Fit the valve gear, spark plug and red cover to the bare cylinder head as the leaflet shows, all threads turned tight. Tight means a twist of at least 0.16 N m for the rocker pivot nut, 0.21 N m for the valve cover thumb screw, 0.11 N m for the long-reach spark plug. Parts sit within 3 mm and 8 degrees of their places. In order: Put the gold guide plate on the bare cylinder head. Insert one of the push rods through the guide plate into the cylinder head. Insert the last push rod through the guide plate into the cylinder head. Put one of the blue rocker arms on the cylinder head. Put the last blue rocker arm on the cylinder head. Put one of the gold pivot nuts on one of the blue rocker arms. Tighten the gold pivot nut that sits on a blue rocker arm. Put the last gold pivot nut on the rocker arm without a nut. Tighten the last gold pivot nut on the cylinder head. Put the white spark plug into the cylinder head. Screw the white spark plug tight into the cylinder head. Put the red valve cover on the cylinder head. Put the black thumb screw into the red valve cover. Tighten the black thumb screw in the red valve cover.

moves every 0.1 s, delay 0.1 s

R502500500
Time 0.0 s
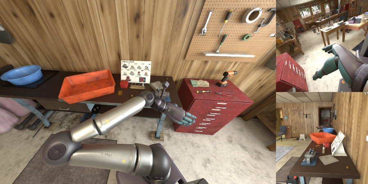C542 R564607327568561542558490419096t515488623i521606624m504606625r487607622l472604602e440584275

B502497500
B507490499
B514479498
B520469498
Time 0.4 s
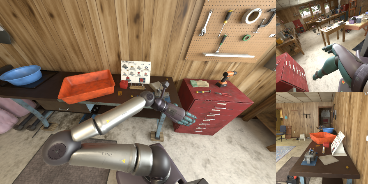C542 R564606327568560542558491419096t515488623i521606624m504606625r487607622l472604602e441584277

B526460498
B530454497
B534449496
B535447496
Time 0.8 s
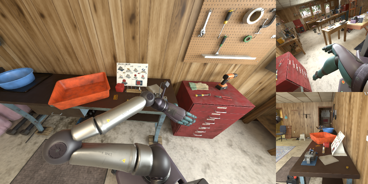C542 R564607327568561542558491419096t515488623i521606624m504606625r487607622l472604602e440584276

B536446496
B535447496
B532450496
B528456497
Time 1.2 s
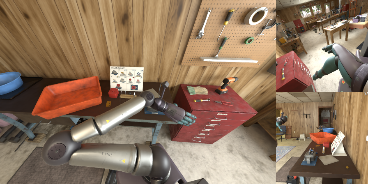C542 R564607327568561542558490419096t515488623i521606624m504606625r487607622l472604602e440584275

B524463498
B519472498
B513482498
B506492499
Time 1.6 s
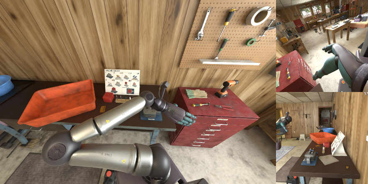C542 R563607326568561542558490419096t515488623i521606624m504606625r487607622l472604602e439584274

hold
hold
hold
hold
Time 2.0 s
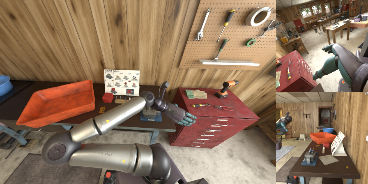C542 R564607327568561542558491419096t515488623i521606624m504606625r487607622l472604602e440584276

hold
hold
hold
hold
R502503500
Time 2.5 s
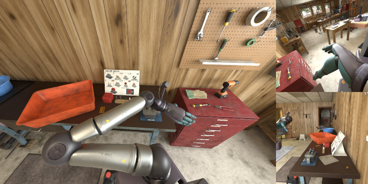C542 R564607327568561542558490419096t515488623i521606624m504606625r487607622l472604602e440584275

R502509500e500509500
R502518500e500518500
R502526500e500526500
R502532500e499529501
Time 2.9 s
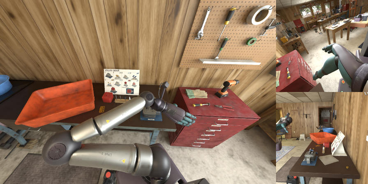C542 R564607327568561542558490419096t515488623i521606624m504606625r487607622l472604602e440585275

R502533500e499529501
R502530499e499528500
R501527500e500527500
R501525500e500526499
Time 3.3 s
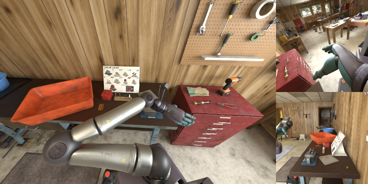C542 R564609327568561542558490419096t515488623i521606624m504606625r487607622l472604602e440585276

R502526500e500526500
R502526500e500526500
R502526500e500526500
R502525500e500526500
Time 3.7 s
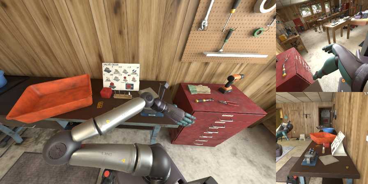C542 R564608327568561542558490419096t515488623i521606624m504606625r487607622l472604602e440585276

R502522500e501525499
R502516499e501520499
hold
hold
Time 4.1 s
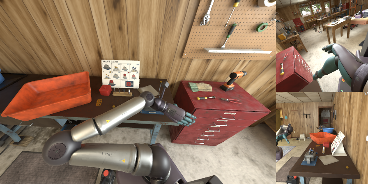C542 R564607327568561542558490419096t515488623i521606624m504606625r487607622l472604602e440584275

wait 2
Rm500499500
R501500500i498500500m500488501r500494501l500499500
Ri496500500m500457488r500467498l502482507
Ri495500500m502442464r502438474l505451500
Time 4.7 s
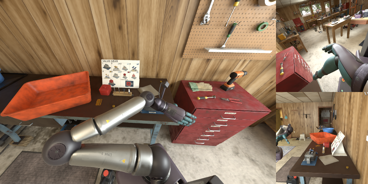C542 R564607327568561542558490419096t515488623i520606624m504599626r487603622l472603603e440585275

Rm502455454r502444453l507437475
Ri498500500m502479465r503468451l505455455
Rm501495484l503483458
Rm500498493r500499490l500499479
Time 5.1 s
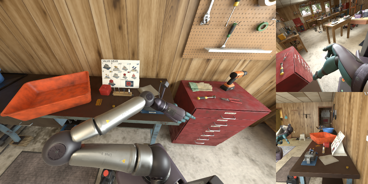C542 R564607327568561542558490419072t515488623i516604624m506544580r490540575l478538573e440585275

Rm500500495l501500496
R502494500t500510501i499490501r500501496l501500497
R502479500t500512501i499489501
R502464500t500514501i500487501
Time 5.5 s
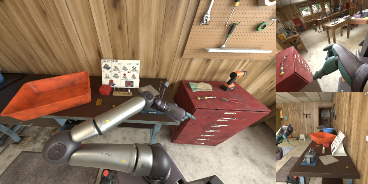C542 R564606327568561542558490419064t515493624i515599625m506544574r490540568l479538561e440584275

R502453500t500512500i500487500e507486496
R502449499t500513500i500487500e509483497
R502449499t500513500i500488500e509483498
R502458499t500512500i500488500e507487500
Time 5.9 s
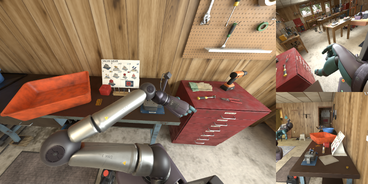C542 R564590327567561542559491419040t515509624i515583625m506544574r490540566l479539559e443579274

R502474500t500510500i500489500e504493501
Rt500509500i500495500e502497501
Rt500502500i500496500
Rt500502500
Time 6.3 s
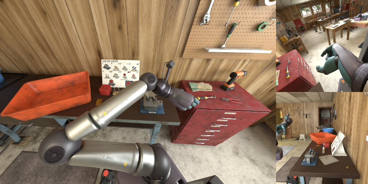C542 R564582327567561542558491419022t515521624i515573625m506544574r490540566l479539559e444577274

Ri500496500
Rt501510498i501489498m500500498r500500498l500501499
Rt500503499i500497499m501500500r501500500l500501500
Rt499500500i500502500m500500501
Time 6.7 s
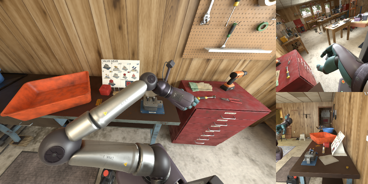C542 R564582327568561542558490419013t516527623i516565624m506544573r490540565l479539559e444577274

R503501500t499496501r500500501l500500501
hold
hold
hold
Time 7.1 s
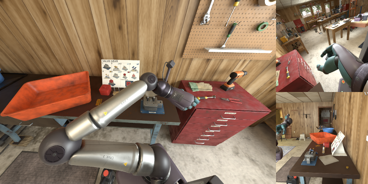C542 R564582327568561542558490419019t515523624i516570625m506544575r490540566l478539560e444577274

hold
R502500501
R501499505498499500500
R499498511496497499500
R496497519494495498500
R493497528492492497500
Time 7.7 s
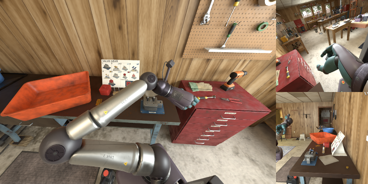C542 R563582329567561541560488421019t515523624i516570625m506544575r490540566l478539560e444576275

R490498537490490497500
R486499545488488497500
R481502553486486497500
R476505560484484496500e505493509
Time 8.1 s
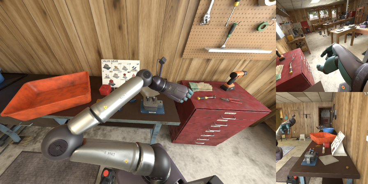C542 R559581342565564541567476430019t515523624i516570625m506544575r490540566l478539560e445575278

R470509567482481496500e506491509
R463514572481479496500e507491510
R456521576480476497500e508491512
R447527578480474498500e508491513
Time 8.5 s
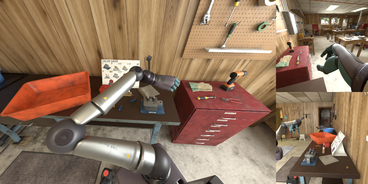C542 R548585364559569541579460453019t515523624i516570625m506544575r490540566l478539560e447573282

R438533578479472499500e509490513
R427539577479470500500e510489514
R417543573479469501500e511489514
R407546566480467502500e512488514
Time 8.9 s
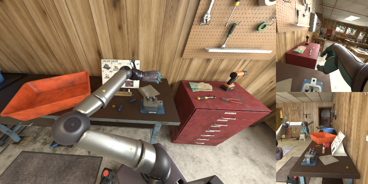C542 R526596390548578539587452490019t515523624i516570625m506544575r490540566l478539560e450570287

R398547558481466503500e512488514
R390546548482464505500e513488514
R382542538484464506500e514488514
R376535526485464508500e514488513
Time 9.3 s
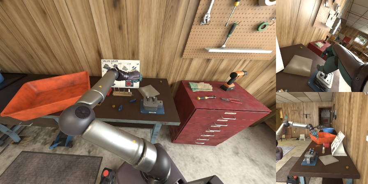C542 R491613409531588536583457534019t515523624i516570625m506544575r490540566l478539560e454566292

R373526515487464510500e515488513
R373517504489464511500e515488513
R379508494490465512500e516488513
R393501487490468512500e518488514
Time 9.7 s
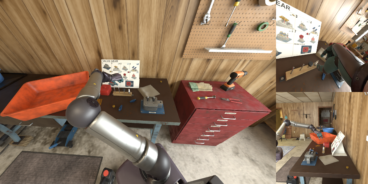C542 R448622414508595530565472571019t515523624i516570625m506544575r490540566l478539560e459563296

R415498483490470511500e521487516
R438498483489473509500e524486518
R457498484489475507500e527485519
R469495485490476506500e527486519
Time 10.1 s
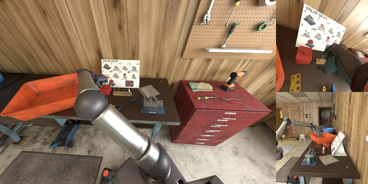C542 R419622409490598517540488591019t515523624i516570625m506544575r490540566l478539560e466558302

R475491485492478505500e527487516
R478487485494479505500e526488514
R480484485496481505500e524489512
R483482487497482505500e522490510
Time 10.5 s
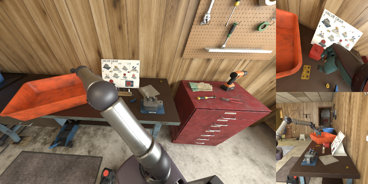C542 R409620403482598504516498599019t515523624i516570625m506544575r490540566l478539560e475554306

R485481488498484504500e519492508
R487481489499486504500e516493507
R489483490500489504500e514495505
R492485492500491503500e512496504
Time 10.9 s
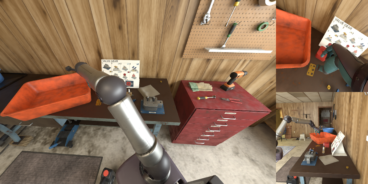C542 R403614399477597499497501600019t515523624i516570625m506544575r490540566l478539560e480551309

R495487494501493502500e509497503
R497491495
R499495497500498501500
R501498498500499501500
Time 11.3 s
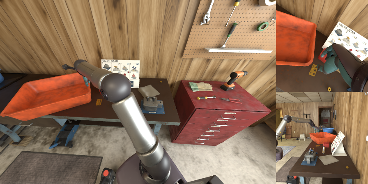C542 R401610397475597498490500599019t515523624i516570625m506544575r490540566l478539560e483550309

hold
R502499500
hold
hold
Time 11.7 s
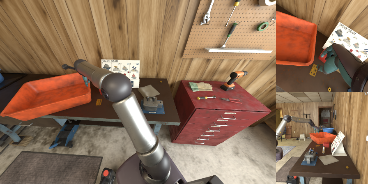C542 R401610397474597497489500599019t515523624i516570625m506544575r490540566l478539560e483550309

hold
hold
R501498499
hold
hold
R502498499
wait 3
R501518499
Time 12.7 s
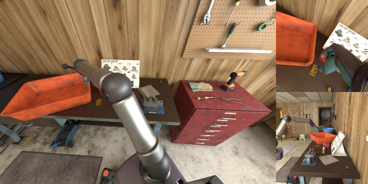C542 R401610397474597497489500599019t515523624i516570625m506544575r490540566l478539560e483550309

R501538499
R501558499
R502568500
R502573500
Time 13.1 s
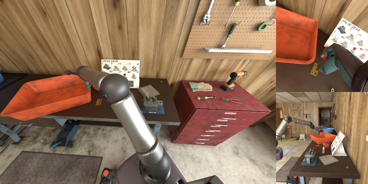C542 R400626397474597497489500599019t515523624i516570625m506544575r490540566l478539560e480552310

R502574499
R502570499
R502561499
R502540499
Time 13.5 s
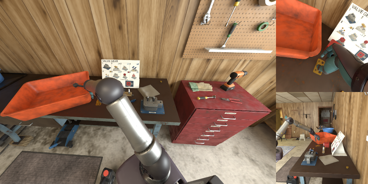C542 R401650397474597497489500599019t515523624i516570625m506544575r490540566l478539560e473559313

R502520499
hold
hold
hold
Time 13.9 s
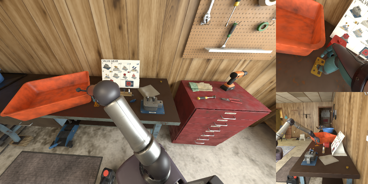C542 R401655397474597497489500599019t515523624i516570625m506544575r490540566l478539560e471561314

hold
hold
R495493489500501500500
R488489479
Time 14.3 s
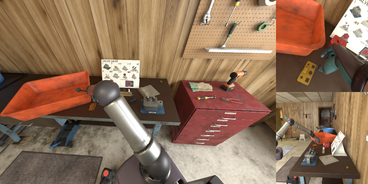C542 R400655396474597497490500599019t515523624i516570625m506544575r490540566l478539560e471560313

R483494470500502500500
R483503469
R489507478500502500500
R495505488
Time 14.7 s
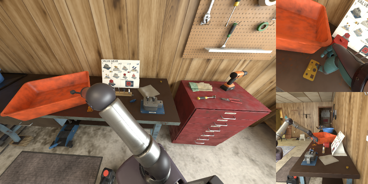C542 R395654387474597498491500600019t515523624i516570625m506544575r490540566l478539560e467560306

R499501496
hold
hold
R494499490500499500500
R488499481
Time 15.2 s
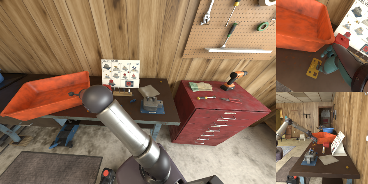C542 R394655386474597498492500600019t515523624i516570625m506544575r490540566l478539560e466560305

R488499481
R493499488500499500500
hold
hold
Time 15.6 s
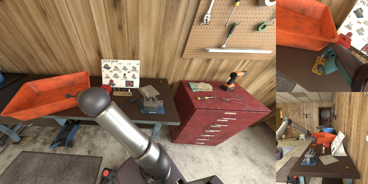C542 R390655381475597498491500600019t515523624i516570625m506544575r490540566l478539560e464560302

hold
hold
R501509500
R501519500500500501500
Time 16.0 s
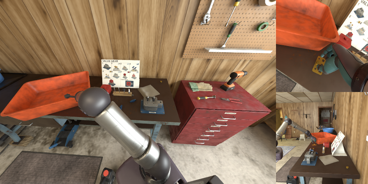C542 R390655381474597498491500600019t515523624i516570625m506544575r490540566l478539560e464560302

R501525500
R501523500
R502515500
hold
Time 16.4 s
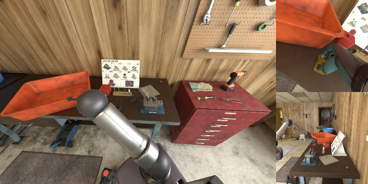C542 R390663381474596497491500600019t515523624i516570625m506544575r490540566l478539560e461564303

hold
hold
hold
R500500499501500492500
R498500498501500485500e490511501
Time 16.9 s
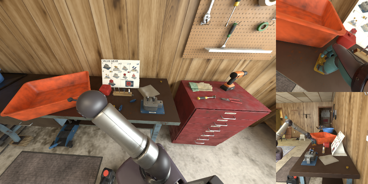C542 R390664381474597497491500600019t515523624i516570625m506544575r490540566l478539560e460564303

R497499498502500479500
R497498499502501477500
R497499499502500476500
R497499499502500475500
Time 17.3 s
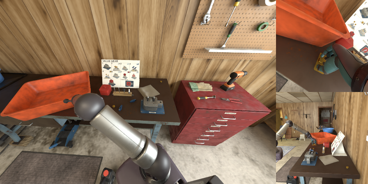C542 R390664381497600500491500600019t515523624i516570625m506544575r490540566l478539560e455570303

R496499499502500476500
R497499499502500477500
R499499499502500484500
hold
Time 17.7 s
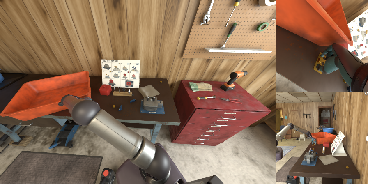C542 R390664381524597502491501600019t515523624i516570625m506544575r490540566l478539560e449580303

R501499499
hold
hold
hold
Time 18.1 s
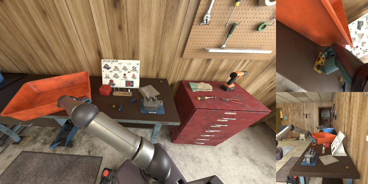C542 R390664380529596503491500600019t515523624i516570625m506544575r490540566l478539560e448582303

Rt500506500i499496500
hold
hold
Rt500505500i500495500
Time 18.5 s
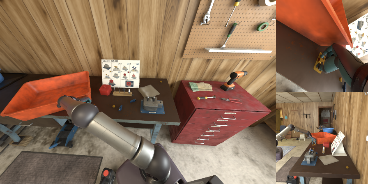C542 R390664380529596503491500600012t515528624i515567625m506544574r490540566l478539560e448582303

Rt500504500
Rt500504500i500495500
Rt500504500i500495500
Rt500504500i500499500
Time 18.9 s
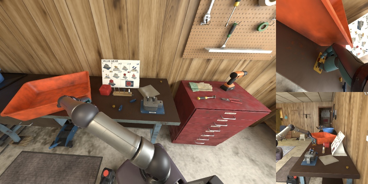C542 R390664380529596503491500600006t515532625i515563626m506544574r490540566l478539560e448582303

Rt501504499i501496499m500500499
Rt501510496i502490496m500500497r500500497l501500498
Rt502516494i503483494
Rm500500497r500500497l501500497
R505496496m500500497r500500497l501500497
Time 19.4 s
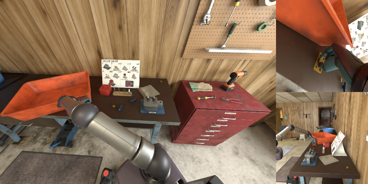C542 R390664380529596503491500600004t515534624i516561625m506544572r490540564l479539558e448582303

R510490489t501516495m500500497r500500497
R517480486500499500500m500500497r500500497l500500498
R523471487500496500500m500500497r500500497l500500498
R534464495500491500500
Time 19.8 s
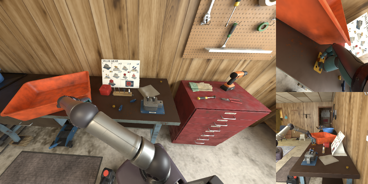C542 R393661377529596503490500600004t515534624i516561625m506544568r490540561l479540555e451574300

R547462503500485500500m500500497r500501497l500501498
R559464508500480500500
R566468510500477500500t502516495m500500497l500501498
R569472511500476500500
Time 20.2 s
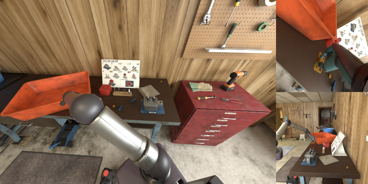C542 R408649379528596508473500596004t515534624i516561625m506544565r490541558l479540553e466556296

R570476511500476500500m500501498r500501499l500501499
R571479510500477500500
R572481508500477500500
R572482507500478500500r499501499
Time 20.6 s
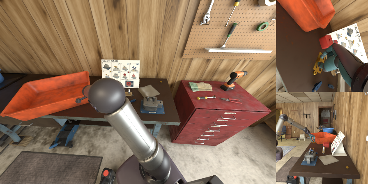C542 R431641383525596515448500585004t515534624i516561625m506545563r490542557l478541551e487543296

R571484506499479500500
R568485504500480500500e561486497
R564487503500481500500e553490493
R561488501501482500500e546492490
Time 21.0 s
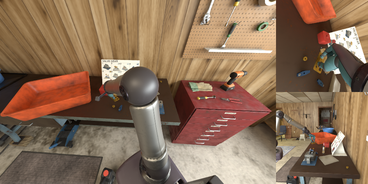C542 R453636385520596520429500570005t515534624i516561625m506545563r490542556l478542551e508537295

R560489500500483499500e540494489
R561490499500483500500e534496487
R562490498500483500500e529497486
R566490496500482500500
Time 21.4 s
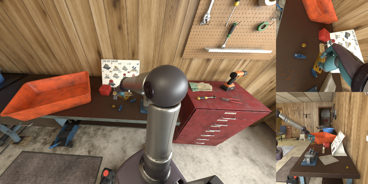C542 R473633385516596523416501555005t515534624i516561625m506545563r490542556l478542551e520535291

R570489494501480500500
R574490491501479501500
R575490489501478501500
R575491488500478501500
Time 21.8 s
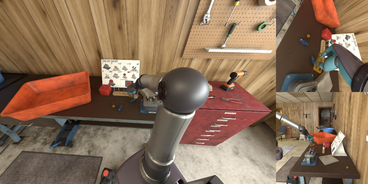C542 R496630383510596527406500535005t515534624i516561625m506545563r490542556l478542551e526535287

R573494487500479500500
R567499487500481500500
R556503488500484499500
R536504491499489499500
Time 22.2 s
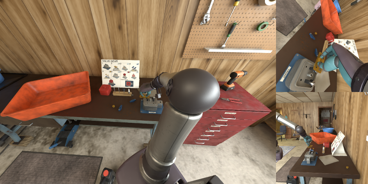C542 R518628379503596529401499512005t515534624i516561625m506545563r490542556l478542551e532536289

R518502495
hold
hold
R500500499500500500500
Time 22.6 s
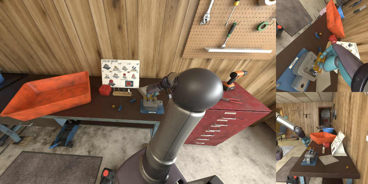C542 R525629378501596529400500505005t515534624i516561625m506545563r490542556l478542551e533536291

Rt503516495r500501500
hold
hold
hold
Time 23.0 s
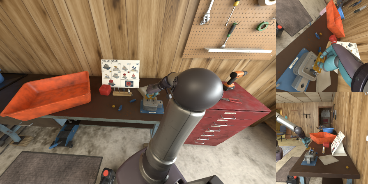C542 R525629378501596529400500505005t516534624i516561625m506545563r490543556l478542551e533536291

hold
R499500499
hold
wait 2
R504503503501499500500
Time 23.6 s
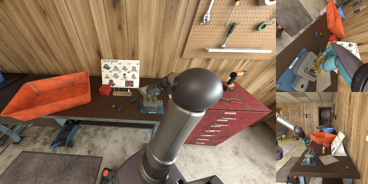C542 R524629378501596529400500505005t516534624i516561625m506545563r490543556l478542551e533536291

R507506506502499499500
R508510506502499499500
R505512503
R502513500
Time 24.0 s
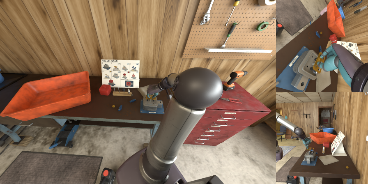C542 R526632380502595530400501504005t516534624i516561625m506545563r490543556l478542551e535537293

R500513499
R500509499
hold
hold
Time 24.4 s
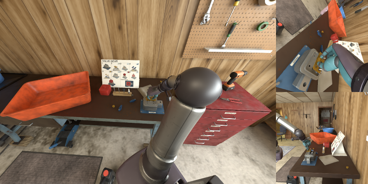C542 R527636380502595531400501504005t516534624i516561625m506545563r490543556l478542551e536538295

hold
R500502499502500500500
R501504499503499500500
R501504499503499500500
R500503499
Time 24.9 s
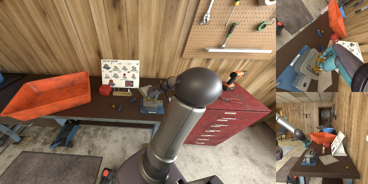C542 R527636380502595533400501503005t516534624i516561625m506545563r490543556l478542551e537538295

R499501499501500500500
R499500498500501500500
R500500498500500500500
R501500498500499500500t501516494
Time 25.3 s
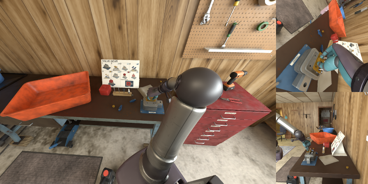C542 R527637380502594533400501503005t516534624i516561625m506545563r490543556l478542551e537538294

R501500499500500500500
R501500499500501500500
R501500500
R500500500500499500500
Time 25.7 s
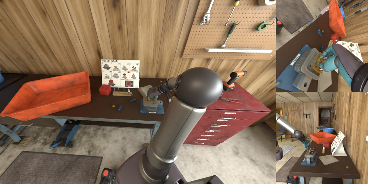C542 R527637380502594533400501503004t516534624i516562625m506545563r490543556l478542551e537538294

R500501500
R500502499
R500502499500500500500
hold
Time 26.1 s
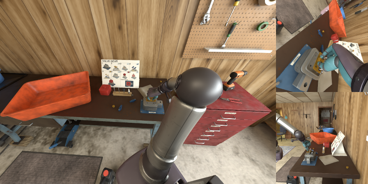C542 R527638380501594533400501502004t516534624i516562625m506545563r490543556l478542551e537538295

hold
hold
R500503499500501501500
R500506499499501502500
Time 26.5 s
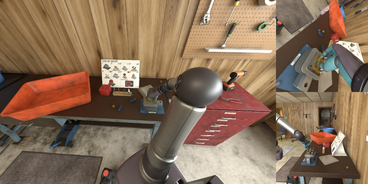C542 R527638380501594533400501503004t516534624i516562625m506545563r490543556l478542551e538538295

R500511499
R500513499
R500514499
R500514499
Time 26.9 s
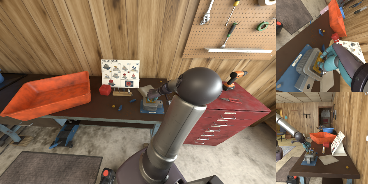C542 R527643380500595532400499504004t516534624i516562625m506545563r490543556l478542551e540539298

hold
R500505499
hold
hold
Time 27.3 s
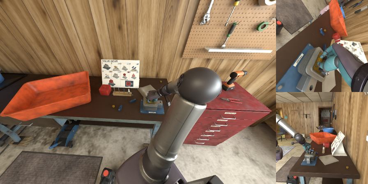C542 R527645380500595532400499504004t516534624i516562625m506545563r490543556l478542551e541540299

hold
Rt501511496i502488496
Rt500504499i500496499
Rt500499500i500501500
Rt500497500i500503500
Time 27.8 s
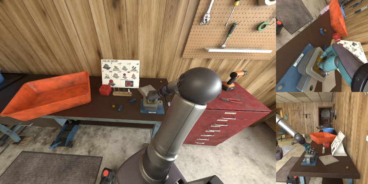C542 R527645380500595532400499504006t516533624i516562625m506545563r490543556l478542551e541540299

Rt500495500i500505500
Rt500493500i500506500m500498503r500499502l500499501
Ri499504500m500500506r500498506l501498505
Ri499501500m500500506r500499504l500499504
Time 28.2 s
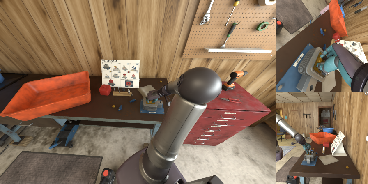C542 R527645380500595532400499504015t516526624i516569625m506544566r490542558l478540553e541540299

R500498499t499499500m500500506r500499503l500499503
R500487499m500500502r500500502l500500502
R500473500m500500502
R500463500m500500502r500500502l501500502
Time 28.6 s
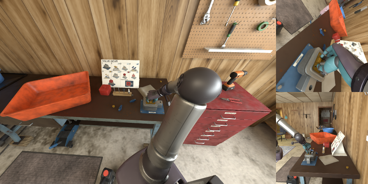C542 R527642380500595532400499504016t515525624i515568625m506544570r490541562l478540557e539539297

R500461499r500500502
R500472499m500500502r500500502l500500502
R500485499m500500502r500500502
Rl500500501
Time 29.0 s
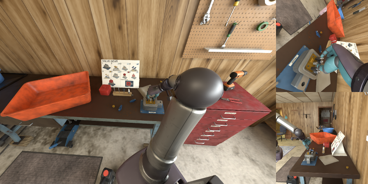C542 R527632380500595532400499504016t515525624i515568625m507544573r490541565l478540559e536537293

Rr500499501
Rr500499501l501499501
hold
Rt500499501i500502501
Rt500491502i499511502
Rt500478502i499524501
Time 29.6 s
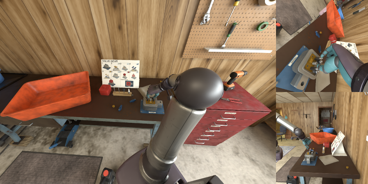C542 R527631380500595532400499504020t515523625i515572626m507544574r490540566l479539560e535537293

Rt500469499i500529499
Rt501471497i501526496
hold
Rt500492498
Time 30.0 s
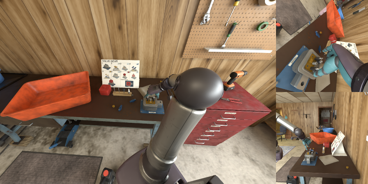C542 R527632380500595532400499504068t515490624i515601625m507544574r490540566l479539560e535537293

hold
hold
R489493506501498500500t500511501i500489500
R476486513501495501500
R460484522502491501500t500513501
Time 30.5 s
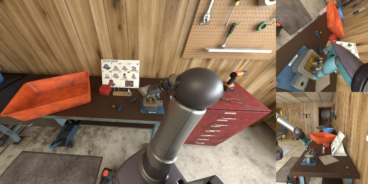C542 R525631381500595533400499503061t515493624i515596626m507544574r490540566l479539560e535537293

R450486527502489501500t500510496i500491488
R444491531502488502500t500511490i501488482
R442494532502487502500t501513483i501489484
R442497532502487502500t501509486i501490492
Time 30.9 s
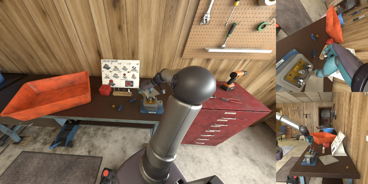C542 R508626390494594534401498490038t515509618i516579612m507544574r490540566l479539560e536540302

R441498532503487503500t501511491i501490498
R442500532503487503500t500511497i501488500
R442502532502487503500t501510499i501495500
R442504532502487502500t501509499i501495500
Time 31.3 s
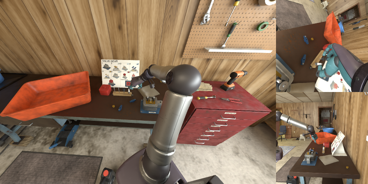C542 R488626401486593535403495475018t517522607i517567608m507544574r490540566l479539560e535546315

R442506532502488503500
R442508532502488503500t500498500
R443511531502488503500t499497499i500495498m500500499r500500499l500501499
R444516531502487503500t500501500i500499500m500500501r500501500l500501500
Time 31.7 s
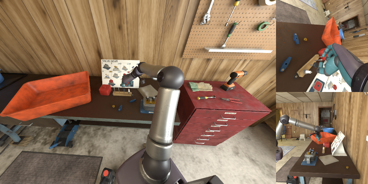C542 R469628412479592533408493461012t517527606i518564608m507544574r490540566l479539560e529557331

R446521529502488503500r500501500
R455527524502490502500t501504501m500500501r500500501
R466530518501493502500t500501499i500498499m500500499r500499500l500500499
R481522510501496501500t500501500i500501500m499500500l500499500
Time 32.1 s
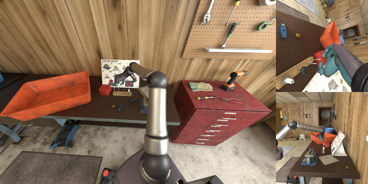C542 R451636422472591531415491449009t518529607i518563608m507544574r490541566l479540560e520571345

R491512504i500501500
hold
hold
hold
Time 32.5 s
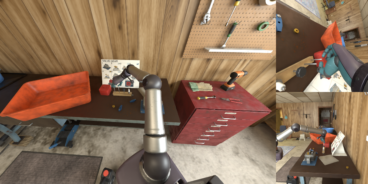C542 R448640424471590531416491447009t517530606i518564607m506544574r490540566l478539560e519574347

R505507502m501500500
R508515505
R509520506
R506520504
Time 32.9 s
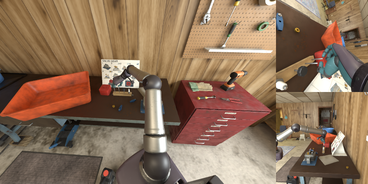C542 R449643425471590531416491447009t517530606i518564607m507544574r490540566l478539560e519577348

R503513501
hold
R501501499501500500500
hold
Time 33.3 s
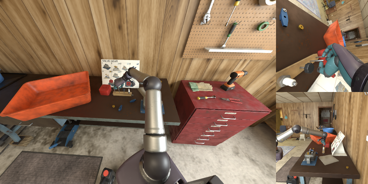C542 R450648425471590531416491447009t517530606i518564607m507544574r490540566l478539560e520578349

hold
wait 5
Rt500505500i500495500
hold
hold
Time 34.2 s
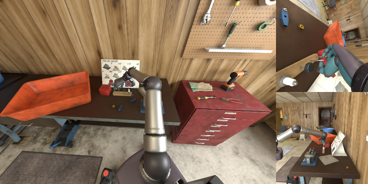C542 R450648426471590532416491447006t517532606i518562608m507544574r490540566l478539560e520578349

Ri500495500
Rt500501500
Rt500497500i500495500
Rt500496500i501495500
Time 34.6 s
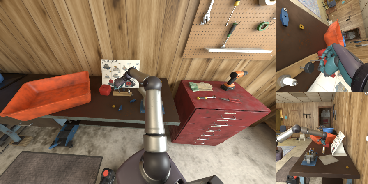C542 R450648426471590532416491447000t517535606i519556608m507544574r490540566l478539560e520578349

Ri501495500
Rt500503499i500499499m500500499l501500499
Rt500505500i500498500m499500500l501500500
hold
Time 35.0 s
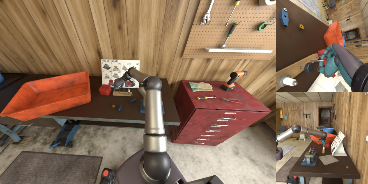C542 R450648426471590532416491447000t517533606i519552608m507544574r490540566l479539559e520578349

Rt500499500i500499500
Rt501501498i501496497m500500498r500501498l500501499
R501499499t501503497i501495496m500500497r500500497l500500497
R501494499i501496497l501500497
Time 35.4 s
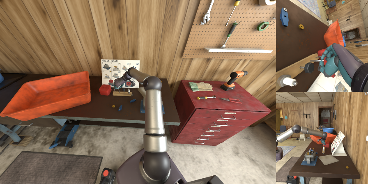C542 R450648426471590532416491447000t518534606i519551607m506544573r490540565l479539559e520578349

R501485498t500505498i501495497m500500497r500500497l501500497
R500477499t500504499i501496498m500500497r500500497
R500473499t499502500i500497499m500500497l500500498
R502469498t500502499m500500497r500501498l500501498
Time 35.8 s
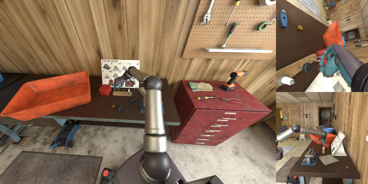C542 R450643426471590532416491447000t518535606i520551608m506544569r490540561l479539555e520576348

R504462496500501500500
R512455491500503500500
R522450485500505501500
R533451477500508501500
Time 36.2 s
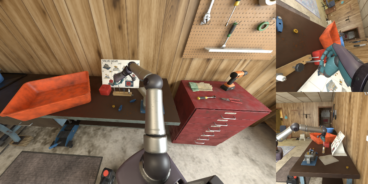C542 R452630424471590532415491448000t517535606i519551608m506544567r490541560l479540554e522569343

R542457471501510500500r500501500
R548464467501512500500e525452448
R552472464501513500500t500503499i501496498r499501499e522455444
R555478463501514500500m500500499
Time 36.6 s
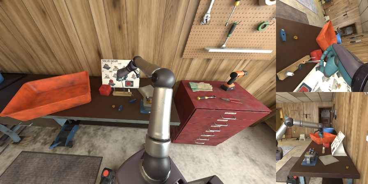C542 R466616415475590537409492458000t518535606i519551608m506544567r490541560l479540554e531553326

R556484462501514500500t500504498i501495497m500501498r499501498l500501499
R557488461501515500500t501505498r500501498l500501498
R557492461500515500500t501505497i501495496m500501498r500501498
R557496461500515500500t501506497i501494496m500500498r500501498
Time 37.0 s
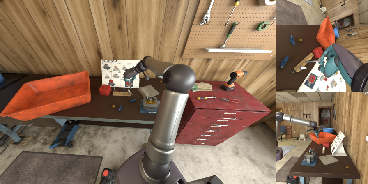C542 R485611403481589542404492474000t517535606i519551608m506545565r490542558l478541552e535541306

R557500461501514500500m500500498l500500499
R557504461501514500500
R557509461501514500500
R551517465500513500500
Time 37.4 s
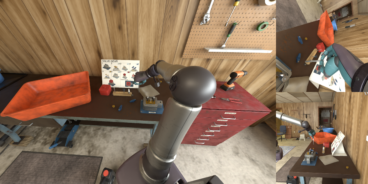C542 R505611391488588546401491491000t518535606i519551608m506545563r490543557l478541551e532536290

R541526472500511500500
R528533481500507500500
R515536490
R507530495
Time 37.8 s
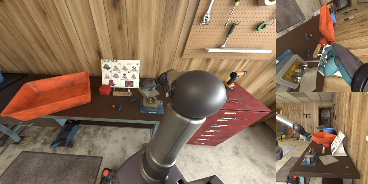C542 R518620383493588547400491502000t518535606i519551608m506545563r490543556l478541551e531535286

R502519498t500504499i501496498
Rt500503499m500500502r500499501l501500501
Rm500499503r500499502l501499502
Rm500499504r500499503
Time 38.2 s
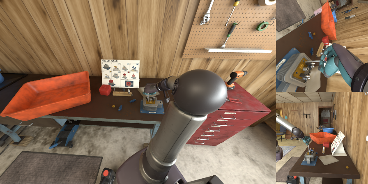C542 R519626382493588547400491503000t517535607i520551608m506545564r490542557l478541552e533536288

Rl500499502
hold
hold
R497501500
R495502501
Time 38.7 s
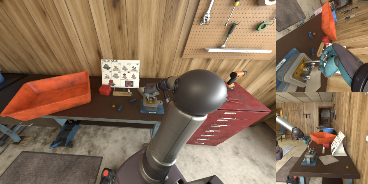C542 R519626382494588547400491503000t517535607i520551608m506544567r490542560l478540554e533536288

R494505501
R497506500
hold
hold
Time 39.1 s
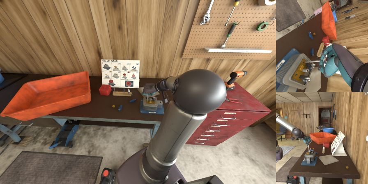C542 R517628382493588547400491503000t517535607i520551608m506544567r490542560l478540554e533536289

hold
hold
R501502499
R501505499
R501509499
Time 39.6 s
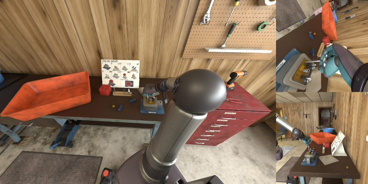C542 R517629382494588547400491503000t517535607i520551608m506544567r490542560l478540554e534536289

R500511499
R500509499
hold
hold
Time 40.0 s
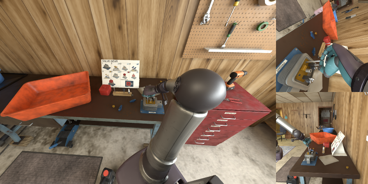C542 R517632382493588547400491503000t517535607i520551608m506544567r490542560l478540554e535537290

hold
hold
R502507499
R505516499
R505525499
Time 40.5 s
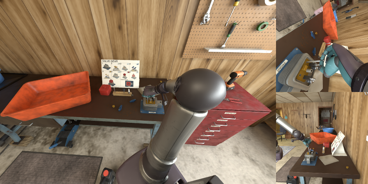C542 R518634382494588547400491503000t517535607i520551608m506544567r490542560l478540554e536537292

R504529500500501500500
R503528500
R501523499
R501515499
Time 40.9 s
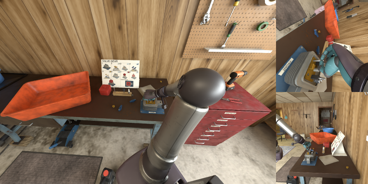C542 R519643382494588547400491503000t517535607i520551608m506544567r490542560l478540554e540539296

hold
hold
hold
Rt500502499i500497498
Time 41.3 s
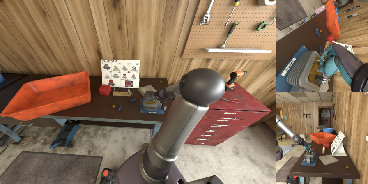C542 R519645382494588547400491503000t518535607i520551608m506544567r490542560l478540554e541540298

Rt500501500i500499500
Rt500499500i500501500
Rt500496500i500503500
Rt500494500i500505500
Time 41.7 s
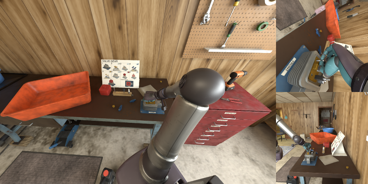C542 R519645382494588547400491504000t518533607i519552608m506544567r490542560l478540554e541540298

Rt500491500i499514500m500500502r500500502l500500502
Rt500497500i499511500m500500505r500500503l501499504
Rt500502500i499507500m500500506r500501503
R499497499r500500502
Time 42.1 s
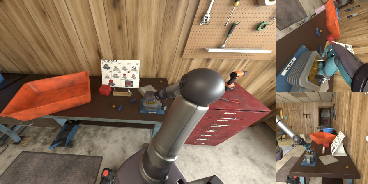C542 R519645382494588547400491504011t517528607i518564608m506544572r490542562l479539557e541540298

R499488499r500500502l500500502
R498477500m500500501
R490465505
R478458512r500499501
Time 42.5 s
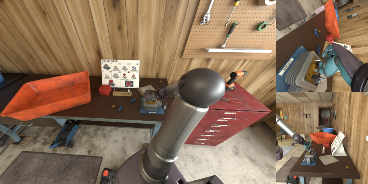C542 R518639383494588547400491504009t518530607i518564608m506544574r490542564l478539559e538538294

R463460520
R452466527499500500500r500499501
R444474531r500499501
R440481534
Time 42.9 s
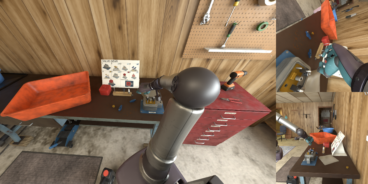C542 R504627391494589546400492504009t517531607i518564608m506544574r490541565l478539559e533537294

R439487534499500500500
R439491534
R438494534499500501500
R438497534
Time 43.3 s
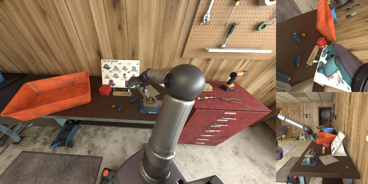C542 R484624402494589545400492504009t517531607i518564608m506544574r490540566l478539559e531540304

R438501534
R438504534500500500500
R438508534499500500500
R439513534
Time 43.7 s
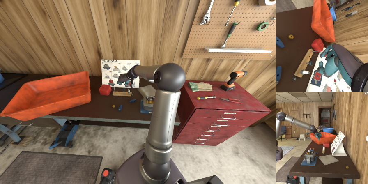C542 R463625414494590543400492504009t517531607i518564608m506544574r490540566l478539559e524546318

R441520533
R445526530500500501500
R456533524
R469536517
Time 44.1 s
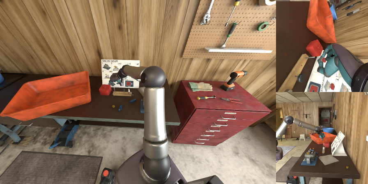C542 R444633424494590542400491504009t517531607i518564608m506544574r490540566l478539559e514557332

R483528509500500500500
R493515504
hold
hold
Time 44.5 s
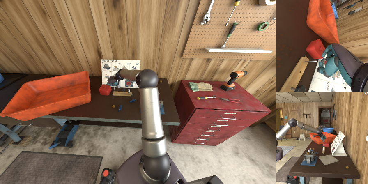C542 R439640427494590542400491504009t517531607i518564608m506544574r490540566l478539559e511561336

hold
hold
hold
R502499500
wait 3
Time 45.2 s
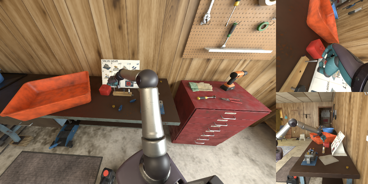C542 R439640427494590542400491504009t517531607i518564608m506544574r490540566l478539559e511562336

R501508498
R501515498501499500500
R501520498
R501519498
R501512498
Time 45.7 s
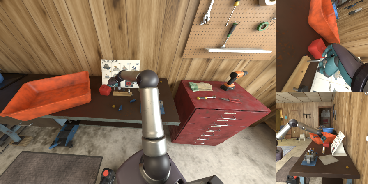C542 R439645427493590543400491503009t517531607i518564608m506544574r490540566l478539559e512564338

R501506499
hold
hold
hold
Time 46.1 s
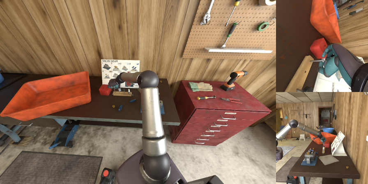C542 R440648427493590543400491503009t517531607i518564608m506544574r490540566l478539559e512564339

Rt500505500i500494500
hold
Ri500494500
Ri501494500
Ri501494500
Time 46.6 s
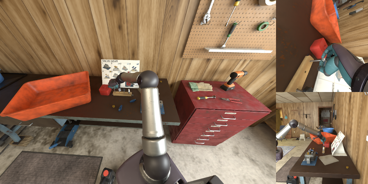C542 R440648427493590543400491503001t517535607i518558609m506544574r490540566l478539559e512564339

Rt500501500i501494499
Rt500502500i500496499
Rt500499499i500499499
Rt500501498i500497498
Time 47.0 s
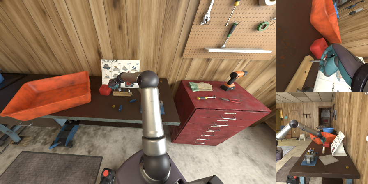C542 R440648427493590543400491503000t517536607i519553608m506544574r490540566l478539559e512564339

Rt501504497i501495497m500500497r500500497l501500498
R501498499t501505497i501494497
R501490499m500500497r500500497l501501497
R501481499t501506497m500500497r500500497
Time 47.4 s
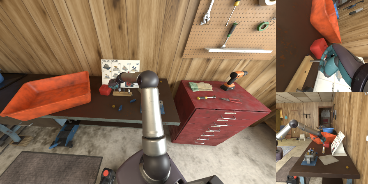C542 R440648427493590543400491503000t517535606i519552608m506544571r490540563l479539557e512564339

R501473499m500500497r500500497l501500498
R502469498m500500497r500500497l500500498
R506462497
R512455493m500500497r500501497l500500498
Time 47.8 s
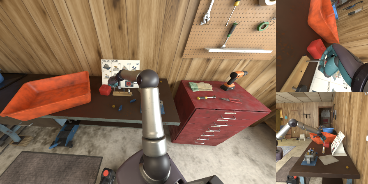C542 R440639427493590543400491503000t518535606i519552608m507544568r490540560l479540555e512560335

R525450487e510474473
R539451480m500500497r500501498l500501498e517470466
R550458475
R557465471501500500500m500501498r500501498l500501498
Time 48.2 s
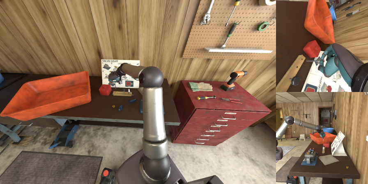C542 R449623422493590543400491503000t518535606i519552608m507544565r490541558l479540553e517550325

R560473469
R562478468501500500500
R564483468r499502499l500501499
R565486467
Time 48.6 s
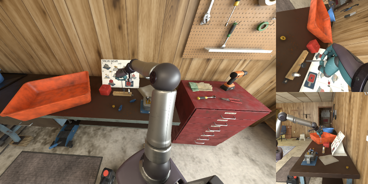C542 R468614413493589545400491503000t518535606i519552608m507545563r490542556l478541551e526542310

R566490466500500500500
R565492466501500500500
R565495466
R566497466
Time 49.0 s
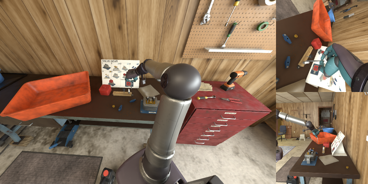C542 R490611402493589546400491503000t518535606i519552608m507545563r490543556l478542550e530537297

R566500467
R566503467501500500500
R566507467
R564512467
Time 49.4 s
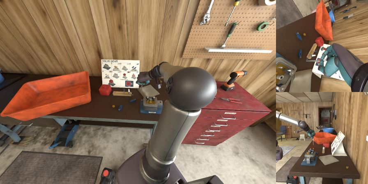C542 R512611391493588547400491503000t518535606i519552608m507545563r490543556l478542550e530535288

R556521471
R545529477500500499500
R528535485
R514535493
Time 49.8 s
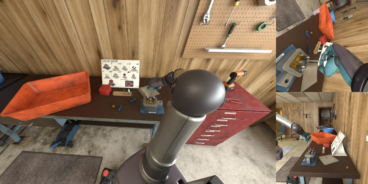C542 R530618382493588547400491503000t518535606i519552608m507545563r490543556l478542550e533536288

R504525497
R500514499
R500504499
hold
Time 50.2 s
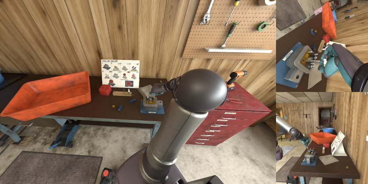C542 R532626381494588547400491503000t518535606i519552608m507545563r490543556l478542550e535536290

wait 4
R499500499
hold
hold
hold
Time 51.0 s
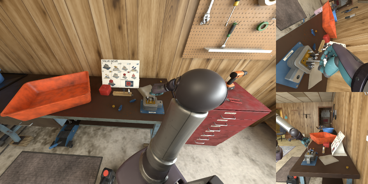C542 R532626381494588547400491503000t518535606i519552608m507545563r490543556l478542550e535536290

R500500498
R501502497
R501504496
R501506497
hold
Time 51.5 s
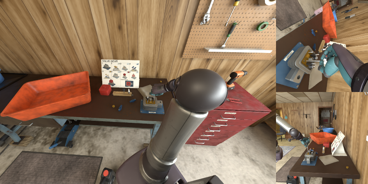C542 R532627381494588547400491503000t518535606i519552608m507545563r490543556l478542550e535536290

hold
hold
hold
R501502500
R501504500
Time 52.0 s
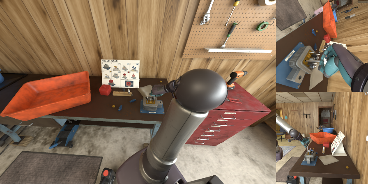C542 R532628380494588547400491503000t518535606i519552608m507545563r490543556l478542550e535537290

R501509500
R501511500
R500509500
R500505499
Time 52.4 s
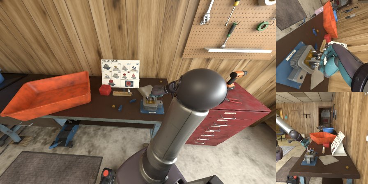C542 R533632381494588547400491503000t518535606i519552608m507545563r490543556l478542550e537537292

hold
hold
hold
R499508501
R499516502
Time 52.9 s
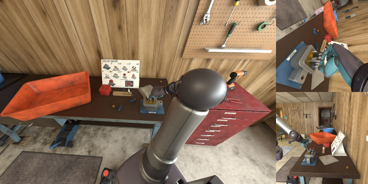C542 R533632381494588547400491503000t518535606i519552608m507545563r490543556l478542550e537537292

R498525502
R499529501
R499528500
R500524500
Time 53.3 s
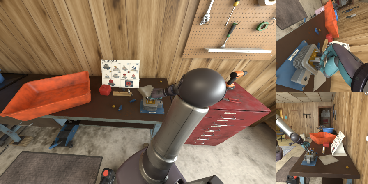C542 R532640381494588547400491503000t518535606i519552608m507545563r490543556l478542550e541540297

R500516500
hold
hold
hold
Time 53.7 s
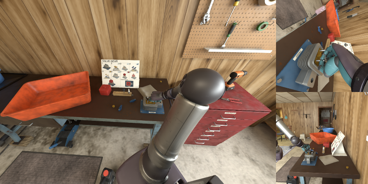C542 R532645381494588547400491503000t518535606i519552608m507545563r490543556l478542550e543541299

hold
Rt500503499i501497498
Rt500500501i500499500
Rt500498500i500502500
Rt500495501i499505500
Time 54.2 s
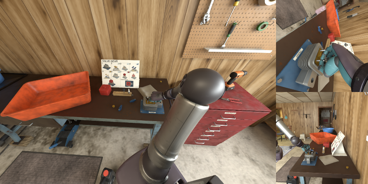C542 R532645381494588547400491503000t518535606i519552608m507545563r490543556l478542550e543541299

Rt499491500i498513500m500500502r500499502l500499501
Rt499493500m500499506r501496504l501498505
Rt499499500i499507500m500498507r500499505l500499504
Ri500501500m500499507r500499503l501499506
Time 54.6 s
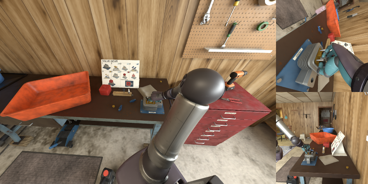C542 R532645381494588547400491503012t517527606i518564608m507544568r490540559l478540554e543541299

R500493499t500503500m500500505r500501505
R500481499l501499504
R500470499m500500502
R500464499r500500502
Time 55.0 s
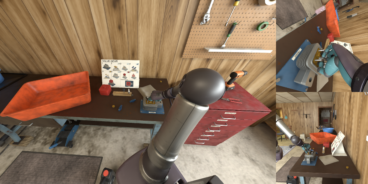C542 R532641381494588547400491503008t517530606i518564608m507543573r490541564l479539559e541539296

R500470499l500500501
R500481499r500499501
Rr500499501
hold
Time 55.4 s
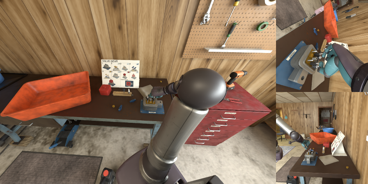C542 R532633381494588547400492503008t517530606i518564608m507543574r490540565l479539560e537538293

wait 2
Rt500499501i499501502
Rt501493509i498509511
Rt502481517i497525517
Rt500468516i497534513
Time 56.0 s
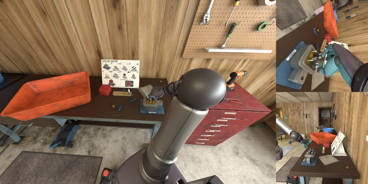C542 R532633381494588547400491503021t518523615i515574620m507543574r490540566l479539560e537538293

Rt498468509i500528505
Rt498477501
Rt497488498i501508498
Rt498494498
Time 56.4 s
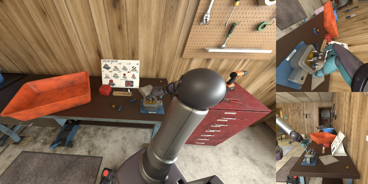C542 R532633381494588547400491503067t516491624i515603624m507543574r490540566l479539560e537538293

Rt499497499i500503499
hold
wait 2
R487490506495508500500t500516502i500483502
R472483512488517501500t500517502i500482502
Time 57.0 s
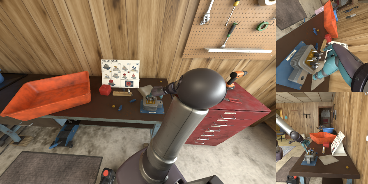C542 R532633381494588547400491503071t515488623i515605624m507543574r490540566l479539560e537537293

R455482519480527502500t500516501i500484501
R444489524475533504500t500511500i500488500
R439498527473537507500t500511500i500488500
R437506528473539510500t500514500i500488500
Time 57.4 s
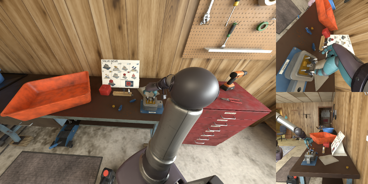C542 R518629387503597526406494534041t515508625i515584625m507543574r490540566l479539560e530536294

R439516528474539514500i500489500
R442525527477538516500t500509500i500495500
R449538523480535516500t500498500
R457547519484530515500t500503499i500493499m500500499r500500499l500500499
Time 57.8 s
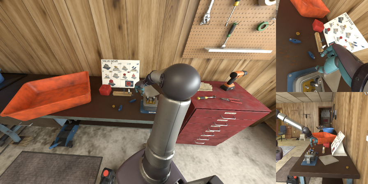C542 R497635395493600496431497572022t515521625i515572626m507543574r490540566l479539560e527540306

R469552512489521512500t500503500i500498500m499500500r499500500l501500500
R481550507494514508500t500505499i500496499
R492536502t500502500i500502500r500500501
hold
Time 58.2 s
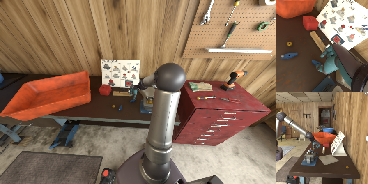C542 R486651399478597487450500587018t515523624i515569625m506543574r490540566l479539560e527546317

R500506499
hold
R500500499500500500500
hold
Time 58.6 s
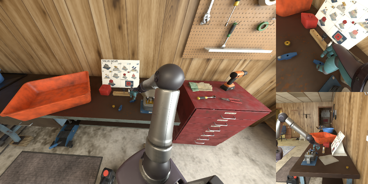C542 R486654400477597487452500588019t515523624i515570625m506543574r490540566l479539560e528547319

hold
R504510501
R508520504500501500500
R509527504
R506525503
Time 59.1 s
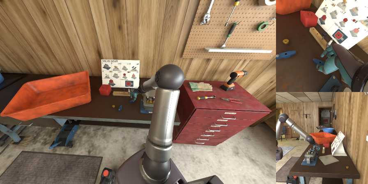C542 R488659401477597487452500588019t515523624i515570625m506543574r490540566l479539560e530549322

R503517500
hold
hold
hold
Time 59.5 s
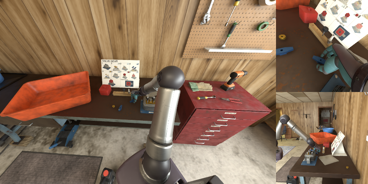C542 R488664401477597487452500588019t515523624i515570625m506543574r490540566l479539560e532552325

hold
Rt500504500i500496500
hold
Rt500504500
Rt500504500i500496500
Rt500504500i500496500
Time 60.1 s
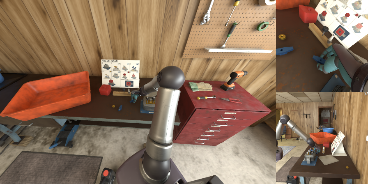C542 R488664401477597487452500588012t516528624i516567625m506543574r490540566l479539560e532552325

hold
Rt500504500i500496500
Ri500496500
Rt499504500i500495500
Rt500503499i500497499
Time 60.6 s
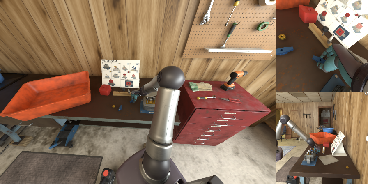C542 R488664401477597487452500588007t516531625i516563626m506543574r490540566l479539560e532552325

Rt500508497i501492497m501501498r500500498l500500498
Rt501513495i502487495m501500497r500500497l500500497
R501494499t501513496
R501484499500501500500t502514496i502487496m500500497r500500497l501500497
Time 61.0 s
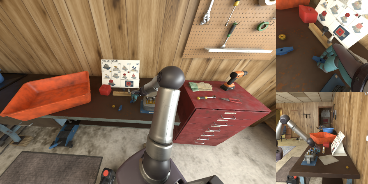C542 R488664401477597487452500588005t515532624i516561625m507544572r490540564l479539558e532552325

R505470497500508500500m500500497r500500497
R511457494500520500500m500500497l501500498
R517453490500531500500t501513496m500500497r500500497l500500498
R520456487500538500500
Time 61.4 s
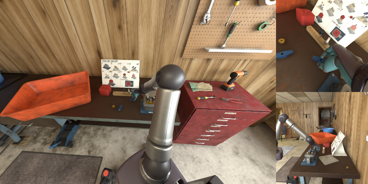C542 R490654400476597490464501593005t516533624i516562625m507544568r490540561l479539555e526544314

R521464487500539500500m500500497r500501497l500500498
R519472489500536500500
R518478491500533500500m500500497l500501498e465490465
R516482491500530500500m500501498r499501498e466494470
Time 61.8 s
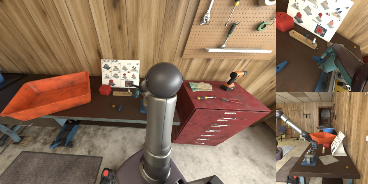C542 R497643397474597501507501600005t515533624i516562625m507544565r491541558l479539553e513537299

R516484491500529500500e467497474
R516486491500529499500e466499477
R516486492500529499500m500501499r500502499l500501499e467501479
R518486491500533499500e465503480
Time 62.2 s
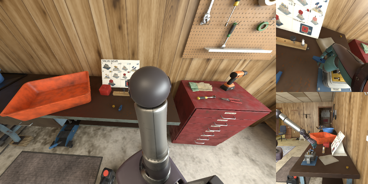C542 R502638394475596509540501592005t515533624i516562625m507545563r490541556l478540552e503537291

R520484490500538499500e461506482
R523483488500543499500e455510484
R524483488501546498500e451515489
R525484487501547498500e449520496
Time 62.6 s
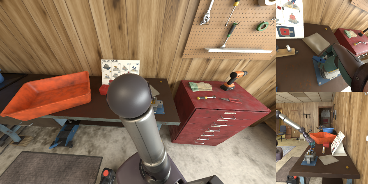C542 R509633391481596518575502566006t515533624i516562625m507545563r490543556l478541551e490539285

R524486488500548498500e451523504
R523491488500546499500
R522497489499544499500
R517501491499533499500
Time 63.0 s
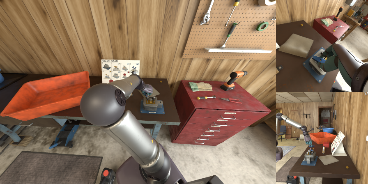C542 R517629388494596526598501518006t515533624i516562625m507545563r490543556l478541551e475547288

R510502494499520499500
R505501497
hold
hold
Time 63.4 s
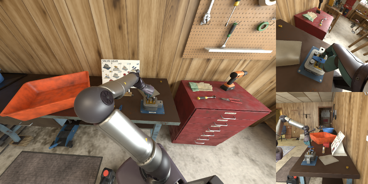C542 R521630386501597526600500495006t515533624i516562625m507545563r490543556l478541551e471550291

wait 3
R502499499
hold
hold
R502500500
hold
hold
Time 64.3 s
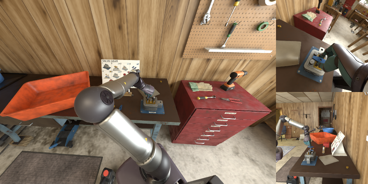C542 R521630386501597525600500495006t515533624i516562625m507545563r490543556l478541551e471550291

R501499499
hold
R500500498500502500500
R499501498500504500500
R499502498
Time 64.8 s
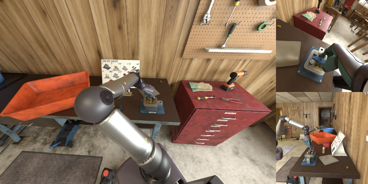C542 R521630386502597525600500493006t515533624i516562625m507545563r490543556l478541551e470551291

R500503499
Rt502512496
hold
hold
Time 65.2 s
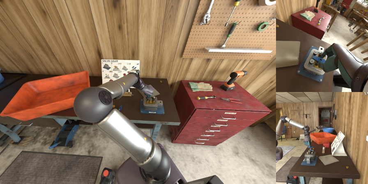C542 R521631386502597525600500491006t516533624i516562625m507545563r490543556l478541551e470551292

hold
R501502499
R502504500500499500500
R502507500
R502508500
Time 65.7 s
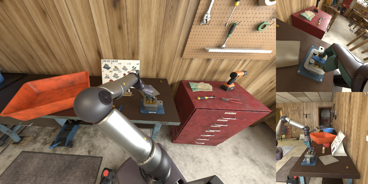C542 R521632386502597525600500492006t516533624i516562625m507545563r490543556l478541551e470552292

R501508499
R501508499
hold
hold
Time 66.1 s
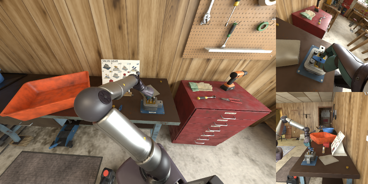C542 R521635386502597525600500492006t516533624i516562625m507545563r490543556l478541551e469553293

hold
hold
R501503499
R501505499500499500500
R500506500500498500500
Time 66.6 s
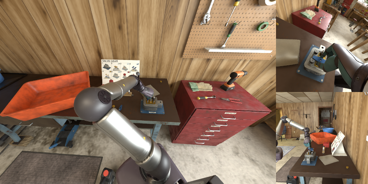C542 R521636386502597525600500492006t516533624i516562625m507545563r490543556l478541551e468553294

R500505501500497500500
R500503500500500500500
R500502498500503500500
R500501498500502501500
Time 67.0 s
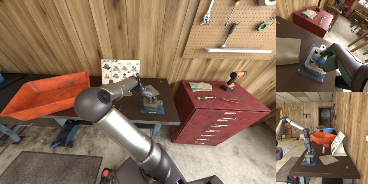C542 R520637386502597525600500493006t516533624i516562625m507545563r490543556l478541551e468553294

R502501497500498501500
R503500498500499501500
R503500499500502500500
R503500501500501500500
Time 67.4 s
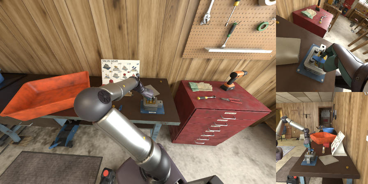C542 R521638385502597525600500493006t516533624i516562625m507545563r490543556l478541551e468553294

R502500502500498500500
R501502501500498500500
R500505499500500500500
hold
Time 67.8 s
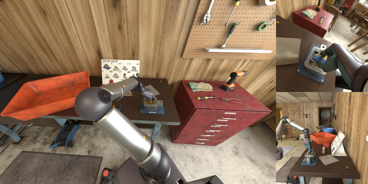C542 R521638386502597525600500494006t516533624i516562625m507545563r490543556l478541551e468554295

hold
hold
hold
R501501499t501506498i501493498
Rt499500500i500499500
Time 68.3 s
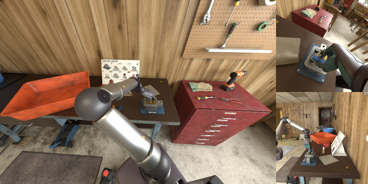C542 R521639386502597525600500493006t516533624i516562625m507545563r490543556l478541551e467554295

Rt500498500i500502500
Rt500496500i500504500
Rt500493500i500508500m500500502r500499502l500499501
Rt499493500m500498507r500497503l501497503
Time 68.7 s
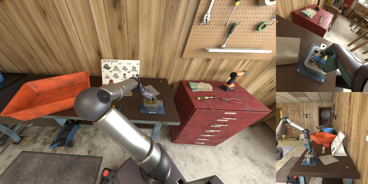C542 R520639386502597525600500493011t516529624i516564625m507545563r490543556l478541551e467554295

Rm500498507r500498506l501498505
Ri499501500m499499508r500499504
R501493500m499500505
R501482500m500500502r500501504l500501503
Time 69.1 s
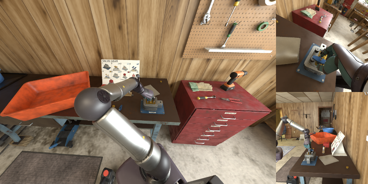C542 R521639386502597525600500493019t515523624i515570625m506543571r490541561l479539556e467554295

R496472499499501500500m500500502
R486467497498501500500r500500502l500500503
R469469495496502500500r500500502
R451476493494503501500r500499501
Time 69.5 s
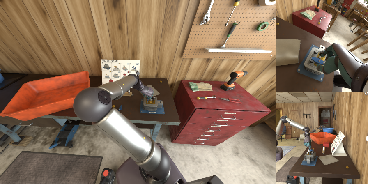C542 R518631385502597524600500492019t515523624i515570625m506543573r490541564l478539559e469552291

R437486491493504501500
R431496490492505501500r500499501
R429504489491505501500
R430511489491505502500
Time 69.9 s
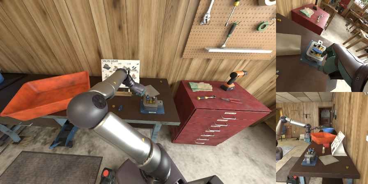C542 R497626382502599516599500487019t515523624i515570625m506543574r490540566l478539559e464555289

R431518490491505502500
R434526490492505502500
R439535491492504502500
R446545492493504502500
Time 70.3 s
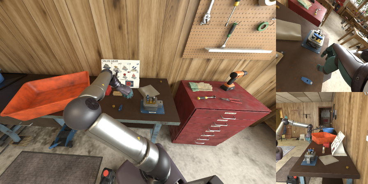C542 R474632379502600506598499482019t515523624i515570625m506543574r490540566l478539559e456564292

R459551494494503502500
R473553495
R486544497
R494527498
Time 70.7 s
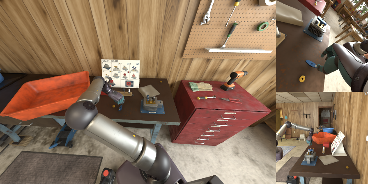C542 R460649376501600500598499479019t515523624i515570625m506543574r490540566l478539559e450573297

hold
hold
hold
hold
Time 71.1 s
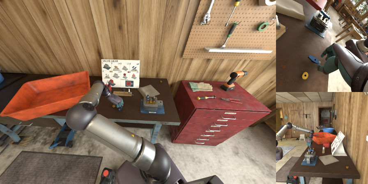C542 R459654376500600500598500479019t515523624i515570625m506543574r490540566l478539559e450574297

R504510503500501501500
R507520506500502501500
R507527506
R505526504
R503517501
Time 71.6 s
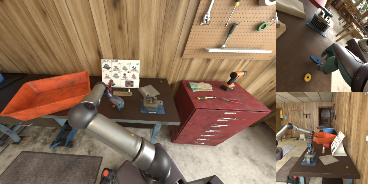C542 R460660378500600500597500477019t515523624i515570625m506543574r490540566l478539559e449578300

R502508500500500500500
hold
R501500500
hold
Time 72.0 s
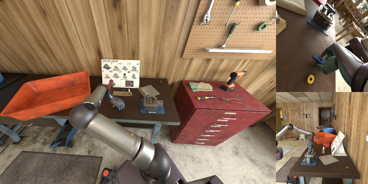C542 R461664378500600500597500477019t515523624i515570625m506543574r490540566l478539559e448579301

hold
Rt500504501i500494500
hold
Rt500504500i500494500
Rt500505500i501494500
Rt500505500i501494500
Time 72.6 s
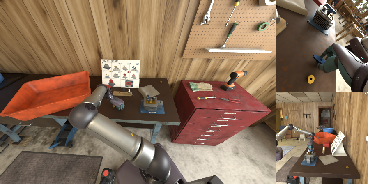C542 R461664378500600500597500477012t515527625i515565626m506543574r490540566l478539559e448579301

Ri501494500
Ri500498500
Rt500506498i500494498r500500499
Rt501511496i502489496m500500497r500500497l501500498
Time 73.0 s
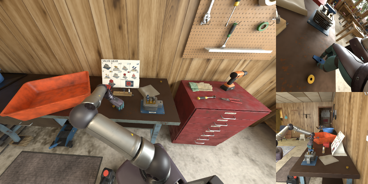C542 R461664378500600500597500477008t515530625i516561626m506543574r490540566l478539559e448579301

Rt501515495i502485494
R502493500i502486495m500500497r500500497l501500497
R503481500t501515496m500500497r500500497
R510466500m500500497r500500497l501500498
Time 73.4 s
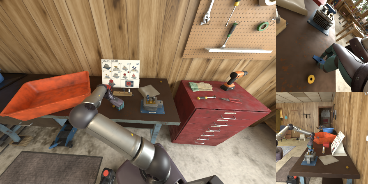C542 R461663378500600500597500477006t515531624i516559625m506544571r490540563l479539557e449578301

R521453501500498500500m500500497r500500497l500500498
R536448502500497500500
R549449504500497500500m500500497r500500497l500500498
R558456505500496500500
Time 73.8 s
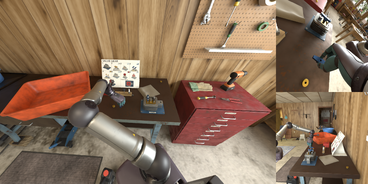C542 R468648379500600500598500479006t515531624i516560625m506544568r491540560l479539554e454569298

R564462506500496500500m500500497r500501498l500501498
R568468506500495500500
R570473505500495500500m500501498r499501499
R572477505500495500500
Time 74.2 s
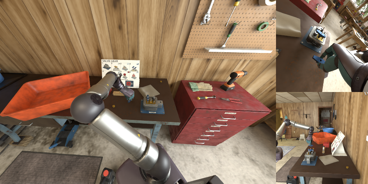C542 R489636381499600500599501484006t515531624i516560625m506544565r491540558l479540552e463559297

R572481505500495499500m500501498r499501499l500501499
R573484506500495499500
R574488506500495499500
R570493506500496500500r500502499l500501499
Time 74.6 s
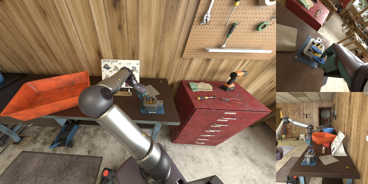C542 R512629383499600499599501490007t515531624i516560625m507545563r490541557l478541551e471553300

R563500505500496500500
R548504503
R528503501
R512501500
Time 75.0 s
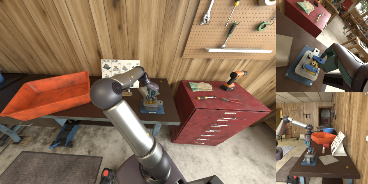C542 R532629385499600499600501494007t515531624i516560625m507545563r490543556l478542551e476551304

hold
hold
hold
R502500499501501500500
R503501499501502500500
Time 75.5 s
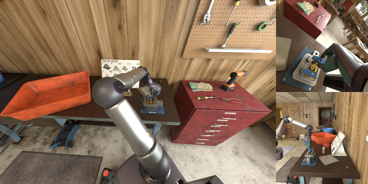C542 R533630385499600499600500494007t515531624i516560625m507545563r490543556l478542551e477551305

R503502499
R502502499
hold
hold
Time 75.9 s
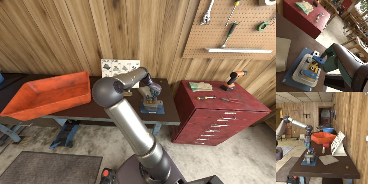C542 R534631385500600500600500492007t515531624i516560625m507545563r490543556l478542551e476552305

R501500500
hold
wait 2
R500502499
R500504499
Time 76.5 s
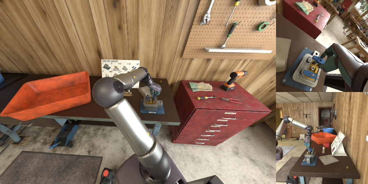C542 R534631385500600500600500492007t515531624i516560625m507545563r490543556l478542551e476552305

R500507499
R501508499
R501508499
R501507499
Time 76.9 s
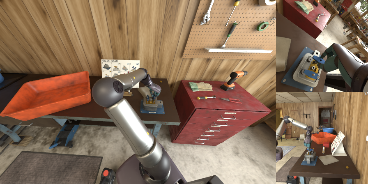C542 R534633385500600500600500492007t515531624i516560625m507545563r490543556l478542551e476553306

R501505499
hold
hold
hold
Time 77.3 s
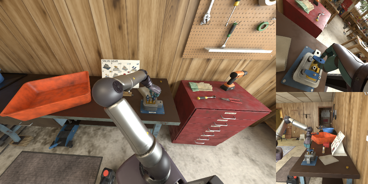C542 R534635385500600500600500492007t515531624i516560625m507545563r490543556l478542551e475553307

R501502500501501501500
R501505500
R500506501500499501500t502515495
R500505501
R499503500500500500500
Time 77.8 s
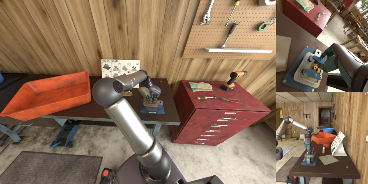C542 R534637385499600500600501492006t515531624i516560625m507545563r490543556l478542551e475554308

R499502499500503500500
R500501498500501500500
R502502497500498500500
R503502498500499500500
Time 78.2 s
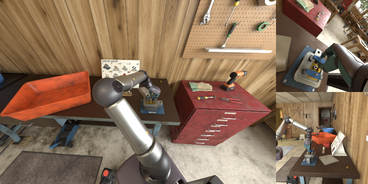C542 R533637385499600500600501491006t515532624i515561625m507545563r490543556l478542551e475554308

R503502498500502500500
R503501501500501500500
R502500502500498500500
R501502500500498500500
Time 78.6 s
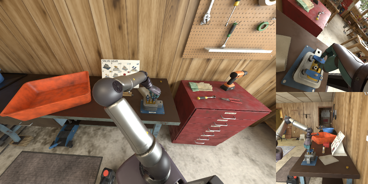C542 R534638385499600500600501491006t515532624i516560625m507545562r490543556l478542551e475554308

R500504499500500500500
R500505499
hold
hold
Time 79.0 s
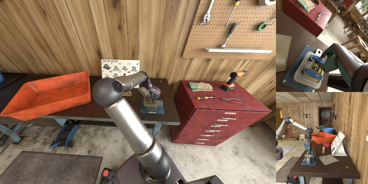C542 R534639385499600500600501492006t515532624i515560625m507545562r490543556l478542551e475555308

hold
Rt502510497i502489496
Rt501504499i501496499
Rt500499500i500501500
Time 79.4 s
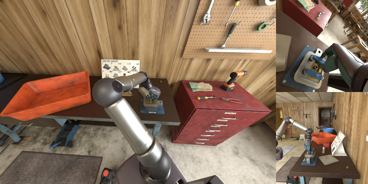C542 R534639385499600500600501492007t515531624i516560625m507545562r490543556l478542551e474555308

Rt500497500i500503500
Rt500495500i499505500
Rt500489500i499512500m500499505r500498504l501498503
Rt500493500i500510500m500499504r500499504l500499503
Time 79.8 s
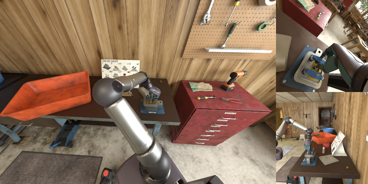C542 R534639385499600500600501492015t515525624i515567626m507545563r490542557l478542551e475555308

Ri500506500m500499508r500498507l501498506
Rm500499507l500499504
Rm500500506r500500504
R501498499m500500504r500500502l500500502
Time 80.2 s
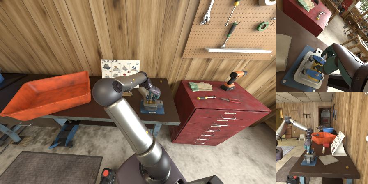C542 R534639385499600500600501492022t515521624i515573626m507543572r490541563l478540557e475555308

R501489499r500500502
R502479501501500501500l501500502
R505475510503499500500r500500502
R510478522505496500500
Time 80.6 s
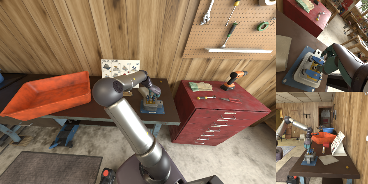C542 R534634386499600501600502492022t515521624i515573626m507543574r490541565l479540559e476553307

R516486539508493499500
R521494551511491500500
R525501559512490500500
R526504561513489500500
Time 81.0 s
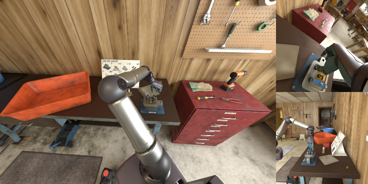C542 R540631402498599511600501501022t515521624i515573626m507543574r490541566l479540559e479555314

R527506562514489501500
R526508562514488501500
R527509562514488502500
R527511562514489502500
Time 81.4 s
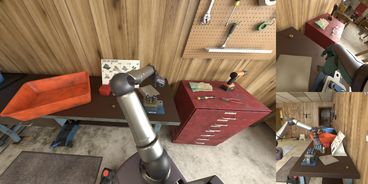C542 R548633423495597525599501515022t515521624i515573626m507543574r490541566l479540559e487560326

R527512562514489502500
R526513562514489503500
R526515562514489503500
R526516561514489504500
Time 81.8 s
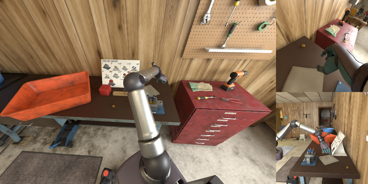C542 R556637445488592538596501527022t515521624i515573626m507543574r490541566l479540559e499567338

R526518561514489504500
R526520560513489504500
R525524559513489505500
R524529556512490505500
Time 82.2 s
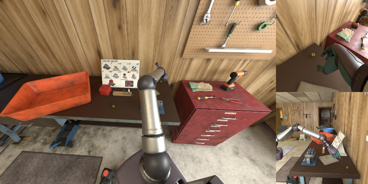C542 R564644466479585549592501540022t515521624i515573626m507543574r490541566l479540559e516579349

R521533547511492505500
R516534535508494504500
R510525520506496502500
hold
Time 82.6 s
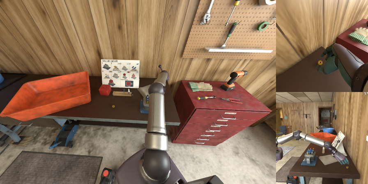C542 R570655479471579554588501547022t515521624i515573626m507543574r490541566l479540559e530596355

hold
hold
hold
hold
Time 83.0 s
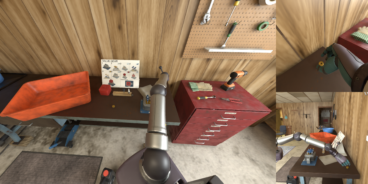C542 R570656480470578555588500548022t515521624i515573626m507543574r490541566l479540559e531597356

hold
R498499498
R497499498
hold
hold
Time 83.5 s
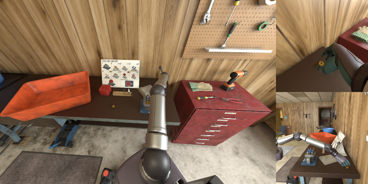C542 R569656480470578555588500548022t515521624i515573626m507543574r490541566l479540559e531597356

hold
R501508498
R503518498
R503525498
R502524499
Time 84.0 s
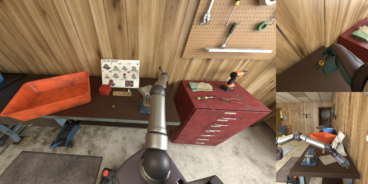C542 R570659480470578555588500548022t515521624i515573626m507543574r490541566l479540559e532600356

R500515499
hold
hold
hold
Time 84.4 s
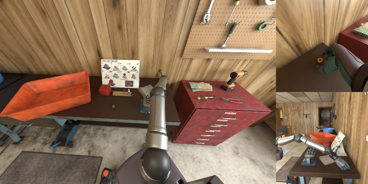C542 R570665480470578555588500548022t515521624i515573626m507543574r490541566l479540559e532602357

hold
R499500499
hold
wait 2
Rt500504501i500494500
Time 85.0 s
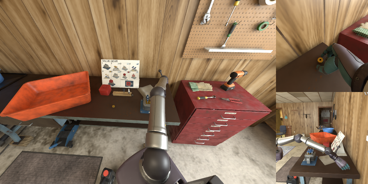C542 R570665480470578555588500548022t515521624i515573626m507543574r490541566l479540559e532602357

hold
Rt500504500i500494500
Rt500506500i500494500
Rt499506500i500494500
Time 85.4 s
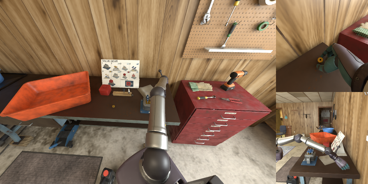C542 R570665481470578555588500548014t516525625i515566626m507543574r490541566l479540559e532602357

Ri500494500
Rt499505500i500493500
Rt500504498i501495498r500500499
Rt500509497i502491497m500500498r500500498l500500499
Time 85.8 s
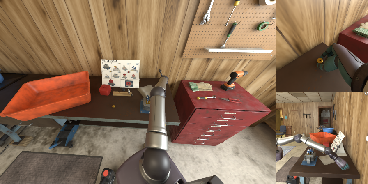C542 R570665481470578555588500548010t516528625i515562626m507543574r490541566l479540559e532602357

Rt500513496i502489496m500500497r500500497l500500497
R499494498500499501500t500509498i501494498r500500497
R499483496500498501500t499507499i500495499m500500497r500500497
R496472488500494500500m500500497r500500497l501501498
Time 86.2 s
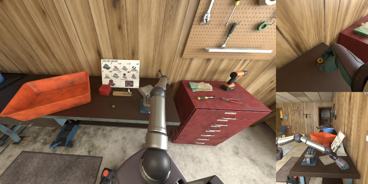C542 R570664480469578555588501548009t515529624i516562626m507543571r490541563l479540556e532601356

R490462474500486500500m500500497r500500497l500501498
R483461461500479500500t501506498i501493498m500500497l500501498
R476463452500472500500m500500497r500501498l500500498
R470467448500469500500t501508498i501491497m500500497r500501498l500500498
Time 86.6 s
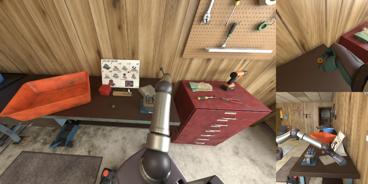C542 R566653470459578548577501564009t515529624i515562626m507544567r490541560l478541554e541581347

R468469446500467500500t501510498m500500497r500501498l500501498
R467471444500466500500t501511497i501490497r500501498
R468473443501465500500t502513497i502489497m500501498r500501498l500501499
R469476443501465501500t501513496i502488496l500500499
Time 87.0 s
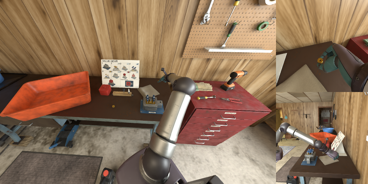C542 R555644451445578529548501588009t516529624i515562626m507544564r490542557l478542552e558569331

R469478443501465501500i502487496m500501498r499501498
R469480442500465501500
R469481442500465501500
R469482441500465501500
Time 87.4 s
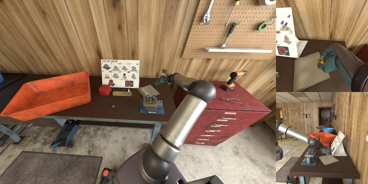C542 R544637432438578506510500599009t516530624i515562626m507545563r489543556l478542551e567565319

R469484441500465501500
R468485441500464501500
R468486441499464501500
R467487441499464500500
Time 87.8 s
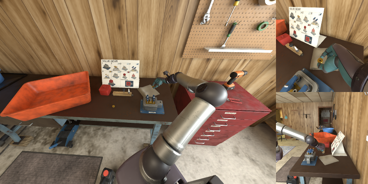C542 R533632412440578481470500596009t516530624i515562626m507545563r489543556l478542551e570563313

R467489441499465500500
R468493444499467501500
R472498449499470501500
R479500461499477501500
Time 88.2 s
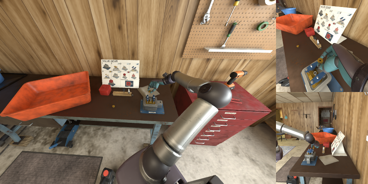C542 R523629393451578460437500578009t516530624i515562626m507545563r489543556l478542551e570561311

R488501476
R495500489500494500500
Rt501509498i502491497
Rt501505499i501494498m500500501r500500501
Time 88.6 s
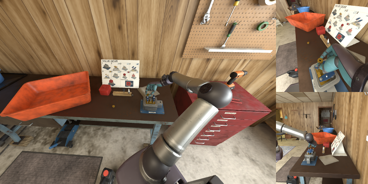C542 R520630387456578455428500570009t516529624i515562626m507545563r489543556l478542551e569560310

Rm500500502l501500501
Rt500506499r500499502
R500501500m499499502l501499502
R500502501
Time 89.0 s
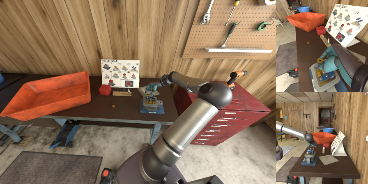C542 R520630387456578455428500569010t516529625i515562625m507545564r490542558l478541552e569560311

R501503501
R500504501
R500503500
hold
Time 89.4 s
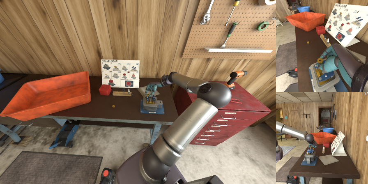C542 R520631387456578454428500570009t516529625i515562625m506544565r490542558l478541553e570561312

hold
hold
R500504498
R500507498
R500507498
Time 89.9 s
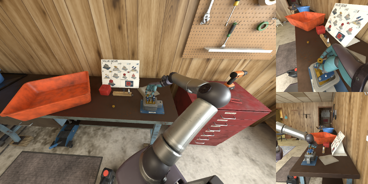C542 R521633387456578454428500570009t516529625i515562625m506544565r490542558l478541553e570562312

hold
hold
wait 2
R500501499
R500503499
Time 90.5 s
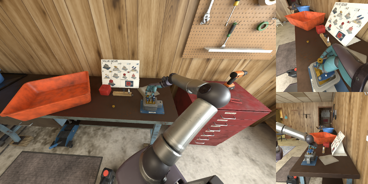C542 R521634387456578455428500570009t516529625i515562625m506544565r490542558l478541553e570562312

hold
R499502499
hold
hold
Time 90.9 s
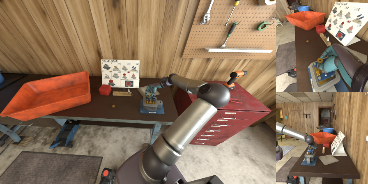C542 R521635387456578455428500570009t516529625i515562625m506544565r490542558l478541553e571563312

hold
Rt500505499i500496499m500500501
Rt500502500i500499500m500500501
Rt500499500i500501500m500500499
Rt500497500i500503500m500500499
Rt500495500i500505500
Rt500492500i500509500m500501503r500500502l500499502
Rt500495500m500500504r500500504l500499504
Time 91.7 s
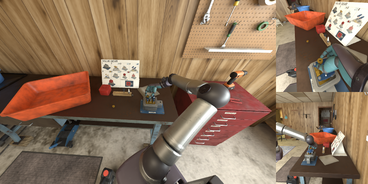C542 R521635387456578455428500570018t516523625i515568626m506544565r490542559l478540553e571563313

hold
Rm500500506r500500503l500500503
Rm500500506r500500502
R500498499r500500502l501500502
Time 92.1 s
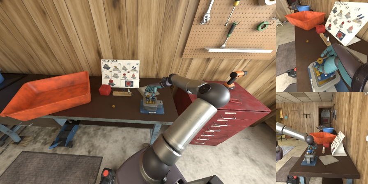C542 R521635387456578455428500570023t516521625i515573626m506544572r490542563l478540557e571563312

R500491499r500500502
R500485499
R499486499r500499501l500500501
hold
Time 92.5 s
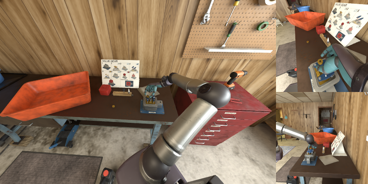C542 R521632387456578455428500570023t516521625i515573626m506544574r490541565l479539559e570561312

Rr500499501
R500498499
hold
R500499498
Rt499500500i500501500m500500501
Rt499493501i501510502m499501510
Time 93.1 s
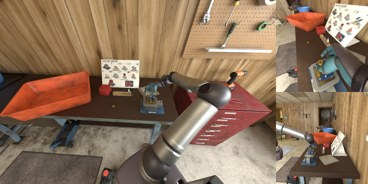C542 R521631387456578455428500570023t515521625i515573626m506544574r490540566l478539559e570561311

Rt499481501i501521501m498513534
Rt500472499i504527499m498543548
Rt500474497i504521497m499557539
Ri507513497m502545517
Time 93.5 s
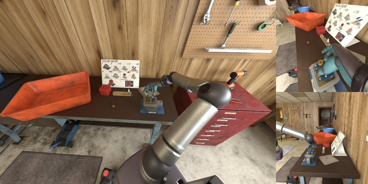C542 R521631387456578455428500570080t515495625i519600626m504579623r490540566l478539559e570561311

Rt500493498m502526502
Rm502511499
Ri501501500
hold
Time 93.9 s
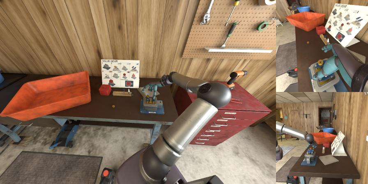C542 R521631387456578455428500570096t515488623i524606624m506606625r490540566l478539559e570561311

Rm500501500
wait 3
R499494499503491498500t500510501i500492501m500494500
R497490499505481496500t500517501i500484501m500487500
R496488499508473494500t500516501
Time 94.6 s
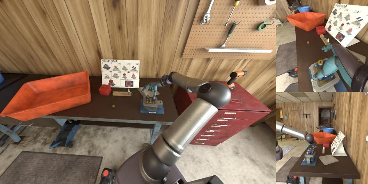C542 R521630387459579454425500566094t515493624i524601625m506603625r490540566l478539559e569562313

R496491499509470494500t500513500i500488500m500488500
R496493498511469495500t500514500i500488500m500488500
R497495497511469496500t500514500i500487500m500488500
R496495497511469497500t500513500i500488500m500488500
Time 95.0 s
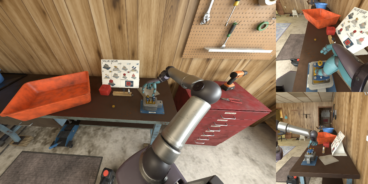C542 R520628387481586453407500537058t515512624i524583625m506587625r490540566l478539559e566564320

R497496497511469498500i500494500m500488500
R497497497512469499500t500502500i500495500m500490500
R498497496512469500500t500501500i500496500m500495500
R498498496512469501500i500499500m500500499
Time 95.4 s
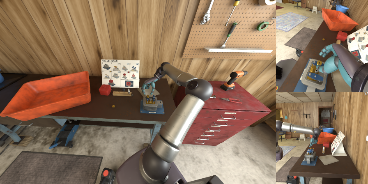C542 R520627387499592461400499502038t515521624i524574625m506573625r490540566l478539559e563566325

R498498496512469502500t501506499i500497499m500498499r500500499l501500499
R498499496512469503500t500501500i500499500m500499500r500500501l501500500
R498499496511469504500t500505499i500497500m500496500r500500499l501500499
R499500496511469505500t500500501i500501500m500501500r500500501l500500501
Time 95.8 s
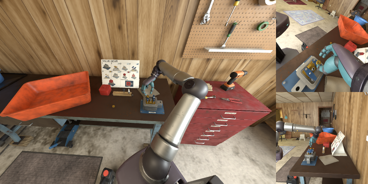C542 R520627386508597476406499466033t515524624i524571625m506572625r490540566l479539559e561567327

R499501496510469506500t500498500m500500501e501507506
R500502496510469507500e502507505
R500503496509469507500t500498500e503508505
R501505496508470508500i500500501
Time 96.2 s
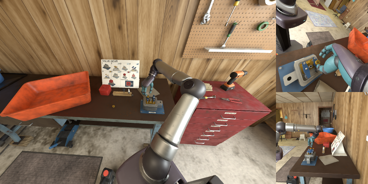C542 R520627386507599491424499435034t515523624i524572625m506572626r490540566l478539560e562569329

R500507497507472508500
R501506497505480506500
Ri500499500
hold
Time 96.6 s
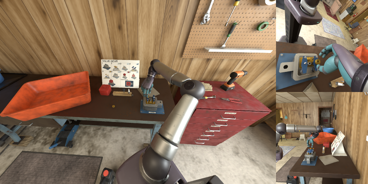C542 R520630386500600500447500415035t515522624i524572626m506571626r490540566l478539560e563571330

R499500498500499500500
hold
R499499499
R500501499
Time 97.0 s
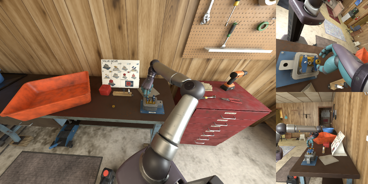C542 R520630386500600500448500414034t515522624i524571626m506571626r490540566l478539560e563572330

R500506500
R499510500
R499512500
R499510500
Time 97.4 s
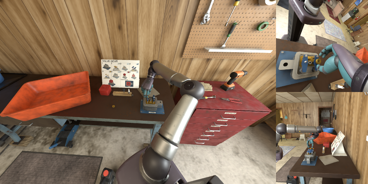C542 R520632386500600500448500414034t515522624i524571626m506571626r490540566l478539560e563573331

R500507499
R500503499
hold
hold
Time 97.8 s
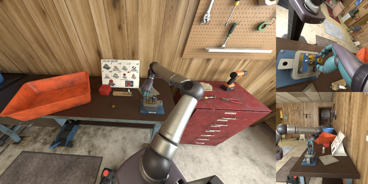C542 R520635386500600500448500414034t515522624i524571626m506571626r490540566l478539560e563573331

hold
hold
hold
hold
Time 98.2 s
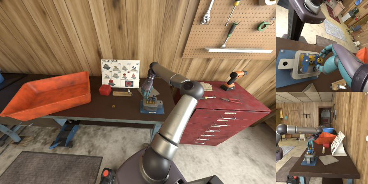C542 R520635386500600500448500414034t515522624i524571626m506571626r490540566l478539560e563573331

Rt500504500i500494500m500494500
hold
Rt500504500i500494499m500494499
Rt500504500i500494499m500494499
Rt500504500i500494500m500495500
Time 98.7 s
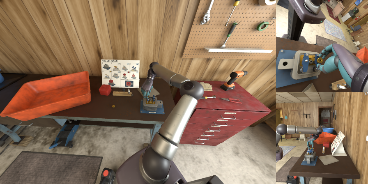C542 R520635386500600500448500414024t515526624i524565625m506565625r490540566l478539560e563573331

Rt500504500i500496500m500496500
Rt500504500i500501500m500496500
Rt500499500m500495500
Rt500501500i500498500m500499500
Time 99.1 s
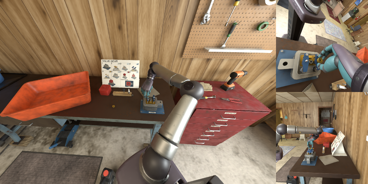C542 R520635386500600500448500414018t515529625i524563625m506560626r490540566l478539560e563573331

Rt501507498i499494499m500498498r500500499l500500499
Rt501514496i499492498m500496497r500500497l501500497
Rt501511497i499495498
Rt501512497i499494498m500495498r500500497
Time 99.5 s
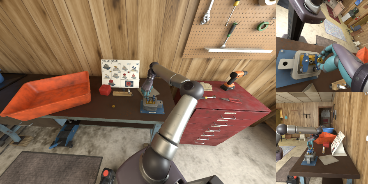C542 R520635386500600500448500414016t515530624i524562625m506560625r490540564l479539557e563573331

R500500498r500500497l501500497
R499500498500501500500i499493498
R499500499500502500500t502512497r500500497
R500500499500515500500r500500497l500500498
R500500499500535500500t502513496l500500498
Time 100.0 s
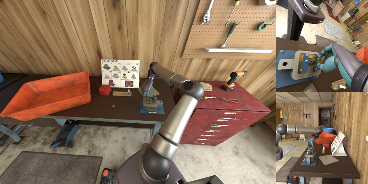C542 R520635386500600500444500417015t515530624i524562625m507559625r490540560l479540554e564573331

R500500499500554500500m499495498r500501497l500500498
R500500499500564500500t503515496i498492498m499494498l500501498
R499500499500568500500t503517495
R499500499500569500500r500501499
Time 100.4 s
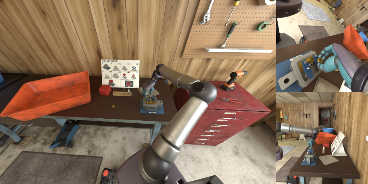C542 R520635387501600499405500468015t514530624i524561625m506558625r490541557l479540552e569564317

R499500499501570500500l500501499
R499500498501570500500i499492497r500501499
R499500498501570500500
R499500498501569501500
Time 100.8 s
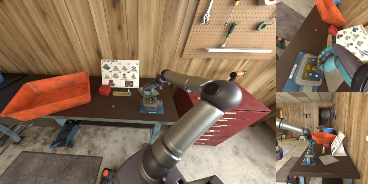C542 R520635387501600499411501546015t514530624i524560625m506558625r490542556l478541551e561549298

R499500499501565500500t504517495r499501499
R499500499501558500500
R499500499501551500500
R499500499501545500500t505518494
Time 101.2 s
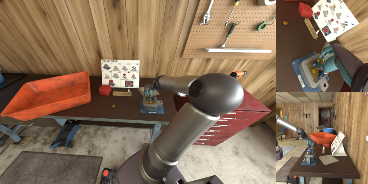C542 R520635387500600499462501592015t513530624i524560625m506559625r490543556l478541551e539537288

R499500499501539500500
R498499499500536500500
R498499499500534500500
R498500499500534499500
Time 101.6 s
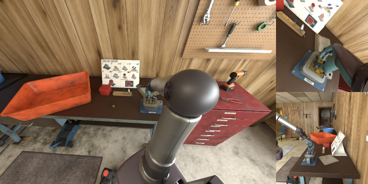C542 R520635387499600499505501600014t514531624i524561625m506559625r490543556l478541551e525534286

R498500500500535499500
R498500500501537499500t506516495m500493497
R499499500501539499500
R499499500501546499500
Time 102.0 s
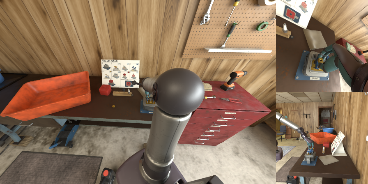C542 R520635386499600499545501589015t515531624i524561625m506560625r490543556l478541551e520534287

R499499500500556499500e491507533
R498499500500564498500
R498499500500567498500
R498499500500569498500
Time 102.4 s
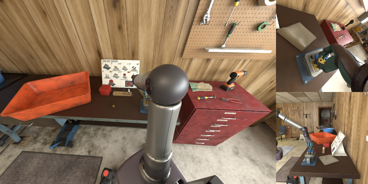C542 R521635386499600500591501541015t516531624i524561625m506559625r490543556l478541551e516537299

R498499500499569499500
R498499500499569499500
R498499500499569500500t502516495e491528551
R499499500499569500500
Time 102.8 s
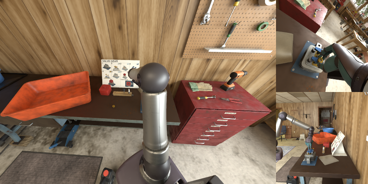C542 R520635386500600500593500463015t516531624i524561625m506560625r490543556l478541551e511545316

R499499500499568500500
R499499500499553500500
R499499500499531500500
hold
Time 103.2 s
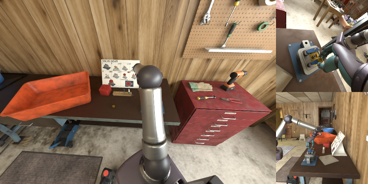C542 R520635386500600500553500415015t515531624i524561625m506560625r490543556l478541551e511552326

R499499499500504500500
hold
Rm500491496
hold
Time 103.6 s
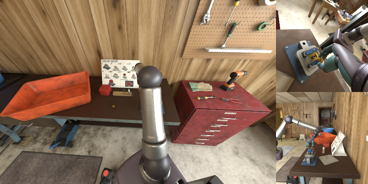C542 R520635386500600500550500413015t515531624i524561625m506560625r490543556l478541551e511553327

Rt502510498i499494499m500494498
Rt500502500i500499500m499499500
R500498499t500499500i500501500m499502500
R500496499t500496500i500503500m499504500
R500495498500494500500t500493500i500506500m500509500r500500501l500500501
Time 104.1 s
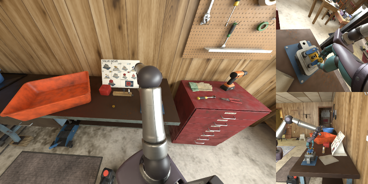C542 R520635386500600500550500413019t515529624i524564626m506563626r490543556l478541551e511553327

R500495498500474500500t500493500i499507500m500509500r500500503l500500503
R501497498500453500500t500497500i499505500m500508500r500499504l500499503e500482475
R501499498500438500500t500499500m500503500r500498507l501498506
R501499499500432500500m500499500r500499504l501499503
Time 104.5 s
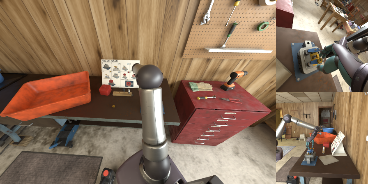C542 R520634386500600500581500441032t515524624i523570626m506572625r490541560l478540555e511548320

R501499499500431500500r500501504l500500503
R500499500500431500500r500500502l500500502
R500499499500431500500r500500502
R500499499501431500500
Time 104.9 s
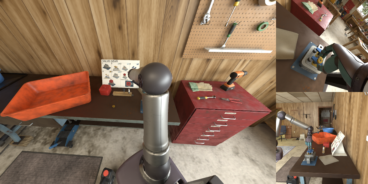C542 R520634386499600499598501517032t515524624i523570626m506570626r490541564l478540558e514539304

R500499499501430500500r500499501l501500501
R501499499501433500500
R501499499501443500500r500499501
R501499499501453500500l500499501
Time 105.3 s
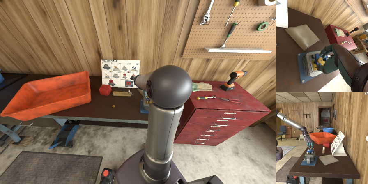C542 R520634386500600499559501581032t515524624i523570626m506570626r490540565l479540559e519535289

R501499500501460501500e512498484
R501499500501463501500
R502499500501465500500
R501499500501467500500
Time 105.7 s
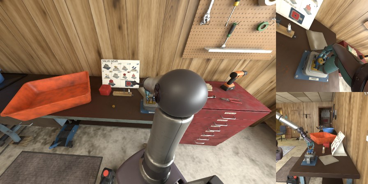C542 R520634386500600499518501598032t515524624i523570626m506570626r490540566l478539560e523534285

R501499500501467500500
R501499501501466500500
R501499501501463500500
R500499501501459501500e544509511
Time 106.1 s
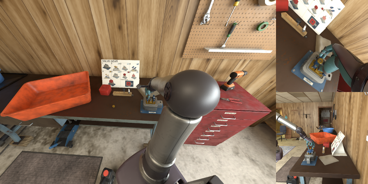C542 R520634386501600499479501598032t515524624i523570626m506570626r490540566l478539560e530535286

R500499500501454501500
R500498500501446501500
R501498500501439501500
R501498500500433501500
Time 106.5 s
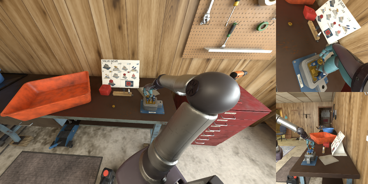C542 R519633387500600500428501570032t515524624i523570626m506570625r490540566l478539560e548541293

R501499499500431501500
R501500499500430500500
R501501498500431500500
R500502498500431500500
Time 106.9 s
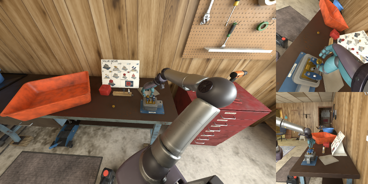C542 R519633386500600500400500497032t515524624i523570626m506570625r490540566l478539560e563554309

R500502498499431500500
R500501499499430499500
R500501499499435499500
R500503499500455499500
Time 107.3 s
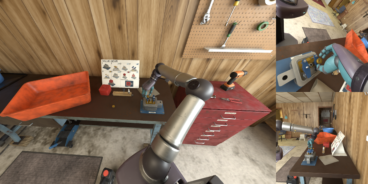C542 R520633386499600500432499427032t515524624i523570626m506570626r490540566l478539560e562567326

R499504498
hold
R500502498500497499500
hold
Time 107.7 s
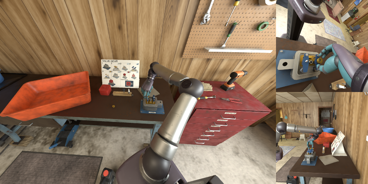C542 R520634386499600500448500415032t515524624i523570626m506570626r490540566l478539560e560569330

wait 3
Ri501500500
hold
Rt500505500i500494500m500495500
hold
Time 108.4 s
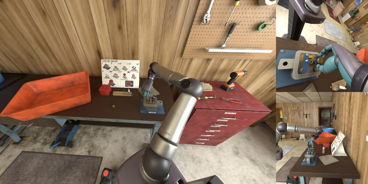C542 R520635386500600500448500414031t515524624i524570626m506570626r490540566l478539560e560569330

Ri500494500m500494500
Rt500504500i500494500m500494500
Rt500504500i500494500m500494500
Rt500499500i500493500m500494500
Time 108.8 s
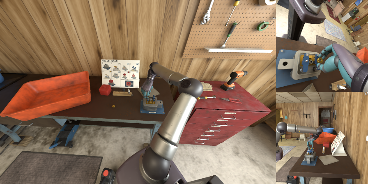C542 R520635386500600500448500414020t515528624i524564626m506562626r490540566l478539560e560569330

Ri500492499m500494500
Rt500505499i500496499m500498499
Rt501513497i499495498m500496498r500501498l501501498
Rt502520495i498493497m499494496r500500497
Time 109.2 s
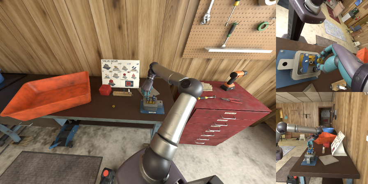C542 R520635386500600500448500414017t515528625i524560626m506559626r490540566l478539560e560569330

R500499499500505500500t502519494i498491496m499492496l501501497
R500499499500525500500r500500497l501500497
R500499499500546500500i498490496r500500497e517485471
R500499499500561500500l500500498
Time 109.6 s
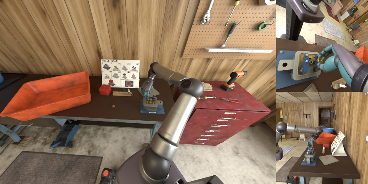C542 R520635386500600500436500423014t515531624i525561626m506558625r490540562l479540556e562567326

R500498499500567500500t503516495r500500497l500500498
R500498499500569500500
R500498499500570500500r500501497l500501498
R500498499500570500500
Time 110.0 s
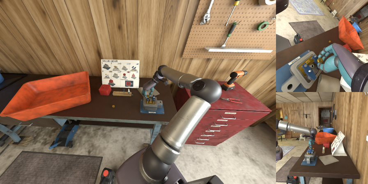C542 R520635386501600500401500488014t514530624i525560625m505558625r490540559l479540554e564555309

R499499498500570500500r500501498l500501498
R499499498501570500500
R500499498501568500500
R500499498501562500500t504518495m500494497r500501499l500501499
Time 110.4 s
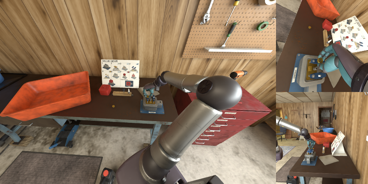C542 R520635387500600499422501563014t514530624i524560625m505558625r490541557l478541552e549541293

R499499498501554500500
R499499498501548500500
R499499498501542500500t505517495r499502499
R499498499501537499500
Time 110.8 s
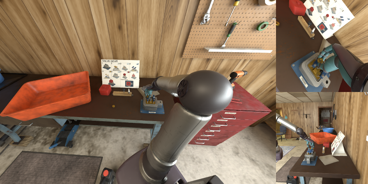C542 R521635387500600499474501597014t514531624i524560625m505559625r490542556l478542551e530535287

R499498499500534499500
R498498499500533499500
R498499499500534500500
R498499499501535499500
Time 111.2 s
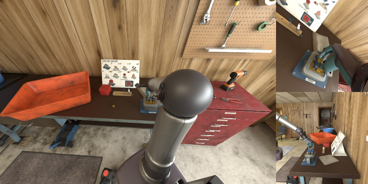C542 R520635386499600499514502599014t513531624i525560625m505559625r490543556l478542551e522534285

R499499499501536499500
R499498500501539499500t506516495i497489497m500492497
R499498500500549499500
R499498500500559499500
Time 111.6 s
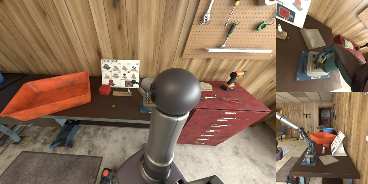C542 R521635386499600499554501584014t515531624i524561626m505559625r490543556l478542551e518535289

R499499500500566498500e485512546
R499499500500569498500
R499499500500569498500
R498499500499569499500
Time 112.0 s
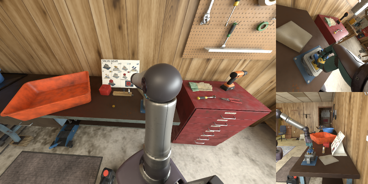C542 R521635386499600500597501525014t516530624i524561626m505558625r490543556l478542551e513539304

R499499500499569499500
R499499500499570499500e491528550
R499498500499570499500
R499498500499565500500
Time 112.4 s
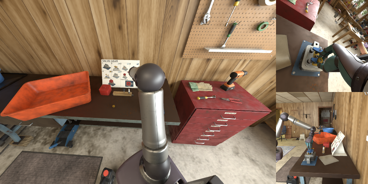C542 R521635386500600501585500447014t516531624i524561626m505558625r490543556l478542551e510548321

R500498500499545500500
Rt503517495i498488496m501494497
hold
hold
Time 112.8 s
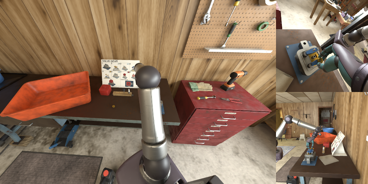C542 R520635386500600500551500414015t515531624i524561626m506559626r490543556l478542551e510552326

R500499499
Rt503516495
R500498499t501508498i499495498m500496498
Rt500499500i500501500m500501500
R500497499t500498500i500502500m500503500
R500495499t500496500i500504500m500504500
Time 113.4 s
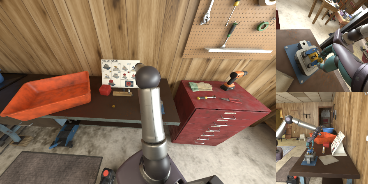C542 R520635386500600500550500413018t515529624i524562626m507562626r490543556l478542551e510552326

R500495499500487500500t500492499i500510499m500510499r500498502l500499502
R500497499500465500500t500493500i499509499m499510499r500499504
R500499499500446501500t500497500i499505500m499506500r500498507l501498506e500480470
R500499499500435500500m500501500l501499503
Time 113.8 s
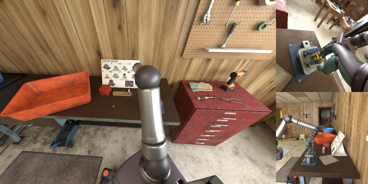C542 R520634386500600500574500433035t515522624i524571625m506571625r490542560l478541554e509549322

R501498499500432500500t500502500i500498500r500500504
R501498499500430500500m500499500r500500502l501499503
R501499499500430500500r500500502
R500499499501430500500
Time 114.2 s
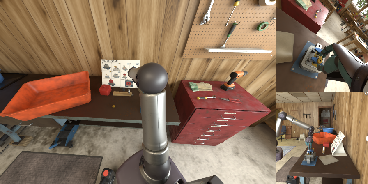C542 R520633386499600499600501506031t515524624i524570625m506570625r490541564l479539558e512540306

R500500499501431500500r500500502l500500502
R500499499501431500500r500499501l500500501
R500499499501437500500
R501499499501447500500
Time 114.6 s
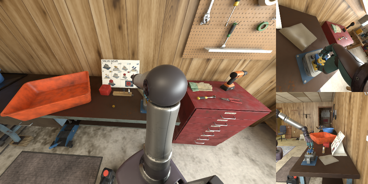C542 R520634386500600498566501575031t515524624i524570625m506570625r490540566l479539560e518535290

R501499499501456501500
R501499500501461501500e513498487
R501499500501464501500
R502499501501466500500
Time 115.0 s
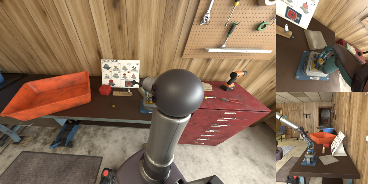C542 R520634386499600499523502597031t515524624i524570625m506570625r490540566l479539560e522534285

R502499500501468500500
R501499500501468500500
R501499500501466500500
R500499500501463500500
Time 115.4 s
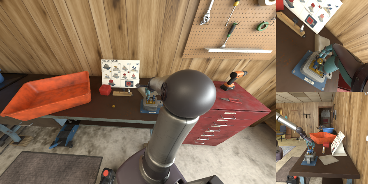C542 R520634386500600499486501599031t515524624i524570625m506570625r490540566l479539560e527535285

R500499501501459501500
R500499500501454501500e548512517
R500499500501445501500
R500498500501438501500
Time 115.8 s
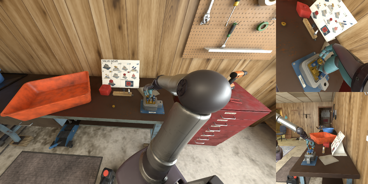C542 R520634387500600499439501579031t515524624i524570625m506570625r490540566l479539560e541538291

R500499500501433501500
R501499499500431501500
R501500499500430500500
R501501499500430500500
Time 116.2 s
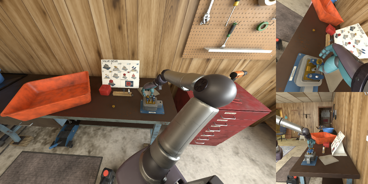C542 R519633387500600500401500513031t515524624i524570625m506570625r490540566l479539560e558550305

R501502499500431500500
R500501498499431500500
R500501498499431499500
R499501498499439499500
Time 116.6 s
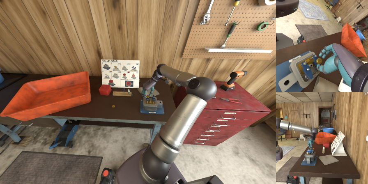C542 R520633386499600500421499438031t515524624i524570625m506570625r490540566l479539560e561563323

R499503498500459499500
R499504498
hold
hold
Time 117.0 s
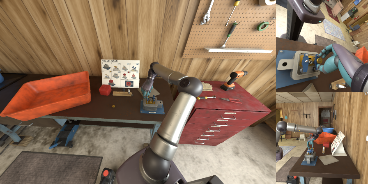C542 R520635386499600500448499415031t515524624i524570625m506570625r490540566l479539560e558567330

hold
R500500499500500499500
R500500499
Rt500504500i500495500m500495500
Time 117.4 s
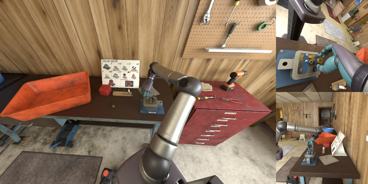C542 R520635386500600500448500414031t515524624i524570625m506570625r490540566l479539560e558567330

hold
Rt500504500i500495500m500495500
Rt500504500i500494500m500495500
Rt500504500i500495500m500495500
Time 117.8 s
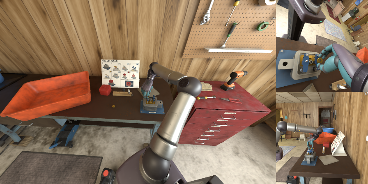C542 R520635386500600500448500414021t515528624i524564626m506564625r490540566l479539560e557567330

Rt500501500i500494500m500495500
Rt500499500i500499500m500495500
Rm500495500
Rt500503500i500496499m500499500
Rt501510498i499493498m500497498r500500499l500500499
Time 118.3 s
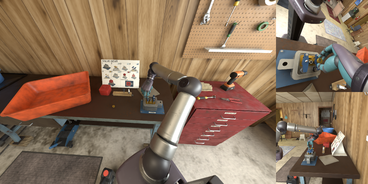C542 R520635386500600500448500414018t515527625i524562626m506559626r490540566l479539560e557567330

Rt501515496i499490497m500495496r500500497l501500497
Rt501515496m500494497
R500499499500508500500r500500497l501501497
R500499499500529500500r500500497l501501497
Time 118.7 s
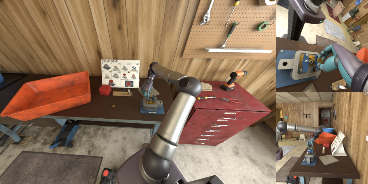C542 R520635386500600500448500415015t515530624i525560626m506559625r490540563l479539557e558567330

R500500499500549500500t502514496i498490497
R501500499500563500500r500500497l500500498
R501499499500568500500t505516495i497490496m499494497r500501497l500500498
R501499499500570500500t505517495l500500498
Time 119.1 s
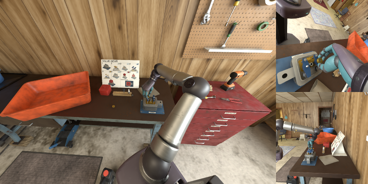C542 R520635386500600500412500453014t513530624i525560626m506558625r490540560l479540554e561559318

R500499499500570500500t506517495i497490496r500501498l500501498
R500499499500570501500r500501498
R500499499501570500500
R500499498501570500500
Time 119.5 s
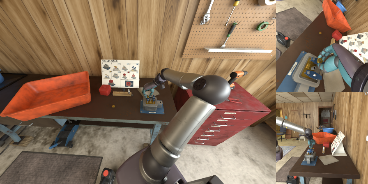C542 R520635387500600499405501531014t513530624i524560625m505557624r490541557l478541552e554546300

R500499498501567500500m500496499r500501499l500501499
R500500498501560500500
R500500498501552500500
R499500498501546500500
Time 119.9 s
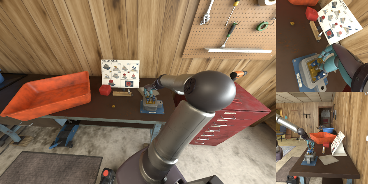C542 R520635387500600499451501587014t513530624i524560625m505558625r490542556l478542551e536536289

R499499498501540500500
R498499498500536500500
R498499499500533500500
R498499499500532499500
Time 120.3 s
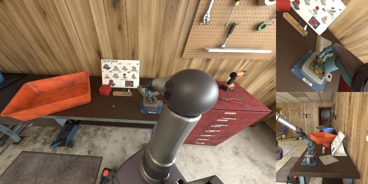C542 R521635387499600499496501600014t513530624i524561626m505558625r490542556l478542551e524534286

R498499499500533499500t507517494i498488496r499501500
R498500499500535499500
R499499499501537499500
R499499500501540499500
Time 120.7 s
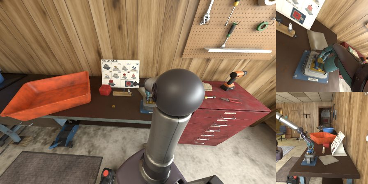C542 R520635386499600499534502594014t514531624i524561626m505558625r490543556l478542551e519534287

R499499500501549499500
R498499500500558499500e487508535
R498499500500565499500
R498499500500568499500
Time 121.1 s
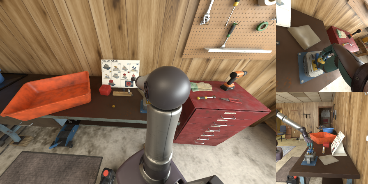C542 R521635386499600500580501561014t515531624i524561626m505558625r489543556l478542551e515536296

R498499500500570499500
R498499500499570499500
R499499500499570499500
R499499501499569499500e490530551
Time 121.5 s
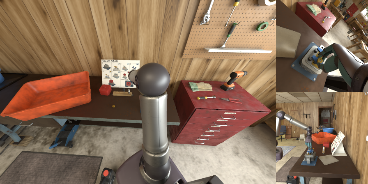C542 R521635386499600501599501485014t515531624i524561626m505558625r489543556l478542551e508543312

R499499501499569500500
R499499500499564500500
R500499500499545500500
R500499500499524500500t505516495i497486495
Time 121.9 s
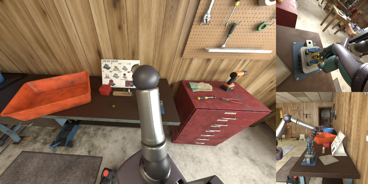C542 R520635386500600500561500421014t515531624i524561626m505558625r489543556l478542551e508552325

hold
hold
hold
Rt504515496i497487496
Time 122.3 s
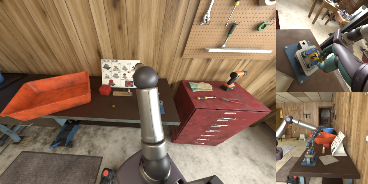C542 R520635386500600499550499413014t516531624i524561626m505558625r489543556l478542551e508553327

R501498500t502507498i499494498m500498499
Rt500499500i501500500m500501500
R501496500t500498500i500502500m500502500
R501495499500497500500t500496500i500504500m500504500
R501496499501478500500t500492500i500509499m500511500r500499502l500499502
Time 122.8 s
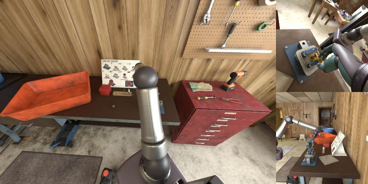C542 R520634386500600499550499413018t516529624i525563626m505560625r489543556l478542551e508553326

R501498499500456501500t500494500i499508499m501511499r500497504l500499503
R500499499500440500500t500498501i499504500m501508500r500498507l501497504e501476465
R500498498500433500500t500501500i499500500m501502500l501499505
R500499499500431500500r500500504
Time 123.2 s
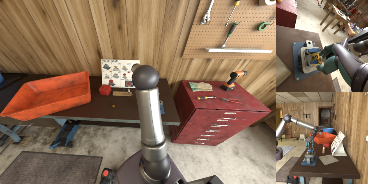C542 R521634386499600500584500446033t515523624i524571626m506571625r490540561l478539554e508546316

R500499499500430500500l500500503
R500499500500430500500m500499500r500500502
R501499499501430500500l500500502
R500499499501431500500r500500502
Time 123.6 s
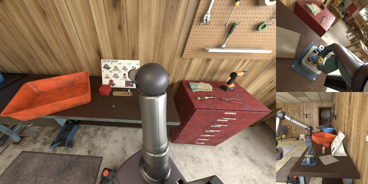C542 R521634386499600499597501523031t516524624i523570625m507570625r490541565l478539558e513538300

R500499499501433500500l501500501
R500499499501441500500
R501500499501451500500
R501500499501459500500
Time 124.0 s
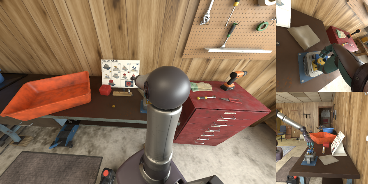C542 R520634387500600499556501583031t516524624i523570625m507570625r490541566l479539559e518534287

R501499499501463501500
R501499500501466501500
R502498500501468500500
R502499500501469500500e519501501
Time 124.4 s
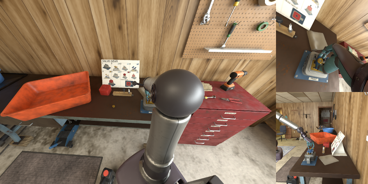C542 R520634386499600499516501599031t516524624i523570625m506570625r490541566l479539559e521534285

R501499500501469500500
R501499500501466500500
R500499500501462500500
R500499501501458501500
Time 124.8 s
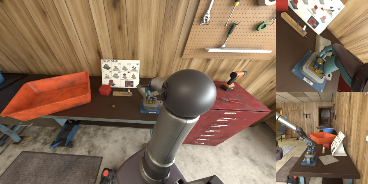C542 R520634386500600499479501598031t516524624i523570625m506570625r490541566l479539559e529535286

R500499501501452501500
R500499500501443501500
R500499500501436501500
R500499499500432501500
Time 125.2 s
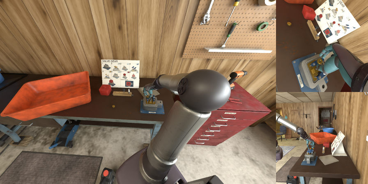C542 R520634387500600499430501571031t516524624i523570625m507570625r490541566l479539559e544540295

R501500499500431501500
R501500499500431500500
R501501499500431500500
R501501498500431500500
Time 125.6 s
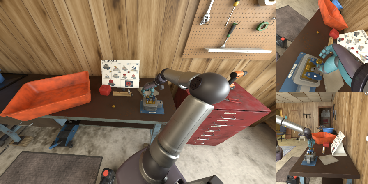C542 R519633387500600500400500499031t516524624i523570625m507570625r490541566l479539559e557552311

R501501498500431500500
R500501498500430499500
R500501499499442499500
R499503499499464498500
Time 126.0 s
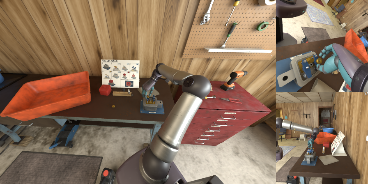C542 R520634386499600501431500428031t516524624i523570625m507570625r490541566l479539559e556563327

R500504498
R500503498500495499500
hold
R499500499
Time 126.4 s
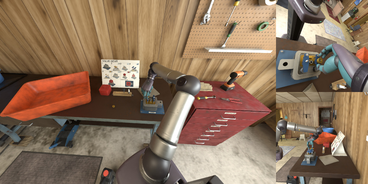C542 R520635386500600500448500415031t516524624i523570625m506570625r490541566l479539559e555565330

hold
hold
hold
Ri501500500
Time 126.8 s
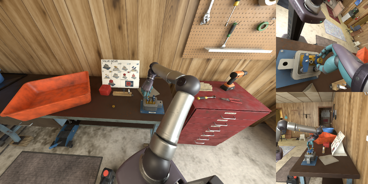C542 R520635386500600500448500415031t516524624i523570625m506570625r490541566l479539559e555565330

Rt499501500i501498500m500498500
Rt499504500i500495500m500495500
hold
Ri500494500m500495500
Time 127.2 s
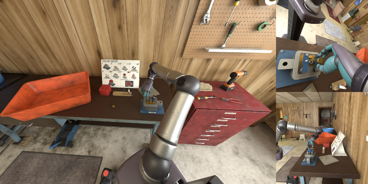C542 R520635386500600500448500415026t515526624i524567626m506567625r490541566l479539559e555565330

Rt500503500i500495500m500495500
Rt500503500i500495500m500495500
Rt500501500i500494499m500495500
Rt500498500i500499499m500495500
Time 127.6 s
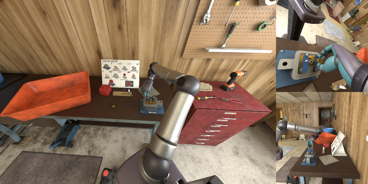C542 R520635386500600500448500415018t515528624i524562626m506561625r490541566l479539559e555565330

Rt500502500i500498500m500499500
Rt501510498i499495499m500497498r500500498l500500499
Rt502516496i499492498m499494497r500500497l500500497
Rt501512497m499495497l501500497
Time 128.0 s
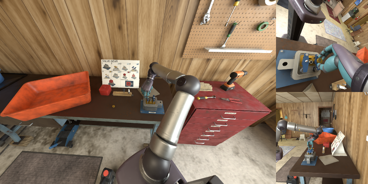C542 R520635386500600500448500415016t515530624i524561626m506559625r490541565l479539558e555565330

Rr500500497
R500500499500516500500r500500497l501501498
R500499499500538500500t502511497l501500498
R500499499500556500500t502512497i498492497r500500497l500500498
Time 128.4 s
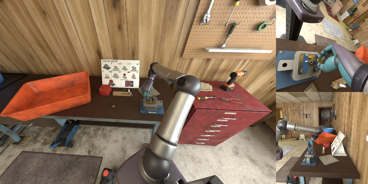C542 R520635386500600500435500424015t514530624i525561626m506558624r490540561l479540555e556563327

R501499499500565500500t503513496l500500498
R500499499500569500500t504515496i498491497m500495499r500501497l500500498
R500499499500570500500t504516495m500495498r500501497l500501498
R500499498500570500500i498490497
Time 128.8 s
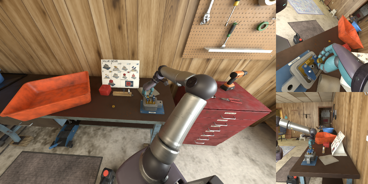C542 R520635386500600499401500490014t513530624i524560625m506558624r490541558l479540553e557552312

R500499498500570500500r500501498l500501499
R500499498501570500500l500501499
R500499498501570500500
R500499498501564500500
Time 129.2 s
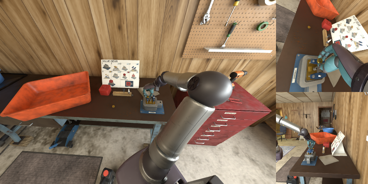C542 R520635387500600499423501564014t513530624i524560625m506558624r490542557l478541551e544540295

R500499498501556500500t506516495r500501499
R500500498500549500500
R499499498500543500500
R499499498501537500500
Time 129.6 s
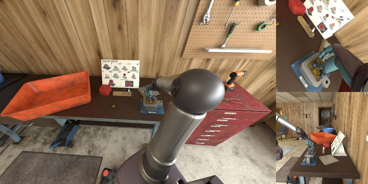C542 R521635387500600499474501597014t513530624i524560626m506558624r490543556l478541551e529535288

R498499498501533499500
R498499498501531499500i497489496m500496499
R498499498500531500500
R498499498500533500500
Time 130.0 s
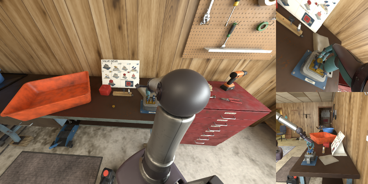C542 R521635386499600499511501599014t513531624i524561626m506559625r490543556l478541551e521534285

R498499499500535499500
R498499499500536499500
R499499499500540499500
R499499499500549499500e489505524
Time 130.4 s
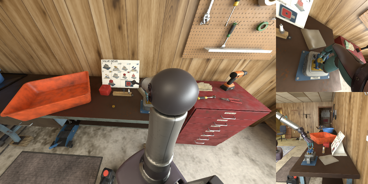C542 R521635386499600499550501586014t514531624i523561626m506559625r490543556l478541551e517534287

R499499500500559499500
R499499500500566498500
R498499500500569498500
R498499499500569499500
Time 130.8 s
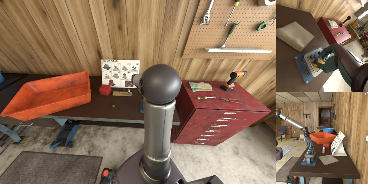C542 R521635386499600500595501532014t513530624i523561626m506558625r490543556l478541551e512538300

R498499499499570499500
R499499499499570499500
R499499500499570499500e490530551
R499499500499569500500
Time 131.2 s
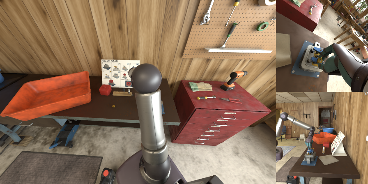C542 R521635386500600501589500454014t512531623i523561626m506559625r490543556l478541551e506546316

R499499500499563500500
R499499499499543500500
Rt508515496m500494497
hold
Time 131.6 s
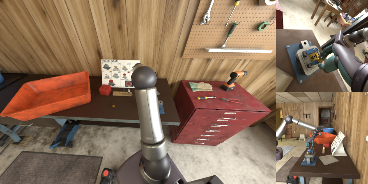C542 R520635386501600500551500414015t511531623i523560626m506560626r490543556l478541551e506553326

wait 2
Rt503513496i498490496
Rt501506499i499495499m500497499
R499499498500500501500t500499500i500501500m500501500
Rt500498500i500503500m500503500
Rt500496500i500505500m500505500
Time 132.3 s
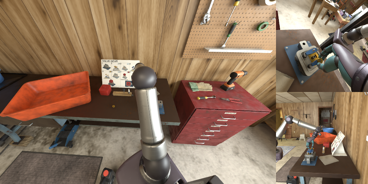C542 R520635386500600500549500413017t516529624i524561626m506561626r490543556l478541551e506553326

Rt500493500i500509500m500510500r500498502l500499502
Rt500495500m500511500r500498506l501498505
Rt500498500i500504500m500511500r500500505l500499504
Rm499508500r500499503
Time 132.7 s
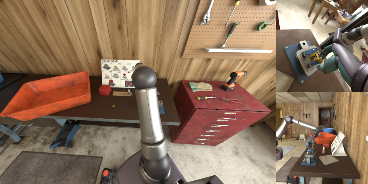C542 R520635386500600500549500413032t515523624i524570626m507569625r490541560l478540554e506553326

R500499499m500501500r500500502l500500502
Rm500497500r500500502
R501498499r500500502
R501497499500499500500m500497500r500500502l500500502
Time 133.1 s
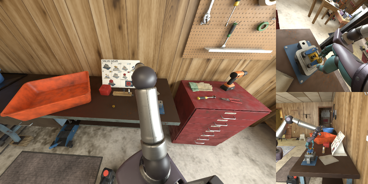C542 R520635386500600500550500413032t515524624i523570626m506572625r490541563l478540557e506553326

R500496499500485500500r500500502
R500497499500464500500r500500502
R500498499500447500500r500500502l501500501
R501499499500438500500e504475462
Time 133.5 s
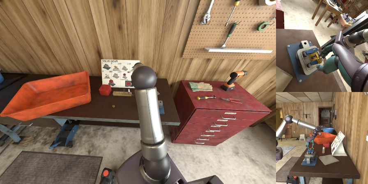C542 R520634386500600500568500427031t515524624i523570626m506570625r490541565l478540558e505549321

R501499499500435500500
R501499499501434500500
R500499500501434500500
R500499500501434500500
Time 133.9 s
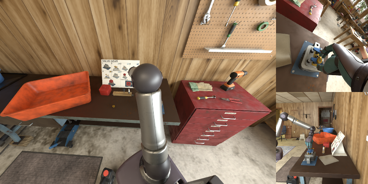C542 R521634386499600500600501492031t515524624i523570626m506570625r490541566l479540559e509541306

R500499500500434500500
R500499499501434500500
R499501498501449500500
R498503498501470500500
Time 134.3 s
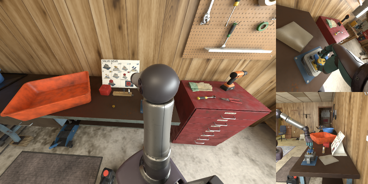C542 R520634386499600499578501563031t515524624i523570626m506570625r490541566l479540559e515535292

R498504499
R499503500501496500500
hold
hold
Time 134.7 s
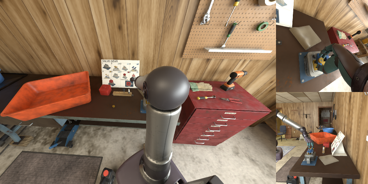C542 R520635386500600500565500576031t515524624i523570626m506570625r490541566l479540559e516535290

hold
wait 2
R502500499
hold
hold
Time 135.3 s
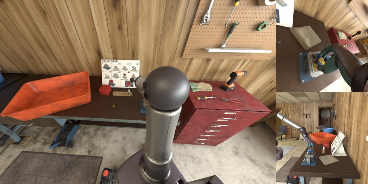C542 R520635386500600500565500576031t515524624i523570626m506570625r490541566l479540559e516535290

hold
Rt500502500i500496499m500498500
Rt500504500i500494499m500496500
Ri500494500m500496500
Rt499504500m500496500
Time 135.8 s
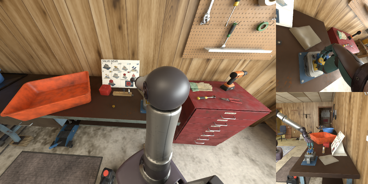C542 R520635386500600500565500576024t516527624i524565625m506567625r490541566l479540559e516535290

Rt499504500i500496500m500496500
Ri500495500m500496500
Rt500504500i500499500m500501500
Rt500501500m500501500
Rt501507498i499496498m500496498r500500499
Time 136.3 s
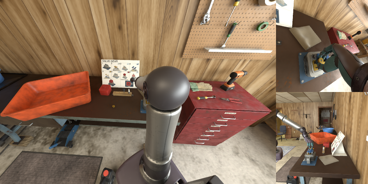C542 R520635386500600500565500576019t515530624i524563626m506565625r490541566l479540559e516535290

Rt502517494i498489496m500490496r500500497l500500498
R501500499500501500500t502523491i498486495m499487495
R501500499500509500500t502521492r500500497l501500497
R501499499500521500500i498488496r500500497
R501499500500532500500t502522491i498488496m500488495l501501498
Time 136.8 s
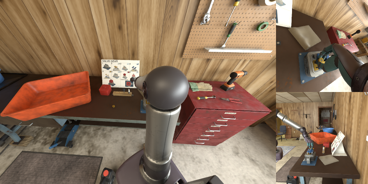C542 R520635386500600500572500570014t516533623i524560625m506564625r490541562l479540556e515535292

R501499499500538500500t502524491i498488496m500486495r500500497l500500498
R502499499500539500500m500486494l500500498
R502499499499539500500t504524490r500500497l500500498e490511530
R502500499499539500500t506524490l500501498
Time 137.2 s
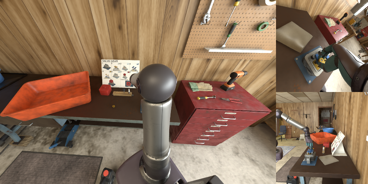C542 R520635387499600500594500533013t511534623i525558625m506564625r491540559l479540554e511538300

R502500498499540500500
R502499498500540499500t509524490m499485493r499501498l500501498
R501499498500540500500
R501499499500539500500t512524491l500501499
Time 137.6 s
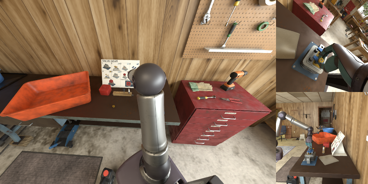C542 R520635387500600501599500488013t511534623i525559625m506563625r490541557l479541551e508542310

R501500499499539500500
R501500498499530500500r500502499
R501500497499518500500
Rt503524490i497489496m500483493
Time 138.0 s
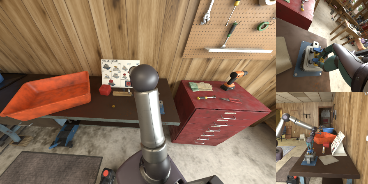C542 R521635387501600500589499453006t523539622i524555624m506563625r490543556l478542551e505547317

R498499496t495519492m500483493
Rt494514494m500487496
Rt493515493i498490496m499488495
Rt495507497i499494498m499492497
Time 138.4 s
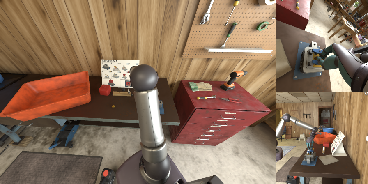C542 R521635387501600500587499451000t526548619i523554624m507560625r490543556l478542551e505547318

Rt498499501i500499500m500498499
R495499498t499495501i500501499m500502499
Rt499492502i500504500m500503500
Rt497487503i500508500m500506499r500499501l500500501
Rt491477505i501512500m500509500r500498504l501498503
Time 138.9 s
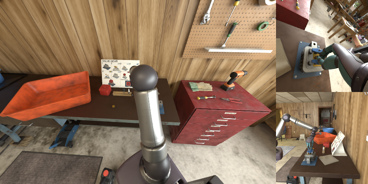C542 R521635387501600499587499451000t528547618i524559624m507563625r490543556l478542551e505547318

Rt488473505i500513500m500509500r500499503l500499503
Rt486475504i499509501m500503501r500499507l501498505
Rt492490502i499502501r500499505l500499503
Rt497501501r500500504l500500503
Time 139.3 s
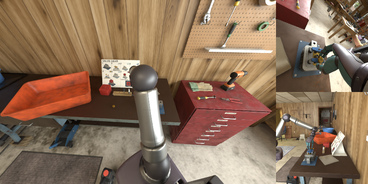C542 R520635387500600499587499452039t516518624i524572625m507571625r490541562l479540556e505547318

Rt501507500r500500502l500500502
Rr500500502
R501498499
R502496498l500500501
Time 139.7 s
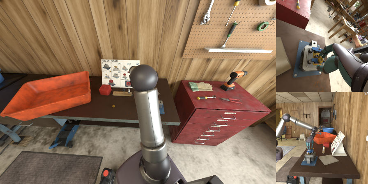C542 R520635387500600499588500452032t515523625i524570625m507570625r490541565l478540558e505547318

R502495497500494500500r500500501
R502496497500476500500
R501497498501456501500e512481467
R501498498500443501500l501499501
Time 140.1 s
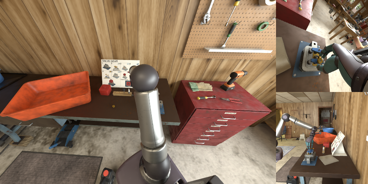C542 R521634386500600499594500465032t515524625i524570625m507570625r490541566l478540559e507544312

R501498499500438500500
R501499499500436500500
R499500500501442500500
R498503499501460500500
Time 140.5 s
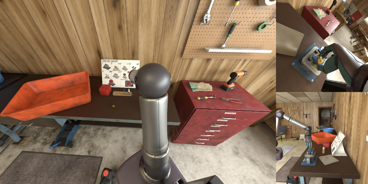C542 R521634386499600499594501534032t515524625i524570625m507570625r490540566l479539560e513537298

R498505499
hold
hold
hold
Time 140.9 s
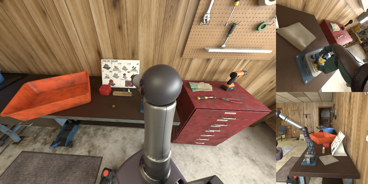C542 R520635386500600499582500557032t515524625i524570625m507570625r490540566l479539560e514536295

hold
Rt500506500i500495500m500495500
hold
Rt500506500i500495500m500495500
Rt500505500i500495500m500495500
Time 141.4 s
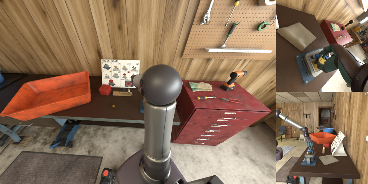C542 R520635386500600500582500557021t515529625i524565625m507565625r490540566l479539560e514536295

Rt500505500i500495500m500495500
Rt499500500i500495500m500499500
Rt500504499i500499500m499498499
R500500499t501517494i499493497m499492496r500500498l500501498
Rt503527490i498489496m499487495r500500497l501500497
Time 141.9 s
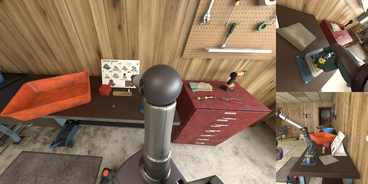C542 R520635386500600500582500557016t515531625i524562625m506563625r490540566l479539559e514536295

Ri498489496
R501499499500502500500t502523491m500487495r500500497l501500497
R501499499500508500500r500500497
R500499499500514500500t500522491l500500498
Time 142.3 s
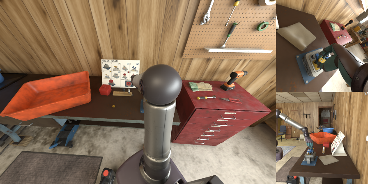C542 R520635386500600500583500555014t517533624i524561625m507563626r490540562l479539556e514536295

R500499499500519500500r500500497l500500498
R500499499500521500500
R501499499500522500500t502525490i498489496m499484493r500500497l500501498
R501499499500522500500t504528488i498488495m498482491r500501497l500501498
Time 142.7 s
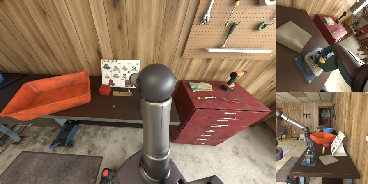C542 R520635387500600500594500535014t514533624i524560625m507564626r490540559l479539553e511538300

R501499498500522500500t506531486i497487495m498480491
R501499498500521500500m498480490l500501499
R501499498500522500500t508531486r499501499l500501499
R502499498500522500500i497487495
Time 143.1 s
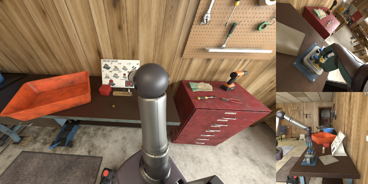C542 R520635387500600500599500511013t511534623i524559625m504564625r490541557l478541552e509540305

R501499498499522500500e497508518
R501499499500522500500t510532485i497486494m501483491r500502499l500501499
R501499500500522500500
R501499500500520500500t512531486i496484494m502485493
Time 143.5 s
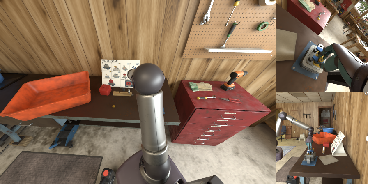C542 R520635387500600500599500486012t509534623i525560625m504561624r490543556l478542551e507543311

hold
hold
R500499499t515531485i496484493m499483492
R500499501500501501500
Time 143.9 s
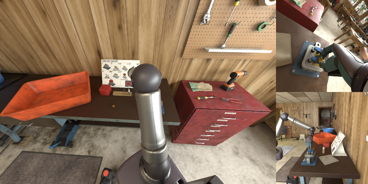C542 R520635386500600500597499475013t510534623i524561625m507562625r490543556l478542550e507544313

hold
Rt515531485i496481492
Rt514528488i496483493m500486493
Rt507513496i498492497m500493497
Rt500499500i501500500m500501500
Rt500498500i501502500m499502500
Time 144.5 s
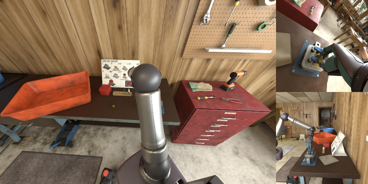C542 R520635386500600499597500474014t510534623i524562625m506562625r490543556l478542550e507544314

Rt500496500i500504500m500504500
R501499500t503491500i500508500m500508500r500499502l500499501
Rt504491501i499507500m501509500r500498506l501498505
Rt504494501i499503500m501506500r500498504l500498504
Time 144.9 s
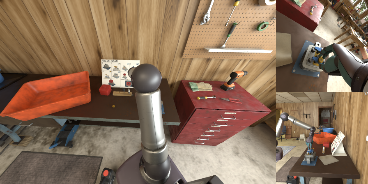C542 R520635387500600499597500474026t511527624i525568625m506569625r490543557l478541551e507544313

Rm501500500r500497504l501498506
Rt502500500m500497500r500498504
R500499499l501499504
R501497498
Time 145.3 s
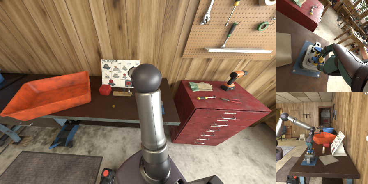C542 R520635387500600499597500474032t514523624i524570625m506570625r490539563l479539557e507544313

R502495497r500500502
R503495497500489500500
R502496498500473500500r500501501
R501498498500459500500r500501501
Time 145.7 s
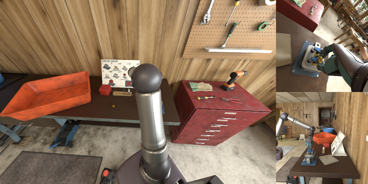C542 R521634386500600499598500480031t515524624i524570625m506570625r490539565l479539559e508542310

R501499498501452500500
R501499499501450500500
R501499499501451500500
R499501499500462500500
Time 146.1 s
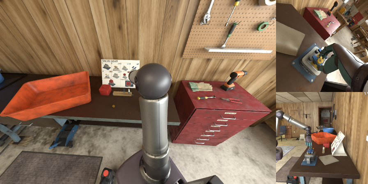C542 R521634386500600500594500534031t515524624i524570625m506570625r490540566l479539559e512537298

R498504499500477500500
R497505500
hold
hold
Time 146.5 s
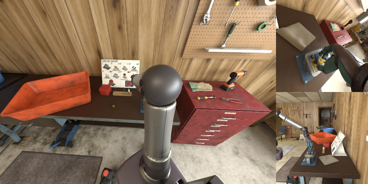C542 R520635386500600499582500558031t515524624i524570625m506570625r490540566l479539559e514536295

hold
Rt500502500i500498500m500498500
Rt500504500i500495500m500495500
Rt500504500
Rt500504500i500495500m500495500
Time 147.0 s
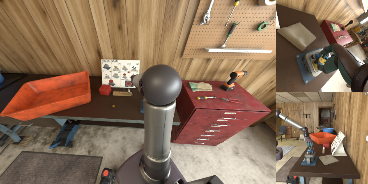C542 R520635386500600499582500558024t515527624i524566625m506566625r490540566l479539559e514536295

Rt500504500i500495500m500495500
Rt500504500i500495500m500501500
Rt500504500i500495500m500501500
Rt500501500i500498500m500498500
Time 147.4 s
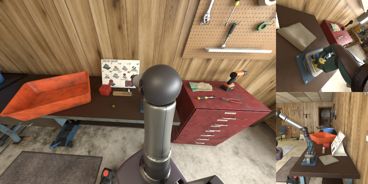C542 R520635386500600500582500558018t515531624i524562626m506566626r490540566l479539559e514536295

Rt501512496i499493497m500492497r500500498l500501499
Rt502519494i498489496m500488496r500500497l501500497
Rt502522492i498488495m499488495
R501499498500505500500t502521492m499488495r500500497l501500497
R501499498500512500500r500500497
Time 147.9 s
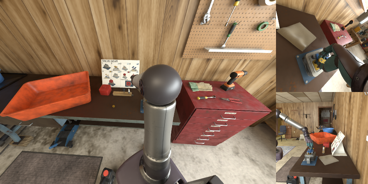C542 R520635386500600500582500557014t516533624i524560625m506564625r490540563l479539557e514536295

R501499498500518500500t502523491i497488496m500487494l500500498
R501499498500521500500t502526489i497487495m500485493r500500497l500500498
R501499498500522500500t502528487i497485494m499483492l500500498
R502500497500522500500t503529487i497486494m499482492r500501497l500501498
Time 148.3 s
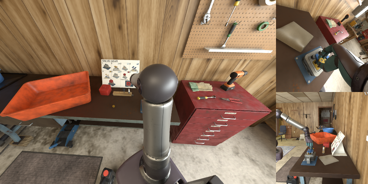C542 R520635386500600500591500541013t515534624i524559625m507564625r490540560l479539554e512538299

R502499497500522500500
R502499498500522500500l500501499e496507518
R502499498499522500500t506528487r499501499l500501499
R502499497499523500500
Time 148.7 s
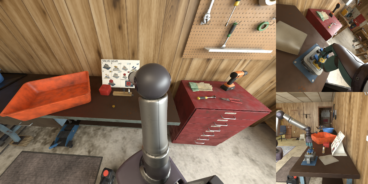C542 R520635387500600500598500518012t512534623i525558624m507565626r491541558l479540552e510540304

R502499497499523500500
R502499496500523500500t510529487m498480491r500501499l500501499
R502499496500523500500
R502499495499522500500i497491496m498479490r500501499
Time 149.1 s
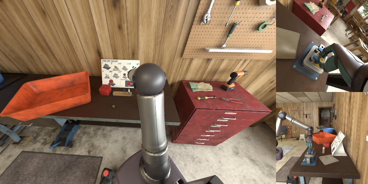C542 R520635387500600500600500493010t516535623i524555623m506565626r490542557l478541551e508542309

R501500494499518500500t500526488i497491497m499477489r500501499
R497500494t495516492i498489496m500483492
Rt494512494i498487495
Rt494513493i498486494m503486494
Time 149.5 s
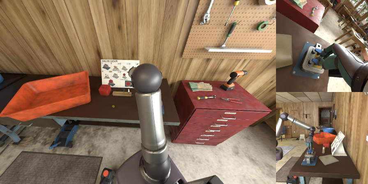C542 R521635387500600500597500475000t526551618i523555624m504558624r490543556l478542551e506544312

Rt493514493i497485494
hold
Rt494513494i497485494
Rt494501499i499494497m499493496r500499502l501499502
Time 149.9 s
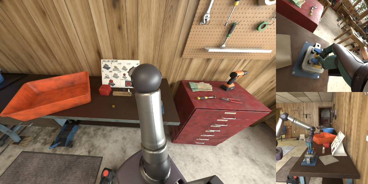C542 R521635387500600500597500474000t528551618i523556625m507559625r490543556l478542551e506544313

Rt491482505i500508500m499506500r500498507l501498505
R495501498t489471506i501514500m499513500r500498506l501497506
Rt488467507i501514501m500514501r500499507l500499506
Rt486466506m499511501r500499505
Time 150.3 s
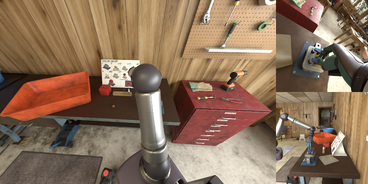C542 R520635387500600500597500474024t521530623i524568625m507570625r490541563l479539557e506544313

Rt491484501i500504500m500503500r500499503l500500503
Rt497499500r500500502
R500496499500499500500t501506500m500498500
R497487499500496500500
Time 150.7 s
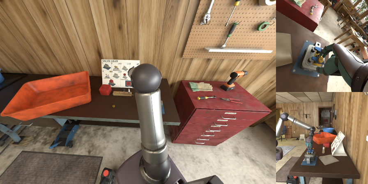C542 R520635386500600500597500474040t514518624i524572625m507573625r490540566l479539560e507544313

R490480499500489500500
R477482498500475500500
R465490497500462500500t500501500
R456497496500453500500
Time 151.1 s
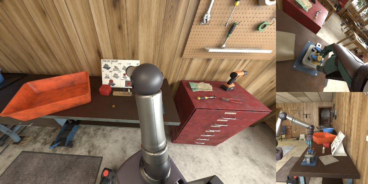C542 R514630386500600500600500498037t515521625i524572625m506572625r490540566l479539560e507541306

R454501496500450500500
R453504497500449500500
R453506497500449500500
R453507497500449501500
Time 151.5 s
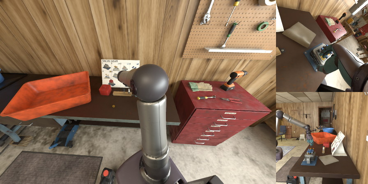C542 R498631386500600499585500553036t515521625i524572625m506572625r490540566l479539560e509537298

R453507496501449501500
R453508496501449501500
R454509496501449501500
R453511496500449501500
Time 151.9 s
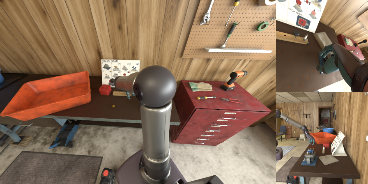C542 R482634385500600499540500592036t515521625i524572625m506572625r490540566l479539560e511536293

R454511497500449501500e509500506
R454513497500450501500e511503515
R455514498501450501500e515506524
R454516498500449501500
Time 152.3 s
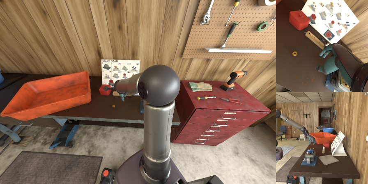C542 R466638383501600499482501598036t515521625i524572625m506572625r490540566l479539560e514537296

R454519498500449501500
R454522498500449502500
R457525498500452502500
R463530499500459503500
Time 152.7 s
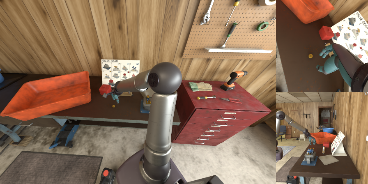C542 R450646382502600499430502571036t515521625i524572625m506572625r490540566l479539560e524544315

R472531500500468503500
R483523500500481502500
hold
hold
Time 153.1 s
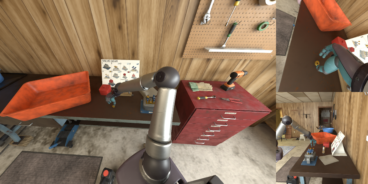C542 R442654382500600500413500549036t515521625i524572625m506572625r490540566l479539560e530555329

hold
R501500499
hold
R504508502
R507518506
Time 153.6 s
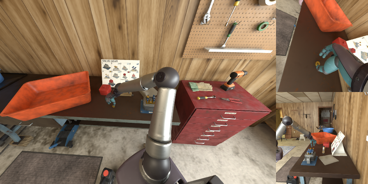C542 R442654382500600500413500549036t515521625i524572625m506572625r490540566l479539560e530556330

R508526508
R506527506
R504520502
R502511500
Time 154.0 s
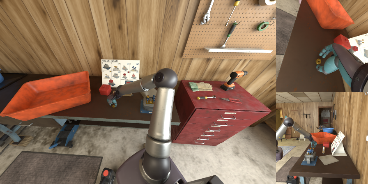C542 R444663384500600500413500549036t515521625i524572625m506572625r490540566l479539560e530560334

hold
hold
hold
Rt500503500i500498500m500498500
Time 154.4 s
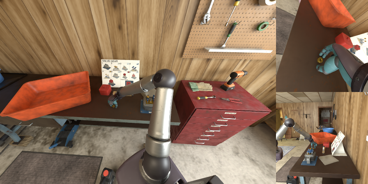C542 R445665385500600500413500549036t515521625i524572625m506572625r490540566l479539560e530560335

Rt500506500i500496500m500495500
Ri500496500
Rt500505500i500496500m500495500
Rt500505500i500496500m500495500
Rt500505500i500496500m500495500
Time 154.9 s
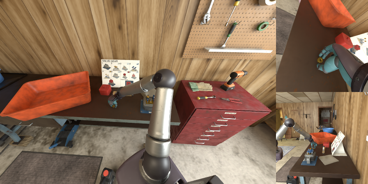C542 R445665385500600500413500549025t515528625i524568625m506566625r490540566l479539560e530560335

Rt500505500i500496500m500495500
Rt500505500i500496500m500495500
Rt500500499i500501500m500495500
Rt501505498i499498499m500499499r500500499
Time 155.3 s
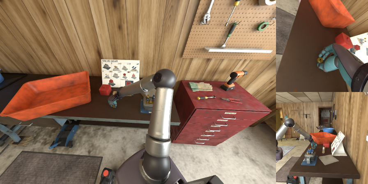C542 R445664385500600500413500549017t515531625i524564626m506561626r490540566l479539560e530560335

Rt501512496i499495498m500497498r500500497l500501498
Rt501516495i499492498m500496497l501500497
Rt501512497i499493498m500496498r500500497l501501497
R501491499500499500500r500500497l501501497
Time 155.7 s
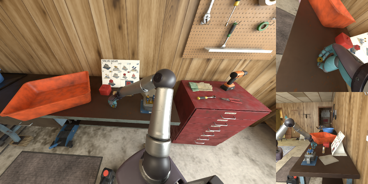C542 R445665385500600500413500549014t515534624i524565625m506560625r490540564l479539557e530560335

R503479499500498500500i499492498r500500497e514498496
R515465500500493500500t502512497r500500497l500500498
R530455500500487500500r500500497l500500498
R546454500500480500500t502513496i498492498m500496498l500500498
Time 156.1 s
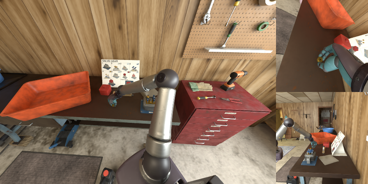C542 R447658384500600500411500545014t515534624i524565625m506560625r490540560l479540555e539560333

R557456500500474501500t502514495i498490497m500495498r500501497l500501498
R564462500500471501500t502515495m499494498l500501498
R568467500499469501500
R570471500499468500500r499501499l500501499
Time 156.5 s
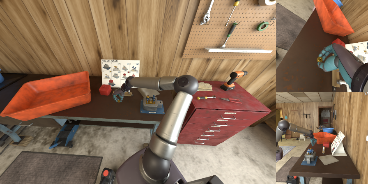C542 R465644385500600500402500518013t515534624i524565625m506559624r490541557l478541552e561569329

R571475499499467500500i498489497m500495498
R572477499499467500500
R572480499499466500500r500501499e524527498
R573482500500466500500
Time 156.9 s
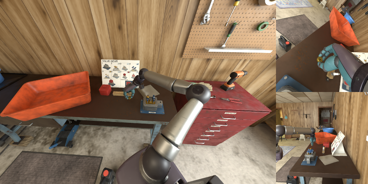C542 R488635385500600500402500481013t515534624i524565626m506559624r490542557l478542551e573578327

R573485500499466500500
R573487499499466500500
R573489499499466499500
R568494499499468499500
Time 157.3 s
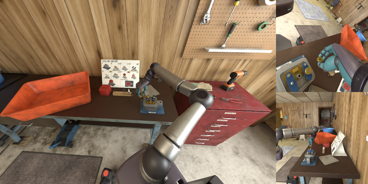C542 R513630386499600500416499445013t515534624i524565626m506559624r490542556l478542551e577584327

R561499499500471499500e499503504
R543503498499479499500e497499502
R524502498499488499500
hold
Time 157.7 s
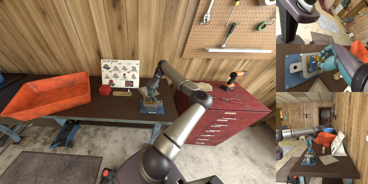C542 R532630386499600500436499423013t515534624i524565626m506559624r490542556l478542551e576585328

R501500499500498499500
hold
hold
R499500500e498498501
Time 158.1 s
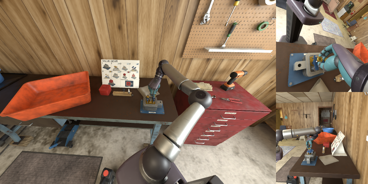C542 R533630386500600500439500421013t515534624i524565626m506559624r490542556l478542551e576585328

R499501501e496495501
R499502501m500497498r500501500e495493501
R499503500e495493500
R499502499e497495499
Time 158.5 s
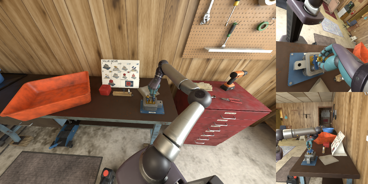C542 R533631386500600499439500421013t515534624i524565626m506559624r490543556l478542551e575583328

Re498497500
hold
hold
hold
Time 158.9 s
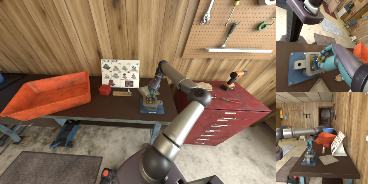C542 R532631387500600499439500421013t515534624i524565626m506559624r490543556l478542551e574582328

hold
R499499498
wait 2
R499503498i498488496m500497499
R500507498
R500507498
hold
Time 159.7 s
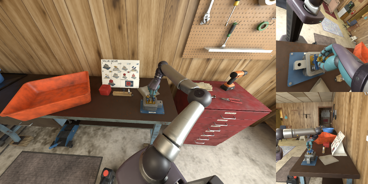C542 R532633386500600499439500421013t514534624i524565625m506559624r490543556l478542551e575583328

hold
hold
R499501499
R499503499
R500504499
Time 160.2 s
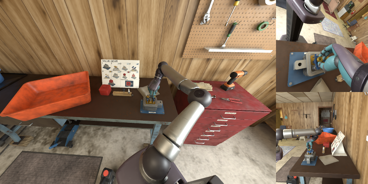C542 R532634386500600500439500421013t514534624i524565625m506559624r490543556l478542551e575583328

R500504498
R499502498500502500500
R499500497500507500500
R499500497500525500500
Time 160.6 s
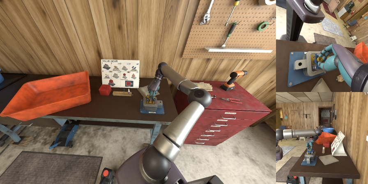C542 R532635386500600499438500422013t514534624i524564625m506559624r490543556l478542551e575583328

R500500498501545500500
R501500498501560500500m501498500e526480450
R501499498500567500500
R501499497500569501500
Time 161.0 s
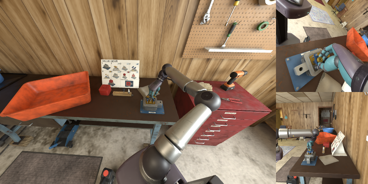C542 R533635386501600500408501461013t513534624i524564625m506559624r490543556l478542551e582577314

R501499497500570501500
R501499496501570501500t506516495
R500500496501570501500
R500500496501570501500
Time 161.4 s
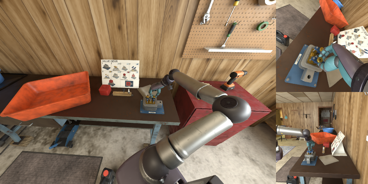C542 R533635386501600499408501538013t512533624i524563625m507559625r490543556l478542551e579561293

R499500496500569500500
R499500496500563500500
R498501496500557500500
R498501496501551500500t507516495
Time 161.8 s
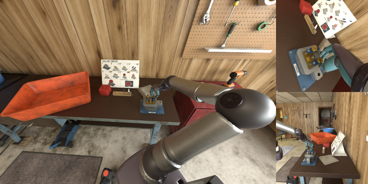C542 R534635386500600499460501591013t512533624i523563625m507560625r490543556l478542551e553541284

R498500496501545500500e424477497
R498499496501541500500t508516495m499496498e440486498
R497499497500538500500e456493500
R497499497500537500500
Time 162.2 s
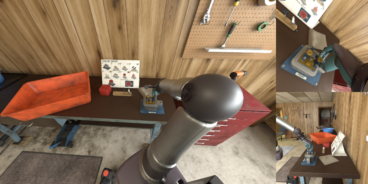C542 R534635385499600499510501599013t514534624i523564625m506560625r490543556l478542551e531535284

R497499498500538499500
R497499498501540499500
R497499499501543499500t506513496i498487496
R497499499501551499500
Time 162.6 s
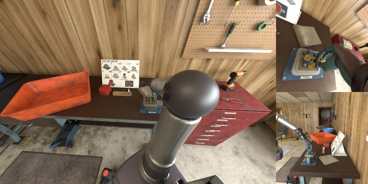C542 R533635384499600499552501586013t515535624i524565625m506560625r490543556l478542551e525535286

R497499500500560499500
R496499500500566499500
R496499500500569499500
R496499500500569499500
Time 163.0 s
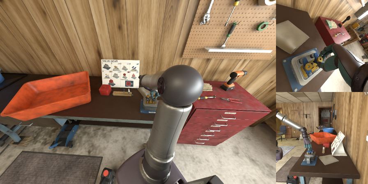C542 R533635384499600500594501534013t515534624i523565625m506559625r490543556l478542551e525538301

R497499501499569499500
R497499501499569499500e498527556
R498499501499570499500t503514495m500497499
R498499501499570500500
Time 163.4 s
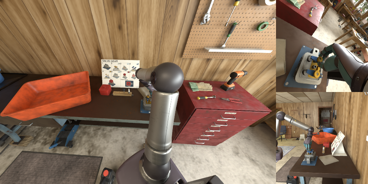C542 R532635385499600501590501457013t516534624i523565625m506559624r490543556l478542551e524546318

R499499501499566500500
R499499501499547500500
hold
hold
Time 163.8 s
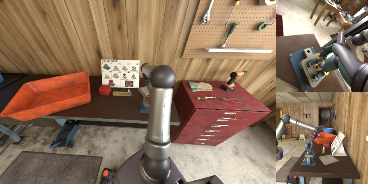C542 R532635385500600500544500410013t514534624i523564625m506559625r490543556l478542551e524553327

Rt504513496i499489496m500498499
Rt503512497i499490497m501500500
Rt503510497i499491497m501501500
Rt501505499i499495499
Rt499500500i499500500m499499500e495500500
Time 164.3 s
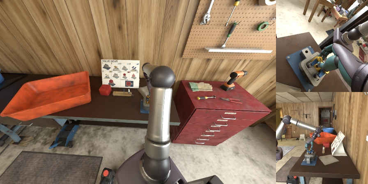C542 R532635385500600500540500408014t516533624i524565625m507560625r490543556l478542551e524553328

R500498499t500498500i499502500m499501500
Rt500496500i500504500m499503500
R500499499500501500500t500491500i500507500m500509500r500499502l500499501
Rt500492500m500509500r500500504l501497503
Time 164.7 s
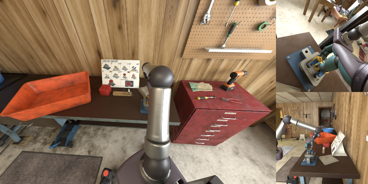C542 R532635385500600500540500408022t515529624i524569625m505563625r490543557l478542551e523553328

Rt500495500i500502500r500499504l500499503
Ri500498500m501504501l501499505
R502498498i500497500m501504501r500497504l500499504
R503496497m501504502r500498504l501499504e496498498
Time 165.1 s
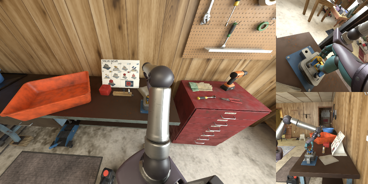C542 R532635385500600500539500408031t515524624i524571625m506568624r490541561l479540557e523553328

R503495497500488500500r500499504
R502496497500466500500m500503501r500500502l500500502
R501498498500447500500r500500502l500500501
R501499498500436500500m500500499
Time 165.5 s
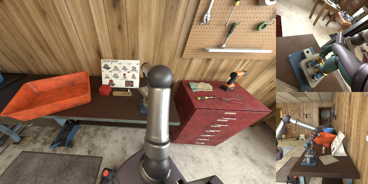C542 R533634385500600500565500424032t515524624i524570625m507572626r490540565l479539559e520549323

R501499499500432500500m500498500
R501499499500431500500m500498500e504474451
R500499499501430500500
R500499499501430500500
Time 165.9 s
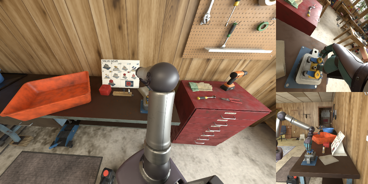C542 R533634385499600499600501492031t515524624i524570625m507570626r490540566l479539559e521541308

R500499499501431500500
R500499499501431500500
R500499499501436500500
R500499499501445500500
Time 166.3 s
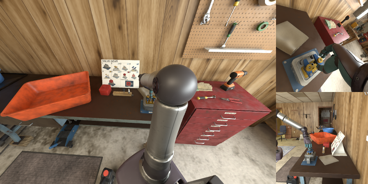C542 R533634385499600499575501566031t515524624i524570625m507570626r490540566l479539559e523535291

R500498499501454500500
R501499500501460500500
R501499500501463500500
R502499501501466500500
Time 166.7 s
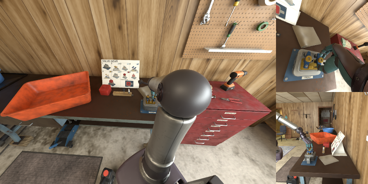C542 R532634385500600499534501594031t515524624i524570625m507570626r490540566l479539559e524534284

R502499500501467500500
R502499500501468500500e526503499
R501499500501465500500
R501499500500460501500
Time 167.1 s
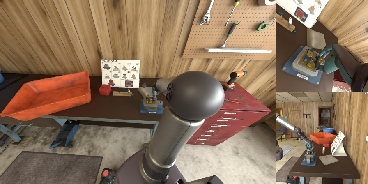C542 R533634385500600499497501600031t515524624i524570625m507570626r490540566l479539559e531535284

R501498501501456501500
R500498501501449501500
R500498500501442501500
R500499499501435501500
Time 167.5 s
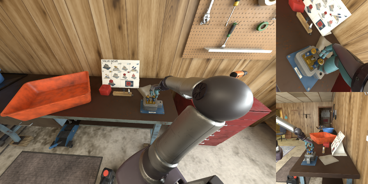C542 R532634386500600499444501583031t515524624i524570625m507570626r490540566l479539559e551541287

R501499499501432501500
R501500499501431501500
R501501499500431500500
R500501499500431500500
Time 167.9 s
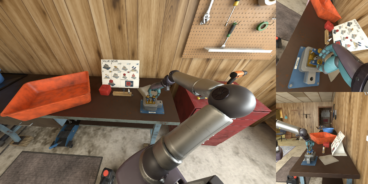C542 R532633385499600501402499519031t515524624i524570625m507570626r490540566l479539559e570556300

R500501499499430499500
R499501499499430499500
R499501498499431499500
R499502498499445499500
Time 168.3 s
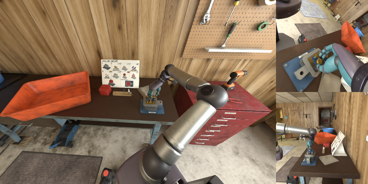C542 R532633385499600501418500442031t515524624i524570625m507570626r490540566l479539559e572569319

R499504498499466499500
R499504499
hold
hold
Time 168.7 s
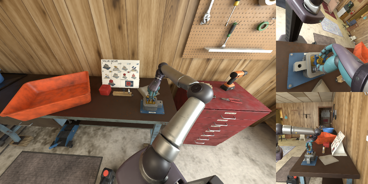C542 R532635385499600500439499421031t515524624i524570625m507570626r490540566l479539559e569572325

hold
Rt500501500i500498500m500498500
Rt500505500i500495500m500494500
Ri500495500
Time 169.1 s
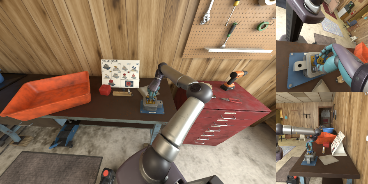C542 R532635385500600499439499421028t515525624i524568626m506568626r490540566l479539559e569572326

Rt500505500i500494500m500494500
Rt500499500i500494500m500494500
Rt500499500i500499500m500494500
Rm500494500
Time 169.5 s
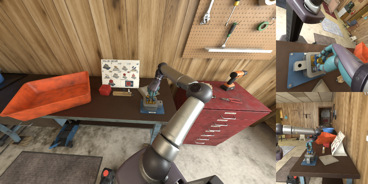C542 R532635385500600499439499421021t515526625i524563626m506560626r490540566l479539559e569572326

Rm500494499
Rm500494500
Rt500505499i500497499m500498499
Rt501510498i499495499m499496498r500500498l500500498
Rt501511498i499495499m499496497r500500497l501500497
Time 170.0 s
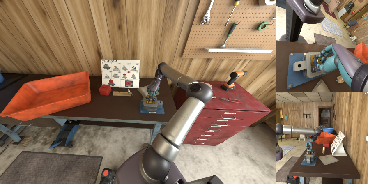C542 R532635385500600499439500421017t515527624i524561625m506557626r490540566l479539559e569572326

Rt501509498
R500499498500514500500t501510498i500497499m500495497r500500497l501501497
R500499498500535500500t501511497i500496499m500494497r500500497
R501499499500555500500t502513496i499495498l500500498e517480460
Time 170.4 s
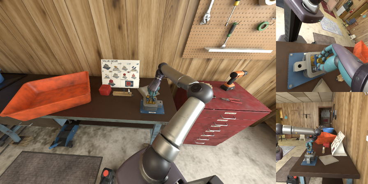C542 R532635385500600499428500430015t514528624i524560625m506556625r490540562l479540555e570571323

R501499499500565500500t502515496m500494497r500500497l500500498
R501499498500569500500t503516495i499495498m500493496l500500498
R500499498500570500500t504517495i499494498m499492496r500501497l500501498
R500499498500570500500l500501498
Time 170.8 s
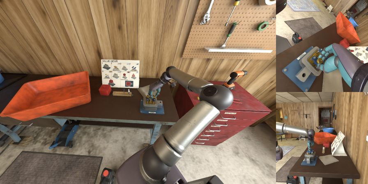C542 R532635386500600499400500498014t513529624i523560624m506556625r490540559l479540553e572560306

R500499497500570500500
R500499497501571500500r499501499l500501499
R499499497501571500500
R499499497501566500500
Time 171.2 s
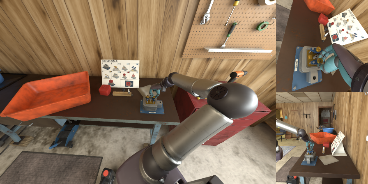C542 R532635386500600499430501571014t513529624i523560625m505556625r490541557l478541552e558545290

R499500496500559500500r500501499
R499500496500553500500
R498499497501546500500
R498498497501540500500
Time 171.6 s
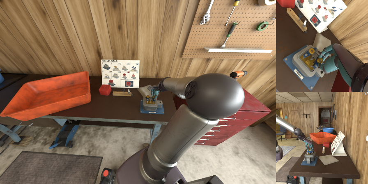C542 R533635386500600499486501599014t513530624i523561625m505557625r490542556l478542551e535536285

R497498497501535500500
R497499497500533500500t505515496i499492497r500501499l500500499
R497499497500534500500
R497499498500536499500
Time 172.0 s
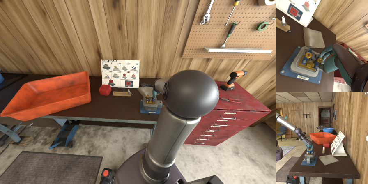C542 R533635385499600499526501597014t514531624i523561625m505557625r490543556l478542551e524534285

R497499498500537499500
R497499499501539499500
R497499499501547499500
R497499500501557499500t503513496i498489497e494507533
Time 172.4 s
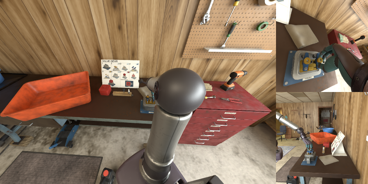C542 R533635385499600499566501575014t515531624i524562625m505557625r490543555l478542550e521535289

R497499500500564499500
R497499500500568499500
R497499500500569499500
R497499500499570499500
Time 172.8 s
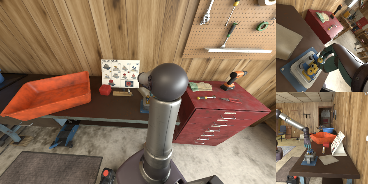C542 R534635385499600500600501510014t515530624i523561625m505556625r490543555l478542550e518539304

R497499500499570499500e494526555
R497499500499570500500
R498499500499569500500
R498499500499568500500
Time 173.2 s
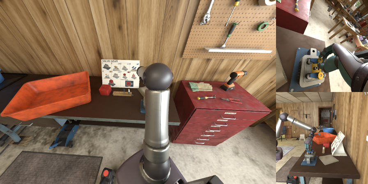C542 R533635385500600500576500435014t515530624i523561625m505556625r490543555l478542550e517547320

R499498500499551500500t501514496m501493497
R499498500500530500500
R500498500500512500500
hold
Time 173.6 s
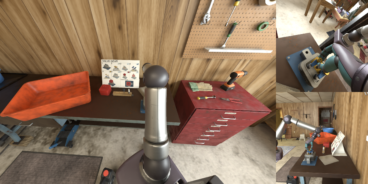C542 R533635385500600500540500408014t515530624i523561625m507556625r490543555l478542550e518552327

R500499500
hold
Rt501509498i499494498m499495498
R500498500t500501500i500499500m500499500
Rt500498500i500502500m500502500
Rt500496500i500504500m501504500
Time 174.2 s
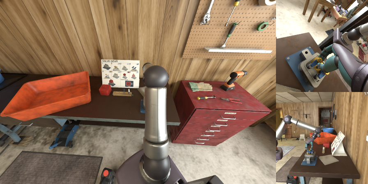C542 R533635385500600499539499408016t515529624i523562625m506557626r490543555l478542550e518553327

Rt500492500i500507500m500511499r500499502l500499501
Rt500494500i500508500m500514499l501497503
Rt500498500i500505500m499513499r500499505l500499504
Ri500501500m499510500r500499504l501499503
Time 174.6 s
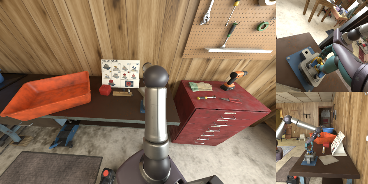C542 R533635385500600499540500408031t514522624i523570625m507568624r490542557l478539552e518553327

R501499498m499507501r500499507l501500506
R501497498r500499505
R501497499500492500500r500499504
R501497499501471500500m501497501r500500502l500500502e499490486
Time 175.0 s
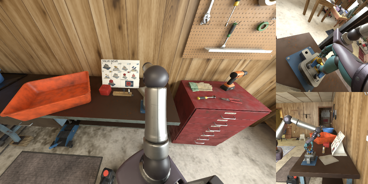C542 R533634385500600499540499408034t515523624i523570625m506576625r490540564l479539558e517552327

R501498499501451500500m501495500
R500498499501437500500m501495500
R500498499500432500500m500497500
R500499499500431500500
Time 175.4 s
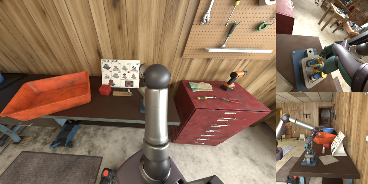C542 R533634385499600500581501442032t515523624i523570625m507571625r490540566l479539560e517545316

R501499499500431500500
R500499499500431500500e511477446
R500499499501431500500
R500499499501430500500
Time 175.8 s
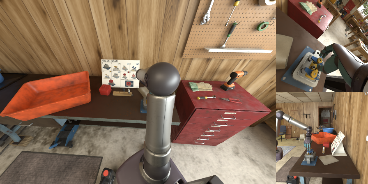C542 R533634385499600499598501518032t515523624i523570625m506570625r490540566l479539560e520537299

R500499499501434500500
R500499499501444500500
R500499499501454500500
R501499500501460500500
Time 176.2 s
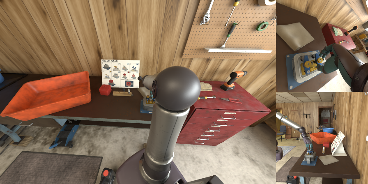C542 R533634385500600498561502579032t515523624i523570625m506570625r490540566l479539560e522534287

R502499500501463500500
R502499500502465500500
R502499500501467500500e518501496
R502499500501467500500
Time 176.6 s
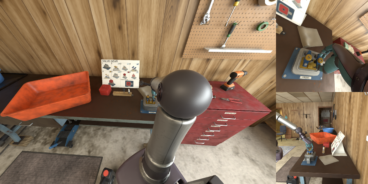C542 R533634385500600499523501597032t515523624i523570625m506570625r490540566l479539560e525534284

R501499501500466500500
R500499501501462501500
R500499501501459501500
R500499500501454501500
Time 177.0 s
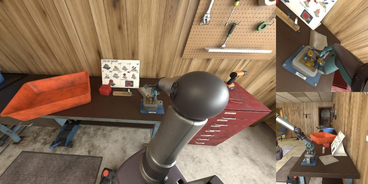C542 R533634385500600499483502599032t515523624i523570625m506570625r490540566l479539560e536536285

R500498500501446501500
R500498500501438501500
R501499500501433501500
R501500499501431501500
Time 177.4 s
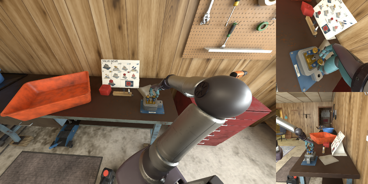C542 R532633386500600499428501570032t515523624i523570625m506570625r490540566l479539560e556544292

R501500499500430501500
R501501498500430500500
R500501498500431500500
R500501498500431499500
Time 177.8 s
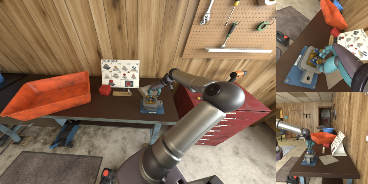C542 R532633385499600501400499496032t515523624i523570625m506570625r490540566l479539560e569559308

R499501499499431499500
R499501499499437499500
R499503499499457499500
R499504498
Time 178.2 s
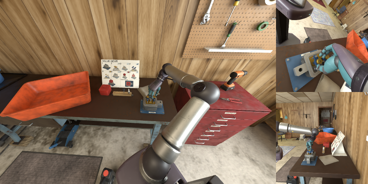C542 R533634385499600500430499429032t515523624i523570625m506570625r490540566l479539560e567568324

hold
R500501498500498499500
hold
hold
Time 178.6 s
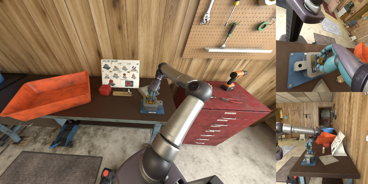C542 R533635385500600500439500421032t515523624i523570625m506570625r490540566l479539560e566569325

hold
Rt500502500i500497500m500497500
Rt500504500i500495500m500495500
Rt500504500i500495500m500495500
Rt500504500i500494500m500495500
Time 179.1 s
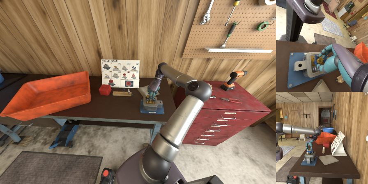C542 R533635385500600500439500421026t515526624i523566626m506567625r490540566l479539560e566569325

Rt500504500i500499500m500495500
Rt500499500m500495500
Rm500495500
Rm500495500
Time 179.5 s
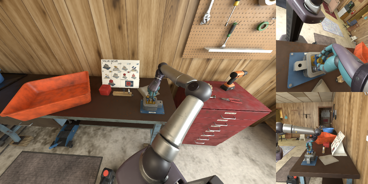C542 R533635385500600500439500421022t515527625i523565626m506561625r490540566l479539560e566569325

Rm500495500
Rt501503499i500497499m500499499
Rt501508499i500495499m500497498r500500499l500500498
Rt501509499r500500497l501500497
Rm500496498
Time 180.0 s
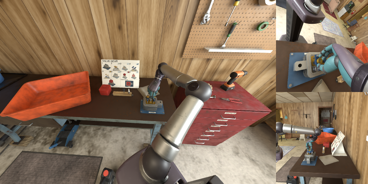C542 R533635385500600500439500421018t515528624i524562625m506559625r490540565l479539559e566569325

R500499498500516500500t501508498i499497499m500495498r500500497l501501497e508498491
R500500499500538500500t501509498i499496499m499494498r500500497
R501499499500556500500t501511497i499495499m499493498l500500498
R500499499500566500500t502513497m499493497r500500497l500500498
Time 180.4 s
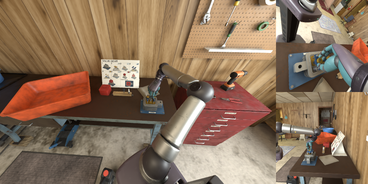C542 R533635385500600500422500438016t514529624i523561625m506558625r490540561l479540555e569566319

R500499499500569500500t502515496i499494498m500492496l500500498
R500499499500570500500t503517495i499494498r500500497l500501498
R500499498500570501500m500492496l500501498
R500499498500570501500r500501498
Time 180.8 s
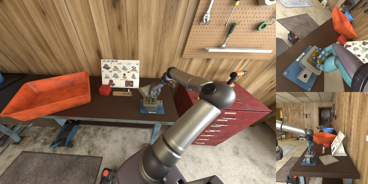C542 R532635386501600499401501510015t514529624i523560625m506557625r490540558l479540553e567553301

R500499498500571500500l500501498
R500500498500570500500
R500500497501565500500r499501499
R500500497501558499500
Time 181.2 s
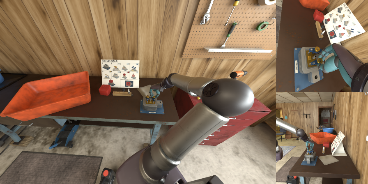C542 R533635386500600499438501579015t513529624i523560625m506558625r491541557l478541551e548540288

R500500497501551499500
R499499498501545499500t504516495i499494498r500502499
R499499498501539500500
R498499498501535500500
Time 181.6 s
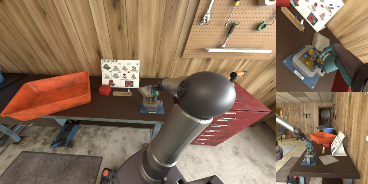C542 R534635386500600499492501600015t514530624i523561625m506559625r490543556l478542551e530535285

R498499498500533500500
R498499498500533500500
R498499498500535500500
R498499498500537499500
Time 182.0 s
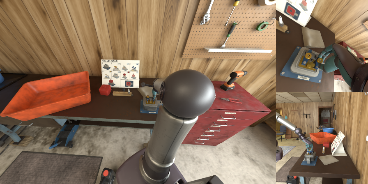C542 R533635385499600499530501595015t514530624i523561625m506559626r490543556l478542551e522534285

R499499499500538499500t504514496i499492497m499489496
R499499499500545499500
R499499499500555499500e493506532
R498499499500564499500
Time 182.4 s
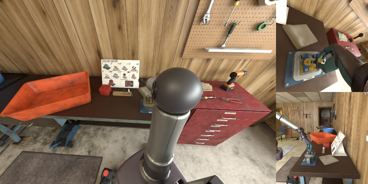C542 R534635385499600499570502571015t515530624i524562625m506558626r490543556l478542551e519535291

R498499500500568498500
R498499500500569498500m500492496
R498499500500570498500
R498499500500570499500
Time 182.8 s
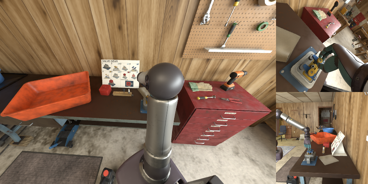C542 R534635385499600500600501502015t515530624i524561625m506557625r490543556l478542551e516541308

R498499500499570500500e496528551
R499499500499570500500
R499499500499569500500
R499499500499553500500
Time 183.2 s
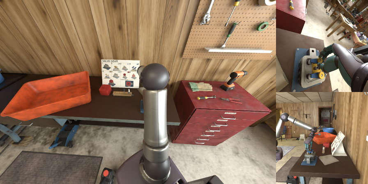C542 R533635385500600500571500429015t515530624i524561625m506557625r490543556l478542551e515549323

R500498500499532500500
hold
hold
Rt501514496m500493497
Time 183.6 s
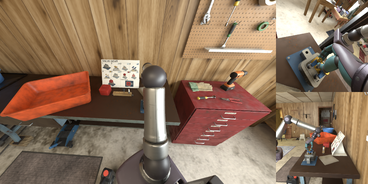C542 R533635385500600499540500408015t515530624i524561625m506557625r490543556l478542551e516553327

Rt501510497i499494498m500495498
Rt501507499i499496499m500497499
Rt500502500i500499500m500499500
Rt500499500i500501500m500501500
Rt500497500i500503500m500503500
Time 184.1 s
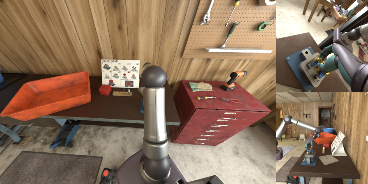C542 R533635385500600499539499408017t515529624i524562625m506558626r490543556l478542551e516553328

Rt500494500i500507500m500509499r500499501l500500501
Rt500493500i500508500m500513499r500498504l500499503
Rt500497500i500504500m500513499r500499503l501497504
Ri500501500m500511500r500498506l501498505
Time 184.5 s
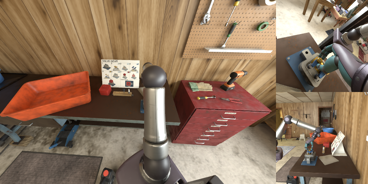C542 R533635385500600499539500408030t515523624i524569625m506567624r490542558l478541552e516553327

R500499498r500499504l500499503
R501498498t500501500r500500504l500500502
R501497499501493500500r500500502l500500502
R501497499501473500500m500497501r500500502e499490486
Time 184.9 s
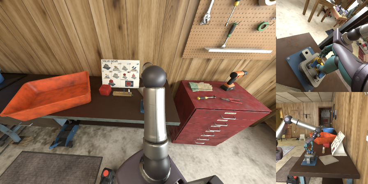C542 R533634385500600499540499408034t515524624i524569625m506575624r490541563l478539556e516552327

R500497499501452500500m500495501r500500502
R500498499500438500500r500500502l501500502
R500498499500433500500m500497500
R501499499500431500500r500499501
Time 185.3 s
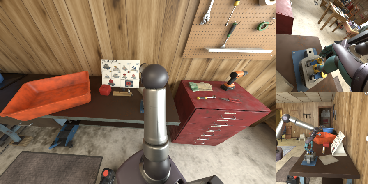C542 R533634385499600500580501440032t515524624i524569625m506571625r490541565l479539559e515545317

R500499499500431500500
R500499499501430500500
R500499500501430500500
R500499499501430500500
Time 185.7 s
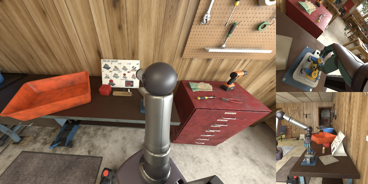C542 R534634385499600499599501516031t515524624i524569625m506570625r490540566l479539559e517537299

R500499499501434500500
R501499499501443500500
R501499499501453500500
R501499500501459500500e511497484
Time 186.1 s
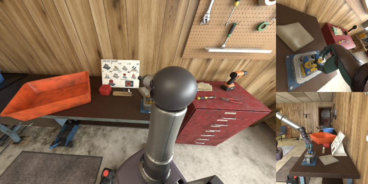C542 R533634385499600498562502578031t515524624i524569625m506570625r490540566l479539559e520534287

R501499500501463500500
R502499500501466500500
R501499500501468500500
R501499500501468500500
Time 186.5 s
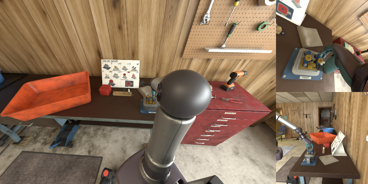C542 R533634385500600498524501597031t515524624i524569625m506570625r490540566l479539559e524534284

R501499500501467500500
R501499500501463501500
R500499501501459501500e540507506
R500499501501455501500
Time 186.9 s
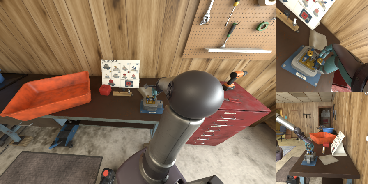C542 R533634385500600499485502599031t515524624i524569625m506570625r490540566l479539559e533535286

R500498501501447501500
R500498500501440501500
R500499499501434501500
R501500499501431501500
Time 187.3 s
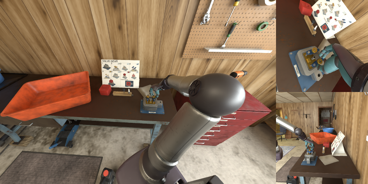C542 R533633386500600499431501572031t515524624i524569625m506570625r490540566l479539559e552542292

R501500499500430501500
R501501499500431500500
R500501499500431500500
R500501498500431500500
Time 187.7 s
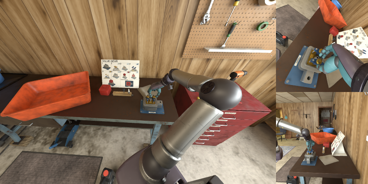C542 R532633386500600501400500501031t515524624i524569625m506570625r490540566l479539559e565556308

R500501498499431499500
R500501498499434499500
R499502499499453499500
R499504499499474499500e495513519
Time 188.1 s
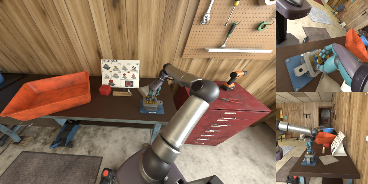C542 R533634385499600500428499430031t515524624i524569625m506570625r490540566l479539559e564566323

Re499507508
hold
hold
hold
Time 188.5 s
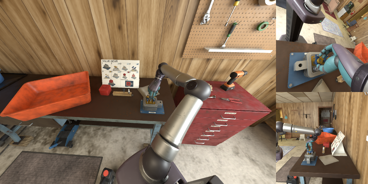C542 R533635385499600500439499421031t515524624i524569625m506570625r490540566l479539559e564568325

hold
Rt500505500i500496500m500495500
hold
Rt500505500i500496500m500495500
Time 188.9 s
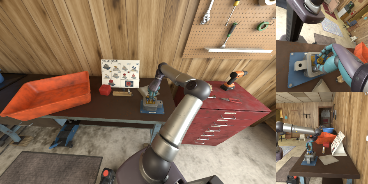C542 R533635385500600499439499421027t515526624i524568625m506568625r490540566l479539559e564568326

Rt500504500i500496500m500495500
Rt500499500i500496500m500495500
Rt500499500i500496500m500495500
Ri500495500m500495500
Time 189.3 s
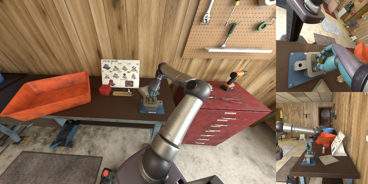C542 R533635385500600499439499421020t515528625i524563625m506562625r490540566l479539559e564568326

Ri500495500m500499500
Rt500505499i499499499m500498499
Rt501511497i499497498m500496497r500500498l500500498
Rt501516496i499495498m500493497r500500497l500500497
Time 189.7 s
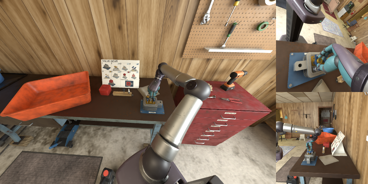C542 R533635385500600499439499421018t515528624i524561625m506560626r490540566l479539559e564568326

Rt501512497m500494497
R500499498500504500500r500500497l501501497
R500499498500522500500i499494498r500500497
R500500499500543500500t501512497m499494498l501501498
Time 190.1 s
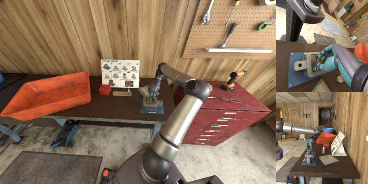C542 R533635385500600499437499423016t515530624i524561625m507559625r490540562l479539556e565567324

R500499499500560500500r500500497l500500498
R500499499500567500500t502514496i498494498m499493497l500500498
R500499499500569500500t503516496i498493498m500492497r500500497l500500498
R500499499500570500500t503516495l500501498
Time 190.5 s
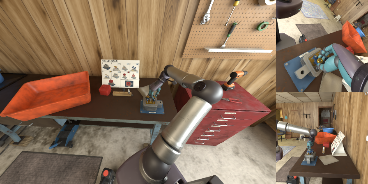C542 R533635386500600499403500477015t514530624i524560625m506559625r491540559l479540553e566557310

R500499499501570500500r499501498
R500499499501570500500
R500500499501570500500
R500500499500568500500m499492496r500501499l500501499
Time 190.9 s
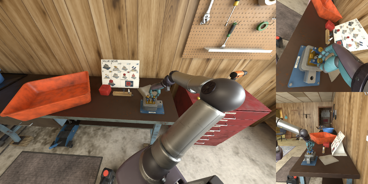C542 R533635386500600499416500554015t514530624i524560625m507559625r490541557l479541552e554543293

R500500498500562499500
R500500498500554499500
R500500498501548499500t504516495r500502499
R500499498501542500500
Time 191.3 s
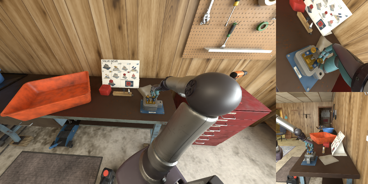C542 R533635386500600499471501596015t514530624i524560625m506559625r490541556l478542551e535536286

R499499498501537500500
R499499499500533500500
R499499499500531499500
R499499499500532499500
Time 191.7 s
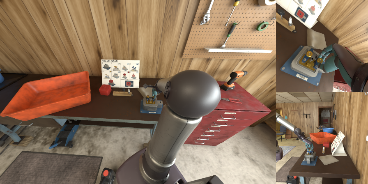C542 R533635386499600499514501599015t513531624i524561625m506559625r490543556l478542551e525534285

R499499499500534499500
R499499499500536499500
R499499499500538499500
R499499499500546498500
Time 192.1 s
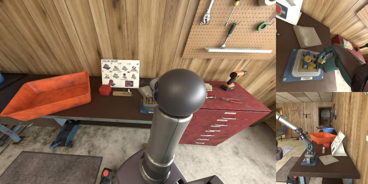C542 R533635385498600499551501586015t515531624i524561625m506560625r490543556l478542551e520534287

R500499499500556498500
R500499499500564498500t502515496i499491497e489511544
R499499499500568498500
R499499499499570499500
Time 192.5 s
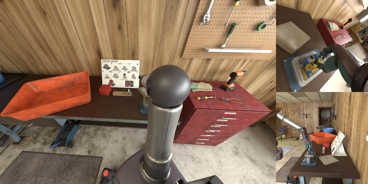C542 R534635385499600500592501539015t515530624i524560625m506559625r490543556l478542551e517537299

R499499499499570499500
R499499499499570499500
R498499498499569499500t505516495i498494498e495529552
R498499498499569500500
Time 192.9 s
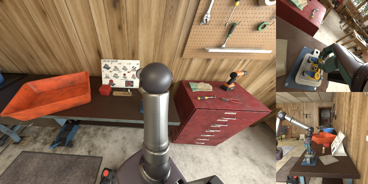C542 R534635385500600501592501460014t511530624i524559625m506560625r490543556l478542551e513545316

R499499499499568500500t508515495i498493497
R500499500499552500500
Rt511514496i498490496m500495498
R499499499499512501500
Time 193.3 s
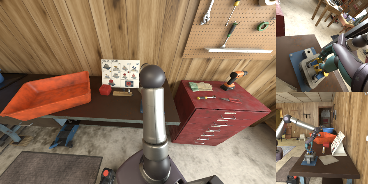C542 R533635385500600500545500411014t511531623i524560625m507559625r490543556l478542551e514552327

R499499499i498493498
hold
Rt511516496
Rt507510498i499495498m499495498
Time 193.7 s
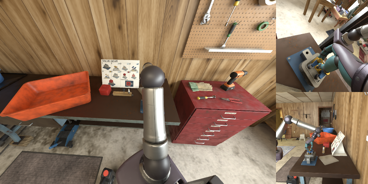C542 R533635385500600500540500408015t511530624i523560625m507560625r490543556l478542551e514553327

Rt501502500i500499500m500499500
Rt496498500i500502500m500502500
Rt496496499i500504500m500504500
Rt497493500i500507500m500510500r500499501l500499501
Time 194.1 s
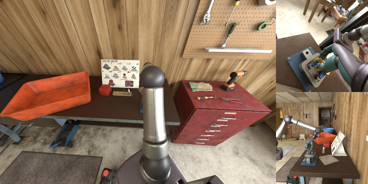C542 R533635385500600500540500408018t513529624i524562625m508561625r490543556l478542551e514553327

Rt501494500i500507500m499511500r500499502
Rt502498500m499512500r500498506l501498505
Rt503500500m499510501r500499504l500499504
Rm498508501l501498504
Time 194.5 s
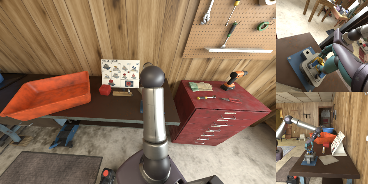C542 R533635385500600500540500408031t513523624i524569625m507569624r490541560l479540554e514553327

Rr500498503l500499505
R500498499m499498500r500498503
R501497499m500495500r500499503
R501496499500492500500m501495500r500500502
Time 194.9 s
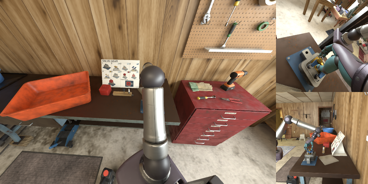C542 R533634385500600500540500408033t515524624i524570625m506574625r490539563l478539559e514553327

R501497499500471500500
R500498499500450500500m501498500r500501501
R500499498500437500500m500499500r500501501e498474462
R501498499501432500500
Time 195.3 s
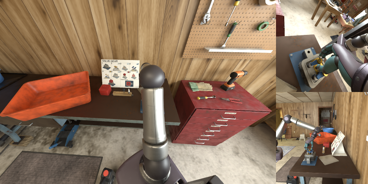C542 R533634385499600500569500427031t515524624i524570625m507570625r490540565l478539560e513548320

R501499499501430500500
R501499500500430500500
R500499499500430499500
R500499499501430499500
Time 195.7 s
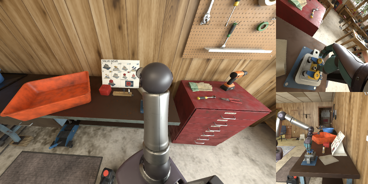C542 R534634386499600499600501499031t515524624i524570625m506570625r490540566l478539560e515539304

R500499499501430500500
R500500499501438500500
R499502499501459500500
R498504499
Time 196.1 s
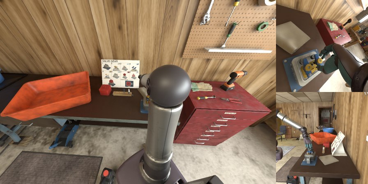C542 R533634386500600499573501568031t515524624i524570625m506570625r490540566l478539560e519535290

hold
hold
R501500499
hold
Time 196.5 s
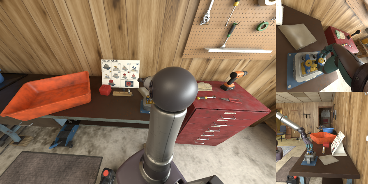C542 R533635386500600500566500576031t515524624i524570625m506570625r490540566l478539560e519535289

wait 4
R501500500
hold
hold
hold
Rt500503500i500497500m500497500
Rt500504500i500496500m500495500
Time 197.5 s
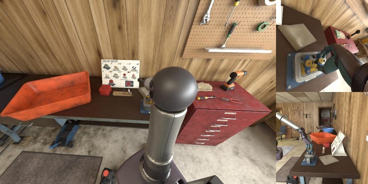C542 R533635386500600500566500575030t515524624i524569625m506569625r490540566l478539560e519535289

Ri500496500
Rt500504500i500496500m500495500
Rt500503500i500496500m500495500
Rt500503500i500496500m500495500
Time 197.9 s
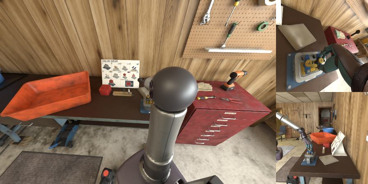C542 R533635386500600500566500575020t515529624i524564625m506564625r490540566l478539560e519535289

Rt500503500i500495500m500501500
Rt500501500i500495500
Rt500501500i500499500m500497499
Rt501511497i499495498m500492498r500500499l501500498
Rt502517495i498492497m499489497r500500497
R501500499500510500500t502519494i498491497m499489496l501501497
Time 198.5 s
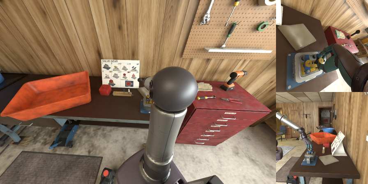C542 R533635386500600500566500575016t515531624i524561625m507562626r490540565l479539559e519535289

R501499499500522500500r500500497
R501499500500533500500t502518494r500500497l501500497
R501500500500538500500t503521492i498490496m500489495l500500498
R501499499500539499500t505524491i498489496m500487494r500500497l500500498e495508529
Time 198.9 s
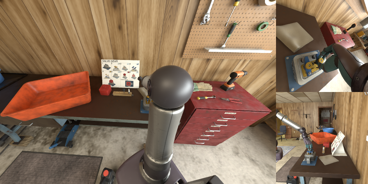C542 R533635386499600500582501557015t512531624i523559625m506562626r490540561l479539555e517536294

R501499499500539499500t507526490i498489496m499485493r500500497l500500498
R502499498499539500500t505525490i498491496m499484492l500501498
R502500498499540500500m499483492r499501498l500501498
R502500498499540500500
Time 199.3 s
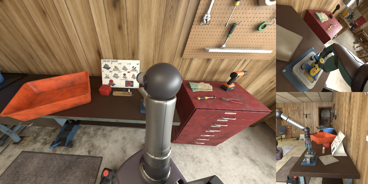C542 R533635386500600500599500516013t513533624i523558624m506563626r491540558l479540553e515539304

R501500497500540500500
R501499496500539500500t501523491i499494498r500501499l500501499
R500499495499538500500t496519492i499494498m499481491
R498499495499529501500t495514494i499493498m499484493r500501499l500501499
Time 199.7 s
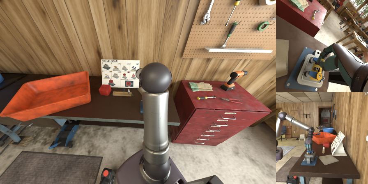C542 R534635386500600501595500470000t524548619i522553623m507561625r490541557l478541552e513544314

R495500496499517501500i499491497r500501499
Rm498486494
Rt495510496i499489496m498485494r500501499
hold
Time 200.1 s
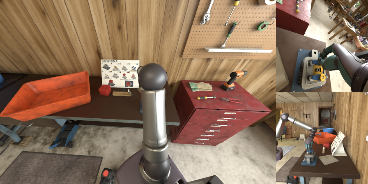C542 R534635386501600500587499451000t525549619i523556624m507560625r490542556l478542551e512546317

Rt494511495m499484493
Rt495509496i497489495m499486493
Rt493498500i498497498m500494496r500499503l500499501
Rt490483505i500507500m500505499r500498508l501498505
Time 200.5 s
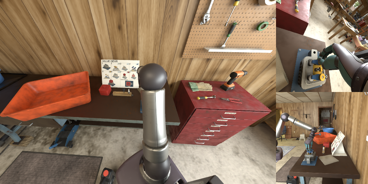C542 R534635386501600500587499451000t526549619i523557625m505559625r490542556l478542551e512546317

Rt489475506i501513501m501510500r500498506
Rt488472506m500511500
Rt486469506r500500502l500500502
Rt487478501m500502500r500500502
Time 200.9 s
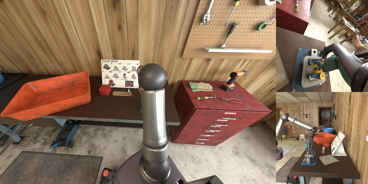C542 R533635386500600499587500451031t516524624i524569626m506570625r490540562l479540556e512546318

R501499499t497496500r500500502l500500502
Rt502505500r500500502
Rt504508500r500500502l500500502
hold
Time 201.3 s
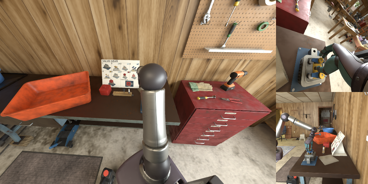C542 R533635386500600499587500451034t514522624i524570626m506570625r490540565l478540558e512546318

hold
R501498499l501499501
R501496497
R502495497500492500500
R502496497500473500500
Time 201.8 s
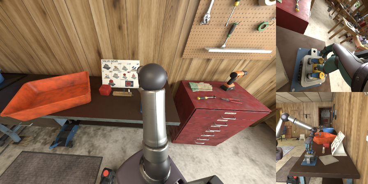C542 R534635386500600499588500452032t515524624i524570626m506570625r490540566l479539560e513545317

R501497498501454500500
R500498498501442500500
R500499499500437500500
R500500499500436500500
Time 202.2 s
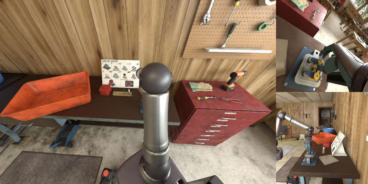C542 R534634386499600500600501500031t515524624i524570626m506570625r490540566l479539560e515539303

R500501500500444500500
R498503499501463500500
R497504499501481500500
hold
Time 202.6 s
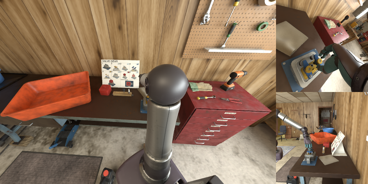C542 R533635386500600499583501555031t515524624i524570626m506570625r490540566l479539560e517536294

hold
hold
Rt500503500i499495500m500497500
Rt500505500i499494500m500495500
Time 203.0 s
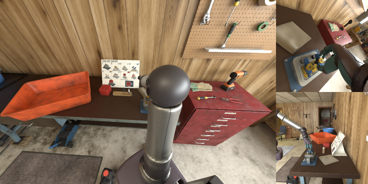C542 R533635386500600500582500558030t515524624i524569626m506569625r490540566l479539560e518536293

Ri500493499
Rt500504500i500493499m500495500
Rt500504500i500494500m500495500
Rt500504500i500498500m500495500
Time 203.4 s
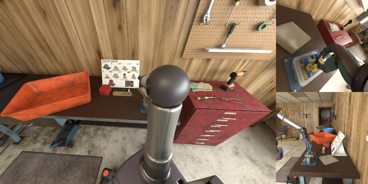C542 R533635386500600500582500558018t515529624i524561626m506563626r490540566l479539560e518536293

Rt500499500m500499500
Rt501510497i499495498m500495498r500500499l500500499
Rt502522492i498489496m499490495r500500497l500500498
Rt503529488i497485494m499486493l501500497
R501500499500501500500t503527489r500500497
R501499499500506500500t503527489i497485495m500486494r500500497l501501497
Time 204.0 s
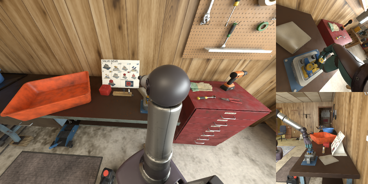C542 R533635386500600500582500558014t516532623i523560625m505562625r490540563l479539557e518536293

R501499499500513500500t502528489r500500497e501503509
R501499499500518500500t501530487i498484494m500484493r500500497l500500498
R502500498500521500500m499483492r500500497l500500498
R502500498500521500500l500500498
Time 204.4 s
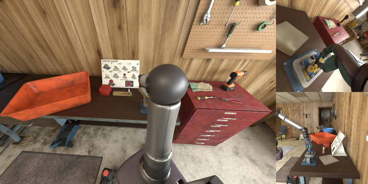C542 R533635386500600500590500543012t516533624i524558625m506563625r490540560l479539554e517537296

R501500498500522500500i497487494r500501497l500501498
R502500498500522500500
R502499498499522500500
R502500498499522500500r499501499l500501499
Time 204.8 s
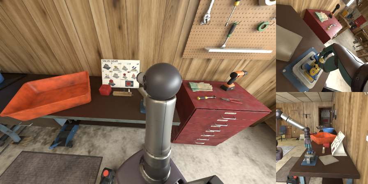C542 R533635386500600500598500520012t513533623i525557624m504562625r491541557l479540552e516538302

R502499498499522500500
R502499498500522500500
R502499497500522500500t508530487m501482491r500501499l500501499
R502499497500523500500
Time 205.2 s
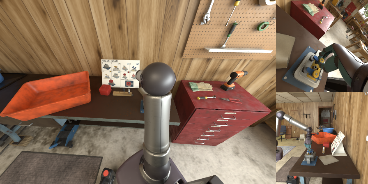C542 R533635386500600500600500495011t510533623i525555624m505563625r490542556l478541551e514541307

R502499497500522500500
R501499497499517500500t511530487i496490496r500501500
hold
Rt513530486m499480490
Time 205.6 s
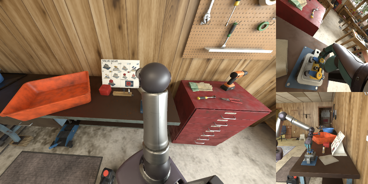C542 R533635386500600500597500476011t513534623i524554624m507564626r490543556l478542551e513543311

R501500495500502500500
Rt499526488i498490496m498477489
R496499496i498488495m497484493
Rt494514494
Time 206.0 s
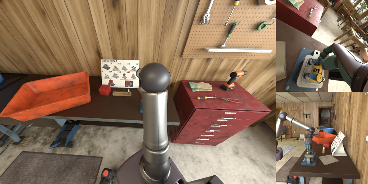C542 R534635386500600500597500474000t526550618i523555624m506556623r490543556l478542551e512543312

Rt496511495i498487495m500489495l500500501
Rt493499500i500496498m499496498r500498502l501499503
Rt490482505i501507500m500507501r500498506l501497504
R494499498t489474506i501513500m500512501l501498507
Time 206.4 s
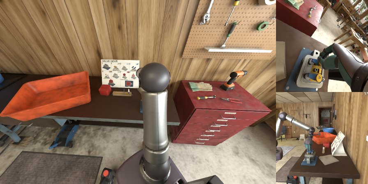C542 R534635386500600500597500474000t526550618i523558625m506559624r490541558l479541553e512543312

Rt488470507m500513501r500499504
Rt486469506m500508501l500500504
Rt486475503m500502501r500500502
Rt497495500r500500502
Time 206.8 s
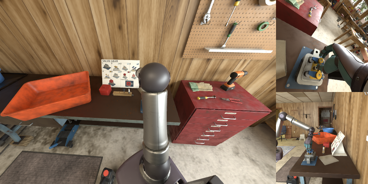C542 R533635386500600500597500474038t513517625i524569625m507571625r490540563l479539559e513543312

Rt502505500m500499500r500500502
Rt503508500r500500502
R501498499r500500502
R502496498
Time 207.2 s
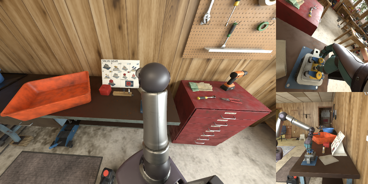C542 R533635386500600500597500474032t514523625i524570625m507570625r490540565l479539559e513543312

R502494497500494500500
R502495497500479500500
R501497498500464500500
R501499499500455500500
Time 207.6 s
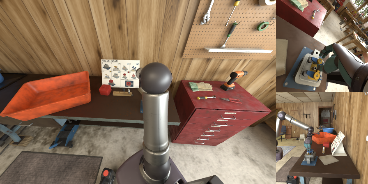C542 R534634385500600500600500493031t515524625i524570625m507570625r490540566l479539559e514540307

R501499499500451500500
R501499499500450500500
R500500499501456500500
R498503499501471500500
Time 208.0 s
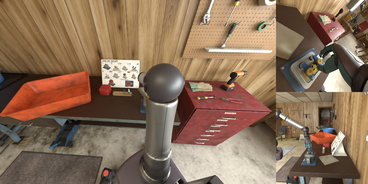C542 R534634386500600499588501547031t515524625i524570625m507570625r490540566l479539559e517536295

R498505499
R498504500
hold
hold
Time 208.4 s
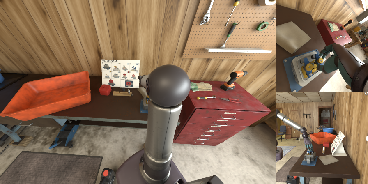C542 R533635386500600500582500558031t515524625i524570625m507570625r490540566l479539559e518536293

hold
Rt500506500i500496501m500495500
hold
Rt500506500i500495500m500495500
Rt500505500i500493500m500495500
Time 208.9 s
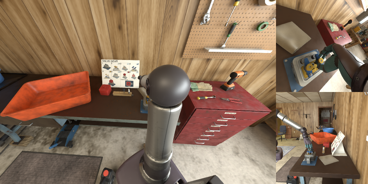C542 R533635386500600500582500557022t515529625i524566626m507565625r490540566l479539559e518536293

Rt500505500i500493500m500495500
Rt500500499i500494500m500497500
Ri500495499m500500499
Rt501513496i499494498m499494497r500500499
Rt503526492i497489496m499488495r500500497l500500498
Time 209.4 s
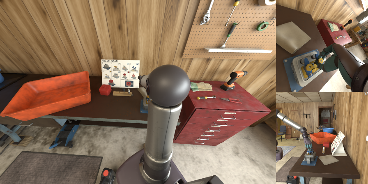C542 R533635386500600500582500557017t515530624i525560626m506563625r490540566l479539559e518536293

Rt503528490i497488495m499487495l501500497
R501499499500503500500r500500497
R501500499500509500500t503525491r500500497l501501498
R501500499500515500500l500500498e500503511
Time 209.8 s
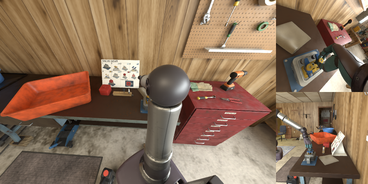C542 R533635386500600500584500555014t514532624i524559625m506562625r490540562l479540556e517536294

R501499499500519500500r500500497l500500498
R501499499500521500500t505527489i497488495m500487494r500500497l500500498
R501499499500522500500t506530488i497486495m500485493l500501498
R501499499500522500500t508533486i497485494m499483492r500501497l500501498
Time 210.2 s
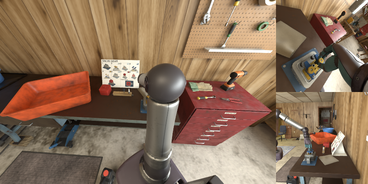C542 R533635386500600500594500534014t511532624i524559625m507563626r491540559l479540553e517537298

R501500498500522500500t509534484i497484493m498482491l500501498
R501500498500522500500t510534484i497485494
R502499497499522500500t506533485m500481491r499501499l500501499
R502499498499522500500
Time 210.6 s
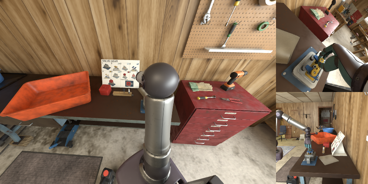C542 R533635386500600500599500510011t513534624i525557625m504563625r490541557l478541552e515539304

R502499498499522500500
R502500498500522500500t508533485r500502499
R502499498500522500500
R502499497500519500500t511532485m498479490
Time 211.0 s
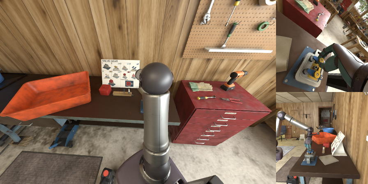C542 R533635386500600500599500485011t510534624i525555624m507564626r490543556l478542551e513542309

R501499497500513500500
Rt514533485i496489495m497478489
R501499496
hold
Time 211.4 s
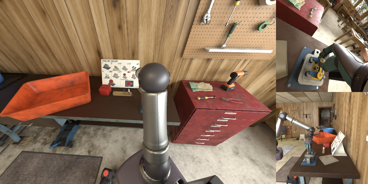C542 R534635386501600500597500474000t524546620i523552623m501561625r490543556l478542551e513543312

Rt496520489i498490495m504483492
R496499497t496515492i498487495m504488495
Rt495507496i498492496m503493496r500499501l501499501
Rt492489503i500504500m501504500r500498504l501498503
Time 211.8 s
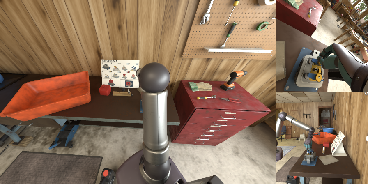C542 R534635386500600500596499473000t528551618i524556625m505556623r490543556l478542551e512543312

Rt490473506i501514501m502514502r500499506l501497506
Rt489469507i501515501m501516502r500498508l500498506
Rt487466507m501514502l500499505
Rt486475502m500505500
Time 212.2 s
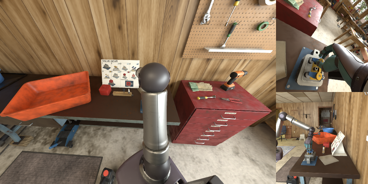C542 R533635386500600500596500474033t519523624i524571625m506572625r490540564l479539558e513543312

Rt495495500r500500502
Rt499504500
Rt501507500m500499500
hold
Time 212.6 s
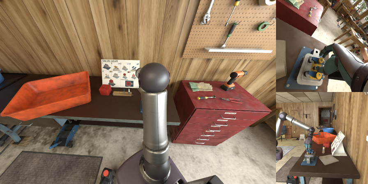C542 R533635386500600500597500474038t514519625i524572625m506573625r490540566l479539559e513543312

R499491501500497500500t501502500
R496480503500494500500
R485476510500481500500
R473479518500467500500e502493485
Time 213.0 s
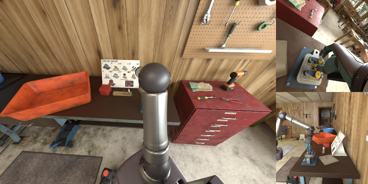C542 R532631387500600500598500482036t515521625i524572625m506572625r490540566l479539559e513542310

R463487524500456500500e503493486
R459492527500451500500
R457496528500449501500
R457497529501449501500
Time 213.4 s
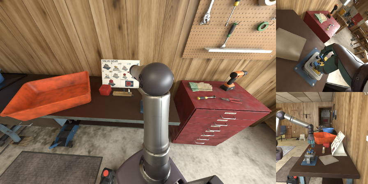C542 R519627396500600499594500534036t515521625i524572625m506572625r490540566l479539559e514540306

R457500529501449501500
R458502529501448500500
R457503529501448500500
R458505529501448501500
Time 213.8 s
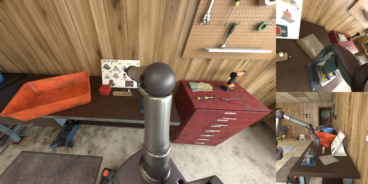C542 R504628406500600499558501581036t515521625i524572625m506572625r490540566l479539559e515540305

R458507529501449501500
R458510529501449501500e525513528
R458514529501449501500e533520537
R459518529501449501500
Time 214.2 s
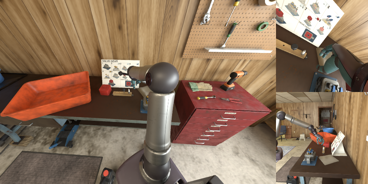C542 R489631416501600499503501600036t515521625i524572625m506572625r490540566l479539559e522543314

R464525526501455502500
R471531522501463502500
R482527514501476502500
hold
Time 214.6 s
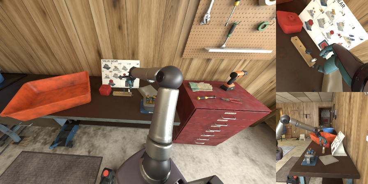C542 R478640423501600499458501591036t515521625i524572625m506572625r490540566l479539559e533555328

hold
hold
hold
hold
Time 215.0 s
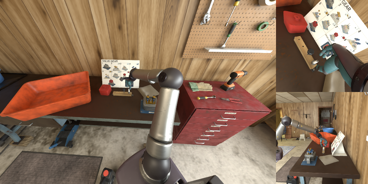C542 R478642424500600500455500589036t515521625i524572625m506572625r490540566l479539559e534556330

R500500499
hold
R499500499
hold
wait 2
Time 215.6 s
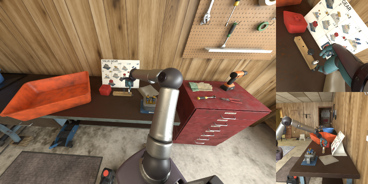C542 R477642424500600500455500589036t515521625i524572625m506572625r490540566l479539559e534556330

R500511498500499499500
R500522497
R500529497
R501528498500499500500
R501525498
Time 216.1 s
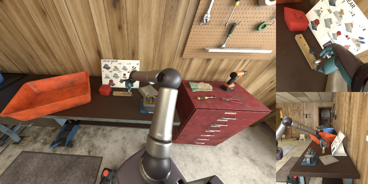C542 R477649424500600500454500589036t515521625i524572625m506572625r490540566l479539559e533558332

R501522498
R500514499
R500507499
hold
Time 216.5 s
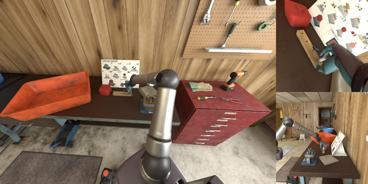C542 R477656423500600500453500589036t515521625i524572625m506572625r490540566l479539559e532560334

hold
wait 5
Rt500505500i500495500m500495500
R501499499
Rt500505500i500495500m500495500
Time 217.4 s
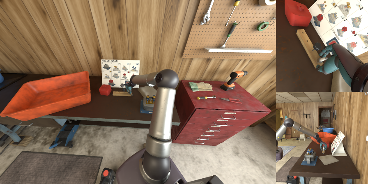C542 R477656424500600500453500589032t515523625i524570625m506570625r490540566l479539559e532560334

Rt500505500i500495500m500495500
Rt500505500i500495500m500495500
R500499499t500505500i500495500m500495500
Rt500505500i500494500m500495500
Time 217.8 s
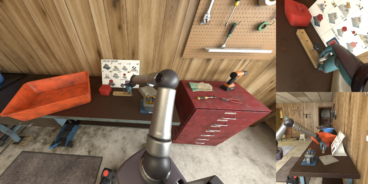C542 R478656424500600500454500589020t515529625i524564626m506564625r490540566l479539559e532560334

Rt500500499i499499500m500495500
Rt500502499i499498499m500499500
Rt501509497i499495498m500498498r500500499
Rt501514497i499492498m500497498r500500497l501500498
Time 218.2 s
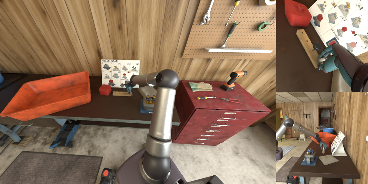C542 R478656424500600500454500589017t515530624i524563626m506561626r490540566l479539559e532560334

Rt501514497m500496498
R500494499t502512497r500500497l501501497
R500485499i498491497m500496498r500500497
R501474499l501500497
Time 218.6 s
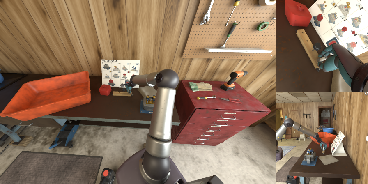C542 R478655423500600500454500589014t514533624i524563626m506560625r490540563l479539557e533560334

R503464498500498500500r500500497l500500498
R510456494500493500500t503512496r500500497l500500498e524494486
R521449488500485500500t503514496i499491497m500495499l500500498
R534448481500475500500t503516495i498490497m500495498r500501497l500501498
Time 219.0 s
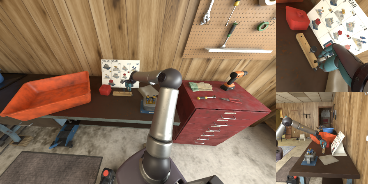C542 R479644423500600500450500586014t514533624i524562626m506560624r491540559l479540554e539557329

R545452474500467500500i498489497m500494498
R553460470500460501500l500501499
R558468467500456501500i498489496r499501499l500501499
R561475465500453501500
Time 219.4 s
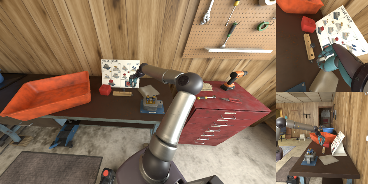C542 R493629415501600500422501562013t514533624i524562626m506560625r491541557l479541552e560562323

R563481464499452501500
R564487463499451501500t504516495r500501499l500501499e538536499
R565492463499450501500
R565497462499450501500
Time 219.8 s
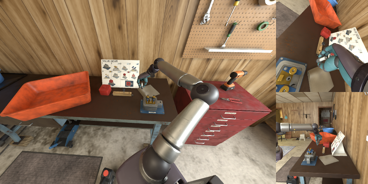C542 R514622403501600501401500512013t515533624i524562626m506559625r490542556l478542551e574573321

R564501462499450500500
R563507462499451500500
R562514463499452500500
R553523468499459500500
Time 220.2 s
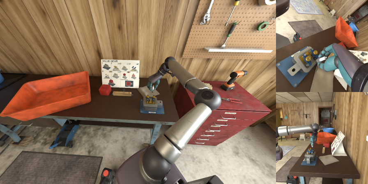C542 R535623391500600501410500457013t515533624i524562626m506559625r490542556l478542551e579580321

R537532477499471500500e508510499
R520538486499483499500e505508500
R509540493499492499500
R503533496
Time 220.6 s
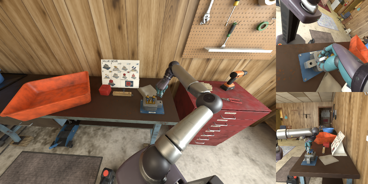C542 R547634384499600501428500430013t515533624i524562626m506559625r490542556l478542551e582584320

R501520498
hold
Rt502511497i499491498m499498499r500501500
hold
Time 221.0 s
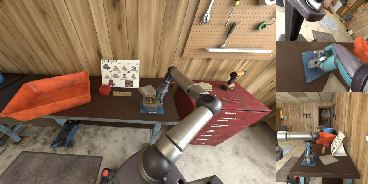C542 R548641384500600500429500429013t515533624i524562626m506559625r490542556l478542551e583585321

hold
Rt503511497i498491497
hold
R499499498
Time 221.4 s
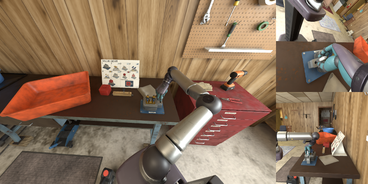C542 R548641384500600500429500429013t515533624i525562626m505559624r490543556l478542551e583585321

hold
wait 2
R499500500
R499501501
R500503501
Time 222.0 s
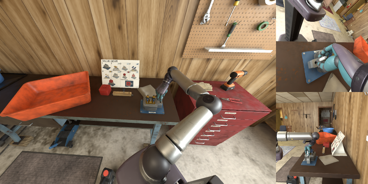C542 R548641384500600500429500429013t515533624i525562626m505559624r490543556l478542551e583585321

R500503500
hold
R499501499
R499500499
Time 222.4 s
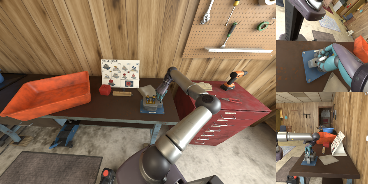C542 R548642385500600500429500429013t515533624i525562626m505559624r490543556l478542551e583586321

hold
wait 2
R500500499
R501502499
R501504499
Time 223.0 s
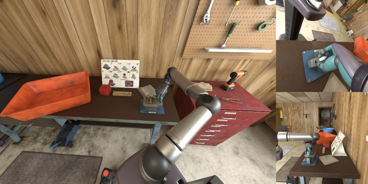C542 R548643385500600500429500429013t515533624i525562626m505559624r490543556l478542551e583586321

R500506498i498490497m501499500
hold
hold
Rt503513496i497489496m500497499
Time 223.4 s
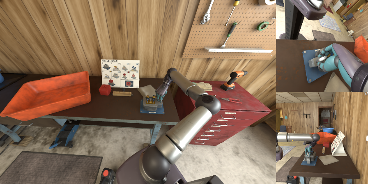C542 R548644385500600500429500429014t515533624i525562626m506560625r490543556l478542551e583587321

Rt503514496i497488496
Rt503516494i497487495m500496498
Rt503516495
R500500499
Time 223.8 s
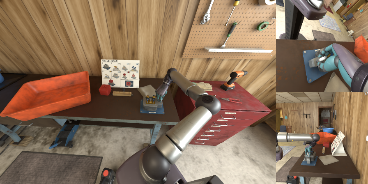C542 R548644385500600500429500429013t515533624i524562626m506559624r490543556l478542551e583587321

R500501499
R499502499
R499503499
R499503498500501500500
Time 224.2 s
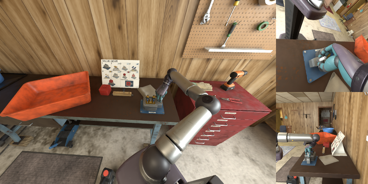C542 R548645385500600500429500429013t515533624i524562626m506559624r490543556l478542551e583587321

R499502498500502500500
R499501498500515500500
R500500498500535500500
R500500498500554500500e520486457
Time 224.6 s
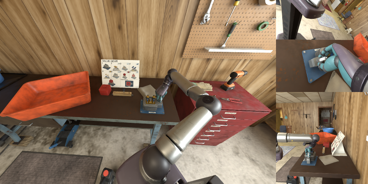C542 R548646385500600500419500441013t514532624i524561625m506559624r490543556l478542551e585586318

R500500498500565500500t505517494i498489496
R499500498500569500500
R499500499500570501500
R499500499500570501500e492456442
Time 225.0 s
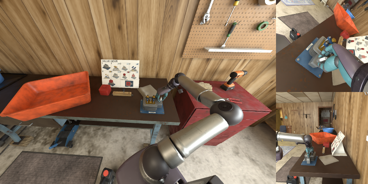C542 R548646385501600500401501512013t514532624i524561625m506559624r490543556l478542551e589577300

R499500499500570501500
R499500499500570500500
R499500499501570500500
R499501499501564500500t506517495m499498500
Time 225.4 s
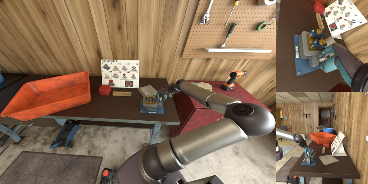C542 R548646385500600498439502580013t514532624i524561625m506559624r490543556l478542551e577558287

R499500499501554500500
R499501499501545500500
R499501499501540500500
R499500499501535499500
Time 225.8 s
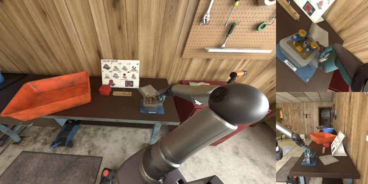C542 R549646385500600499492501600013t514532624i524561625m505559625r490543556l478542551e552541288

R499500499501531499500
R499500500501527499500
R499500500501525500500t507517495
R499500500500525500500
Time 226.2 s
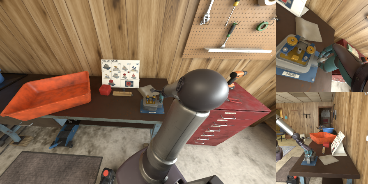C542 R549646385500600499525501597013t514532624i524561625m505559625r490543556l478542551e533536292

R499500500500525500500
R499500500500529500500e467500510
R499500500500532499500
R499499500501535499500
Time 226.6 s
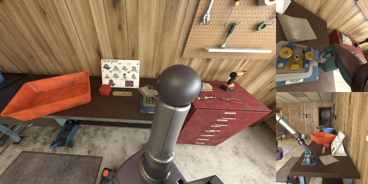C542 R549646385499600499554502584013t514533624i524561625m505559625r490543556l478542551e522536295

R499499501501540499500
R500500501500550499500
R500500501500559499500
R500500501500566499500
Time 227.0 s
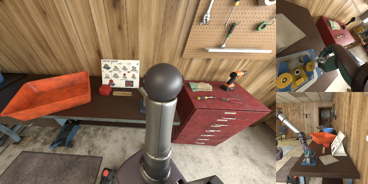C542 R549646385499600499589501545013t514532624i524561625m505559625r490543556l478542551e514538302

R500500500500569499500e481522548
R500500500500570499500
R500500500499570499500
R500500500499570499500
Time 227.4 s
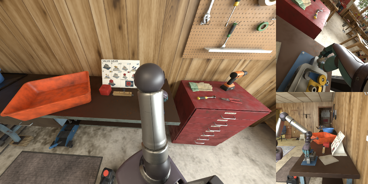C542 R549646384500600500595501468013t514532624i524561625m505559625r490543556l478542551e509546317

R500500500499570500500e504534548
R500500500500570500500
R500499500500563500500
R501499500499543500500
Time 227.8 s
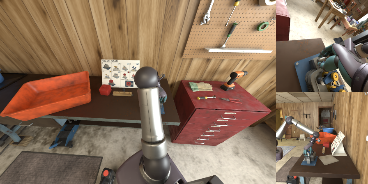C542 R549646384500600500544500410013t514532624i524561625m505559625r490543556l478542551e510557331

R501499499
Rt507517494m500497498
hold
hold
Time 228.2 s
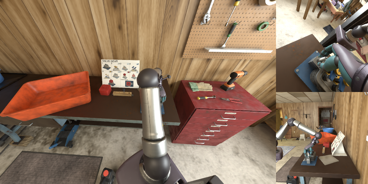C542 R548646384500600499527500404013t515532624i524562625m505558624r490543556l478542551e512559334

R500500499t504511497i499492498m500498500
R500500499500499500500t501503499i500498499m500500501
R499500499500498500500t500498500i500501500m500502500
R500500499500497500500t500496500i499503500m500504500
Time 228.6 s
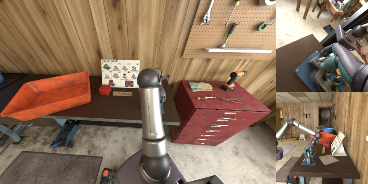C542 R548646384500600499527499404015t515531624i524563625m505559625r490543556l478542551e511559334

R500500499500492500500t500494500i500506500m500508500r500499501l500500501
R500500499500485500500t500491500i500510500m500510500r500497503l500498504
R500500498501468500500t500494500i500506500m501508500r500497504l500499503
R500499498501452500500r500499506l500499504e491477472
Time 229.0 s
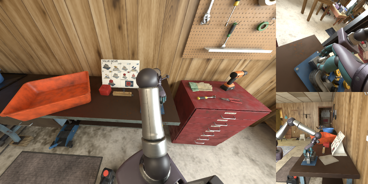C542 R548646384500600500543500410032t515523624i524571625m506569625r490541559l478541553e510557332

R500499498500440500500r500500504
R500498499500434500500i500499500r500500503l501498504
R500499500500432500500r500500502l501498503
R500499500500432500500r500500502l501499503
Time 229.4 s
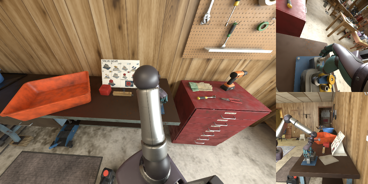C542 R549646384499600500592500460034t515522624i524571625m506571625r490540563l478539557e508547319

R500499500500432500500r500500502
R500499499501432500500r500500502
R500499499501432500500l500500501
R500500499501434500500
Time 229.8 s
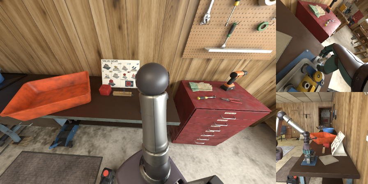C542 R549646385499600499593501537033t515522624i524571625m506571625r490540565l479539559e512539304

R500499499501443500500
R500499499501454500500
R501499499501463500500
R501499500501467500500
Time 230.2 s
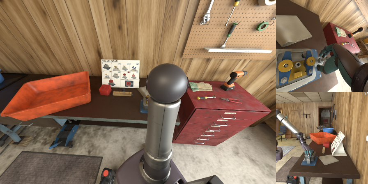C542 R548646385500600499557501582033t515522624i524571625m506571625r490540566l479539560e520536296

R501499500501469500500
R501499500501470500500
R501499499501471500500e541503490
R501499500501471500500
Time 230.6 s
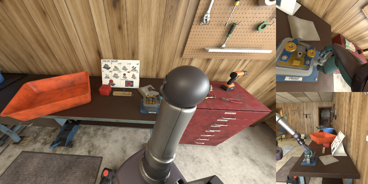C542 R548646385500600499525501597033t515522624i524571625m506571625r490540566l479539560e531536292

R501499500500470500500e545507491
R501499500500466500500
R500498500500460501500
R500498500501454501500e570528491
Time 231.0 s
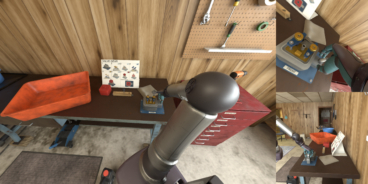C542 R548647385500600498487502599033t515522624i524571625m506571625r490540566l479539560e548540290

R500497500501446501500
R500498500501439501500
R500499499501434501500
R501500499501432501500
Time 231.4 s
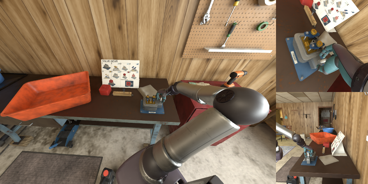C542 R547646385500600499429501570033t515522624i524571625m506571625r490540566l479539560e572553291

R501501499501432501500
R500501499500432500500
R500501499499432500500
R497501497499432499500
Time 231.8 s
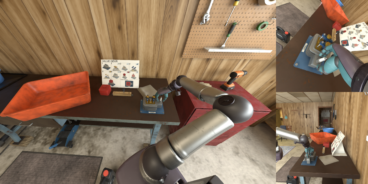C542 R548645385499600501400499501032t515522624i524570625m505567624r490540566l479539560e582570304

R495502496499431499500m501505501
R493500495500435499500m502508502
R496500498500455498500m501507501
R499500499499476498500m500501500
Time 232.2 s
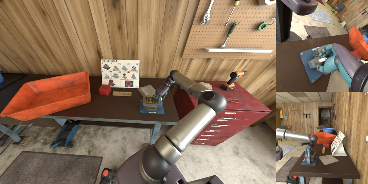C542 R548646384499600501424499435034t515522624i524570625m507572626r490540566l479539560e579578320

Rm500499500
hold
hold
R499499499t500501500i500499500m500498500
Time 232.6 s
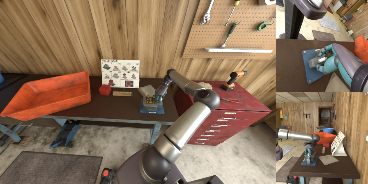C542 R548646385500600500429500429034t515522624i524570625m507571626r490540566l479539560e578579322

R499499499500500500500t500505500i500495500m500494500
hold
Rt500504500i500495500m500494500
Rt500504500i500495500m500494500
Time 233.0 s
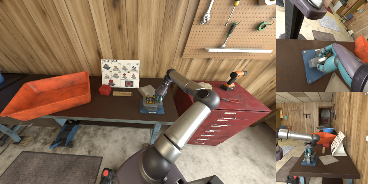C542 R548646385500600500429499429024t515527624i524566625m507565626r490540566l479539560e577579322

Rt500504500i500495500m500494500
Rt500504500i500494500m500494500
Rt500499500i500494500m500494500
Ri500499500m500494500
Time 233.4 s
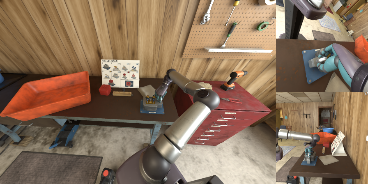C542 R548646385500600500429499429016t515529625i524561626m507558626r490540566l479539560e577579322

Rm500494499
Rt500506499i499495498m499497498
Rt501513497i499492498m499495497r500500498l500500498
Rt501514496i499491497m499494496r500500497l501500497
R500500499500514500500t501513497m500495497
R500500499500535499500r500500497l501501497
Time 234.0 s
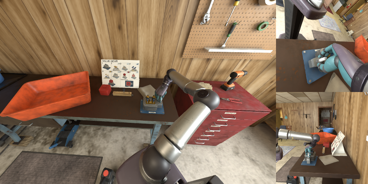C542 R548646385500600499427499431012t515530624i525559626m506555625r490540563l479539557e578579321

R501500499500555499500r500500497e516482459
R501500499500565500500t502513496l500500498
R501499499500569500500t504515496i497491498m499494498r500500497l500500498
R501499499500570500500t505517495i497491497l500500498
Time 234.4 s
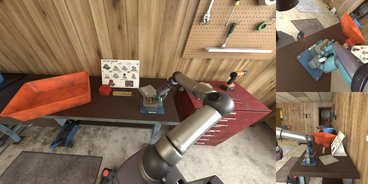C542 R548646385501600499400500491012t513530624i525559625m506555625r490540560l479540554e582571307

R500499498501570500500t505517495i497490497m500493497r500501497l500501498
R500500498501570500500t505518495l500501498
R499500498501570500500m500494497
R499500497500570500500r499501499l500501499
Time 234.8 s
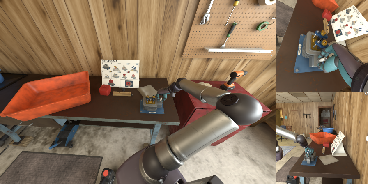C542 R548646386500600499425501566012t513529624i524558626m507555625r491541557l479541552e573555292

R499500497500565500500
R498501497501556500500
R498501497501549500500i498490496r500501499l500501499
R498501497501542500500e434477508
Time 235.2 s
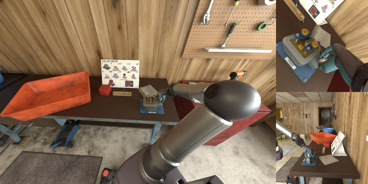C542 R549646385500600499484501599012t513530624i524558626m506555625r490542557l478542551e550541289

R497500497500536500500e441484509
R497500498500531499500
R497500498500528499500t507518494i498489496r500501500e454494509
R496500498500527499500
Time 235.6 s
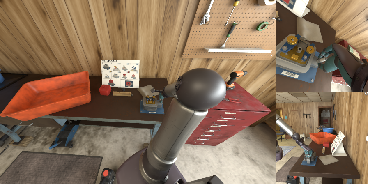C542 R549646385500600499523501597012t513530624i524559626m506555625r490542556l478542551e532537293

R496500498500526500500
R496500499500528500500
R496500499500530500500
R496500500500532499500
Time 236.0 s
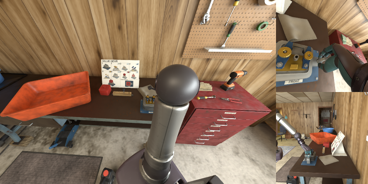C542 R549646385499600499552501585012t513531624i524559626m506556625r490543556l478542551e520536296

R496500500500532499500
R496500500500541499500e475507519
R497500500500552499500
R497500501500562499500
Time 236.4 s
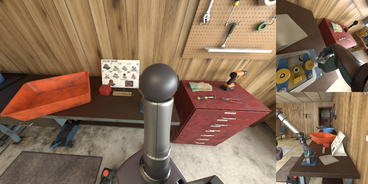C542 R549646385499600500585501553012t514531624i524560626m506556625r490543556l478542551e511538301

R497500501499567499500
R496500501499569499500
R496500501499570499500
R497500501500570500500
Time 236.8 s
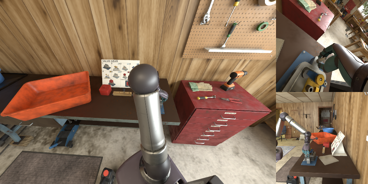C542 R549646384500600500598500478012t514531624i524559626m506556625r490543556l478542551e503546316

R497500502500570500500t507517495i497487495m500494498e500536551
R498500502500570500500
R498500502499569500500
R499500502499553501500
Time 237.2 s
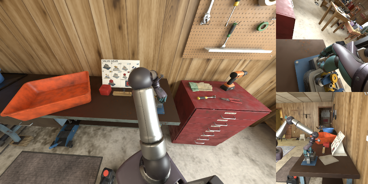C542 R548646384501600500551500414012t515531624i523560626m506555625r490543556l478542551e504558331

R500500502499531501500
R500500501500513501500
hold
Rt503516495i498485495
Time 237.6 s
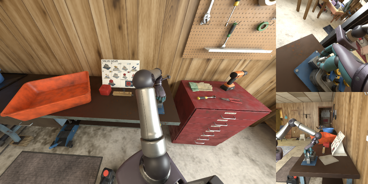C542 R548646384500600499526499403012t516531624i523561626m506555625r490543556l478542551e506561336

hold
Rt502511497i499490497m500497499
R500500500500499500500t501502499i499498499m500499499
R500500499500498500500t500498500i499502500m500502500
R500500499500497500500t500496500i499504500m500504500
R500500499500495500500t500494500i500507500m500509500r500500501l500499501
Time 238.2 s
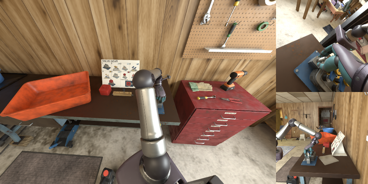C542 R548646384500600499527499404016t516529624i524563626m506557625r490543556l478542551e506561335

R500500499500491500500t500490500i500510499m500517500r500497503l500498503
R500499499500482500500t499495500i500507499m500513500r500497504l501498505
R500499499501465500500t499498500i500503499m500507500r500499505l500499503
R500499499501449500500m500501500r500500503l501499505
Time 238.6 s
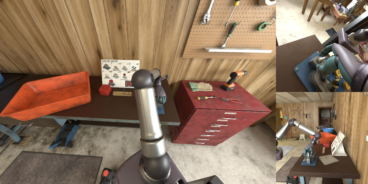C542 R548646384500600500545500411035t516522624i524572625m506572625r490540560l478540555e504559332

R500499498500438500500i500499500m500499500r500500502e492469460
R500499499500433500500r500500502l501499504
R500499499500432500500m500499500r500500502
R500499500500432500500r500500502
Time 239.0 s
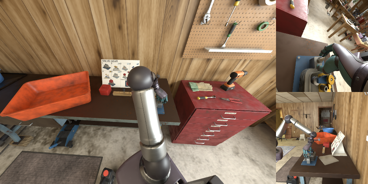C542 R548646384499600500593501464034t515522624i524571625m506571625r490541563l479539559e503548319

R500499499500432500500r500500502
R499500500500432500500r500500502
R500500499501432500500
R499500499501435500500
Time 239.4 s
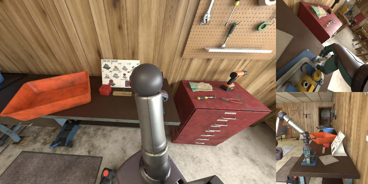C542 R548646385499600499592501540034t515522624i524571625m506571625r490541565l479539559e509540304

R500500498501445500500
R500500499501456500500
R501499500501464500500
R501499500501468500500
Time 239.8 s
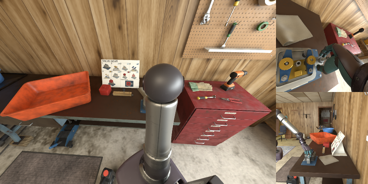C542 R548647384499600499555502583034t515522624i524571625m506571625r490541566l479539559e518536296

R501498500501470500500
R501499499501472500500e535499490
R501499499501473500500
R501499499501474500500e538503492
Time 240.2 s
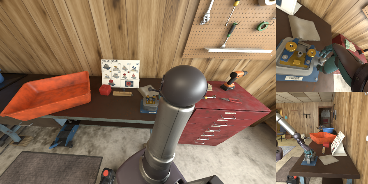C542 R548647385500600499525501597034t515522624i524571625m506571625r490541566l479539559e530536293

R501499500501474500500
R501499500500469500500e544509492
R500499500500462500500
R500498500501456501500e558519494
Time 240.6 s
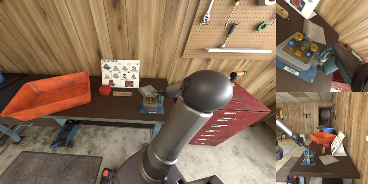C542 R548647385500600498491502600034t515522624i524571625m506571625r490541566l479539559e544539291

R500498500501448501500
R500498500501441501500
R500499500501435501500
R500500499501433501500
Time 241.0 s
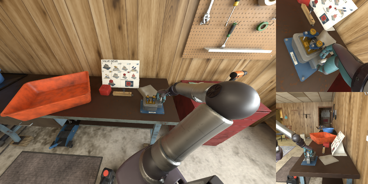C542 R547646385500600499433501574033t515522624i523570625m506571625r490541566l479539559e564549292

R501500499501433501500
R500500499500433500500
R499501498500432500500
R497502497499431499500
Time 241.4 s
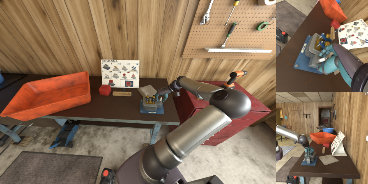C542 R548646385499600501400499506032t515522624i523570625m505567625r490541566l479539559e576563304

R495503497499431499500m501504500
R493501495499431499500m502508501
R495499497500448498500m501508501
hold
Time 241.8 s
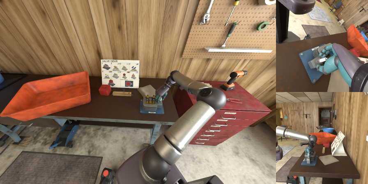C542 R547646384499600500423499437034t515522624i523570625m507572625r490540566l479539559e575573320

R500500499m499500500
Rm500499500
R499500499500499499500
Rm500498500r499500501
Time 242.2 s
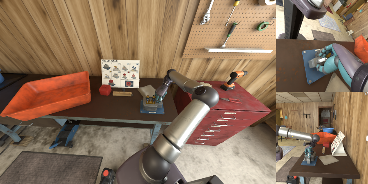C542 R548646384499600500429499430034t515522624i523570625m506572625r490540566l479539559e574574322

hold
Rt500504500i500496500m500495500r500500501
Rm500495500
R499499498t500504500i500496500m500495500
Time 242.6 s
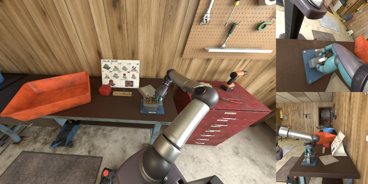C542 R548647385500600500429500429028t515525624i524568625m506568625r490540566l479539560e574574322

Rt500504500i500496500m500495500
Ri500496500m500495500
Rt500503500i500495500m500495500
Rt500499500i500495500m500495500
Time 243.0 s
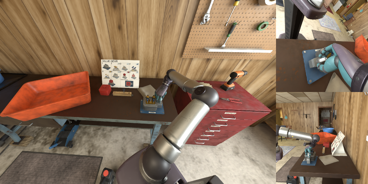C542 R548647384500600500429500429020t515528624i524563625m506562625r490540566l479539560e574574322

Ri500495500m500495500
Ri500495500m500495500
Ri500500499m500495500
Rt500501500i500499500m500499500
Rt500507499i499496499m500498498r500500499
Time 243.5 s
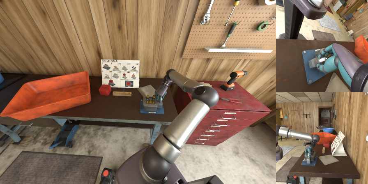C542 R547646384500600500429499429016t515527624i524560626m506557626r490540566l479539560e574574322

Rt501513497i499493498m500495497r500500497l500500498
Ri499493498l501500497
R499499499500508500500t501513497i499493498m499494498r500500497
R500499499500528500500i499493498m499495498r500500497l501501497
R500500499500549500500r500500497e513484466
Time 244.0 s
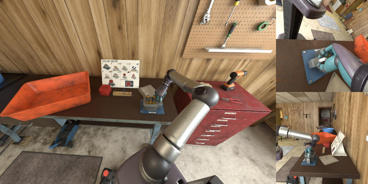C542 R547647384500600500423500437013t515529624i524558626m506554624r490540562l479539556e575573320

R500500499500563500500m500497499r500500497l500500498
R500499498500568500500t502514496i498492497m500496498r500500497l500500498
R500499498500570500500t503516495i498492497m500495498l500500498
R500499498500570500500t504518495i498491497m500494497r500501498l500501498
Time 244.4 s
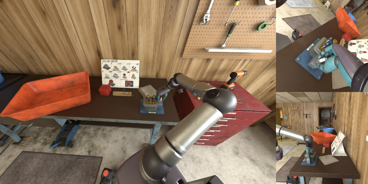C542 R547647385500600500400500506013t513529624i524557625m506555625r490540559l479540553e576564305

R500499498500570500500t505518495l500501498
R499499497500570500500t506518495r499501498
R499500497500570500500r499501499l500501499
R499500496501567500500
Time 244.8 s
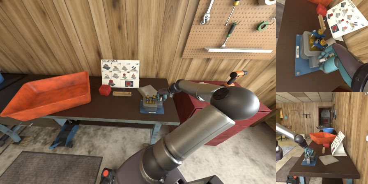C542 R548647385500600499435501576012t512529624i524557625m506555625r490541557l478541552e564549292

R498500496501559500500
R498500496500551500500t507518495r500502499
R497500496500544500500e439481505
R497500496500537500500e445487506
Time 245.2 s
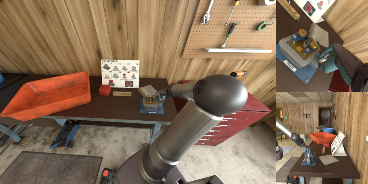C542 R549647385500600499493501600012t513530624i524558626m506556625r490543556l478541551e543539291

R496500497500531500500e452491507
R496500497500527500500t507516495i497489496e456494508
R495500497500525499500e459496508
R495500497500524499500
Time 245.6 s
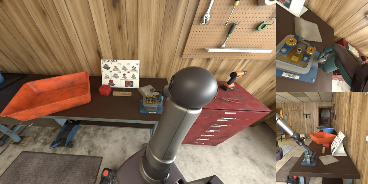C542 R549647385499600500527501596012t514530624i524559626m506556625r490543556l478541551e528536293

R495500498500526499500
R495500498499529500500e464502510
R495500498499533500500e467503511
R496500499500535499500e471505512
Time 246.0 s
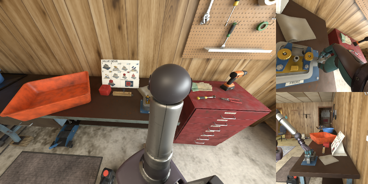C542 R549647384499600500557501582012t514531624i523560626m506557625r490543556l478541551e517537296

R496500499500541499500t507515496i498486495e469507517
R496500499500551499500e467512525
R496500499499561499500e466517534
R495500500499567499500e468523542
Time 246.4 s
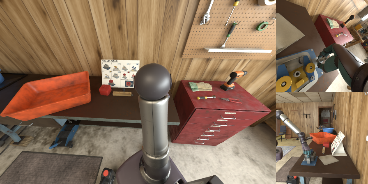C542 R549647384499600500591501540012t516531624i524560626m506556625r490543556l478541551e507540304

R495500500499569499500e473528548
R495500500499570499500
R495500501499569500500
R496500501499569500500t504515495m500494498
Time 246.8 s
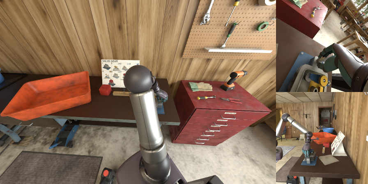C542 R549647384500600500593500462012t517530624i524560626m506555625r490543556l478541551e499549319

R497500501499569500500
R497500501499570500500
R498500501499558501500
R498500501499536501500
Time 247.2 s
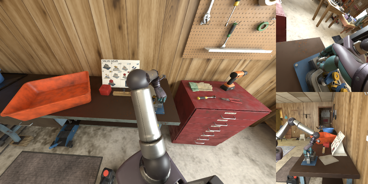C542 R548647384501600500539500408012t517530624i524560626m507555625r490543556l478541551e502561334

Rt502516495
hold
hold
hold
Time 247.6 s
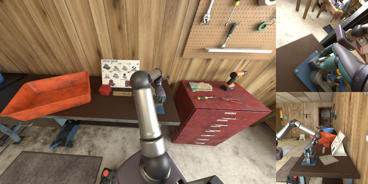C542 R548647384500600499526499403012t517530624i524560626m507555625r490543556l478541551e503563336

Rt501512496i498489496m499496498
R499500499501498500500t500504499i499496499m500499499
Rt500499500i500501500m500501500
R499499499500496500500t500497500i500503500m501503500
R500500499500492500500t500495500i500505500m500505500
R500499499500485500500t499489500i500512499m500517500r500498503l500499502
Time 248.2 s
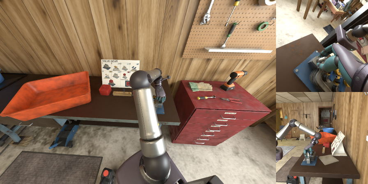C542 R548647384500600500528500404017t517528624i524562626m507557625r490543556l478541551e502562336

R500499499500468500500t499494500i499510499r500498506l500498505
R501499498500451500500t499498500i499505499m500510500r500499505l500499504
R500499499500439500500t499502500m500502500r500500503
R500499499500434500500r500500502l501500502
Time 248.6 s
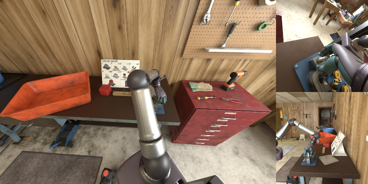C542 R548647384500600500563500422036t516521624i524572625m507572625r490541561l478540556e498556327

R500499499500432500500r500500502
R500499499500432500500r500500502
R500500499500431500500r500500502l500500502
R499500500500431500500r500500502
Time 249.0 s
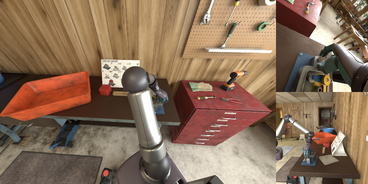C542 R549647384499600500599501488032t516524624i523571625m507571625r490541563l479540557e500545312

R499500500500432500500t499498500
R499500499501434500500r500499501l501500501
R499500499501444500500t499497501r500499501
R500499499501455500500
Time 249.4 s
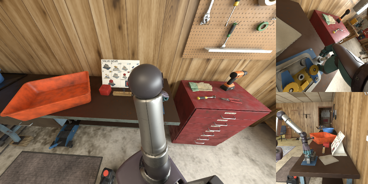C542 R548647384499600499579502561033t515523624i523571625m507571625r490541565l479540559e510538300

R501499499501464500500t500499500
R501499499501469500500t500501500
R501499499501471500500
R501499499501473500500e536499490
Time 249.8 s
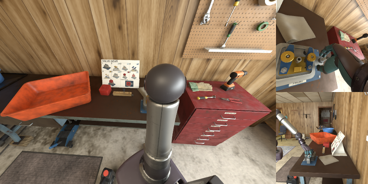C542 R548647384500600499547501588034t515522625i523571625m507571625r490540566l479540559e521536295

R501499500501474500500
R501498500501474500500e538502491
R501498500501474500500
R501499500500473500500e539506492
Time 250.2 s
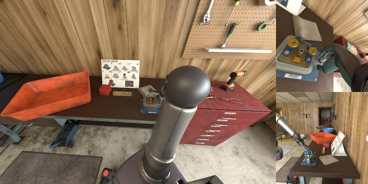C542 R548647384500600499518501598034t515523625i523571625m507571625r490540566l479540559e533537292

R500499500500468501500e544510493
R500499500500461501500
R500498500501455501500
R500498500502447501500
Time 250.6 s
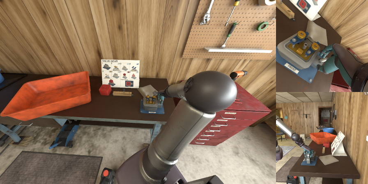C542 R548647384500600498480502598034t515523625i523571625m507571625r490540566l479540559e549541291

R500499500501440501500
R500499499501435501500
R500500499500432501500
R500501498500432500500i501501501
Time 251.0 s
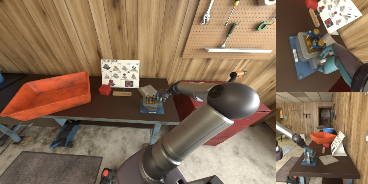C542 R547646385500600500422500563033t515523625i523570625m507571625r490540566l479540559e569553295

R500501498500432500500
R497501497500432500500m500501500
R495502497499431500500
R494503496499430499500m501506501
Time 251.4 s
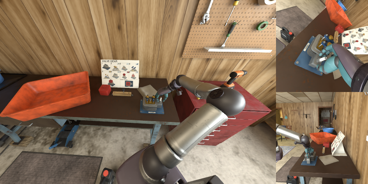C542 R548646385499600501400499491030t515523625i524571626m505565624r490540566l479540559e576567310

R493500496499435498500m502509502
R495499498500455498500m501508501
Rm501506501
hold
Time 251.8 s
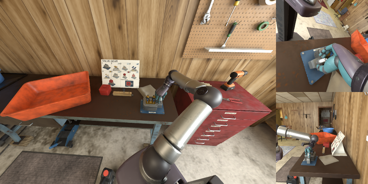C542 R548646384499600500426499432034t515523625i524571626m507571625r490540565l479540559e574573321

hold
hold
Rt500507500i500493500m500497501
Rm500496501
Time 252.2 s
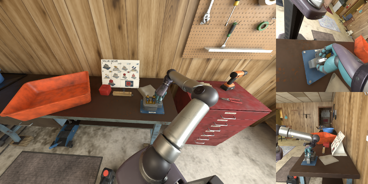C542 R547646384499600500429499429032t515524625i524570626m507572625r490540566l479540559e573573322

Ri500493499m499495500
R499501499t500501500i500493500m499494500
Ri500494500m500494500
Ri500495500m500495500
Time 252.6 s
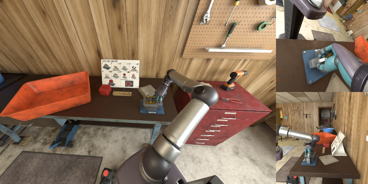C542 R547647384499600500429499429022t514526625i524560626m506566626r490540566l479540559e573573322

Ri500493500m500494500
Ri500498499m500494499
Ri499499499m500495500
Rm500495500
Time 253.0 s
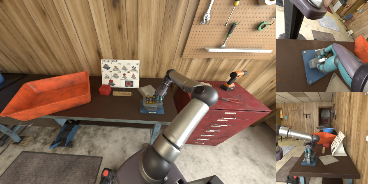C542 R547647384499600500429499430018t514526625i524559626m506559625r490540565l479540559e573573322

Rm500495500
Rm500495500
Rt501505499m500499500
Rt501512497i499496499m500497498r500501499l500500499
Rt502518495i499492497m499494496r500500497l500500497
Rt502521494i499491497m499492496
R499499498500504499500r500500497
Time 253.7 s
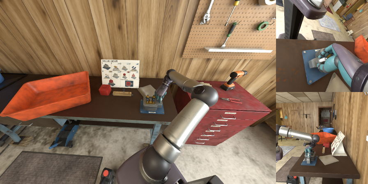C542 R547647384499600500429499430013t515528625i524558625m506554625r490540564l479540558e573573322

R500500498500524500500i498491497m500495497r500500497l501501498
R500500498500545500500l501501498
R500500498500561500500r500500497l500501498
R500500498500568500500
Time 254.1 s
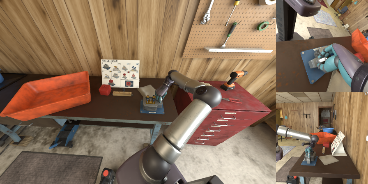C542 R547647384500600500411500454012t513529624i524557625m506554624r490540561l479540555e575569315

R500499498500570500500t505520494r500501497l500500498
R500499498500571500500
R500500497500571501500t507520494l500501498
R499500497500571501500
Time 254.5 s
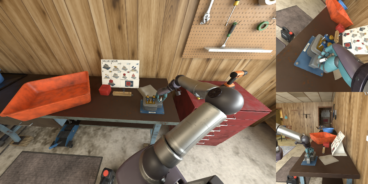C542 R547647385501600500405501531012t511529624i524557625m506555624r490541558l479541553e571556299

R499500496500571500500m500493497r499501499l500501498
R499500496500569500500
R498500495500561500500t508519494r500501499
R498500495500552500500
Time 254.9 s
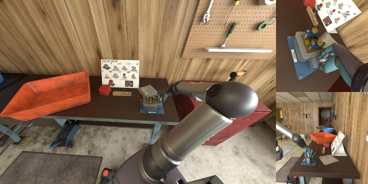C542 R548647385500600499456501590012t511530624i524557625m506556625r490541557l478542551e553542291

R497501495500546500500t509518495i498490496r500502499
R497500496500539500500e446486505
R496500496500532500500e454490506
R496500496500527500500e459494507
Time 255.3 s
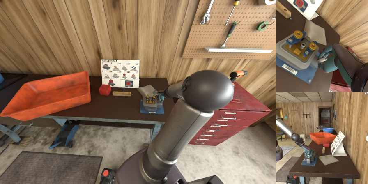C542 R549647385500600499506501600012t513531624i524559626m506556625r490543556l478542551e535537292

R495500497500525500500e460496508
R495500497500524500500e460498508
R495500497500525500500e462500508
R495500497500527500500t507516495i497487495e462502509
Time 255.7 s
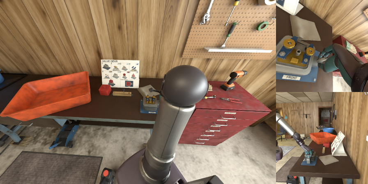C542 R549647385500600500534500594012t514531624i525559626m506556625r490543556l478542551e522536295

R495500498500531500500e462503511
R495500498500533500500
R496500498500537499500
R496500498500546499500
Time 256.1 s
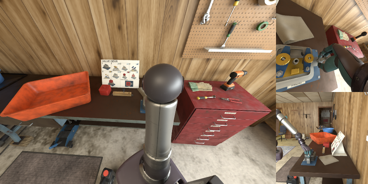C542 R549647384499600500565501576012t514532624i524560626m506557625r490543556l478542551e511538299

R496500499500557499500
R495500499500565499500
R495500499500569499500
R495500500500570500500e476533548
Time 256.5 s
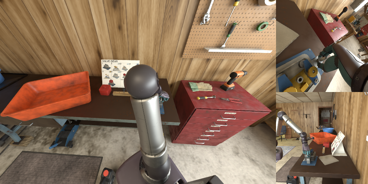C542 R549647384500600500598500522012t516531624i524560626m506556625r490543556l478542551e498544310

R496500500500570500500e485536551
R496500500500570501500e495538552
R497500500499570501500e503538552
R497500501499570501500t502516495i497485494
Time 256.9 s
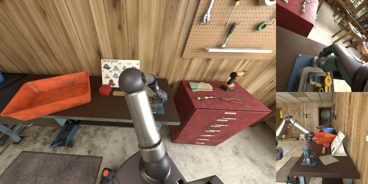C542 R549647384500600501583500445012t517531624i524560626m506555625r490543556l478542551e495556326

R498500501499566501500
R499500500499547500500m499495498
R499500500500526501500
hold
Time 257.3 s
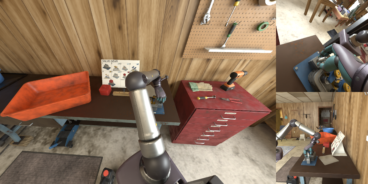C542 R548647384500600499531499405012t516530624i525560625m506554624r490543556l478542551e499565337

Rt502515496i497487496
Rt502517495i497486495
R499499499500500500500
Rt501509498i498493498m500498499
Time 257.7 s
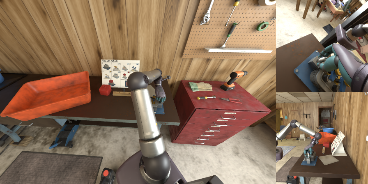C542 R548647384500600500526500403012t516530624i525560626m506554624r490543556l478542551e500565337

R500500499500499500500t500500499i499500500m500499500
R500500499500498500500t500498500i500502500m500502500
R500500499500497500500t500496500i500504500m500504500
R500499499500494500500t500490500i500511499m500516500r500499502l500499501
R500499499500490500500t499492500i499511499m500516500r500496503l501497503
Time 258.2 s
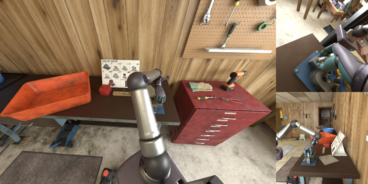C542 R548647384500600499529499404022t516526624i524565626m506559625r490543556l478542551e499565337

R500499499500477500500t499497500i499507500m500511501r500499505l500499504
R501500498501460500500i500501500r500499504l500499503
R501500498501445500500i500499500m501501500r500501505l500500506
R501499498500436500500m501500500r500499505
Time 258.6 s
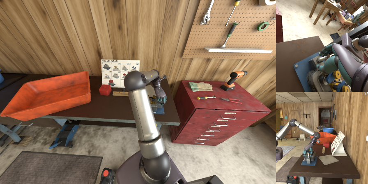C542 R548648384499600500563500422034t515522624i524571625m506570625r490541561l478540555e495559330

R500498499500433500500r500499504e498464452
R500499500500432500500r500500502
R499500500500432500500t498499500r500500501
R499500499500431500500t498498500r500500501
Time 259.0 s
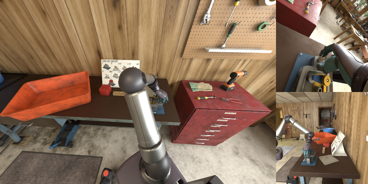C542 R549647384499600500599501488031t516525624i524571625m507571625r490540565l478540559e496547314

R499500499501431500500
R499500499501431500500t498496501
R499500499501439500500
R499500499501451500500t499496501
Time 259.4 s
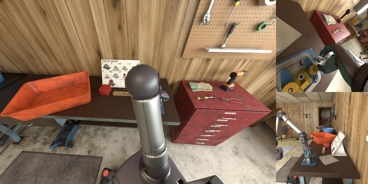C542 R548647384499600499579502561033t514523625i524571625m507571625r490540566l478540559e507539301

R500499499501462500500t500498500
R501499500501469500500t501501500
R501498500501472500500
R501499499501473500500e534497490
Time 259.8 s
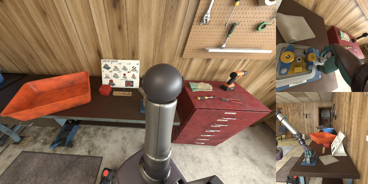C542 R548647384500600499548501588034t514522625i524571625m507571625r490540566l478540559e518536296

R501499499501474500500
R501499499501475500500
R501499500501475500500e538502491
R501499500500476500500
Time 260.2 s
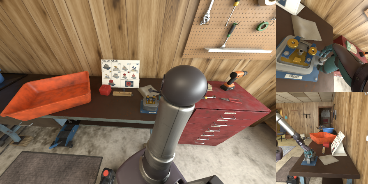C542 R548648384500600499521501598033t515523625i524571625m507571625r490540566l478540559e530536293

R500499500500474500500e537506493
R500499500500468500500
R500499500501461501500e553514493
R501498500501455501500
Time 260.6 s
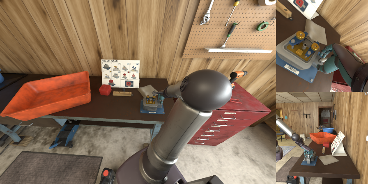C542 R548648384500600498486502599033t515523625i524571625m507571625r490540566l478540559e544539291

R500498500501447501500
R500498500501440501500
R499499499501435501500
R499500498501433501500
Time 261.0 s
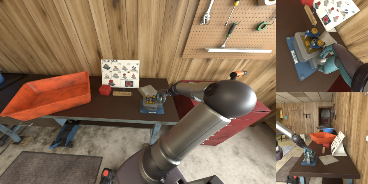C542 R547647385500600500429500570032t515523625i523568625m507571625r490540566l478540559e563548294

R499501498500432501500i501503501
R499502498500432500500i501504501
R498503498499431500500
R495503497499431499500m501504500
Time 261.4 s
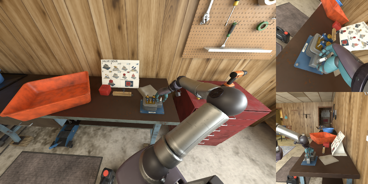C542 R548646385499600501400499501031t515523625i524572626m505565625r490540566l478540559e574562306

R494503497499430498500i500499500m501507501
R493500497499435498500m501510501
R496499498499455498500m501509501
R499501499499476498500
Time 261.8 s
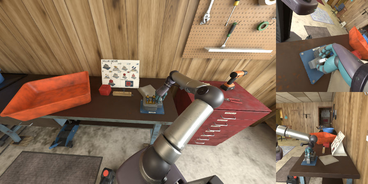C542 R548647384499600500424499435032t515523625i524571626m506569624r490540566l478540559e573572321

Rm500507502
hold
hold
R498501499t500503500i500498500
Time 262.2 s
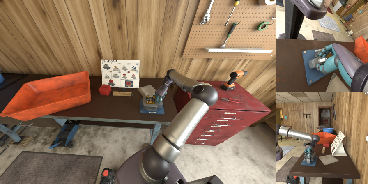C542 R548647384499600500430499429033t515523625i524570626m506571624r490540566l478540559e572572322

Rt500507500i500494500m500498501
Rm500497501
Rt500506500i500494500m500496501
Rt500501499i500494500m500495500
Ri500494500m500495500
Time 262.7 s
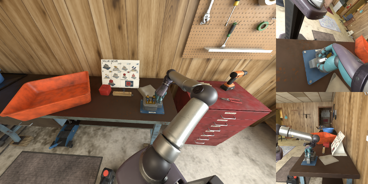C542 R548647384499600500430499429023t515527625i524563626m506567625r490540566l478540559e572572323

Ri500494500m500495500
Ri500494500m500495500
Ri500494500m500495500
Rt500501500i499499499m500495500
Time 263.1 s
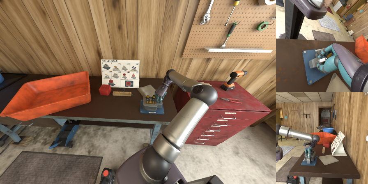C542 R547647384500600499429499429018t515526624i525558627m506560625r490540566l478540559e572572323

Rm500495500
Ri499500499m500495500
Rm500497500
Rt501509498i499495498m500497498r500500499
Rt502516496i499491497m499495496r500500497l501500498
Rt502521494i498489496m499492495
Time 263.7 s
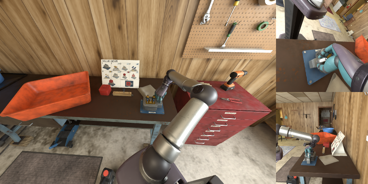C542 R547647384500600499429499429015t515527624i524558625m506556625r490540565l478540559e572572323

Rt501517495i499492497m499494497r500500497l501501497
R499500498500513500500t501515496m500497499r500500497
R499500499500534500500t501514497i499493498l500500498
R499500498500552500500t501516496i498492498r500500497l500500498
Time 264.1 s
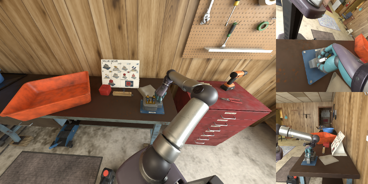C542 R547647384500600499421500439013t514528624i524557625m506554624r490540561l479540556e573571320

R499500498500562500500t503518495i498491497m500496498l500500498
R499500498500566500500t504520494m500495498r500501497l500501498e503469451
R499500498500567500500i498492497l500501498
R499500498500567500500t506520494l500501498
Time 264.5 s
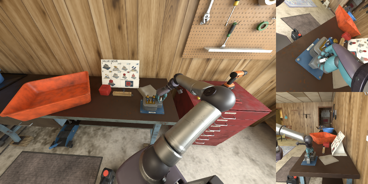C542 R547647385500600500400500507012t511528624i524556625m506555624r490540558l478541553e574561306

R500500497500567500500t507520494r499501499l500501498
R499500497500567500500
R499500496500567500500
R499500496500564500500t508520494r500501499
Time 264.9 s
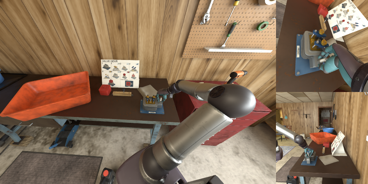C542 R547647385500600499433501574013t511529624i524556625m506556625r490541557l478542551e562548293

R498501495500559500500
R498501495500554500500
R497501495501544500500t509518494i498490496m499492496r500501499
R497500496501534500500
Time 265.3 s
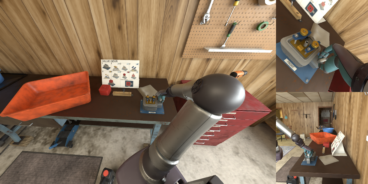C542 R548647385500600499490501599012t512530624i524558626m506557625r490542556l478542551e543539291

R496501496500528500500e461492505
R496501496500525500500t509517495i497488495
R496501496499524500500
R496500496499523500500
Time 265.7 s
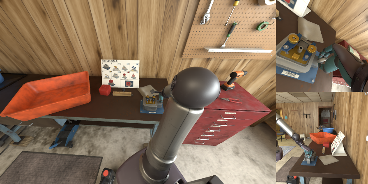C542 R548647385500600500521500598012t513531624i525559626m505557625r490543556l478542551e530537293

R496500497499524500500e461499508
R495500497500524500500e464501508
R496500497500525500500e467502508
R496500497500525500500t508516495i497486494e470503508
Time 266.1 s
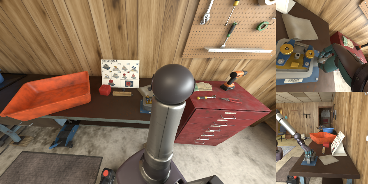C542 R548647384500600500546500589012t514531624i525559626m505557625r490543556l478542551e518536296

R496500497499527500500e471504510
R496500498499537500500e464508515
R496500498499549499500t507515495i496484494e458512522
R495500498500558499500i496485495
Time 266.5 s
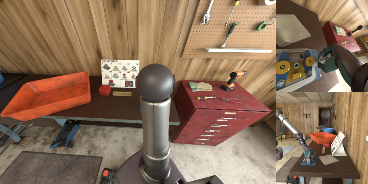C542 R549648384499600499577501563012t515532624i525560626m505557625r490543556l478542551e507539301

R495500499500563498500
R495500499500566499500
R496500499500566499500t503514495i498483494m500493497
R496500499500567500500
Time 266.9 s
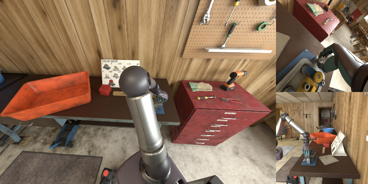C542 R549647384500600500600500495012t516531624i524561626m505556625r490543556l478542551e495547313

R496500499499567500500
R496500499499567501500e502537549
R496500499499564501500e511534545
R497500500500547501500
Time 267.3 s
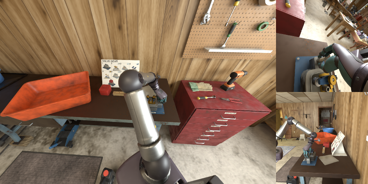C542 R548648384501600500569500428011t512532623i526559626m505556625r490543556l478542551e494558329

R497500500500527501500t510515496
hold
Rt514514496i494485494
hold
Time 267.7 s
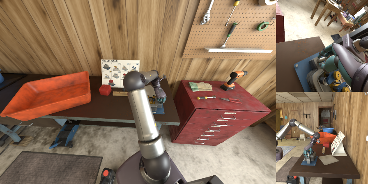C542 R548648384500600500551500414009t509533623i527559626m505555624r490543556l478542551e496562333

hold
Rt508508498i498490497m500498499
Rt497500500i502497499m500504502
R502499501500500500500t496498500i502500500m500507503
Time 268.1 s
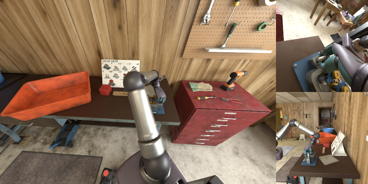C542 R547648384500600500550500414009t513533623i525562626m505551623r490543556l478542551e496562333

Rt496495500i502502499m500508502
Rt499490500i501509499m500514501r500499502l500499501
Rt502491501i500510499m500514501r500499504l500498503
Rt504494501i497508499m501511501l501498506
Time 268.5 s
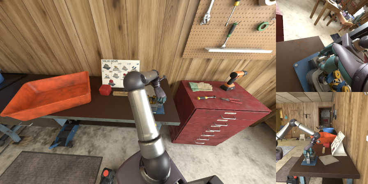C542 R548648384500600500550500414027t510526623i527570626m505565625r490542558l478541552e496562333

Rt505496501i497502499r500499506l500499504
Ri498499500l500500502
Rt502500501r500500503l500500502
R501494499r500500502
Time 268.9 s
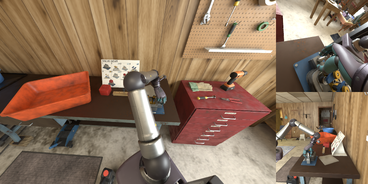C542 R548648384500600500550500414034t515522624i524572625m506570625r490541563l478540556e496562333

R501481499t500501500i500499500r500500502
R501469499l501500501
R500461499r500500502l501500501
R500465499
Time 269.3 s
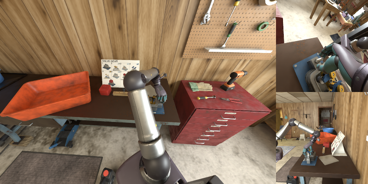C542 R548640384500600500550500414033t515523624i524571625m506570625r490541565l479540558e497559331

R500477499l500499501
hold
hold
hold
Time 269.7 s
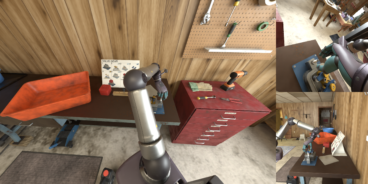C542 R548634384500600500550500414033t515523624i524571625m506570625r490541566l478539559e497558329

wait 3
R501500499
hold
hold
Rt500499500i500501500
Rt500492501i499509502m499494497
Rt499480502i496521502m499481480
Rt500471500i494527500m499474461
Rt500472497i494525496m500481455
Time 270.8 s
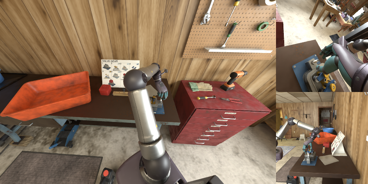C542 R548634384500600500550500414046t515510626i522586628m506556614r490541566l478539559e497558329

Ri495515496
Rm501498490
Rm501500496
Ri499502499
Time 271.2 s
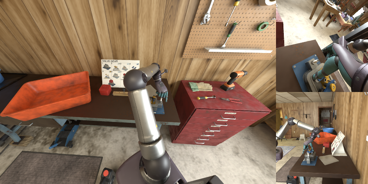C542 R548634384500600500550500414071t515488623i516604624m506543577r490541566l478539559e497558329

hold
hold
R487491504501494499500t500504502i500498501
R473484509502486498500t500518502i500488501
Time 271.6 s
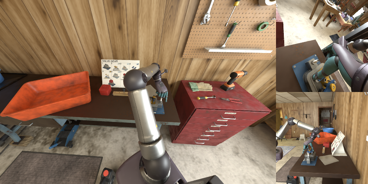C542 R548634384500600500551500414071t515488623i515602625m506544574r490541566l478539559e497558329

R455481516503477496500t500517501
R444483519504471496500t500512500i500489500
R437487522505468495500t500508499i500491499
R435490523505467496500t500512500i500491500
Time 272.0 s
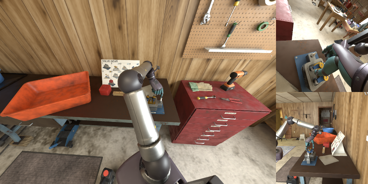C542 R533628390503600503571500430047t515505624i515589626m506544574r490541566l478539559e489554321

R434492524506466496500t500512500i500489500
R434494524506466497500t500503500i500498500
R434496524507466498500t500507499i500492499m500500498r500500498l501500499
R435497523507466499500t500502500i500497500m499500500r500499500l501500500
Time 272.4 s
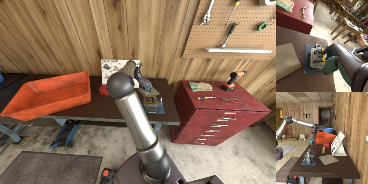C542 R511626398505599512593500462032t515515624i515580626m506544574r490541566l478539559e482553313

R435498523507466499500t500503500m500500501
R435499524508466500500t500504500i500494500m500500501r500499500
R435500524508466500500t501500500i500499500r500501500
R436501524508465501500t500499500i500501500
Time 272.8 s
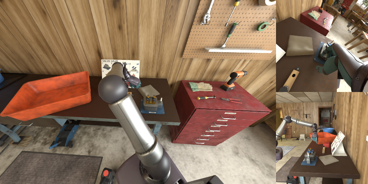C542 R489625407500598521600500501024t515519624i515573626m506543574r490540566l479539559e478553309

R436501524507465502500t500498500
R437502525507465503500
R437503525507466504500
R438504525507466504500
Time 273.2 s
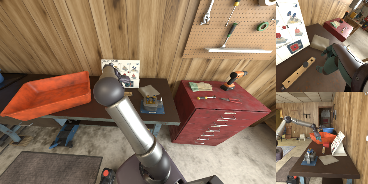C542 R466626415488596526591500541027t515518624i515576626m506543574r490541566l479539559e476553308

R438505525506466505500r500499500
R438506526506466505500
R439508527505466506500
R439510527505466506500e508515531
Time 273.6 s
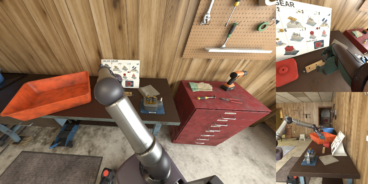C542 R444628424474593524569500573027t515518624i515576626m506543574r490540566l479539559e476556312

R440513527504467507500
R442517526504468507500
R451522523503472507500
R462526519502478506500
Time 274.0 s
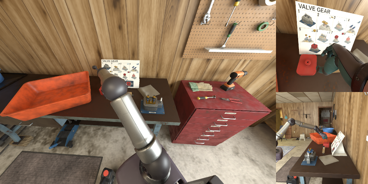C542 R423633432460590515536500593027t515518624i515576626m506543574r490540566l479539559e478564325

R478519512501486504500
R491511506
hold
hold
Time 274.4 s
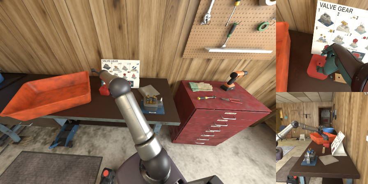C542 R414639435455589509521500598027t515518624i515576626m506543574r490540566l479539559e480569331

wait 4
R502498500
hold
hold
R502510500
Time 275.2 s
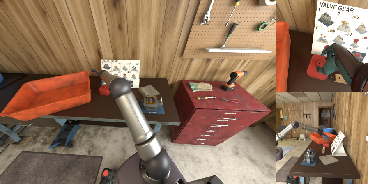C542 R414639436454588509521501598027t515518624i515576626m506543574r490540566l479539559e480569331

R502521499501500501500
R502528499
R502525498
R502517499
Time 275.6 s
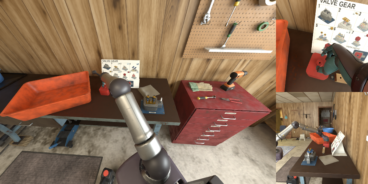C542 R415646436454588510521500598027t515518624i515576626m506543574r490540566l479539559e479571332

hold
hold
hold
R501499499
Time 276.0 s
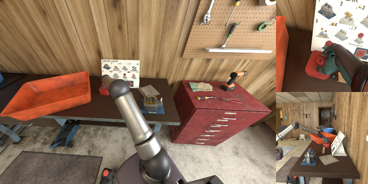C542 R415649436454588510521500598027t515518624i515576626m506543574r490540566l479539559e478572332

hold
Rt500505500i500495500
hold
Ri500494500
Rt500504500i500494500
Ri500494500
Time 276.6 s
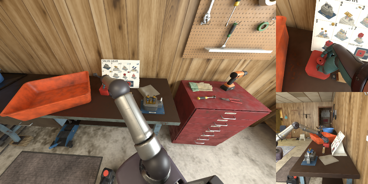C542 R415649436454588510521500598019t515523624i515570626m506543574r490540566l479539559e478572332

Rt500503500i500494500
Rt500504500i500494500
Rt500499500i500498499
Rt500506499i500493498m500500499
Rt501512497i502488496m500500497r500500497l500500498
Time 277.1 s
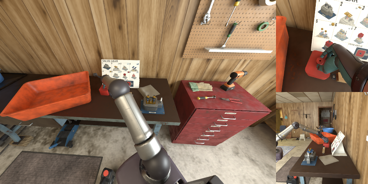C542 R415649436454588510521500598016t515524624i515565626m506544574r490540566l479539559e478572332

Rt501517496i502484495
Rm500500497r500500497l501500497
R502493499m500500497r500500497l501501497
R504482498500501500500m500500497r500500497
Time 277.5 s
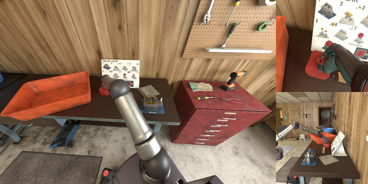C542 R415649435454588510521500598014t515525624i515564625m506544570r490540562l479539556e478572332

R513469494500504500500m500500497r500500497l500500498
R527459487500510500500m500500497r500500497l500500498
R541458480500515500500
R551460475500520500500t502516496m500500497r500501497l500501498
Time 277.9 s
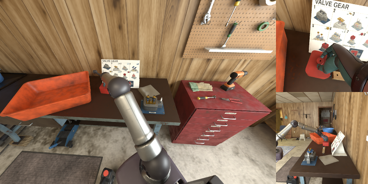C542 R422638432455588514529500596014t515525624i515564625m507544567r491540559l479540553e480563325

R557466472500522500500
R561471471500524500500m500500497
R563475471500524500500m500501498r499501499l500501499
R564477470500524500500e507476461
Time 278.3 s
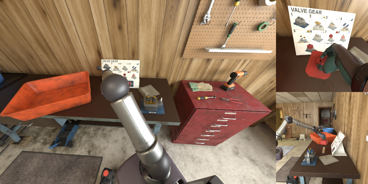C542 R441628424460588526553500585014t515525624i515564625m507544564r490541557l479541552e481551309

R564479470499525500500e510479464
R564481469499525499500r500502499l500501499
R564483469499525499500
R564484469500525499500
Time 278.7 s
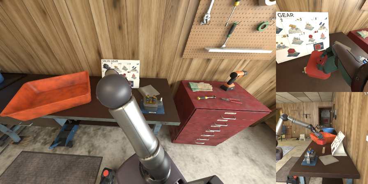C542 R462621414468588535575500567014t515525624i515564625m507545563r490542556l478542551e484544297

R564485469500525500500
R564486470500526500500
R565487470500526500500
R565488470500526499500
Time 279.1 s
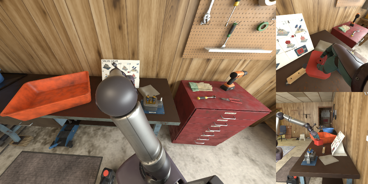C542 R483616405479588543591501542014t515525624i515564625m507545563r490543556l478542551e489540288

R565489469499525499500
R565490469499526499500
R565491469500526500500
R564492470500526500500
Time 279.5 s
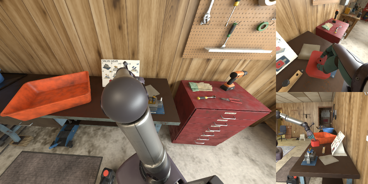C542 R505613395493588547599500514014t515525624i515564625m507545563r490543556l478542551e495537283

R561496471500524500500
R555500474500522499500
R542503480500517499500
R525502488
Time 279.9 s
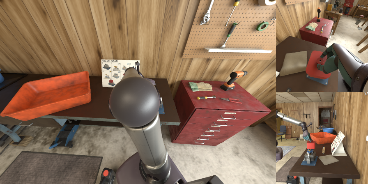C542 R524613386505588547599500489014t515525624i515564625m507545563r490543556l478542551e499536281

hold
hold
hold
hold
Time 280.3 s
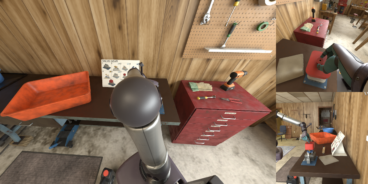C542 R527613385507588547599500485014t515525624i515564625m507545563r490543556l478542551e499536281

R501504499500502501500
R502509499500505501500
R502516499500505501500
R502520499501504501500
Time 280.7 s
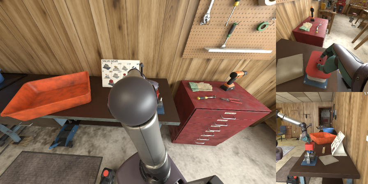C542 R527616385508588547598501481014t515525624i515564625m507545563r490543556l478542551e496537283

R501524499
R502527498
R501524498
R501520499
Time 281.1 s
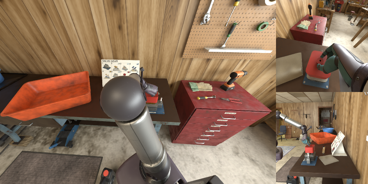C542 R527625385509588547598501479014t515525624i515564625m507545563r490543556l478542551e491539286

R501516499
R501514499
R501509499
hold
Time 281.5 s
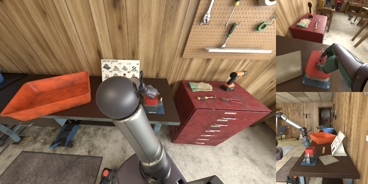C542 R527630385509588547598501479014t514525624i515564625m507545563r490543556l478542551e488540289

hold
Rt503516496
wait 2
R501500499t501508498i501492498
Rt499500500i500499500
Rt500498500i500502500
Rt500496500i500504500
Rt500493500i500509500m500500502r500499502l500499501
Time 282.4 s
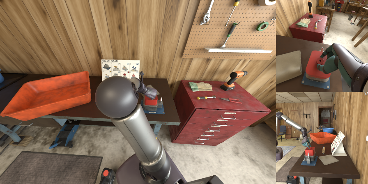C542 R527630385509588547598501480017t515523624i515566625m507545563r490543556l478542551e488541289

Ri500510500m500500506r500497503l501497503
Rt500496500i500509500r500498506l500499504
Ri500506500m500500506r500499504l500499503
R502493499i500504500m500499505r500500503l500499506
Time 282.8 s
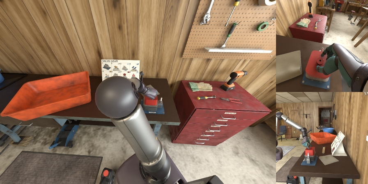C542 R527630385509588547598501480028t514518624i515576625m507545568r490540560l478540554e488541289

R502482499t501502500m500499505r500500505l501499505e513494493
R501477499500500500500t501507500i501495500m500499503r500500504e516493491
R501483499t501512499i501488499m500500498r500501500l501501499
Rt500502500i500498500m500500501r500500501l500500501
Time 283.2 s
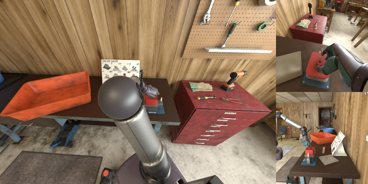C542 R527625385509588547598501480024t515521624i516576625m507543574r490540565l479539559e492539286

Rt499496500i499501500l500500501
hold
Rt500496500
hold
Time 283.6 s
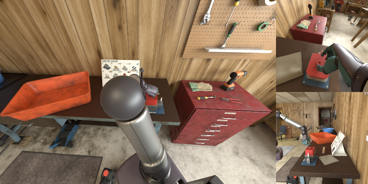C542 R527624385509588547598501480024t515520624i515574625m507543574r490540566l479539560e492539286

Rt500496501i501505501m499500504
Rt500487502i502514502m499502519
Rt500480501i505524500m498522541
Rt500474498i507525498m500555545
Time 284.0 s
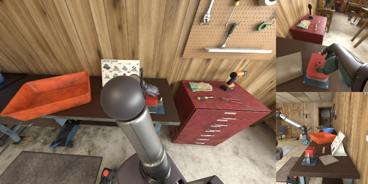C542 R527624385509588547598501479044t515508626i517588627m505546595r490540566l479539560e492539286

Rm501553530
Rt500487498i504508499m502537510
Ri502503499m501517500
Rm500510500
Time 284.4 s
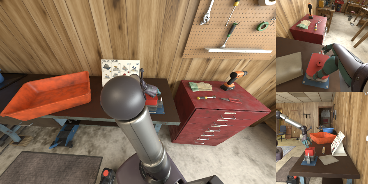C542 R527624385509588547598501479096t515488623i523605625m506600626r490540566l479539560e492539286

R500499501500498500500t500505502i500495501m500493500
R493498508498486500500t500516501i500490500m500488500
R485498516496473500500
R478498523494461500500m500489499
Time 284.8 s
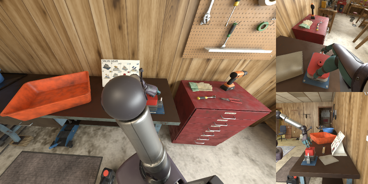C542 R525624387503589546600501492079t514499626i523593626m506593625r490540566l479539560e495538285

R474498526493454499500t501504499i501493499m500488500
R471498528493451499500t500502498i500489500m500488500
R470499528493451498500t500510499i500488500m500489500
R470499528494451497500t500511500i500488500m500495500
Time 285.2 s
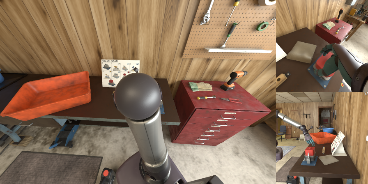C542 R514624396482593533590502544059t515507624i523583626m506579625r490540566l479539560e502536286

R470499527496452496500t500512500i500495500m500496500
R470500526497452495500t500504500i500495500
R469500525497453495500t500503500i500498500
R469501525498452494500m500499500
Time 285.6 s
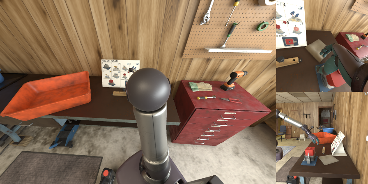C542 R503624404474595515553501585044t515517624i524575626m506575625r490540566l479539560e508536292

R467502524498451494500t500506499i500496499m500496499r500500499l500500499
R467503523499450494500t500501500i500499500m500499500r500500501
R466503521500450494500t500501500i500501500m500501500l501500500
R466503519501450494500r500500501
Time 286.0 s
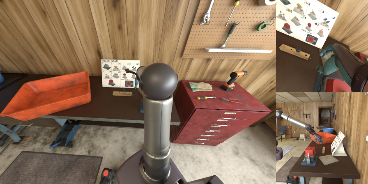C542 R492626411478598498499501600040t515519624i524574625m506574625r490540566l479539559e516539304

R465504518502450494500i500501500
R465505517503450495500
R466507516504450495500
R467508514505450496500
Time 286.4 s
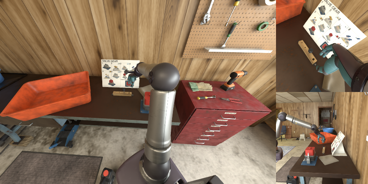C542 R481628417489599491445501583041t515519624i524575625m506575625r490540566l479539560e524547319

R468510513506451496500
R469513512507451497500
R469516511507451498500
R473523509506456499500
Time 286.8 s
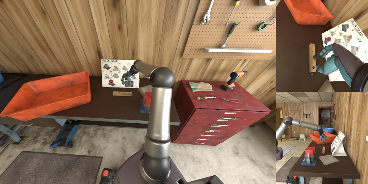C542 R470632422498600495408500540041t515519624i524575625m506575625r490540566l479539560e526560335

R477529508506462499500
R485525504504475500500
R492514502502486500500
R498504499501495500500
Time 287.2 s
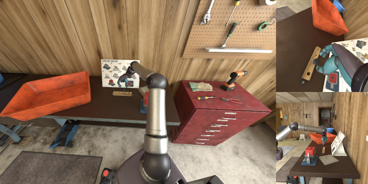C542 R465640424500600499400500506041t515519624i524575625m506575625r490540566l479539560e523572345

R500500499
hold
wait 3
R499499498
hold
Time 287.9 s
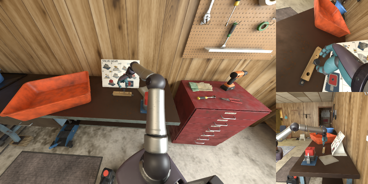C542 R464640424500600500400500505041t515519624i524575625m506575625r490540566l479539560e523572345

hold
hold
hold
R501508500
R501517501
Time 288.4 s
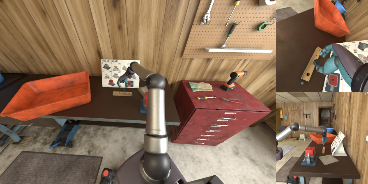C542 R464641424500600500400500505041t515519624i524575625m506575625r490540566l479539560e523572345

R501524501
R501522501
R501514499
R501507499501499500500
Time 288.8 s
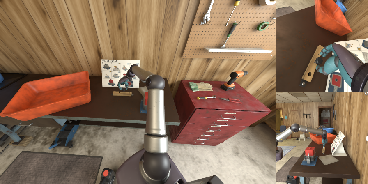C542 R464648425500600500400500505041t515519624i524575625m506575625r490540566l479539560e523575347

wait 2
R500499499500500500500
hold
Rt500505500i500495500m500495500
hold
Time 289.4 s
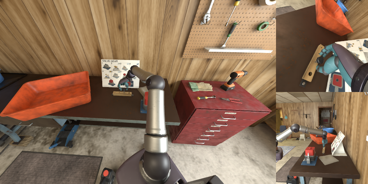C542 R464649425500600500400500505041t515519624i524575625m506575625r490540566l479539560e523575347

Ri500495500m500495500
Rt500504500i500495500m500495500
Ri500495500m500495500
Rt500504500i500495500m500495500
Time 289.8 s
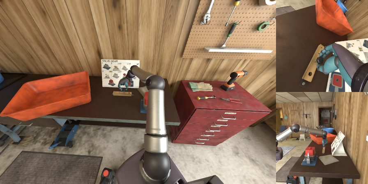C542 R464649425500600500400500505029t515525624i524568625m506568625r490540566l479539560e523575347

Rt500504500i500495500m500495500
Rt500499500i500499500m500495500
Rt500501500i500499500m500499500
Rt501508498i499496499m500498499r500500499l500500499
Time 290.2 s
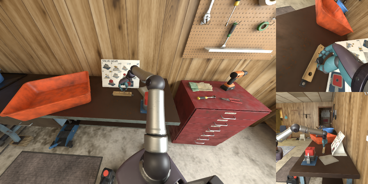C542 R464648425500600500400500505025t515525625i524565626m506563626r490540566l479539560e523575347

Rt501516496i499493498m500496498r500500497l500500497
Rt501514497i499494498
R500494498i499493498m500495498r500500497
R500485499i499492498m500494498r500500497l500500498
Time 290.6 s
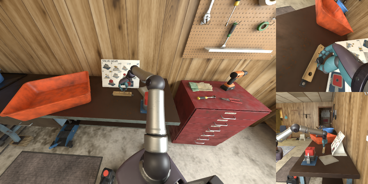C542 R464649425500600500400500505022t515527624i524565626m506564625r490540564l479539557e523575347

R500476499l500500498
R501471499t501513497r500500497l500500498
R506465495500499500500r500500497l501501498
R515458490500497500500
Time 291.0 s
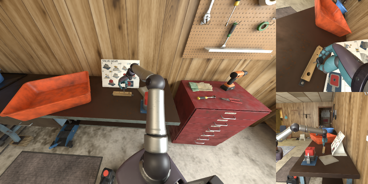C542 R464641424500600500400500505022t515527624i524565626m506563625r491540561l479539555e523572345

R528454481500494500500r500501497l500501498
R540455474500491500500
R550459468500490500500
R555464465500489500500t502515496i499492498r499501499l500501498
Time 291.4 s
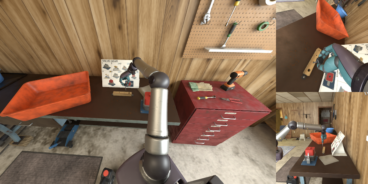C542 R474627419500600500400500498022t515527624i524565626m506563625r491541558l479541553e530564338

R557468462500488500500t502517495i498491497m500493497r499501499
R559472461499487500500t502518495i498490497
R560475461499486500500t502517495r500501499
R561477460499486500500r500502499
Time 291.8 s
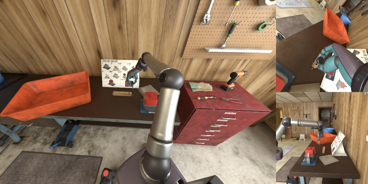C542 R493616407500600501401500484022t515528624i524565626m506563625r490542557l478542551e539556328

R561479460499486500500
R562481459499487500500
R559487461499487500500
R554495465500488500500
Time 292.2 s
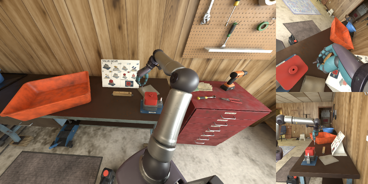C542 R513609394500600500405500469022t515528624i524565626m506563625r490543556l478542551e546551317

R541500473500491500500
R524501483
hold
hold
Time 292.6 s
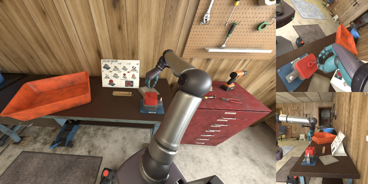C542 R526609386499600501408500460022t515528624i524565626m506563625r490543556l478542551e548549313

hold
hold
R500501501499500500500
R500502502
R500504502
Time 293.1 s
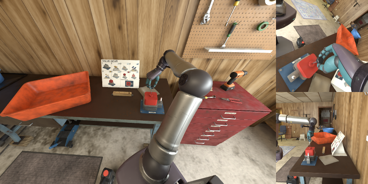C542 R526609386500600500408499460022t515528624i524565626m506563625r490543556l478542551e549549314

R500505501
R500504499
hold
hold
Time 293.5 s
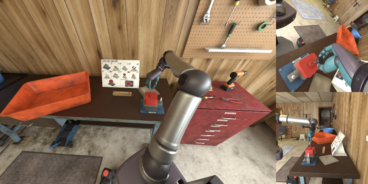C542 R526611387499600499408499460022t515528624i524565626m506563625r490543556l478542551e549550314

hold
R500502499499500498500
R500504499
R499504500499500498500
hold
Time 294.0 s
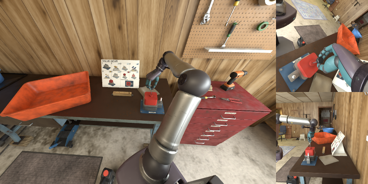C542 R526612387501600498408500460022t515528624i524565626m506563625r490543556l478542551e549550315

R499500499
R499499497
R500499496
R501499496
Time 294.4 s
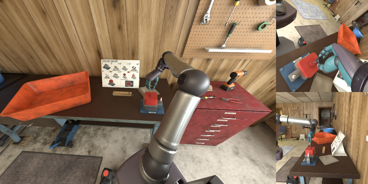C542 R526612387502600498408501460021t515528624i524565626m506563625r490543556l478542551e548550315

R502500498
R502500499
R502500500
R501499501
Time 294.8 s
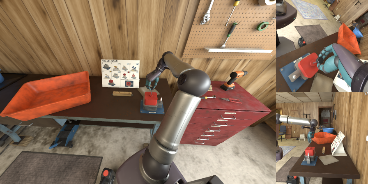C542 R526613386502600498408501460021t515528624i524565626m506563625r490543556l478542551e549550315

R500501500
R499502499
R499502498
R499501498
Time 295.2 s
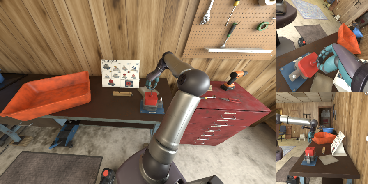C542 R526613387502600498408501460021t515528624i524565626m506563625r490543556l478542551e549550315

hold
hold
R500499498
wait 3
R500499498
hold
hold
R500506498500495500500
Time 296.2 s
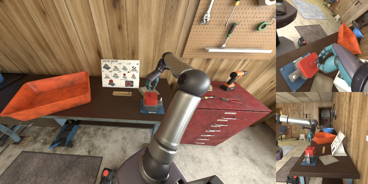C542 R526613386502600498408501460021t515528624i524565626m506563625r490543556l478542551e549550315

R500512497500491500500
R500518498500487500500
R500520498500484500500
R500521498500482500500
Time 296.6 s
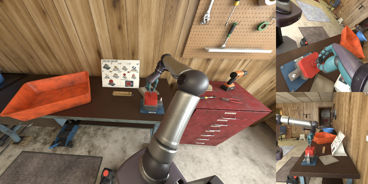C542 R526619386502600498414501448021t515528624i524565626m506563625r490543556l478542551e549553318

R500520498500481500500
R500515498500486500500
R499510499
R499505498
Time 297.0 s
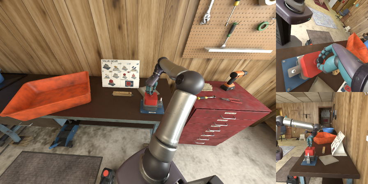C542 R526624386502600499424501434021t515528624i524565626m506563625r490543556l478542551e550556322

R499502497
R500500498
R501500499
R501502499
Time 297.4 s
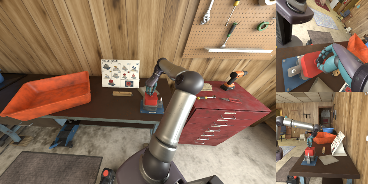C542 R526625386502600499425501434021t515528624i524565626m506563625r490543556l478542551e550556322

R500504499
hold
hold
R500501498
hold
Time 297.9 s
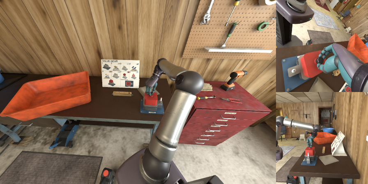C542 R526626386502600499425501434021t515527624i524564625m506563625r490543556l478542551e550556322

hold
R501501498500500501500
R502501497501500502500
R502501497501502502500
R502501498501507502500
R501501498500525501500
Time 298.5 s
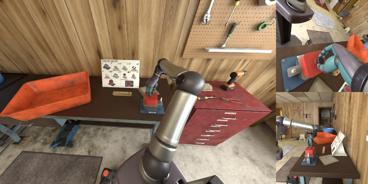C542 R526626386500600500423500436021t514527624i524564625m506563625r490543556l478542551e551555321

R501501498500544500500
R501501498500559500500t505517495i499491497m499493497
R501501498500566500500
R501501498500568500500
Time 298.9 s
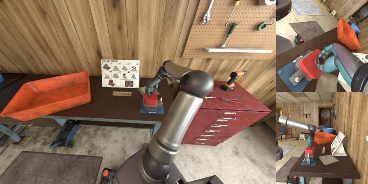C542 R526626386500600500401500487021t514527624i524564625m506563625r490543556l478542551e549548310

R501501498500568500500
R501501498500568500500
R501501498500568500500
R501501498501567500500
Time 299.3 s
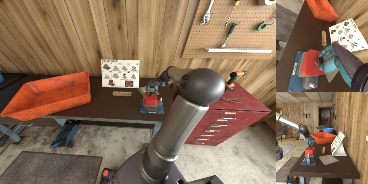C542 R527626386500600499420501560021t514528624i524564625m506563624r490543556l478542551e538538294

R501501498501565500500
R500501498501557500500
R500501498501548500500
R500501498501540500500
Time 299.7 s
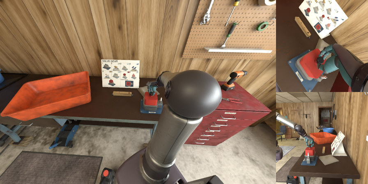C542 R527626386500600499476501597021t515528624i524565625m506563624r490543556l478542551e526534283

R500501499501537500500
R499501499500536500500e484499494
R499501499500535500500
R499501499500535499500
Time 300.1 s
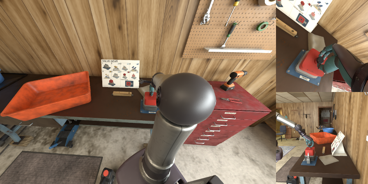C542 R527626386499600499516501599021t515528624i524565625m505563624r490543556l478542551e521534281

R500501499500538499500e487500506
R500501500501543499500
R500500500501549499500
R500500500501556499500
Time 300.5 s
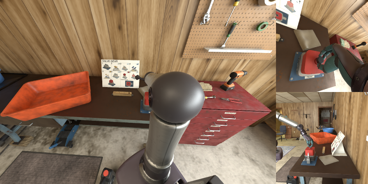C542 R527626386499600499559501581021t515528624i524565625m505563624r490543556l478542551e517534284

R500500500500561499500
R500500500500565499500
R501500500500567498500
R501500500499568498500
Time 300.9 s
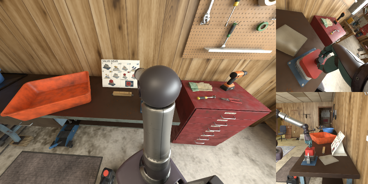C542 R527626386499600500597501522021t515528624i524565625m505563624r490543556l478542551e510537297

R501500500499568499500
R501500500499568499500i498490497m500495498
R501500500500568500500
R501500500500555499500
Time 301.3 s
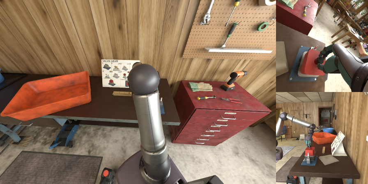C542 R527626385500600500585500447021t515528624i524565625m505563624r490543556l478542551e504545314

R501500499499534500500
R502500499
R502500499
hold
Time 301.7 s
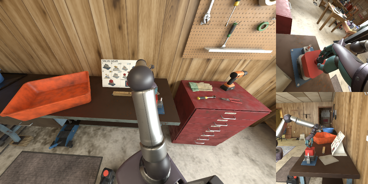C542 R527626385500600499566500425021t515528624i524565625m505563624r490543556l478542551e503549320

hold
Rt503512497i499493498m500496499
R501500498500499500500t501504500i500498500m500499500
R501500498500498500500t500499500i500501500m500501500
R501500498500497500500t500497500i500504500m500504500
R501501499500493500500t500495500i500506500m500507500
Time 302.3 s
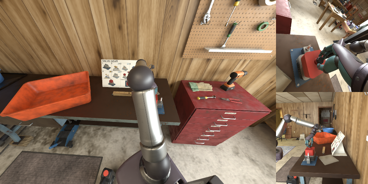C542 R527626385500600499567500426024t515526624i524566625m505563625r490543556l478542551e503549320

R500500499500485500500t500493500i500508500m500510500r500499502l500499501
R500500499501469500500m501507500r500498506l500498505
R500499499501452500500t500498500r500498504l500499504
R501499499501441500500r500498506l501499506
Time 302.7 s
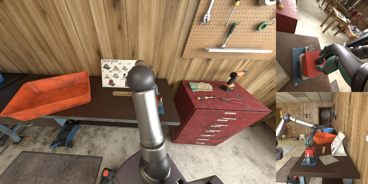C542 R527627385500600500582500443039t514519624i524573625m506573625r490542559l478540553e503545313

R501499499500436500500r500499505
R501499500500435500500l501499504
R500499500500434500500l500500502
R500499500501434500500r500500501
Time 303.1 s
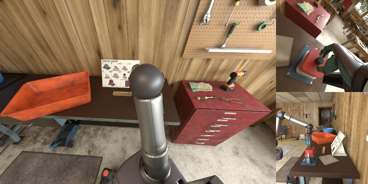C542 R527627386499600499599501512039t515520624i524574625m506573625r490540565l479539559e509537297

R500499499501435500500r500500501
R501499499501440500500
R500499499501446500500
R500499499501452500500
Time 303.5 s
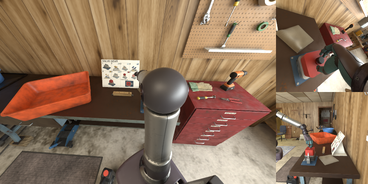C542 R527627386500600498566501575039t515520624i524574625m506573625r490540566l479539559e516534284

R501499500501458500500e513498486
R502498500501462500500
R503498500501465501500
R502499500501465501500e512500501
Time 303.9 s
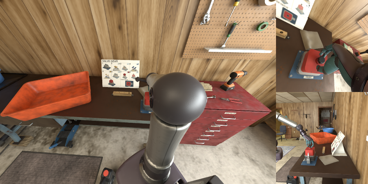C542 R527627385500600498523502597039t515520624i524574625m506573625r490540566l479539559e520534280

R501499501501464500500
R501499501501463500500e520502509
R500498501501461501500
R500499500501454501500
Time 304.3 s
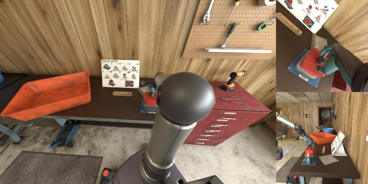C542 R527627386501600499482502598039t515520624i524574625m506573625r490540566l479539559e525534283

R500499500501445501500
R500499500501438501500
R501499500501435501500e546518541
R501499499501434501500
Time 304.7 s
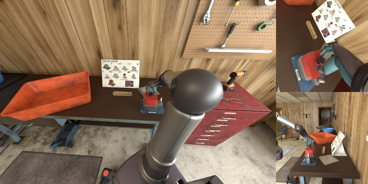C542 R526626386501600499428501570039t515520624i524574625m506573625r490540566l479539559e537537293

R501500499500434501500
R501500498500434501500
R501501498499434500500
R501501498499434500500
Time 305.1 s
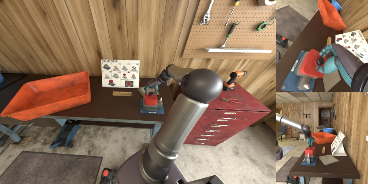C542 R526626386500600500400500500039t515520624i524574625m506573625r490540566l479539559e549547309

R501501499499435500500
R500501499499451500500
R500500499500472499500
hold
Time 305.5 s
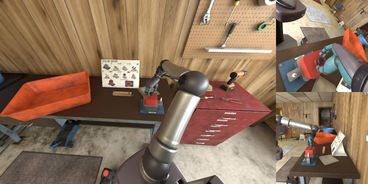C542 R526627385499600500421499438039t515520624i524574625m506573625r490540566l479539559e551555321

R500499498500497499500
hold
hold
Rt500505500i499495500m500496500
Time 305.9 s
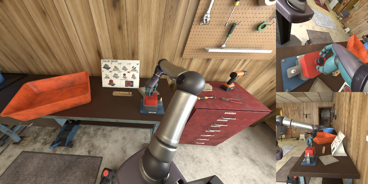C542 R526627386500600500425500434039t515520624i524574625m506573625r490540566l479539559e551556322

hold
Rt500505500i500495500m500496500
Rt500504500i500495500m500496500
Rt500499500i500495500m500496500
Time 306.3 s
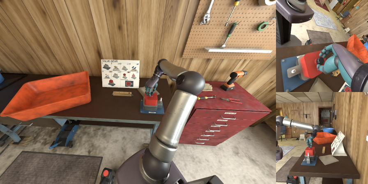C542 R526627386500600500425500434030t515524624i524569625m506569625r490540566l479539559e551556322

Ri500495500m500496500
Ri500495500m500496500
Ri500495500m500496500
Ri500500499m500496500
Rt501502500i500498499m499500500
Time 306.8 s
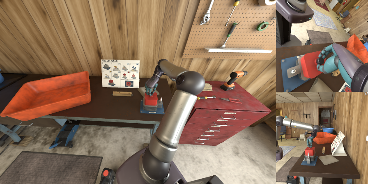C542 R526627386500600499425500434026t515523624i524563625m506563625r490540566l479539559e551556322

Rt501509499i499495499m500498499r500500499l500500499
Rt501514497i499492499m500495498r500500497l500500497
R500499499500508500500l501500497
R500500499500528500500t501513497i499491498m500493498r500500497
R500500499500548500500r500500497l501501498
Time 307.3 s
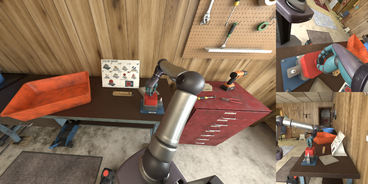C542 R526627385500600499422499438023t515525624i524562626m506563625r490540563l479539557e551554320

R500500499501561500500i498492497l501501498
R500500500501566500500t503515496i498492497r500500497l500500498
R500500500500568500500t504517496i498491497m499493497r500500497l500500498
R501499500500569500500t504518495m499492497l500500498
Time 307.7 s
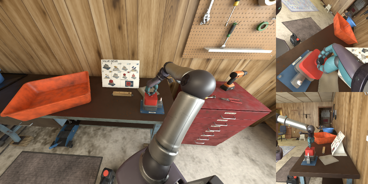C542 R526627386500600500400500501022t513525624i524561625m506562625r490540560l479540554e547544305

R501499499500568500500i498490497r500501497l500501498
R501500499501567500500m500493497l500501498
R501500498501565499500
R501500498501561499500
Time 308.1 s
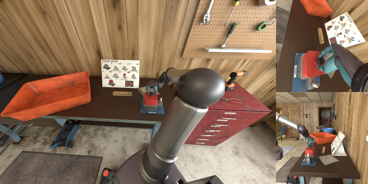C542 R526627386500600499430500571021t513526624i524561626m506562625r490541557l478541552e533536290

R501500498500553499500t505517496r499501499l500501499
R500500498500544500500
R500500498500538500500
R500500498500535499500i498489496r500502500e482499490
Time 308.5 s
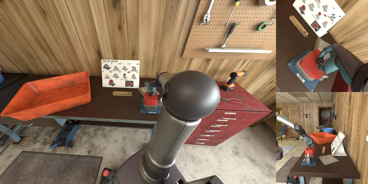C542 R527627386499600499483501599021t514526624i524562626m506563625r490542556l478542551e524534282

R499500498500533499500
R499500498500533499500
R499500498500534499500e488500501
R499500498499536499500
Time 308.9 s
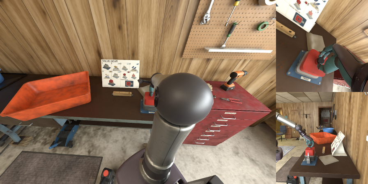C542 R527627386499600500522501597021t514527624i524562626m506563625r490543556l478542551e520534280

R499500498499542499500
R500500498499548498500e484502520
R500500498499555498500t505515496i497487496m500490497
R499499498499561498500
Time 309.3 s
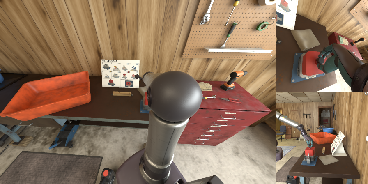C542 R527627386498600500566502576021t514527624i525563626m506563625r490543556l478542551e515534286

R499499498499566498500
R498500498499568498500
R498500498499568498500
R498500498498568499500
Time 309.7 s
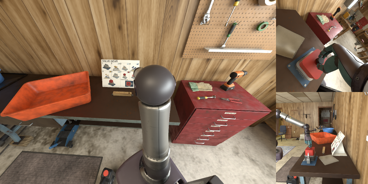C542 R527627386499600501599501510021t516526624i524563626m506562625r490543556l478542551e506539301

R497500499498568499500m500493497
R498500499498567500500
R497500499498551500500
R498499499499530500500
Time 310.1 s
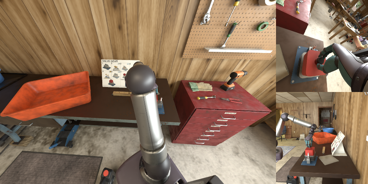C542 R527627385500600501578501437022t516526624i524562626m506562625r490543556l478542551e501548318

hold
hold
hold
Rt502517496
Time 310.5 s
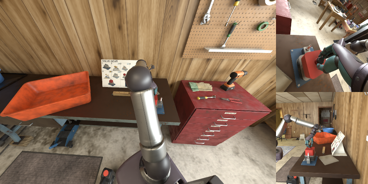C542 R527627385500600500566500424022t516526624i524562626m506562625r490543556l478542551e501549320

Rt501511497i499492497m500495498
R499500499t500503500i500498500m500499500
R500500499499498500500t500498500i500502500m500502500
R500500499499497500500t500496500i499504500m500504500
R500500499500495500500t500494500i500508500m500508500r500499501l500500501
R500499499500491500500t500492500i500512499m500512500r500498503l500498504
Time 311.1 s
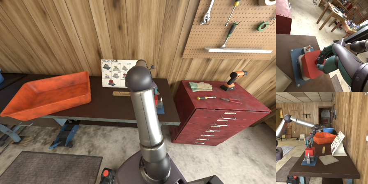C542 R527627385500600500567500426028t516523625i524566626m506565625r490543556l478542551e501549320

R501499499500483500500t499497500i500508500m500508500r500496505l500499503
R501499499500466500500i499503500m500503500r500498506l500499504
R501499499500450500500r500500504
R501499499500439500500t500501500r500501503l501498504
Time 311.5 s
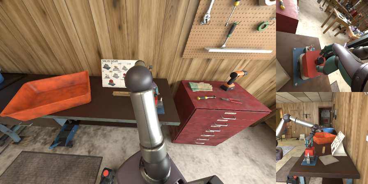C542 R527627385500600500583500445041t515519625i524575626m507574625r490540562l478541555e502545313

R501499499500435500500t500501500r500500502
R500499499500434500500r500500502l501499503
R500499499500434500500r500500502
R500499499501434500500
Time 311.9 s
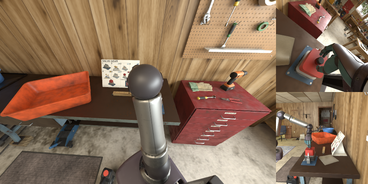C542 R527627386500600499599501516040t515520625i523574626m506574626r490540565l479539558e508537296

R500499499501436500500l500500501
R500499500501441500500
R500500500501447500500
R501499500501453501500
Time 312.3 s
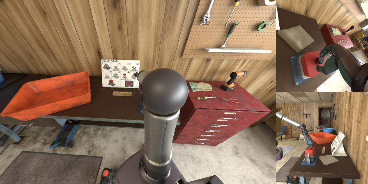C542 R527627386500600499563501577040t515520625i523574626m506574626r490541566l479539560e516534284

R502499500501459501500e514499488
R502498500501463500500
R502499500501465500500
R501499500501465500500e514500502
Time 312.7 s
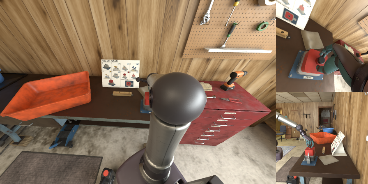C542 R527627386500600499521501598040t515520625i523574626m506574626r490541566l479539560e519534281

R501499500501464500500
R501499500501462500500e522502509
R501498501501459501500
R501499501501452501500
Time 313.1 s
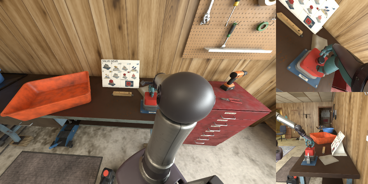C542 R527627386501600499480502598040t515520625i523574626m506574626r490541566l479539560e525534283

R500498501501444501500
R500499500501437501500
R500499500501435501500
R501500499500434501500
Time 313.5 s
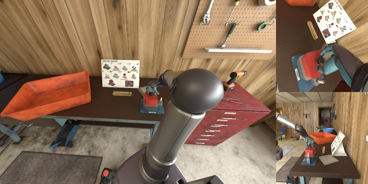C542 R526627386501600499426501567040t515520625i523574626m506574626r490541566l479539560e537538294

R501500498500434501500
R501500498500433501500
R501500498500434500500
R501501498499434500500
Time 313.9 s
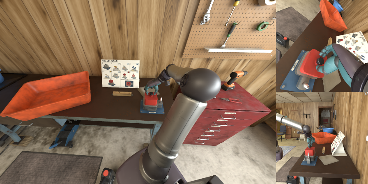C542 R526626386500600501400500496040t515520625i523574626m506574626r490541566l479539560e548547310

R500501498499438499500
R500501499499455499500
R500500499
hold
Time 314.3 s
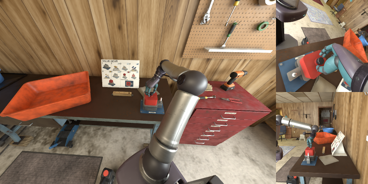C542 R526627385499600500422500438040t515520625i523574626m506574626r490541566l479539560e550555321

hold
hold
R500500499500500500500
hold
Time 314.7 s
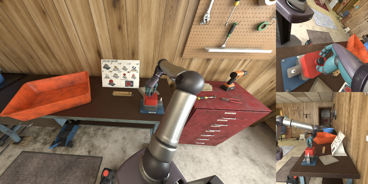C542 R526627386500600500425500434040t515520625i523574626m506574626r490541566l479539560e550555322

Rt500505500i500493500m500494500
hold
Rt500505500i500493500m500494500
Rt500505500i500493500m500494500
Rt500505500i500493500m500494500
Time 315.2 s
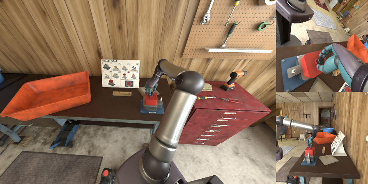C542 R526627386500600500424500434028t515524625i523567626m506568626r490541566l479539560e550555322

Rt499500500i500493500m500494500
Rt500504499i500496499m500498499
Rt501511497i499494497m500496497r500500498l500500498
Rt501519495i499492497m499494497r500500497l501500497
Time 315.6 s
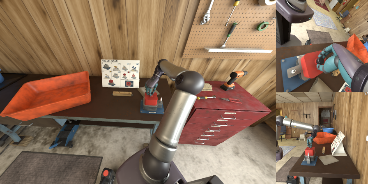C542 R526627386500600500424500434024t515525625i524563626m507564626r490541566l479539560e550555322

R500499499t501519495i498491497m499493497
R500498499500511500500i498490497m499492497r500500497l501501497
R499498499500532500500m500492497r500500497
R499498499500552500500l500500498
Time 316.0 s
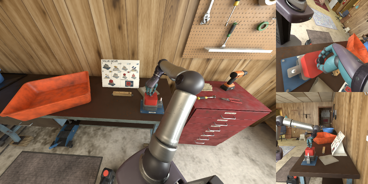C542 R526627386500600499421500439022t515527624i524563626m506564625r490541562l479540556e550554319

R500499499500563500500r500500497l500500498
R500499499500567500500
R500499499500567500500t503518495r500501497l500501498
R500498499501568500500
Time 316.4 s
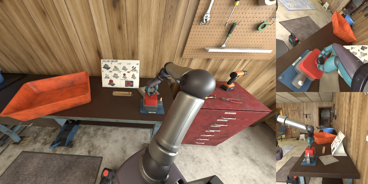C542 R526627386500600499400500505022t514527624i524563626m506563625r490540559l479540554e545544304

R500499499501568500500
R501499499501567499500r500501498l500501498
R501499499500564499500
R501499498501559499500
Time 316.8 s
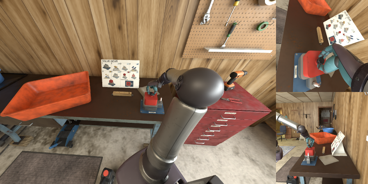C542 R526627386500600499433501574021t514527624i524563626m506563625r490542557l478541552e532536289

R501499498501550500500t504518495r499501499
R501499498501542500500
R501499498500537500500
R500499498500535499500e483498491
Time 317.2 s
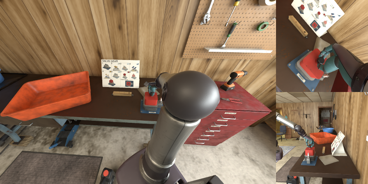C542 R527627386499600499485500599021t514528624i524563626m506564625r490543556l478541551e524534282

R500499498500534499500i498488496
R500499498500534499500
R500499498500534499500e488500502
R500499498499536499500
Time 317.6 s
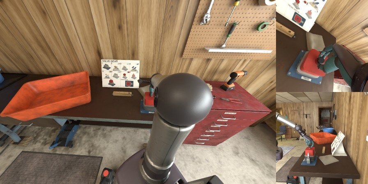C542 R527627386498600500525501597021t514528624i524564626m506564625r490543556l478541551e519534280

R500499498499542498500
R501499498499548498500
R501499498499555498500e480506531
R501499498499561498500
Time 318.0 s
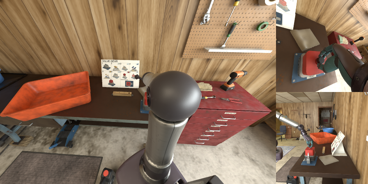C542 R527627386498600500567502574021t515528624i524564626m506565625r490543556l478541551e515534286

R501499498499566498500
R500499498499568498500
R500499498499568498500
R500499498499568499500
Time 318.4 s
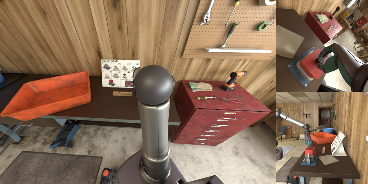C542 R527627386499600501600501508021t516528624i524564626m506564625r490543556l478541551e506539302

R500499498499567499500
R500499498499566500500
R499499498499549500500
R499498498499528500500
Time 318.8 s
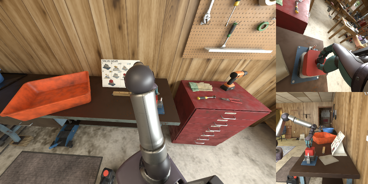C542 R527627385500600501577500436021t516527624i524563626m506563625r490543556l478541551e501548318

hold
hold
hold
hold
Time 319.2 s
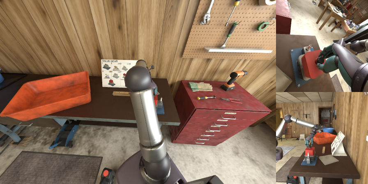C542 R527627385500600500566500424021t516527624i524563626m506563625r490543556l478541551e500550320

R500499498t501511497i499493498m500496498
R500499498500498500500t500502500i500499500m500499500
R500499499500497500500t500498500i500502500m500502500
R500499499500496500500t500497500i500504500m500504500
R500499499500492500500t500493500i500510500m500508500r500499501l500499501
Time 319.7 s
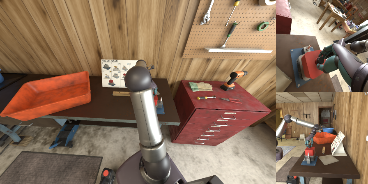C542 R527627385500600500567500426026t516525625i524566626m506565625r490543556l478541551e501550320

R500499499500485500500t499492499i499510499m500509500r500497503
R501499499500469501500t499496500i499506500m500506500r500498506l500499504
R501499499500452501500e509479465
R501499499500441500500r500500503l501499506
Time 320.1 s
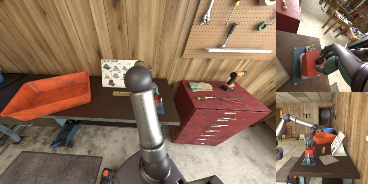C542 R527627385499600499586500449041t515519624i523575626m506574625r490540561l478540554e501546314

R501499499501436500500t500501500i500499500r500500502
R500499500501434500500r500500502l501499504
R500499500501434500500r500500502
R500499500501434500500r500500502
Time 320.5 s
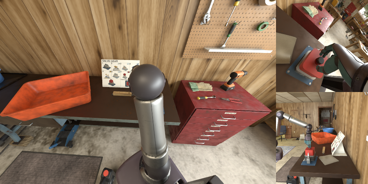C542 R527627386499600499598501521040t515519624i523574626m506574625r490540564l479539559e508537297

R500500499501435500500r500500502
R500499499501440500500r500500502
R501499499501445500500
R501499499501451500500
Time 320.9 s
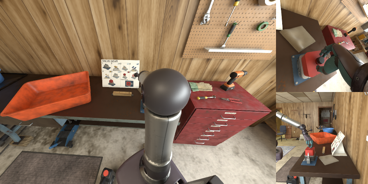C542 R526627386499600499560502580039t515519624i523574626m506574625r490540566l479539559e516534284

R502499500501457500500e514498487
R502498500501463500500
R502498501501465500500
R501499501501465500500e513500501
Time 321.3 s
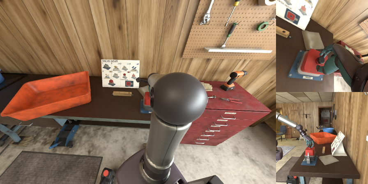C542 R527627386500600498518502598039t515519624i523574626m506574625r490540566l479539559e519534281

R501499501501464500500
R501499500501463501500e521502508
R501498500501461501500
R501499500501454501500
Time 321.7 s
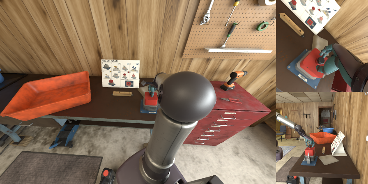C542 R527627386500600499477501597039t515519624i523574626m506574625r490540566l479539559e525534283

R500499500501445501500
R500499500501438501500
R500499500501435501500
R501499499501434501500e546523545
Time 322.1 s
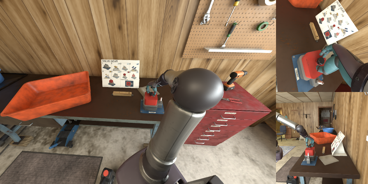C542 R526627386501600500422501562039t515519624i523574626m506574625r490540566l479539559e536538293

R501500499500434501500
R501500499500434501500
R501501499499434500500
R500501498499434500500
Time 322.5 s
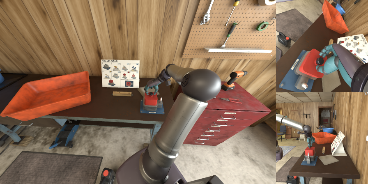C542 R526627386499600501400500491039t515519624i523574626m506574625r490540566l479539559e549547309

R501501498499435499500
R501500498499451500500
hold
R500500498500489499500
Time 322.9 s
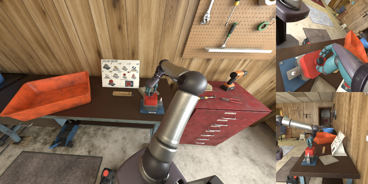C542 R526627386499600499423499436039t515519624i523574626m506574625r490540566l479539559e551555321

R500500498500497499500
hold
hold
Rt500505500i500494500m500495500
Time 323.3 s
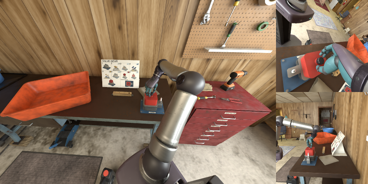C542 R526627386500600499425499434039t515519624i523574626m506574625r490540566l479539559e551556322

hold
Rt500505500i500494500m500495500
Rt500505500i500493500m500495500
Ri500494500m500495500
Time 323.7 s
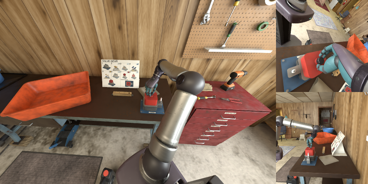C542 R526627386500600499425499434028t515525625i523566626m506568625r490540566l479539559e551556322

R499499499t499500500i500493500m500495500
Ri500498499m500495500
Rt500504499i500496499m500499500
Rt501512497i499494498m500498498r500500498l500500499
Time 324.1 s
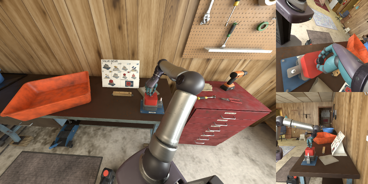C542 R526627386500600499425499434024t515525625i524563626m506564626r490540566l479539559e551556322

Rt501518495i499491497m500495497r500500497l501500497
R500499499500508500500t501520495i498490497m500493497
R500499499501528500500t501518495r500500497
R500499499501548500500r500500497l501500497
R500499499501561500500i498489497
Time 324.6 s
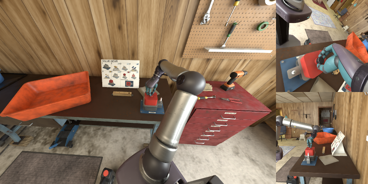C542 R526627386500600500415500448022t515527624i524563626m507563625r490540562l479539556e551552317

R500499499500566500500r500500497
R500499500500568500500i498490497r500501497l500500498
R500499500500568500500
R500499500500568500500
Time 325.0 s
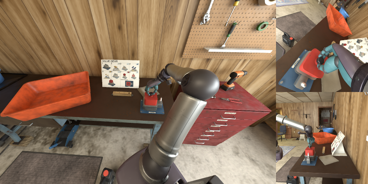C542 R526627386500600499402500521021t514527624i524562626m507563625r490540559l479539553e544542301

R501499499501567500500t504518495r500501498l500501499
R501499499501565499500
R501499499501561499500
R501499499501552499500
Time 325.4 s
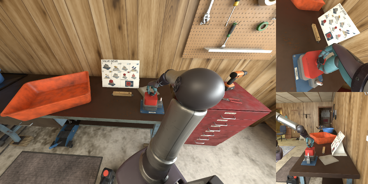C542 R527627386500600499444501583021t514527624i524562626m507563625r490541557l479540552e530535287

R500499498501544499500t505518496r499501499l500501499
R500499499500538499500
R500499499500535500500e482499491
R500500499500534500500
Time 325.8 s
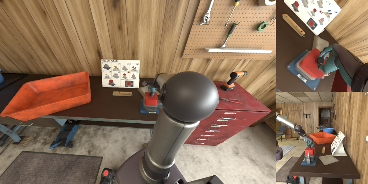C542 R527627386500600499494501600021t515527624i524563626m507564625r490542556l478541551e523534281

R499500499500533499500
R499500499500533499500e487500502
R500500499500535498500
R500499499499542498500
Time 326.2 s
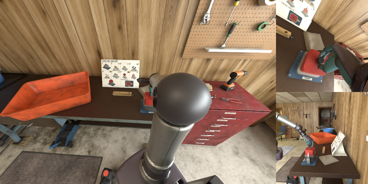C542 R527627386498600500531501595021t515528624i524564626m507564625r490542556l478541551e518534281

R500499499499549498500t505516495i498488496m499492497r500501499l500501500
R500499499499556498500e479505530
R500499499500561498500
R500499499499565498500
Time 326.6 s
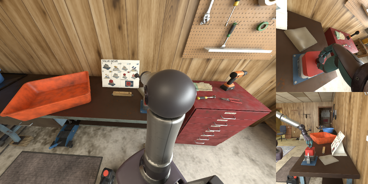C542 R527627386498600500578502563021t516528624i524564626m506564625r490543556l478542551e513535289

R500499499499567498500
R499499499499568498500
R499499499499568498500
R499499499498568499500
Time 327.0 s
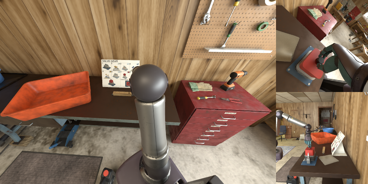C542 R527627386499600501600501491021t516527624i524564626m506563625r490543556l478542551e504541306

R499499499498567500500m500495498
R499499499498552500500
R499499499499530500500
R500499499
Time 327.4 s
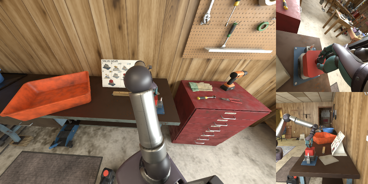C542 R527627385500600500570500429021t517527624i524564626m506563625r490543556l478542551e500549319

hold
R500499499500501500500
hold
hold
R500499499500499500500t501511497i498492498m500496499
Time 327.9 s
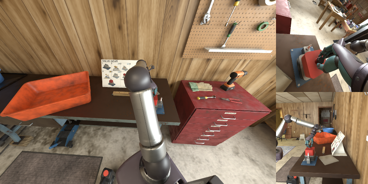C542 R527627385500600500566500425021t517527624i524564626m506563625r490543556l478542551e500550320

Rt500503500i500498500m500499500
R500499499500498500500t500498500i500502500m500502500
R500499499500497500500t500496500i500503500m500504500
R500500499500492500500t500494499i500508499m500507499r500500501l500500501
R500500499500485500500t499492500i499511499m500509500r500499504l501498503
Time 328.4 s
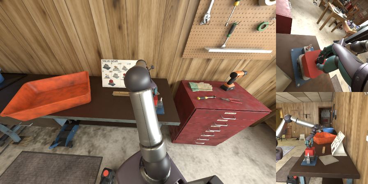C542 R527627385500600500568500426027t516524625i524567626m506566625r490543556l478542551e500550320

R501499499500469500500t499496500i499507499r501497505l501497504e505486478
R501499499500453500500m500503501r500498506l501499503
R501499499500441500500i500499500r500499503l500500502
R501499499500436500500r500500502l500500502
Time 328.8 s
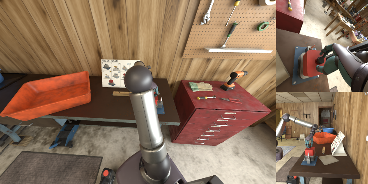C542 R527627385500600500590500457040t516519624i523575625m506574625r490540561l478540555e502544310

R500499499501434500500r500500502
R500499500501434500500l500500502
R500499500501434500500r500500502
R500500499500435500500r500500502l501500502
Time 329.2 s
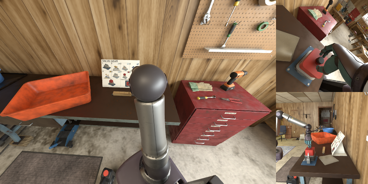C542 R527627386499600499595501530040t515519624i524574625m506574626r490540564l478540557e510536293

R500500499501440500500r500500502
R501499499501446500500
R501499500501451500500l500500501
R501499500501457500500e514498487
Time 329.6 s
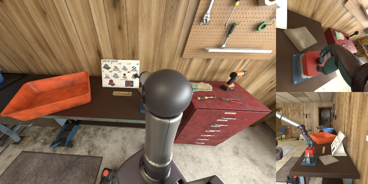C542 R526627386500600499554501584040t515519624i524574625m506574626r490540566l479540559e516534283

R502499500501462500500
R503498500501465500500
R502498500501466501500e514500501
R501499500501465500500
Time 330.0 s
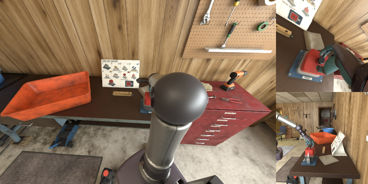C542 R527627386500600499513501599040t515519624i524574625m506573626r490540566l478540559e520534281

R501499500501463501500e522502508
R501499501501460501500
R501499501501454501500
R500498501501445501500
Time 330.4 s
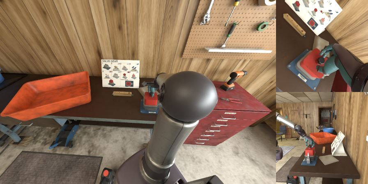C542 R527627386500600499471501596040t515519624i524574625m506573626r490540566l478540559e527534285

R499499500501438501500
R500499500501435501500
R501500499500434501500
R501500499500434501500
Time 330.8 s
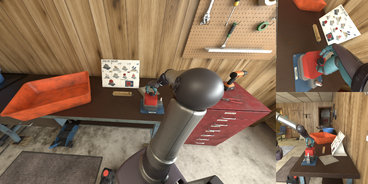C542 R526627386500600500416500555040t515519624i524574625m506573626r490540566l478540559e540539297

R501500498500434501500
R501500498500434500500
R501501498500434500500
R500501498499435499500
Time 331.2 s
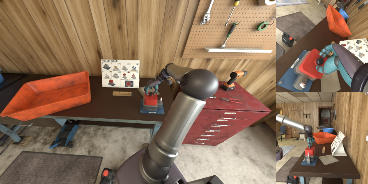C542 R526627386499600501402500481040t515519624i524574625m506573626r490540566l478540559e549549313

R500501499499451499500
R500500499499472499500
hold
hold
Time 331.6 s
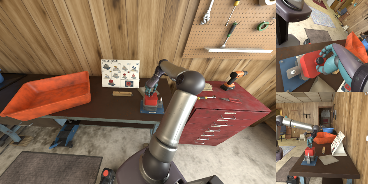C542 R526627386500600500424500435040t515519624i524574625m506573626r490540566l478540559e550555322

hold
hold
hold
Rt500504500i500497500m500496500
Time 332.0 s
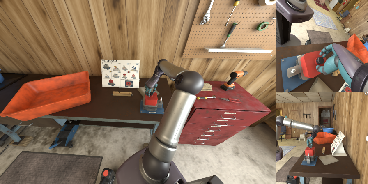C542 R526627386500600500425500434039t515519624i524574625m506573626r490540566l478540559e550555322

Rt500505500i500495500m500495500
Rm500495500
Rt499504500i500495500m501495500
Rt499504500i500495500m501495500
Rt500504500m500494500
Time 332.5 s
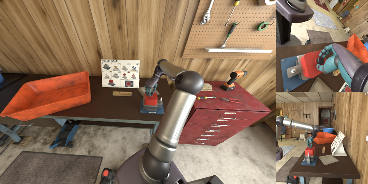C542 R526627386500600500425500434028t515525624i524568625m506567626r490540566l478540559e550555322

Rt500499500i500495500m500494500
Ri500495500m500499500
Rt500504499i500499500m500498499
Rt501515496i499497498m499494497r500500498l501500499
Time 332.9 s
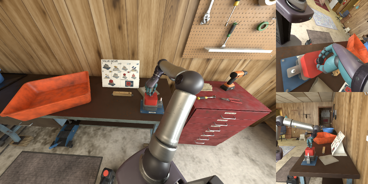C542 R526627386500600500425500434025t515524625i524564626m507563626r490540566l478540559e550555322

Rt501521494i499494497m499491496r500500497l501500497
Rt501519495i499493498
R500499498500501500500i499492498r500500497
R499499498500517500500t501517496r500500497l500500498
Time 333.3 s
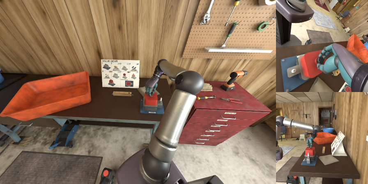C542 R526627386500600500424500435021t515527624i524564625m506563625r490540563l479540557e550555322

R499499498500538500500l500500498
R500499498501556500500r500500497l500500498
R500499499500565500500t503519495m500492497l500501498
R500499499500568500500t504521493i498492497m500491496r500501497l500501498
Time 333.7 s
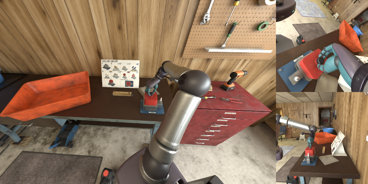C542 R526627386500600500402500481021t513527624i524563625m506562625r490540560l479540554e549548312

R500499499500569500500t505524492i498491497m500489495l500501498
R500499499501568500500t506525492i498490497r500501498l500501498
R500499499501568500500
R500499499501567500500r499501499l500501499
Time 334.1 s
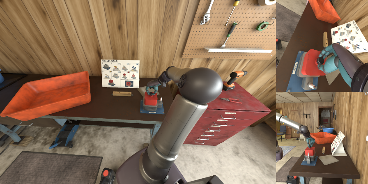C542 R526627386500600499417501556020t512527624i524563625m506562625r490541557l478541552e538539296

R500499499501565500500
R501499499501558500500t510525492m499488495r500501499
R501499499501549499500t513524492i498492497m499487495r500502499
R502499499501541499500t515524492
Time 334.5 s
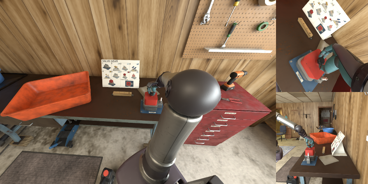C542 R527627386500600499471501596019t507529623i524562625m506564625r490542556l478542551e526534284

R502499499500537500500
R500499499501528500500t517523493i498490497m499485494
R498498499501517500500i497488496m499488495
hold
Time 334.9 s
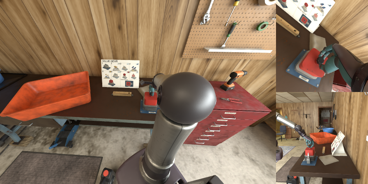C542 R527627386500600500504500600018t508530623i525564625m506562625r490543556l478542551e522534281

Rt518522493
hold
Rt519523492
Rt513515496i498492497m500493497
Rt503504499i499498499m500498499
Rt500498500i500501500m500502500
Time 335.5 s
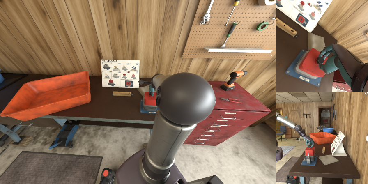C542 R527627386500600500507500600019t508529623i524564625m505562625r490543556l478542551e522534281

Rt500496500i500503500m500503500
Rt502494500i500507500m500508500r500499501l500500501
Rt506484500i500517500m500518499r500498504l501498503
Rt507486501i500513501m501517500r500499503l501497504
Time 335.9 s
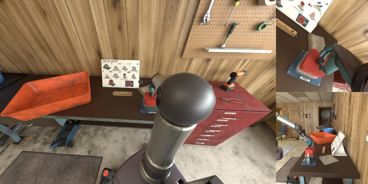C542 R527627386500600500507500600035t509522623i524572625m505571625r490542557l478542552e522534281

Rt505491501i500507500m501510500r500499506l500499504
Rt503498501m501501500l500499502
Rr500500502l500500502
R501496499t501501500r500500502
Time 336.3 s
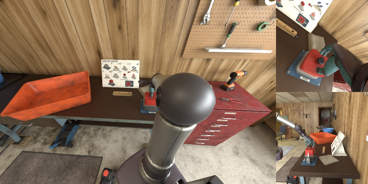C542 R527627386500600500507500600052t515513624i524579625m506580625r490541563l478540556e522534281

R501486499r500500502l500500502
R502475499
R506466500r500500502l501500502
R514464501
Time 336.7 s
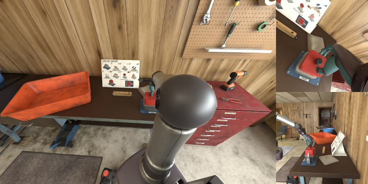C542 R527621386500600500507500600051t515514624i524579625m506580625r490541565l478540558e521533278

R528466503r500499501
R541472504r500499501
R551476505
R554479505
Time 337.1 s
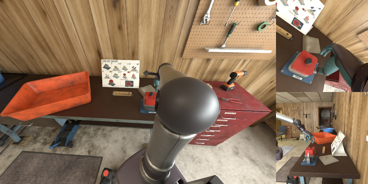C542 R539610388500600500507500600051t515514624i524579625m506580625r490540566l479540559e521533277

R552481505
R543484504
R528490502
hold
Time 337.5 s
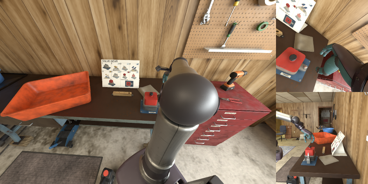C542 R553605389500600500507500600051t515514624i524579625m506580625r490540566l479540559e523534281

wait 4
R500500500
hold
R500500501
hold
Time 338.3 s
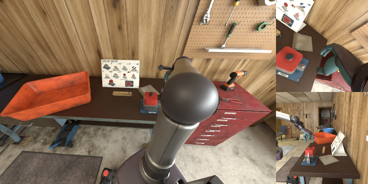C542 R555605389500600500507500600051t515514624i524579625m506580625r490540566l479540559e524534282

hold
R500500499
hold
hold
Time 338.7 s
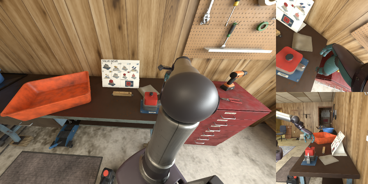C542 R554605390500600500507500600051t515514624i524579625m506580625r490540566l479540559e524534282

hold
hold
hold
hold
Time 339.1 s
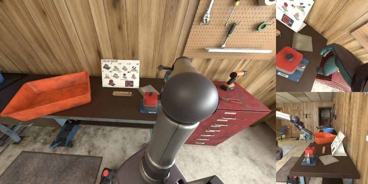C542 R554605390500600500507500600051t515514624i524579625m506580625r490540566l479540559e524534282

hold
hold
hold
hold
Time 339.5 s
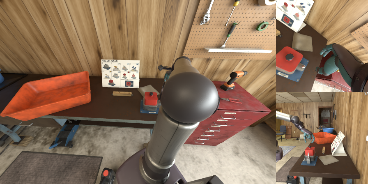C542 R554605390500600500507500600051t515514624i524579625m506580625r490540566l479540559e524534282

done
